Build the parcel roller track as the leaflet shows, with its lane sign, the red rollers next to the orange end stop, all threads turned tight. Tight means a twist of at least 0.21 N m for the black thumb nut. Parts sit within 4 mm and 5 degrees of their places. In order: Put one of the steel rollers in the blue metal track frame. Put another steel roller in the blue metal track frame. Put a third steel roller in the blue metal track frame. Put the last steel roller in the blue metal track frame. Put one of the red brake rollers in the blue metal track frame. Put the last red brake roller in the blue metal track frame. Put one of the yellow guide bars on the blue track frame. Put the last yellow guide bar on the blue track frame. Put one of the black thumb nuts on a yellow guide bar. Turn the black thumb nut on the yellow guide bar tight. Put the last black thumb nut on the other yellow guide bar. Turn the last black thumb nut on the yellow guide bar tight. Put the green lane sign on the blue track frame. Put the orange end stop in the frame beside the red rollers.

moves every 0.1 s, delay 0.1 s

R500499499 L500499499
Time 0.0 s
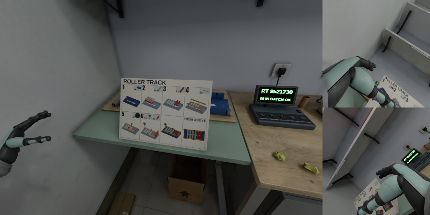C534 R575545281414482548550496587081t513490603i518589604m503590605e616600184 L413559323585491552552525419080t513510603i518411604m503411605e393605218 E525525

R500497499 L500497499
R499491498e501492498 L499492499e498494499
R499485498e500484496 L499486498e498488499
R499481498e499478495 L499481498501500500500e497482498
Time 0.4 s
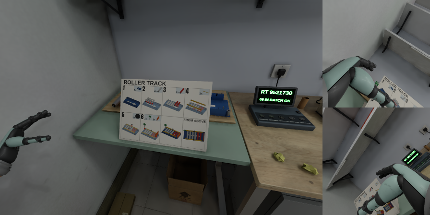C533 R575544281414482548550496587081t513490603i518589604m503590605e616600184 L414559324585491552552525419080t513510603i518411604m503411605e393606219 E525525

R499478498501500500500e499475496 L499478498e494477498
R499474498e501473498 L499474498e491473498
R500474499e502473499 L500473499e490472499
R500477500e501475499 L500477500e493476499
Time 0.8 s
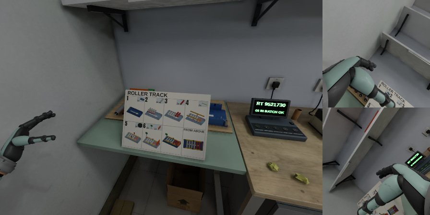C531 R577545286414482548550495587081t513490603i518589604m503590605e619600188 L416559329585491552552526419080t513510603i518411604m503411605e392606224 E525525

R500479500e500477498 L501479500e495478499
R500480500e499478498 L500479500e495478499
R500480500e499478498 L500480500e496479499
R500480500e499477498 L500481500e496478499
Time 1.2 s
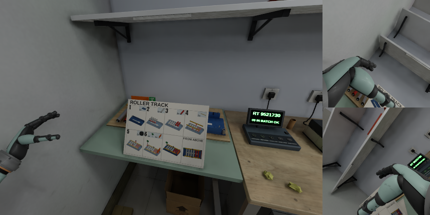C530 R579545289414482548550495586081t513490603i518589604m503590605e620598191 L418559333585491551552526419080t513510603i518411604m503411605e391605227 E525525

R501479500e500477498 L500479500e495477498
R501479500e500477498 L500478500e495477499
R500481500e499478498 L500481500e497479499
R500480500e500477498 L500480500e496478499
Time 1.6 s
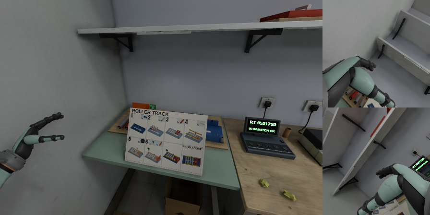C528 R581546293414482549550495586081t513490603i518589604m503590605e622599194 L420561337585491551552526419080t513510603i518411604m503411605e390606231 E525525

R500481500e500478498 L500481500e497479499
R500481500e500479498 L500481500e497479499
R501480500e500478499 L501480500e497478499
R501480501499500500500e500478498 L501480500499500500500e497478500
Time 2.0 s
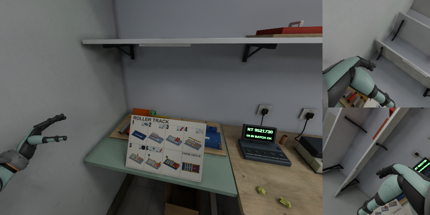C527 R582547296414482549550495586081t513490603i518589604m503590605e623597195 L420562339585491551552526419080t513510603i518411604m503411605e390604233 E525525

R501481501e500477498 L501480501e497478500
R500483500e500478497 L500482501e499481500
R500487500e499480495 L500486500e503486499
R501492500e499486496 L501492500e504492499
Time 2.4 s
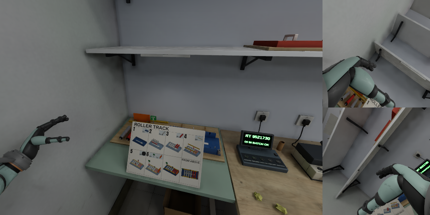C526 R583548298414482549550496586081t513490603i518589604m503590605e624597196 L421563341585491551552525418080t513510603i518411604m503411605e389604234 E525525

Re500494498 Le502497500
hold
hold
hold
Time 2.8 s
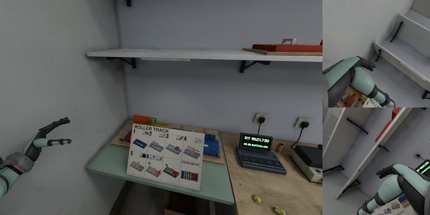C526 R583551298415482549550496586081t513490603i518589604m503590605e624597195 L422565342585491551552525418080t513510603i518411604m503411605e391606235 E525525

hold
R500498500
L506499502501501501500
L518501507503504504500
L532504512505507509500e499506523
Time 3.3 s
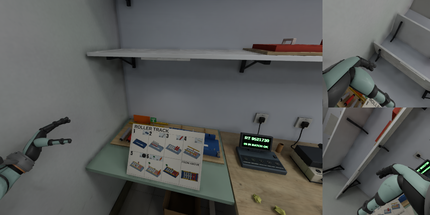C526 R583550298415482549550496586081t513490603i518589604m503590605e624597195 L422565342585491551552526418080t513510603i518411604m503411605e391606236 E525525

L546505515507510513500e499505533
L560505515510513516500e502507543
L573504513515515520500e504506552
L584503508520517524500e506502560
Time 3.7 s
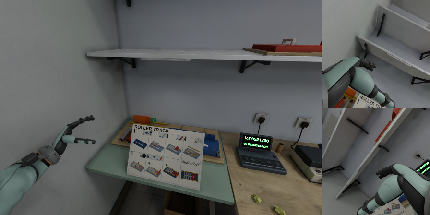C526 R583550298415482549550496586081t513490603i518589604m503590605e624597195 L443568348593503537532543416080t513510603i518411604m503411605e391610250 E525525

L590503500526518528500e509497565
L592504492532519531500e512489569
L589506485537519533500e514480570
L581509481542519534500e516470568
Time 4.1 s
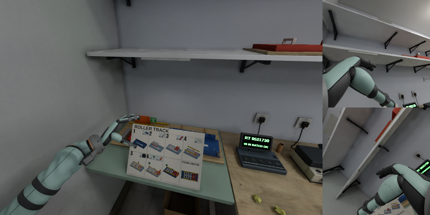C526 R583550298415482549550496586081t513490603i518589604m503590605e624597195 L482571349593532519486577437080t513510603i518411604m503411605e395609278 E525525

L569513480547518534500e517462563
L555517482550517533500e516455555
L540520488551517532500e515451547
L526520496551516530500e513447538
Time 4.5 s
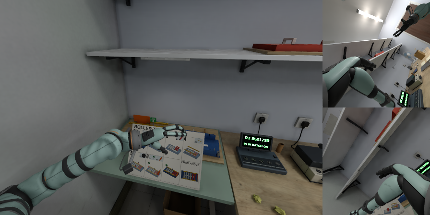C526 R583550298415482549550496586081t513490603i518589604m503590605e623597195 L513579342573561530435576505080t513510603i518411604m503411605e402594305 E525525

L513518505549515528500e510447529
L503514512545514526500e508449521
L495509517540512524500e506453514
L490505520536510521500e504459508
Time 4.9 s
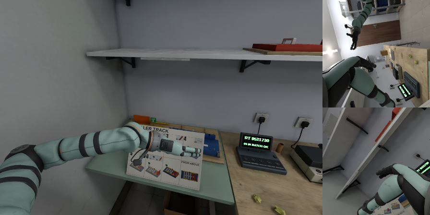C526 R583550298415482549550496586081t513490603i518589604m503590605e623597195 L520588345556556561421516559080t513510603i518411604m503411605e406572319 E525525

L487502519530508518500e500465503
L487499517523506515500e500473501
L489497513517505511500e500481500
L492497509511503507500e501488499
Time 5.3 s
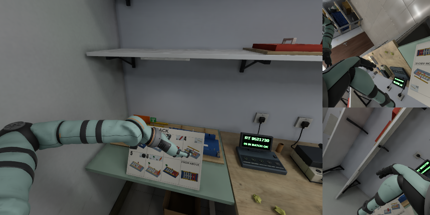C526 R583550298415482549550496586081t513490603i518589604m503590605e623597195 L515589355551539577432464564080t513510603i518411604m503411605e407556321 E525525

L496498504505501504500
hold
hold
hold
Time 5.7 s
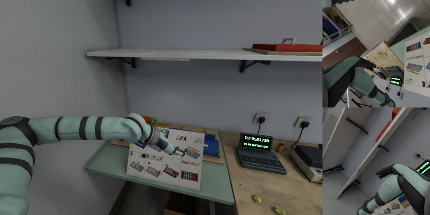C526 R583550298415482549550496586081t513490603i518589604m503590605e623597195 L513589358551534579437453562080t513510603i518411604m503411605e407553321 E525525

hold
L499497498
L499496497
L499497498
hold
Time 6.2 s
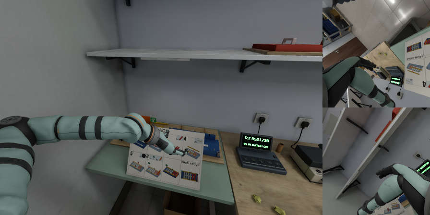C526 R583550298415482549550496586081t513490603i518589604m503590605e623597195 L513588357551535579437453562080t513510603i518411604m503411605e407553320 E525525

hold
B501501499
B507504493
B517509483
B527514472
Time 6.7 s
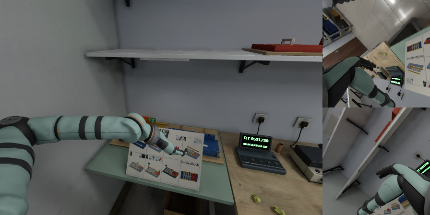C526 R583550298415482549550496586081t513490603i518589604m503590605e623597196 L513588358551534579437453561080t513510603i518411604m503411605e407553322 E525525

B536519463
B544523455
B550526449
B554528445
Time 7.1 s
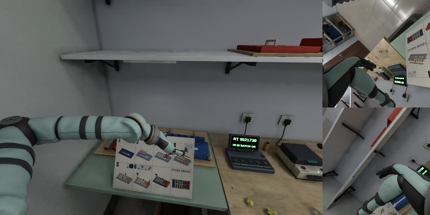C526 R583550299415482549550496586081t513490603i518589604m503590605e624597197 L513588358551534579437453561080t513510603i518411604m503411605e407553322 E525525

B556529443
B556528444
B554527446
B549525450
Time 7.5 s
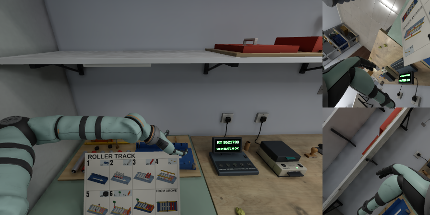C526 R583550298415483549550496586081t513490603i518589604m503590605e624597194 L513588357551535579437453562080t513510603i518411604m503411605e408553320 E525525

B543522456
B535518464
B526514474
B515509484
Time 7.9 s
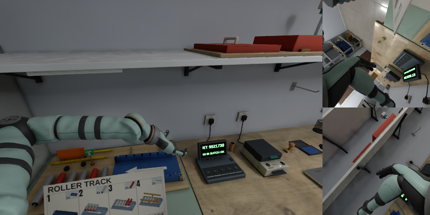C526 R583551297415483549550496586081t513490603i518589604m503590605e624596192 L513589356551535579437453562080t513510603i518411604m503411605e407553318 E525525

hold
B501500499
B501500500
B502501498
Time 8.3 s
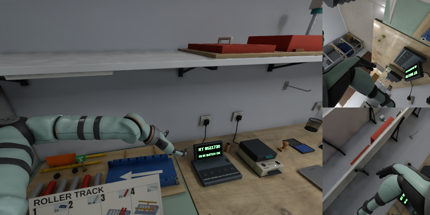C526 R583550297414482549550496586081t513490603i518589604m503590605e623596193 L512588356551534579437453562080t513510603i518411604m503411605e407553319 E525525

B502502497
B503502496
B505503496
B506503495
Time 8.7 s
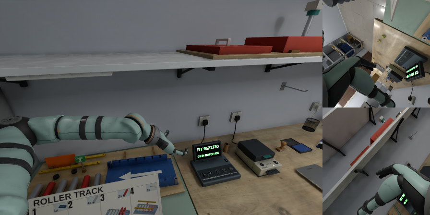C526 R583551298415482549550496586081t513490603i518589604m503590605e623597195 L513588357551535579437453562080t513510603i518411604m503411605e407553321 E525525

B505503494
B506503493
B507504493
B507504493
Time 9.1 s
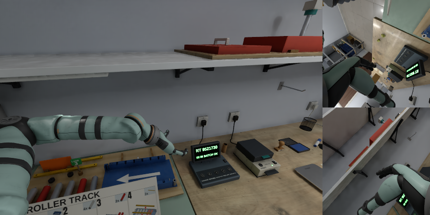C526 R583550298415482549550496586081t513490603i518589604m503590605e623597195 L513588357551535579437453562080t513510603i518411604m503411605e407553321 E525525

B508504492
B508505491
B508505491
B509505491
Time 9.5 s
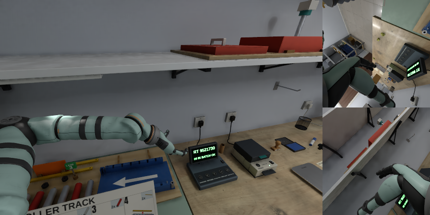C526 R583551298415482549550496586081t513490603i518589604m503590605e623597195 L513588357551535579437453562080t513510603i518411604m503411605e407553321 E525525

B509505491
B509505491
B509505491
B509505490
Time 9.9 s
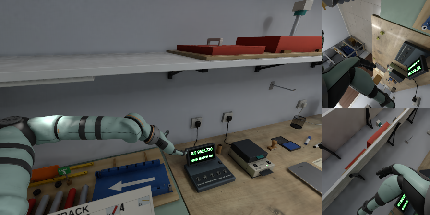C526 R583550298415482549550496586081t513490603i518589604m503590605e623597195 L513588357551535579437453562080t513510603i518411604m503411605e407553321 E525525

B509505490
B509505491
B509505491
B508505491
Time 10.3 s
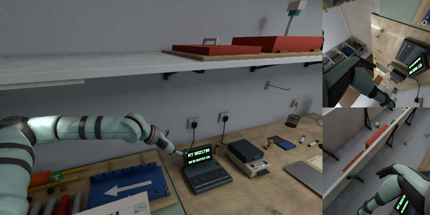C526 R583550298415482549550496586081t513490603i518589604m503590605e623597195 L513588357551535579437453562080t513510603i518411604m503411605e407553320 E525525

B508504492
B508504493
B507504493
B506504493
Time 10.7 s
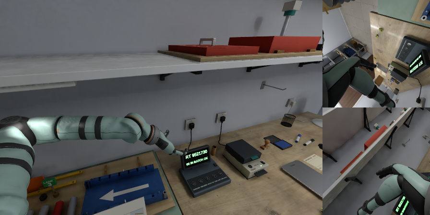C526 R583550298415482549550496586081t513490603i518589604m503590605e623597195 L513588357551535579437453562080t513510603i518411604m503411605e407553320 E525525

B506503494
B506503494
B505503495
B504502496
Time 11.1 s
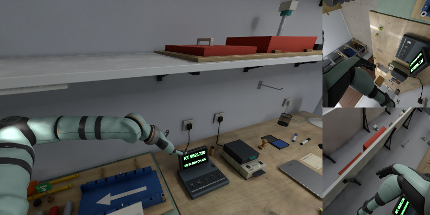C526 R583550298415482549550496586081t513490603i518589604m503590605e623597195 L513588357551535579437453562080t513510603i518411604m503411605e407553320 E525525

B503502497
B502502497
hold
hold
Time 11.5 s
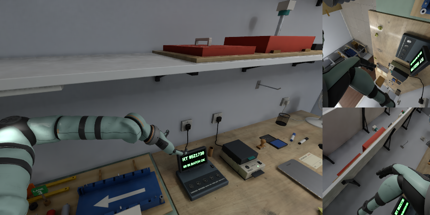C526 R583550298415482549550496586081t513490603i518589604m503590605e623597194 L513588357551535579437453562080t513510603i518411604m503411605e407553320 E525525

hold
hold
hold
hold
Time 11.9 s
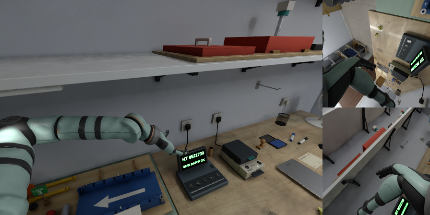C526 R583550298415482549550496586081t513490603i518589604m503590605e623597195 L513588357551535579437453562080t513510603i518411604m503411605e407553321 E525525

hold
hold
hold
hold
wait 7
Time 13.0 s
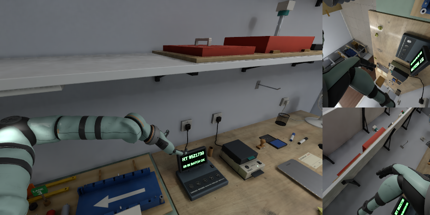C526 R583550298415482549550496586081t513490603i518589604m503590605e623597195 L513588357551535579437453562080t513510603i518411604m503411605e407553320 E525525

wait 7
E502502
E519513
E548534
E580556
E599570
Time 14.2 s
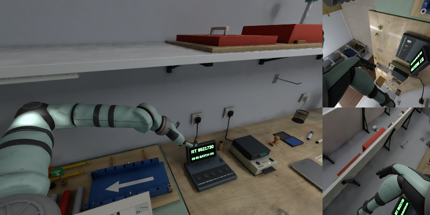C531 R591549288421482559560496580081t513490603i518589604m503590605e619595181 L528586355560535572445453569080t513510603i518411604m503411605e419551331 E532530

E599570
E578555
hold
hold
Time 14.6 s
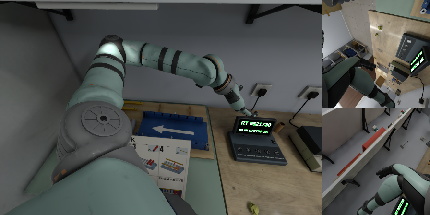C547 R607543252450482585586496551081t513490603i518589604m503590605e592589142 L575580338583535543475453585080t513510603i518411604m503411605e465545358 E555546

hold
hold
hold
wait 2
L491503502501502503500t500496501i500504501m500504500
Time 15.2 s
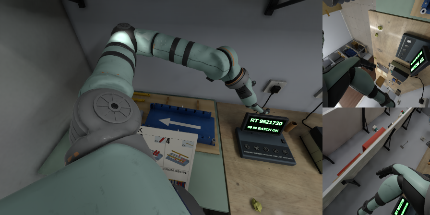C549 R608542248453482587588496547081t513490603i518589604m503590605e588588139 L580580335585535540479453586080t513510603i518411604m503411605e470545360 E557548

L482508505503505506500t500490501i500510501m500510500
L473513508505507510500t500489501i500512501m500512500
L466517511507510513500t500487500i500512500m500512500
L461520513508512516500t500489500i500511500m500512500
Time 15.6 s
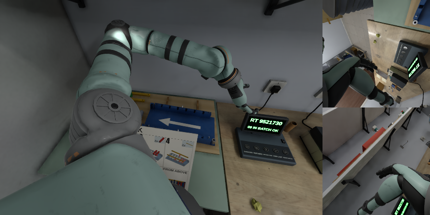C549 R608542248453482587588496547081t513490603i518589604m503590605e588588139 L574583336584539537486449585074t513504605i518418606m503417605e465542359 E557548

L458522513508512517500t500499500i500499500m500501500
L457523513508512518500t500488500i500508500m500505500
L457523514509512518500t500497500i500502500m500502500
L457523514509513518500m500505500
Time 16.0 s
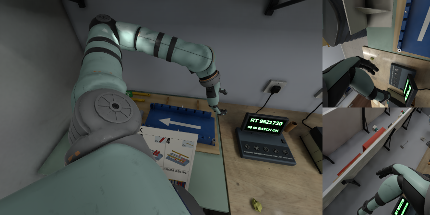C549 R608542248453482587588496547081t513490603i518589604m503590605e588588139 L555594342578557527518439577054t513494605i518427606m503427605e457538357 E557548

L457524513508513518500t500495499i500503499
L457524513509512518500t501480496i500513498m500507499
L457523514509512518500t500496500i500503500m500502500
L457523513509513518500t500505500i500498500
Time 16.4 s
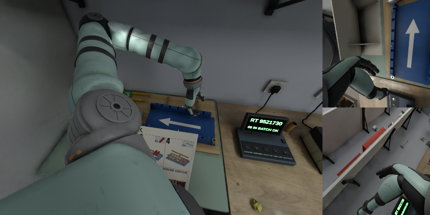C549 R608542248453482587588496547081t513490603i518589604m503590605e588588139 L535606348565573521548439563038t513484604i518435605m504432605e452537355 E557548

L457523513509513518500
L457524513509512518500i500496500m500499500
L458524513510512518500
L458524513510512518500
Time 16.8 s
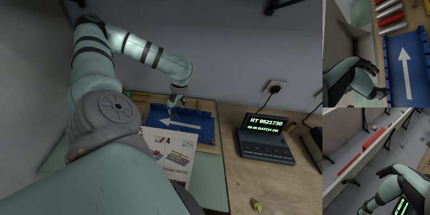C549 R608542248453482587588496547081t513490603i518589604m503590605e588588139 L516617354547586520574449544042t513488604i518433605m504433605e449537354 E557548

L458524513509512518500
L458524513509513518500
L458524512509513518500
L457524512510512518500
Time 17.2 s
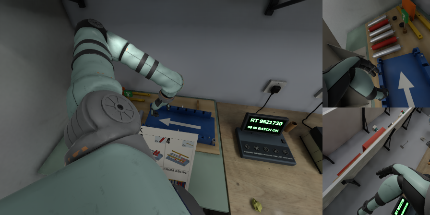C549 R608542248453482587588496547081t513490603i518589604m503590605e588588139 L497629359527593524592467522044t513489604i518432605m504433605e448541354 E557548

L457524513510512518500
L458525513509513517500
L459525512509513517500e504519502
L462522510509511516500e504518502
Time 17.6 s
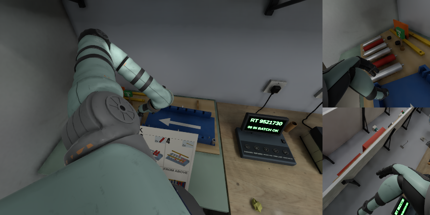C549 R608542248453482587588496547081t513490603i518589604m503590605e588588139 L480639364509595531599489503044t513489604i518432605m504433605e447547355 E557548

L468520509508510513500
L479518505505507508500
L490514502503503504500
L496507500
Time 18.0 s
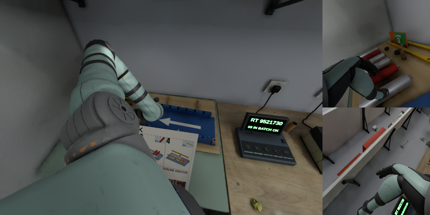C549 R608542248453482587588496547081t513490603i518589604m503590605e588588139 L463650369494591541598512486044t513489604i518432605m504433605e449555355 E557548

hold
L500499499
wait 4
L500499500
hold
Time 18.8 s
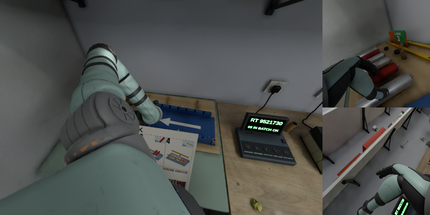C549 R608542248453482587588496547081t513490603i518589604m503590605e588588139 L463652369494590542598514486044t513489604i518432605m504433605e450557355 E557548

hold
L503503497
L505508495500501501500
L503513496
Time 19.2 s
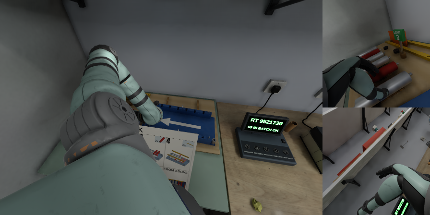C549 R608542248453482587588496547081t513490603i518589604m503590605e588588139 L464653369493590542598514486044t513489604i518432605m504433605e450558356 E557548

L501516498500500500500
L500515498
L500512499
L499506499
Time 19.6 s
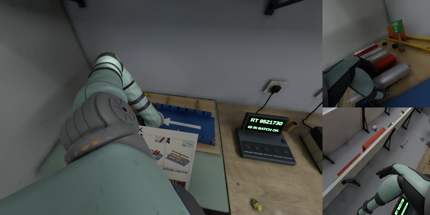C549 R608542248453482587588496547081t513490603i518589604m503590605e588588139 L464660368493590542598514485044t513489604i518432605m504433605e453564356 E557548

L500501499
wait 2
Lt500497500i500503500m500503500
Lt500495500i500505500m500505500
Lm500505500
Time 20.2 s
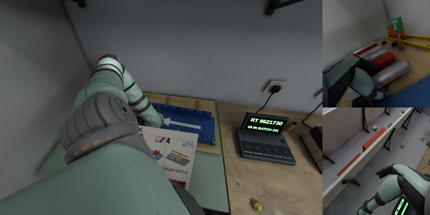C549 R608542248453482587588496547081t513490603i518589604m503590605e588588139 L464662368493590542598514485043t513488604i518433605m504433605e454566355 E557548

Lt500495500i500505500m500505500
Li500505500m500505500
Lt500497500m500501500
Lt500497501i500499500m500499500
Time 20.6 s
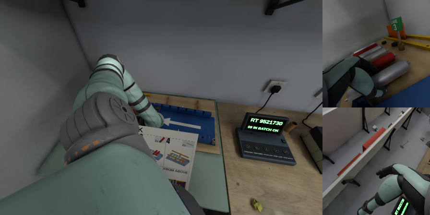C549 R608542248453482587588496547081t513490603i518589604m503590605e588588139 L464662368493590542598514485032t513483604i518438605m504438605e454566355 E557548

Lt500497501
Lt500496500
Lt500495500
Lt500499500m500501500
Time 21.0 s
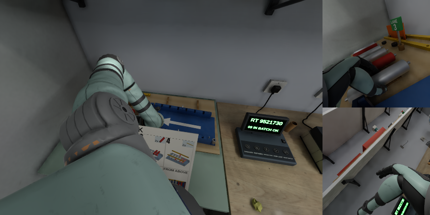C549 R608542248453482587588496547081t513490603i518589604m503590605e588588139 L464662368493590542598514485030t513480605i518437605m504437606e454566355 E557548

Lt500491498i500506499m500504499
Lt501483495i500512498m500507498
Lt502477492i499516496m500509497
hold
Lt502478492m500509497
hold
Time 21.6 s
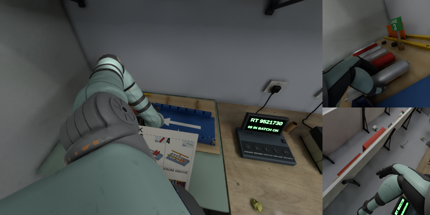C549 R608542248453482587588496547081t513490603i518589604m503590605e588588139 L464662368493590542598514485026t513477604i517439605m503439605e454566355 E557548

hold
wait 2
L499496499
L499489499
L500479499
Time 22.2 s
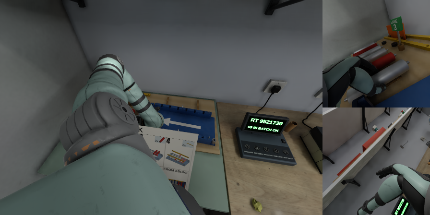C549 R608542248453482587588496547081t513490603i518589604m503590605e588588139 L464662368493591542598514485026t513477604i517439605m503439605e454566355 E557548

L504467499
L509460498
L522462497
L536469495500501500500
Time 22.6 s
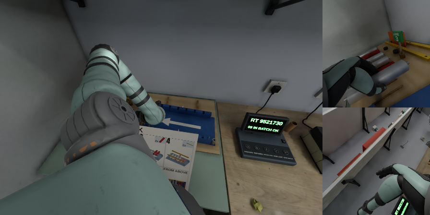C549 R608542248453482587588496547081t513490603i518589604m503590605e589588139 L466649368493591542598514485026t513477604i517439605m503439605e451556356 E557548

L546481495
L551492494
L552497494500501500500
L552498494
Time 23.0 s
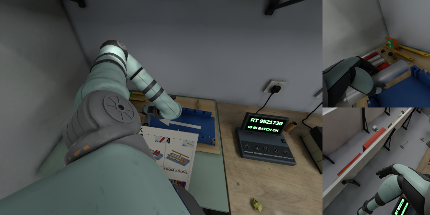C549 R608542248453482587588496547081t513490603i518589604m503590605e589588139 L483640366494591542598514484026t513477604i517439605m503439605e461556359 E557548

L551497493501501500500
L550497493501502500500
L551497493
L551497493
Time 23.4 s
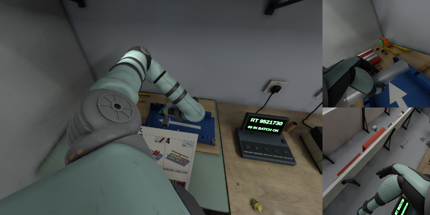C549 R608542248453482587588496547081t513490603i518589604m503590605e588588139 L509640364494590542597515482026t513477604i517439605m503439605e481561359 E557548

L551497493500501500500
L551497493
L551497494500502499500
L549498494
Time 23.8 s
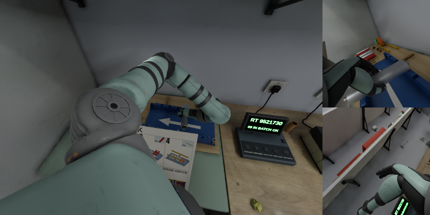C549 R608542248453482587588496547081t513490603i518589604m503590605e588588139 L532640362494590542597516482026t513477604i517439605m503439605e501564354 E557548

L544503494
L538509495500501499500
L522514497
L507517499
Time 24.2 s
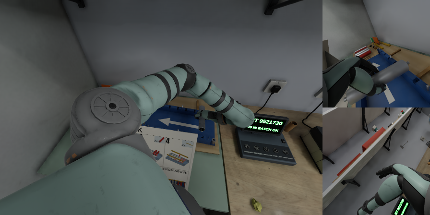C549 R608542248453482587588496547081t513490603i518589604m503590605e588588139 L553642360494590542597515480026t513477604i517439605m503439605e516570344 E557548

L500514500500501499500
L498508500
L498503500
hold
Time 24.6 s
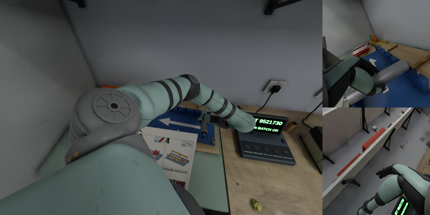C549 R608542248453482587588496547081t513490603i518589604m503590605e588588139 L555648360495591542597515479026t513477604i517439605m503439605e518576340 E557548

hold
hold
Lt501478492i500515496m501508498
hold
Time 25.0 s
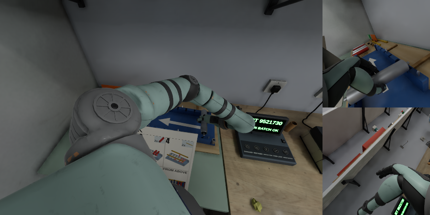C549 R608542248453482587588496547081t513490603i518589604m503590605e588588139 L555648359495591542597515479026t513477604i517439605m503439605e518576340 E557548

L498498501
hold
L498498500
hold
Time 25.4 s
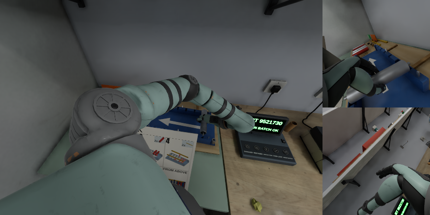C549 R608542248453482587588496547081t513490603i518589604m503590605e588588139 L555648360495591542597515479026t512477604i517439605m504438605e518576340 E557548

hold
L499503499
L499508499501500500500
L499509499
L499509499501499500500
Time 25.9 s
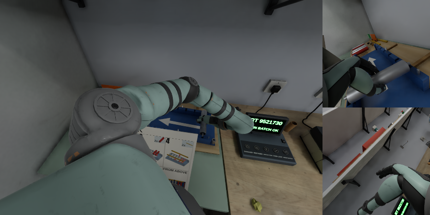C549 R608542248453482587588496547081t513490603i518589604m503590605e588588139 L555650360495590542597515479026t512477604i517439605m504438605e518578339 E557548

L499509499
L499507500501499499500
L498503500
L498500499
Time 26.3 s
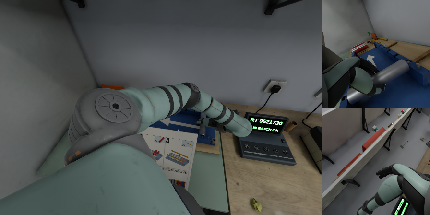C549 R608542248453482587588496547081t513490603i518589604m503590605e588588139 L555655360495590544597515481026t512477604i517439605m504438605e519581337 E557548

hold
hold
L499499500t502489497i500508499m500505499
Lt501500500i500501500m500501500
Lt500501500i500499500m500499500
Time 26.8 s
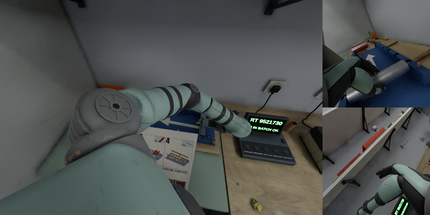C549 R608542248453482587588496547081t513490603i518589604m503590605e588588139 L555655360495590544597515481026t512478604i518438605m504438605e519582337 E557548

Lt499501500i500498500m500498500
Lt499501500i500498500m500497500
Lt500502500i500497500m500497500
Lt500504500i500497500m500497500
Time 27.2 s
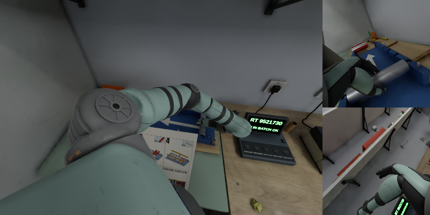C549 R608542248453482587588496547081t513490603i518589604m503590605e588588139 L555656360495590544597515481031t512480604i518436605m503436606e519582337 E557548

Lt500504500m500499500
Lt500505500i500501500m500501500
Lt501504500
hold
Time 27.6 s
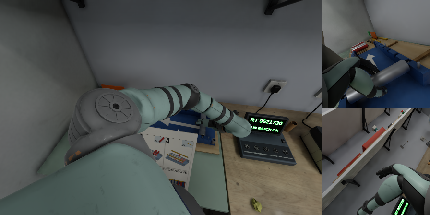C549 R608542248453482587588496547081t513490603i518589604m503590605e588588139 L555656359495590544597515481037t512484604i518434605m503434606e519582337 E557548

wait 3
L498498500
L498496500
L499492500
L499486500
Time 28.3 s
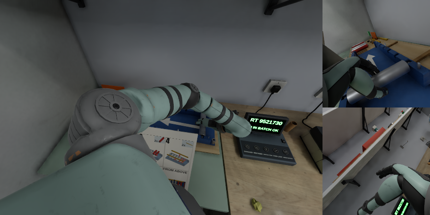C549 R608542248453482587588496547081t513490603i518589604m503590605e588588139 L555655360495590544597515481038t513486604i518435605m503435606e519581337 E557548

L493479501
L482473503500500499500
L468477504
L455489506499499498500
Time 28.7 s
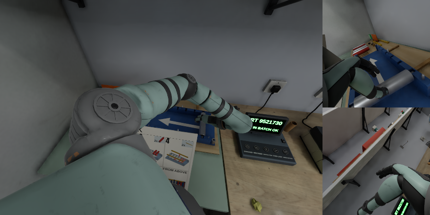C549 R608542248453482587588496547081t513490603i518589604m503590605e587588139 L551647360496590544597514481038t513486604i518435605m503435606e515574344 E557548

L449498507
L446500507499499498500
L446501507499499497500
L447501507499499498500
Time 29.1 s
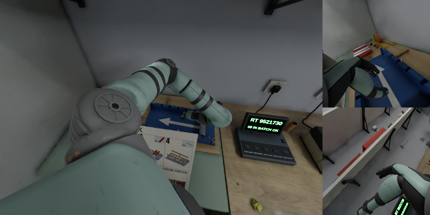C549 R608542248453482587588496547081t513490603i518589604m503590605e588588139 L534644362499590544598511481038t513486604i518435605m503435606e497568354 E557548

L448501507499498498500
L448501507499498498500
L448501506499499498500
L447501506499500498500
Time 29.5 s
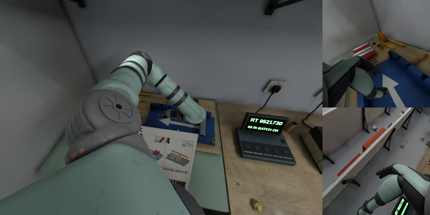C549 R608542248453482587588496547081t513490603i518589604m503590605e588588139 L511645364502591542598506482038t513486604i518435605m503435606e476564359 E557548

L447501507499499498500
L448501506499499498500
L449500506500499498500
L449500506500499498500
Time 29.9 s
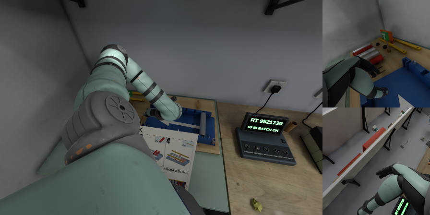C549 R608542248453482587588496547081t513490603i518589604m503590605e588588139 L485646367505591541599502483038t513486604i518435605m503435606e456558357 E557548

L448501506499499498500
L448501506499499497500
L448500506499500497500
L448500506499500498500
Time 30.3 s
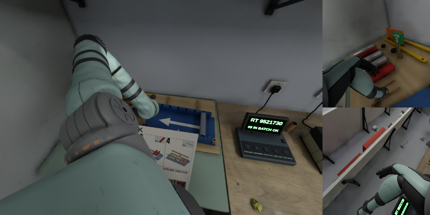C549 R608542248453482587588496547081t513490603i518589604m503590605e588588139 L465647370508591540599498484038t513486604i518435605m503435606e442548353 E557548

L451500506500499498500
L456500505500499498500
L467502504
L481507502499499499500
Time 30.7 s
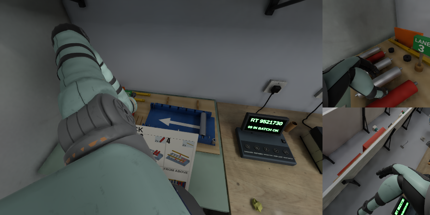C549 R608542248453482587588496547081t513490603i518589604m503590605e589588139 L440648372512591540599494485038t513486604i518435605m503435606e435540348 E557548

L492508501
L498503500500500500500
hold
hold
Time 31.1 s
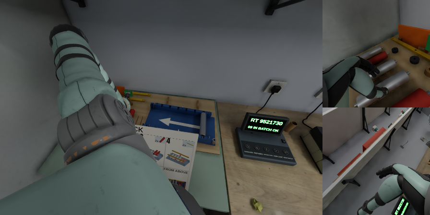C549 R608542248453482587588496547081t513490603i518589604m503590605e589588139 L435651373512591539599493485038t513486604i518435605m503435606e434541348 E557548

hold
hold
L500499499
L502499498
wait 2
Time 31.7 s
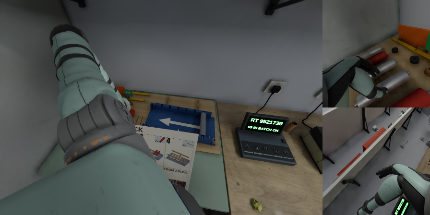C549 R608542248453482587588496547081t513490603i518589604m503590605e589588139 L435651373512591539599493485038t513486604i518435605m503435606e434541348 E557548

hold
L500505500
L500512499
L500515499
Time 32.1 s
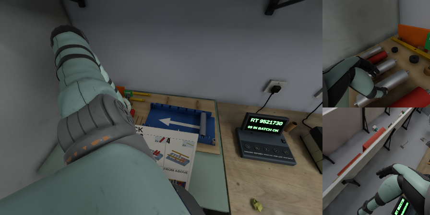C549 R608542248453482587588496547081t513490603i518589604m503590605e589588139 L436652373512591539599493485038t513486604i518435605m503435606e435542348 E557548

L500516499
L500515499
L500511499
L500505499
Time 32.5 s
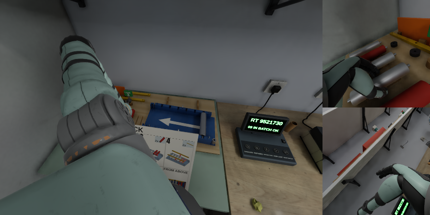C549 R608542248453482587588496547081t513490603i518589604m503590605e589588139 L436660372512591539599493485038t513486604i518435605m503435606e436550349 E557548

hold
hold
hold
hold
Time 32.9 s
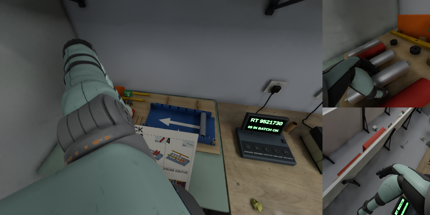C549 R608542248453482587588496547081t513490603i518589604m503590605e589588139 L436662372512591539599493485038t513486604i518435605m503435606e437551350 E557548

hold
Lt500495500i500505500m500505500
hold
Lt500495500i500505500m500506500
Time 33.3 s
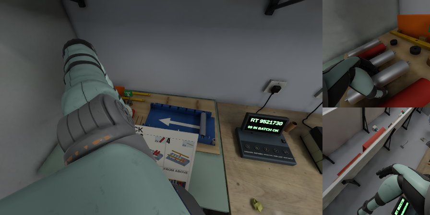C549 R608542248453482587588496547081t513490603i518589604m503590605e589588139 L436662372512591539599493485034t513484604i518437605m504437606e437551350 E557548

Lt500496500i500499500m500500499
Lt500496500
Lt500496499i500504499m500503499
Lt501489497i500511498m500508498
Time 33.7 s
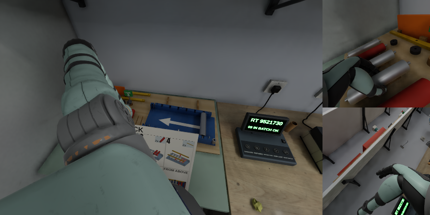C549 R608542248453482587588496547081t513490603i518589604m503590605e589588139 L436662372512591539599493485030t513480605i518437605m503438605e437551350 E557548

Lt502481494i499516496m500511497
Lt502479493i499515496
Lm500510497
hold
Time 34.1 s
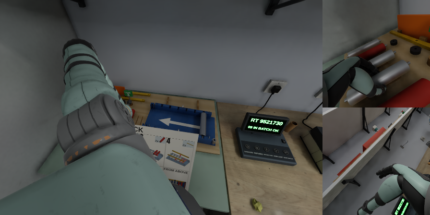C549 R608542248453482587588496547081t513490603i518589604m503590605e589588139 L436662372512591539599493485026t513479604i517440605m503440605e437551350 E557548

Li500515496
L501493499
L501484499
L504474498
L510464498
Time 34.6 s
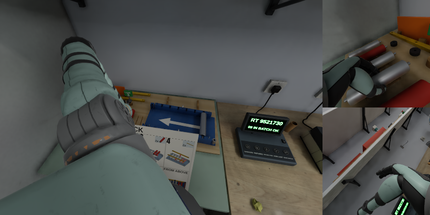C549 R608542248453482587588496547081t513490603i518589604m503590605e589588139 L436660372512591539599493485026t513479604i517441605m503441605e436548349 E557548

L523465497500501500500
L538475494
L548485494
L552492494500501500500
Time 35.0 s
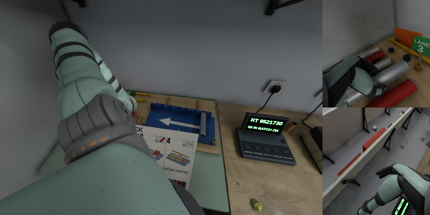C549 R608542248453482587588496547081t513490603i518589604m503590605e589588139 L443647372512591539599493485026t513480604i517441605m503441605e436539348 E557548

L553495494
L553495494500501500500
L552495493
L551496493501501500500
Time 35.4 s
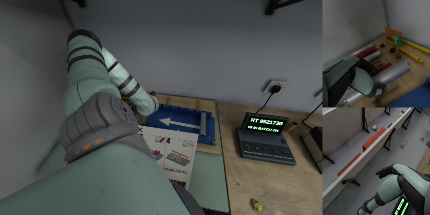C549 R608542248453482587588496547081t513490603i518589604m503590605e588588139 L469643369513591539598493483026t513480604i517441605m503441605e443547353 E557548

L552495493
L552495493500501499500
L552495493e540514507
L551495493500501500500e542513505
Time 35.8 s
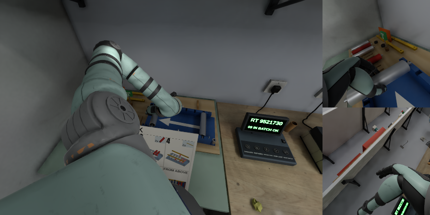C549 R608542248453482587588496547081t513490603i518589604m503590605e588588139 L493642367513591539598493482026t513480604i517441605m503441605e456556357 E557548

L551494493500502500500
L551495493
L551495493500501499500
L551494493
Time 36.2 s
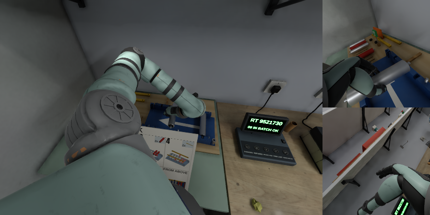C549 R608542248453482587588496547081t513490603i518589604m503590605e588588139 L516641365513591538598494481026t513480604i517441605m503441605e475562359 E557548

L548497493501501499500
L544504494
L532511495500501499500
L516516497
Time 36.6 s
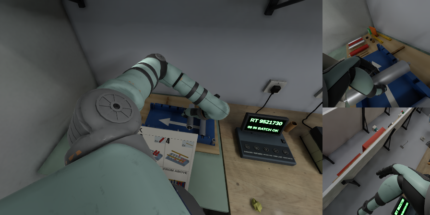C549 R608542248453482587588496547081t513490603i518589604m503590605e588588139 L538641362514591539598494480026t513480604i517441605m503441605e494567355 E557548

L503515499
L498510500
L498505500
L499501500
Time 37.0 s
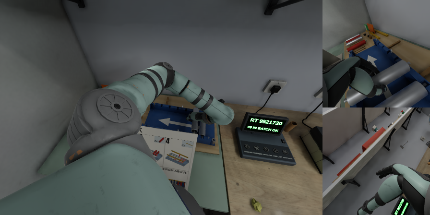C549 R608542248453482587588496547081t513490603i518589604m503590605e588588139 L543648362515591538598493479026t513480604i517441605m503441605e498572353 E557548

L499499499500500500500
hold
L499498500t501478493m501508498
L497500500
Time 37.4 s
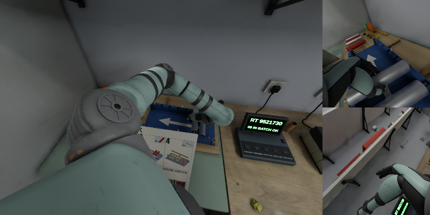C549 R608542248453482587588496547081t513490603i518589604m503590605e588588139 L543648362515591538598493479026t513480604i517441605m503441605e498573352 E557548

L496503500501501500500
L496507501502501500500
L497510500
L498510499
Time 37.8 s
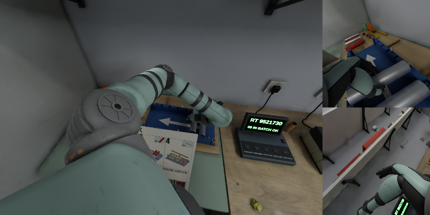C549 R608542248453482587588496547081t513490603i518589604m503590605e588588139 L542651362515591540597493478026t512480604i518441605m504441605e498574352 E557548

L499509499
L499507500
hold
L499499499
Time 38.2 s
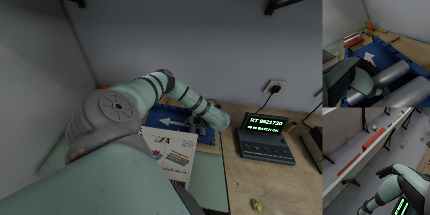C549 R608542248453482587588496547081t513490603i518589604m503590605e588588139 L542655362515591540597494478026t512480604i518441605m504441605e498578351 E557548

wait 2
Lt501489498i500507499m500504499
Lt500499500i500500501m500501500
Lt500501500i500499500m500499500
Lt500501500i500498500m500498500
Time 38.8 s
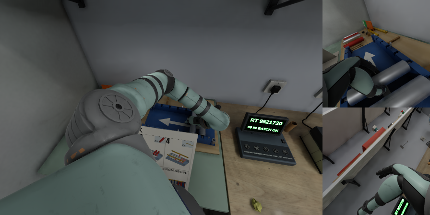C549 R608542248453482587588496547081t513490603i518589604m503590605e588588139 L542656362515591540597494478028t513481604i518440606m504441606e498578351 E557548

Lt500502500m500498500
Lt500502500i500497500m500497500
L499499500t500505500i500496500m500496500
Lt500504500
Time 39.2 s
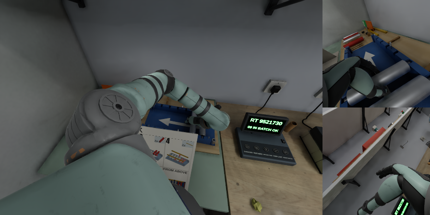C549 R608542248453482587588496547081t513490603i518589604m503590605e588588139 L542656362515591540597494478033t513483604i518437606m504438606e498578351 E557548

Lt500502500i500499500
hold
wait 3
L500499500
L500498500
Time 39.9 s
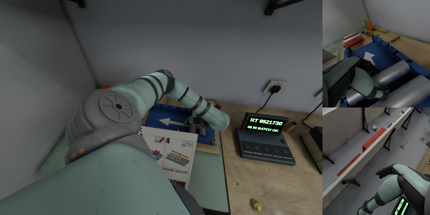C549 R608542248453482587588496547081t513490603i518589604m503590605e588588139 L542656362515591540597494478038t512486604i518436606m503435606e498578351 E557548

L499496499
L498492499
L498487500
L489483502
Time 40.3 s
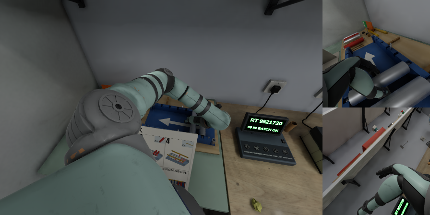C549 R608542248453482587588496547081t513490603i518589604m503590605e588588139 L542653362515591540597493478038t512486604i518436606m503435606e498577351 E557548

L475481503
L463486504500499500500
L454494506
L449498507
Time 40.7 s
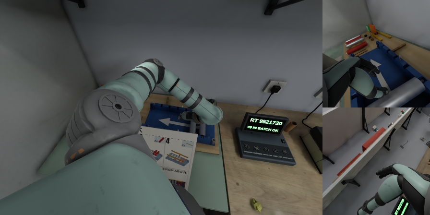C549 R608542248453482587588496547081t513490603i518589604m503590605e588588139 L530647363515590540597493478038t512486604i518436606m503435606e489570356 E557548

L448499506499499500500
L448500506
L449500506500498501500
L449500506
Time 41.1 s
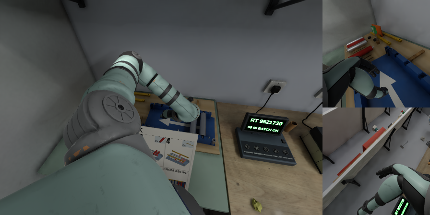C549 R608542248453482587588496547081t513490603i518589604m503590605e588588139 L507647366515591540598493480038t512486604i518436606m503435606e471565358 E557548

L449499506
L449499506500499500500
L449499505
L449499505500499500500
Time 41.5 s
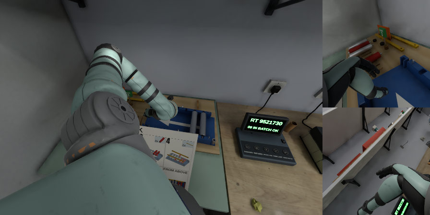C549 R608542248453482587588496547081t513490603i518589604m503590605e588588139 L484648368514591540598493481038t512486604i518436606m503435606e454558357 E557548

L449499506
L449499506499499500500
L449499506
L450499505500499501500
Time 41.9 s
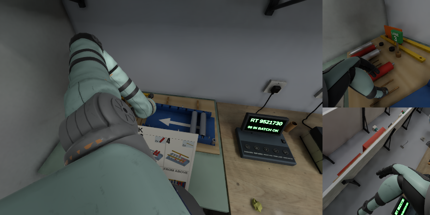C549 R608542248453482587588496547081t513490603i518589604m503590605e588588139 L464648370514591539598492482038t512486604i518436606m503435606e442548352 E557548

L450499505500498501500
L449499506
L449499506500499500500
L452499505
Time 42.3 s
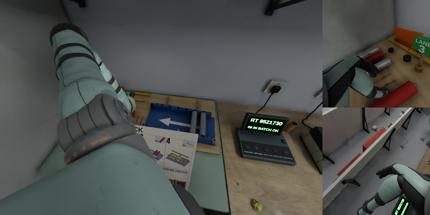C549 R608542248453482587588496547081t513490603i518589604m503590605e588588139 L439648373513591539598493484038t512486604i518436606m503435606e435540348 E557548

L457499504500499500500
L468501503
L482507502
L492508500
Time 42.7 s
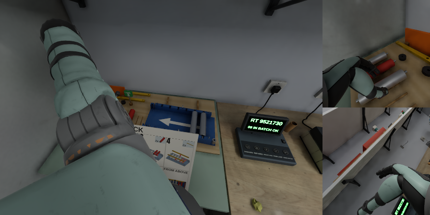C549 R608542248453482587588496547081t513490603i518589604m503590605e589588139 L422650375513591539599493485038t512486604i518436606m503435606e432537346 E557548

hold
hold
hold
hold
L500505499
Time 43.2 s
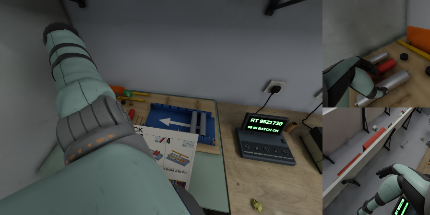C549 R608542248453482587588496547081t513490603i518589604m503590605e589588139 L421651375513591539599493485038t512486604i518436606m503435606e432539346 E557548

L500512500
L500515500
L501516499
L501515499500501500500
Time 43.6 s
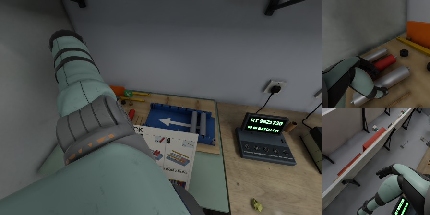C549 R608542248453482587588496547081t513490603i518589604m503590605e589588139 L421657375513591539599493485038t512486604i518436606m503435606e433544347 E557548

L501512499
L500505499
L500500499
hold
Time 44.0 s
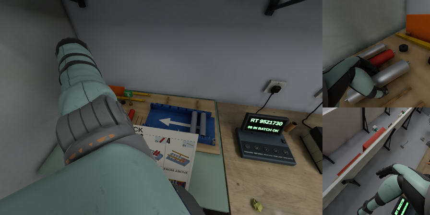C549 R608542248453482587588496547081t513490603i518589604m503590605e589588139 L421662375513591539598493484038t512486604i518436606m504435606e433550348 E557548

hold
Lt500497500i500503500m500504500
Lt500495500i500505500m500506500
Lt500495500i500506500
Lt500495500i500501500m500506500
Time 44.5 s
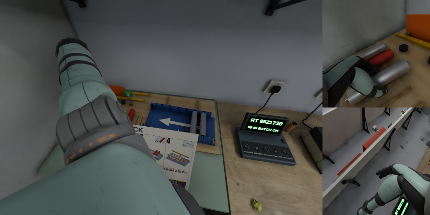C549 R608542248453482587588496547081t513490603i518589604m503590605e589588139 L421662374513591539598493484032t513483604i518438606m504439606e433550348 E557548

Lt500496500m500501499
Li500505499m500503499
Lt501489498i500511498m500505498
Lt502481494i499516496m500509497
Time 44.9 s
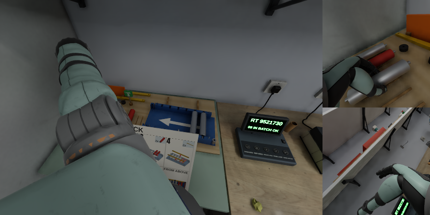C549 R608542248453482587588496547081t513490603i518589604m503590605e589588139 L421662374513591539598493484028t513481605i518439606m503440606e433550348 E557548

Lt502478493i499517495m500509497
Lt502478493i499517495m500510497
hold
hold
L501496499
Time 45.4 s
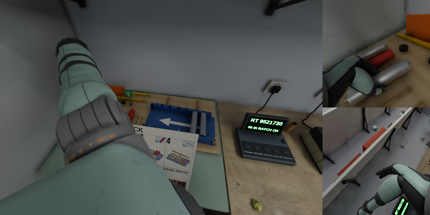C549 R608542248453482587588496547081t513490603i518589604m503590605e589588139 L421662375513591539598493484026t512479604i517441605m503441605e434550348 E557548

L501489499
L503480499
L512471498
L523468496
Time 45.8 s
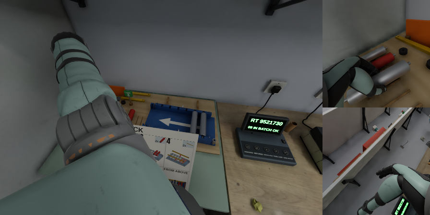C549 R608542248453482587588496547081t513490603i518589604m503590605e589588139 L422658374513591539598493484026t512480604i517441605m503441606e433546347 E557548

L536476495500501501500
L547487495
L552492494
L553493494500501499500
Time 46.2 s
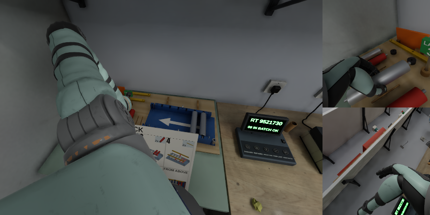C549 R608542248453482587588496547081t513490603i518589604m503590605e589588139 L440648373512591539598494484026t512480604i517441605m503441606e434539347 E557548

L552494494
L552494493500501500500
L552493494
L552494494500501499500
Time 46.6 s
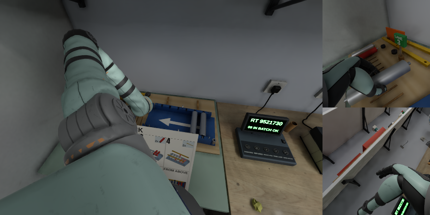C549 R608542248453482587588496547081t513490603i518589604m503590605e588588139 L463646371513591539598494482026t512480604i517441605m503442606e439545351 E557548

L551494493
L551493493500501500500e532516511
L552493493e536517510
L552493494
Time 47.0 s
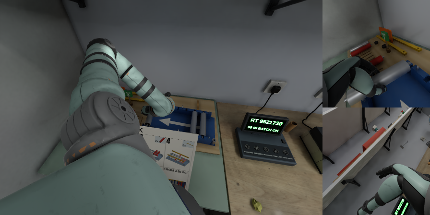C549 R608542248453482587588496547081t513490603i518589604m503590605e588588139 L487643369514591538598493481026t512480604i517441605m503442606e450553356 E557548

L551493494500501499500
L551493493
L551493493501501499500
L550494493
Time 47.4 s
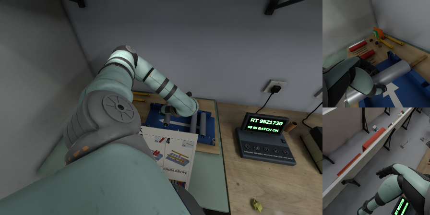C549 R608542248453482587588496547081t513490603i518589604m503590605e588588139 L510641366514591538598493480026t512480604i517441605m503442606e467560359 E557548

L546499494500501500500
L539505495
L523512496500501499500
L509516498
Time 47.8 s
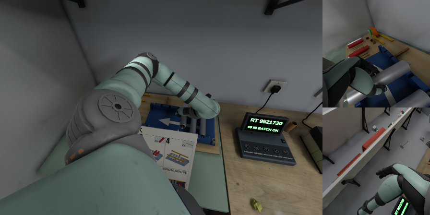C549 R608542248453482587588496547081t513490603i518589604m503590605e588588139 L529643365514591538598493479026t512480604i517441605m503442606e484566358 E557548

L501513499
L498508499
L498503500
hold
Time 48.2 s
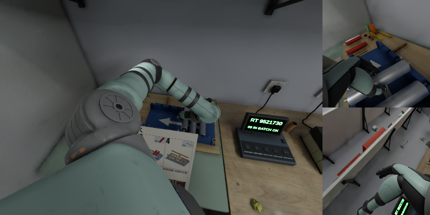C549 R608542248453482587588496547081t513490603i518589604m503590605e588588139 L531648364515591538597493479026t512480604i517441605m503442606e487571356 E557548

hold
hold
hold
Lt502477492
L498498500
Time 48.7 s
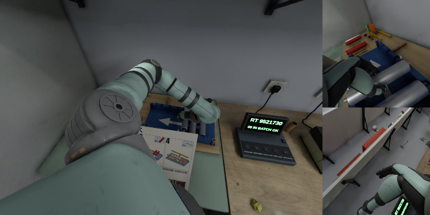C549 R608542248453482587588496547081t513490603i518589604m503590605e588588139 L530649365515591538597493479026t512480604i517441605m503442606e487571356 E557548

L497498500
hold
hold
hold
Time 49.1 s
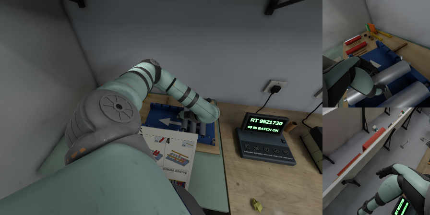C549 R608542248453482587588496547081t513490603i518589604m503590605e588588139 L530649365515591538597493479025t512480604i517441605m503442606e487571356 E557548

L499502499502500500500
L498505499503500500500
L498508499
L499510499
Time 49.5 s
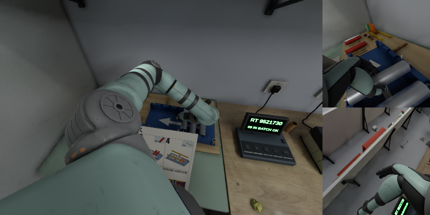C549 R608542248453482587588496547081t513490603i518589604m503590605e588588139 L530651365515590540597493479025t512480604i517441605m503442606e487572356 E557548

L499510500
L499509499
L499504499
hold
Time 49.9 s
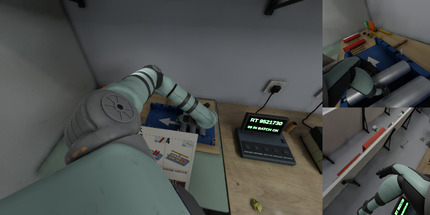C549 R608542248453482587588496547081t513490603i518589604m503590605e588588139 L530656365515590541597493479025t512480604i517441605m503442606e488575354 E557548

hold
L499499500t501488497i500508498m500504499
Lt501500500i500501500m500501500
Lt500501500i500499500m500499500
Lt500501500i500498500m500498500
Lt500501500i500498500m500497500
Lt500502500i500497500m500497500
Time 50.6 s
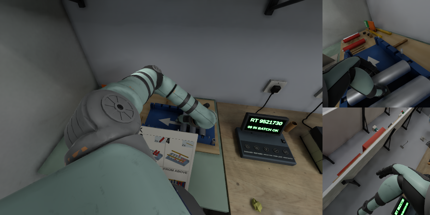C549 R608542248453482587588496547081t513490603i518589604m503590605e588588139 L530656365515590541597493479030t512482604i518440606m503440606e488576354 E557548

Lt500503500i500497500m500497500
hold
Li500499500
hold
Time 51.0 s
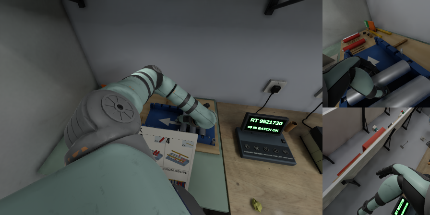C549 R608542248453482587588496547081t513490603i518589604m503590605e588588139 L530656365515590541597493479036t513485604i518437606m503436606e488576354 E557548

Li500501500
Lt501500500
hold
L500498499
hold
L499497500
L499493500
L499487499
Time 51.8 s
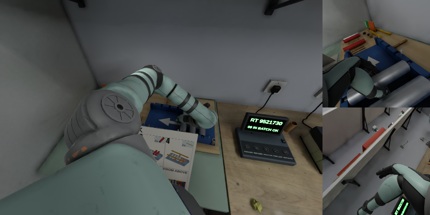C549 R608542248453482587588496547081t513490603i518589604m503590605e588588139 L530655365515590541597493479036t513485604i518437606m503436606e488575354 E557548

L504480498
L513474497499500501500
L525477495498500503500
L538488492497500504500
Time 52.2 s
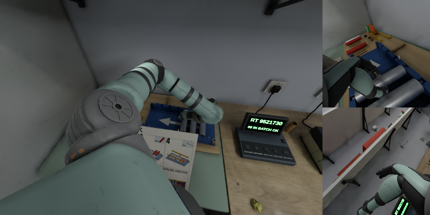C549 R608542248453482587588496547081t513490603i518589604m503590605e588588139 L534646364514591539598494479036t513485604i518437606m503436606e490570356 E557548

L543497490496500505500
L539500490496500505500
L528503493498500503500
L515508496499500501500
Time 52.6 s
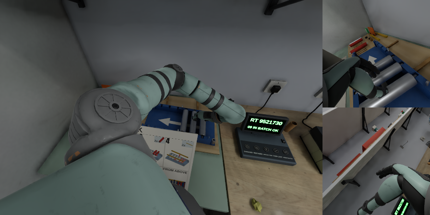C549 R608542248453482587588496547081t513490603i518589604m503590605e588588139 L550645361508594534598500479036t513485604i518437606m503436606e506572349 E557548

L505508498
hold
hold
hold
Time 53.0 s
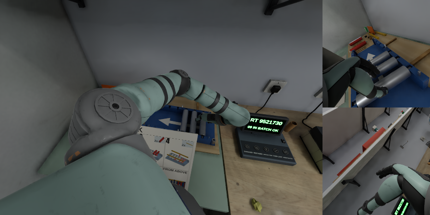C549 R608542248453482587588496547081t513490603i518589604m503590605e588588139 L554648360506594533598501479036t513485604i518437606m503436606e511575346 E557548

L499499500
hold
L499500500
L499505500
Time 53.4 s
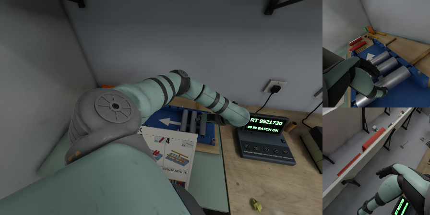C549 R608542248453482587588496547081t513490603i518589604m503590605e588588139 L554648360507594534598501479036t513485604i518437606m503436606e511575346 E557548

L499510500
L498512500
L498511499
L499505500
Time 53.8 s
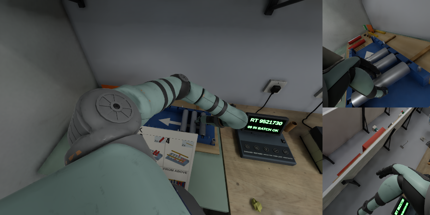C549 R608542248453482587588496547081t513490603i518589604m503590605e588588139 L554653360507594534598501479035t513485604i518437606m503437606e511578344 E557548

Lm500498500
L498500500
hold
Lt500497500i500504500m500499500
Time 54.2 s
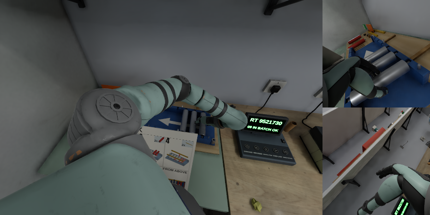C549 R608542248453482587588496547081t513490603i518589604m503590605e588588139 L555654360506594534598501479035t513485604i518437606m503438605e512579344 E557548

Lt500495500i500506500m500499500
Li500506500m500499500
Lt500495500i500501500m500499500
Lt500496500m500499500
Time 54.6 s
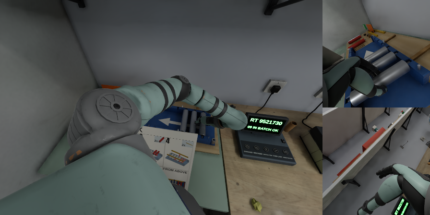C549 R608542248453482587588496547081t513490603i518589604m503590605e588588139 L555654360506594534598501479029t513481604i518440606m503439605e512579344 E557548

Lt500496500
Lt500497499i500507499m500501500
Lt500492498i500510498m500503500
Lt501488497i500513497m500505499
hold
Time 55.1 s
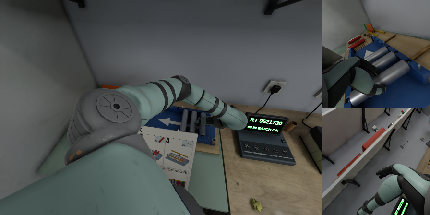C549 R608542248453482587588496547081t513490603i518589604m503590605e588588139 L555654360506594534598501479026t513479604i518441606m503439605e512579344 E557548

Li499511497
hold
hold
Li500510498
hold
L499500499
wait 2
Lt500491498i499508498m500502499
Lt500497500i500503500m500501500
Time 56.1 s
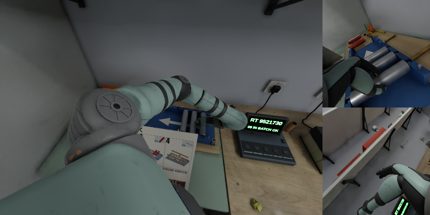C549 R608542248453482587588496547081t513490603i518589604m503590605e588588139 L555654360506594534598501479025t513479604i518442606m504440605e512579344 E557548

Lt500501500i500499500m500499500
Lt500501500i500499500m500498500
Lt500502500i500498500m500498500
Lt500503500i500498500m500497500
Lt500503500i500497500m500496500
Lm500495500
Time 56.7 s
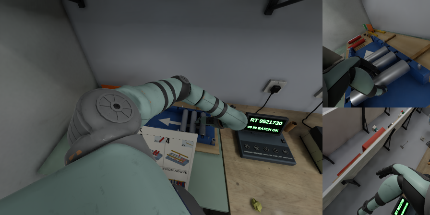C549 R608542248453482587588496547081t513490603i518589604m503590605e588588139 L555654359506594534598501479031t513482605i518438606m504439605e512579344 E557548

hold
Lt500501500m499495501
L497499500m499494501
hold
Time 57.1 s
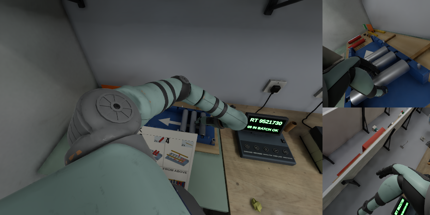C549 R608542248453482587588496547081t513490603i518589604m503590605e587588139 L555654359506594534598501479034t513484605i518436606m504437605e512579344 E557548

L497498500m499494500
L497491500
L494484500m499494500
L482482503501500499500m500499501
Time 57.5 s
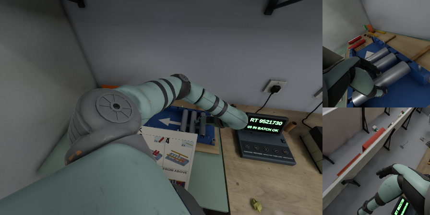C549 R608542248453482587588496547081t513490603i518589604m503590605e587588139 L554652359507594534598501479036t513484605i518436606m503433605e511578344 E557548

L469486504501500498500i500500499m500504500
L458492506502499498500m500505500
L450497507502499499500
L448499507502499499500i499500500
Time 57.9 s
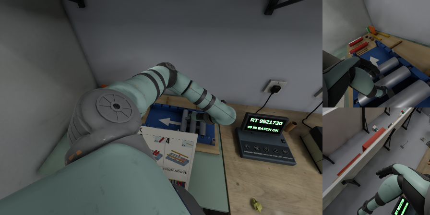C549 R608542248453482587588496547081t513490603i518589604m503590605e588588139 L540647361509593536598498479035t513484605i518437605m503436605e500572352 E557548

L448499507503499499500
L448498507502499499500
L449498507502499499500
L449499506503499499500
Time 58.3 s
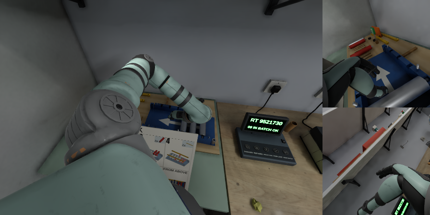C549 R608542248453482587588496547081t513490603i518589604m503590605e588588139 L520647363511591539598497480035t513484605i518437605m503436605e481567358 E557548

L449499506503498498500
L449498507
L449498507502499499500
L449499506503499499500
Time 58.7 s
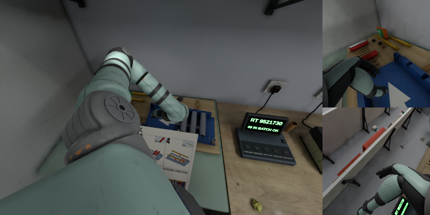C549 R608542248453482587588496547081t513490603i518589604m503590605e588588139 L494646367513589543598495482035t513484605i518437605m503436605e462561358 E557548

L449498506503499499500
L450498506502499498500
L450498506502499498500
L449498506503499498500
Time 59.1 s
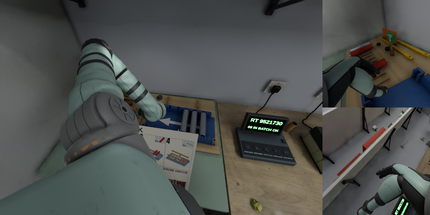C549 R608542248453482587588496547081t513490603i518589604m503590605e588588139 L472646369515587547598493483035t513484605i517437605m503436605e447553355 E557548

L449498506503499499500
L449498506502499499500
L450498506502499498500
L450498506503499498500
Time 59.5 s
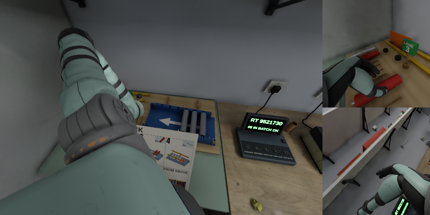C549 R608542248453482587588496547081t513490603i518589604m503590605e589588139 L449646372516585550598491484035t513484605i517437605m503436605e437544350 E557548

L450498507503499499500
L449497507502499499500
L450498506502499498500
L450498506503499498500
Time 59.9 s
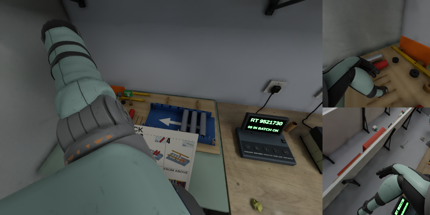C549 R608542248453482587588496547081t513490603i518589604m503590605e589588139 L427646375518582554598489484035t513484605i517437605m503436605e432538346 E557548

L450498506503499499500
L450497506503499499500
L451498506503499499500
L457503505502499499500
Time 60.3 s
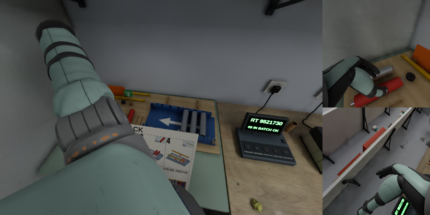C549 R608542248453482587588496547081t513490603i518589604m503590605e589588139 L404645378519579558598487485035t513484605i517437605m503436605e430537344 E557548

L467509504501499499500
L481513502
L494513500501500500500
L500507499
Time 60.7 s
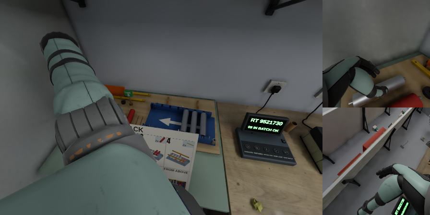C549 R608542248453482587588496547081t513490603i518589604m503590605e589588139 L392649379520578559598486485035t513484605i517437605m503436605e429545344 E557548

L501501499
hold
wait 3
L501498500
L502498500
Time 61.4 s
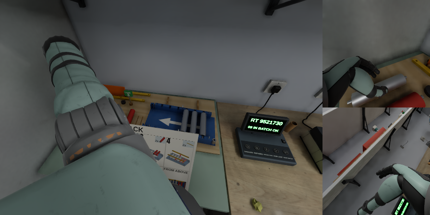C549 R608542248453482587588496547081t513490603i518589604m503590605e589588139 L392652379520578559598486485035t513484605i517437605m503436605e428547344 E557548

hold
hold
hold
L501505499t500505500i500496500m500496500
L501512499
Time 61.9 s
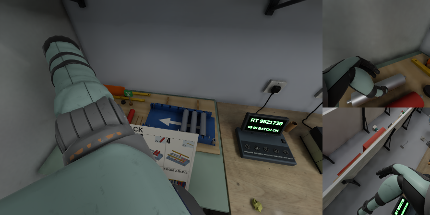C549 R608542248453482587588496547081t513490603i518589604m503590605e589588139 L392652379520578559598486485035t513484605i517437605m503436605e428547344 E557548

L501514499
L501515499
L501515499
L501512500
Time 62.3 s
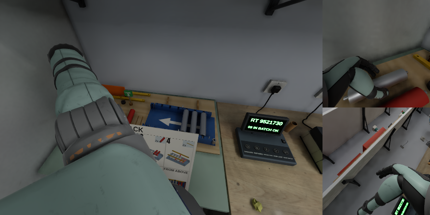C549 R608542248453482587588496547081t513490603i518589604m503590605e589588139 L393658379520578559598486485043t513488605i518433605m503433605e428554345 E557548

L501505500
hold
hold
hold
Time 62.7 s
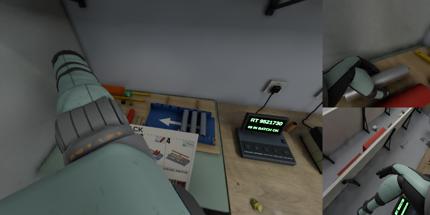C549 R608542248453482587588496547081t513490603i518589604m503590605e589588139 L393662379520578559598486485043t513489605i518433605m504432605e428557345 E557548

Lt500494500i500505500m500505500
hold
Li500505500
Lt500495500i500505500m500505500
Lt500496500i500505500
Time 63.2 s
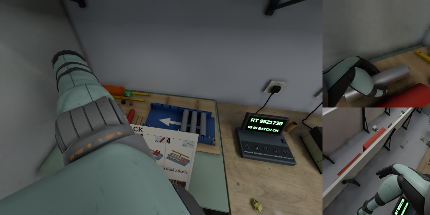C549 R608542248453482587588496547081t513490603i518589604m503590605e589588139 L393662379520578559598486485035t513484605i518437605m504435605e428557345 E557548

Lt500496500i500501500m500504500
Lt500496500m500499500
Lt500495499i500505499m500501500
Lt501487497i500511498m500504499
Lt501480494i500516496m500508498
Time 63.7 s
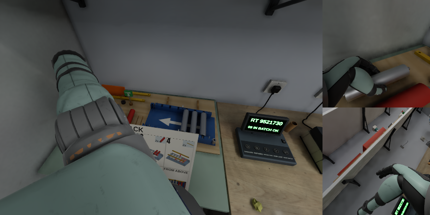C549 R608542248453482587588496547081t513490603i518589604m503590605e589588139 L393662379520578559598486485029t513480605i518438606m504438605e428557345 E557548

L501499499t501482494
Lt502481494i499516496
Lt502480493i499517495m500507498
hold
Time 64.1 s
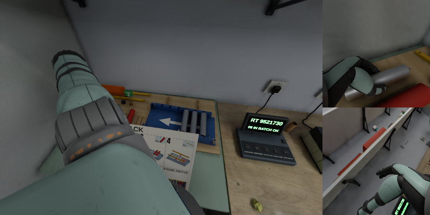C549 R608542248453482587588496547081t513490603i518589604m503590605e589588139 L393662379520578559598486485026t513478604i518440605m504439605e429557344 E557548

hold
hold
L501494500
L501486500
L504475499t503484495i499514496m500506498
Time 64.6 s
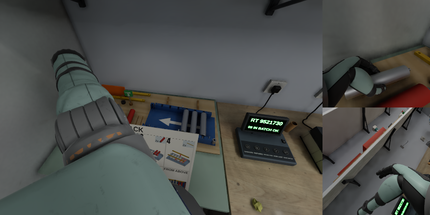C549 R608542248453482587588496547081t513490603i518589604m503590605e589588139 L393661379520578559598486485026t512478604i518440605m504439605e429556344 E557548

L509465498t502487497i499512497m500504499
L521465497t503486496m500505499
L535474495500501500500t503483495i499514497
L545485494t503480494i499515496m500506498
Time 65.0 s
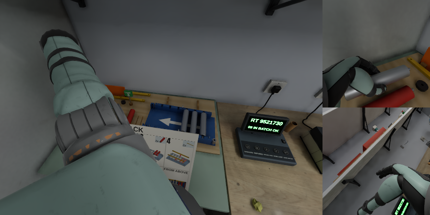C549 R608542248453482587588496547081t513490603i518589604m503590605e589588139 L398649378520578559598486485026t513479604i518440605m504440605e429543344 E557548

L549492494500501500500t502479493i499516495
L551496495500501500500
L551498495
L550498494
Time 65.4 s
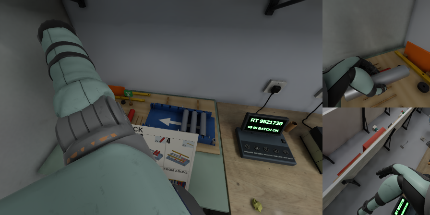C549 R608542248453482587588496547081t513490603i518589604m503590605e589588139 L421645376520578559598487484026t513479604i517440605m504440605e431537345 E557548

L550497493500501499500
L550497494
L550497494500502500500
L550497494
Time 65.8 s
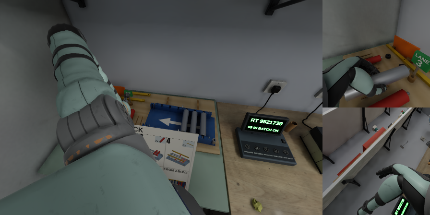C549 R608542248453482587588496547081t513490603i518589604m503590605e589588139 L444645374521578559598486483026t513479604i517440605m504440605e434540347 E557548

L550497494
L550498494e519518511
L550498494501501499500
L550497494
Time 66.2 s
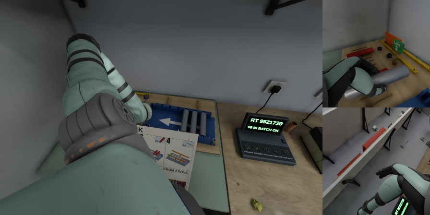C549 R608542248453482587588496547081t513490603i518589604m503590605e589588139 L466644372522578558597486482026t513479604i517440605m504440605e440548351 E557548

L550497494500501500500
L549497494
L549497493
L549497493501501499500
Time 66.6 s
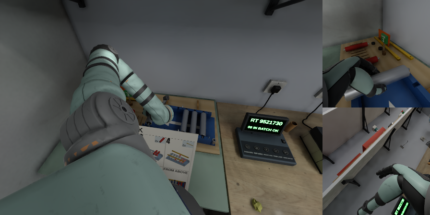C549 R608542248453482587588496547081t513490603i518589604m503590605e588588139 L486644370522578558597487481026t513479604i517440605m504440605e451558356 E557548

L549497493
L547497494500501500500
L543498494
L532502495500501499500
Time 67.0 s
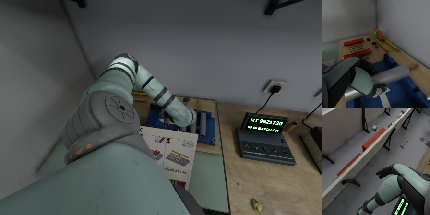C549 R608542248453482587588496547081t513490603i518589604m503590605e588588139 L510643368522578558597487480026t513479604i517440605m504440605e467566358 E557548

L519508497
L508510498
L501508499
L498505500
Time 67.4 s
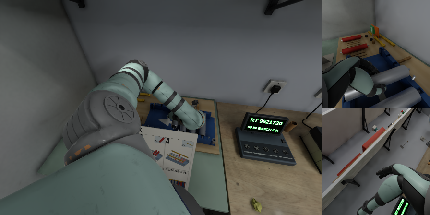C549 R608542248453482587588496547081t513490603i518589604m503590605e588588139 L518647367523578558597486480026t513479604i517440605m504440605e475572357 E557548

hold
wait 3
L499498499
L498498499
hold
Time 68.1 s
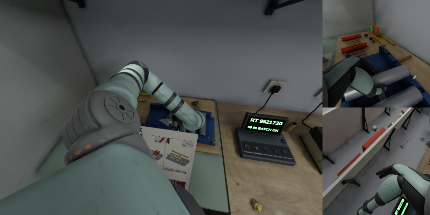C549 R608542248453482587588496547081t513490603i518589604m503590605e588588139 L518649367524578558597486479026t513479604i517440605m504440605e475573356 E557548

hold
hold
L500502498501499500500
L500506497502499500500
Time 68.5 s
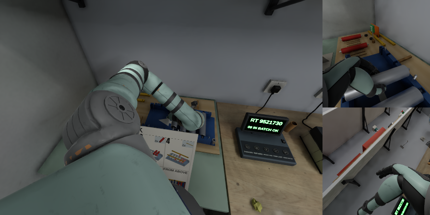C549 R608542248453482587588496547081t513490603i518589604m503590605e588588139 L518649367524578558597486480026t513479604i517440605m504440605e475573356 E557548

L499508498
L499509499
L499509499
L499508499
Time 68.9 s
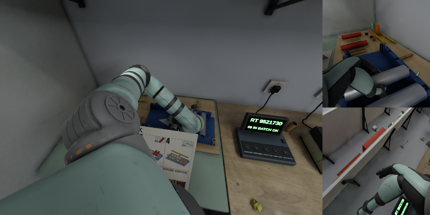C549 R608542248453482587588496547081t513490603i518589604m503590605e588588139 L518653367523577560597486480026t513479604i517440605m504440605e477576355 E557548

L499504499
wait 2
Lt502484496i500512497m500504499
Lt501495499i500504499m500501500
Lt500501500i500499500m500499500
Lt500501500i500499500m500499500
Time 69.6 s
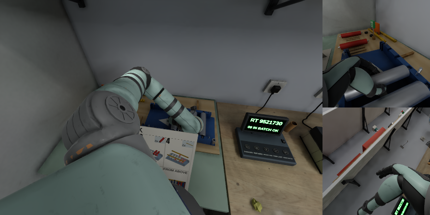C549 R608542248453482587588496547081t513490603i518589604m503590605e588588139 L518655367523577560597486480027t513479604i517440605m504440605e477577355 E557548

Lt500502500i500498500m500498500
Lt500502500i500498500m500498500
Lt500504500i500496500m500496500
Lt500504500i500497500m500497500
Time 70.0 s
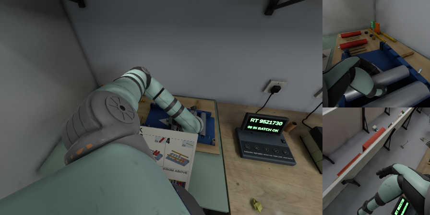C549 R608542248453482587588496547081t513490603i518589604m503590605e588588139 L518655367523577560597486480031t513482604i517437605m504437605e477577355 E557548

Lt500504500i500499500m500499500
Lt500502500
hold
L499499500
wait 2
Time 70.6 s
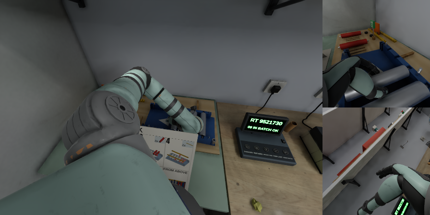C549 R608542248453482587588496547081t513490603i518589604m503590605e588588139 L518655367523577560597486480038t512486604i517435605m504435605e477577355 E557548

hold
L499497500
L499495500
L498489499
L495483499
L482482501498500500500
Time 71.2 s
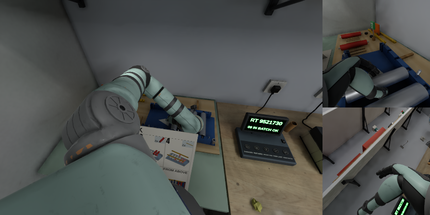C549 R608542248453482587588496547081t513490603i518589604m503590605e588588139 L518654367523577560597486480038t512486604i517435605m504435605e476576355 E557548

L467484502497500501500
L455491503495499501500
L448498504494499501500
L446500504494500501500
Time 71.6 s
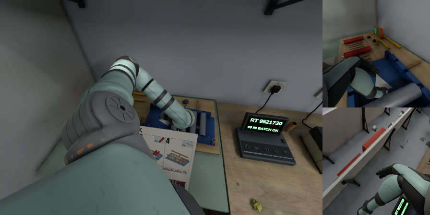C549 R608542248453482587588496547081t513490603i518589604m503590605e588588139 L505647367522580556597486481038t512486604i517435605m504435605e464567357 E557548

L446500504494499501500
L447500504495499502500
L447499503495500502500
L447499503494499501500
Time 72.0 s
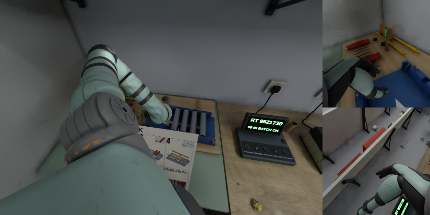C549 R608542248453482587588496547081t513490603i518589604m503590605e589588139 L481648369521585549598486483038t512486604i517435605m504435605e448556355 E557548

L448500504494499501500
L451500504494500502500
L458500503495500501500
L472504501497499501500
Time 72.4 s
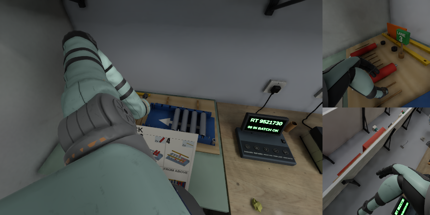C549 R608542248453482587588496547081t513490603i518589604m503590605e589588139 L458649370519589541598486484038t512486604i517435605m504435605e438545350 E557548

L486508500
L495506500
hold
L500499500500500500500
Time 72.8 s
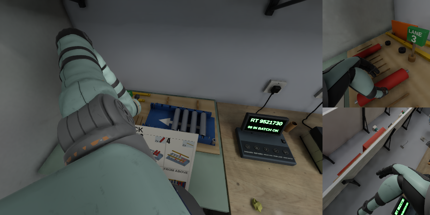C549 R608542248453482587588496547081t513490603i518589604m503590605e589588139 L450652370518590539598486485038t512486604i517435605m504435605e436544349 E557548

hold
L500498499
L500499499t500503500i500497500m500497500
L500505499
L500511499
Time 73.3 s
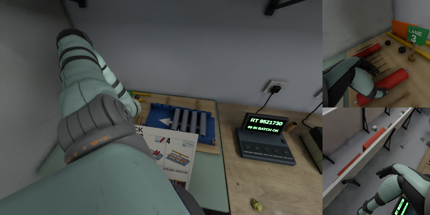C549 R608542248453482587588496547081t513490603i518589604m503590605e589588139 L450652370518590539598486485038t512486604i517435605m504435605e436544349 E557548

L500515499
L500516500
L500514499
L500511499500501500500
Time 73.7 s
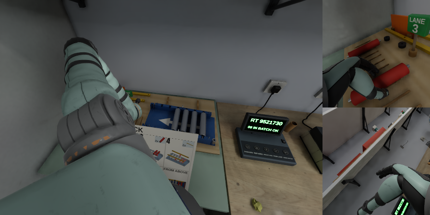C549 R608542248453482587588496547081t513490603i518589604m503590605e588588139 L450659370518591538598486486043t512488604i517433605m503432605e437550350 E557548

L500505499
hold
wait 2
Lt500494500i500505500m500505500
hold
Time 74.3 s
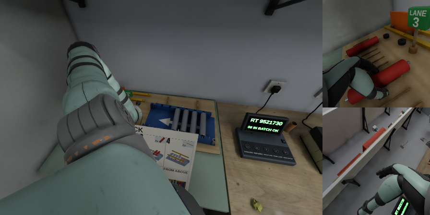C549 R608542248453482587588496547081t513490603i518589604m503590605e588588139 L450662370518591538598487485043t512488604i517433605m503432605e438553351 E557548

Lm500505500
Lt500496500i500505500m500505500
Lt500496500i500505500m500505500
Lt500496500i501500500m500500501
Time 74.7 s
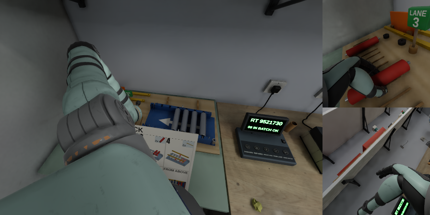C549 R608542248453482587588496547081t513490603i518589604m503590605e588588139 L450662370518591538598487485033t512483604i517437605m503437605e438553351 E557548

Lt500496500m500499500
Li500504499m500502499
Lt501489497i499511498m500506498
Lt502481494i499516496m500510497
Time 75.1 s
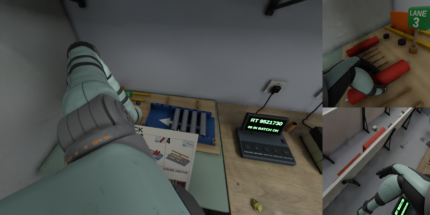C549 R608542248453482587588496547081t513490603i518589604m503590605e589588139 L450662370518590538598486485029t512480605i518438605m503438606e438553351 E557548

Lt502479493i499516496
Lt502479493i500516496m500510497
hold
hold
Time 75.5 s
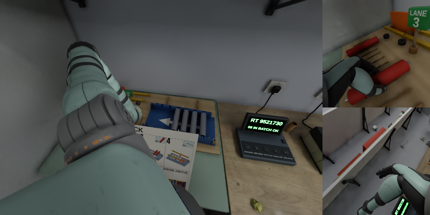C549 R608542248453482587588496547081t513490603i518589604m503590605e589588139 L450662370518591538598487485026t512479604i517440605m503440605e438553351 E557548

hold
hold
L500494499
L501486499
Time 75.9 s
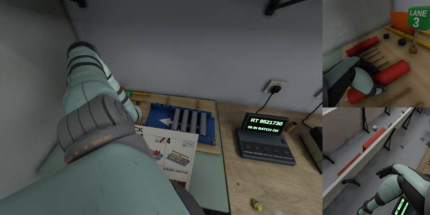C549 R608542248453482587588496547081t513490603i518589604m503590605e589588139 L450662370518591538598487485026t512479604i518440605m503440605e438553351 E557548

L505476499
L512468499
L524469498500501500500
L538478498
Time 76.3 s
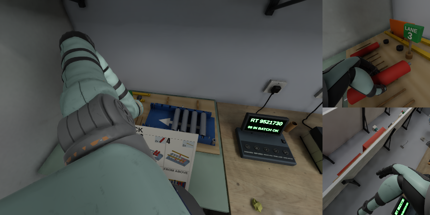C549 R608542248453482587588496547081t513490603i518589604m503590605e589588139 L452653370519590538598486485026t512479604i518441605m503440605e437546350 E557548

L546485499500501500500
L549488499500502500500
L549489499500502500500
L548490498500502500500
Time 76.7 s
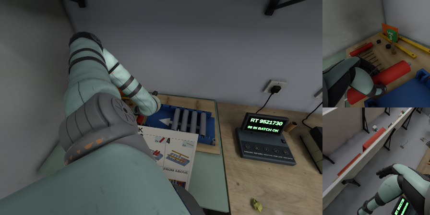C549 R608542248453482587588496547081t513490603i518589604m503590605e588588139 L474645370519591538598487482026t512479604i518441605m503441605e442547352 E557548

L548490498
L548489498500501500500
L545493498501502500500
L539501497
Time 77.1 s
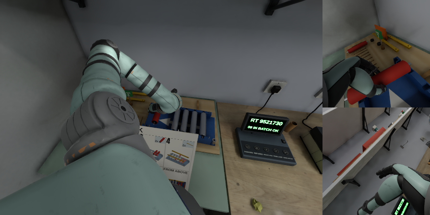C549 R608542248453482587588496547081t513490603i518589604m503590605e588588139 L496641370520591537597487480026t512479604i518441605m503441605e453554356 E557548

L527508498500501499500e524514503
L513514499
L503513499
L499509498
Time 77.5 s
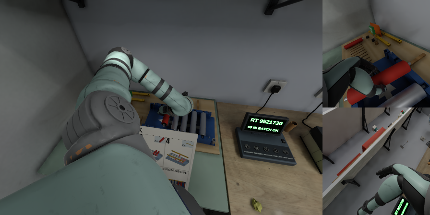C549 R608542248453482587588496547081t513490603i518589604m503590605e588588139 L506646370520591537597487479026t512479604i518441605m503441605e462561358 E557548

L498504499
L499500499
hold
hold
L499501499501499500500
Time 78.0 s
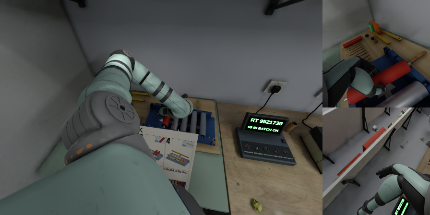C549 R608542248453482587588496547081t513490603i518589604m503590605e588588139 L506649370521591537597487479026t512479604i518441605m503441605e464563358 E557548

L498505499502498499500
L498507500
L499509500
L499510499
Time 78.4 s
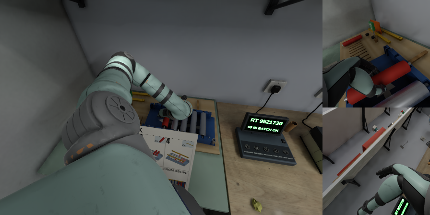C549 R608542248453482587588496547081t513490603i518589604m503590605e588588139 L506651370521590539597486480026t512479604i518441605m503441605e464565358 E557548

L499508499t503478493
L500504499
hold
hold
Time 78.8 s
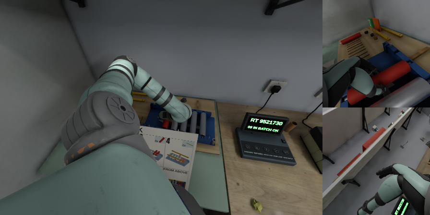C549 R608542248453482587588496547081t513490603i518589604m503590605e588588139 L506655370521590539597486480026t512479604i518441605m503441605e465568357 E557548

hold
L499499499t502483495i499512497m501506498
Lt501494499i500504499m500502499
Lt500501500i500499500m500499500
Lt500501500i500499500
Lt500502500i500498500m500498500
Lt500502500i500498500m500498500
Lt500505500i500495500m500495500
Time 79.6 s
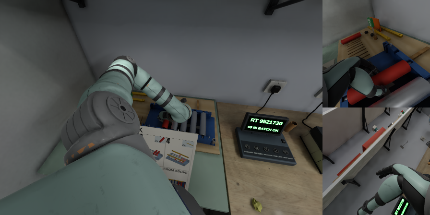C549 R608542248453482587588496547081t513490603i518589604m503590605e588588139 L506655370521590539597486480030t512482604i518439605m503439605e465568357 E557548

Li500497500m500497500
hold
Lt500501500
hold
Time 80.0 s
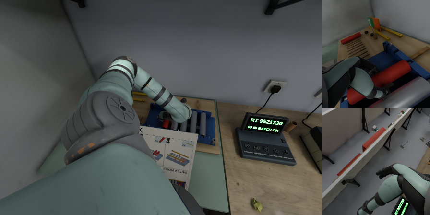C549 R608542248453482587588496547081t513490603i518589604m503590605e588588139 L506656370521590539597486480038t512486604i518435605m503435605e465568357 E557548

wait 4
L499497499
L499494499
L499489500
L496484500
L483481501
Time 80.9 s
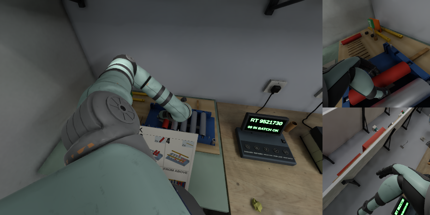C549 R608542248453482587588496547081t513490603i518589604m503590605e588588139 L506653370521590539597486480038t512486604i518435605m503435605e465567357 E557548

L469483502500499500500
L458490503
L451497504
L448499504500499501500
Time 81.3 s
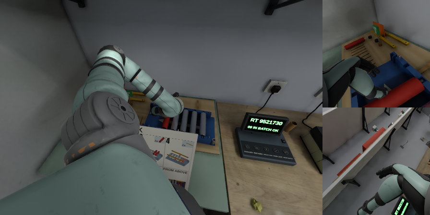C549 R608542248453482587588496547081t513490603i518589604m503590605e588588139 L496647371521590539597486481038t512486604i518435605m503435605e454558357 E557548

L448500504
L449500504500499500500
L449499504
L450499503499499500500
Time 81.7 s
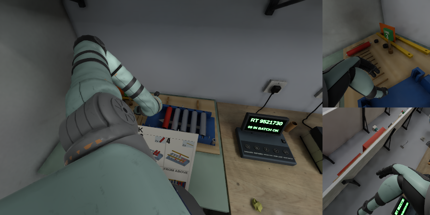C549 R608542248453482587588496547081t513490603i518589604m503590605e589588139 L471648372520590539597486482038t512486604i518435605m503435605e442549352 E557548

L449499503
L449499504
L449499504500499500500
L449499504
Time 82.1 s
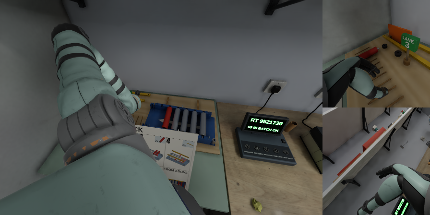C549 R608542248453482587588496547081t513490603i518589604m503590605e589588139 L448648374520590539598486483038t512486604i518435605m503435605e435540348 E557548

L449499504500499501500
L449499504
L450499504500499500500
L455499503
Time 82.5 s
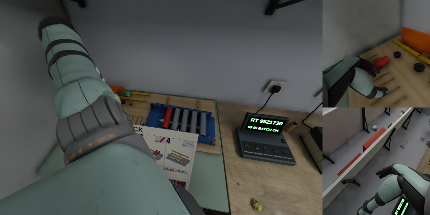C549 R608542248453482587588496547081t513490603i518589604m503590605e589588139 L425648375519590539598486484038t512486604i518435605m503435605e432535345 E557548

L462500503
L475504501499499501500
L487508500
L495506500
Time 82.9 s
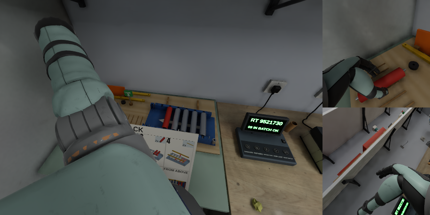C549 R608542248453482587588496547081t513490603i518589604m503590605e589588139 L408650377519591538598486485038t512486604i518435605m503435605e431536344 E557548

hold
L501498499501500500500
hold
hold
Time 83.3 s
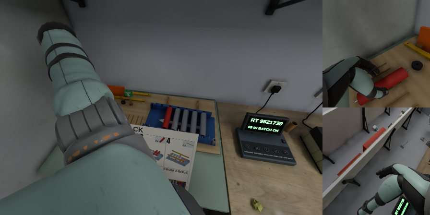C549 R608542248453482587588496547081t513490603i518589604m503590605e589588139 L407652376518591538598486485038t512486604i518435605m503435605e430538344 E557548

hold
hold
L501498500
hold
L501499500
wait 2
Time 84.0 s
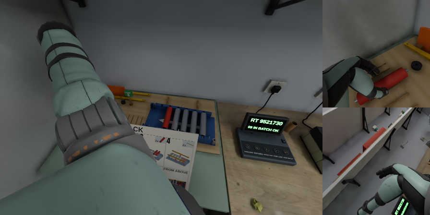C549 R608542248453482587588496547081t513490603i518589604m503590605e589588139 L407652377518590538598486485038t512486604i518435605m503435605e430539345 E557548

hold
L499504499t500503500i500497500m500497500
L498511500
L498515500
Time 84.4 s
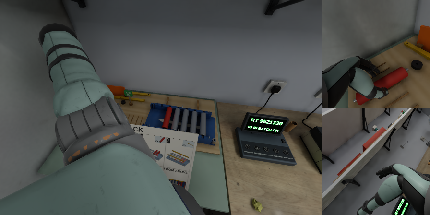C549 R608542248453482587588496547081t513490603i518589604m503590605e589588139 L407653377518590539598486485040t512487604i518434605m503434605e430540345 E557548

L499516499
L500514499
L500511499
L500506499
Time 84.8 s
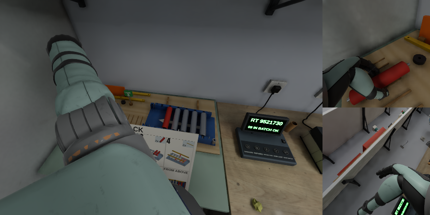C549 R608542248453482587588496547081t513490603i518589604m503590605e589588139 L407661377519590538598486485044t512489604i518432605m503432605e430547346 E557548

hold
hold
Lt501496500i500503500m500503500
Lt501494500i500505500m500505500
hold
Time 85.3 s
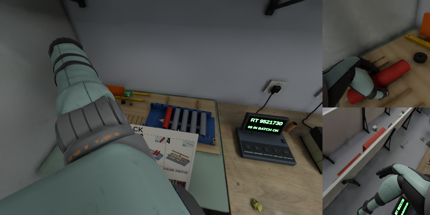C549 R608542248453482587588496547081t513490603i518589604m503590605e589588139 L406662377518590539598486485043t512488604i518433605m503433605e430549346 E557548

Lt500495500i500505500m500505500
Lt500496500i500505500m500505500
Lt500496500i500505500m500505500
Lt500496500i500505500m500505500
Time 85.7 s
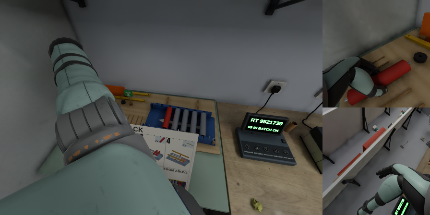C549 R608542248453482587588496547081t513490603i518589604m503590605e589588139 L406662377518590539598486485031t513482605i518439605m503439605e430549346 E557548

Lt500496499i499503499m500501499
Lt501487497i499508498m500503499
Lt502479493i499513496m500506497
Lt502478493i500514496m500507498
Lt502478493i500516495m500509497
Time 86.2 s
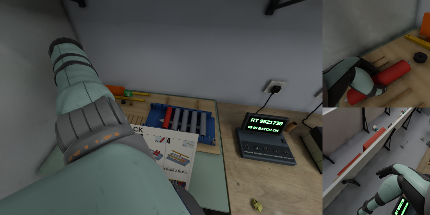C549 R608542248453482587588496547081t513490603i518589604m503590605e589588139 L406662377518590538598486485026t513480604i518441605m503441605e430549346 E557548

hold
hold
Li499515496
hold
L501496499
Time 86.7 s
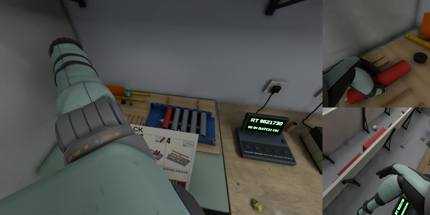C549 R608542248453482587588496547081t513490603i518589604m503590605e589588139 L406662377518590539598486485026t513480604i519441605m503441605e430549346 E557548

L501489499
L504481499
L516477498500501500500
L529476497
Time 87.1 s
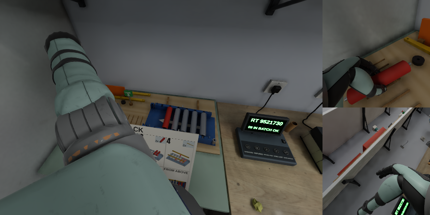C549 R608542248453482587588496547081t513490603i518589604m503590605e589588139 L407658377518590539598486485026t513480604i518441605m503441605e431545345 E557548

L540482497
L548489496500501500500
L551492496
L551493497
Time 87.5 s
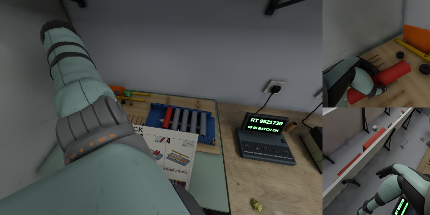C549 R608542248453482587588496547081t513490603i518589604m503590605e589588139 L424651376519591538598487484026t513480604i518441605m503441605e432538346 E557548

L551493496500501499500
L551492496500502499500
L550492496
L550493496500501500500
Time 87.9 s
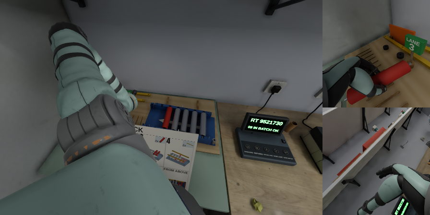C549 R608542248453482587588496547081t513490603i518589604m503590605e589588139 L447648375520591538598486483026t513480604i518441605m503441605e435540347 E557548

L551493496
L550492496501501500500e520514511
L550492496e521516511
L550493496500501499500e522517510
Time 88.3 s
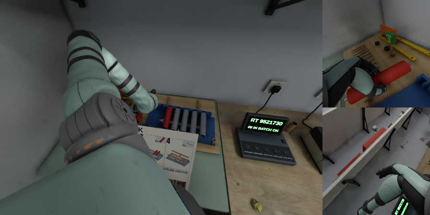C549 R608542248453482587588496547081t513490603i518589604m503590605e589588139 L472645374520590538597487481026t513480604i518441605m503441605e441546352 E557548

L546494496500501499500
L540495496500501500500
L527502497500501500500
L515509498
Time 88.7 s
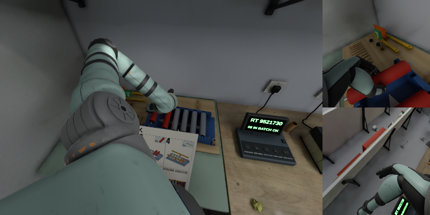C549 R608542248453482587588496547081t513490603i518589604m503590605e588588139 L491644372520591537597487480026t513480604i518441605m503441605e451553356 E557548

L506509498
L500506499
L499502499
hold
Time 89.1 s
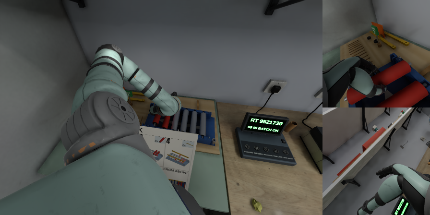C549 R608542248453482587588496547081t513490603i518589604m503590605e588588139 L494648372520591537597487480026t513480604i518441605m503441605e455558357 E557548

hold
L499498499
hold
L498498499
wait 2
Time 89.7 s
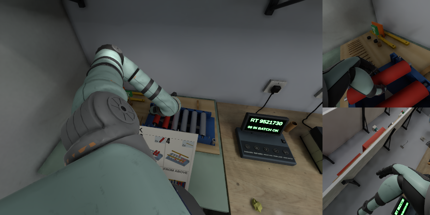C549 R608542248453482587588496547081t513490603i518589604m503590605e588588139 L494649372520591537597486480026t513480604i518441605m503441605e455558357 E557548

hold
L498501499501499500500
L498505499502498500500
L499508499
L499509499
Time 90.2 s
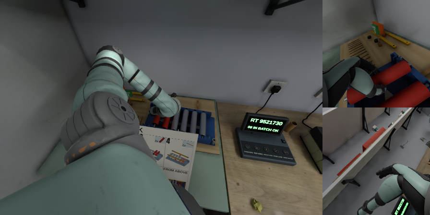C549 R608542248453482587588496547081t513490603i518589604m503590605e588588139 L493650372520590538597487480026t513480604i518441605m503441605e456560357 E557548

L499510499
L499508499
L499503499
hold
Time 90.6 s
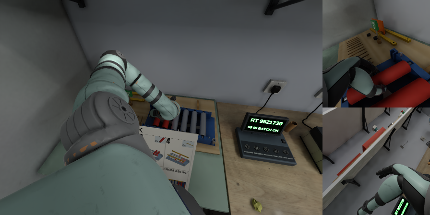C549 R608542248453482587588496547081t513490603i518589604m503590605e588588139 L493655373520590539597487481026t513480604i518441605m503441605e457563357 E557548

hold
L499499499t502483496i499512497m501506499
Lt501494499i499504499m500502499
Lt500501500i500499500m500499500
Lt500501500i500498500
Lt500501500i501498500m500498500
Lt500502500i500498500m500497500
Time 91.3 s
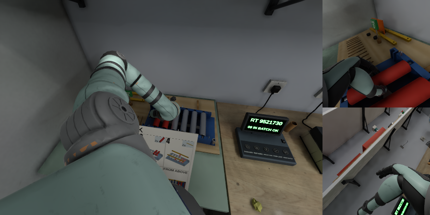C549 R608542248453482587588496547081t513490603i518589604m503590605e588588139 L493656373520590539597487481029t513482604i518440605m503440605e457564357 E557548

Lt500505500i500496500m500495500
Lm500497500
L500498499t500503500
hold
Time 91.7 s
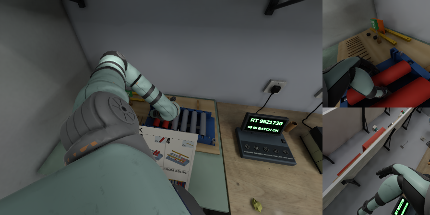C549 R608542248453482587588496547081t513490603i518589604m503590605e588588139 L493656373520590539597487481037t513486605i518436605m503436605e457564357 E557548

hold
hold
hold
hold
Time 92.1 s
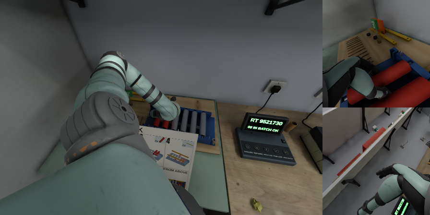C549 R608542248453482587588496547081t513490603i518589604m503590605e588588139 L493656373520590539597487481038t512487604i518435605m503436605e457564357 E557548

L500498499
L500497499
L500495499
L499489500
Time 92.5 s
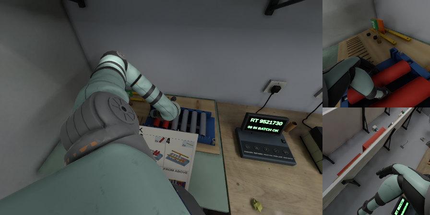C549 R608542248453482587588496547081t513490603i518589604m503590605e588588139 L494655372520590539597487481038t512487605i518435605m503436605e457564357 E557548

L498483501501498499500
L497477503504493495500
L496474507507487491500
L496478510509481488500
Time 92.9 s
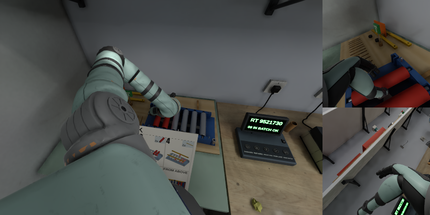C549 R608542248453482587588496547081t513490603i518589604m503590605e588588139 L493649373521588543598484485038t512487605i518435605m503436605e455559357 E557548

L495483511510478486500
L495485512511477485500
L495486513512476485500
L495488513512476485500t500499500
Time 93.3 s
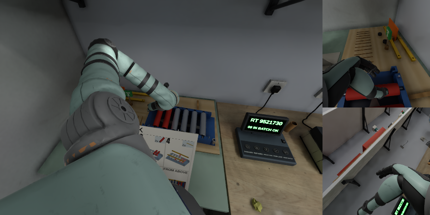C549 R608542248453482587588496547081t513490603i518589604m503590605e588588139 L491640379521575562593464512038t512487605i518435605m503436605e451553356 E557548

L495490512511477485500
L494491512511477485500
L495492512511477485500
L495494511511477484500
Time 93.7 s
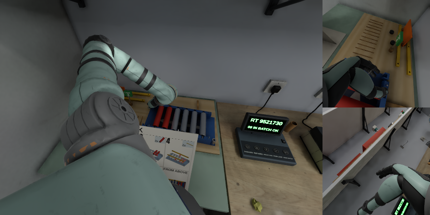C549 R608542248453482587588496547081t513490603i518589604m503590605e588588139 L488636386510559580572440535038t513486604i518435605m503436605e449551355 E557548

L494496511511477484500
L494497511511477484500
L493497511510476484500
L494497511510477484500
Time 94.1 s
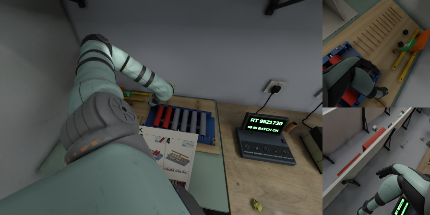C549 R608542248453482587588496547081t513490603i518589604m503590605e588588139 L486634391491543590541419543037t513486604i518435605m503436605e448550355 E557548

L494497511509479485500
L496498506505487491500
hold
hold
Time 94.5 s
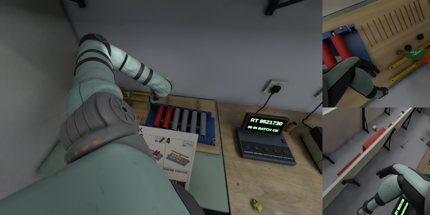C549 R608542248453482587588496547081t513490603i518589604m503590605e588588139 L483633396472536589511409540037t513486604i518435605m503436605e447550354 E557548

L500498499500500500500
hold
L498498502503495496500
L496499507507485489500
L494499510509479485500
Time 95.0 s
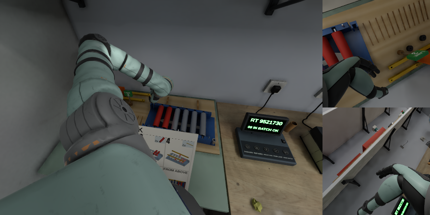C549 R608542248453482587588496547081t513490603i518589604m503590605e588588139 L482633396470535589507408538037t513486604i518435605m503436605e447550355 E557548

L493498511509477484500
L493499511509477483500
L494499511509477483500
L494499511509477483500
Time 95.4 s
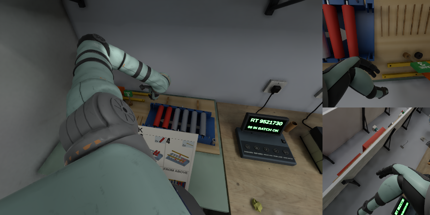C549 R608542248453482587588496547081t513490603i518589604m503590605e588588139 L479633402446533577469407518037t513486604i518435605m503436605e446550354 E557548

L493500511509477482500
L494500511509478482500
L494499512509478482500
L493500512509478482500
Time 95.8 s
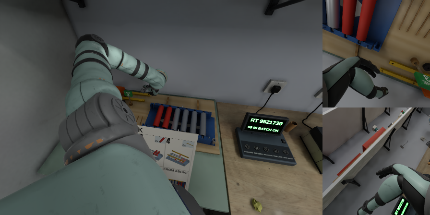C549 R608542248453482587588496547081t513490603i518589604m503590605e588588139 L476634406432539562446416493037t513486604i518435605m503436605e445550354 E557548

L494500512508478481500
L494501511508478481500
L494502512508478481500
L493503512508478481500
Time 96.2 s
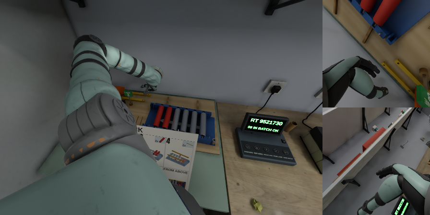C549 R608542248453482587588496547081t513490603i518589604m503590605e588588139 L473636412427554541432440458037t513486604i518435605m503436605e443550353 E557548

L493503512508479481500
L494504512507479480500
L494506512507479480500
L493508512507479480500
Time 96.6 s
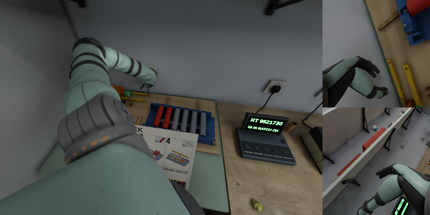C549 R608542248453482587588496547081t513490603i518589604m503590605e588588139 L470639417434571524437467429037t513486604i518435605m503436605e442551352 E557548

L493510512507479480500e499508499
L493513513507479480500e502510500
L493515513507480479500e500516499
L494515512507481480500
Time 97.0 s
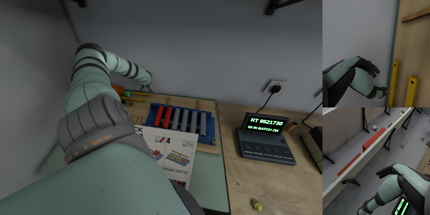C549 R608542248453482587588496547081t513490603i518589604m503590605e589588139 L468645423453587514458492410037t513486604i518435605m503436605e442556352 E557548

L493515510506483482500
L494512508505486485500
L496508506504490490500
L498504503503494494500
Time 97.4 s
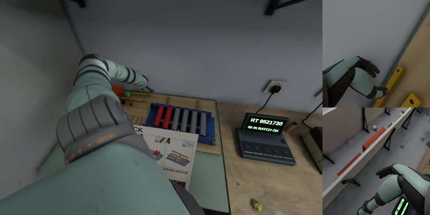C549 R608542248453482587588496547081t513490603i518589604m503590605e589588139 L466652427473595513481508402037t513486604i518435605m503436605e442564351 E557548

hold
hold
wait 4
L500497499
L501497499
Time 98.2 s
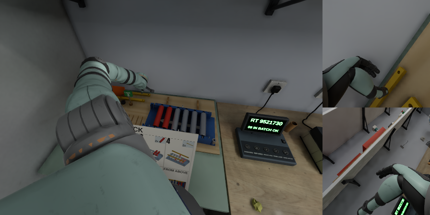C549 R608542248453482587588496547081t513490603i518589604m503590605e588588139 L465654428476596514485510402037t513486604i518435605m503436605e442566351 E557548

hold
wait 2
Lt500499500i499501500
Lt501493499i499505499m500502499
Lt500498500i500502500m500502500
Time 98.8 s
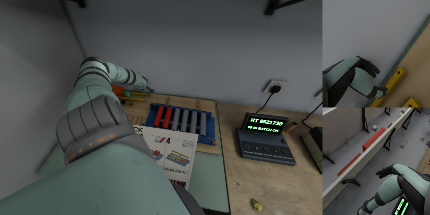C549 R608542248453482587588496547081t513490603i518589604m503590605e588588139 L466653428476596514485510402037t513485604i518436605m503436605e442566351 E557548

Lt500495500i500503500
Lt501488498i500507499m500504500
Lt500499500i500501500m501500500
L499501500t500503500m500501500
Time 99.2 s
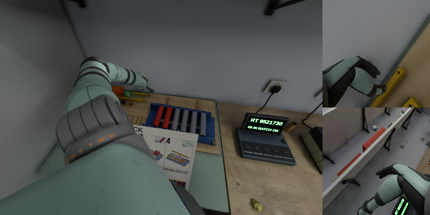C549 R608542248453482587588496547081t513490603i518589604m503590605e588588139 L466653428476596514485510402023t513477604i518442605m503439605e442566351 E557548

L498507501
L498513500
L499516499
L499516499
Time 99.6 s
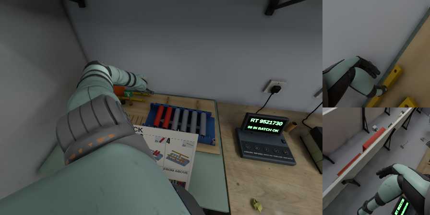C549 R608542248453482587588496547081t513490603i518589604m503590605e588588139 L465658429476596514485510402030t513482604i518439605m503439605e443569351 E557548

L500514499
L500509499
hold
hold
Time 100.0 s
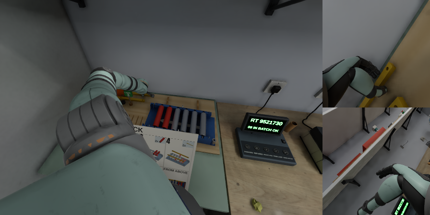C549 R608542248453482587588496547081t513490603i518589604m503590605e588588139 L465663429476596514485510402030t512482604i518439605m503439605e446575350 E557548

hold
Lt500501501
L499500500500499500500t500497500i500504500m500504500
hold
Lt501496500i500504500m500504500
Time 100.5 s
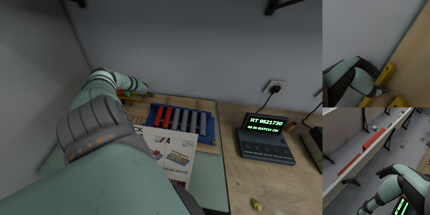C549 R608542248453482587588496547081t513490603i518589604m503590605e588588139 L465663429476596514486510402028t512481604i518441605m503441605e446575350 E557548

Lt501496500i500505500m500504500
Lt501496500m500504500
Lt501495500i500505500m500504500
Lt501494500i500505500m500504500
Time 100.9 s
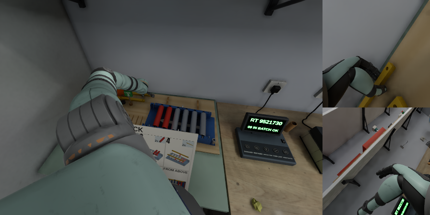C548 R608542248453482587588496547081t513490603i518589604m503590605e588588139 L465663429476596513486510402022t512480605i518446605m503446605e446576350 E557548

Li500505500m500505500
Lt501493500i500505500m500505500
Lt501493500i500506500m500505500
Lt501497499i500504500m501500500
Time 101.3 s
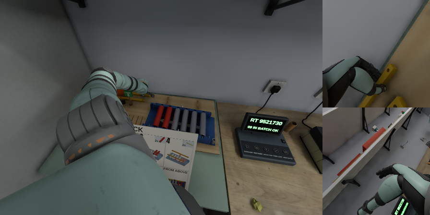C548 R608542248453482587588496547081t513490603i518589604m503590605e588588139 L465663429476596513486510402015t512478605i518451606m503450605e446575350 E557548

Lt501491497i500504498m500501499
Lt502484495i499507496m500503498
Lt502479494i499509496m500505498
hold
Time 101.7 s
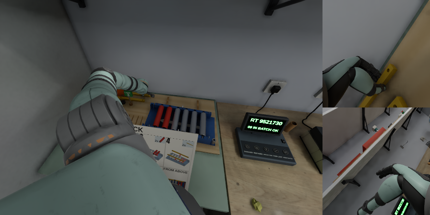C549 R608542248453482587588496547081t513490603i518589604m503590605e588588139 L465663429476596513486510402012t512476605i518452605m503451605e446576350 E557548

Lt503481494
Li499511496
Lt503483495
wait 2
L502497499
L507492498
L515488497t502488497i500508497m500504498
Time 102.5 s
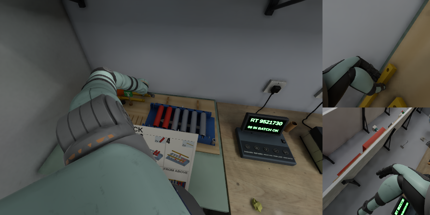C549 R608542248453482587588496547081t513490603i518589604m503590605e588588139 L466663428476596514486510402012t512476605i517452606m503450605e446575350 E557548

L523489495
L529492494t502487496
L533495493t502485495i500509496m501505498
L534497493t502483495i500510496
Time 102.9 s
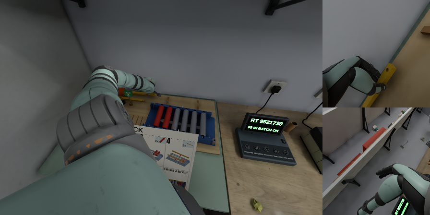C549 R608542248453482587588496547081t513490603i518589604m503590605e589588139 L477660427476596514486510402012t512476605i517452605m503451605e448574351 E557548

L534498493t502483495i500511496
L534497493e518505503
L534497493
L533498491
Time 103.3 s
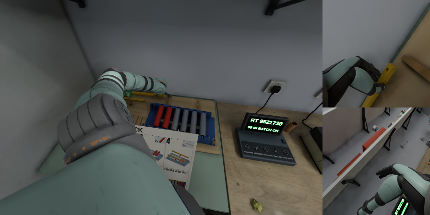C549 R608542248453482587588496547081t513490603i518589604m503590605e588588139 L492660424476596514486510402012t512476605i518452606m504451605e455577352 E557548

L532498487
L528498484
L524498484
L519499487
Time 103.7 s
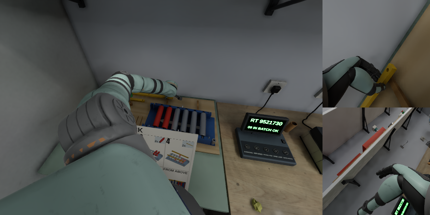C549 R608542248453482587588496547081t513490603i518589604m503590605e588588138 L504660420475596514486510402012t512476605i519452605m504451605e461581352 E557548

L513501492
L508502495
hold
hold
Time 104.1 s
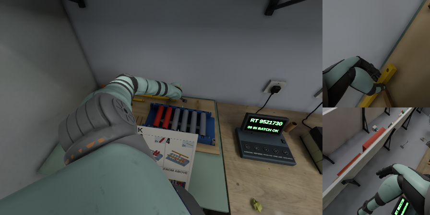C549 R608542248453482587588496547081t513490603i518589604m503590605e588588139 L511661417476596514486511402012t512476605i519452605m504450605e465583352 E557548

hold
Lt501491498i499505498m500503499
Lt499500500i500501500m500501500
Lt500501500i500499500m500499500
Lt500501500i500498500m500498500
Lt501502500i500498500m500497500
Lt501502500i500497500m500497500
Lt501507500i500489500m500491500
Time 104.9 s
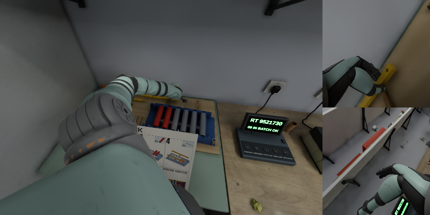C549 R608542248453482587588496547081t513490603i518589604m503590605e588588139 L511661416476596514486510402016t511478605i518450606m504448605e465583352 E557548

Lt501505500i500490500
Lt500502500
Li499497500
Lt500499500
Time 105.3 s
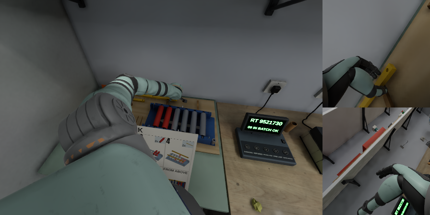C549 R608542248453482587588496547081t513490603i518589604m503590605e588588139 L511661416476596514486510402030t512483605i518440606m504440605e465583352 E557548

hold
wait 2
L499494500
L497487500
L489484501499500497500
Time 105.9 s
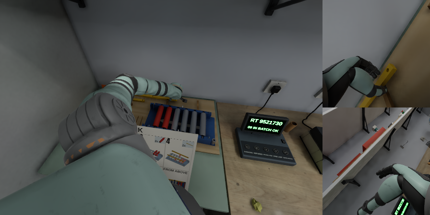C549 R608542248453482587588496547081t513490603i518589604m503590605e588588139 L511660417476596514486510402030t512482605i518439606m504439606e464583352 E557548

L476486503496501494500
L463490505495501492500
L455493507494500490500e469474501
L455495508493500490500e473475499
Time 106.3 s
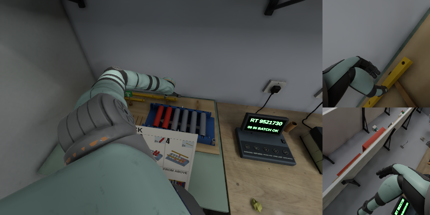C549 R608542248453482587588496547081t513490603i518589604m503590605e588588139 L504655418482598511485508401030t512482605i518439606m504439606e453575353 E557548

L461496507494501491500
L469496505496501493500
L478496503497500495500
L487497501498500497500
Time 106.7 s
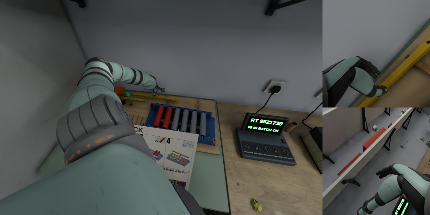C549 R608542248453482587588496547081t513490603i518589604m503590605e589588139 L486654420496600502485502401030t512482605i517439606m504439606e444566352 E557548

hold
L499498499
hold
hold
L500504500500503500500
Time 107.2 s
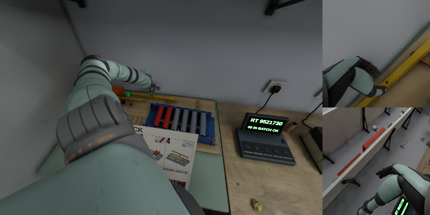C549 R608542248453482587588496547081t513490603i518589604m503590605e588588139 L482653421500600500485500401030t512482605i517439606m504439606e442565351 E557548

L501510501500505500500
L500512501500504500500
L500513500
L500512499
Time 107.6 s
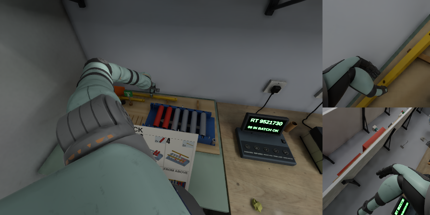C549 R608542248453482587588496547081t513490603i518589604m503590605e588588139 L482658422500600499480499402030t512482605i517439606m504439606e444568351 E557548

L500510498
L500505499
hold
hold
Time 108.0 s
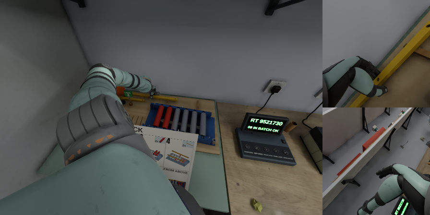C549 R608542248453482587588496547081t513490603i518589604m503590605e588588139 L482663422500600499480499402030t512482605i517439606m504439606e446572351 E557548

Lt500496500i500504500m499503500
Lt500494500i500507500m499505500
Lt500494500m500505500
Lt500494500i500507500m500506500
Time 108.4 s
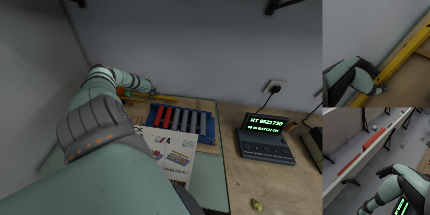C549 R608542248453482587588496547081t513490603i518589604m503590605e588588139 L482663422500600500480500402023t512478605i517444606m503442606e446572351 E557548

Lt500495500i500507500m500506500
Lt500495500i500503500m500506500
Lt500499499i500501499m500506499
L499498499t500495498i500505498m500501499
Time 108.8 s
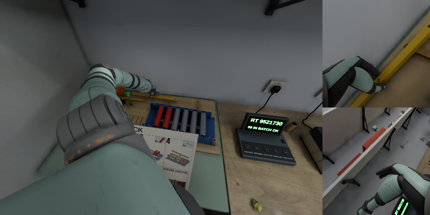C549 R608542248453482587588496547081t513490603i518589604m503590605e588588139 L482663422500600500480500402014t512475605i518448606m503448606e446572351 E557548

Lt501488496i500510497m500503498
Lt502482494i499512496m500504497
Lt502481494i499512496m500505498
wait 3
Li500513496
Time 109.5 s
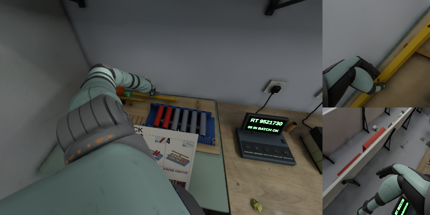C549 R608542248453482587588496547081t513490603i518589604m503590605e588588139 L482663422500600500480500402012t512474604i517449606m503449605e446572351 E557548

hold
L500496499
L501488498
L504480496
L515478487
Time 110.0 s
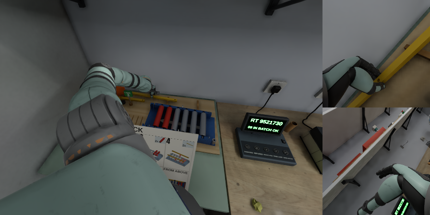C549 R608542248453482587588496547081t513490603i518589604m503590605e588588138 L482661422500600500480500402012t512474604i519450606m503448605e445571351 E557548

L526478478
L534481472
L539484468
L540484468500501500500
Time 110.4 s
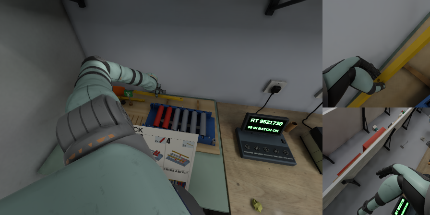C549 R608542248453482587588496547081t513490603i518589604m503590605e589588139 L493653414500600500480500402012t512474604i519450606m503448605e443565351 E557548

L540485468
L540485468e512503504
L540485468e514505504
L538486470e517508504
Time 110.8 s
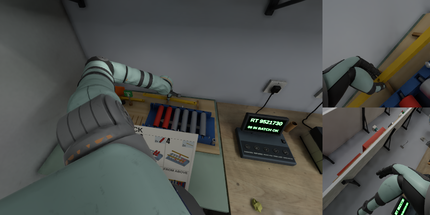C549 R608542248453482587588496547081t513490603i518589604m503590605e588588139 L509648402499600500479500402012t512474604i519450606m503448605e446566352 E557548

L534487472
L526490478
L518494484
L510499491
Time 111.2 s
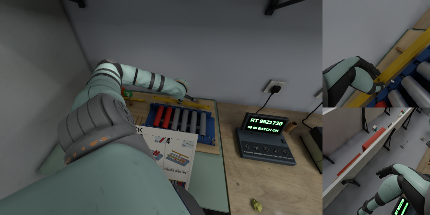C549 R608542248453482587588496547081t513490603i518589604m503590605e588588139 L526642389499600500479500402012t512474604i519450606m503448605e453570354 E557548

L503502496
L500502498
hold
hold
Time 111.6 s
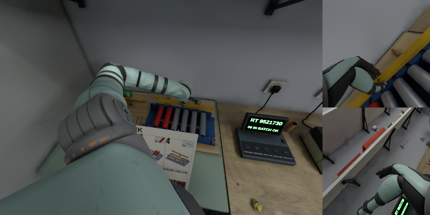C549 R608542248453482587588496547081t513490603i518589604m503590605e588588139 L529643386499600500479500402012t512474604i519450606m503448605e455573354 E557548

hold
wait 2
L498498500
hold
L499498499t503483494m501506497
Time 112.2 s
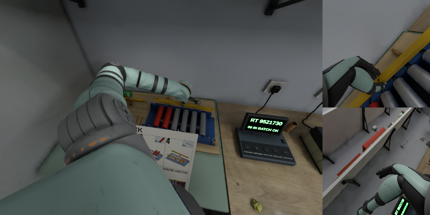C549 R608542248453482587588496547081t513490603i518589604m503590605e588588139 L529643387500600500479500402012t512474604i519450606m503448605e455572354 E557548

hold
hold
L499499499501499500500
L499500500503497500500
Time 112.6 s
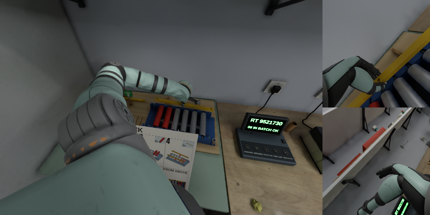C549 R608542248453482587588496547081t513490603i518589604m503590605e588588139 L529643387500600500479500402012t513474605i519450606m504449605e455572354 E557548

L498502500
L499504499501498500500
L499504499501499500500
L499503500
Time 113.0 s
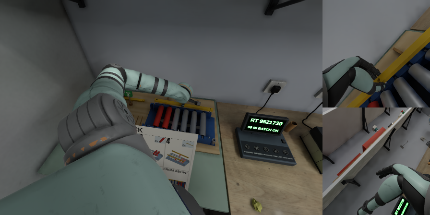C549 R608542248453482587588496547081t513490603i518589604m503590605e588588139 L528645387499600502483502402012t513474605i519450606m504449605e455574353 E557548

L499502499
hold
Li498513494m500505498
hold
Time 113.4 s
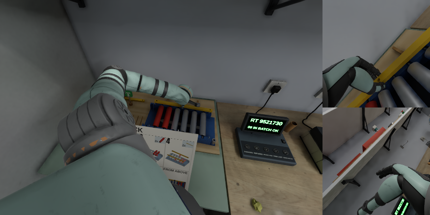C549 R608542248453482587588496547081t513490603i518589604m503590605e588588139 L528647387499600503483503402012t513474605i519450606m504449605e455576353 E557548

hold
L500500499500500499500
L499503500500501498500
L499504500
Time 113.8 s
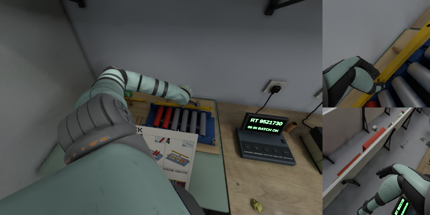C549 R608542248453482587588496547081t513490603i518589604m503590605e588588139 L528647387499600503483503402012t513474605i517450605m504449605e455576353 E557548

L499503499500501499500
L499501499
L499501499
hold
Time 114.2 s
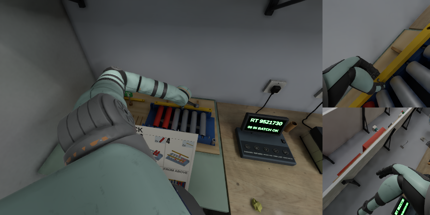C549 R608542248453482587588496547081t513490603i518589604m503590605e588588139 L529649387502600503481503402012t513474604i517450605m504449605e455576353 E557548

hold
L499498500
L499495499
L499494499
L499494499
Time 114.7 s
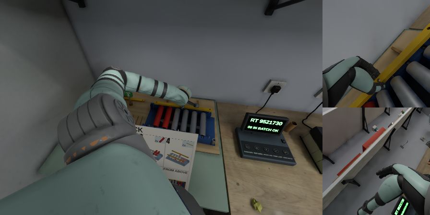C549 R608542248453482587588496547081t513490603i518589604m503590605e588588139 L529648387502600503481503402012t513474604i517450605m504449605e455576353 E557548

L499495499
hold
hold
hold
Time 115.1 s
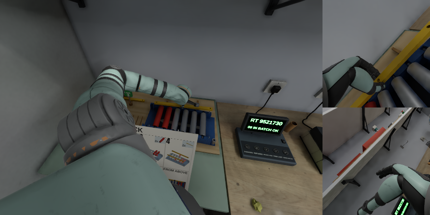C549 R608542248453482587588496547081t513490603i518589604m503590605e588588139 L528647387502600503481503402012t513474604i517450605m504449605e454575353 E557548

L500498500500501501500
L500498500500502502500
L500497499500502502500
L500497499500503502500
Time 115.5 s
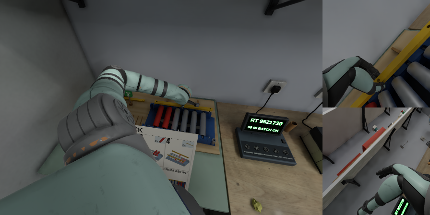C549 R608542248453482587588496547081t513490603i518589604m503590605e588588139 L529647387500600503479503402012t513474604i517450605m504449605e455575353 E557548

hold
hold
L499500499
L499503499
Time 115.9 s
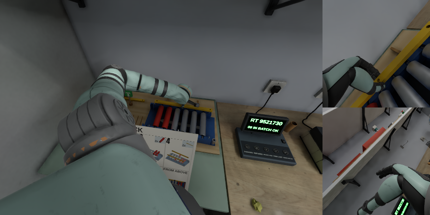C549 R608542248453482587588496547081t513490603i518589604m503590605e588588139 L529647387498600503477502403012t513474604i517450605m504449605e455575353 E557548

L500504498
L500503498
L499501499
hold
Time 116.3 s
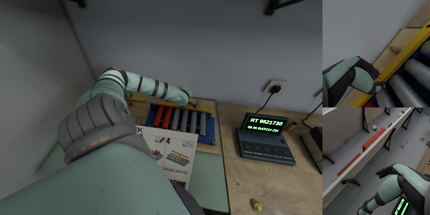C549 R608542248453482587588496547081t513490603i518589604m503590605e588588139 L529650387498600503477502403012t513474604i517450605m504449605e456576353 E557548

Lt501483494i500512496
hold
hold
L500498500499500499500
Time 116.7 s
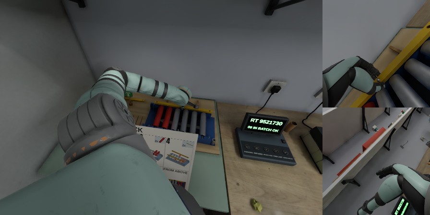C549 R608542248453482587588496547081t513490603i518589604m503590605e588588139 L529650387498600503477502403012t513474604i518449606m504449605e456577353 E557548

L500498501
L499499501
L499501500
L499502500
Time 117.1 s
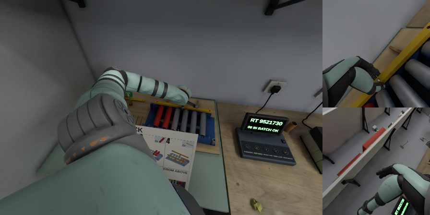C549 R608542248453482587588496547081t513490603i518589604m503590605e588588139 L529650388499600502477501403012t513474604i518450606m504449605e456577353 E557548

L499502499
L499502499
L499501499
hold
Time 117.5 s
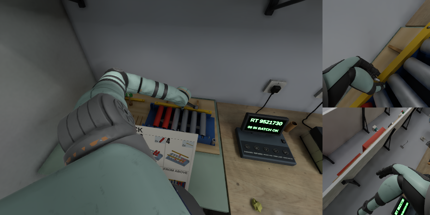C549 R608542248453482587588496547081t513490603i518589604m503590605e588588139 L529652388499600502477501403012t513474604i518450606m504449605e456578352 E557548

hold
L499499499t501487496i499510497m500503499
Lt500496499i500503499m500501500
Lt500501500i500499500m500499500
Lt500501500i500499500m500499500
Lt500502500i500498500m500498500
Lt500502500i500498500m500497500
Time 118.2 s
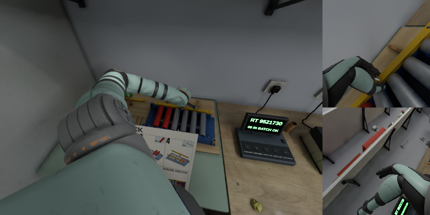C549 R608542248453482587588496547081t513490603i518589604m503590605e588588139 L528652388499600502477501403015t513476605i518448606m504448605e456578352 E557548

Lt500505500i500493500m500494500
Lt500505500
Lt500503500m500496500
Li500498499
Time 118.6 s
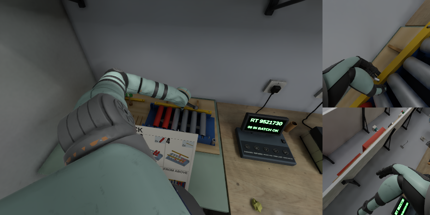C549 R608542248453482587588496547081t513490603i518589604m503590605e588588139 L528652387499600502477501403026t513480605i518442606m504442605e456578352 E557548

hold
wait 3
L499496499
L499490499
L496484501
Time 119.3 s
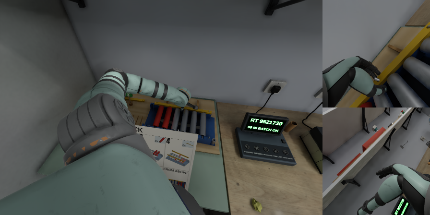C549 R608542248453482587588496547081t513490603i518589604m503590605e588588139 L528652387499600502477501403027t513481605i518441605m503441605e456578352 E557548

L484484506500499502500
L471488511500499503500
L462493515501499504500
L457498518501498505500e481478499
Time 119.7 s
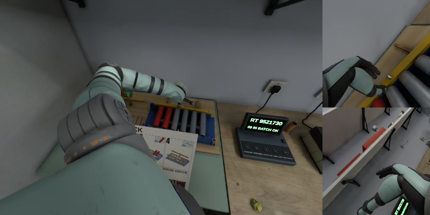C549 R608542248453482587588496547081t513490603i518589604m503590605e588588139 L522646390497600502478501402027t513481605i518441605m503441605e451571353 E557548

L456499519501498505500e484478499
L455499518501499505500
L455500518501499505500
L456499518501498505500
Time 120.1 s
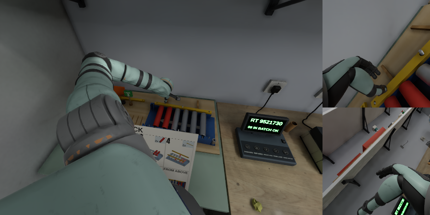C549 R608542248453482587588496547081t513490603i518589604m503590605e588588139 L502646398489599503480501402027t513481605i518441605m503441605e443562352 E557548

L456499518500498505500
L455499518501498505500
L456499518501498505500
L457500518501498505500
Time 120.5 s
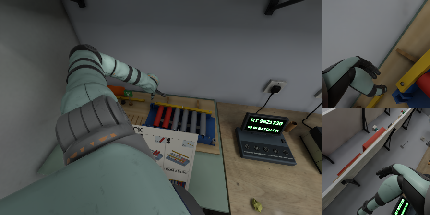C549 R608542248453482587588496547081t513490603i518589604m503590605e588588139 L482646406482598504483500402027t513481605i518441605m503441605e438555350 E557548

L463505515501499505500
L472510511501499504500
L484513506
L495513501
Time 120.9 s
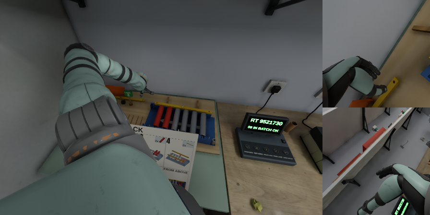C549 R608542248453482587588496547081t513490603i518589604m503590605e589588139 L465649413475597504485500401027t513481605i518441605m503441605e436555349 E557548

L500507499
hold
hold
hold
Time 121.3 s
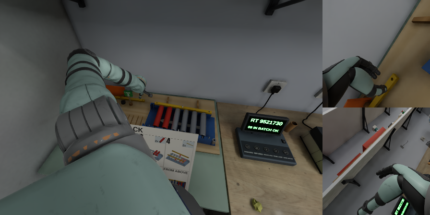C549 R608542248453482587588496547081t513490603i518589604m503590605e588588139 L464653413475597504485500401027t513481605i518441605m503441605e436559349 E557548

hold
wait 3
L500504500t500501500i500499500m500498500
L500511500
L500515499
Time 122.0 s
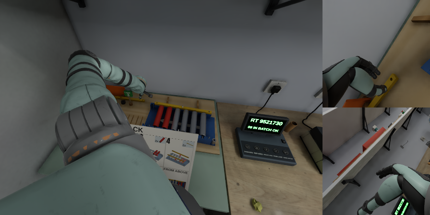C549 R608542248453482587588496547081t513490603i518589604m503590605e588588139 L464655414475597504485500401028t513481605i518440605m503440605e436560349 E557548

L500516499
L500514500
L500511500
L500506499
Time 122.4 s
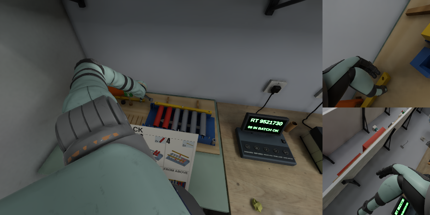C549 R608542248453482587588496547081t513490603i518589604m503590605e588588139 L464662414475597504485500401029t512481605i518440605m503439605e438566349 E557548

hold
hold
Lt500494500i500504500m500505500
hold
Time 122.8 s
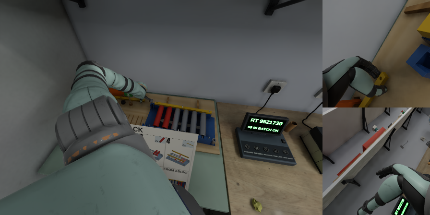C549 R608542248453482587588496547081t513490603i518589604m503590605e588588139 L464664414475597504485500401029t512481605i518439605m503439605e438568349 E557548

Lm500505500
Lt500495500i500505500m500505500
Lt500495500i500505500m500505500
Lt500495500i500505500m500505500
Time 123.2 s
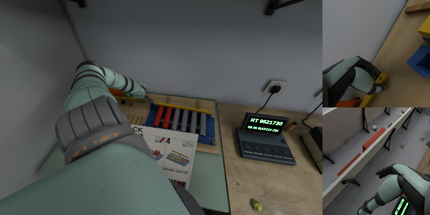C549 R608542248453482587588496547081t513490603i518589604m503590605e588588139 L464663414475597504485501401019t513475605i517441606m503446606e438568349 E557548

Lt500501500i500507500m500506500
Li500507499m500501499
Lt500501499i500508499
Li500508499
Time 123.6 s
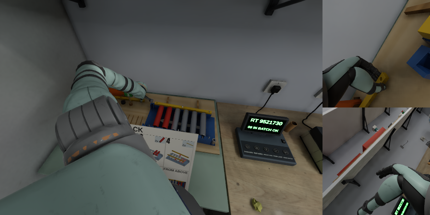C549 R608542248453482587588496547081t513490603i518589604m503590605e588588139 L464663414475597504485501401016t512476605i517446606m503448606e438568349 E557548

hold
Li500507499
Li500504499
Lt501492498i500507497m500502499
Lt502486496i500510496m500504499
Lt502483494i500512495m500505498
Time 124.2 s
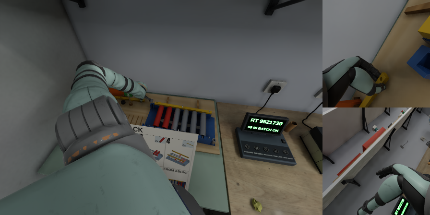C549 R608542248453482587588496547081t513490603i518589604m503590605e588588139 L464663414475597504485501401015t512476604i517449606m503448605e438568349 E557548

Lt502484495
hold
Li499512496
hold
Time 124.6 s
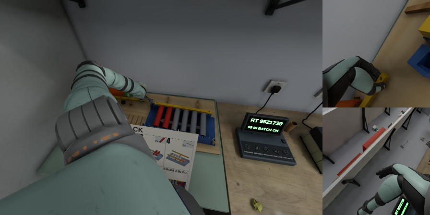C549 R608542248453482587588496547081t513490603i518589604m503590605e588588139 L464663414475597504485501401012t513474604i518450606m503449605e438568349 E557548

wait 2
L502496498
L507491497
L515488497t501487496i499510496
L523490495t501490497i499509497m500503499
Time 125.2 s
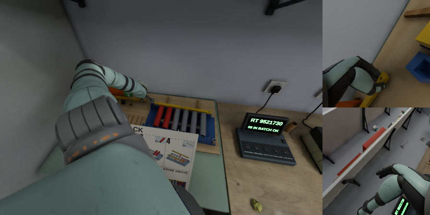C549 R608542248453482587588496547081t513490603i518589604m503590605e589588139 L466662413475597504485500401012t513474604i518450606m503449605e438567349 E557548

L529492494t501489497
L533495493t501487496i500510496e514506505
L535497493t501485495i500511496m501504498
L535498493t501487496i500510496
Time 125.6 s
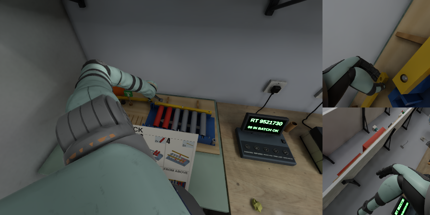C549 R608542248453482587588496547081t513490603i518589604m503590605e588588139 L480660411475597504485500401012t512475604i518450605m503449605e442568350 E557548

L534499493t501485495i499511496
L534498494500500500500
L534497493
L533497493
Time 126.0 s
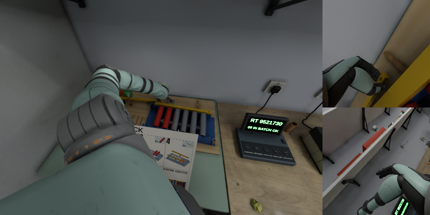C549 R608542248453482587588496547081t513490603i518589604m503590605e588588139 L495660409474597504485500401012t512474604i517450605m504449604e450574352 E557548

L531498494t502486496
L526499494t501488497i500509497m500503499
L520500495t501489497i500508497
L513501497
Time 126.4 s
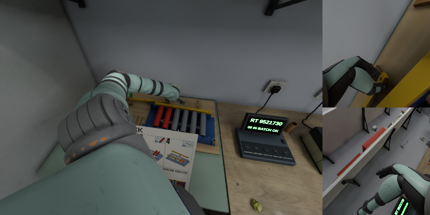C549 R608542248453482587588496547081t513490603i518589604m503590605e588588139 L507660407474597504485500401012t512475604i517450605m504449604e458579352 E557548

L506501497
hold
L500499499
hold
hold
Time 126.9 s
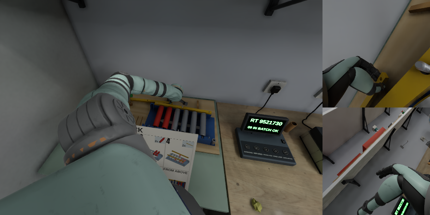C549 R608542248453482587588496547081t513490603i518589604m503590605e588588139 L511661407474597504485500401012t512475604i518450605m504449605e461581352 E557548

Lt501494499i500504499m500501500
Lt500501500i500501500m500501500
Li500499500m500499500
Lt500501500i500498500m500498500
Lt500502500i500498500m500497500
Lt500503500i500497500m500497500
Lt500506500i500492500m500493500
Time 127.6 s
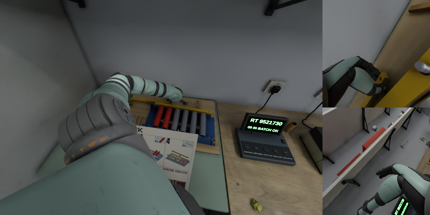C549 R608542248453482587588496547081t513490603i518589604m503590605e588588139 L511661407474597504485500401017t512477604i518448606m504447605e461581352 E557548

Lt500504500
hold
hold
hold
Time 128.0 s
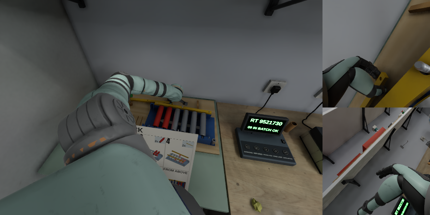C549 R608542248453482587588496547081t513490603i518589604m503590605e588588139 L511661407474597504485500401029t512482604i518440606m504440605e461581352 E557548

hold
Lm500499501
hold
L498493500
L496485500
L485482501499500497500
L468487504499500493500
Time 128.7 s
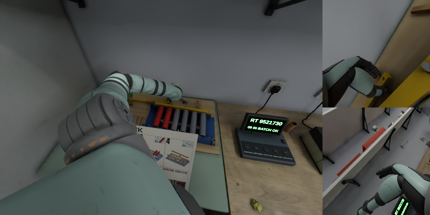C549 R608542248453482587588496547081t513490603i518589604m503590605e588588139 L510658407475597504485500401030t512482604i518440606m504439606e459579352 E557548

L455492507499500491500e465473499
L447494508498500490500
L448496508498500490500
L453496508498500491500
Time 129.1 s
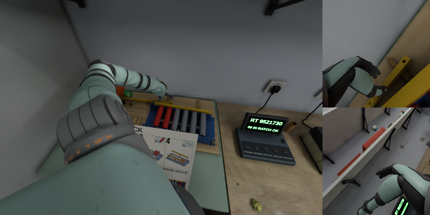C549 R608542248453482587588496547081t513490603i518589604m503590605e588588139 L492655409487599502485500401030t512482604i518440606m504439606e444567352 E557548

L461496506498500492500
L473496504499500494500
L485497502500500497500
L494498500
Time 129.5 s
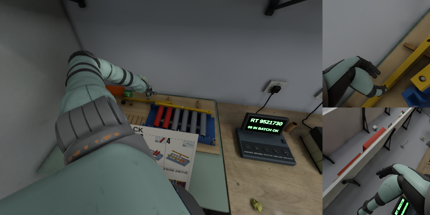C549 R608542248453482587588496547081t513490603i518589604m503590605e589588139 L476654412499600500485500401030t512482604i518440606m504439606e436560349 E557548

hold
hold
hold
hold
L500504499
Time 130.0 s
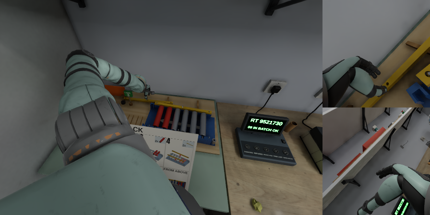C549 R608542248453482587588496547081t513490603i518589604m503590605e588588139 L474654412500600500485500401030t512482604i518440606m504439606e435559348 E557548

L500510498
L500513498
L500514499
L500512499500500500500
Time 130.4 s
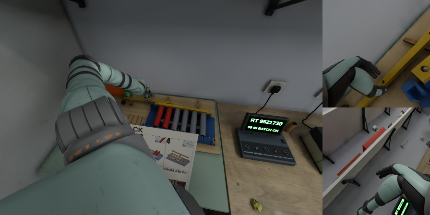C549 R608542248453482587588496547081t513490603i518589604m503590605e588588139 L474659412500600500485500401030t512482604i518440606m504439606e436563348 E557548

L500509499
L500505499
hold
hold
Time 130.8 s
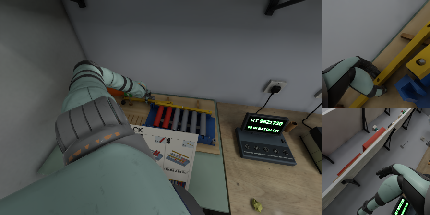C549 R608542248453482587588496547081t513490603i518589604m503590605e588588139 L474663412500600500485500401030t512482604i518440606m504439606e437568348 E557548

hold
Lt501495500i500506500m500506500
hold
Lt500495500i500506500m500506500
Lt500496500i500507499m500506499
Lt500496500i500507499m500506499
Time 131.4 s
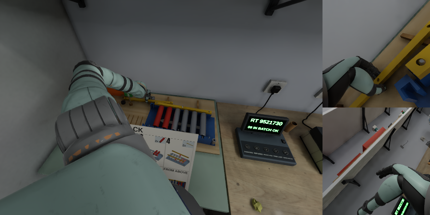C549 R608542248453482587588496547081t513490603i518589604m503590605e588588139 L474663412500600500485500401020t513477604i518445606m504445606e437568348 E557548

Lt500496500i500501500m499506500
Lt500501500m499503500
Lt501494498i499504499m500501499
L500498499t501487496i499508497m500503498
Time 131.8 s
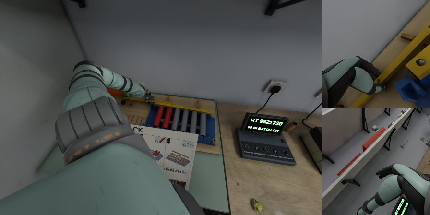C549 R608542248453482587588496547081t513490603i518589604m503590605e588588139 L474663412500600500485500401015t512477605i518448606m503449606e437568348 E557548

Lt502482494i499511496m501504497
hold
Lm500506498
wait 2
Lt501484495
hold
L500493499
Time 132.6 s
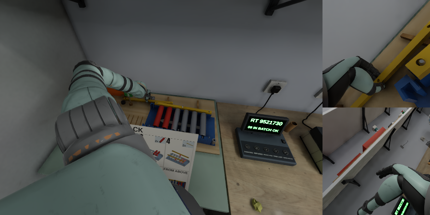C549 R608542248453482587588496547081t513490603i518589604m503590605e588588139 L474663412500600500485500401012t513474604i517450605m503449605e437568348 E557548

L500484499
L502472498
L505461497500501500500
L516462493500503500500
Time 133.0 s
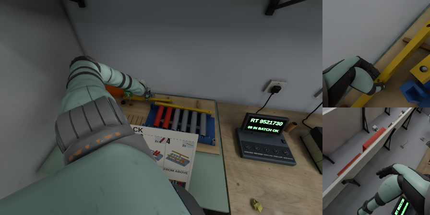C549 R608542248453482587588496547081t513490603i518589604m503590605e589588138 L475657412500600500485500401012t512474604i517450605m503449606e435562348 E557548

L533472486500506500500
L544483482500508500500
L549489482499508500500
L550492482499508500500e515510507
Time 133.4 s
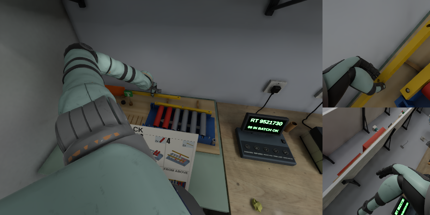C549 R608542248453482587588496547081t513490603i518589604m503590605e589588139 L488645407500600500477500403012t512474604i517450605m503449606e436555350 E557548

L550493481500508499500e517512507
L549493480500510499500
L548492479500514499500
L545493478500519500500
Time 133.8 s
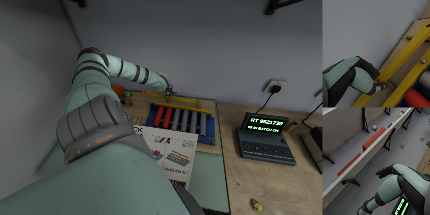C549 R608542248453482587588496547081t513490603i518589604m503590605e588588138 L510643399500600500464500407012t512474604i517450605m503449606e443560352 E557548

L540493478500525500500
L530494480500529499500
L518496484500531499500
L509497486500531499500
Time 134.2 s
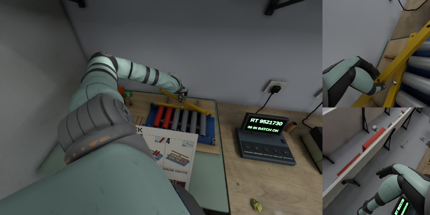C549 R608542248453482587588496547081t513490603i518589604m503590605e588588139 L528641391499600500433500426012t512474604i517450605m503449606e449563354 E557548

L504497487499531500500
L502497488499531500500
L502497489500531499500
L501497488501531499500t500485495m501506497
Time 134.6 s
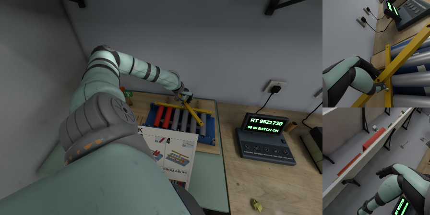C549 R608542248453482587588496547081t513490603i518589604m503590605e588588139 L532641385499600499406499466012t512474604i517450605m503449606e452558356 E557548

L500497486500531499500
L499497485500531500500
L498498485500531500500
L497498485500531500500
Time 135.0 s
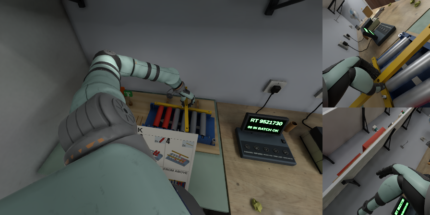C549 R608542248453482587588496547081t513490603i518589604m503590605e588588138 L532640380500600500400500507012t512474604i517450605m504449605e452563355 E557548

L496498485500531500500
L495498484500531500500
L494498483500531500500
L493498482500531500500
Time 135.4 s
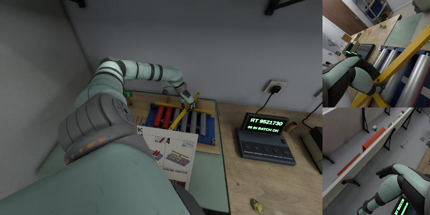C549 R608542248453482587588496547081t513490603i518589604m503590605e588588139 L531640373500600500418500557012t512474604i517450605m504449605e455569355 E557548

L492499482500531500500e513502502
L491499482501531501500
L491498482501531501500
L491498481500531500500
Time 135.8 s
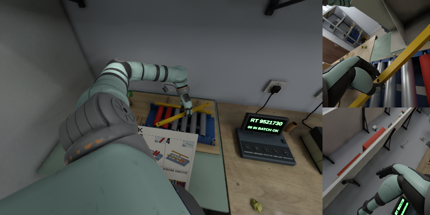C549 R608542248453482587588496547081t513490603i518589604m503590605e588588138 L528641365501600500454500589012t511474604i517450605m504449605e460570356 E557548

L491499481500531501500
L490500480501530501500
L489501478501528501500t502485496
L489502477500521501500
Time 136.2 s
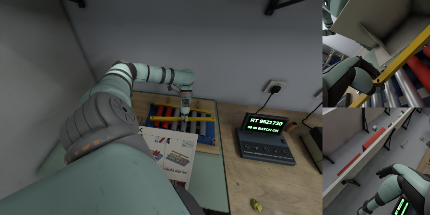C549 R608542248453482587588496547081t513490603i518589604m503590605e588588138 L524641356501600500501500600012t511474604i517450605m504449605e464572356 E557548

L491503478500511500500
L492503482
L494502488
L497500493
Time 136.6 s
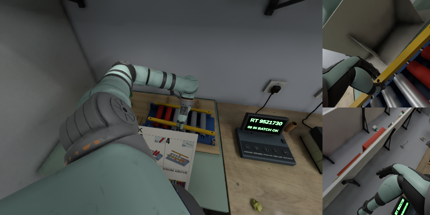C549 R608542248453482587588496547081t513490603i518589604m503590605e588588139 L521643347501600500521500598012t512474605i517450605m504449605e463573356 E557548

hold
hold
hold
hold
hold
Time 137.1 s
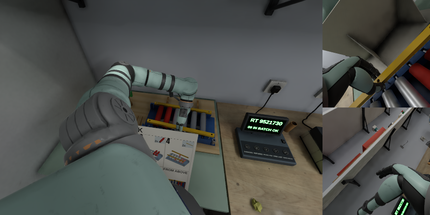C549 R608542248453482587588496547081t513490603i518589604m503590605e588588139 L520643346500600500521500598012t512474605i517450605m504449605e462573355 E557548

hold
L498499499
Lt502484495m500507497
hold
hold
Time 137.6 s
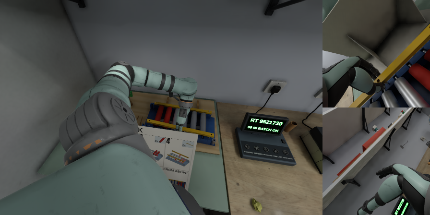C549 R608542248453482587588496547081t513490603i518589604m503590605e588588139 L520644346501600500521500598012t512474605i517450605m504449605e462573355 E557548

L499502500
L499505500500500499500
L499505499500499499500
L499504499500499499500
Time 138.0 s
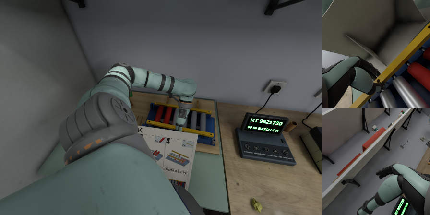C549 R608542248453482587588496547081t513490603i518589604m503590605e588588139 L520646346501600500520500598012t512474605i517450605m503450605e462574355 E557548

hold
hold
hold
hold
L498497499
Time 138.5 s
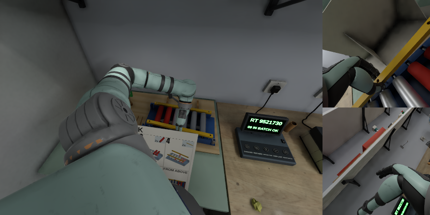C548 R608542248453482587588496547081t513490603i518589604m503590605e588588139 L520646346502600500520500598012t512474605i517450605m503450605e462574355 E557548

L498492499
L499489499
L499488499
L499490499
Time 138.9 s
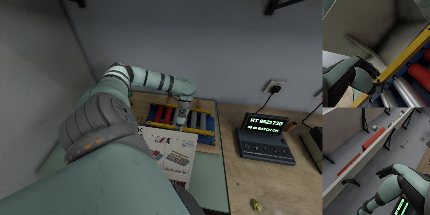C549 R608542248453482587588496547081t513490603i518589604m503590605e588588138 L520644346502600500520500598012t512474605i517450605m503450605e461573355 E557548

L500492499
hold
hold
hold
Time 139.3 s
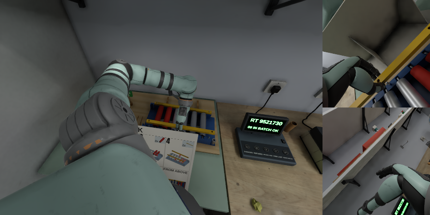C549 R608542248453482587588496547081t513490603i518589604m503590605e588588139 L520641346502600500520500598012t512474605i517450605m503450605e461571356 E557548

L499500499500501501500
L498503499500502502500
L499505499
L499505499
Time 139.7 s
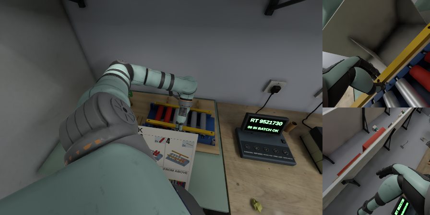C549 R608542248453482587588496547081t513490603i518589604m503590605e588588139 L520642346501600500521500598012t512474605i517450605m503450605e462572356 E557548

L499505499
L499506499
L499505499
L499503499
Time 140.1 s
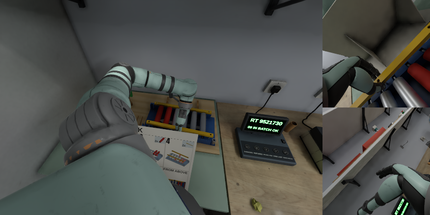C549 R608542248453482587588496547081t513490603i518589604m503590605e588588139 L519645346500600500521500598012t512474605i517450605m503450605e462574355 E557548

L500501499
hold
hold
hold
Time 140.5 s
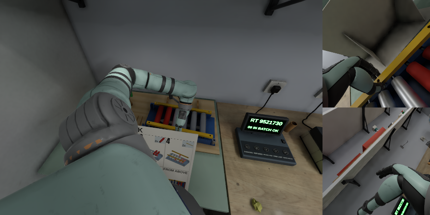C549 R608542248453482587588496547081t513490603i518589604m503590605e588588139 L519647346500600500521500598012t512474605i517450605m503450605e463575355 E557548

L499501499
L499504499499500499500
L499504500
L499503500500500499500
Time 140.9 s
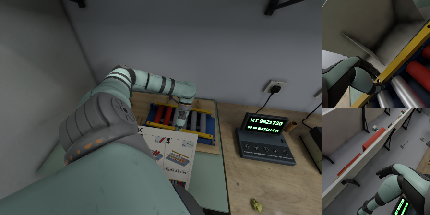C549 R608542248453482587588496547081t513490603i518589604m503590605e588588139 L519648346500600499521501598012t512474605i517450605m503450605e463576354 E557548

Lt501484494i500509497
hold
hold
L498499498500500499500
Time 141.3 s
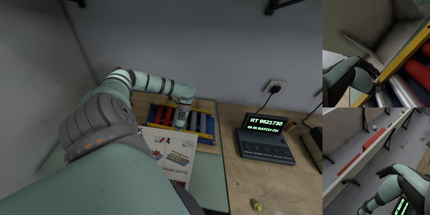C549 R608542248453482587588496547081t513490603i518589604m503590605e588588139 L519650346501600499521501598012t512474604i517450605m503450605e463577354 E557548

L498499497
L499500498
L499501498
L499502498
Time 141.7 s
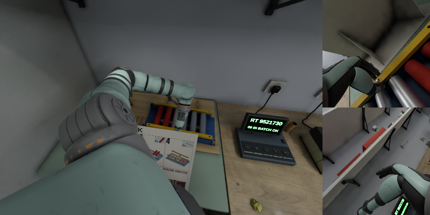C549 R608542248453482587588496547081t513490603i518589604m503590605e588588139 L519650345502600499521501598012t512474604i518450605m503450605e462577354 E557548

L500502499
L500501499
L500501500
L499500500
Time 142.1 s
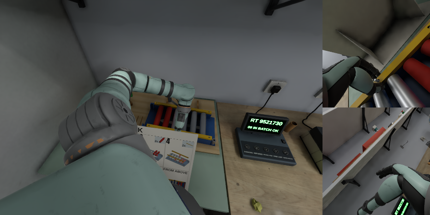C549 R608542248453482587588496547081t513490603i518589604m503590605e588588138 L519652345502600499521501598012t512475604i518450605m503450605e462578354 E557548

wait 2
Lt501488496i500506498m500505497
Lt500496499i500502499m500502499
Lt500501500i500499500m500499500
Lt500501500i500499500m500499500
Lt500502500i500498500m500498500
Lt500502500i500498500m500498500
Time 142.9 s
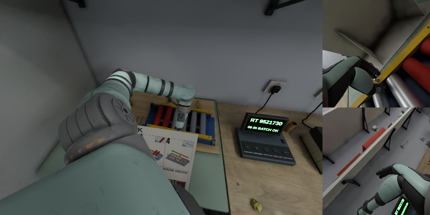C549 R608542248453482587588496547081t513490603i518589604m503590605e588588139 L519652346502600499521501598016t512477604i518448605m503448605e463578354 E557548

Lt500506500i500493500m500493500
Lt500504500
Lt500502500
hold
hold
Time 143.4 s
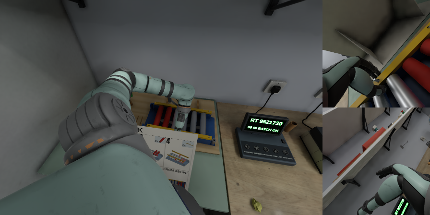C549 R608542248453482587588496547081t513490603i518589604m503590605e588588139 L519652346502600499521501598026t512481604i518442605m503442605e463578354 E557548

hold
L500498499
L500493499
L499487499
L499482499
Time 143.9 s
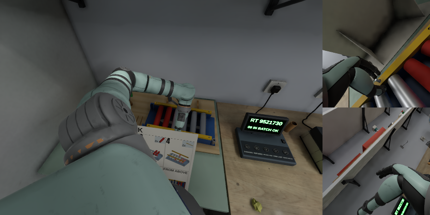C549 R608542248453482587588496547081t513490603i518589604m503590605e588588139 L519650345502600499522501598027t512480604i518441605m503441605e462578354 E557548

L499479499
L499482500
L499486500
hold
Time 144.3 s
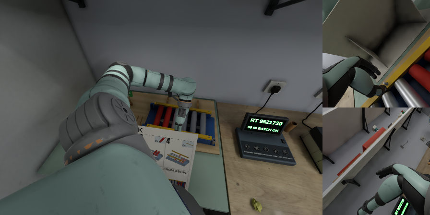C549 R608542248453482587588496547081t513490603i518589604m503590605e588588139 L519643346502600499521500598027t512480604i518441605m503441605e461573355 E557548

L499497499
hold
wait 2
R499502499 L500498499
R499506499e501504498 Le500499503
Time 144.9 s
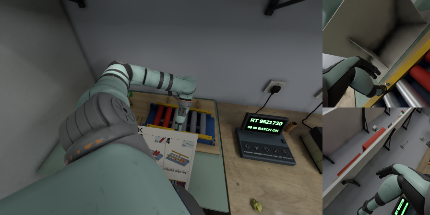C549 R608542248453482587588496547081t513490603i518589604m503590605e588588139 L519642345502600499521501598027t512480604i518441605m503441605e460572355 E557548

R499510499e503508497 L499498500e499502504
R500514499e503512498 Le497506503
R500513499e502513498 Le497505503
R499513499e502513499 Le498505503
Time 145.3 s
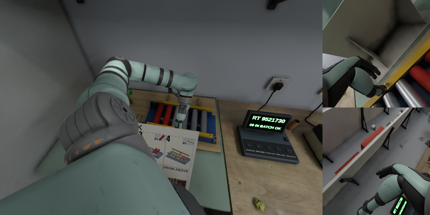C549 R608542248453482587588496547081t513490603i518589604m503590605e588586137 L518637345502600499521501598027t512480604i518441605m503441605e459568356 E557548

R499512501e501512499 L500500501e498505502
R499500503
L499501500
L499500500
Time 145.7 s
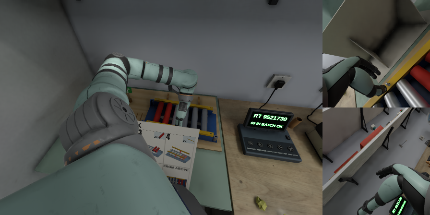C549 R607542247453482587588496547081t513490603i518589604m503590605e588586137 L518634345502600499521500598027t512480604i518441605m503441605e458566357 E557548

R499500501
hold
hold
R498499500 L497500501500499500500 B499500497
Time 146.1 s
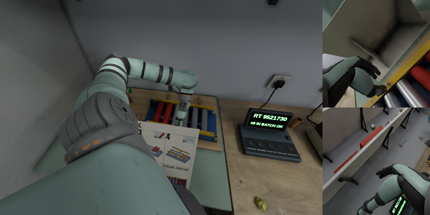C549 R608542247453482587588496547081t513490603i518589604m503590605e588586137 L518634345502600499521501598027t512480604i518441605m503441605e459566357 E557548

L495500502 B497501493
L494499503500498500500 B496501490
L492499503500497500500 B495501487
L491499503500496500500 B494501484
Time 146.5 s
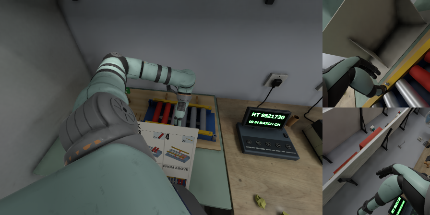C549 R607542247453482587588496547081t513490603i518589604m503590605e588586137 L516634346502600499519501598027t512480604i518441605m503441605e457566356 E557548

L490499503500496500500 B493502481
L490499503500496500500 B492502480
L490499504501496500500 B492502479
L490499504501496500500 B492502479
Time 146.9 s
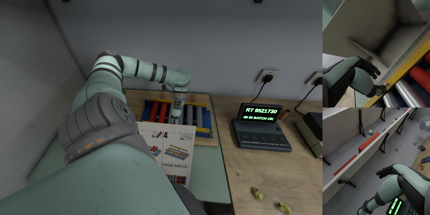C549 R607542247453482587588496547081t513490603i518589604m503590605e589586138 L512634348502600499513501599027t512480604i518441605m503441605e453564355 E557548

L490498504500496500500 B493502480
L490498503500496500500 B493502481
L492499503500496500500 B493502482
L492499502500497500500 B494502484
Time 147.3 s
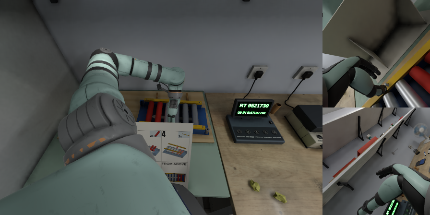C549 R608542247453482587588496547081t513490603i518589604m503590605e588586137 L509634349502600500507500600027t512480604i518441605m503441605e450561355 E557548

L493498501500498499500 B495501487
L495498501500498500500 B497501491
L497499501 B498501494
hold
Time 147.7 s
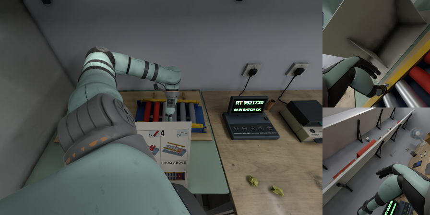C549 R608542247453482587588496547081t513490603i518589604m503590605e588586137 L506634351502600500503500600027t512480604i518441605m503441605e447560354 E557548

hold
L500498499
hold
hold
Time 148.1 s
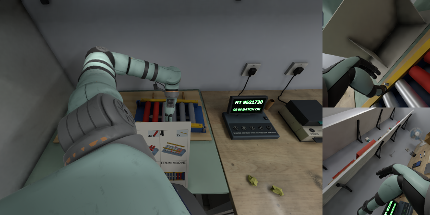C549 R608542247453482587588496547081t513490603i518589604m503590605e588586137 L506635350502600500503500600027t512480604i518441605m503441605e447560354 E557548

L496492501500497500500t501502500i500498500m500498500
L492486504499492500500t501508500i500492500m500492500
L486489509498485501500
L479494513498479502500t500506500
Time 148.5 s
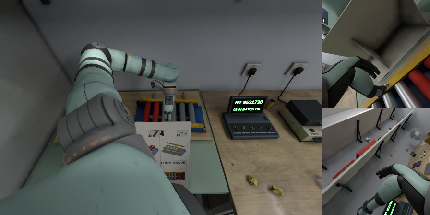C549 R608542247453482587588496547081t513490603i518589604m503590605e588586137 L504632351502600499497501600031t513482604i518439605m503439605e445556354 E557548

L475497516498475502500
L474497518497473502500
L476497516497475502500
L480498514498478501500e485489491
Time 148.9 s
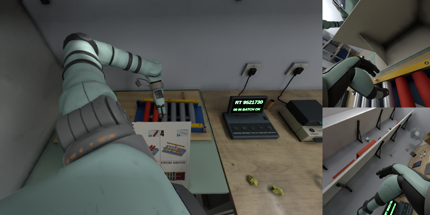C549 R608542247453482587588496547081t513490603i518589604m503590605e588586137 L494630358500600495461504592042t513488604i518433605m503433605e438548350 E557548

L480498514498478501500e477503487
L476497516498475502500e472508483
L471496517498472502500e470507480
L469496518499471501500e471505479
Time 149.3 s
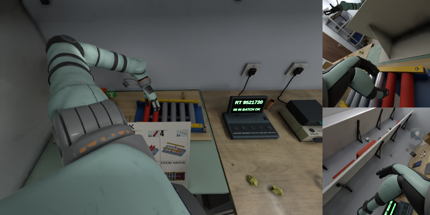C549 R608542247453482587588496547081t513490603i518589604m503590605e588586137 L483629366500600491426506567042t513488604i518433605m503433605e429547345 E557548

L468495519500471501500e471506477
L468495520500472501500e471513475
L467494520501472501500e471517474
L466494520501471501500e473518470
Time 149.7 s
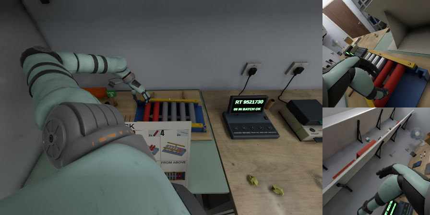C549 R608542247453482587588496547081t513490603i518589604m503590605e588586137 L469627375503600491404506529042t513488604i518433605m503433605e416551335 E557548

L466494519502471501500e477521471
L466494518502472501500e481518473
L467495517502472501500e485519475
L468496516502472501500e487521473
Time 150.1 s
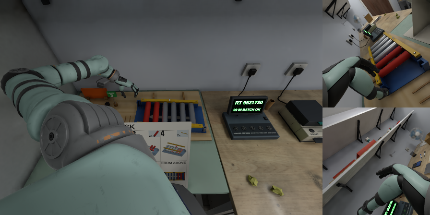C549 R608542247453482587588496547081t513490603i518589604m503590605e588586137 L453626384505600495401504484042t513488604i518433605m503433605e406559322 E557548

L469496514501472501500e490519475
L470498512501471502500e492518476
L471499510501471502500e493513478
L472499508501472502500e495513481
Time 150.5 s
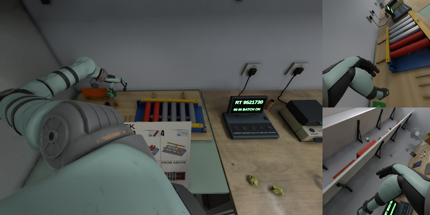C549 R608542247453482587588496547081t513490603i518589604m503590605e588586137 L438625390505600498418503443042t513488604i518433605m503433605e402567311 E557548

L472500507500472502500e497513483
L473500507500472502500e499514486
L473500507500472502500e500512488
L473501507500471502500e500509491
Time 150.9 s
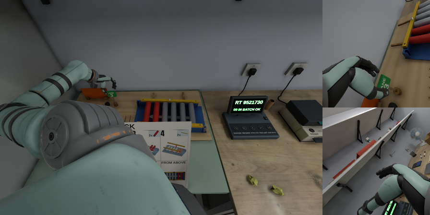C549 R608542247453482587588496547081t513490603i518589604m503590605e588586137 L425625393503600500450501413042t513488604i518433605m503433605e400573303 E557548

L474505507500472502500e501507495
L477518506500475502500
L482530505500480502500
L492538503500490501500
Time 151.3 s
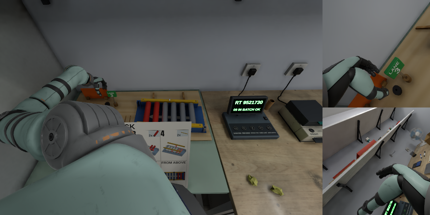C549 R608542247453482587588496547081t513490603i518589604m503590605e588586137 L413629395501600500485500401042t513488604i518433605m503433605e401577301 E557548

L500537502500497501500
L503527501
L503516500
L502507499
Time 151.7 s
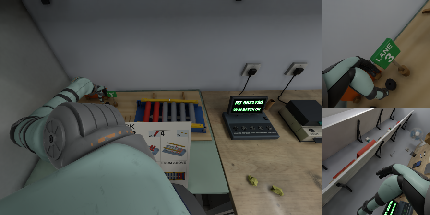C549 R608542247453482587588496547081t513490603i518589604m503590605e588586137 L411645396500600500495500400042t513488604i518433605m503433605e405585301 E557548

hold
hold
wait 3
L502498501
hold
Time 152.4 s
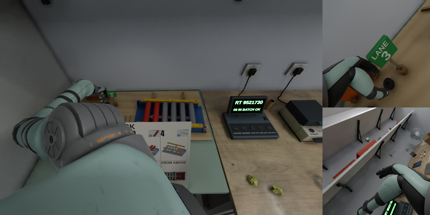C549 R608543247453482587588496547081t513490603i518589604m503590605e588586137 L411647396500600500495500400042t513488604i518433605m503433605e406587302 E557548

hold
hold
L501498500e495490503
Le490475507
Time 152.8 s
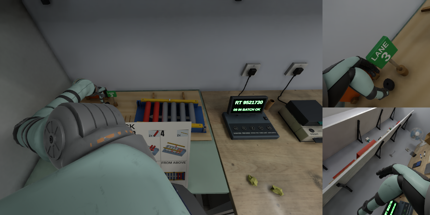C549 R608543247453482587588496547081t513490603i518589604m503590605e588586137 L411647396500600500495500400042t513488604i518433605m503433605e406587302 E557548

Le489468511
Le492468512
Le496479508
hold
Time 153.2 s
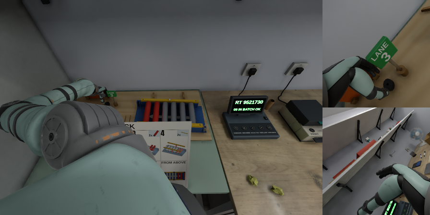C549 R608542247453482587588496547081t513490603i518589604m503590605e588586137 L411646396500600500495500400042t513488604i518433605m503433605e402574306 E557548

hold
hold
L500505499
L500512499
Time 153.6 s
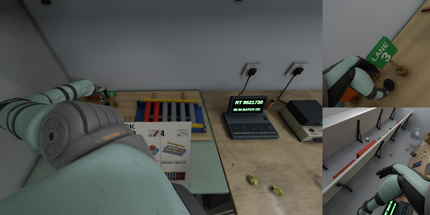C549 R608542247453482587588496547081t513490603i518589604m503590605e588586137 L411647396500600500495500400042t513488604i518433605m503433605e401572307 E557548

L501514500
L501515500
L501514499
L500512499
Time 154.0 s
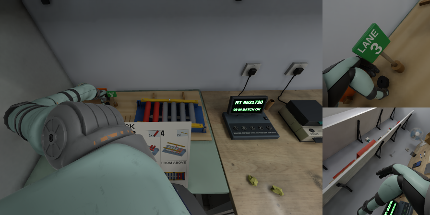C549 R608542247453482587588496547081t513490603i518589604m503590605e588586137 L411654396500600500495500400042t513488604i518433605m503433605e403577308 E557548

L500506500500501500500
hold
L501498499
hold
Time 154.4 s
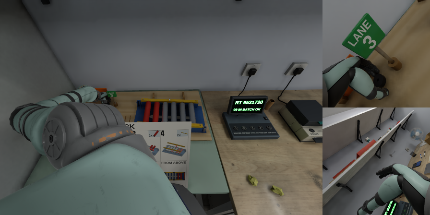C549 R608542247453482587588496547081t513490603i518589604m503590605e588586137 L411657396500600500494500400042t513488604i518433605m503433605e405579308 E557548

Lt500497500i500503500m500503500
Lt500494500i500505500m500505500
Li500505500
Li500505500m500505500
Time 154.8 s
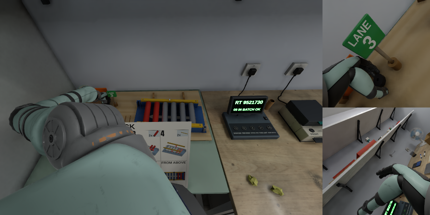C549 R608542247453482587588496547081t513490603i518589604m503590605e588586137 L411657396500600500494500400036t513485604i518436605m503436605e405579308 E557548

Lt500496500i500505500m500505500
Li500505500m500505500
Lt500496500i500505500m500505500
Lt500496500i500505500m500505500
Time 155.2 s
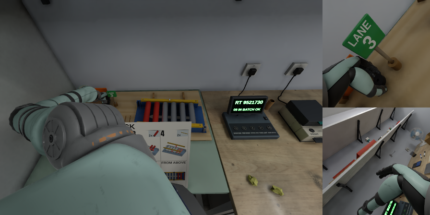C549 R608542247453482587588496547081t513490603i518589604m503590605e588586137 L411657396500600500494500400026t513481604i518442605m503442605e405579308 E557548

Lt499500500i500501500m500501500
Lt500494499i499504499m500501499
Lt501487497i499507498m501503499
Lt502483495i499510497m501505498
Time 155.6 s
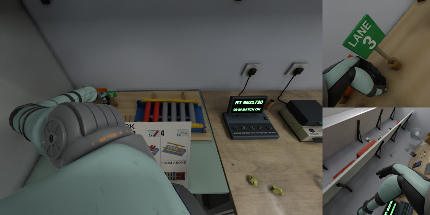C549 R608542247453482587588496547081t513490603i518589604m503590605e588586137 L411657396500600500494500400025t513481605i518444606m503443606e405579308 E557548

hold
Lt501484496i500512497m500507498
Lt501487497i500510497m500506498
Lt501489498i500508498
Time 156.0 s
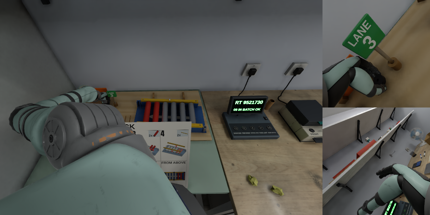C549 R608542247453482587588496547081t513490603i518589604m503590605e588586137 L411657396500600500494500400022t513479604i518444605m503443605e405579308 E557548

Lm500505499
Lm500504499
L500497500
L500489500
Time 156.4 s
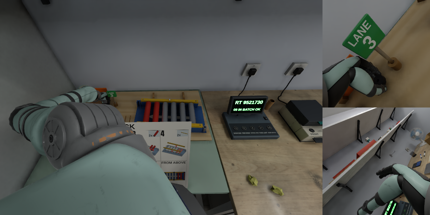C549 R608542247453482587588496547081t513490603i518589604m503590605e588586137 L411657396500600500494500400023t513480605i518445605m503444605e405579308 E557548

L501479500
L500467499
L501458499
L502452499t501487497i499508498e490481489
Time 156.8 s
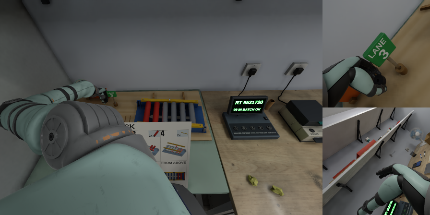C549 R608542247453482587588496547081t513490603i518589604m503590605e588586137 L411646396500600500494500400023t513480605i518445605m503444605e402573307 E557548

L504449498500501500500t501485496i499509497m500505498e493496486
L511450495500504501500t501484496i499510497e495503484
L521455490500507502500t501483495m501506498e497507486
L533468485500511503500e500514487
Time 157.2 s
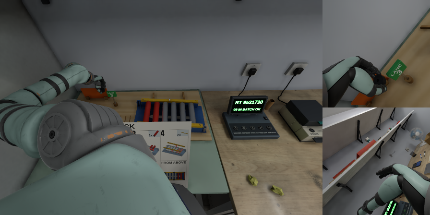C549 R608542247453482587588496547081t513490603i518589604m503590605e588586137 L415624395499600500490500400022t513480604i518445605m503444605e398568302 E557548

L542479481501514503500e505525489
L547488479501516503500e508529491
L548493478500517503500e506519496
L548493477500517501500
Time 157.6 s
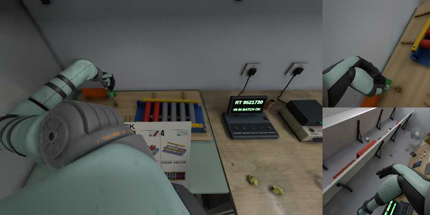C549 R608542247453482587588496547081t513490603i518589604m503590605e588586137 L433616387494600503469500405022t513479604i518445605m504444605e400577297 E557548

L548492477500517499500
L547491476500518498500
L546489476500519497500
L546488476499519496500e502499508
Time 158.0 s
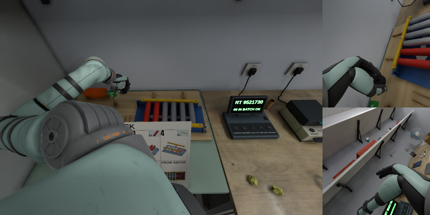C549 R608542247453482587588496547081t513490603i518589604m503590605e588586137 L454612377495600505445501416022t513479604i518445605m504444605e400578297 E557548

L546488476499520495500
L546490477499521496500
L546494477499523497500
L547499476498525498500
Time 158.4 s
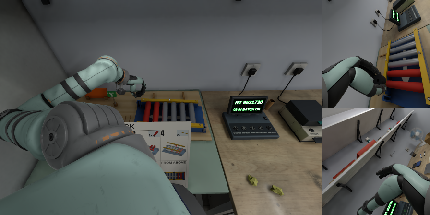C549 R608542247453482587588496547081t513490603i518589604m503590605e588586137 L474608367501600505422504437022t513479604i518445605m504444605e401577302 E557548

L548502476498526499500e514502530
L548505477498527501500e519502536
L547510478498527502500
L542520481498524501500
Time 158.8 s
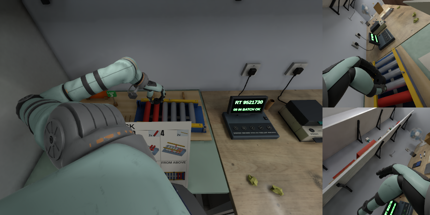C549 R608542247453482587588496547081t513490603i518589604m503590605e588586137 L495610356501600502404502472022t513479604i518445605m504444605e407576315 E557548

L534529484499520501500
L520536490499512500500
L508539495499505499500e511528493
L503533497e507526489
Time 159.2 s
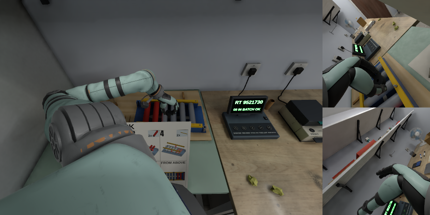C549 R608542247453482587588496547081t513490603i518589604m503590605e588586137 L506625351500600500400500496022t513479604i518445605m504444605e415581325 E557548

L501523499
L500515500501500500500
L500509500
hold
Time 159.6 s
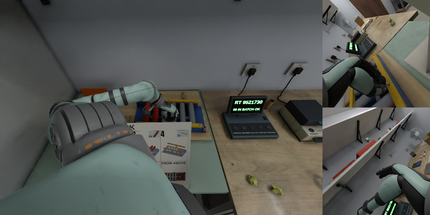C549 R608543247453482587588496547081t513490603i518589604m503590605e587586137 L507634351500600500400500497022t513479604i518445605m504444605e418589322 E557548

L498497501
hold
hold
hold
hold
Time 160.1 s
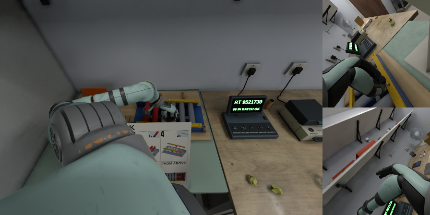C549 R607543247453482587588496547081t513490603i518589604m503590605e587586138 L506634351500600501400500497022t513479604i518445605m504444605e417589322 E557548

Le499496502
Le498492505
L497499501t502483495e498490506
Le498492504
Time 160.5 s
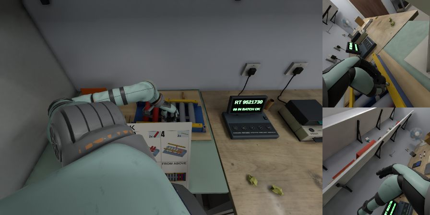C549 R608542247453482587588496547081t513490603i518589604m503590605e588586137 L507634351500600500400500497022t513479604i518445605m504444605e417587323 E557548

hold
hold
hold
hold
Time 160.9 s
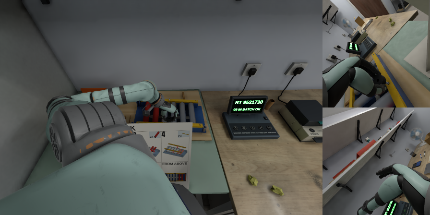C549 R608542247453482587588496547081t513490603i518589604m503590605e588586137 L507634351500600500400500497022t513479604i518444605m504444605e417585324 E557548

Le499493504
Le498480512
Le498470517
Le500466518
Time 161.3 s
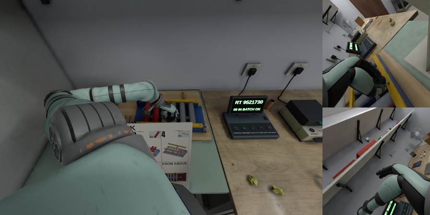C549 R608542247453482587588496547081t513490603i518589604m503590605e588586137 L507634351500600500400500497022t513479604i518444605m504444605e416581326 E557548

Le503467517
hold
Le501494503
hold
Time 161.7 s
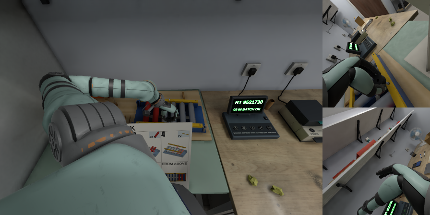C549 R608542247453482587588496547081t513490603i518589604m503590605e588586137 L507634351500600500400500497022t513479604i518444605m504444605e417569332 E557548

hold
L500502499
L501504498
L501505498
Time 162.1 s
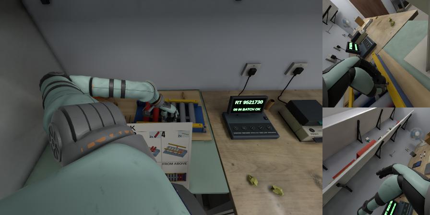C549 R608542247453482587588496547081t513490603i518589604m503590605e588586137 L507635351500600500400500497022t513479604i518444605m504444605e417569333 E557548

L500505499
L499505500
L499504500
hold
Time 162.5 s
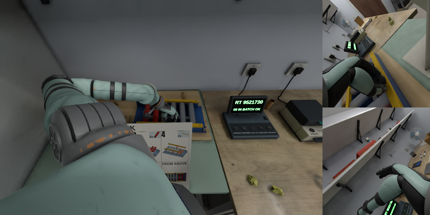C549 R608542247453482587588496547081t513490603i518589604m503590605e588586137 L507638350500600500400500497022t513479604i518444605m504444605e417571332 E557548

L500499499
L500499499
hold
hold
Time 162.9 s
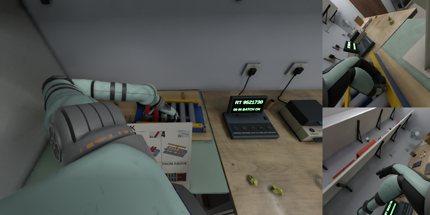C549 R608542247453482587588496547081t513490603i518589604m503590605e588586137 L507639350500600500400500497022t513479604i518444605m504444605e417572332 E557548

hold
hold
L499499499
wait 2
L499500499t501485496m500507497
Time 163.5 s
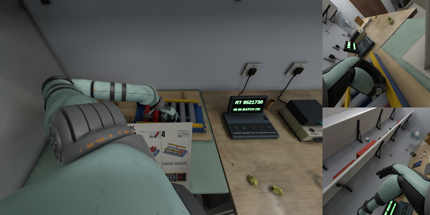C549 R608542247453482587588496547081t513490603i518589604m503590605e588586137 L507639350500600500400500497022t513479604i518444605m504444606e417572332 E557548

L499502499t501487497i500509498m500506498
L499503500t501488497i500508498
L499502500t501489497i500507498m500505498
L499501499t501490498
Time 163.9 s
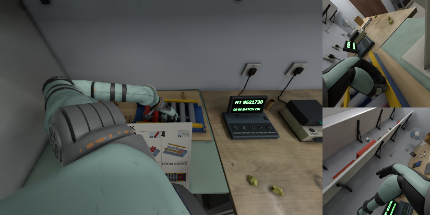C549 R608542247453482587588496547081t513490603i518589604m503590605e588586137 L507640350500600500400500497022t513479604i519444606m503444605e417573332 E557548

L499500499500501500500t501491498i499506498
L499500499500509500500t501490498i499507498
L499500500500519500500t501487497i499509498m501506498
L499500500500532501500t501485496i499510497m501507498e513501512
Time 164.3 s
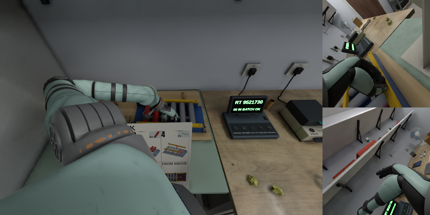C549 R608542247453482587588496547081t513490603i518589604m503590605e588586137 L507640350500600500400500503023t513479604i518444605m503444605e418572333 E557548

L499500499500544501500t501484496i499511497
L499500499500549500500t501485496
L500500500499550499500
L500500499499550500500
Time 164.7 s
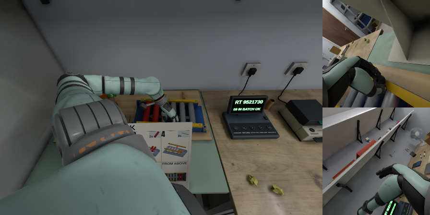C549 R608542247453482587588496547081t513490603i518589604m503590605e588586137 L507640350500600501414499551022t513479604i518444605m503444605e426574339 E557548

L500499499500550500500t500485496i500509498m500506498
L500499499500550500500
L500499499500550500500
L500499499500550500500t499486497i499507498m501504499
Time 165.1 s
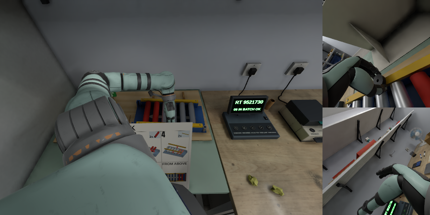C549 R608542247453482587588496547081t513490603i518589604m503590605e588586137 L506640350501600500482500598022t514480604i518445605m503445605e441577347 E557548

L500499499500550501500
L501499498500550501500t499487497
L501499498500550500500t499488497i500506498
L501500498500550499500m500503499e521497505
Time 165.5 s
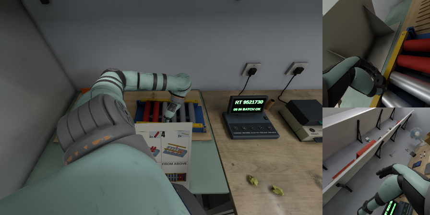C549 R608542247453482587588496547081t513490603i518589604m503590605e588586137 L506640350500600499547500588023t514480605i518445605m503445605e455578352 E557548

L501500498500550500500t497489498i500506499e519489507
L500499498501550500500t497486496i499508498m500504498e515487507
L500499497500549500500t497484496i499510497m500505498e509491504
L500499497500541500500t497485496
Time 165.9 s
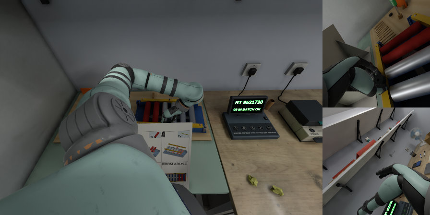C549 R608542247453482587588496547081t513490603i518589604m503590605e588586137 L507640351500600500595500531023t515479604i518444606m503445605e462574355 E557548

L500499497500530500500e501497501
L499499497500516500500t496487496
hold
L500499497499501500500
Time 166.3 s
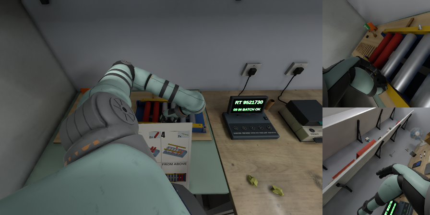C549 R607542247453482587588496547081t513490603i518589604m503590605e588586136 L507640351500600500597500477022t515479604i518444605m503445605e463572355 E557548

Lt496484496i499511497
Li499512497m501506498
Lt497487497i499509498m501505499
L499499498500499500500t499496499i500503499m500502499
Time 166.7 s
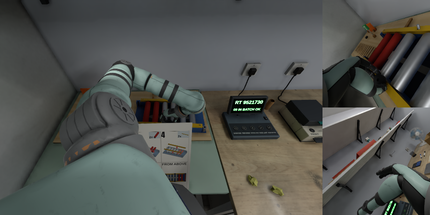C549 R607542247453482587588496547081t513490603i518589604m503590605e588586136 L507640351500600500597500476022t514479604i518444605m503444605e463572355 E557548

L499499499500497500500t500501500i500499500m499500500
L499499499500493500500t500501500i500498500m500499500
L499499499500489500500t500502500i500498500m500498500
L499499499500480500500t500502500i500498500m500497500
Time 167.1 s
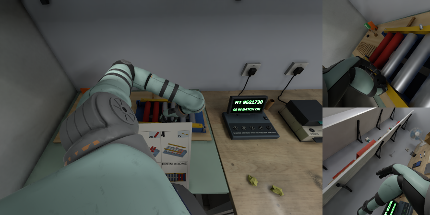C549 R607542247453482587588496547081t513490603i518589604m503590605e588586137 L506640351500600500598500479024t514480604i519443605m502444605e463572356 E557548

L499499499500470500500t500505500i500494500m500493500
L499499500500461500500t499506500i499494500
L499499500500453500500t499504500m501495500
L499499500500450500500t499501500
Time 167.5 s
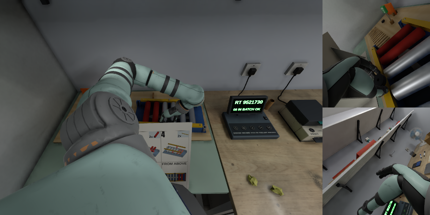C549 R607542247453482587588496547081t513490603i518589604m503590605e588586137 L506641351500600500599501517032t514484605i519438606m503439605e464570356 E557548

L499498500500450500500
L499498500500450499500
L499499499500449499500
L499499499500449500500
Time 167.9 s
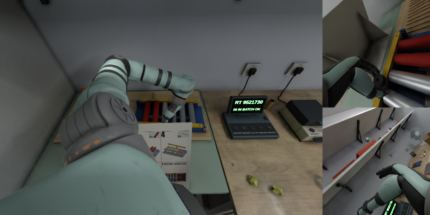C549 R607542247453482587588496547081t513490603i518589604m503590605e587586136 L506641351500600500559500581038t513486605i518435606m503435605e457567356 E557548

L499498499500450500500
L499498499500450499500
L499499499500450499500
L499499499500450499500
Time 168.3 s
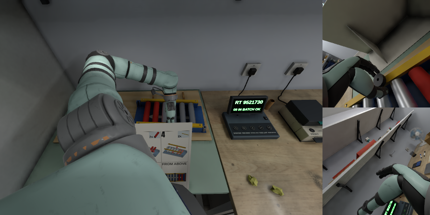C549 R607542247453482587588496547081t513490603i518589604m503590605e588586136 L507640351500600500474500597038t513486605i518435606m504435605e444561353 E557548

L498498499500451499500
L498498498500459500500
L499499498500469500500
L500499498500483499500
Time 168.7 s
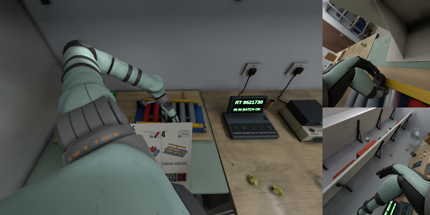C549 R608542247453482587588496547081t513490603i518589604m503590605e588586137 L507640351500600500420500560038t513486605i518435606m504435605e435551349 E557548

hold
hold
hold
L500499499500501500500t500497500i500503500m500503500
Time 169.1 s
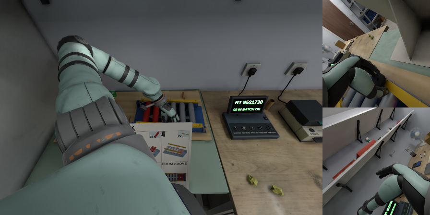C549 R608542247453482587588496547081t513490603i518589604m503590605e588586137 L506640351500600500409500541038t513486605i518435606m504435605e434549348 E557548

L500499499500503500500t500494500i500506500m500505500
L499498499501506500500m500505500
L500498499501509500500t500495500i500506500m500505500
L500499499500517500500t500496500i500502500m500505500
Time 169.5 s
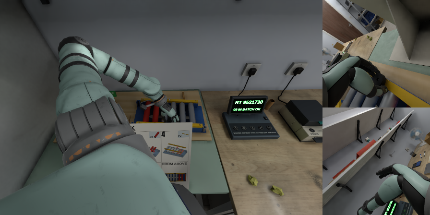C549 R608542247453482587588496547081t513490603i518589604m503590605e588586137 L507641351500600500410500545031t513483605i518439606m504439605e434549348 E557548

L499499500500527500500t500496499i500504499m500501499
L500499500500538500500t501481494i500513496m500505498
L500499499500547500500t503469487i499522492m500509496e523525509
L500498499500551500500t503468485i499523491m500510496
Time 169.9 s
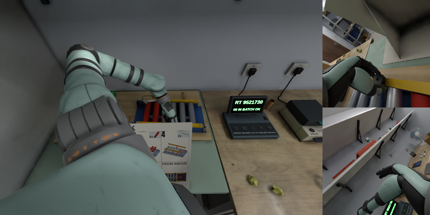C549 R608542247453482587588496547081t513490603i518589604m503590605e588586137 L507641351501600500437500578024t514478604i518442605m503442605e437557350 E557548

L500498499500552501500t502468486i499523491m501511496
L500498498501552501500t502470488i500522492
L500498498501552500500t501473489i500520493m501509497
L499498498500553500500t501477492i499517495m501508498
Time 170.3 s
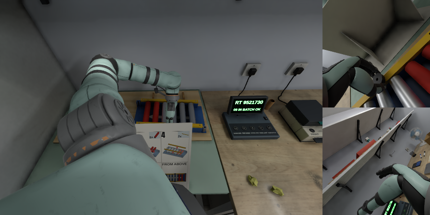C549 R608543247453482587588496547081t513490603i518589604m503590605e588586136 L506641351501600499501501600021t514477604i518443605m503443604e450566354 E557548

L499498499500553500500t501481494i497513497m500505499
L499498499501552500500t501485496i497510498m500504499
L499498498501552500500t500489497i498508498m500503499
L499498498501552500500t500492498i499506498m500502499
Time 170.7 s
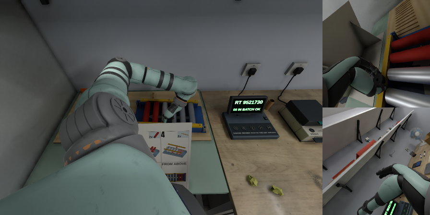C549 R607542247453482587588496547081t513490603i518589604m503590605e587586136 L506641351501600499580500560022t513478604i518443606m503443605e460570356 E557548

L499498499501550500500t499494499i500504499m501501500
L499499499500542501500t499495499
L499499498500531501500t499491497i500506498m501502499
L499498499500517500500t500488497i500507498m500503499
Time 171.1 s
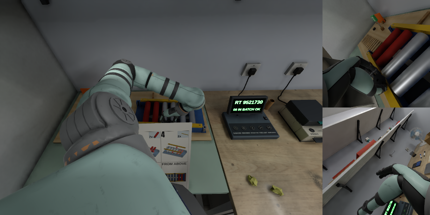C549 R607542247453482587588496547081t513490603i518589604m503590605e587586137 L506641351500600499600500490024t513479605i518443606m504443605e463572356 E557548

Lt500487497i500508498
Lt500482495i499512497m500505498
Lt501478493i499514496m500506498
Li499515496m500507498
Lt500480494i499514496
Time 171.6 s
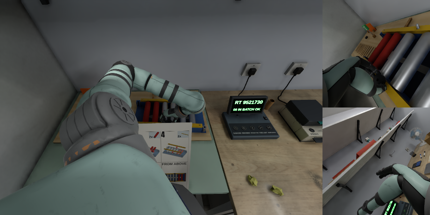C549 R607542247453482587588496547081t513490603i518589604m503590605e587586136 L506641351499600499597500476022t514478604i518444606m503444605e463573355 E557548

L498498499500499500500t500490497i499507498m500503499
L499499499500498500500t500499500i500499500m500499500
L499499499500495500500t500501500m500498500
L499498499501492499500t500501500i500498500m500498500
L499499499500485500500t500501500i500498500m500497500
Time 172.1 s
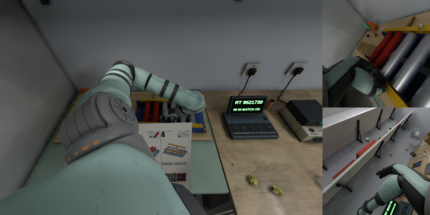C549 R607542247453482587588496547081t513490603i518589604m503590605e587586137 L506641351499600499598500481026t513481605i518442606m503442605e463572356 E557548

L499499499500475500500t500502500i500497500m500497500
L499499500500465500500t500506500i500494500m500494500
L499499500500456500500t500506500
L499498500500451500500t500504500
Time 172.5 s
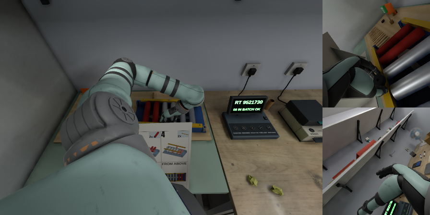C549 R607543247453482587588496547081t513490603i518589604m503590605e588586137 L506641351500600500599500517031t513483605i518439606m503439605e464570356 E557548

L499498500500450500500t500501500e485496499
L499499499500450499500m501499500
L499499499500449499500
L499498499500450500500
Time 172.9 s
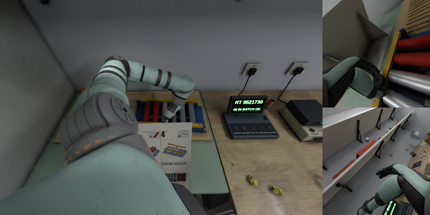C549 R607542247453482587588496547081t513490603i518589604m503590605e587586136 L506641351500600500559500581038t513487605i518435606m503436605e458568356 E557548

L499498499500450500500
L499499499500450499500
L499499499500450499500
L499498499500449499500
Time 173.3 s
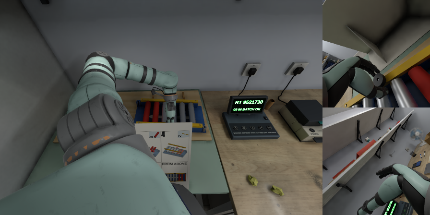C549 R607542247453482587588496547081t513490603i518589604m503590605e588586137 L507641351500600500474500597039t513486605i518435606m504435605e446563353 E557548

L499498499500449499500
L498499498500455499500
L499499498500464499500
L500499498500476499500
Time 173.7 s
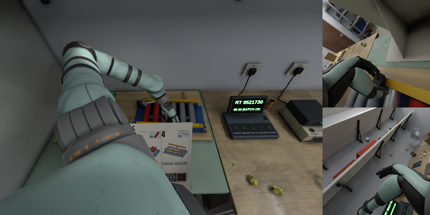C549 R608542247453482587588496547081t513490603i518589604m503590605e588586137 L507641351500600500416500555039t513486605i518435606m504435605e435553349 E557548

L500498498500490500500
L499499499500498500500
L500499499
hold
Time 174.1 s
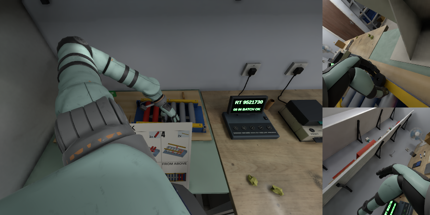C549 R608542247453482587588496547081t513490603i518589604m503590605e588586137 L506641351500600500409500541039t513486605i518435606m504435605e434549348 E557548

L500498499500501500500t500494500i500506500m500505500
L500498499500502500500
L500499499500504500500i500506500m500505500
L500499499500507500500t500495500i500505500m500505500
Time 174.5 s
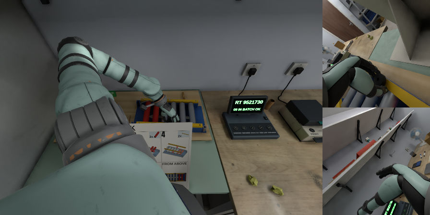C549 R608542247453482587588496547081t513490603i518589604m503590605e588586137 L507641351500600500410500543030t513482605i518440606m504439605e434550348 E557548

L499498499500513500500t500499500i500502500m499500500
L499498500500522500500t501484496i499511497m500504499
L500499500500532500500t503471488i499521492m500508496e512516506
L500499499500543500500t503467485i499524490m500511496
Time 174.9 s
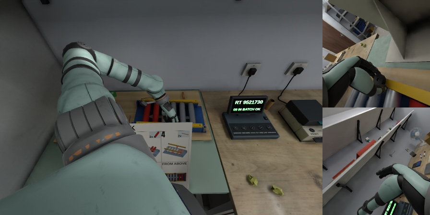C549 R608542247453482587588496547081t513490603i518589604m503590605e588586137 L507641351500600500425500566024t514478604i518442606m503442605e435553349 E557548

L500498499500550500500t502471488i499522492m500508497
L500498499500553500500i499522492m501509498
L500498499501553500500t501474490i500520493m501508498
L500498499501552500500t501478492i500517494m501506498
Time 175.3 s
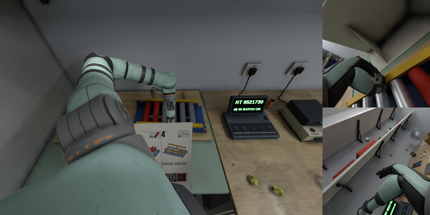C549 R607542247453483587588496547081t513490603i518589604m503590605e588586136 L506640351501600499491501600021t514477604i517443605m503444605e445563352 E557548

L500498499501552500500t500482494i499514496m501505498
L500498498501553500500t500486496i499511497m500504499
L500498499501553501500t499488497i499510498m500503499
L500498499501552501500t499489498i500509498m500502500
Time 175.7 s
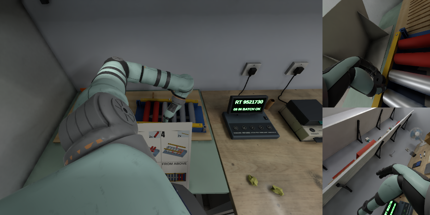C549 R607542247453482587588496547081t513490603i518589604m503590605e588586137 L506640351501600499558500582022t514478604i518443605m503444605e457569355 E557548

L499498499500552500500t499490498
L499499499500553500500i500508498
L499499499501547500500t499491498m500501499
L499498499501537500500t499493498i499506498
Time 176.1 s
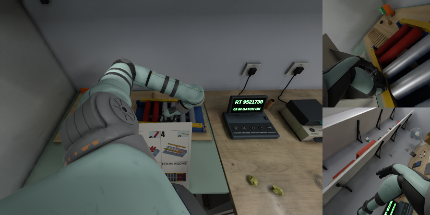C549 R607542247453482587588496547081t513490603i518589604m503590605e588586137 L506640351500600499599500514023t513479605i518443606m503443605e463571356 E557548

L499499499500524500500t499494499i499505499
Lt499492498i499506498
Lt500489497i499509498m501502500
L499498499500500500500t500488497
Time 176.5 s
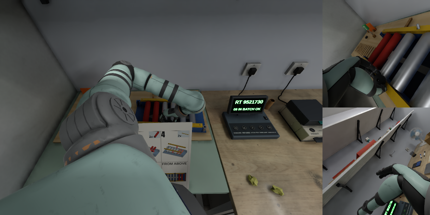C549 R607542247453482587588496547081t513490603i518589604m503590605e588586137 L506640351500600499597500476023t513479604i518443605m503443605e463573355 E557548

Lt500487497
L499498499500499500500t500494499i500505499
L499499499500498500500t500501500i500500499m499500500
L499499499500495500500i500499500m499499500
L499499499500492500500t500502500i500498500m500498500
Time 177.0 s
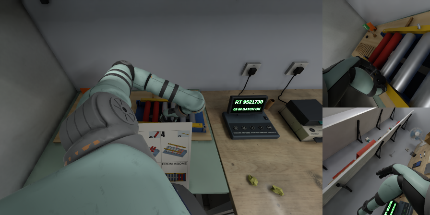C549 R607542247453482587588496547081t513490603i518589604m503590605e588586137 L506640351499600499598500478025t513480605i518442605m503443605e463573355 E557548

L499499499500485500500t500502500i500498500m500497500
L500498499500475500500t500503500i500497500m500497500
L499499500500465500500t500505500i500494500m500495500
L499499500500456500500t500504500i500495500m500495500
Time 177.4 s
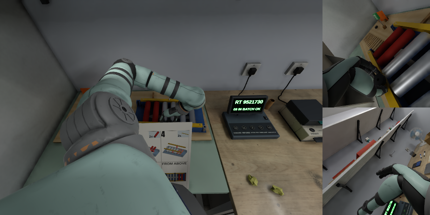C549 R607542247453482587588496547081t513490603i518589604m503590605e588586137 L506640351500600499600501509031t513483605i518439606m503440605e464571356 E557548

L499498500500451500500i500497500
L499498500500450500500
L499499499500450500500e481498497
L499499499500449500500
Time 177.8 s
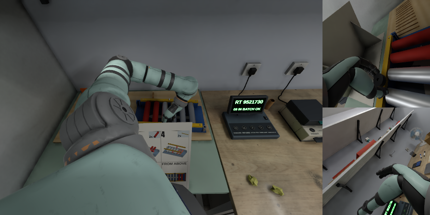C549 R607542247453482587588496547081t513490603i518589604m503590605e588586137 L506640351500600499566501575038t513486605i518435606m503435605e461568356 E557548

L499498499500450499500
L499498500500450499500
L499499500500450500500
L499499499500449500500
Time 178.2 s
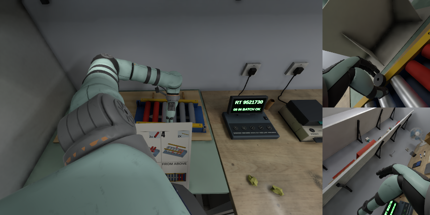C549 R607542247453482587588496547081t513490603i518589604m503590605e588586137 L507641351500600500494500600038t513486605i518435606m503435605e449565354 E557548

L499499499500449499500
L498498499501450499500
L498498498501455500500
L499499498500463499500
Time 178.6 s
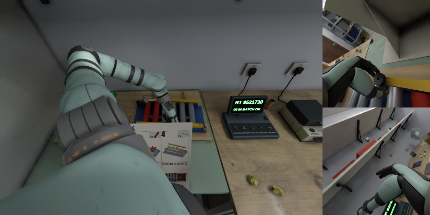C549 R608542247453482587588496547081t513490603i518589604m503590605e588586137 L507641351500600500425499566038t513486605i518435606m503435605e437556350 E557548

L500499498500476499500
L500499498500490499500
hold
hold
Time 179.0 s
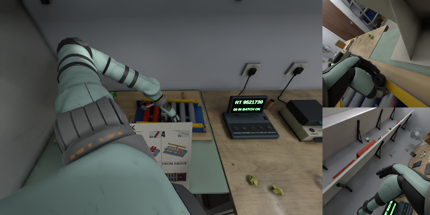C549 R608542247453482587588496547081t513490603i518589604m503590605e588586137 L507641351501600500409500541038t513486605i518435606m503435605e433550348 E557548

hold
L499498499500502500500t500494500i500506500m500505500
L499498499500504500500
L500498499500506500500t500494500i500506500m500505500e503500502
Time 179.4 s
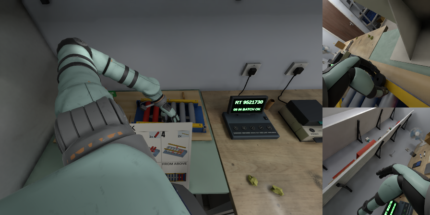C549 R608542247453482587588496547081t513490603i518589604m503590605e588586137 L507641351501600500410501543033t513484605i518438606m503437605e433550348 E557548

L500498499500509500500t500495500i500505500m500505500
L500499500500517500500t500492498i500506498m500503499
L500499500500526500500t502478493i499515495m500507498
L500498500501538500500t503468487i499522492m501509496
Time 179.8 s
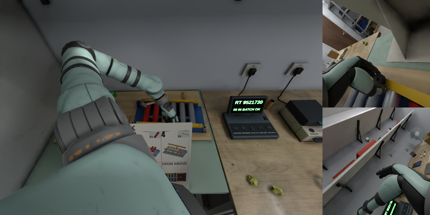C549 R608543247453482587588496547081t513490603i518589604m503590605e588586137 L507641351501600500418501557025t513480605i518442606m503442605e435553349 E557548

L500498499501548500500t503468486i499522491m501509496
L500498499500551501500
L500498499500552501500t502472488i499521492m500507497
L500498498500552500500t502475490i500518494m500506498
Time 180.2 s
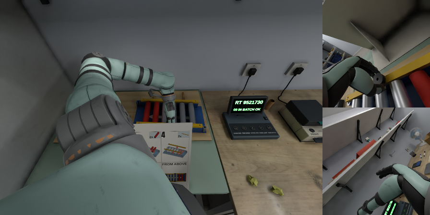C549 R608543247453482587588496547081t513490603i518589604m503590605e588586136 L507641351501600499481501598022t513477604i517442605m504443604e443563352 E557548

L499498498501552500500t501478492i500516495m500505498
L499498499501552500500t501480493i500515496m500504499
L499498499501553500500t501482494i499513496
L499498498501552500500t501484495m500504499
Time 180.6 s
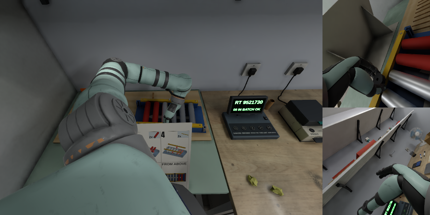C549 R607542247453482587588496547081t513490603i518589604m503590605e587586136 L506641351501600499549500587022t513478604i518442605m503443604e456570355 E557548

L499498499501552501500i500513497m501503499
L499498499500552501500t501485496i500512497
L499498499500550500500
L499498499501542500500t501485496i499511497
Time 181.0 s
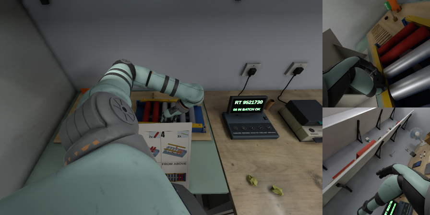C549 R607543247453482587588496547081t513490603i518589604m503590605e587586137 L506641351500600499599500514023t513478604i518442605m504443605e463572356 E557548

L499498499501531500500m500503499
L499498500500516500500t501487496i500510497m500502499
Lt501489497i500509498
Lt501488497
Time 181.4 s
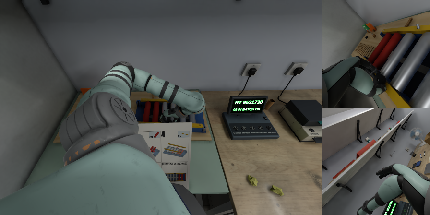C549 R607542247453482587588496547081t513490603i518589604m503590605e588586137 L507641351499600500597501476023t513479604i518443605m504443605e463573355 E557548

Lt502486496i499510497
Lt502484496i499511497
Lt502483495i499513496m500505499
L498498500t502482495
hold
Lt502481494i500513496
Lt503479494i500514496
Lt503478493i500515495m500505498
hold
Lt501488497i499507498m500502499
L498498500500498500500t499500500i499500500m500499500
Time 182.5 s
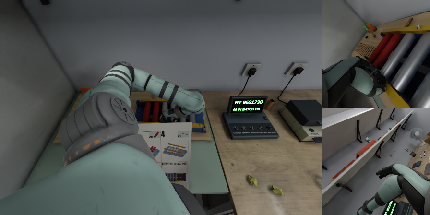C549 R607543247453482587588496547081t513490603i518589604m503590605e587586137 L506641351499600500597501476022t513479604i518444605m503444605e462573355 E557548

L499498500500495500500t500501500i500499500
L499498499500492500500t500501500i500498500m500498500
L499498499500485499500t501501500i500498500m500498500
L499499500500476499500t501502500i500497500m500497500
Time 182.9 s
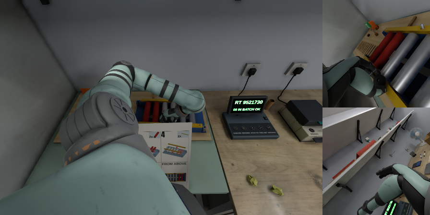C549 R607542247453482587588496547081t513490603i518589604m503590605e588586137 L506641351499600500599501483027t512481605i518442605m503442605e463573355 E557548

L499499500500465500500t501505499i500494500m500494500
L499499499500456500500t500504500i500495500
L499499499500451500500t500503500
L499498500499450500500
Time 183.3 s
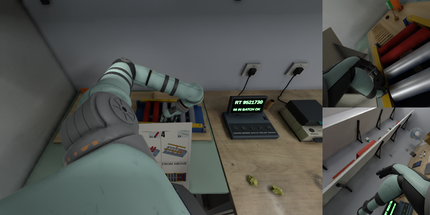C549 R607543247453482587588496547081t513490603i518589604m503590605e587586137 L506641351500600500594500534035t513485604i518437605m503437605e463570356 E557548

L499498499499450500500e482497498
L499499499500449500500
L499499499500449499500
L499498500500450499500
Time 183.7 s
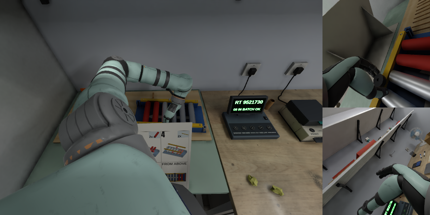C549 R607542247453482587588496547081t513490603i518589604m503590605e588586136 L506641351500600500541501591038t512486604i518436605m503436605e455568355 E557548

L499498499500450500500
L499499499500450500500
L499499499500450499500
L499498499500449499500
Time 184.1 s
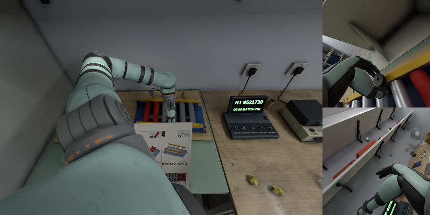C549 R608542247453482587588496547081t513490603i518589604m503590605e588586137 L507641351499600500465500594038t512486604i518436605m503436605e442562352 E557548

L499498498500454499500
L499499498500463499500
L499499498500476499500
L499498498500490500500
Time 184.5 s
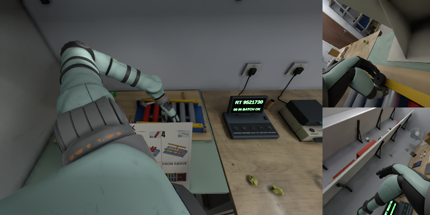C549 R608542247453482587588496547081t513490603i518589604m503590605e588586137 L507641351500600500413500549038t512486604i518436605m503436605e434552348 E557548

hold
L500499499
hold
hold
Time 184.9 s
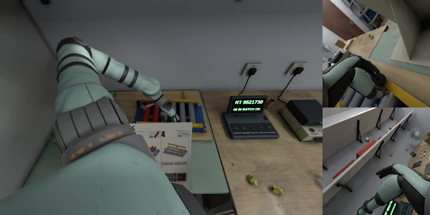C549 R608542247453482587588496547081t513490603i518589604m503590605e588586137 L506640351500600500409500541038t512486604i518436605m503436605e433550348 E557548

hold
L500499498
hold
hold
hold
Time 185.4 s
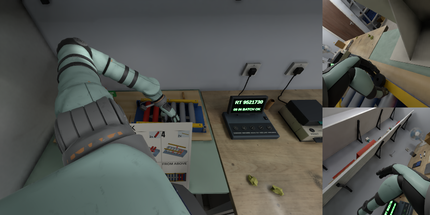C549 R608542247453482587588496547081t513490603i518589604m503590605e588586137 L506641351500600500409500541038t512486604i518436605m503436605e433550348 E557548

L500499499501501500500t500494500i500505500m500504500
L500499499501503500500
L500498499500506500500t500494500i500505500m500504501
L500498499500509500500t500495500i500505500m500504501
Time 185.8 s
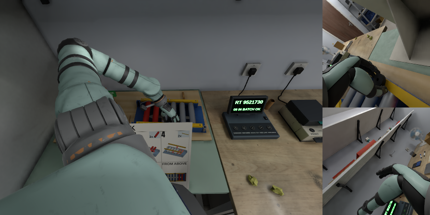C549 R608542247453482587588496547081t513490603i518589604m503590605e588586137 L507641351500600500410500544030t513482604i518440605m503439605e433550348 E557548

L500499500500517500500t500496500i500504500m500504500
L500499500500527500500t501493498i500505499m500502499e510514505
L500498500500538500500t502479493i499513496m501505497
L500498500500547500500t503468486i499521492m501509496
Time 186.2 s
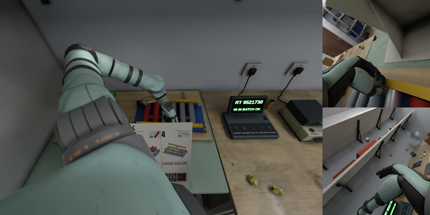C549 R608542247453482587588496547081t513490603i518589604m503590605e588586137 L507641351500600500430500571024t514479604i518442605m503442605e436555349 E557548

L500498499500552500500t502468486i499521492m501510496
L500498499500553500500t502468486i499523491m500511496
L501498498500553500500t501470487i500522492
L501498498501552500500t501473489i501520493m500510497
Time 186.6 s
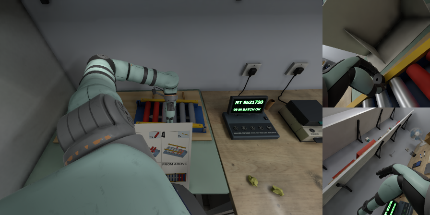C549 R608542247453482587588496547081t513490603i518589604m503590605e588586136 L506641351501600499501501600021t514477604i515443605m503443604e446565352 E557548

L501498498501552500500t500475491i501517494m501507498
L500498498501553501500t500479493i498514496m501505499
L499498498501553501500t499483495i498511497m501504499
L499498498500552500500t499486496i499509497m501503499
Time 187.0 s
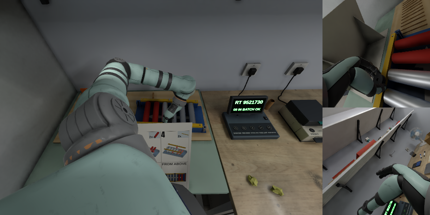C549 R607542247453482587588496547081t513490603i518589604m503590605e588586136 L506641351500600499566500575022t514478604i518444605m503443605e458570355 E557548

L499498498500552500500t499488497i499508498m500503499
L499498498501551500500t499489497i499507498m500502499
L500498498501543500500
L499498498500532500500t499486496i500508498m500503499
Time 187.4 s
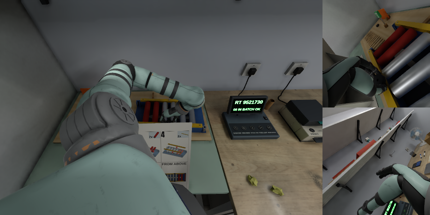C549 R607542247453482587588496547081t513490603i518589604m503590605e587586136 L506641351500600500600500498023t513479604i518443605m503443605e463572355 E557548

L499498498500517500500t500483495i499511497m500505499
Lt500479493i499514496m501506498
hold
L499498499500500500500t500479493i499515495m501507498
hold
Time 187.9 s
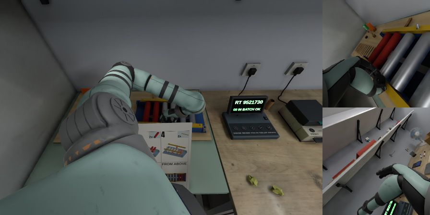C549 R607542247453482587588496547081t513490603i518589604m503590605e587586136 L507641351500600500597500476022t513478604i518443605m504443605e463573355 E557548

Lt500485496i500511497m500505499
L499498498500498500500t500495499i500504499m500502499
L499499498500497500500t500501500i500499500m500499500
L499499499500494500500t500501500i499498500m500498500
L499498499500489500500t500501500i500498500m500498500
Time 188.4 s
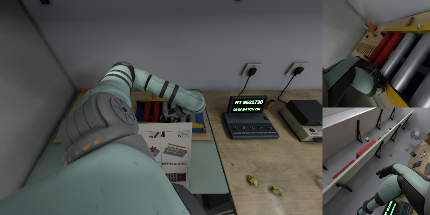C549 R607542247453482587588496547081t513490603i518589604m503590605e588586136 L507641351500600499598500478024t513479604i518442605m503442605e463573355 E557548

L499499499500480500500t500502500i500498500m500497500
L499499499500471500500t500505500i500495500m500494500
L499498500500461500500t500506500i500495500m500495500
L499499500500453500500t500504500e493497500
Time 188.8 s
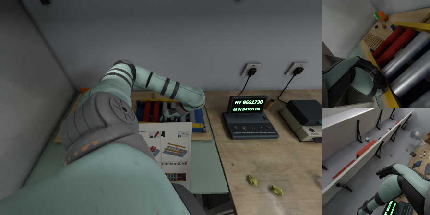C549 R607542247453482587588496547081t513490603i518589604m503590605e588586137 L507641351500600499600500508030t513482604i518439605m503439605e464572356 E557548

L499499499500450500500
L499499500500449500500
L499498500500449499500
L499498499500450499500
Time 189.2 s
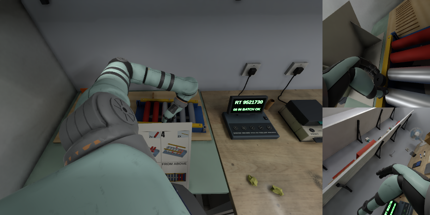C549 R607542247453482587588496547081t513490603i518589604m503590605e588586136 L507641351500600500566501575037t513486604i518435605m503435605e459570356 E557548

L499498499500450500500
L499499499500449500500
L499499499500449499500
L499499499500450499500
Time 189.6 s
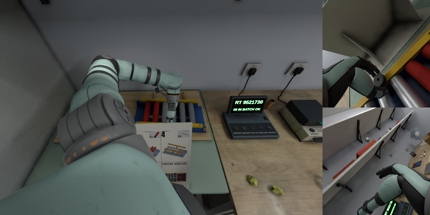C549 R607542247453482587588496547081t513490603i518589604m503590605e588586137 L507641351500600500503500600038t513486604i518435605m503435605e447565353 E557548

L499499499500450499500
L499498499500451499500
L499498498500459499500
L499498498500469499500
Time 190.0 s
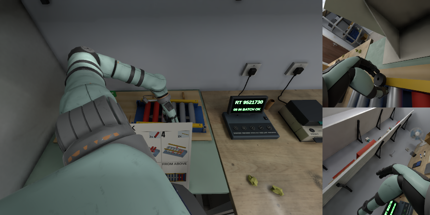C549 R608542247453482587588496547081t513490603i518589604m503590605e588586137 L507641351500600500425500566038t513486604i518435605m503435605e435556349 E557548

L499499498500483500500
hold
hold
hold
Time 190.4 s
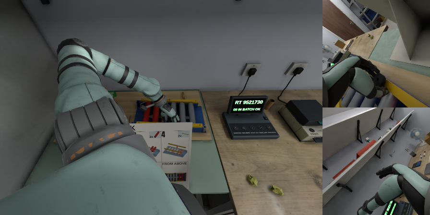C549 R608542247453482587588496547081t513490603i518589604m503590605e588586137 L507641351500600500409500541038t513486604i518435605m503435605e433551348 E557548

L500498499500502500500t500496500i500503500m500503500
L500498499500503500500t500494500i500505500m500505500
L500498499500505499500i500505500m500505500
L500498499500509499500t500495500i500505500m500505500
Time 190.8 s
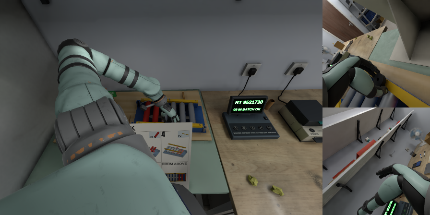C549 R608542247453482587588496547081t513490603i518589604m503590605e588586137 L507641351500600500410500544033t513483604i518437605m503438605e433551348 E557548

L500499499501517500500t500498500m500503500
L500499500501527500500t500491498i499506499m500502499e510513505
L500499500500538500500t502476491i499515495m500506497
L500499499500547501500t503464483i499524490m500511495
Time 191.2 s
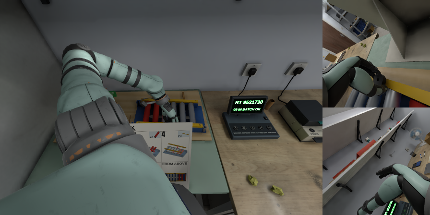C549 R608542247453482587588496547081t513490603i518589604m503590605e588586137 L507641351501600500421500561026t513480605i518441606m503442605e435555349 E557548

L500498499500552501500t503466484i499522491
L501498499500553500500i499523491m501511497
L501498498501552500500t502469487i499522492m501510497
L500498498501552500500t501473489i500519493m501509497
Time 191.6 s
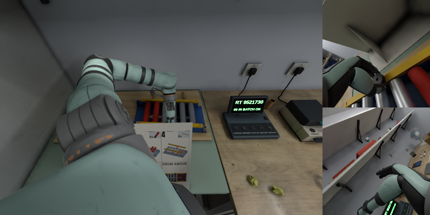C549 R608542247453483587588496547081t513490603i518589604m503590605e588586136 L507641351501600499491501600021t514477604i517443605m503443604e446566352 E557548

L500498498500553501500t500476491i500516495m501507498
L500498498501553501500t499481494i500513497m501505499
L500498498501552500500t498485495i500510497m501504499
L499498498500552500500t498488497i499508498m500503499
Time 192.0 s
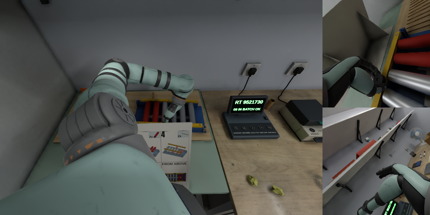C549 R607542247453482587588496547081t513490603i518589604m503590605e588586136 L506641351500600499566500575022t514477604i518443605m503443605e458570355 E557548

L499498499500553500500t499490498i499507498m500502499
L499498499501551500500t499490498
L499498498501542500500m501503499
L499499498500531500500t500487497i499508498
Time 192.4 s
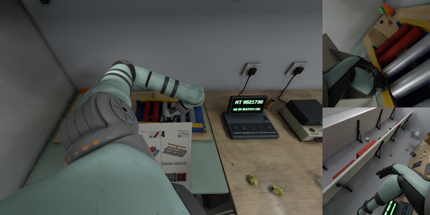C549 R607542247453482587588496547081t513490603i518589604m503590605e588586136 L506641351500600499600500505023t513479605i518443605m503443605e463572355 E557548

L499499499500516500500t500486496i499509498m500504499
L499498499500505500500t500485495i499510497
hold
hold
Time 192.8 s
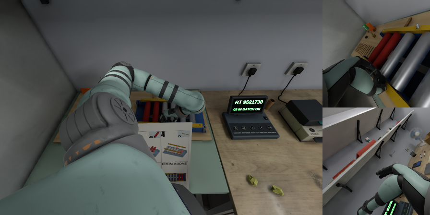C549 R607542247453482587588496547081t513490603i518589604m503590605e588586137 L507641351500600499597500475023t513478604i518443605m503443605e462574355 E557548

L499498499501498500500t500493498i500505499m500502499
L499498499501496500500t500500501i500500501m501500500
L499499499500493500500t500501500i500499500m500499500
L499499499500489500500t500501500i500498500m500498500
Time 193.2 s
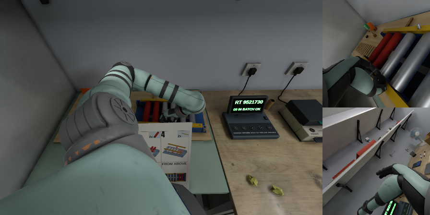C549 R607542247453482587588496547081t513490603i518589604m503590605e588586136 L507641351500600500598500478024t513479604i518442606m503443605e463573355 E557548

L499499499500481500500t500502500i500498500m500497500
L499499499500471500500t500502500i500497500m500497500
L499498500500460499500t500506500i500495500m500495500
L499498500500453499500t500505500
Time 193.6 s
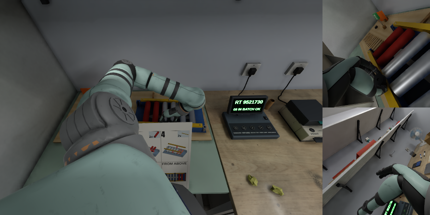C549 R607542247453482587588496547081t513490603i518589604m503590605e588586137 L507641351499600500600501508029t513481605i518440606m503440605e464572356 E557548

L499499499499450500500m500497500
L499499500499449500500
L499498500500450500500
L499498499500450500500
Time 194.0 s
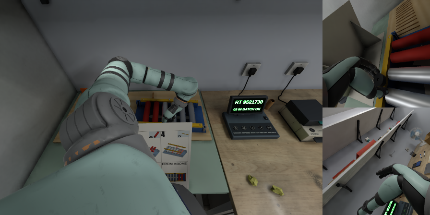C549 R607542247453482587588496547081t513490603i518589604m503590605e588586137 L507641351500600499573500568037t513486605i518435606m503436605e459569356 E557548

L499499499500450500500
L499499499500450499500
L499499499500449499500
L499499499500449499500
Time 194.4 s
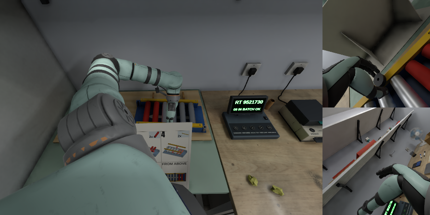C549 R607542247453482587588496547081t513490603i518589604m503590605e588586137 L507641351500600500494500600038t513486605i518435606m503436605e448565353 E557548

L499498499500450499500
L498498499500452500500
L499499498500459500500
L500499498500468499500
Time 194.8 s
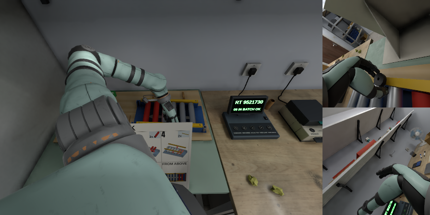C549 R608542247453482587588496547081t513490603i518589604m503590605e588586137 L507641351500600500425500567038t513486605i518435606m503436605e436555349 E557548

L500498498500483499500
hold
hold
hold
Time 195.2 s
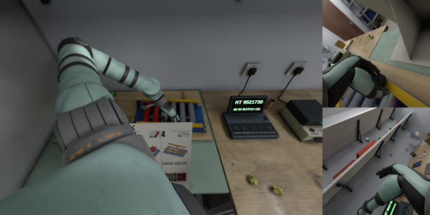C549 R608542247453482587588496547081t513490603i518589604m503590605e588586137 L507641351500600500409500541038t513486605i518435606m503436605e434550348 E557548

L499499499500501500500t500494500i500506500m500505500
L499499499500503500500
L500499499501506500500t500494500i500506500m500505500
L500498499501509500500t500495500i500505500m500505500
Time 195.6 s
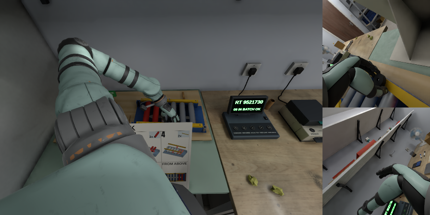C549 R608542247453482587588496547081t513490603i518589604m503590605e588586137 L507641351500600500410500543031t513483605i518439606m503439605e434550348 E557548

L499498500500517500500t500496499i499504499m500501500
L500499500500527500500t501481494i499513496m500505498e508515504
L500499499500538500500t503468486i499522491m501509496
L500498499500547500500t503468486i499523491
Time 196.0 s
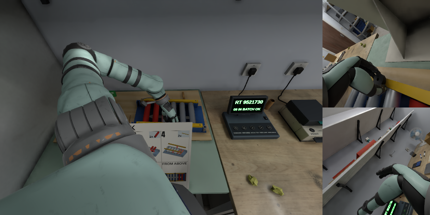C549 R608542247453482587588496547081t513490603i518589604m503590605e588586137 L507641351501600500425500566024t513479604i518442605m503443605e436555349 E557548

L500498499500551500500i499523491m500509497
L500498499500552501500t503471488i499522492e533519510
L500498498501553501500t503474490i500520494m500507498
L500498498501553500500t502477492i500517495m501506498
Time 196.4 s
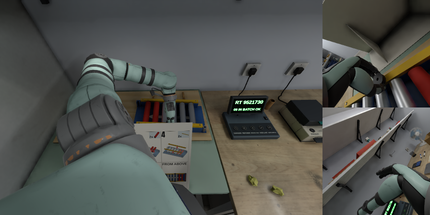C549 R608542247453482587588496547081t513490603i518589604m503590605e588586136 L507641351501600499491501600021t513477604i517442605m503444604e447565353 E557548

L499498499500553500500t502481494i500515496m501504499
L499498499500552500500t501486496i500512497m500503499
L499498499501552500500t501489497i499510497m500502499
L499498499501552500500t501491498i499508498m500501500
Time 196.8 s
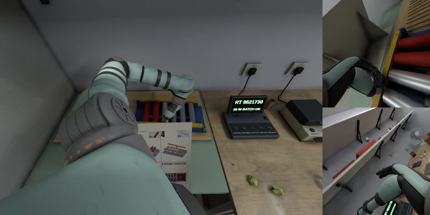C549 R607542247453482587588496547081t513490603i518589604m503590605e587586136 L506641351501600499566500575022t513478604i518442606m503444605e458570355 E557548

L499499499501552500500t501492498
L499498499501550500500t501490498i500509498
L500498499500541500500t501486496i500511497m500503499
L500499500500531500500t501484496i500512497
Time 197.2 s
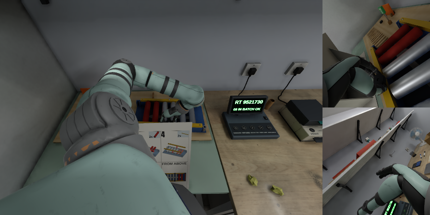C549 R607542247453482587588496547081t513490603i518589604m503590605e588586137 L506641351500600500600500505023t513479604i518442606m503443605e463572356 E557548

L499498500501517500500t501485496
hold
hold
hold
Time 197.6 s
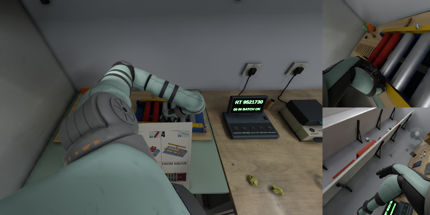C549 R608542247453482587588496547081t513490603i518589604m503590605e588586137 L507641351500600500597500475023t513478604i519443606m503443605e463573355 E557548

Lt501486497i499511497
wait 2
Lt501488497i499510497
Lt501489497i499509498m501502499
Lt501490497i499508498
L499498500t501491498
Lt501490498
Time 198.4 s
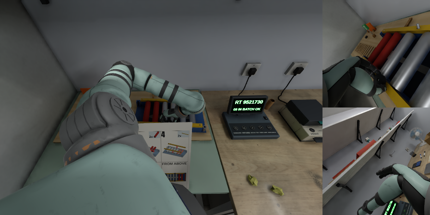C549 R607542247453482587588496547081t513490603i518589604m503590605e588586137 L507641351500600500597500476023t512479605i518442606m503443605e463573355 E557548

L499498500500499500500t501495499i500504499m500501500
L499499500500498500500t500499500i501500500m499500500
L499499500500496500500t500501500i500499500m500499500
L499498500500492500500t500501500i500498500m500498500
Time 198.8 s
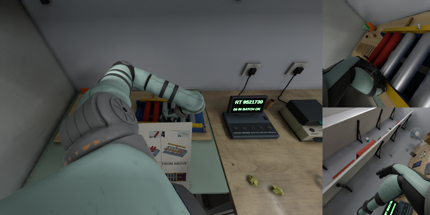C549 R607542247453482587588496547081t513490603i518589604m503590605e588586137 L507641351500600500597500477024t512480605i519442606m503443605e463573356 E557548

L499498500500485500500t500502500i500498500m500497500
L499499499500476500500t501502500i500497500m500497500
L499499499500465500500t501506500i500494500m500494500
L499498500500456500500t501505500i499495500e496497500
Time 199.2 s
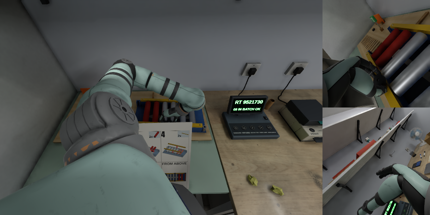C549 R607542247453482587588496547081t513490603i518589604m503590605e588586137 L506641351500600500600500501029t512482605i519440606m503440605e464571356 E557548

L499498500500451500500t500503500
L499499499500449499500i499499500
L499499499500450499500
L499499499499450500500
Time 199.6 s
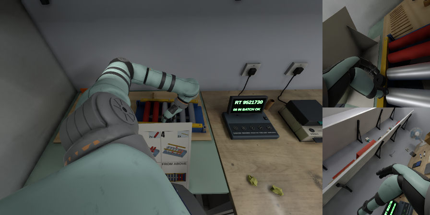C549 R607542247453482587588496547081t513490603i518589604m503590605e587586137 L506641351500600500573500568038t513486605i518435606m503436605e460570356 E557548

L499498500499449500500
L499498500500449499500
L498499499500450499500
L498499499500450500500
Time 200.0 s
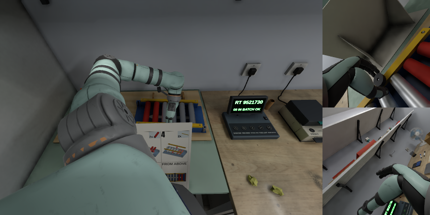C549 R607542247453482587588496547081t513490603i518589604m503590605e588586136 L507641351500600500503500600038t513486605i517435606m503435605e449566354 E557548

L499498499500450500500
L499498499500450499500
L499499498501455499500
L499499498501463499500
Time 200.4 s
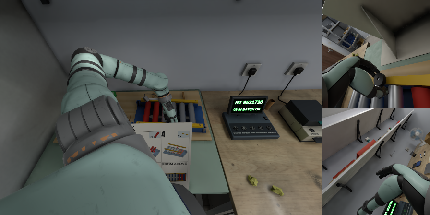C549 R608542247453482587588496547081t513490603i518589604m503590605e588586137 L507641351500600500432500573038t513486605i517435606m503435605e437557350 E557548

L500498498500476499500
L500498498500490499500
L499499499500498500500
L499499499500500500500
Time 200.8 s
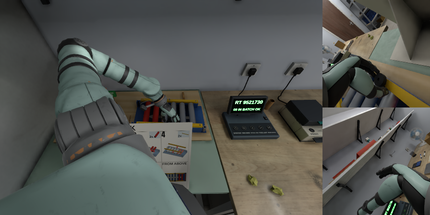C549 R608542247453482587588496547081t513490603i518589604m503590605e588586137 L507641351500600500409500541038t513486605i517435606m503435605e433550348 E557548

L500499499
hold
L500499499500501500500t500494500i500506500m500504501
L500499498500502500500
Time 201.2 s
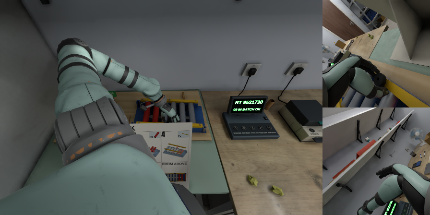C549 R608542247453482587588496547081t513490603i518589604m503590605e588586137 L507641351500600500409500541038t513486605i517435606m503435605e433550348 E557548

L500499498500504500500t500494499i500507499m500505500
L500498499500507500500t500495500i500506500m500506500
L500498500500513500500t500495499i500504499m500502499
L500499500500522500500t501481495i500513497m500506498e508512504
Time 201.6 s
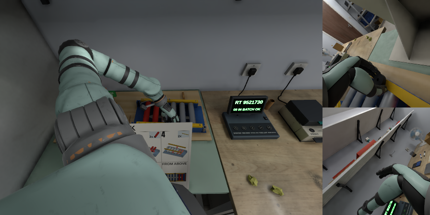C549 R608542247453482587588496547081t513490603i518589604m503590605e588586137 L507641351500600500412500547027t513481605i517441606m503441605e433552348 E557548

L500499500500532500500t503470488i499520492m500509496
L500498499500543500500t503469487i499521492
L501498499500550500500t503468486i499523491m501510496
L501498499501552500500t502471488i500521492m501509497
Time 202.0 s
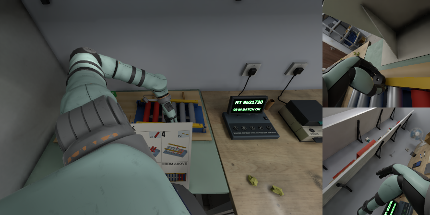C549 R608542247453482587588496547081t513490603i518589604m503590605e588586137 L507641351501600500436501577022t514478604i517443605m503443604e439560350 E557548

L501498499501553500500t501474490i501519494m501508498
L501498499500553500500t500478492i501517495m501506498
L500498499500553500500t499482494i500514496m501505498
L500498498501553500500t499486496i499511497m500503499
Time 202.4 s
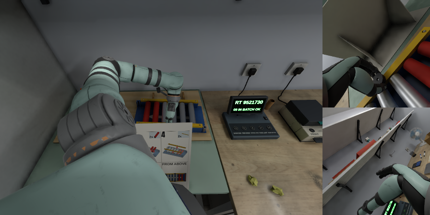C549 R608542247453482587588496547081t513490603i518589604m503590605e588586136 L507641351501600499511501599022t514478604i518443605m503444605e452568354 E557548

L500498498501552500500t499489497i499509497m500503499
L500498499501552500500t499490498i499508498
L500499499501553500500m500502500
L500498499501553500500t500488497i499510498m500503499
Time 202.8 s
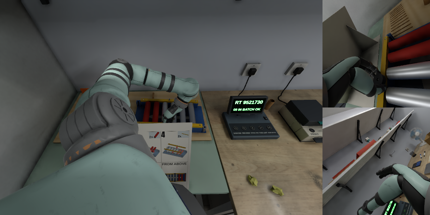C549 R607542247453482587588496547081t513490603i518589604m503590605e588586136 L507641351501600499585500552023t513479604i518443605m503443605e462571355 E557548

L500498499501547500500t500486496i499511497m500504499
L499499499501537500500
L499499499500524500500t500487497
L499498499500511500500t500489497i500509498m501503499
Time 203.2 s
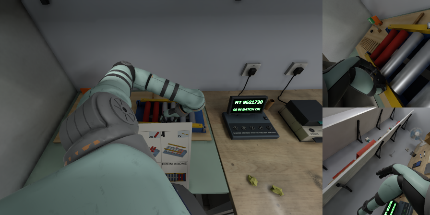C549 R607542247453482587588496547081t513490603i518589604m503590605e588586137 L507641351500600500599500485023t513478604i517443606m503443605e463573355 E557548

Lt500490497
Lt500490498i500508498
hold
L500498499500499500500t500495499i500504499m500501500
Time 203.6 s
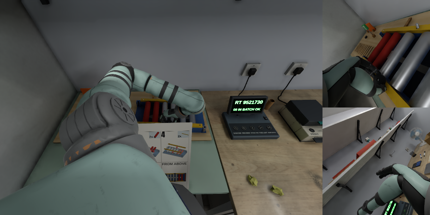C549 R607542247453482587588496547081t513490603i518589604m503590605e588586137 L507641351500600500597500475023t513479604i518443606m504443605e462574355 E557548

L500499499500497500500t500499500i499500500m499500500
L499499499500495500500t500501500i500499500m500499500
L499499499500492500500t500502500i500499500m500498500
L499499499500485500500t500502500i500498500m500498500
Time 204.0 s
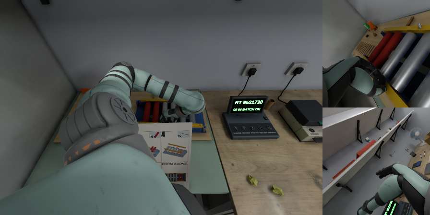C549 R608542247453482587588496547081t513490603i518589604m503590605e588586137 L507641351500600500598500480026t512480605i518442606m503442605e463574355 E557548

L499498499500476500500t500503500i500497500m500497500
L499498499500465500500t500505500i500493500m500495500
L499499500500456500500i500495500
L499499500500451500500
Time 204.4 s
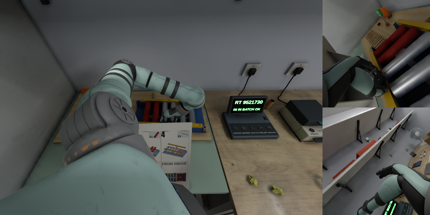C549 R607542247453482587588496547081t513490603i518589604m503590605e588586137 L507641351500600500599500517032t512483605i518438606m503438605e464571356 E557548

L499498499500450500500e486497499
L499498499500450499500i500501500
L499499499500449499500
L499499500499450500500
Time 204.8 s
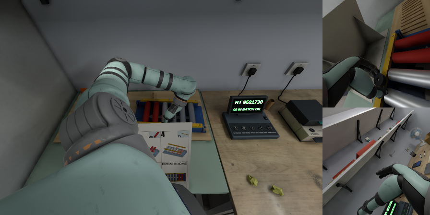C549 R607542247453482587588496547081t513490603i518589604m503590605e587586136 L507641351500600500559500581038t512486605i518435606m503436605e458569355 E557548

L499499500499450500500
L499499499500450499500
L499498499501450499500
L499498499500449500500
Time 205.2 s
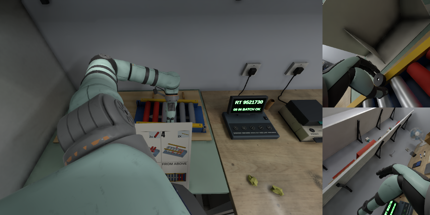C549 R607542247453482587588496547081t513490603i518589604m503590605e588586137 L507641351500600499493501600038t512486605i518436606m503436605e446565353 E557548

L499499499500450499500
L499499499500455499500
L499499498500463499500
L499498497500476499500
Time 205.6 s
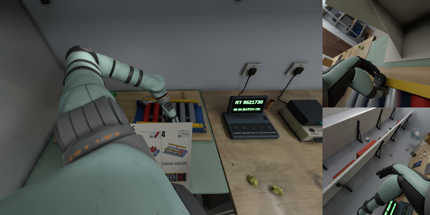C549 R608542247453482587588496547081t513490603i518589604m503590605e588586137 L507641351500600500420500560038t512486605i518436606m503436605e435555349 E557548

L499498498500490500500
L500499499
hold
hold
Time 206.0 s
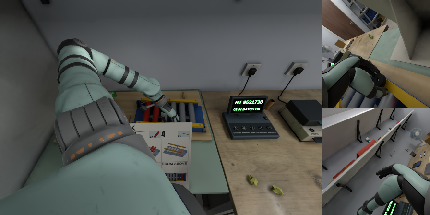C549 R608542247453482587588496547081t513490603i518589604m503590605e588586137 L507641351500600500409500541038t512486605i518436606m503436605e433551348 E557548

hold
hold
L500499498
hold
hold
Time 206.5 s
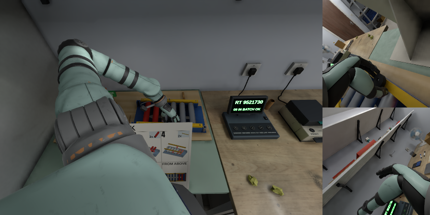C549 R608542247453482587588496547081t513490603i518589604m503590605e588586137 L507641351500600500409500541038t512486605i518436606m503436605e433551348 E557548

hold
L500498500500501500500t500494500i500507500m500506500
L499498500500503500500t500489500m500511500
L499498500501506500500t500494500i500507500m500505500
L500498500500509499500t500495500i500506500m500506500
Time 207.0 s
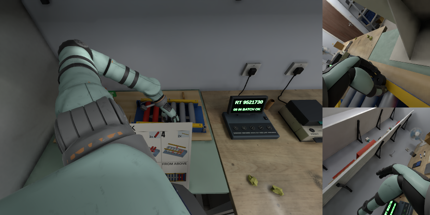C549 R608542247453482587588496547081t513490603i518589604m503590605e588586137 L507641351500600500410500544028t512482605i518440606m503440606e433551348 E557548

L500499500500517500500t502486496i499512497m500504498
L499499499500526500500t503471488i499521492m500509496e510512505
L500499499500538500500t504464483i499525489m501511495
L500498500500548500500t503467485i499523490m501510496
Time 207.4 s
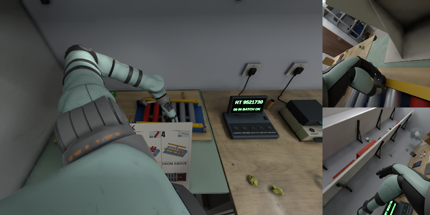C549 R608542247453482587588496547081t513490603i518589604m503590605e588586137 L507641351501600500430501571021t513478604i518443606m503445605e435555349 E557548

L500498499500551500500t504467485i497524490m501511496
L500498499501552500500t504470487i494521492m500511496
L500498499501552500500t504472489i496520493m500510496
L500498499501552500500t503475491i497519494m501509497
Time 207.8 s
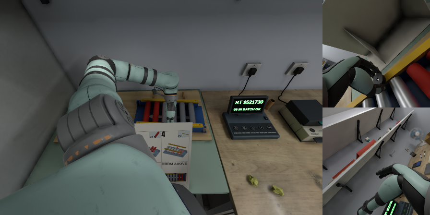C549 R608542247453482587588496547081t513490603i518589604m503590605e588586137 L507641351501600499491501600021t512477604i520444606m503444605e447566353 E557548

L500498499501553501500t502478492i498517494m501508497
L500498499501553501500t501481494i498515495m501506498
L500498499501552500500t501484495i498514495m501505498
L500499499501552500500t500485496i498513496
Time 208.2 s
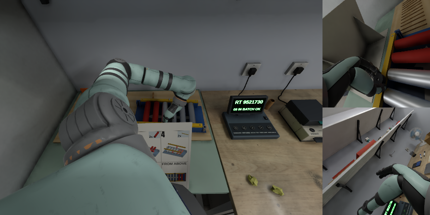C549 R607542247453482587588496547081t513490603i518589604m503590605e588586137 L506641351500600499573500568021t513478604i519443606m503444605e459571355 E557548

L499498499501552500500
L499498499500550500500t501480494i499516495m501507498
L500499500500542500500t501476492i499518494m501508497
L500498500500531500500
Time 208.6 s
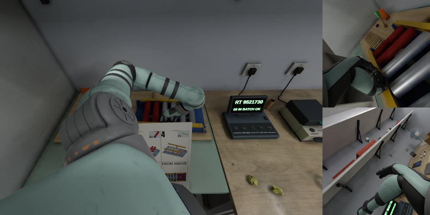C549 R607542247453482587588496547081t513490603i518589604m503590605e588586137 L507641351500600499600500505022t513478605i518443606m503444605e463573356 E557548

L500498499500516500500t501480493i499516495m501507497
Lt500482495i499515496m501506498
Lt500483495i499514496
L499498500501500499500t500480494i499516495m501507498
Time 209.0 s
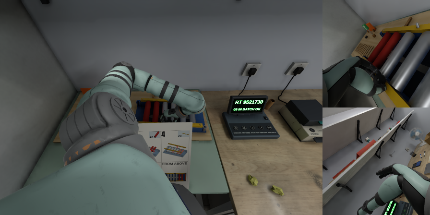C549 R608542247453482587588496547081t513490603i518589604m503590605e588586137 L507641351499600499597500476022t513478604i518443606m503444605e463574355 E557548

Lt501479493i499517494m501508497
L500498499500500500500t501481494i499515495m501507498
Lt501480493i498515495
Lt501479493i498516495m500508497
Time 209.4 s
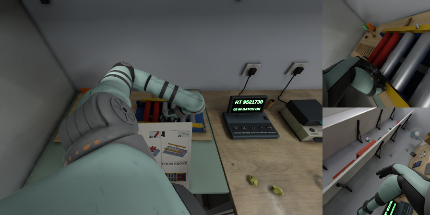C549 R608542247453482587588496547081t513490603i518589604m503590605e588586137 L507641351500600500597500476022t513478605i519443606m504444605e463574355 E557548

Lt501484495i499512496m500506498
L500498499500498500500t500494499i500504499m500502499
L500499498500496500500t500501500i501500500m501499500
L500499498500494500500t500502500i500499500m501499500
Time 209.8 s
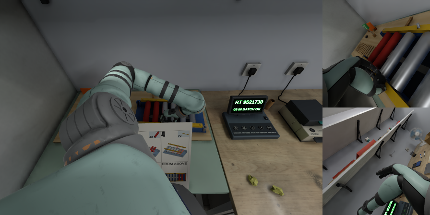C549 R608542247453482587588496547081t513490603i518589604m503590605e588586137 L507641351500600500597500478023t512479605i519443606m503443606e463574355 E557548

L500498499500490500500t500502500i500499500m501498500
L500499499500482499500t500503500i499498500m500498500
L499499499500473499500t500505500i499495500m500495500
L499498499500463500500t500506500i499493499m500493499
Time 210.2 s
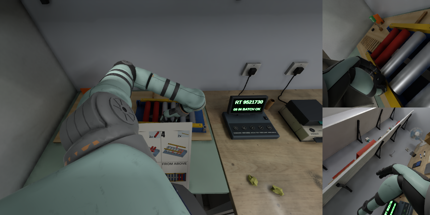C549 R608542247453482587588496547081t513490603i518589604m503590605e588586137 L507641351500600500600500494027t512481605i520440606m504441606e464573356 E557548

L499499499500455500500i498493499
L499499499500453500500i499497499m500498500e490498499
L499498500499453500500i499501500
L498498500499453500500i500502500
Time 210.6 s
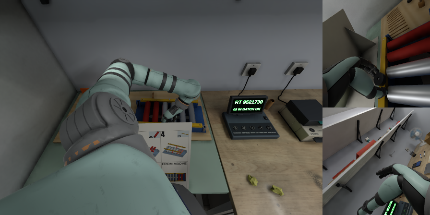C549 R607542247453482587588496547081t513490603i518589604m503590605e587586137 L507641350500600500577500563039t512486605i518433605m504435605e462571356 E557548

L499499499500453500500
L499499499500453499500
L499499500500453499500
L499498500500453500500
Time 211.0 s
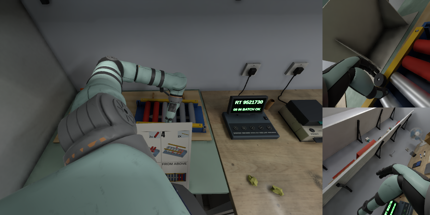C549 R607542247453482587588496547081t513490603i518589604m503590605e588586136 L507641351500600500514500599038t512486605i518435605m504435606e453568354 E557548

L499498499500453500500
L499499499500453499500
L499499498500453499500
L499499498500453500500
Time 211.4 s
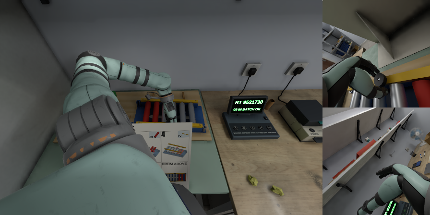C549 R608542247453482587588496547081t513490603i518589604m503590605e588586137 L507641351500600500444500583038t512486605i518435605m504435606e440562351 E557548

L499499498500454500500
L499498498501462499500
L499498498501471499500
L500498498500484499500
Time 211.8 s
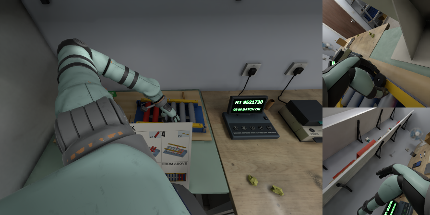C549 R608542247453482587588496547081t513490603i518589604m503590605e588586137 L507641351500600500406500533038t512486605i518435605m504435606e433551348 E557548

hold
hold
hold
L500499499500501500500t501494500i500505500m500506500
L500499499500503500500t501489500i500511500m500511500
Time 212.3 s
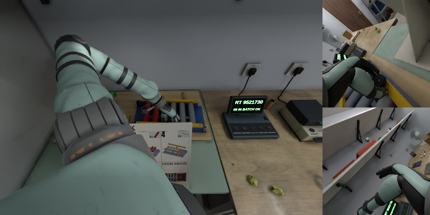C549 R608542247453482587588496547081t513490603i518589604m503590605e588586137 L507641351500600500403500524038t512486605i518435605m504435606e433548348 E557548

L499499499500505500500t501494499i500503500m500502499
L499499499500508500500t501482496i500510498m500505498
L500499499500516500500t503470488i499517494m500508496e501508501
L500498499500524500500t504462481i499524490m500512495
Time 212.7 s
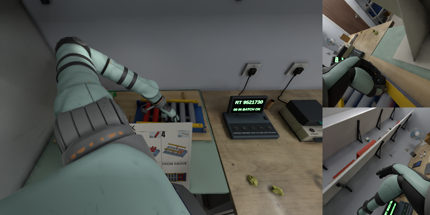C549 R608542247453482587588496547081t513490603i518589604m503590605e588586137 L507641351500600500405500532025t513480604i518442605m504442605e433550347 E557548

L501498499500534500500
L502498499500543500500t503463481i500525489m501513495
L502498499500547500500
L502498498501548500500i501526489
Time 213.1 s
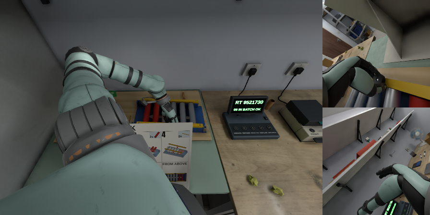C549 R608542247453482587588496547081t513490603i518589604m503590605e588586136 L507642351501600500432501573021t515477604i515443605m503444604e436558349 E557548

L501498499501548500500t499464481i503525490m501511496
L501498499500546500500t497465482i502524490e531513509
L500498498500538500500t496467484i499522491m501510497
L500498498500529500500t494468485i498521492m501509497
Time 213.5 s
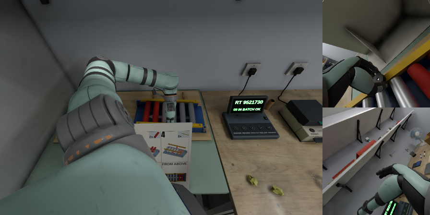C549 R608542247453482587588496547081t513490603i518589604m503590605e588586136 L507642351501600499497501600020t519477604i519443605m503445604e447567353 E557548

L500498499501517500500t493470486i497520492m501508497
Lt492472488i498519493
Lt491473489i499519494
Lt490474489i500518494m501507497
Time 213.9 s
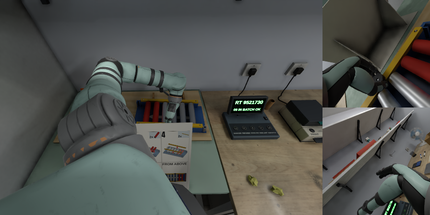C549 R608542247453482587588496547081t513490603i518589604m503590605e588586136 L507642351501600500524500597019t520476604i517443605m503445604e452569354 E557548

L501498498500502501500t489475489
L501498498500510500500t488475490i500517494
L501498498500519500500
L501498498500521500500
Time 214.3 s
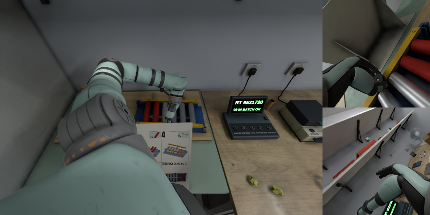C549 R608542247453482587588496547081t513490603i518589604m503590605e588586136 L507642351501600499529500596019t520476604i518443605m503445604e453569354 E557548

L501498498500519500500t487474489i499517494
L501498498501512500500
Lt486474488i500518494m502508497
Lt486473487i500519493m502509496
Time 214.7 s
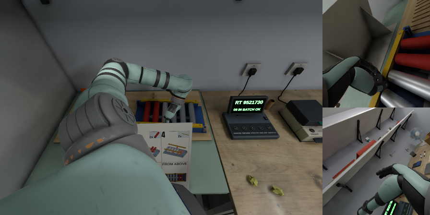C549 R608542247453482587588496547081t513490603i518589604m503590605e588586136 L507642351500600499552500586019t520476604i517443605m502445604e457570355 E557548

hold
L502498498500503500500
L502498498500511500500
L501498497500519500500t486472487m501511496
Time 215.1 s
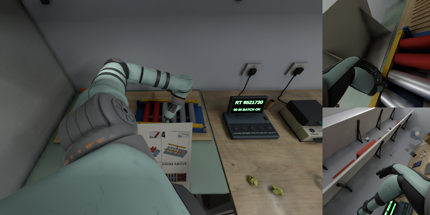C549 R608542247453482587588496547081t513490603i518589604m503590605e588586136 L507642351500600499553500585019t519476604i519444605m503444604e458570355 E557548

L501498497500521500500t486471486
L502498497500520500500
L502498497500513500500t486472486
Lt489472487
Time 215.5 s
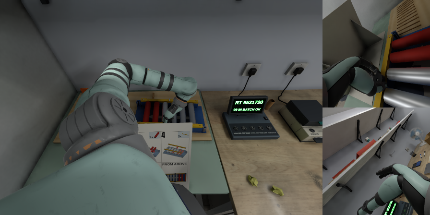C549 R608542247453482587588496547081t513490603i518589604m503590605e588586136 L507642351500600499574501568020t515476604i519443605m502444604e461571355 E557548

hold
hold
Lt494477491i499515495m501508497
Lt497492498i500505499m501503499
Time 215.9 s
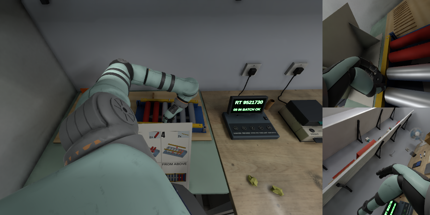C549 R607542247453482587588496547081t513490603i518589604m503590605e588586136 L507642351500600499576501565021t514477604i519442605m502444604e461571355 E557548

Lt500501500i500499500m500499500
Li500499500
Lt498501500i500498500m500498500
Lt498502500i500498500m500497500
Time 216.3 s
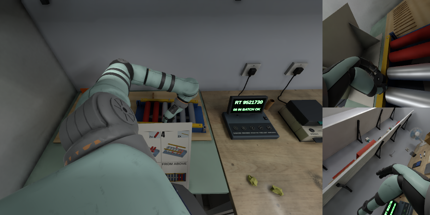C549 R607542247453482587588496547081t513490603i518589604m503590605e588586137 L507642351500600499576501565024t516479604i519441605m502444605e461571356 E557548

Lt498506500i500495500m500493500
Lt497510499i499492500m500491500
Lt498508500i499495500m501493500
Lt499504500i499498500
Li499500500
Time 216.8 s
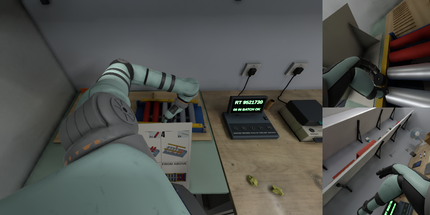C549 R607542247453482587588496547081t513490603i518589604m503590605e588586137 L507642351500600499577501564041t513487604i519433605m502435605e461571356 E557548

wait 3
L499498499
L499495499
L499492499
L499491500
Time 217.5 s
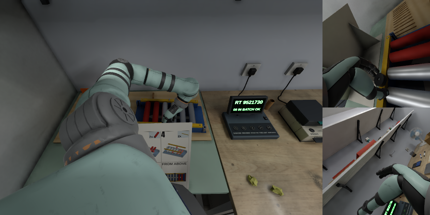C549 R607542247453482587588496547081t513490603i518589604m503590605e588586137 L507641351500600499577501564042t513488604i518433605m503434605e461571356 E557548

L499492500
L499494499
hold
hold
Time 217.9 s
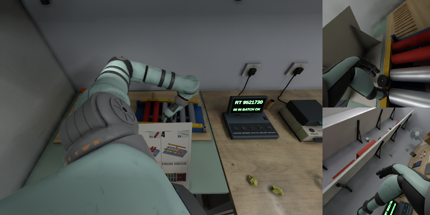C549 R607542247453482587588496547081t513490603i518589604m503590605e588586137 L507638351500600499576501564042t513488604i518433605m503434605e460569356 E557548

hold
R499496499 L500497500
R498489499e500489499 L500490500e501487501
R498481499e499479498 L499481499501500499500e502476501
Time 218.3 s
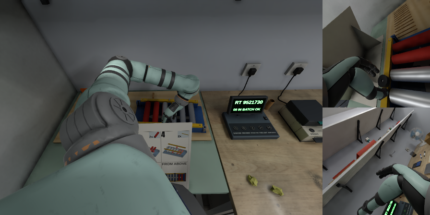C549 R608542247453482587588496547081t513490603i518589604m503590605e588586137 L507637351500600499576501564042t513488604i518433605m503434605e461568356 E557548

R498476499e499473498 L499475499e501471500
R499476499e500474499 L499475499500500500500e502473500
R499476499e501475499 L499477499e503474500
R500481500e500478499 L499481499e503478500
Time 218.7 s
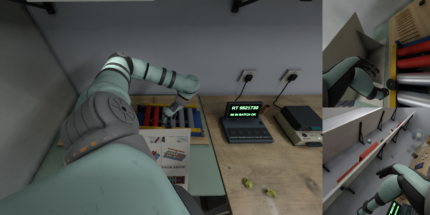C548 R608541248453482587588496547081t513490603i518589604m503590605e589584137 L508637352501600500577500564042t513488604i518433605m503434605e462565357 E557548

R500488500e498483498 L500488500e502485500
Le502493500
L499499499
hold
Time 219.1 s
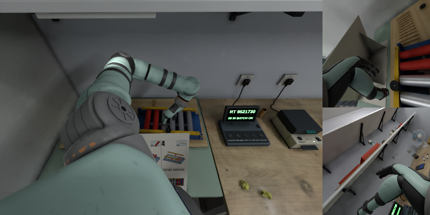C548 R609543249453482587588496547081t513490603i518589604m503590605e589584136 L509639352500600500577500564042t513488604i518433605m503434605e464565358 E557548

hold
hold
L494497501500496500500
L489497504500490500500
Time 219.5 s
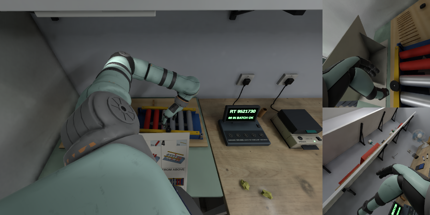C548 R609543248453482587588496547081t513490603i518589604m503590605e589584137 L509638352500600500577500564042t513488604i518433605m503434605e464565358 E557548

L482500507500483499500
L476504510500477498500
L471506512499474498500
L470507512499472498500
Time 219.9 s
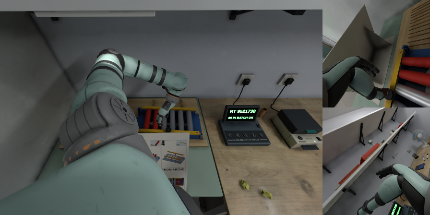C548 R609543248453482587588496547081t513490603i518589604m503590605e589584136 L500640356502600500554499584042t513488604i518433605m503434605e455562357 E557548

L470507512500471499500
R500499499 L470507512500471499500
L470507512500471498500
L469506512500471499500
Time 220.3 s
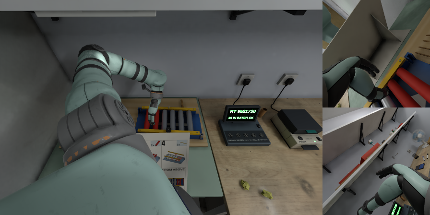C548 R609543248453482587588496547081t513490603i518589604m503590605e590584136 L487644361504600500512499599042t513488604i518433605m503434605e444557353 E557548

L468505511500471499500
L468505510499472499500
L468504508499472500500e481495490
L468504507499472500500e473505484
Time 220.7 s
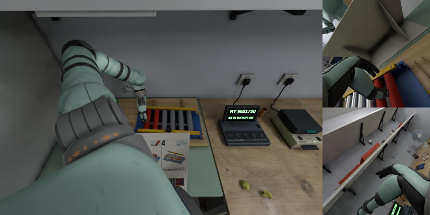C548 R609543248453482587588496547081t513490603i518589604m503590605e590584137 L473647366505600501467500594042t513488604i518433605m503434605e436552349 E557548

L466503507499472500500e467514479
L463502506498472501500e467514476
L461501505498471502500e468511473
L461501505499471502500e471512474
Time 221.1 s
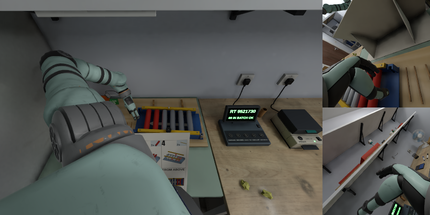C548 R609543248453482587588496547081t513490603i518589604m503590605e590584136 L457649369503600500430502571042t513488604i518433605m503434605e423556340 E557548

L462500505499471501500e475509475
L463500505498471501500e478509474
L465501505498472502500e480513473
L466501506498472502500e483515475
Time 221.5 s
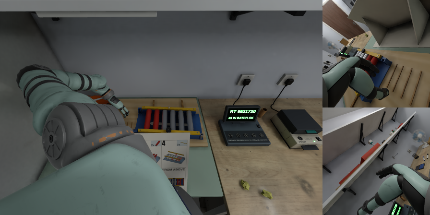C548 R609543249453482587588496547081t513490603i518589604m503590605e590584137 L440650371501600498406502533042t513488604i518433605m503434605e412561329 E557548

L468501507499471501500e485515474
L470502508500471501500e487517473
L472502509500471501500e490518474
L474502509500471501500e493518477
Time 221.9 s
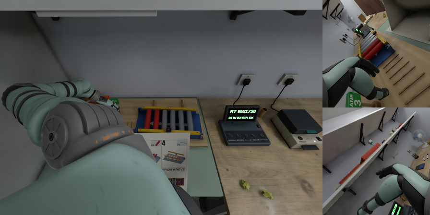C548 R609542249453482587588496547081t513490603i518589604m503590605e590583137 L425651375501600497401501489042t513488604i518433605m503434605e405567317 E557548

L476502510500471501500e496518479
L478502511500471501500e498517481
L479503512501472502500e499517483
L480503513501472502500e499510488
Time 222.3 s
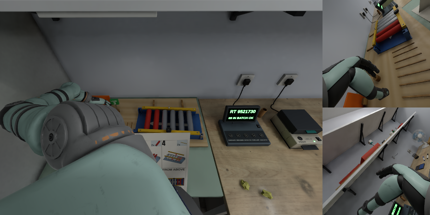C548 R609543249453482587588496547081t513490603i518589604m503590605e590584137 L415652379502600496413500451042t513488604i518433605m503434605e404576308 E557548

L481502513501471501500
L481502512501471501500
L481503512501471501500
L481503513501471501500
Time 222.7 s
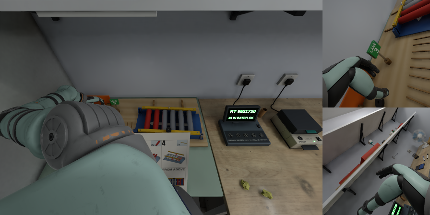C548 R609543249453482587588496547081t513490603i518589604m503590605e590584137 L404654384502600498448499415042t513488604i518433605m503434605e403578304 E557548

L481502513501472502500
L481502513501472502500
L483505512501474501500e503480521
L486508510500477501500e507482526
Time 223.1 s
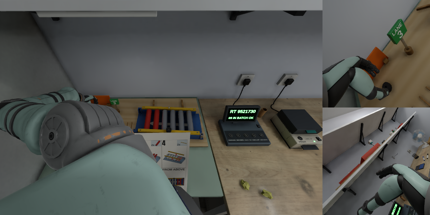C548 R609543249453482587588496547081t513490603i518589604m503590605e590584137 L394656390501600499490499401042t513488604i518433605m503434605e402573307 E557548

L491511507500485501500
L497513504501494501500
L500509501
hold
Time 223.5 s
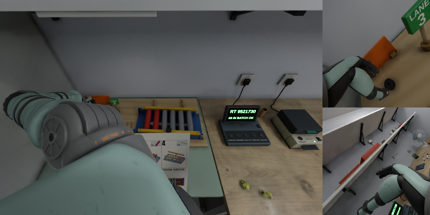C548 R609543248453482587588496547081t513490603i518589604m503590605e590584136 L391662392501600500509500400042t513488604i518433605m503434605e405572314 E557548

hold
L501498499
hold
hold
L501498500
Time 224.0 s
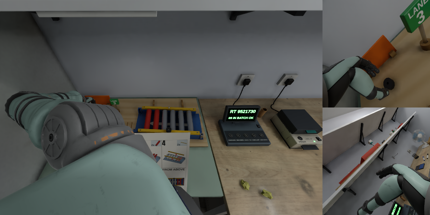C548 R609543249453482587588496547081t513490603i518589604m503590605e590584137 L391662392500600500509500400042t513488604i518433605m503434605e405572314 E557548

L501498501
hold
hold
L501505499
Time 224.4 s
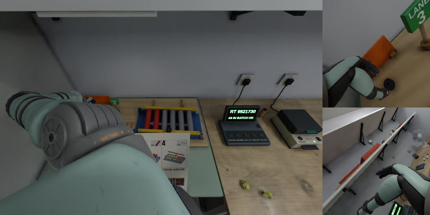C548 R609543248453482587588496547081t513490603i518589604m503590605e590584137 L391662393500600500509500400042t513488604i518433605m503434605e405573314 E557548

L501511499
L501514500
L501516500
L501515500
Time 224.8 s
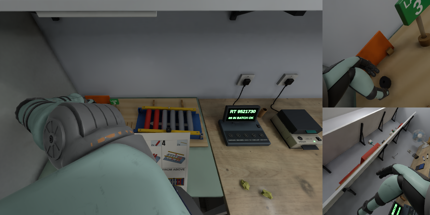C548 R609543249453482587588496547081t513490603i518589604m503590605e590584137 L391668392500600500508500400042t513488604i518433605m503434605e408578314 E557548

L501511500
L501505500
L501501499
hold
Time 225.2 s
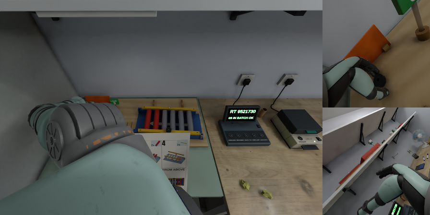C548 R609543248453482587588496547081t513490603i518589604m503590605e590584137 L391672392500600500508500400042t513488604i518433605m503434605e411585314 E557548

hold
Lt500497500i500503500m500502500
Lt500495500i500505500m500504500
L501498500t500495500i500505500
Lt500496500i500505500m500504500
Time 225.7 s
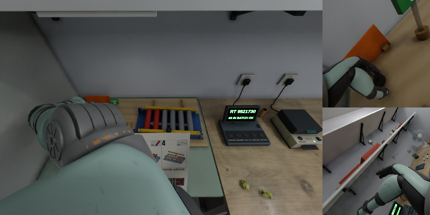C548 R609543249453482587588496547081t513490603i518589604m503590605e590584137 L391672392500600500509500400038t513486604i518436605m503435605e411585314 E557548

Lt500496500i500505500m500504500
Lt500496500i500505500m500504500
Li500505500m500504500
Lt499496500i500505500m500504501
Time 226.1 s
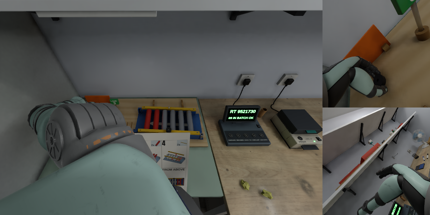C548 R609543248453482587588496547081t513490603i518589604m503590605e590584137 L391672392500600500509500400028t513482604i518441605m503440605e411585314 E557548

Lt500501500i500499500m500504501
Lt500501500i500499500m500504500
Lt500498500i500503500m500501500
Lt500490498i500507498m500501499
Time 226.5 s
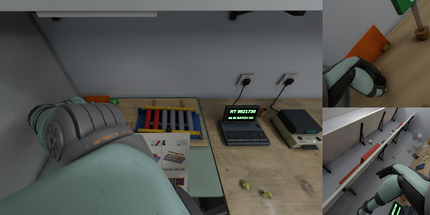C548 R609543249453482587588496547081t513490603i518589604m503590605e590584137 L391672392500600500509500400027t513483605i518442606m503444606e411585314 E557548

Lt501485497i500510498m500502499
Lt501488498i500507498
Lt501488498i499508498m500504499
hold
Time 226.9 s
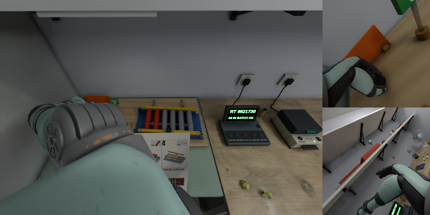C548 R609543248453482587588496547081t513490603i518589604m503590605e590584137 L391672392500600500509500400023t513480604i518444606m503444605e411585314 E557548

Lt501488497
hold
hold
hold
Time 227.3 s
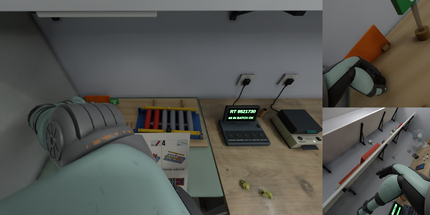C548 R609543249453482587588496547081t513490603i518589604m503590605e590584137 L391672392500600500509500400023t513480605i518444606m503444605e411585314 E557548

L501496500
L500488500
L500479500
L502466500
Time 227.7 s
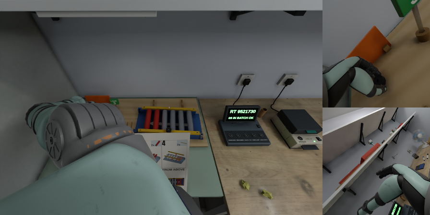C548 R609543248453482587588496547081t513490603i518589604m503590605e590584137 L391670392500600500509500400023t513480604i518444606m503444605e410583314 E557548

L506457501499502500500
L516455505499506499500t501487497i500510497m501504498
L528458510499511497500t501485496m501505498e495466503
L538467514498516496500t501484496i499512497e499487503
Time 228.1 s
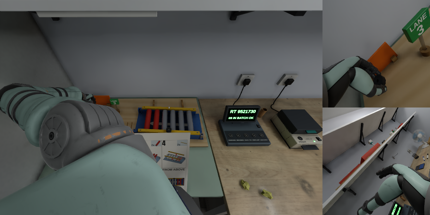C548 R609543249453482587588496547081t513490603i518589604m503590605e590584137 L394654394500600499505499400023t513480604i518444606m503444605e404564315 E557548

L545476517497519496500i499511497
L548480517498520496500
L549482516498520497500
L550484512498518497500t501486496i499509497
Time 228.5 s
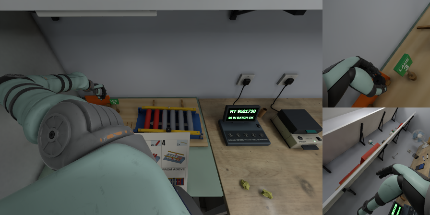C548 R609542248453482587588496547081t513490603i518589604m503590605e590583137 L412642401505600495477497403023t512480604i518445606m504444605e404561318 E557548

L551485507499516498500t501489498i499507498m500504499
L552485501501514499500t501488497e507488512
L552485496501513500500e507482512
L552486492502510501500t501486497i499508498
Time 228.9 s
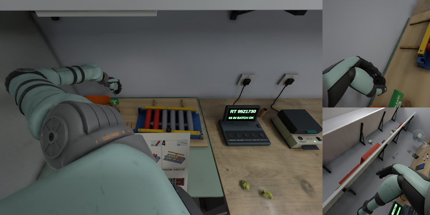C548 R609542248453482587588496547081t513490603i518589604m503590605e590583136 L435636405506600493453496412023t512480604i518445605m503444605e408559324 E557548

L552488488503508502500t502485496i499510497m500505498
L552489486502509502500t502483496i499511497e512478514
L552490486502509501500e511491512
L552489487502510501500e510498510
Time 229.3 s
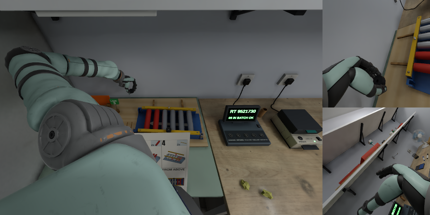C548 R609543248453482587588496547081t513490603i518589604m503590605e590584137 L458632401501600495441497420023t513480604i518445606m503444605e413548331 E557548

L552489489502512501500m501506498e514498513
L552490491502513500500e519497517
L553490492501514500500e521498518
L553489493500515500500e522504518
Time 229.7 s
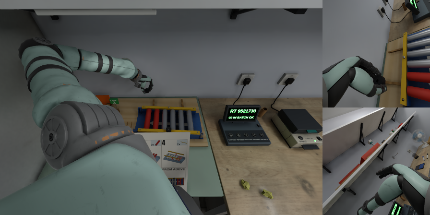C548 R609542248453482587588496547081t513490603i518589604m503590605e590583137 L481627397499600499428499431022t513480605i518445606m503444605e420546338 E557548

L551492494500516499500
L546502495500515499500
L539511495501512499500
L525517496501507499500
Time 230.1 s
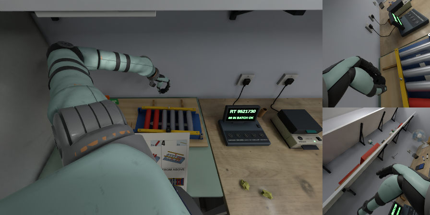C548 R609543248453482587588496547081t513490603i518589604m503590605e589583137 L503626395499600499414498450023t513480605i518445606m504444605e429554345 E557548

L510518498500503499500
L502514499500501499500t501487496i500509497m500505498
L500508499t501489497i500508497m500504498
L499503499
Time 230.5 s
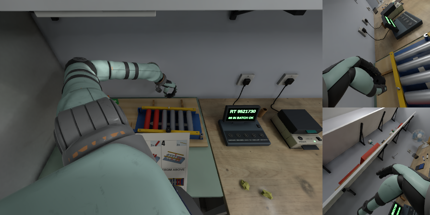C548 R609543248453482587588496547081t513490603i518589604m503590605e590583136 L510635394499600499410499456023t513480605i518445606m503444605e433565346 E557548

Li499507498
Lm500503499
hold
hold
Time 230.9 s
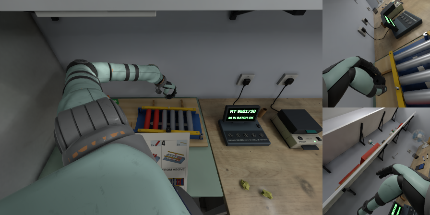C548 R609543248453482587588496547081t513490603i518589604m503590605e590583136 L510636394500600500410500456023t513480604i518445605m503444605e433566346 E557548

hold
L499498499
L498498499
hold
hold
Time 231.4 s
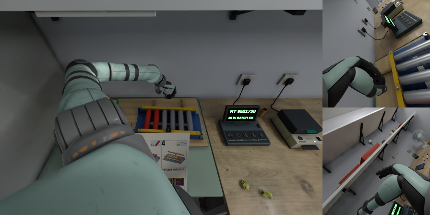C548 R609543248453482587588496547081t513490603i518589604m503590605e590583136 L510636394500600500410500456023t513480604i518445605m503444605e433566346 E557548

L500498499
hold
R500501499 L500500499
R500507499e500508500 L500507499e500507500
R500516499e500516499 L499515499e501514501
R500523499e500521498 L499522499e501520501
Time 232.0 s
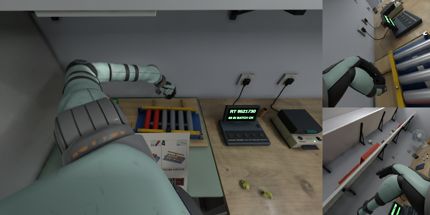C548 R609543249453482587588496547081t513490603i518589604m503590605e589584136 L510637394500600500410500456023t513480604i518445605m503444605e433566346 E557548

R500523499e500521498 L500523499e501520501
R500521499e500520499 L500520499e501518501
R500516498e501518500 L500515500e501515502
R499509498e503517501 L500509500e500509502
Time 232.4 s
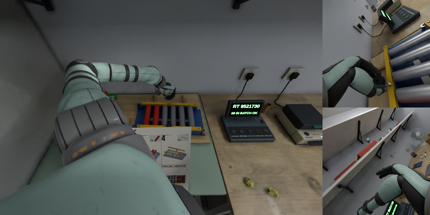C549 R608545248453482587588496547081t513490603i518589604m503590605e588584135 L509638393500600500410500456023t513480604i518445605m503444605e432566346 E557548

Re503510501 L500502499
hold
hold
hold
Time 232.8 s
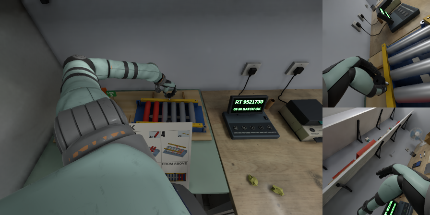C549 R608542247453482587588496547081t513490603i518589604m503590605e588582135 L508635393500600500410500456023t513480604i518445605m503444605e431562346 E557548

hold
L500501498
L501503497
L501504498
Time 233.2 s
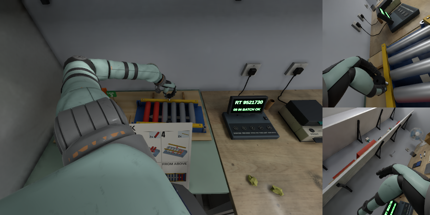C549 R608542247453482587588496547081t513490603i518589604m503590605e588583135 L508636393500600500410500456023t513480604i518445605m503444605e432563346 E557548

L500504498
L499504499
L499504499
hold
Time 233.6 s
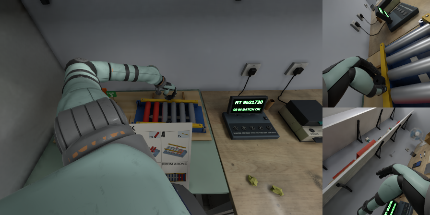C549 R608542247453482587588496547081t513490603i518589604m503590605e588583135 L508638392500600500410500456023t513480604i518445605m503444605e432565346 E557548

Lt500489497m501504499
hold
hold
L499501499t501485496i499510497m500505498
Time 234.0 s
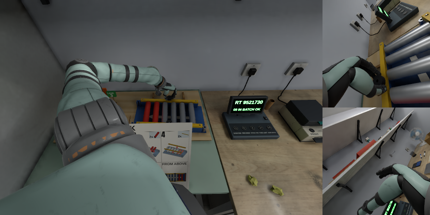C549 R608542247453482587588496547081t513490603i518589604m503590605e588583135 L508639392500600500410500456023t512480604i518445605m503444605e432566346 E557548

L499502499t501484496i499511497m500506498
L500502499t501483496
L500502500
L499501500t501484496
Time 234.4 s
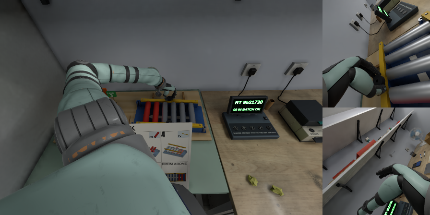C549 R608542247453482587588496547081t513490603i518589604m503590605e588583135 L508640392500600500410500456022t512479604i518445605m503444605e432567346 E557548

L499500500500502500500
L499500500500509500500
L498500500500520500500t501482495i499512496
L498501501500535501500
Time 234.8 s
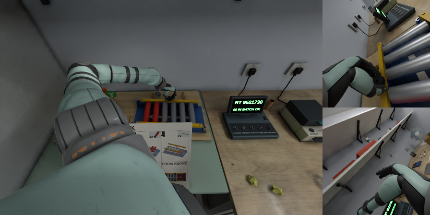C549 R608542247453482587588496547081t513490603i518589604m503590605e588583135 L508640392500600500408500461022t512480604i518445605m503444605e432568346 E557548

L499500500500547500500t501483495
L500500500500552499500
L500500500500554499500
L501500500500554500500
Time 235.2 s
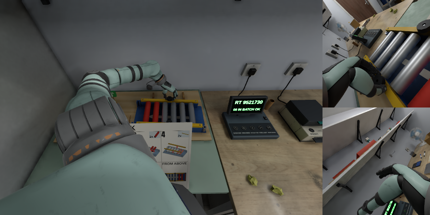C549 R608542247453482587588496547081t513490603i518589604m503590605e588583135 L508641392500600500403500525022t513480604i517445605m503444605e442578347 E557548

L501500499500554501500
L501500499500554501500
L501500499500554500500t499481495
L502500499500554500500
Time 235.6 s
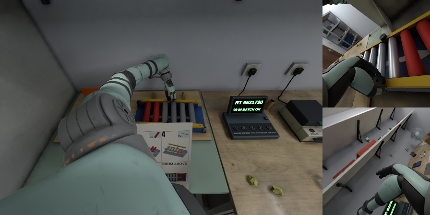C549 R608542247453482587588496547081t513490603i518589604m503590605e588583135 L508641392500600500452500588022t514480604i517445605m503445604e466580353 E557548

L502500499501554501500t499480494i500513496
L502499499501553501500
L502499499500553500500e509500499
L502499498500554500500t497481495i499512496e495496503
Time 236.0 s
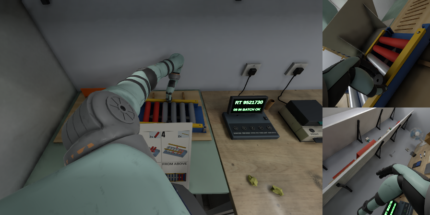C549 R608542247453482587588496547081t513490603i518589604m503590605e588583135 L508641393500600501531499595022t515480604i518445605m503445604e484578354 E557548

L502499498500554500500e486494504
L502500497500553500500t496483495
L501500496500552500500t496486496i499512497m501504499e477504500
L501499497500543500500t496487496i499511497
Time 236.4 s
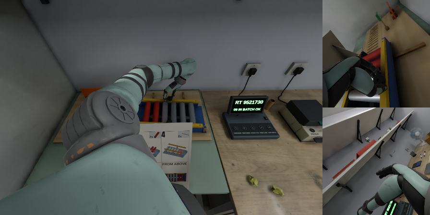C549 R607542247453482587588496547081t513490603i518589604m503590605e588583135 L508640393500600500591500542022t515479604i518444605m503444605e478577354 E557548

L501500496500532500500
L501500496500518499500t496488497i499511497
L501499496499506499500t496487497i499512497
Lt496485496i499514496m500505498
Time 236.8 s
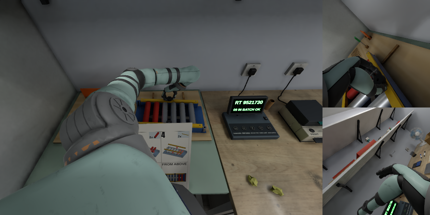C549 R607542247453482587588496547081t513490603i518589604m503590605e588583135 L508641393500600501600500494023t514479604i518443606m504444605e471579354 E557548

hold
Lt497488497i499510497m500504499
L500500498500498500500t499496499i499503499m500501500
L499500499500496500500t500501500i500499500m500499500
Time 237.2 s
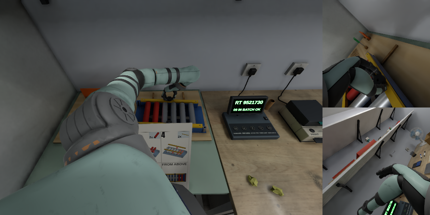C549 R607542247453482587588496547081t513490603i518589604m503590605e588583134 L508641392500600500600500493022t514479604i519443606m504444605e470579353 E557548

L499499498500494499500t500501500i500498500m500499500
L499499498500490499500t500501500i500498500m500498500
L499499500500481500500t500502500i500498500m500497500
L499499500500471500500t500505500i500494500m500494500
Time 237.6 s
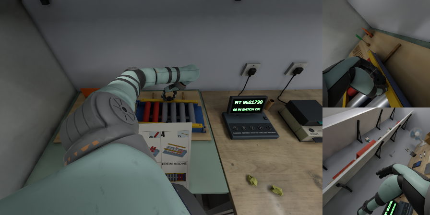C549 R607542247453482587588496547081t513490603i518589604m503590605e588583135 L508641393501600500600499503027t514481604i519441606m504442605e472578354 E557548

L499499499500462500500t500506500m500494500
L499498499500455500500t499504500i499496500
L500498499500451500500t499501500
L499498499500451500500
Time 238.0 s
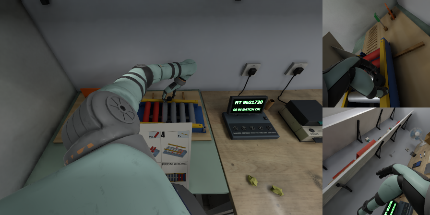C549 R607542247453482587588496547081t513490603i518589604m503590605e588583135 L508641393500600500582500557038t514486604i518436606m504436605e480576355 E557548

L499498499500452500500
L499498499500451500500
L499499499500451500500
L498499499500451500500
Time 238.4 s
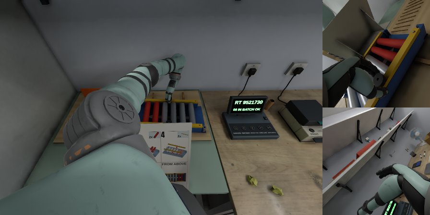C549 R607543247453482587588496547081t513490603i518589604m503590605e588583135 L508641393500600500520500598038t513486604i518436606m504436605e483575355 E557548

L498498499500451499500
L498498499500452499500e446502497
L498498499500451499500
L499498499500451499500
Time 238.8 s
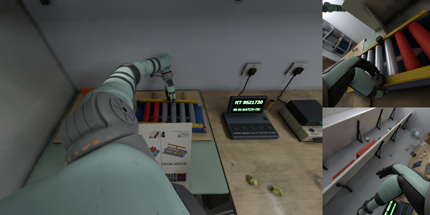C549 R607542247453482587588496547081t513490603i518589604m503590605e588583135 L508641393499600500447500585038t513486604i518436606m504436605e464575355 E557548

L500498499501451500500
L499498498501453500500
L499498497501461499500e469478493
L500498498501470499500
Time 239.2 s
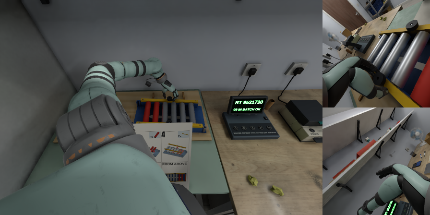C549 R608542247453482587588496547081t513490603i518589604m503590605e589583135 L508641393499600500403499524038t513486604i518436606m504436605e443570350 E557548

L500498498500483499500
hold
hold
L500499499
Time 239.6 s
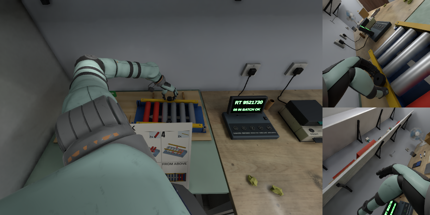C549 R608543247453482587588496547081t513490603i518589604m503590605e588583135 L508641393500600499400500495038t513486604i518436606m504436605e438564350 E557548

hold
hold
L500498499501502500500t500494500i500506500m500505500
L500498499501503500500
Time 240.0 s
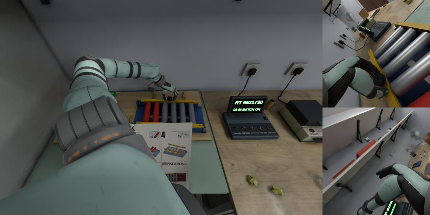C549 R608543247453482587588496547081t513490603i518589604m503590605e588583135 L508641393500600499400500496038t513486604i518436606m504436605e438564349 E557548

L500498499500505500500i500506500m500505500
L499498499500509500500t500495500i500505500m500505500
L499498499500517500500t499500500i500502500m499500500
L499499499500526500500t501485496i500512497m500504499
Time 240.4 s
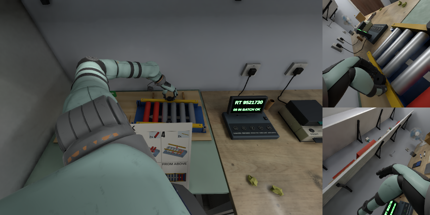C549 R608543247453482587588496547081t513490603i518589604m503590605e588583135 L508641393500600500400500505026t513480605i518441606m504441605e439566349 E557548

L499499499500536500500t503472489i499521492m500508497
L500498499500545500500t504467486i499525490m501510496
L500498498500550500500t503472488i499523491
L500498498501551501500t503472489
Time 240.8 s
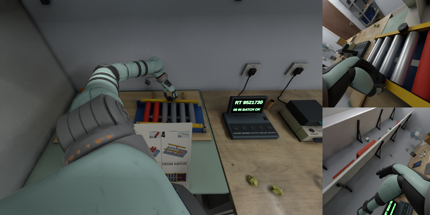C549 R608543247453482587588496547081t513490603i518589604m503590605e588583135 L508641393501600500417501555021t513477604i516442605m503444604e451574352 E557548

L499498498501551501500t502475490i502521493m500507497
L499498498501550501500t502478492i502518494m500506498
L499498499501550501500t501481494i501516496m500505499
L498498499501551501500t502484495i500514496m500503499
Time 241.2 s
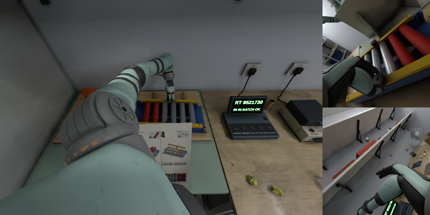C549 R607543247453482587588496547081t513490603i518589604m503590605e588583135 L508641393501600500471500596021t513477604i517442605m503444604e475577355 E557548

L498498499501551501500t501486496i500513497
L498498499501550501500t502488497i500511497m500502499e503500500
L498498499501550501500t502489497i499510497
L498498500501550501500t502490498i499510498e485500502
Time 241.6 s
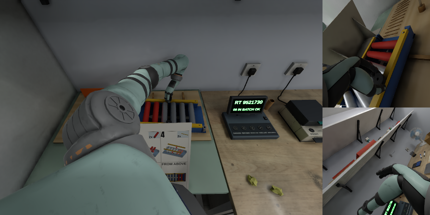C549 R607543247453482587588496547081t513490603i518589604m503590605e588583135 L508641393501600500547499588022t512478604i518442606m503444605e483576354 E557548

L498498500500550500500
L498499499500548500500t502485496i500513497m501503499
L499498500500540500500
L499498500500529500500t502485496i500511497
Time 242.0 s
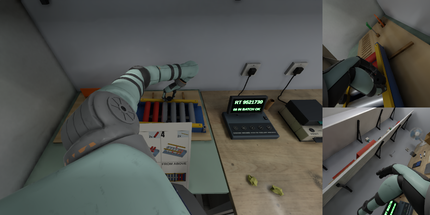C549 R607542247453482587588496547081t513490603i518589604m503590605e588583135 L507641393500600500598500521023t513479605i518443606m503444604e474578354 E557548

L499498500500515499500t502486496i499510497m500502500
L499498500500505500500t502487497
Li499509497m500501500
Lt502488497
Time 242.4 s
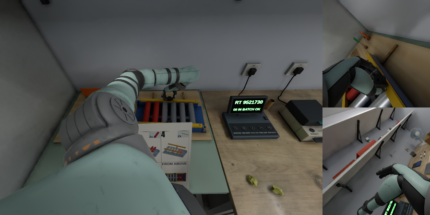C549 R607542247453482587588496547081t513490603i518589604m503590605e588583135 L508641393500600500600500492023t513479604i518443606m503444605e470580354 E557548

Lt502491498i500507498
L499499500500498499500t500497500i500502500
L499499500500496499500t500501500i500499500m500499500
L499499499500493500500t500501500i500499500
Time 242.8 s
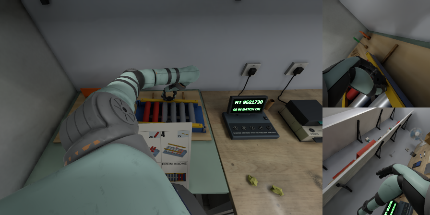C549 R607542247453482587588496547081t513490603i518589604m503590605e588583135 L508641393501600500600499494024t512480605i518442606m503444605e470580354 E557548

L499499499500489500500t500502500i500498500m500498500
L500499500500481500500t501502500i500497500m500497500
L499499500500472500500t501505500i500494500m500494500
L499498499500462500500m500494500
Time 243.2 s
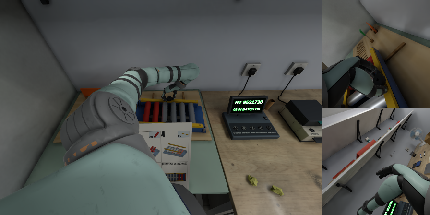C549 R607542247453482587588496547081t513490603i518589604m503590605e588583135 L508641393501600500598499518029t512482605i518439606m503441605e474578354 E557548

L500498499500454500500
L500498499500451500500
L499498499500451500500
L499498499500451500500
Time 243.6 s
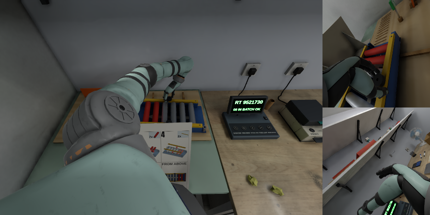C549 R607542247453482587588496547081t513490603i518589604m503590605e588583135 L508641393500600500563500578038t513486605i518435606m503436605e482575355 E557548

L499498499500451500500
L498499499500452500500
L498499499500452500500
L499498499500451500500
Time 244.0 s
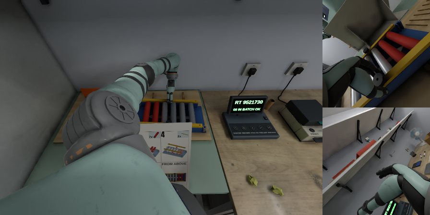C549 R607542247453482587588496547081t513490603i518589604m503590605e588583135 L508641393500600500491500600038t513486605i518435606m503436605e480575355 E557548

L499498499500451499500
L498498499500451499500
L498498499501451499500
L500498498501452499500
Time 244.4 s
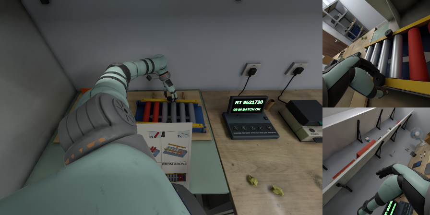C549 R607542247453482587588496547081t513490603i518589604m503590605e588583135 L508641393499600500424499566038t513486605i518435606m503436605e458574354 E557548

L500498498500453499500
L500498498500460499500
L500498497501470499500
L500498498501484499500
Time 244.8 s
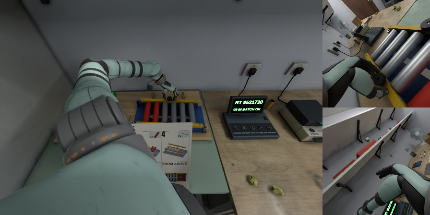C549 R608542247453482587588496547081t513490603i518589604m503590605e589583135 L508641393499600499400499505038t513486605i518435606m503436605e441567350 E557548

hold
L499499498500500500500
hold
hold
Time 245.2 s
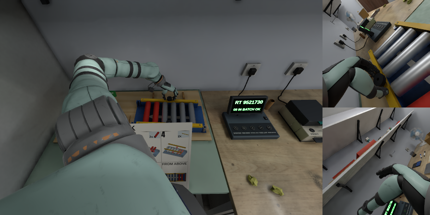C549 R608542247453482587588496547081t513490603i518589604m503590605e588583135 L508641393500600500400500496038t513486605i518435606m503436605e438564349 E557548

L500498499500502500500t500495500i500504500m500502501
L500498499500503500500t500493500i500506500m500505501
L500498499500505500500i500506500m500505500
L500498499500509500500t500494500i500506500m500506500
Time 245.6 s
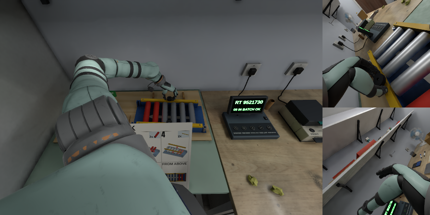C549 R608542247453482587588496547081t513490603i518589604m503590605e588583135 L508641393500600500400500498032t513483605i518438606m503438606e439564350 E557548

L499498499500517500500t500495499i500505499m500503499
L500499499500525500500t501481494i499514496m500506498
L500499500501536500500t503470488i499522492m500509496
L500498500501546500500
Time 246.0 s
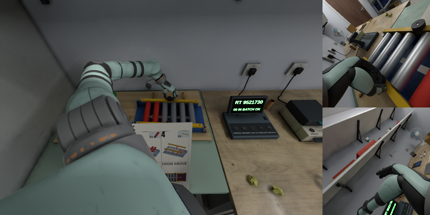C549 R608542247453482587588496547081t513490603i518589604m503590605e588583135 L508641393500600500405500531022t514478604i518442605m503443605e443569350 E557548

L500498499500550500500t501474490m501509497
L500498499500551501500t501476491i499519494
L500498499501551501500t501479493i499516495m501507498
L500498499501551501500t500482494i499514496m501506498
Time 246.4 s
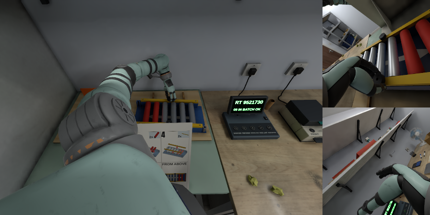C549 R608542247453482587588496547081t513490603i518589604m503590605e588583135 L508641393501600500453500588021t514477604i518442605m503443605e463576354 E557548

L500498499501551501500t500485496i499512497m501505499
L500498498501551501500t500488496i499511497m501504499
L499498499501551501500t500489497i499509498
L499498499501551501500t500490497i499508498m500502499
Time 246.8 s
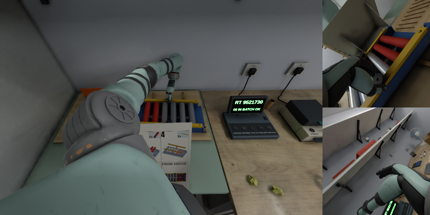C549 R607542247453482587588496547081t513490603i518589604m503590605e588583135 L508641393501600500528499596022t513478604i518443605m504443605e482576354 E557548

L499498499501550501500e493501501
L499498499500550500500t500488497i499509498m500503499e486498503
L499498499500550500500t500485496i499511497m500504499
L499498499500548500500t500482495i499513496m500505498
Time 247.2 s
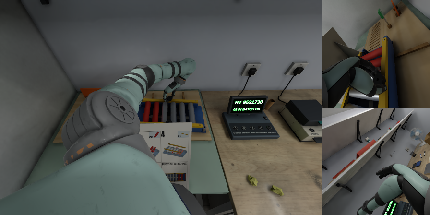C549 R607542247453482587588496547081t513490603i518589604m503590605e588583135 L508641393501600500588500547023t513479604i518443606m503443605e480576354 E557548

L499498499500540500500
L499498499500529500500t500483495
L499498499500516500500i500511497m501504499
hold
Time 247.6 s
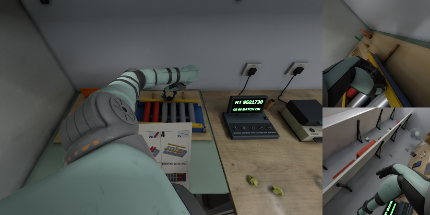C549 R607542247453482587588496547081t513490603i518589604m503590605e588583135 L508641393500600500600500495022t513478604i517443605m503444605e471579354 E557548

hold
L499498499500498499500t500488497i499508498m500503499
L499498499500496499500t500496499i500503499m500501499
L499498499500493500500t500501500i500499500m500499500
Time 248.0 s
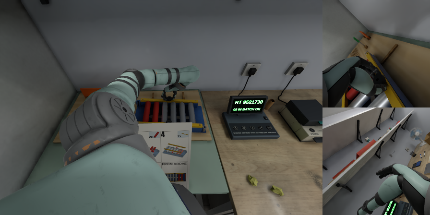C549 R607542247453482587588496547081t513490603i518589604m503590605e588583135 L508641393501600500600499494023t513479604i518443605m503444605e470580353 E557548

L499498499500489500500t500501500
L499498499500481500500t501501500i499498500m500498500
L499499499500472500500t501502500i499497500m500497500
L500499500500462500500t501505500i500494500m500494500
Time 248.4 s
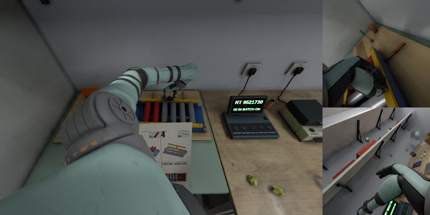C549 R607542247453482587588496547081t513490603i518589604m503590605e588583135 L508641393501600500598499518027t512481605i518441605m503442605e473578354 E557548

L500498500500454500500t501506500i500495500m500494500
L499498499500451500500t500504500
L499498499500451500500
L499498499500451500500
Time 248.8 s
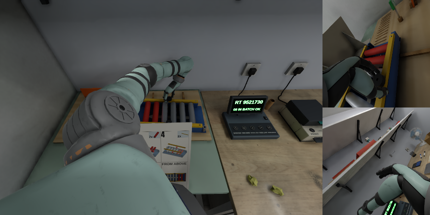C549 R607542247453482587588496547081t513490603i518589604m503590605e588583135 L508641393500600500563500578038t513486605i518436605m503436605e482575355 E557548

L499498499500451500500
L499499499500452500500
L498499499500452500500
L498498499500451500500
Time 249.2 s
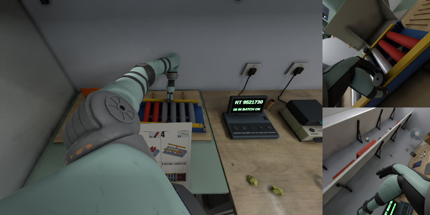C549 R607542247453482587588496547081t513490603i518589604m503590605e588583135 L508641393500600500491500600038t513486605i518436605m503435605e481575355 E557548

L498498499500451499500
L499498499500451499500
L499498499500451499500
L499498498501451499500
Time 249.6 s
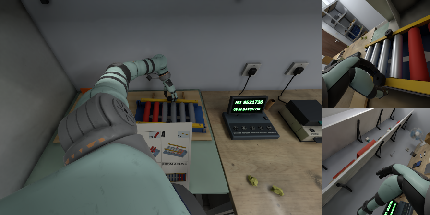C549 R607542247453482587588496547081t513490603i518589604m503590605e588583135 L508641393499600500431500573038t513486605i518436605m503435605e459574354 E557548

L500498498501453499500
L500498498501461499500
L500498497500470499500
L500498497500483499500
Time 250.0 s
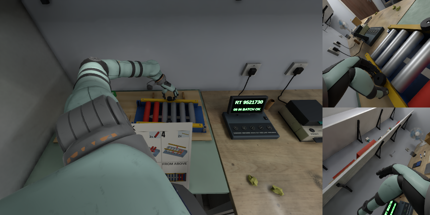C549 R608542247453482587588496547081t513490603i518589604m503590605e589583135 L508641393499600500400499505038t513486605i518436605m503435605e441567350 E557548

hold
hold
hold
L499499499500502500500t500494500i500505500m500504500
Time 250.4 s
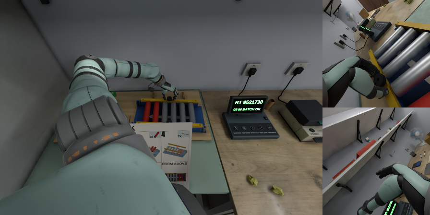C549 R608542247453482587588496547081t513490603i518589604m503590605e588583135 L508641393500600500400500496038t513486605i518436605m503435605e438564349 E557548

L499499499500503500500
L500498499500506500500t500494500i500506500m500504500
L500498499500509500500t500495500i500506500m500504500
L500498499501516500500t499496500m500504500
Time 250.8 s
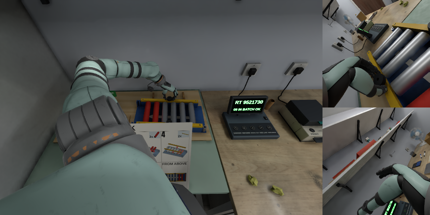C549 R608542247453482587588496547081t513490603i518589604m503590605e588583135 L508641393500600500400500503028t513481605i518440606m503439605e439565350 E557548

L500498499501526500500t499499500i500501500m500504501
L499498499500537500500t501486496i500511497m500503499
L499499499500546501500t502472489i499520493m500507497
L500499499500550501500t503470487i499522492m500509496
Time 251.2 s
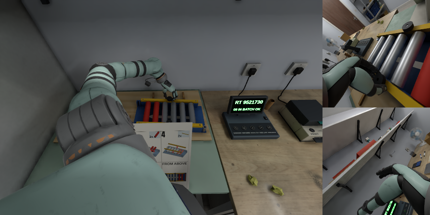C549 R608542247453482587588496547081t513490603i518589604m503590605e589583135 L508641393500600500412500547023t514478604i518442606m503442605e446572351 E557548

L500498499500551501500t502474490i499519493m501508497
L500498499501551500500i499520493m501508497
L500498499501550500500t501478492i499518494
L500498498501550501500t501481494i499516495m501506498
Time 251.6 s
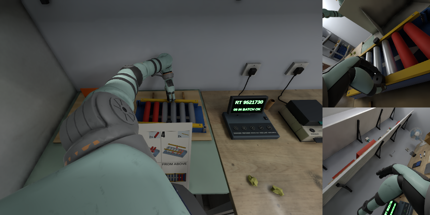C549 R607542247453482587588496547081t513490603i518589604m503590605e588583135 L508641393501600500471500596022t514477604i518442605m503443605e469576354 E557548

L500498498501551501500t500483495i499514496
L499498499501551501500t500485496i500512497m500504499
L499498499501550501500t500486496i500511497m500503499
L499498499501550501500t500487496e493501500
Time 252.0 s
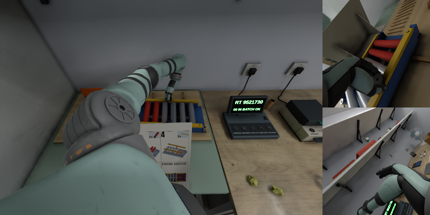C549 R607542247453482587588496547081t513490603i518589604m503590605e588583135 L508641393501600500538500593022t514478604i518443605m503443605e484576354 E557548

L499498499501551501500t500488497i499510498e485498503
L499498499501550500500
L499498499500548500500t501485496i499511497
L499498499500540500500
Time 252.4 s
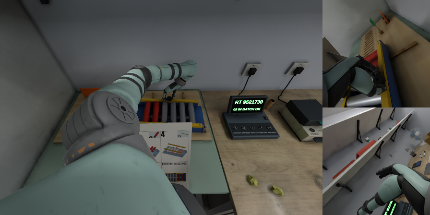C549 R607542247453482587588496547081t513490603i518589604m503590605e588583135 L508641393500600500595499530023t513479604i518443606m503443605e477577354 E557548

L499498499500529500500t501486496
L499498499500516500500i499510497
hold
hold
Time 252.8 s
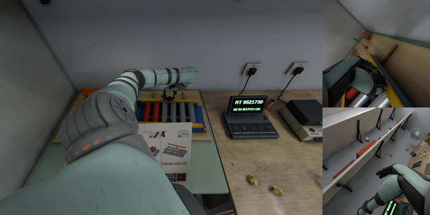C549 R607542247453482587588496547081t513490603i518589604m503590605e588583135 L508641393500600500600500493023t513479604i518443606m503443605e470580353 E557548

L499498499500498499500t500489497i499508498m500502499
L499498499500496499500t500496500i500503500m500501500
L499499499500493500500t500501500i500499500m500499500
L499499499500489500500t500501500i500499500
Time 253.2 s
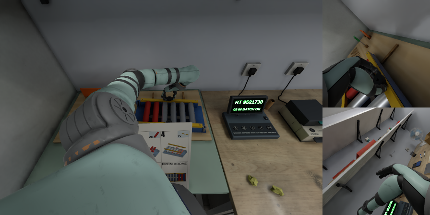C549 R607542247453482587588496547081t513490603i518589604m503590605e588583135 L508641393501600500600499497024t513480605i518443606m503443605e470580353 E557548

L499498499500481500500t501501500i500498500m500498500
L499499499500472500500t501502500i500497500m500497500
L500499500500462500500t501505500i500493500m500494500
L500498500500454500500t501506499
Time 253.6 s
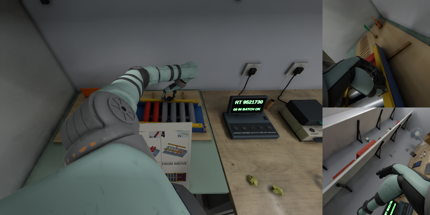C549 R607542247453482587588496547081t513490603i518589604m503590605e588583135 L508641393501600500595499532029t513482605i518440606m503440605e475578354 E557548

L499498499500451500500t500504499i500496499
L499498499500451500500t500501500m500498500
L499498499500452500500
L499498499500452500500
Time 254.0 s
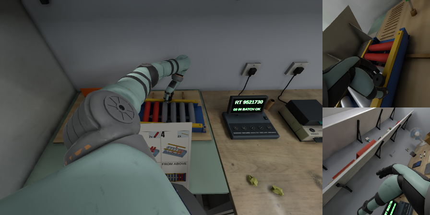C549 R607542247453482587588496547081t513490603i518589604m503590605e588583135 L508641393500600500547500589038t513486604i518435605m503436605e484575354 E557548

L499498499500451500500
L499499499500451500500
L498499499500451499500
L498498499500451499500
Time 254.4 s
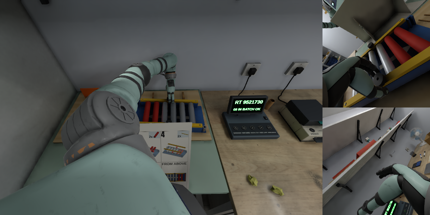C549 R607542247453482587588496547081t513490603i518589604m503590605e588583135 L508641393499600500472500596038t513486605i518435605m503435605e476575355 E557548

L498497499500452499500
L499498498501451499500
L500498498501451499500
L500498498500453499500
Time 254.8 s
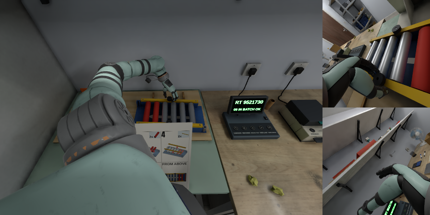C549 R607542247453482587588496547081t513490603i518589604m503590605e588583135 L508641393499600500419499558038t513486605i518435605m503435605e453573353 E557548

L499498498500460499500
L500498498501470499500
L500499498501484499500
L500498498
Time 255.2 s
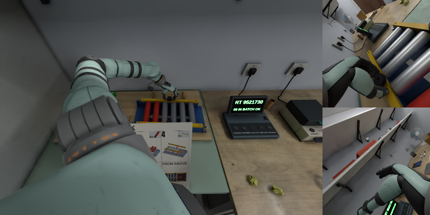C549 R608542247453482587588496547081t513490603i518589604m503590605e589583135 L508641393500600500400500497038t513486605i518435605m503435605e439565350 E557548

L500499498500500500500
hold
hold
L499498499500502500500t499497500i499502500m500502500
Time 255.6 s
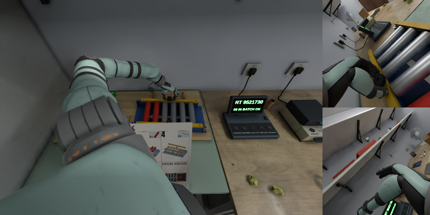C549 R608542247453482587588496547081t513490603i518589604m503590605e588583135 L508641393500600500400500496038t513486605i518435605m503435605e438564349 E557548

L499497499500503500500t499495500i499508500m500504500
L500497499500505500500t500495500i500509500m500504500
L500498499500509500500t500495500i500504500m500504500
L499499499500517500500t500496500i500499500m500504500
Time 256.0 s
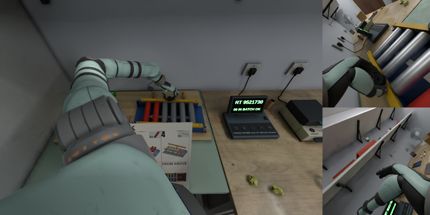C549 R608542247453482587588496547081t513490603i518589604m503590605e588583135 L508641393500600500400500500030t513482605i517440605m503439605e439565350 E557548

L499499499500526500500t500496500m500504500
L500498499501537500500t500494499i500505500m500501500
L500498499501545500500t502478493i500516496m501505498
L500499499500549501500t504466484i499525491m501510496
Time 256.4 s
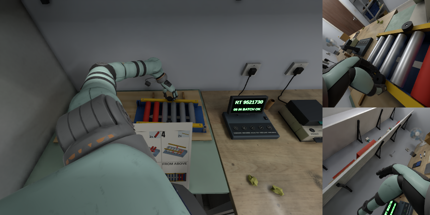C549 R608542247453482587588496547081t513490603i518589604m503590605e589583135 L508641393500600501412500547024t513478605i518440606m503442605e446572351 E557548

L501499499500551501500t503466484m501511496
L501498499500551501500t503469485i499524491m500512496
L501498498501551501500t502471487i500523492m500510496
L500498498501551501500t501474489i500520493m501509497
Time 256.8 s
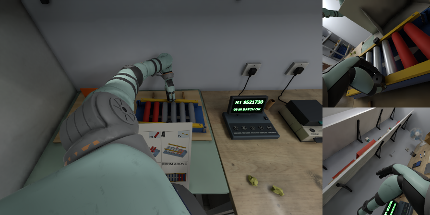C549 R608542247453482587588496547081t513490603i518589604m503590605e588583135 L508641393501600500471500596021t515476604i517442605m503444604e469576354 E557548

L500498498501551501500t500478492i500516495m501506498
L500498498501550501500t499482494i500513496m501504499
L499498499501551501500t498485495i500511497m501503499
L499498499501551500500t498487497i499509498e493501501
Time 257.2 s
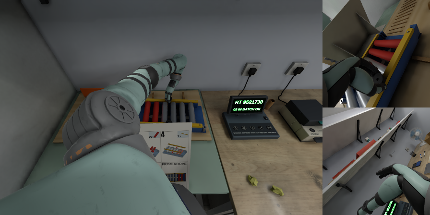C549 R607542247453482587588496547081t513490603i518589604m503590605e588583135 L508641393501600500546500589022t514477604i518442605m503444605e484576354 E557548

L499498499501550500500t498489497i499508498m501503499
L499498499500550500500t499487497i499509498e481501501
L499498499500549500500t500486496i499510498m500504499
L499498498500540500500t500485496
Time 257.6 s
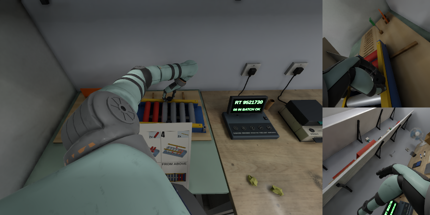C549 R607542247453482587588496547081t513490603i518589604m503590605e588583135 L508641393501600500596499530023t513478605i518442605m504443605e478577354 E557548

L499498498500529500500i500510497
L499498499500516500500
Lt500486496i500509497m500503499
Lt500489497i499507498m500502499
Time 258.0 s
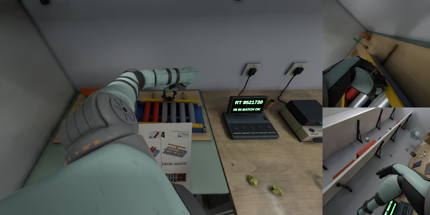C549 R607542247453482587588496547081t513490603i518589604m503590605e588583135 L508641393500600500600500492022t513478605i518443605m503443605e470580353 E557548

Lt500490498i499506499
Lt500491498i499505499
L499498499500498500500t500497500i500502500m500501500
L499499499500497500500t500501500i501500500m500499500
L499499499501494500500t500501500i501499500
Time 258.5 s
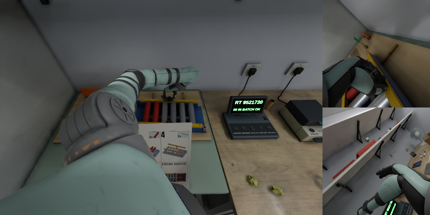C549 R607542247453482587588496547081t513490603i518589604m503590605e588583135 L508641393500600500600500494024t513479605i518442605m503443605e471580353 E557548

L499498499501489500500t500501500i500498500m500498500
L499498499500481500500t500502500i500497500m500497500
L499499499500472500500t500506499i500494499m500494500
L500499500500461500500t501506499
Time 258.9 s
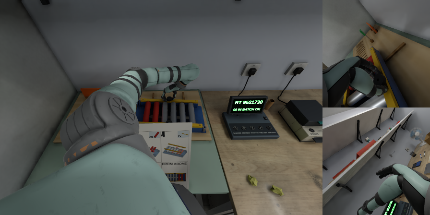C549 R607542247453482587588496547081t513490603i518589604m503590605e588583135 L508641393500600500598500518029t512482605i519440606m503440605e474578354 E557548

L500498500500454499500t500504500i499497500
L499498499500452499500t500501500m500498500
L499498499500451500500
L499498499500451500500
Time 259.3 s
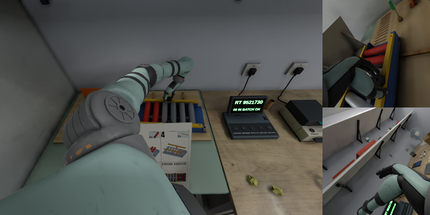C549 R607542247453482587588496547081t513490603i518589604m503590605e588583135 L508641393501600500563499578038t513487604i518435605m503436605e482576355 E557548

L499498499500451500500
L499499499500451500500
L499499499500452500500
L498498499500452499500
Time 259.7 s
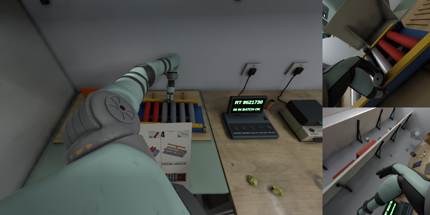C549 R607542247453482587588496547081t513490603i518589604m503590605e588583135 L508641393499600501491499600038t513486604i518436605m503435605e481575355 E557548

L498498499500451499500e445503497
L498498499500451499500
L499498499500451499500
L500498498501451499500
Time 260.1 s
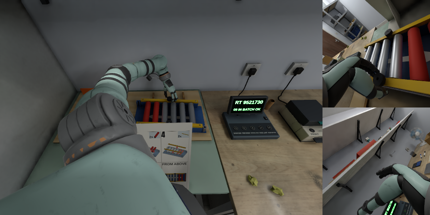C549 R607542247453482587588496547081t513490603i518589604m503590605e588583135 L508641393499600500425499566038t513486604i518436605m503435605e459575353 E557548

L500498498501453499500e456479491
L499498498500461499500
L499498497500470499500
L500498498501483499500
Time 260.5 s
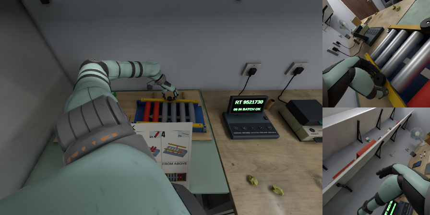C549 R608542247453482587588496547081t513490603i518589604m503590605e589583135 L508641393499600499400499505038t513486604i518436605m503435605e441568350 E557548

hold
hold
hold
hold
L500498498500502500500t500497500i500503500m501502500
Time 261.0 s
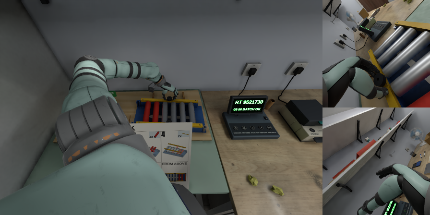C549 R607542247453482587588496547081t513490603i518589604m503590605e588583135 L508641393500600500400500496038t513486604i518436605m503435605e438565349 E557548

L500498498500503500500t500495500i500505500m501504500
L500498499500505500500t500495500i500505500
L500498499500509500500t500495500i500505500m500504500
L500498500500517500500t500496500i500505500m500504500
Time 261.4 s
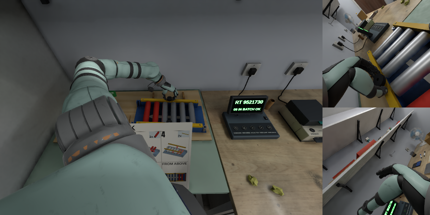C549 R607542247453482587588496547081t513490603i518589604m503590605e588583135 L508641393500600500400500500031t513483604i518440605m504439605e438566349 E557548

L499499499500526500500t500496500m500504500
L499499499500537500500t500501500i500502500m500499501
L500498500501546500500t501485496i500511497m500503499
L500499499501549501500t502471489i499520493m500508497
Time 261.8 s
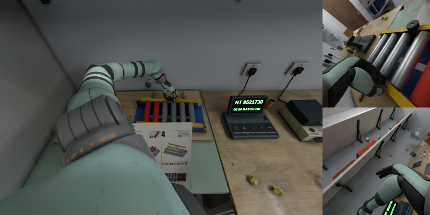C549 R608542247453482587588496547081t513490603i518589604m503590605e588583135 L508641393500600500408500539026t513480605i518441606m504442605e446573351 E557548

L500499499500550501500t503465484i499525489m500511495
L499498499500551501500t503469486i499524490m500509496
L499498498501551501500t503470487m500509497
L499498498501551501500t503472489i500522492m500508498
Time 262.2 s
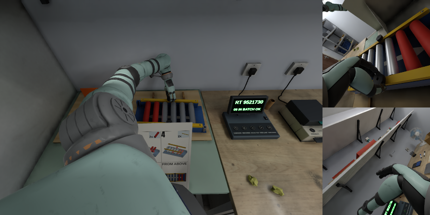C549 R608542247453482587588496547081t513490603i518589604m503590605e588583135 L508641393501600500452501588021t513477604i517442605m503444604e469577354 E557548

L499498499501550501500t503475491i499519494m500506499
L499498499501550501500t503479493i498516495m501505499
L498498499501551501500t503484495i497513496m501503499e503500499
L498498499501550501500t502488497i499511497m501502499
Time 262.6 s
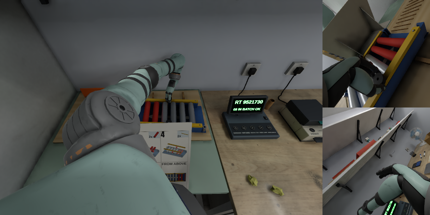C549 R607542247453482587588496547081t513490603i518589604m503590605e588583135 L508641393501600500538500593022t512478604i519443605m503444605e484577354 E557548

L498498499501550501500t501490498i500510498e485500502
L499498500501550500500t501490498i500509498m500501500
L498498500500548500500
L499498500500540500500
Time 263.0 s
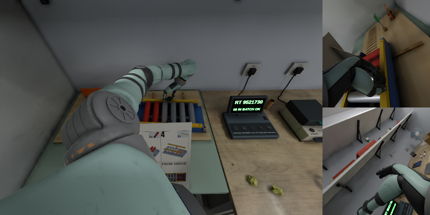C549 R607542247453482587588496547081t513490603i518589604m503590605e588583135 L508641393500600500588500547023t513479604i518442606m504443605e477577354 E557548

L499499500500529500500
L499498500500516499500t501491498i500508498
Lt501490498
L499498500500500500500
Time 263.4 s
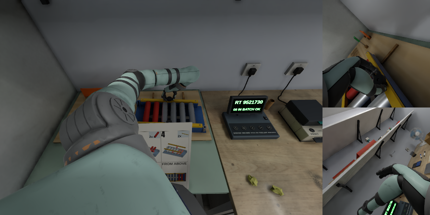C549 R607542247453482587588496547081t513490603i518589604m503590605e588583135 L508641393500600500600500495023t513479605i518443606m503443605e470580353 E557548

Lt501489497
Lt501492498i499506498
L499499499500498500500t501497500i500502500m500501500
L499499499500496500500t500501500i500499500m500499500
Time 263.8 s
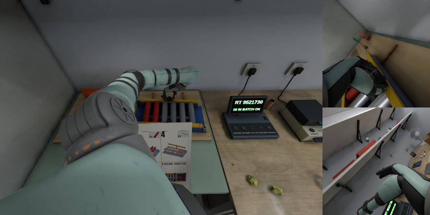C549 R607542247453482587588496547081t513490603i518589604m503590605e588583135 L508641393500600500600500492024t512479605i518443606m503443605e470580353 E557548

L499499500500493500500t500501500i500499500m500498500
R499499499 L499499500500489500500t500502500i500498500m500497500
L500498499500481500500t501502500i500497500m500497500
L500498499500472500500t501505500i500494500m500494500
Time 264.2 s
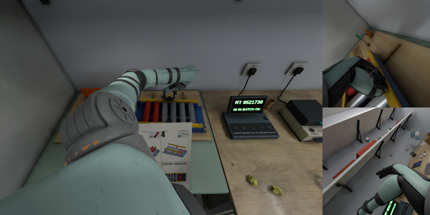C549 R607542247453482587588496547081t513490603i518589604m503590605e588583135 L508641393500600500600500501027t512482605i518441606m503442605e472580354 E557548

L500499499500462500500
L499499499500454500500
L499498499500451500500t500501500
L499498499500451500500
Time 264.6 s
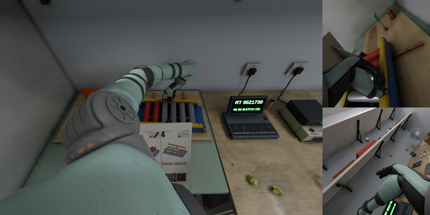C549 R607542247453482587588496547081t513490603i518589604m503590605e588583135 L508641393500600500582500557037t513486605i518436606m503436605e481576354 E557548

L499498499501451500500
L499498499501451500500
L498498499500451499500
L498499499500451499500
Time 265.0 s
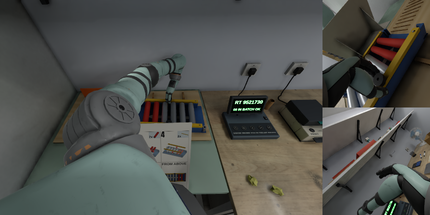C549 R607542247453482587588496547081t513490603i518589604m503590605e588583135 L508641393500600501520499598038t512486605i518435606m503436605e483575355 E557548

L499499499500452500500
L498498499500452500500e449502497
L499498499500451499500
L499498499500451499500
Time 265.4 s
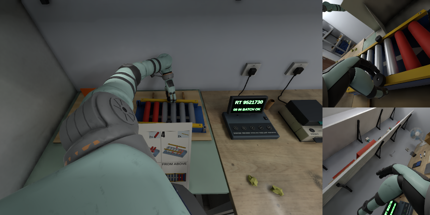C549 R607542247453482587588496547081t513490603i518589604m503590605e588583135 L508641393499600500455499589038t512486605i518435606m503436605e464576354 E557548

L499498499501451499500
L499498498501453499500
L499498498501460499500e468479493
L500498498501470499500
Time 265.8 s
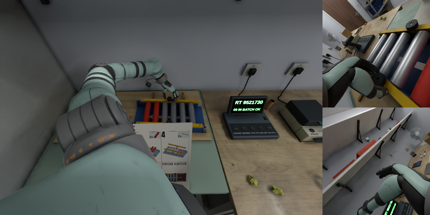C549 R608542247453482587588496547081t513490603i518589604m503590605e588583135 L508641393499600500406499533038t512486605i518435606m503436605e443571350 E557548

L500498497500484499500
L500498498500495499500
hold
hold
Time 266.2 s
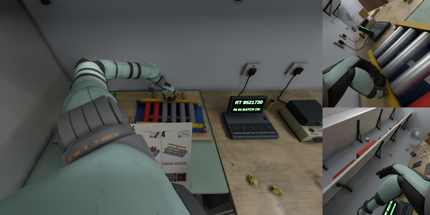C549 R608543247453482587588496547081t513490603i518589604m503590605e588583135 L508641393500600500400500495038t512486605i518435606m503436605e438566349 E557548

L499499498500502500500t500496500i500504500m500503500
L499499498500504500500t500494500i500506500m500505500
L500498499501506500500t500494500i500506500m500505500
L500498499501509500500t500494500i500506500m500505500
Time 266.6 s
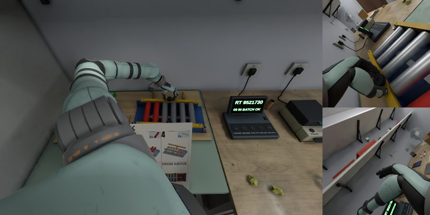C549 R608543247453482587588496547081t513490603i518589604m503590605e588583135 L508641393500600500400500498033t513483605i518438606m503438605e438566349 E557548

L499498499500516500500t500499500i500502500m500501500
L500498500500525500500t501485496i500512497m500504499
L500499499500537501500t503471489i499521493m500508497
L500499499500546501500t503469486i499523491m500510496
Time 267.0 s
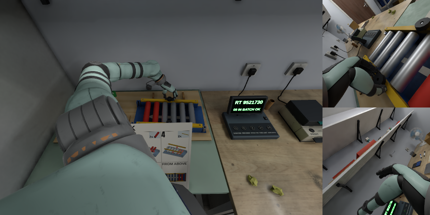C549 R608543247453482587588496547081t513490603i518589604m503590605e588583135 L508641393500600500403500524025t513479605i518441606m503442605e442571350 E557548

L500498499500550500500t503473489i499521492m500507497
L500498498500551500500t503475491i499520493m501508498
L500498498501551501500t502478492i499518494m501507498
L499498498501551501500t502480494i500516495m501505499
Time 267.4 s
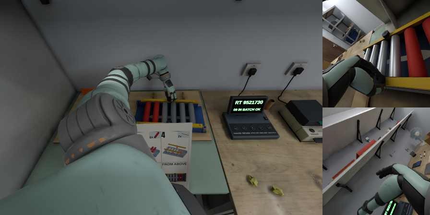C549 R608543247453482587588496547081t513490603i518589604m503590605e588583135 L508641393501600500444501583021t512477604i517442606m503444604e463577354 E557548

L499498499501550501500t501484495i500513496m500503499
L499498499501550501500t501487496i500511497m500502499
L499498499501551501500t501490498i499509498
L499498499501551501500t501490498i500509498m500501500
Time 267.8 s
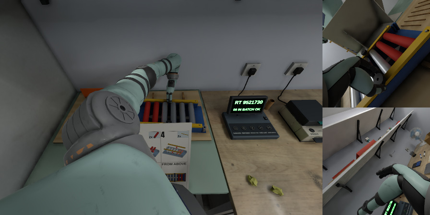C549 R607543247453482587588496547081t513490603i518589604m503590605e588583135 L508641393501600500519500598022t512478604i518442606m503444605e483577354 E557548

L499498499501551501500t501488497i500511497m500502499e491502501
L499498499501550500500t501487497e484498504
L499498499500550500500
L498498499500548500500t501486496i499512497m500503499
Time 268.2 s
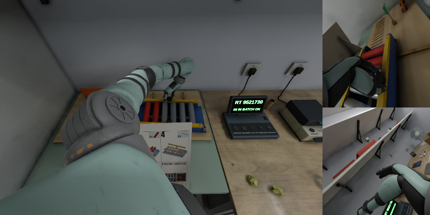C549 R607542247453482587588496547081t513490603i518589604m503590605e588583135 L508641393501600500583499556023t512478604i518442606m503443605e480577354 E557548

L499498500500540500500t501485496
L499498500501529500500i499512497
L499498499501516500500t502485496
hold
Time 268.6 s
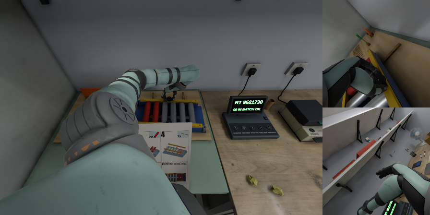C549 R607542247453482587588496547081t513490603i518589604m503590605e588583135 L508641393500600500600500502023t512479604i517442606m503444605e471580353 E557548

hold
L499498500500498500500t501489498i500509498m501502500
L499499499500496500500t500496499i500503499m500501500
L499499499500493500500t500501500i500499500m500499500
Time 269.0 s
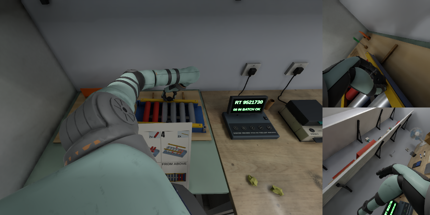C549 R607542247453482587588496547081t513490603i518589604m503590605e588583135 L508641393500600500600500494023t512479605i517442606m503444605e470580353 E557548

L499499500500490500500t500501500
L499499500500481499500t501501500i500498500m500498500
L500499499500471499500t501502500i500497500m500497500
L500498499500462500500t501505500i500494500m500494500
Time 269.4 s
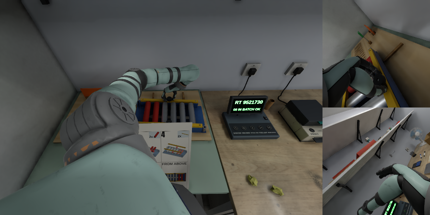C549 R607542247453482587588496547081t513490603i518589604m503590605e588583135 L508641393500600500600500507026t511481605i517441606m503443605e474579354 E557548

L499498499499455500500t501505500i500493500m500494500
L499498499500451500500
L499498499500451500500i500498500
L499498499500451500500i500501500
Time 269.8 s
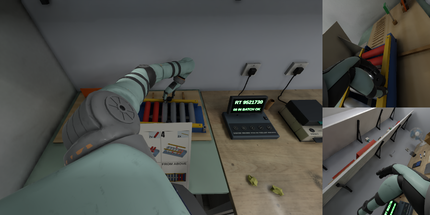C549 R607542247453482587588496547081t513490603i518589604m503590605e588583135 L508641393500600500570500572038t513486605i517435606m503436605e482576354 E557548

L499498499500451500500
L499499499500452500500
L499499499500452500500
L498498499500451499500
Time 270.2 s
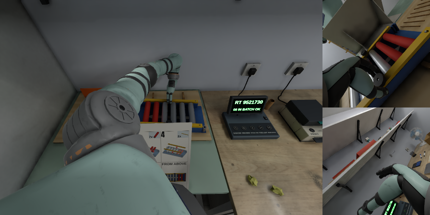C549 R607542247453482587588496547081t513490603i518589604m503590605e588583135 L508641393500600500501500600038t513486605i517435606m503436605e481575355 E557548

L498498499501451499500e443503497
L498498499501451499500
L499498499500451499500
L499498499500452499500
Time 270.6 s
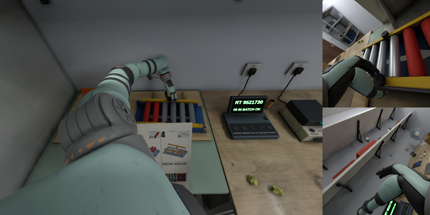C549 R607542247453482587588496547081t513490603i518589604m503590605e588583135 L508641393499600500431499572038t513486605i517435606m503436605e458576353 E557548

L500498498501453499500e457480491
L500498498501460499500
L499498497500470499500
L500499497500484499500
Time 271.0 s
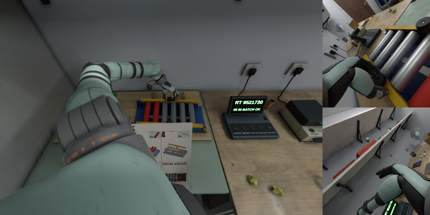C549 R608543247453482587588496547081t513490603i518589604m503590605e588583135 L508641393499600500401499510038t513486605i517435606m503436605e441569350 E557548

L500499498
hold
hold
L500498499500501500500t500494500i500506500m500505501
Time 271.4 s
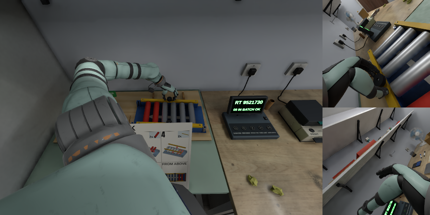C549 R608543247453482587588496547081t513490603i518589604m503590605e588583135 L508641393500600500400500496038t513486605i517435606m503436605e438566349 E557548

L499498499501503500500t500489500m500511501
L499498499501506500500t500489500i500506500m500510500
L500498499500509500500t500495500i500507500
L500498499500516500500t500493498i500507498
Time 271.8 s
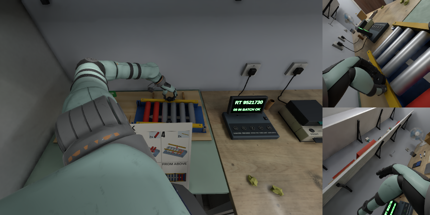C549 R608543247453482587588496547081t513490603i518589604m503590605e588583135 L508641393500600500400500501025t513479605i517440606m503443606e438567349 E557548

L500498499500526500500t502478492i500516495m501508497
L499499499500537501500t503465484i499523491m501512495
L500498499500546500500t503467485
L500498499500550500500i499523491m501513495
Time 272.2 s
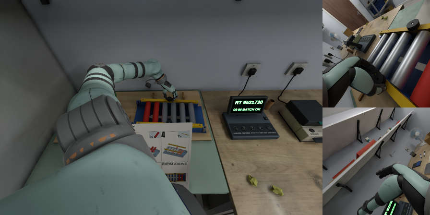C549 R608543247453482587588496547081t513490603i518589604m503590605e588583135 L508642393500600500408500539021t513477604i518442605m503444606e446573351 E557548

L500498498501550501500t503469486m501512495
L500498498501550501500t502471488i501522493m501511496
L499498499501551501500t501473489i502520493m501510496
L499498499501551501500t500475491i502518495m501509497
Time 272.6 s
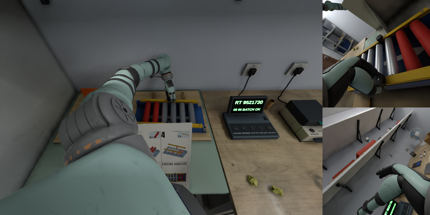C549 R607543247453482587588496547081t513490603i518589604m503590605e588583135 L508642393501600500461500592021t514478604i515442605m503445605e469577354 E557548

L499498499501550501500t500478492i501516495m500508497
L498498499501551501500t500480493i499515495m500507497
L498498499501551501500t500482494i499513496
L498498499501550501500t500483495i499512496m501506497e492503502
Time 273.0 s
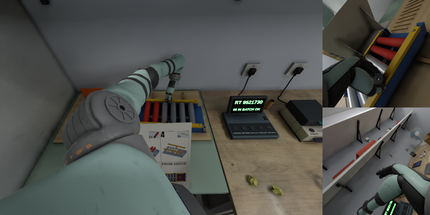C549 R607543247453482587588496547081t513490603i518589604m503590605e587583135 L508642393501600500538499593022t513478604i518442606m503445606e484577354 E557548

L499498500500550500500t501481494i499513496m501507497e485498503
L499498500500550500500t502478492i499515495m501508497
L499498499500548500500t503474490i499518494m500510496
L499498500500540500500t503472489i499519493m500511496
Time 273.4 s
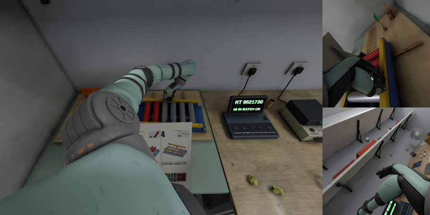C549 R607542247453482587588496547081t513490603i518589604m503590605e588583135 L508641393500600500592500539022t512478604i518443605m503444605e478577354 E557548

L499498500501529500500t503471488i499520493
L499497499501516500500t503471489
hold
L499498500t503472489i500519493m501509496
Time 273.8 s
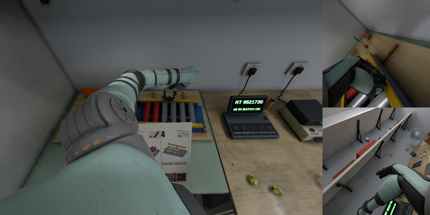C549 R607542247453482587588496547081t513490603i518589604m503590605e588583135 L508641393500600500600500493021t513478604i517443605m502445605e470580353 E557548

Lt503474490i501518494
Lt502475491i501517495m501508497
Lt502476492i500516495
Lt502482495i499512497m501506498
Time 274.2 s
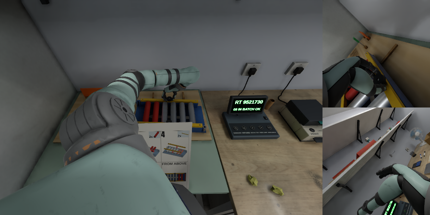C549 R607542247453482587588496547081t513490603i518589604m503590605e588583135 L508641393500600500600500493021t512478604i518443605m503445605e470580353 E557548

L500498499500498499500t501494499i499504499m500502499
L500498499500496499500t501500500i500499500m500499500
L500498499500494500500t500501500i500499500
L500499498500490500500t500502500i500498500m500499500
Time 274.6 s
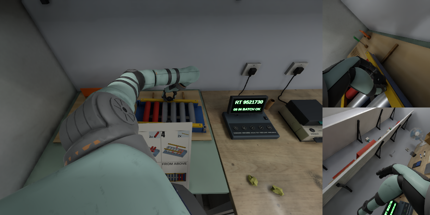C549 R607542247453482587588496547081t513490603i518589604m503590605e588583135 L508641393501600500600499495023t512479605i518442606m503444606e471580353 E557548

L500499499500481500500t501502500i500498500m500498500
L500498499500472500500t501505500i500494500m500494500
L500498499500462500500t501506499i500491499m500492499
L499499499500455500500t500504500i500495500
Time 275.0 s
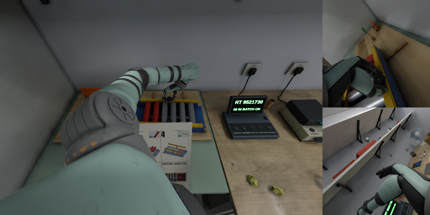C549 R607542247453482587588496547081t513490603i518589604m503590605e588583135 L508641393500600501597500524029t512482605i518439606m503441606e476578354 E557548

L499498499500452499500i500499500m501497500
L499498499500452499500i500502500
L499498499500452500500
L499498499500452500500
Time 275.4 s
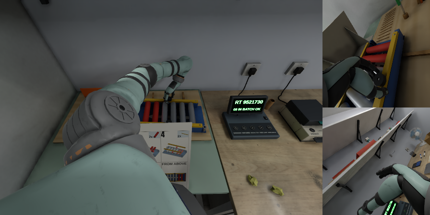C549 R607542247453482587588496547081t513490603i518589604m503590605e588583135 L508641392501600501564499577039t513486605i518434605m503435605e483575354 E557548

L499498499500452500500
L499499499500452500500
L499499499500452499500
L498498499500452499500e449503497
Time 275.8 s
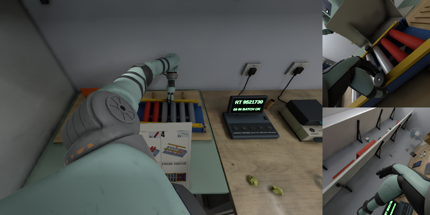C549 R607542247453482587588496547081t513490603i518589604m503590605e588583135 L508641392499600501494499600038t512486605i518435605m504435605e476575355 E557548

L498498499500452499500
L498498499501452499500
L499498499501452499500
L500498499501452499500m499503499
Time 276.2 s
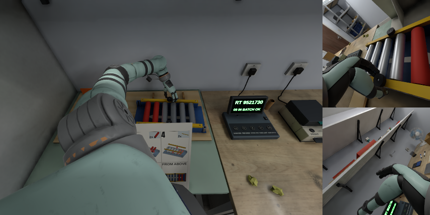C549 R607542247453482587588496547081t513490603i518589604m503590605e588583135 L508642393499600500427499569039t512486605i518435605m504434606e454575352 E557548

L501498501501451499500m497506499e464475493
L501499505501452499500m495508498
L502499508501459499500m492509498
L501499512501469499500m490510497
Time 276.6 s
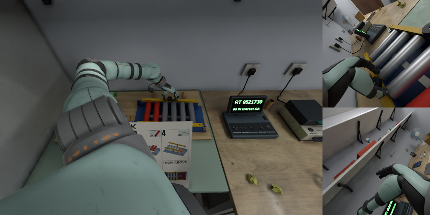C548 R608542248453482586588495547081t513490603i518589604m503590605e589583137 L508641392498600499400498493041t512486605i519436605m511430606e438565351 E557548

L500499515502481499500m489511497
Lm498501500
Lm501497501
hold
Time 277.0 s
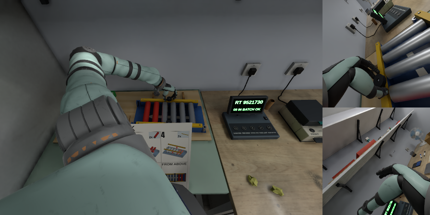C549 R607542247453483587588496547081t513490603i518589604m503590605e588583134 L508642392500600500407500464036t513486605i518436605m501440604e437557349 E557548

Lt500497500i500502500m502502501
L500497495500502500500t500491500i500508501m501508501
L500498495500503500500t500492499i500505500m500502500
L499499497500505500500t502477493i499514496m500507497
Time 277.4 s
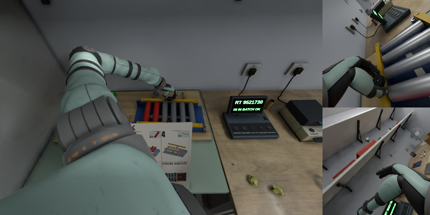C549 R608542247453482587588496547081t513490603i518589604m503590605e588583136 L508641393500600500406500465032t513484605i518438605m504439605e437557350 E557548

L498499499500509500500t504466485i499521492m500511495
L499498499500516500500t504465482i499522491m501514495
L500498500500525500500t502466483i499523491m501515495
L500498500500536500500i499523490m501516494e512526501
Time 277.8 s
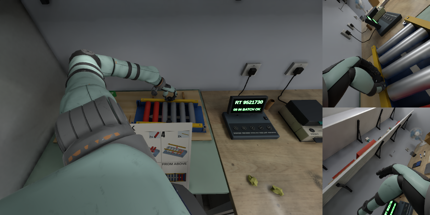C549 R608542247453482587588496547081t513490603i518589604m503590605e588583135 L508641391499600500403499475019t515474603i518444604m503441604e436561349 E557548

L500498501500545500500i501523490
L500498502500548500500t497471484i500519491m501516494
L502497502500549499500t495475487i497507497
L502497504501549500500t497481491i500511496m501512497
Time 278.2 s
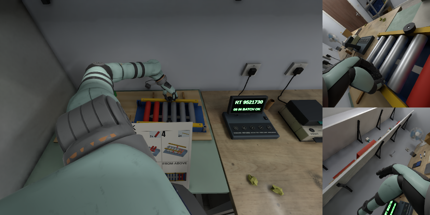C549 R608542247453482587588496547081t513490603i518589604m503590605e589583136 L508641391500600500409500541003t520465601i517454602m503444604e446572351 E557548

L502497505501549500500t496493498i501508498m501508498
L502497504500549500500t494500501i500504500m501505500
L501497503501548501500t492504503i499503500
L501497504501540501500t491507504i500502501m500502501
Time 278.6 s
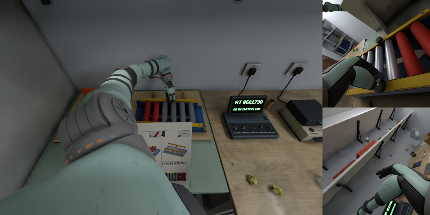C549 R608542247453482587588496547081t513490603i518589604m503590605e588583136 L508641391501600500462500592000t523455598i518454603m504451603e467577355 E557548

L501497504500530501500t490509505i500501501m500500501
L502498503500517501500t490511505i500501500
Lt490511505i500501500m500501500
Lt490512505
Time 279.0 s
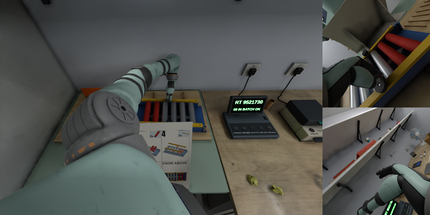C549 R608542247453482587588496547081t513490603i518589604m503590605e589583136 L508641391500600500506500600000t524455599i517452604m504452605e479577355 E557548

Li500500501
Lt492514505m499500500
Lt491518506i501496501m500496501
Lt490525506i501490500m500489501
Lt490531506i501486499m500485500
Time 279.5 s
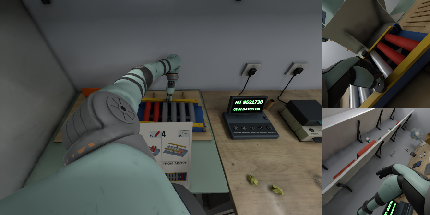C549 R608542247453482587588496547081t513490603i518589604m503590605e589583136 L508641391500600500507500600000t524455598i517449606m503450605e479577355 E557548

Lt489534506
Lt487537506i500493500m500493500
Lt486537503m500497500
Lt484535501
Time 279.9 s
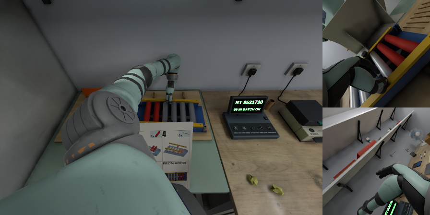C549 R608542247453482587588495547081t513490603i518589604m503590605e589583136 L507641392500600500506500600020t525470601i518437605m503437605e479577356 E557548

Lt481527498
Lt493501500
Lt501487501
Lt505484502
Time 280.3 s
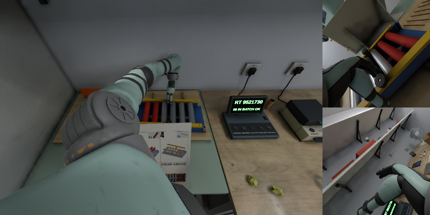C549 R607542247453482587588496547081t513490603i518589604m503590605e587583134 L508641391500600500507500600052t507501603i518436606m503435605e479577354 E557548

Lt505489501
hold
Lt501497500
hold
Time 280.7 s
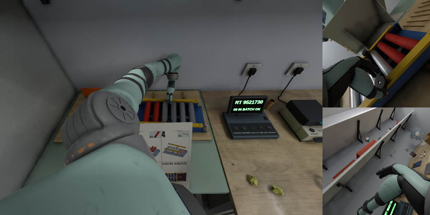C549 R607542247453482587588496547081t513490603i518589604m503590605e588583135 L508641391500600500507500600040t512488605i518436606m503435605e479577355 E557548

hold
L499498499t501498500
hold
L500498498500499499500
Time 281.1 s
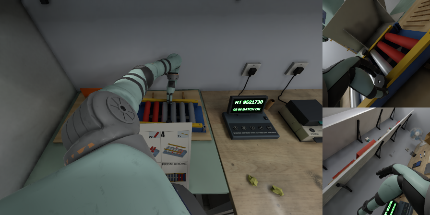C549 R607542247453482587588496547081t513490603i518589604m503590605e588583135 L508641391500600500507500600038t513487605i518436606m503435605e479577354 E557548

L500498498500497499500
hold
Lt500498500
L500498499500497500500
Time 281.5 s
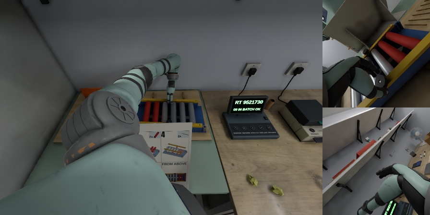C549 R607542247453482587588496547081t513490603i518589604m503590605e588583135 L508641391501600500504500600039t513487605i518436606m503435605e478577354 E557548

L500498499500492500500t500497499
L499498498500485500500
L499498499500480500500
L499498499500478500500t500497500
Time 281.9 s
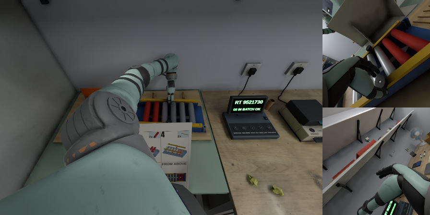C549 R607542247453482587588496547081t513490603i518589604m503590605e588583135 L508641391500600500487500599038t512486604i518436606m503435605e476577354 E557548

L499498498500479500500e480497501
L499498498500487500500
hold
Lt502497500
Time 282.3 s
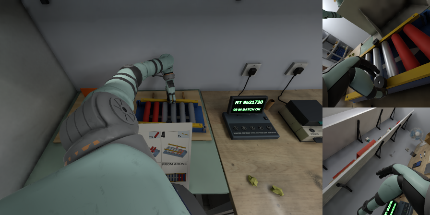C549 R607542247453482587588496547081t513490603i518589604m503590605e588583135 L508641391500600500464500593038t511486604i518436606m503435605e469576355 E557548

hold
L499498499t502498500i500503500m500503500
L499499500t501499500i500509500m500509500
L500499501t501495500i500503500m500501500
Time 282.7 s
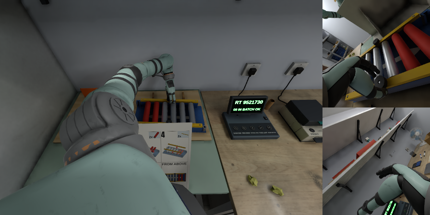C549 R607542247453482587588496547081t513490603i518589604m503590605e588583135 L508641391500600500464500593036t512486604i518437606m503437605e468576355 E557548

L500499501t502483497i499509498m500503499
Lt504466489i499518493m500509496
Lt505459481i499525490m500514495
L500498498501502500500
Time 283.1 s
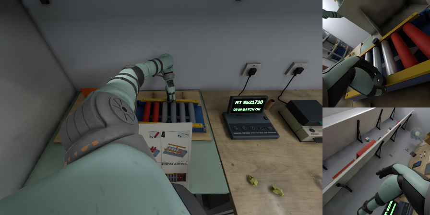C549 R607542247453482587588496547081t513490603i518589604m503590605e588583134 L508642392500600500464500593022t512480604i518445604m503445603e471576354 E557548

L500497497501511500500t506461481i499524490m501509497
L500497497500521500500m501509497
L500498497500532500500i499525489
L501498497500541500500t504462481
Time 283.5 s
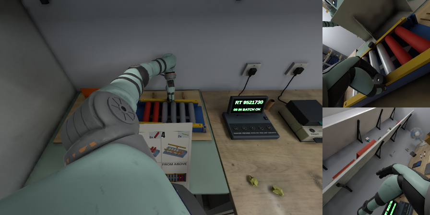C549 R607542247453482587588496547081t513490603i518589604m503590605e588583134 L508641392500600500480500598021t514479604i514444604m503446603e475576354 E557548

L500498497500537500500t500464483i504524490m501506498
L499498497501528500500t495466485i503523491m501504499
L498498498501516500500t491469486i503521492m501502499
L497498498500506500500t490471488i503520493
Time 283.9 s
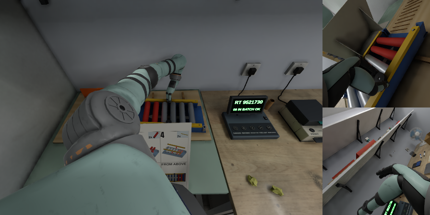C549 R607543247453482587588496547081t513490603i518589604m503590605e587583134 L508641392501600501531499595019t522477604i514443605m503449603e483576354 E557548

Lt488473489i501518494m500501499
L499498498t489474490
L499498497500502501500t488476491i499517494
L499498497500509500500t488477491i499517494
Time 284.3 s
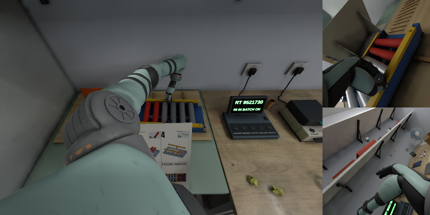C549 R607542247453482587588496547081t513490603i518589604m503590605e588583134 L508641392500600500535500594020t519478604i518443605m503447603e484576354 E557548

L500498497500516500500
L500498497500518500500t489475490i499517494
L500498497500516500500t489472488i499519493m501504499
L500498497500510500500t489470487i499521492
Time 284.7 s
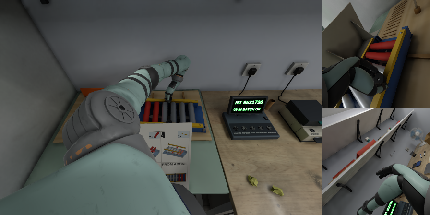C549 R607542247453482587588496547081t513490603i518589604m503590605e588583134 L508641392500600500553500585020t518478604i518443605m503447603e484577353 E557548

hold
Lt488470487m501504498
hold
Lt492476491i501516494m501503498
Lt496492498i500506499m500501500
Lt500501500i500499500m500499500
Lt499501500i499499500
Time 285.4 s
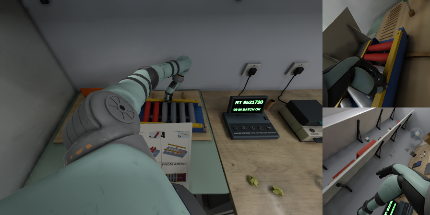C549 R607542247453482587588496547081t513490603i518589604m503590605e588583134 L508641392500600500557500582021t519478604i517443605m503447603e484577353 E557548

L499498498t498502500i500498500m500497500
Lt498502500i500498500
Lt497505500i500495500m500493501
Lt495507500i500494500m500491501
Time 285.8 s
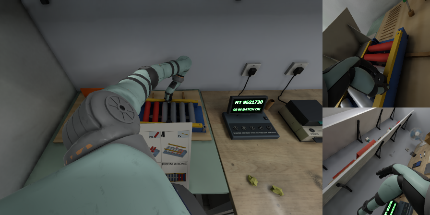C549 R607542247453482587588496547081t513490603i518589604m503590605e588583135 L508641392500600500558500581027t519482604i517441605m503444604e484577354 E557548

Lt494506500i501495500
Lt496503500m501495501
Lt498500500
Lt499499500
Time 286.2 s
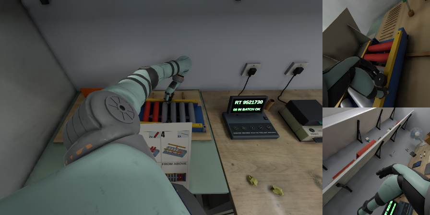C549 R607542247453482587588496547081t513490603i518589604m503590605e588583135 L508641392500600500558500581040t514488604i517435605m503436605e484577354 E557548

Lm500499500
hold
L500497499
L499489499
L499480499
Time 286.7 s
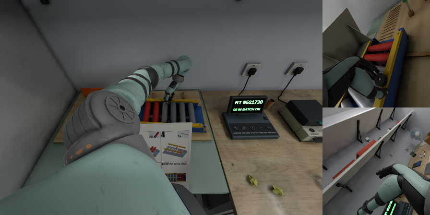C549 R607542247453482587588496547081t513490603i518589604m503590605e588583135 L508641392500600500559500581040t513487604i518435605m503434605e484577354 E557548

L499479499
L499481499
L499488499e496488503
Le499493501
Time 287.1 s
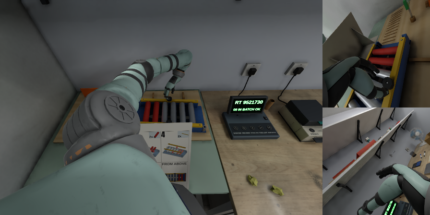C549 R607542247453482587588496547081t513490603i518589604m503590605e588583135 L508633392500600500559500581040t513487604i518435605m503434605e480572356 E557548

hold
hold
B500500501
B499501510
B498501527
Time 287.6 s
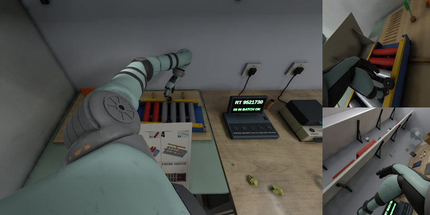C549 R607542247453482587588496547081t513490603i518589604m503590605e588583135 L508632392500600500559500581040t513487604i518435605m503434605e479570356 E557548

B497502544
B496503554
B495504558
B495503556
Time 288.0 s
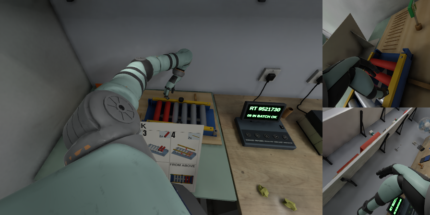C549 R607542247453482587588496547081t513490603i518589604m503590605e587583135 L508632392500600500559500581040t513487604i518435605m503434605e479570357 E557548

B496502547
B498502531
B499501513
hold
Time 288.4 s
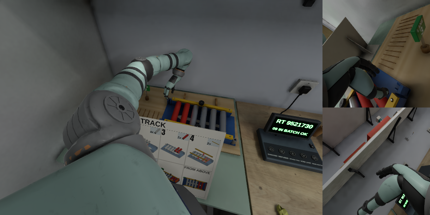C549 R607542247453482587588496547081t513490603i518589604m503590605e589583135 L508632392501600500558500581040t513487604i518435605m503434605e480570356 E557548

hold
hold
hold
hold
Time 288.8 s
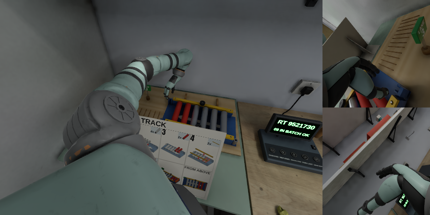C549 R607542247453482587588496547081t513490603i518589604m503590605e588583135 L508632392500600500559500581040t513487604i518435605m503434605e479570357 E557548

hold
hold
hold
L498496499501495499500t500497500i500503500m500503500
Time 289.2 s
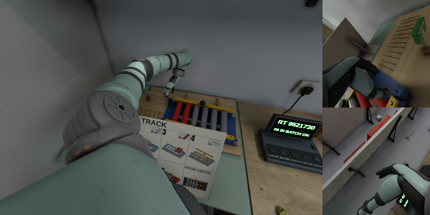C549 R607542247453482587588496547081t513490603i518589604m503590605e588583135 L508632392500600500558500581040t513487604i518435605m503434605e479570356 E557548

L495495499501490499500t500495500m500501500
L492495500501484498500t501482497i500511498m500506499
L491494500502478497500t500499500i500501500m500501500
L489494500502475496500t501487497i500509498m500506499
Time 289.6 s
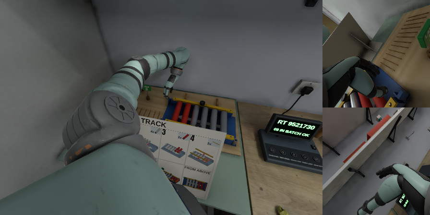C549 R607542247453482587588496547081t513490603i518589604m503590605e588583135 L506631392502600502546498589031t513481604i518439605m503437605e475569357 E557548

L489494500502473496500t499507501i500497501m500500501
L489493501503472496500i500497501
L489493501503472496500
L490494501503472496500m500499500
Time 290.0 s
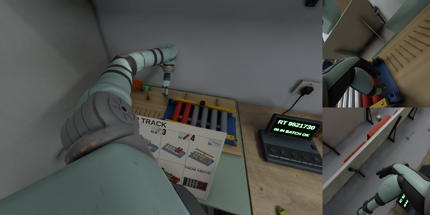C549 R607542247453482587588496547081t513490603i518589604m503590605e588583135 L502629393505600508506492600027t513479604i518441605m503439605e463567357 E557548

L491494501503472496500t500501500
L492494502503472497500
L492495503503472497500
L492495504504472497500
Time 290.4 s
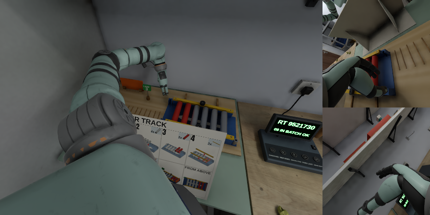C549 R607542247453482587588496547081t513490603i518589604m503590605e588583135 L498627394505599515463488592032t512483604i518438606m503438605e449562354 E557548

L493494505504473497500
L494494505504473497500
L495495505504472497500e483476493
L495495506504472498500
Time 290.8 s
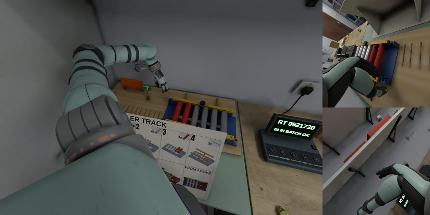C549 R608542247453482587588496547081t513490603i518589604m503590605e588583135 L495625397500597523427485567032t512483604i518438606m503438605e439555351 E557548

L496495507505472498500
L497495508505472498500
L497495508504472499500
L498495509505472499500
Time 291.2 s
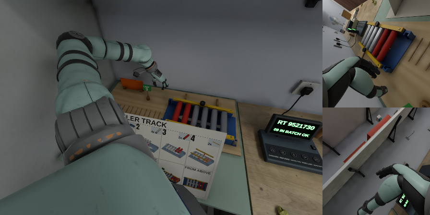C549 R608543247453482587588496547081t513490603i518589604m503590605e588583135 L493624401492596528406483528032t512483604i518438606m503438605e435545348 E557548

L498495510505472499500
L498495509505473499500
L498496509505472499500
L498496510504472499500
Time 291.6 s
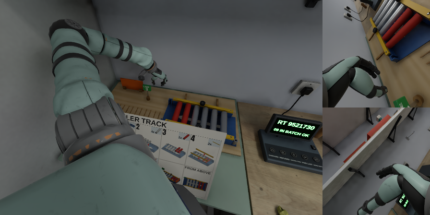C549 R608543247453482587588496547081t513490603i518589604m503590605e588583135 L492623405480594528402484485032t512483604i518438606m503438605e435538347 E557548

L497495510504472499500
L495495509506472500500
L493495507507472501500
L489494505508472502500
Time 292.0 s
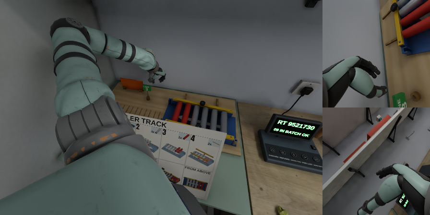C549 R608543247453482587588496547081t513490603i518589604m503590605e588583135 L490622409469592524418487445032t512483604i518438606m503438605e436538348 E557548

L485494502508472503500
L481495500509473504500
L478495498509473504500
L478498497508475504500
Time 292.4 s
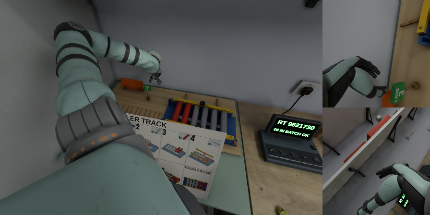C549 R608543247453482587588496547081t513490603i518589604m503590605e588583135 L484620411458588520444491418032t512483604i518438606m503438605e436541349 E557548

L481503496507480505500
L488509497505488504500
L495513498502495501500
L499509499500498500500
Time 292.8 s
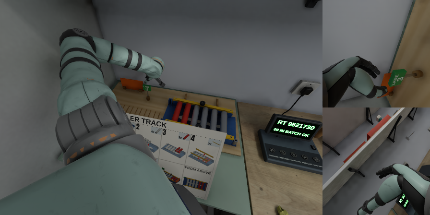C549 R608543247453482587588496547081t513490603i518589604m503590605e588583135 L475622410446583514475500403032t512483604i518438606m503438605e437546350 E557548

L499502499
hold
hold
L500504499
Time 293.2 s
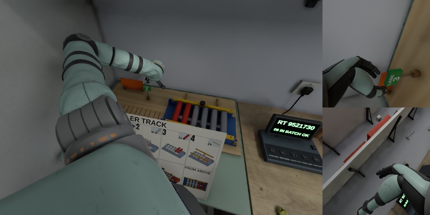C549 R608543247453482587588496547081t513490603i518589604m503590605e588583135 L475625410446583513477500403032t512483604i518438606m503438605e437548350 E557548

L500511499
L499515499
L499516499
L499514499
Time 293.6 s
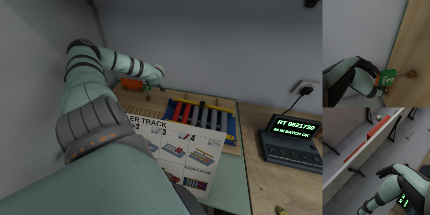C549 R608543247453482587588496547081t513490603i518589604m503590605e588583135 L475630410445583513477500403032t512483604i518438606m503438605e438552350 E557548

L500511499
L500506499
hold
hold
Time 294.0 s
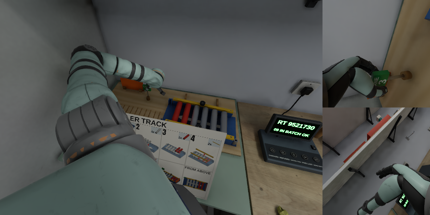C549 R608543247453482587588496547081t513490603i518589604m503590605e588583135 L475635410446583513477500403032t512483604i518438606m503438605e439557350 E557548

hold
Lt500495500i500506500m500505500
hold
Li500506500m500505500
Lt500496500i500506500m500505500
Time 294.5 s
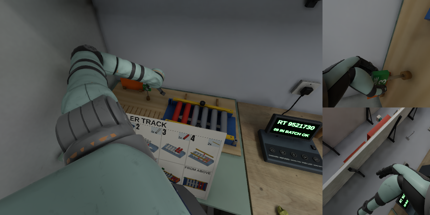C549 R608543247453482587588496547081t513490603i518589604m503590605e588583135 L475635410446583513477500403023t513479604i518443606m503442605e439557351 E557548

Lt500497500i500506500m500505500
Lt500497500i500506500m500505500
Lt500496500i500506500m500505500
Li500506500m500505500
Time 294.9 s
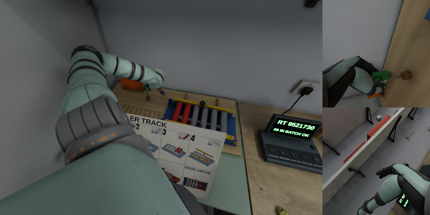C549 R608543247453482587588496547081t513490603i518589604m503590605e588583135 L475635410446583513477500403014t513476604i518450606m503448605e439557351 E557548

Lt500496500i500507500m500505500
L499498499t500501500i500502499m500506500
Lm500506500
Lt500497499i500504498m500501499
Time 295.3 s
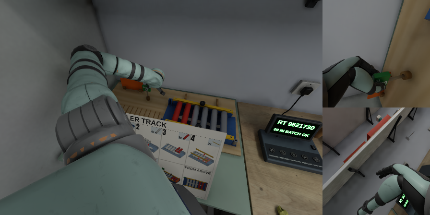C549 R608543247453482587588496547081t513490603i518589604m503590605e588583135 L475635410446583513477500403010t513476605i518454606m503453606e438557351 E557548

Lt501489497i499508498m500500498
Lt501482495i499512497m500502498
Lt502480494i499513496m500505498
Li499514495
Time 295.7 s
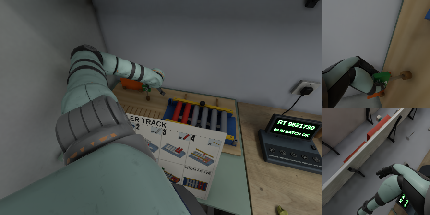C549 R608543247453482587588496547081t513490603i518589604m503590605e588583135 L475635410446583513477500403007t513474604i518454606m503454605e438557350 E557548

Li498514494
Lt501482494
hold
hold
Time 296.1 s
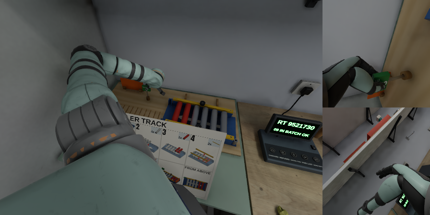C549 R608543247453482587588496547081t513490603i518589604m503590605e588583135 L475635410446583513477500403007t512474605i515455606m503455605e438557350 E557548

hold
hold
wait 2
L500494499
L500489499
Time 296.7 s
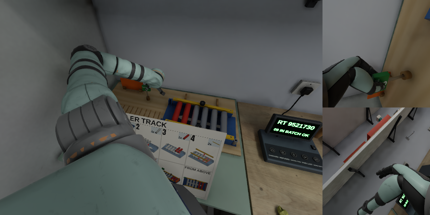C549 R608543247453482587588496547081t513490603i518589604m503590605e588583135 L475635409446583513477500403007t512474605i515455606m503455605e438557350 E557548

L500485499
L499484499
L502481497500502500500
L507477494500504500500
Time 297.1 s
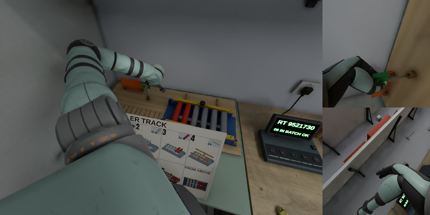C549 R608543247453482587588496547081t513490603i518589604m503590605e588583135 L475629409446583513477500403007t512474605i515455606m503455605e438552350 E557548

L517477487500511501500
L531483478499520501500
L540488472499526501500
L543489469498528501500
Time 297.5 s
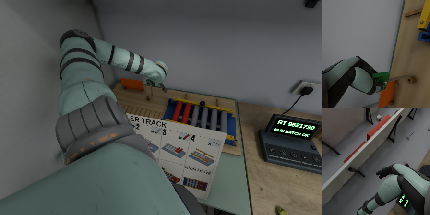C549 R608543247453482587588496547081t513490603i518589604m503590605e588583135 L486621403449582525455499411007t512474605i515455606m503455605e437545350 E557548

L543490469498529500500t501482494i502514494m501503498
L542492470499529500500
L540493471499529501500
L539494471498529501500i499511496m500505497
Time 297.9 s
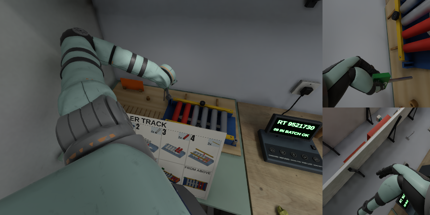C549 R608543247453482587588496547081t513490603i518589604m503590605e588583135 L505617391463582543421497438007t510474604i518456606m503453606e438545350 E557548

L539495471498529500500
L538495472498530500500
L536496473498530501500
L534497473498529501500
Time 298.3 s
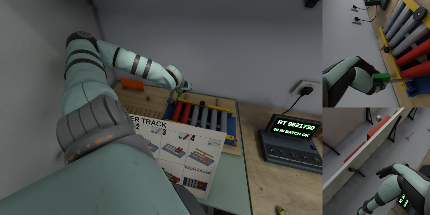C549 R608543247453482587588496547081t513490603i518589604m503590605e588583135 L523616379483583553402494479007t510474604i518455606m503453605e440547351 E557548

L533498474498529501500t504482494m501506497
L533499475498530501500
L532499475498530500500
L531498475499529500500
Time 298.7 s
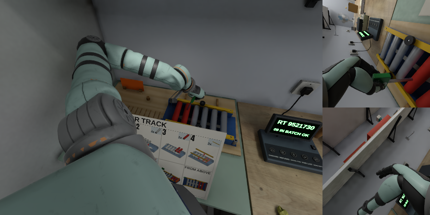C549 R608543247453482587588496547081t513490603i518589604m503590605e588583135 L539616368505584554403491524007t510474604i518455606m504453605e444551354 E557548

L530498476499529500500t505482494
L529498476498530499500
L529497476498529499500
L528497477499529499500
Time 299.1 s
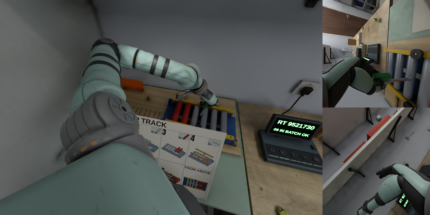C549 R608543247453482587588496547081t513490603i518589604m503590605e588583135 L553616358528585544423492563007t511474604i518455606m504453605e453554357 E557548

L526498478499529499500
L526497478498529498500
L526497478498530498500
L525497478498530498500
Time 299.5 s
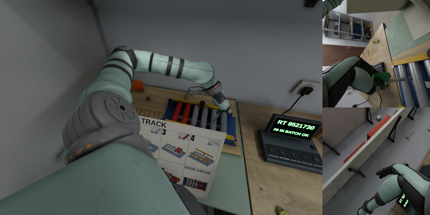C549 R607543247453482587588496547081t513490603i518589604m503590605e588583135 L564615349544585529453495588007t511474604i518455606m504453605e465561358 E557548

L525497478498529498500
L526497478498528498500
L525498479499527498500
L523499481499526498500t505482494i498512495
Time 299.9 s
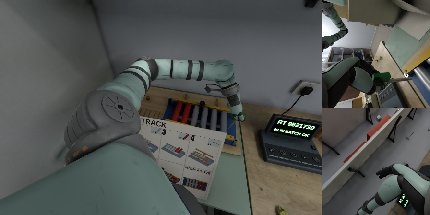C549 R607543247453482587588496547081t513490603i518589604m503590605e588583135 L578614338554584500502499600007t512474604i518455606m504453605e483569356 E557548

L518505485499520498500
L511513490500512499500
L505515495500506500500
L500511499500502500500
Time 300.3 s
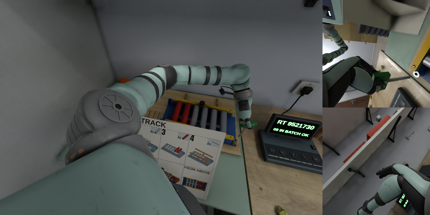C549 R607543247453482587588496547081t513490603i518589604m503590605e587583135 L586619332553583484528500596007t513474605i517454606m504454605e499573351 E557548

L498506500
hold
Li499514495m500504499
hold
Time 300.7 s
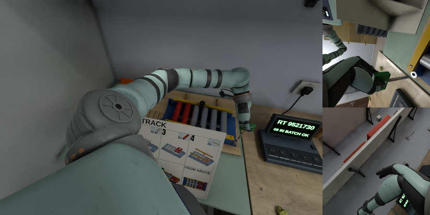C549 R607543247453482587588496547081t513490603i518589604m503590605e588583135 L586621331553583484529500596007t513474605i517454606m504454605e501575350 E557548

hold
L498498500501502501500i501515494
L497498500501504501500
L497499500501503502500
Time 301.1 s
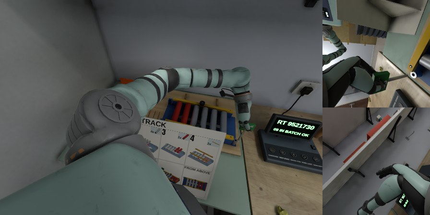C549 R607543247453482587588496547081t513490603i518589604m503590605e588583135 L586621332552584483531500595006t514473605i515454606m504455605e502575350 E557548

L498499500502503502500t501482494
hold
hold
hold
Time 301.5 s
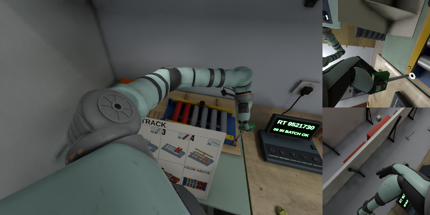C549 R607543247453482587588496547081t513490603i518589604m503590605e587583135 L585622332550585483535499594006t514473605i516454606m504455605e503574350 E557548

L498498500
hold
L498499500500502499500
L498500500501504498500t500482494
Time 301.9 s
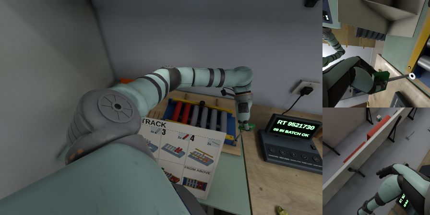C549 R607543247453482587588496547081t513490603i518589604m503590605e588583135 L585621332550585483535499594006t513473605i516454606m504455605e503574350 E557548

L499502500501504498500
L499504500501503498500
L498505500
L498506499
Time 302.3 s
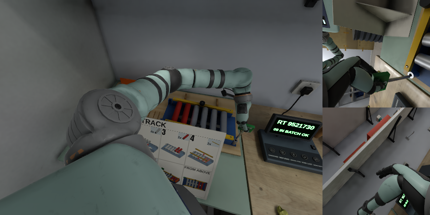C549 R607543247453482587588496547081t513490603i518589604m503590605e587583135 L585623332551584481540496592007t512473605i516454606m504454605e504575349 E557548

L499506499
L499505500
L499502500
hold
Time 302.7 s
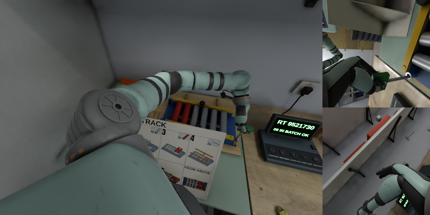C549 R607543247453482587588496547081t513490603i518589604m503590605e588583135 L585626332552583481540496592007t511473605i516454606m504454605e504576348 E557548

hold
hold
L499498501
L499494500
L499493500
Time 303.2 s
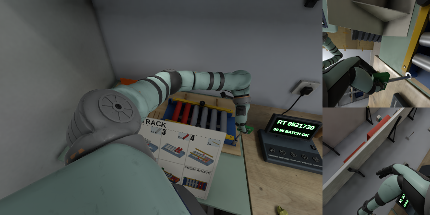C549 R607543247453482587588496547081t513490603i518589604m503590605e588583135 L585625332552584481540496592007t511473605i516455606m504454606e504576348 E557548

L498494500
L498495499
hold
hold
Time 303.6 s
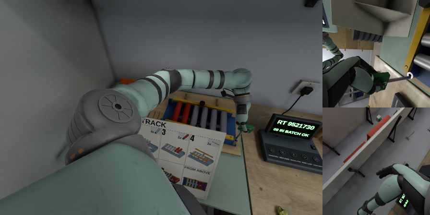C549 R607543247453482587588496547081t513490603i518589604m503590605e588583135 L585624332552584481540496592007t511473605i516455606m504454606e504575349 E557548

hold
hold
L499499500
hold
L498499500
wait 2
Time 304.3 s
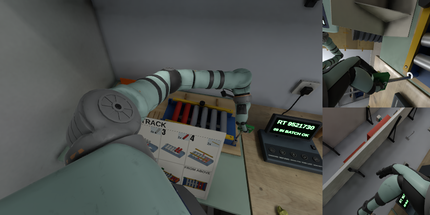C549 R607543247453482587588496547081t513490603i518589604m503590605e588583135 L585624332552584481540496592007t511473605i516455606m504454606e504576349 E557548

hold
L499497500499498500500
L499496500498497501500
L498495500497496501500e498497503
L498494500496495501500
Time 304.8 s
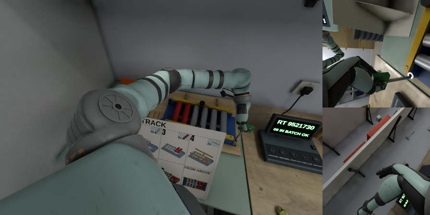C549 R607543247453482587588496547081t513490603i518589604m503590605e588583135 L585623332551584481538498593007t511473605i516455606m504454606e503575349 E557548

L499494500497495501500t504482493
L499496500498497500500
hold
hold
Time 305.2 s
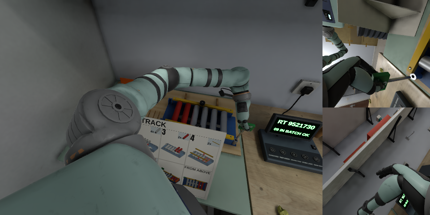C549 R607542247453482587588496547081t513490603i518589604m503590605e588583135 L585621332552583481531502595007t512473604i516454606m504454606e501574350 E557548

L499501499
L499505499
L499507500
L498506500
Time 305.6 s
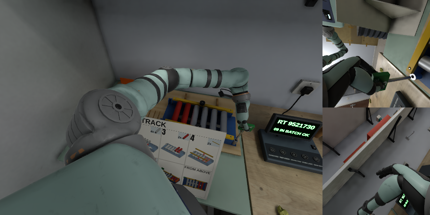C549 R607542247453482587588496547081t513490603i518589604m503590605e588583135 L585623332552583481531503595007t512473604i516454606m504454606e502575350 E557548

L498505500
L499504500
L499502499
hold
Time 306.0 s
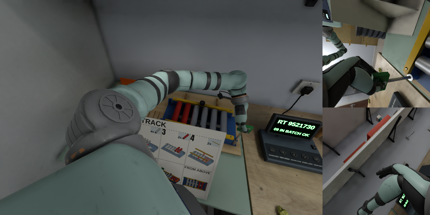C549 R607542247453482587588496547081t513490603i518589604m503590605e588583135 L585625332552583480531503595006t512473604i516454606m504454606e502577349 E557548

hold
L499501501
hold
L499498501
L499494500
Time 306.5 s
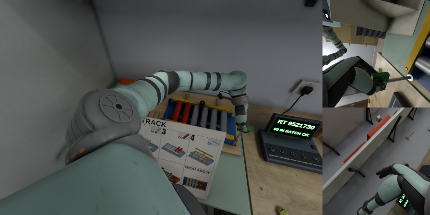C549 R607542247453482587588496547081t513490603i518589604m503590605e588583135 L585625332552583481531503595006t511473604i516454606m504454606e502577349 E557548

L499493500t503483494m500505497
L499494500
hold
L498497499
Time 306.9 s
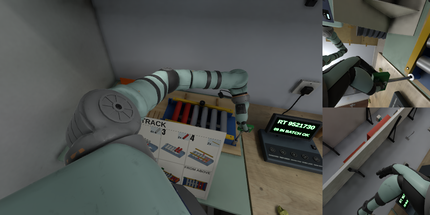C549 R607542247453482587588496547081t513490603i518589604m503590605e588583135 L585624332552583481531503595006t512473604i516454606m503454605e502576349 E557548

hold
hold
L499500501500502501500
L500501502500503502500
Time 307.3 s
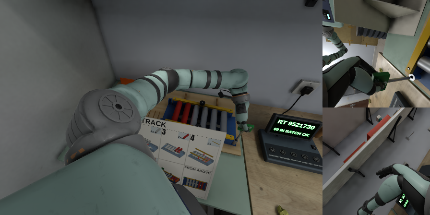C549 R607542247453482587588496547081t513490603i518589604m503590605e588583135 L585623332552583481531503595006t512474604i516454606m503454605e501576350 E557548

L500502501
L500503500501501501500
L499504500
L498503500
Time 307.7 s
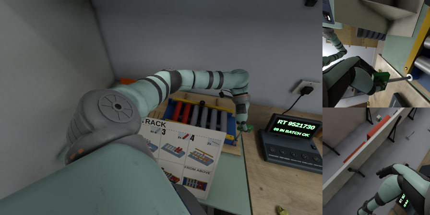C549 R607542247453482587588496547081t513490603i518589604m503590605e588583135 L585625332549585479534503594006t512474604i516454606m503454605e504576348 E557548

L498502500
hold
hold
L499498500
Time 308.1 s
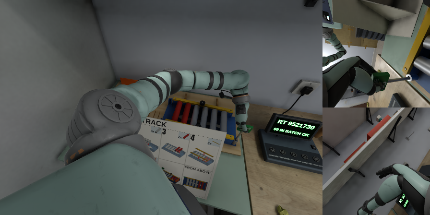C549 R607542247453482587588496547081t513490603i518589604m503590605e588583135 L585625333549585480534503594006t511473604i515455606m503454605e505576349 E557548

L499494500
L499493500t502483495m500504499
L499493500
hold
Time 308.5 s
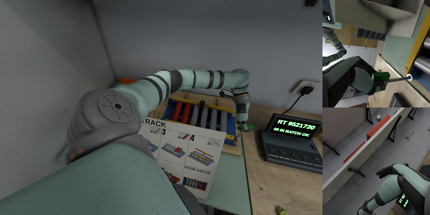C549 R607542247453482587588496547081t513490603i518589604m503590605e588583135 L585624332549585480534503594007t512474604i516455606m503454605e504575349 E557548

hold
hold
hold
L498501498500499499500
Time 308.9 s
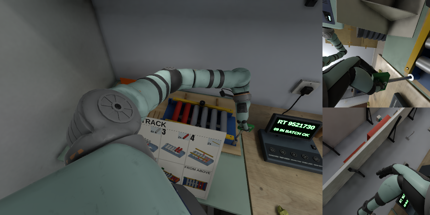C549 R607542247453482587588496547081t513490603i518589604m503590605e588583135 L585623332549585480534503594007t511474605i516455606m503454606e504575349 E557548

L497504497500498498500
L497505498
L498505499
hold
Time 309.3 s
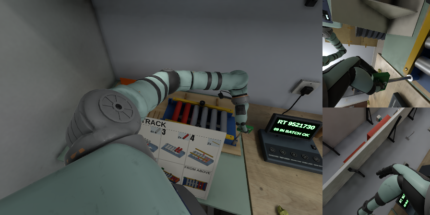C549 R607542247453482587588496547081t513490603i518589604m503590605e588583135 L585625332551584480533502594007t511474604i516455606m503454606e502577349 E557548

hold
hold
hold
L499498500
L498494500
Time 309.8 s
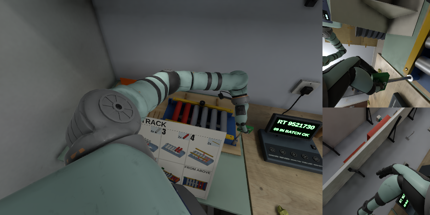C549 R607542247453482587588496547081t513490603i518589604m503590605e588583135 L585625332551584480533502594007t510474604i515455606m503454606e503577349 E557548

L499493500
L499494500
L498496499
L498497499
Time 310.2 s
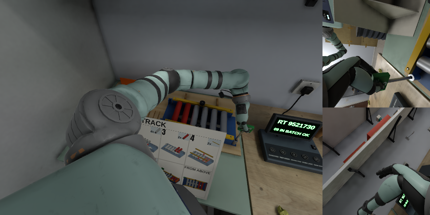C549 R607542247453482587588496547081t513490603i518589604m503590605e588583135 L585624331551584480533502594007t511474604i516455606m503454606e502576349 E557548

hold
hold
L500500501499499500500
L500502501498498499500
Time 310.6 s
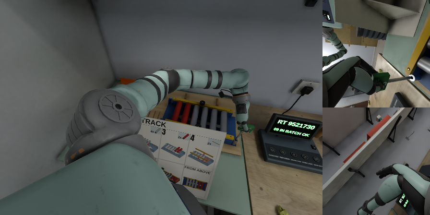C549 R607542247453482587588496547081t513490603i518589604m503590605e588583135 L585623331551584480533502595007t511474604i516455606m503454606e502576349 E557548

L499503501498498499500
L499503500
L499503500
L499503500
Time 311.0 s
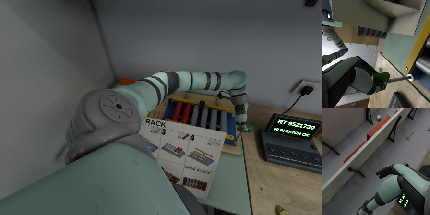C549 R607542247453482587588496547081t513490603i518589604m503590605e588583135 L585625332552583480531504595007t511474604i516455606m503454606e502577349 E557548

hold
hold
hold
hold
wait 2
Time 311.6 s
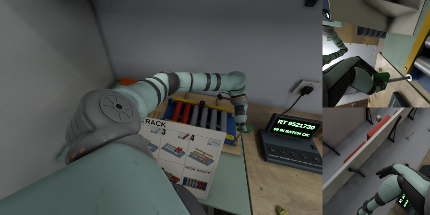C549 R607542247453482587588496547081t513490603i518589604m503590605e588583135 L585626332552583480531504595007t511474604i516455606m503454606e502578349 E557548

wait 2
L499503500
L499507500
L498508500
L498508500e501502498
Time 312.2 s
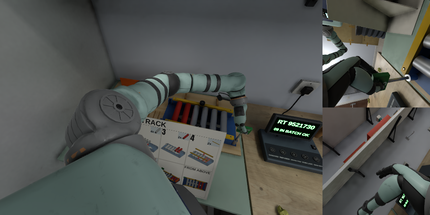C549 R607542247453482587588496547081t513490603i518589604m503590605e588583135 L585628332552583480531504595007t511474604i516455606m503454606e502579348 E557548

L499508500e502501498
L499507500
L498504499
hold
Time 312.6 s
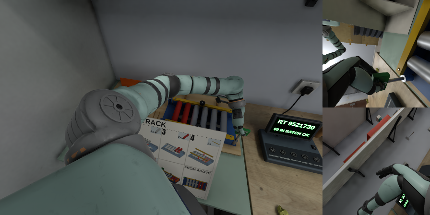C549 R607542247453482587588496547081t513490603i518589604m503590605e588583135 L585632332552583480531504595007t511474604i516455606m503454606e503580347 E557548

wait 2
Lt502491498i501508498m500502499
Lt501500500i500501500m500501500
Lt500501500i500499500m500499500
Lt500501500i499498500m500498500
Lt500501500i499498500m500497500
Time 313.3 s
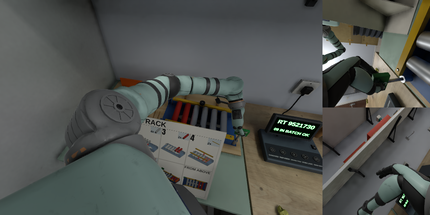C549 R607542247453482587588496547081t513490603i518589604m503590605e588583135 L585633332552583480531504595009t511476605i516454606m503453606e503580347 E557548

Lt500502500i499495500m500497500
Lt501507499i500485498m500490499
Lt502510499i501480498m500489500
L499498500t502506500i502484499
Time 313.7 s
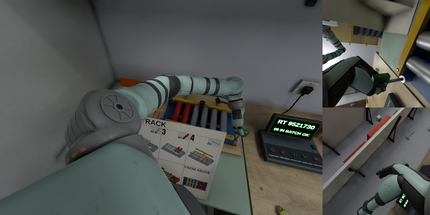C549 R607542247453482587588496547081t513490603i518589604m503590605e588583135 L585633332552583480531504595013t511478605i515454606m503450606e503580347 E557548

Lt501501500i502495499m501496500
Lt500497500i502502500
Lt500496500
hold
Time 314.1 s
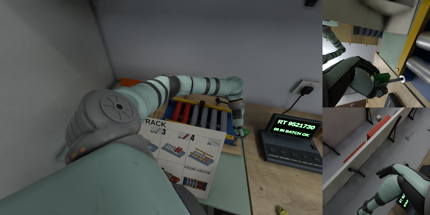C549 R607542247453482587588496547081t513490603i518589604m503590605e588583135 L585633332552583480531504595031t512484604i517438605m503440605e503580347 E557548

hold
hold
hold
L499494500
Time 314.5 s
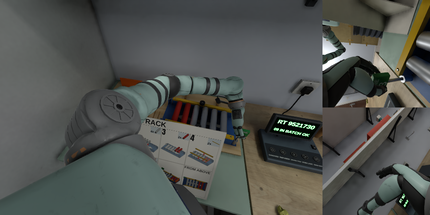C549 R607542247453482587588496547081t513490603i518589604m503590605e588583135 L585633332552583480531504595028t513481604i518440605m504440605e503580347 E557548

L499484500
L494476503501496500500
L486472507501490500500
L476477512501483500500
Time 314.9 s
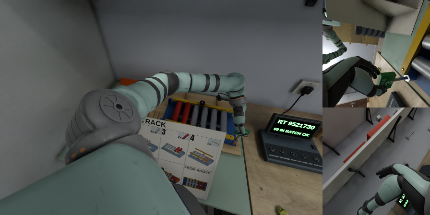C549 R607542247453482587588496547081t513490603i518589604m503590605e587583135 L584627333552583482528503596028t513481604i518440605m504440605e500577350 E557548

L467489517502476501500
L462498520502473501500e443487513
L463500521502472501500
L464501521503472501500
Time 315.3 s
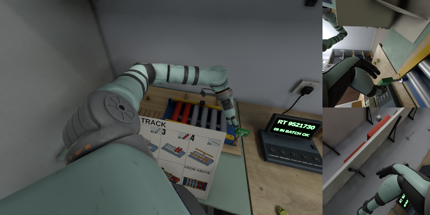C549 R607542247453482587588496547081t513490603i518589604m503590605e588583135 L573621339554584500499501600028t513481604i518440605m504440605e477572356 E557548

L464502520503471502500
L465501521502471501500
L464501522502472501500
L463501524502472501500
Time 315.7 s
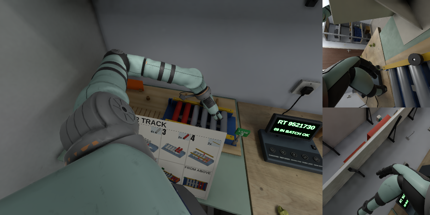C549 R607542247453482587588496547081t513490603i518589604m503590605e588583135 L555622351545585530451495587028t513481604i518440605m504440605e457562357 E557548

L462501526502471500500
L461502528501471500500
L462502530501472499500
L462501533501473499500
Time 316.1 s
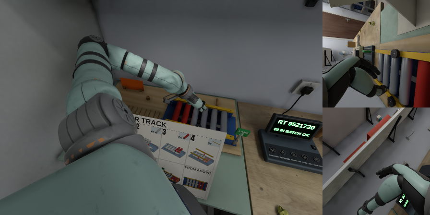C549 R608542247453482587588496547081t513490603i518589604m503590605e588583135 L537624363526584547418493557028t513481604i518440605m504440605e444550353 E557548

L462501535500473499500
L462501536500474498500
L463501537500475497500
L463501537500476497500
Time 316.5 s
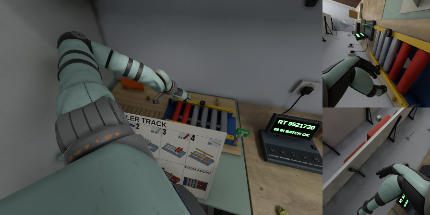C549 R608542247453482587588496547081t513490603i518589604m503590605e588583135 L519625378507584554402495521028t513481604i518440605m504440605e434546348 E557548

L462502538500476498500
L462502537500475498500
L462501536500475498500
L461501536500475499500e490508494
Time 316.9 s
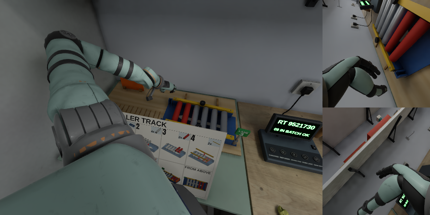C549 R608542247453482587588496547081t513490603i518589604m503590605e588583135 L502626394491584553401499484028t513481604i518440605m504440605e429545345 E557548

L460502535501474499500e491510495
L459502534501473500500e496509498
L459501533500473501500
L458502532500474501500
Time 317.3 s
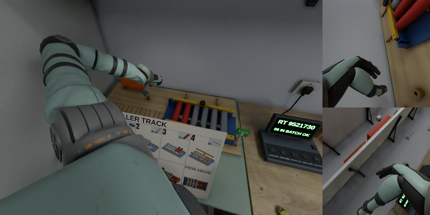C549 R607542247453482587588496547081t513490603i518589604m503590605e589583135 L484627409473585546415501448028t513481604i518440605m504440605e426547343 E557548

L458502531501474501500
L458502531501473502500
L457502532501473502500
L459502529501474502500
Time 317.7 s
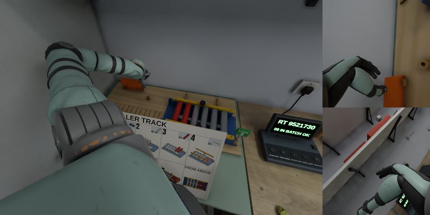C549 R607542247453482587588496547081t513490603i518589604m503590605e589583135 L464628423456584532442500419028t513481604i518440605m504440605e427552344 E557548

L463502526500476501500
L472505520500482501500
L485510510500490501500
L494509503500495501500
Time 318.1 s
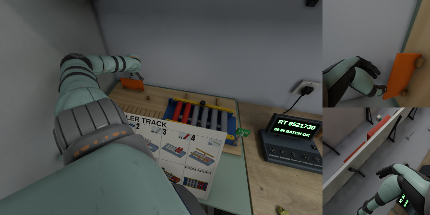C549 R608542247453482587588496547081t513490603i518589604m503590605e589583135 L447630434447583515473500404028t513481604i518440605m504440605e431562346 E557548

L499504500
hold
hold
hold
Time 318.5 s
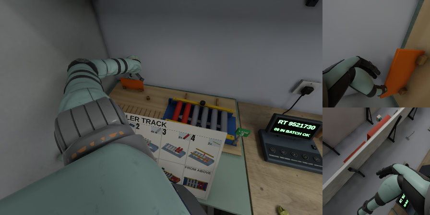C549 R607542247453482587588496547081t513490603i518589604m503590605e588583135 L446633435446583513477500403028t513481604i518440605m504440605e433566346 E557548

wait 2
L500498498
hold
L500497499
hold
L500498499
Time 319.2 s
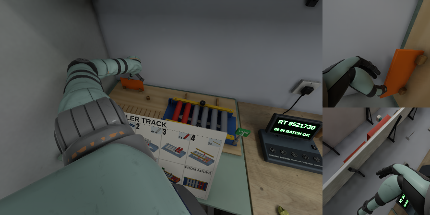C549 R607542247453482587588496547081t513490603i518589604m503590605e589583135 L446633435446583513477500403028t513481604i518440605m504440605e433566346 E557548

L500499499
L500505499
L500511499
L501514499
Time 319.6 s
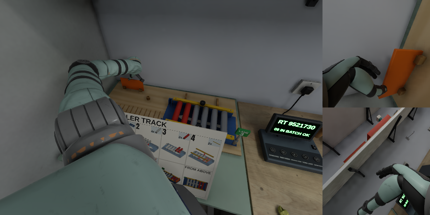C549 R607542247453482587588496547081t513490603i518589604m503590605e589583135 L446635435446583513477500403028t513481604i518440605m504440605e433567346 E557548

L500515499
L500514499
L501511499
L500505499
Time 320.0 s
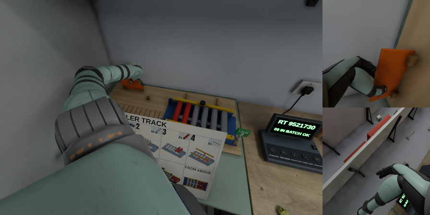C549 R607542247453482587588496547081t513490603i518589604m503590605e589583135 L446641435446583513477500403028t513481604i518440605m504440605e436572346 E557548

hold
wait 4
L499497499
hold
L500498499
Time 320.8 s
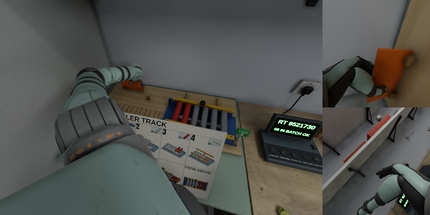C549 R607542247453482587588496547081t513490603i518589604m503590605e588583135 L446643435446583513477500403028t513481604i518440605m504440605e436574346 E557548

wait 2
Lt500495500i500504500m500505500
hold
Li500504500m500505500
Lt500496500i500504500m500505500
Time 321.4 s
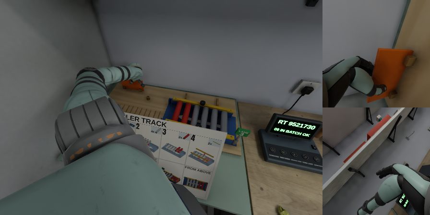C549 R607542247453482587588496547081t513490603i518589604m503590605e588583135 L446643435446583513477500403024t513479605i518442605m504443605e436574346 E557548

Lt500496500i500504500m500505500
Lt500496500i500504500m500505500
Lt500496500i500504500m500505500
Lt500496500i500504500m500505500
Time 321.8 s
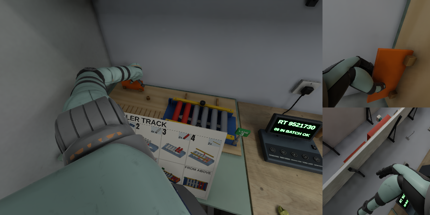C549 R607542247453482587588496547081t513490603i518589604m503590605e589583135 L446643435446583513477500403012t513473605i518447605m504449605e436574346 E557548

Lt500495500i500504500m500505500
Lt500497500i500505500
Lt500500499i500505500m500500499
Lt500501499i500505500
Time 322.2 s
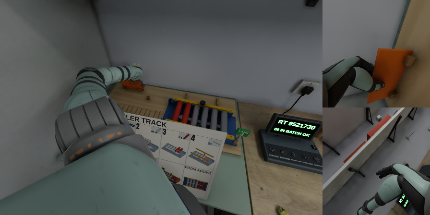C549 R607542247453482587588496547081t513490603i518589604m503590605e588583135 L446643435446583513477500403006t513471605i518451605m504453606e436574346 E557548

Lt500493498i500502499m500503499
Lt501486496i499505497m500506498
Lt502480494i499508496m500507498
Li499509496m500507497
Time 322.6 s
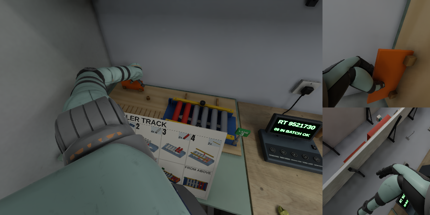C549 R607542247453482587588496547081t513490603i518589604m503590605e588583135 L446643435446583513477500403005t513471604i518454606m504453605e436574346 E557548

hold
Lm501508496
hold
hold
hold
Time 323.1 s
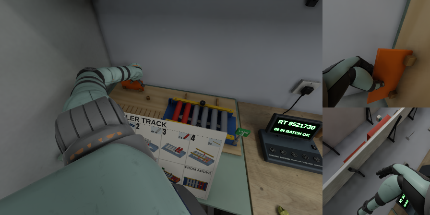C549 R607542247453482587588496547081t513490603i518589604m503590605e588583135 L446643435446583513477500403003t513469605i517453605m504453606e436574346 E557548

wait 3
L500494499
L500489499
L500485499
L500484498
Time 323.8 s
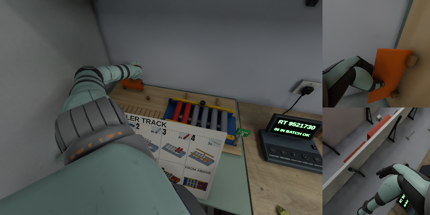C549 R607542247453482587588496547081t513490603i518589604m503590605e589583135 L446641435446583513477500403003t513469605i517453605m504453606e436572346 E557548

L501479498
L501472497500501500500
L509474489500507500500
L522483475499517500500
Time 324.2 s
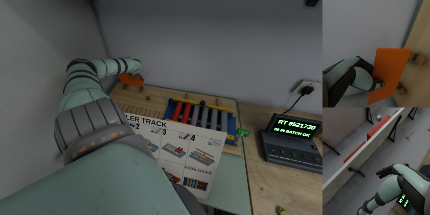C549 R607542247453482587588496547081t513490603i518589604m503590605e589583135 L446633434446583513476500403003t513469605i518453605m504454606e433565346 E557548

L531491465497524499500
L534495461497527499500
L535496462498528499500
L535498465498529499500
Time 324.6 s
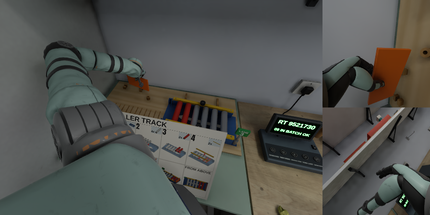C549 R607542247453482587588496547081t513490603i518589604m503590605e589583135 L461628420455584531441498419003t513469605i518453605m504454606e426551343 E557548

L534499467499529499500
L533499470499529498500
L532499473500529498500
L530498474501528498500
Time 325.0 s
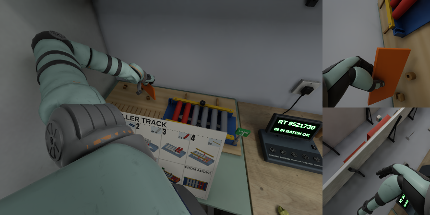C549 R607542247453482587588496547081t513490603i518589604m503590605e588583135 L477628407473585546412498452003t513469605i518453605m504454606e424543341 E557548

L528498473501529499500t500484494m500509496
L525497473501529499500
L522497473501529499500
L519497473501529499500
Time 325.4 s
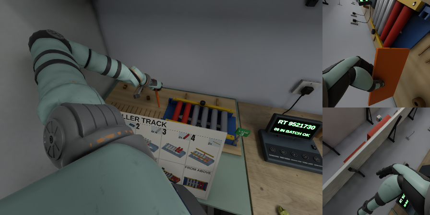C549 R607542247453482587588496547081t513490603i518589604m503590605e589583135 L490628396496584554400500494002t513469605i517453605m504454606e424542340 E557548

L518496471501525500500
L521495469501519500500
L520496470500512499500
L516497476500505499500
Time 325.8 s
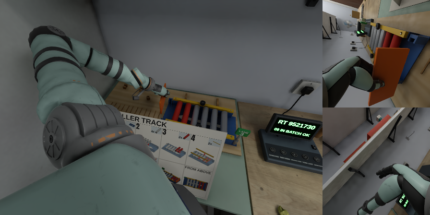C549 R607542247453482587588496547081t513490603i518589604m503590605e589583135 L500627383515583554404499527002t513469605i517453605m504454606e425540341 E557548

L510500485
L504503493
L501503497
hold
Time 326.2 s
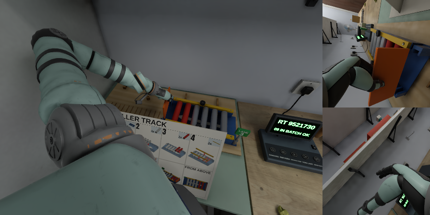C549 R607542247453482587588496547081t513490603i518589604m503590605e588583135 L504628378516583554404500529002t513469605i517453605m504454606e425542342 E557548

hold
hold
hold
L500498499501503502500
L500499499502505503500
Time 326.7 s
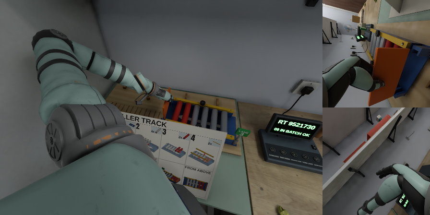C549 R607542247453482587588496547081t513490603i518589604m503590605e588583135 L504628378516583553404500529002t513469605i517453605m504454606e425542342 E557548

L500499499502506503500
L501498500501505503500
L500498500501503502500
hold
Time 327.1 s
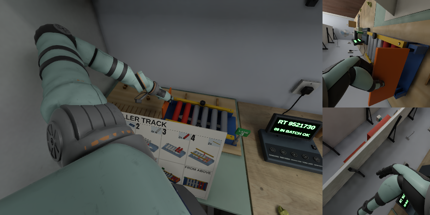C549 R607542247453482587588496547081t513490603i518589604m503590605e589583135 L504628378517582554407495537002t513469605i517453605m504454606e428539343 E557548

hold
L499501499t499484494m500509495
L499504499
L500504499
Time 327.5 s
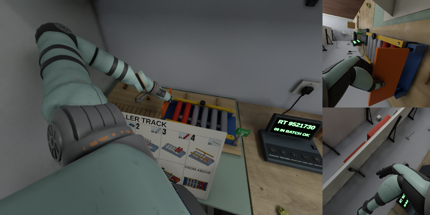C549 R607542247453482587588496547081t513490603i518589604m503590605e588583135 L504629378517582554408494538002t513469605i517453605m504454606e428539343 E557548

L500504499
L500504499
L500503499
hold
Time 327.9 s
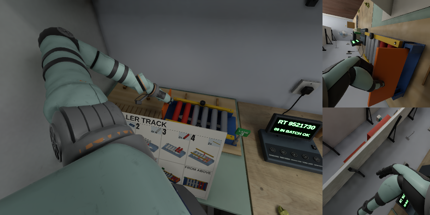C549 R607542247453482587588496547081t513490603i518589604m503590605e588583135 L504632378517582554408494538002t513469605i517453605m503455605e428542344 E557548

hold
hold
hold
hold
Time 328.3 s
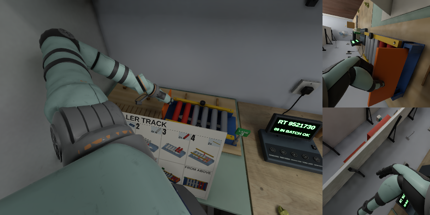C549 R607542247453482587588496547081t513490603i518589604m503590605e588583135 L504632378517582554408494538002t513469605i517453605m503455605e428543344 E557548

hold
L500499499
hold
hold
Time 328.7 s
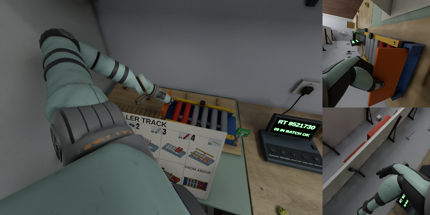C549 R607542247453482587588496547081t513490603i518589604m503590605e588583135 L504632378517582554408494538002t513469605i517453605m503455605e428543344 E557548

hold
L500502499
L500506499t498484494m501509495
L499508499
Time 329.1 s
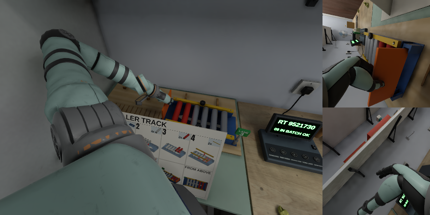C549 R607542247453482587588496547081t513490603i518589604m503590605e588583135 L504633378517582554408494538002t513469605i517453605m503455605e428544344 E557548

L499508499
L500508500
L500508499499500500500
L500507499
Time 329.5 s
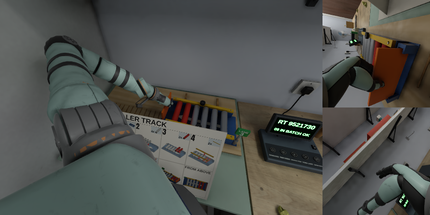C549 R607542247453482587588496547081t513490603i518589604m503590605e589583135 L504638378517582554408494538002t513469605i517453605m504454605e428548344 E557548

L500506499
L500503498
hold
hold
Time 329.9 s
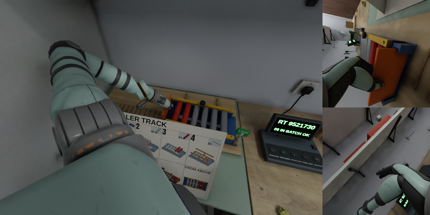C549 R607542247453482587588496547081t513490603i518589604m503590605e588583135 L504641378517583554408495538002t513469605i517453605m504454605e428551345 E557548

hold
Lt499488496i500506498m500507496
Lt500496499i500502499m500503499
L500498500t500501500i500499500m500499500
Lt500501500i500499500m500499500
Lt500502500i500498500m500498500
Lt500502500i500498500m500498500
Lt500505500i500494500m500493500
Lt500509499i500489500m500489499
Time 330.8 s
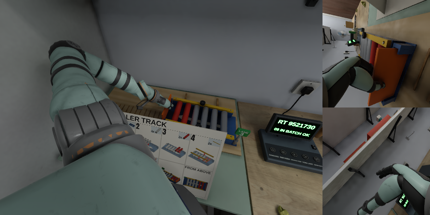C549 R607542247453482587588496547081t513490603i518589604m503590605e588583135 L504641378517583554408495538008t513472605i518451605m504452606e429551345 E557548

Lt500514499i500485500m500484499
Lt500517499i500482500m500483500
Lt500514500m500486500
hold
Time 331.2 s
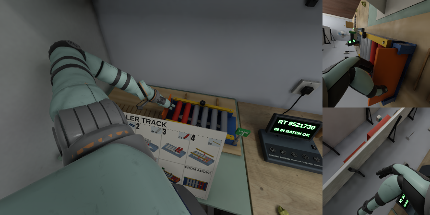C549 R607542247453482587588496547081t513490603i518589604m503590605e588583135 L504641378517583554408495538036t513485604i518436605m504437605e429551345 E557548

hold
Lt500501500
hold
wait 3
L499497499
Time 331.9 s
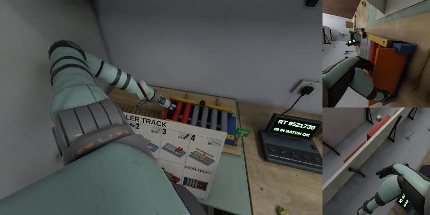C549 R607542247453482587588496547081t513490603i518589604m503590605e588583135 L504641378517583554408495538052t513493605i518428605m504428605e429551345 E557548

L499491499
L499482500
L496473503500497500500
L492469507500493501500
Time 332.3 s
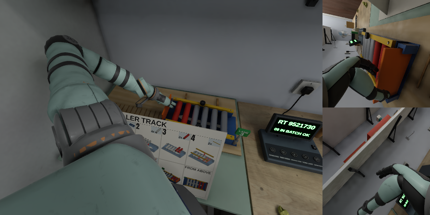C549 R607542247453482587588496547081t513490603i518589604m503590605e588583135 L504636378517583554407495537052t513493605i518428605m504428605e428547344 E557548

L483476515500485500500
L474486524501478500500
L469491530501474500500
L468493531500473500500
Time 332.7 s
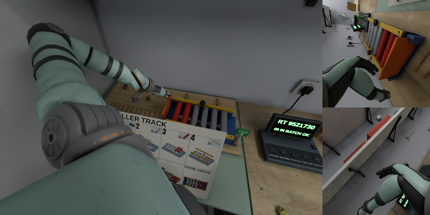C549 R607542247453482587588496547081t513490603i518589604m503590605e588583135 L494627386502583556401494512052t513493605i518428605m504428605e425538341 E557548

L468493531501473500500e494497495
L469493530501474500500e496499497
L472493526501476500500e493505496
L476494522501479500500e492509496
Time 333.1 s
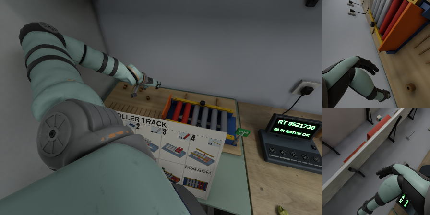C549 R608542247453482587588496547081t513490603i518589604m503590605e589583135 L480625399481583552404494473052t513493605i518428605m504428605e423538339 E557548

L482495517500485501500e494509497
L488496511500490501500e496507498
L494498505
L498498501
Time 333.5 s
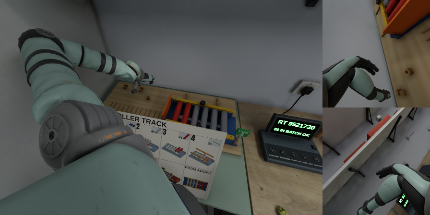C549 R608542247453482587588496547081t513490603i518589604m503590605e589583135 L473624405470583547411494455052t513493605i518428605m504428605e421541338 E557548

hold
hold
hold
hold
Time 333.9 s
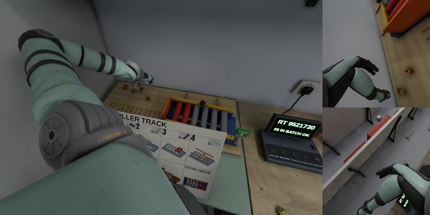C549 R608542247453482587588496547081t513490603i518589604m503590605e588583135 L472624406470583547411494454052t513493605i518428605m504428605e420541337 E557548

hold
hold
hold
hold
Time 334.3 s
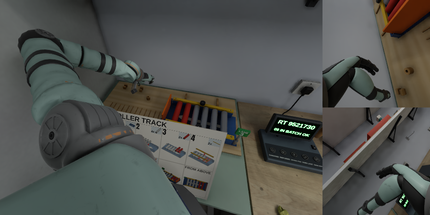C549 R608542247453482587588496547081t513490603i518589604m503590605e589583135 L472624406470583547411494454052t513493605i518428605m504428605e420541337 E557548

done
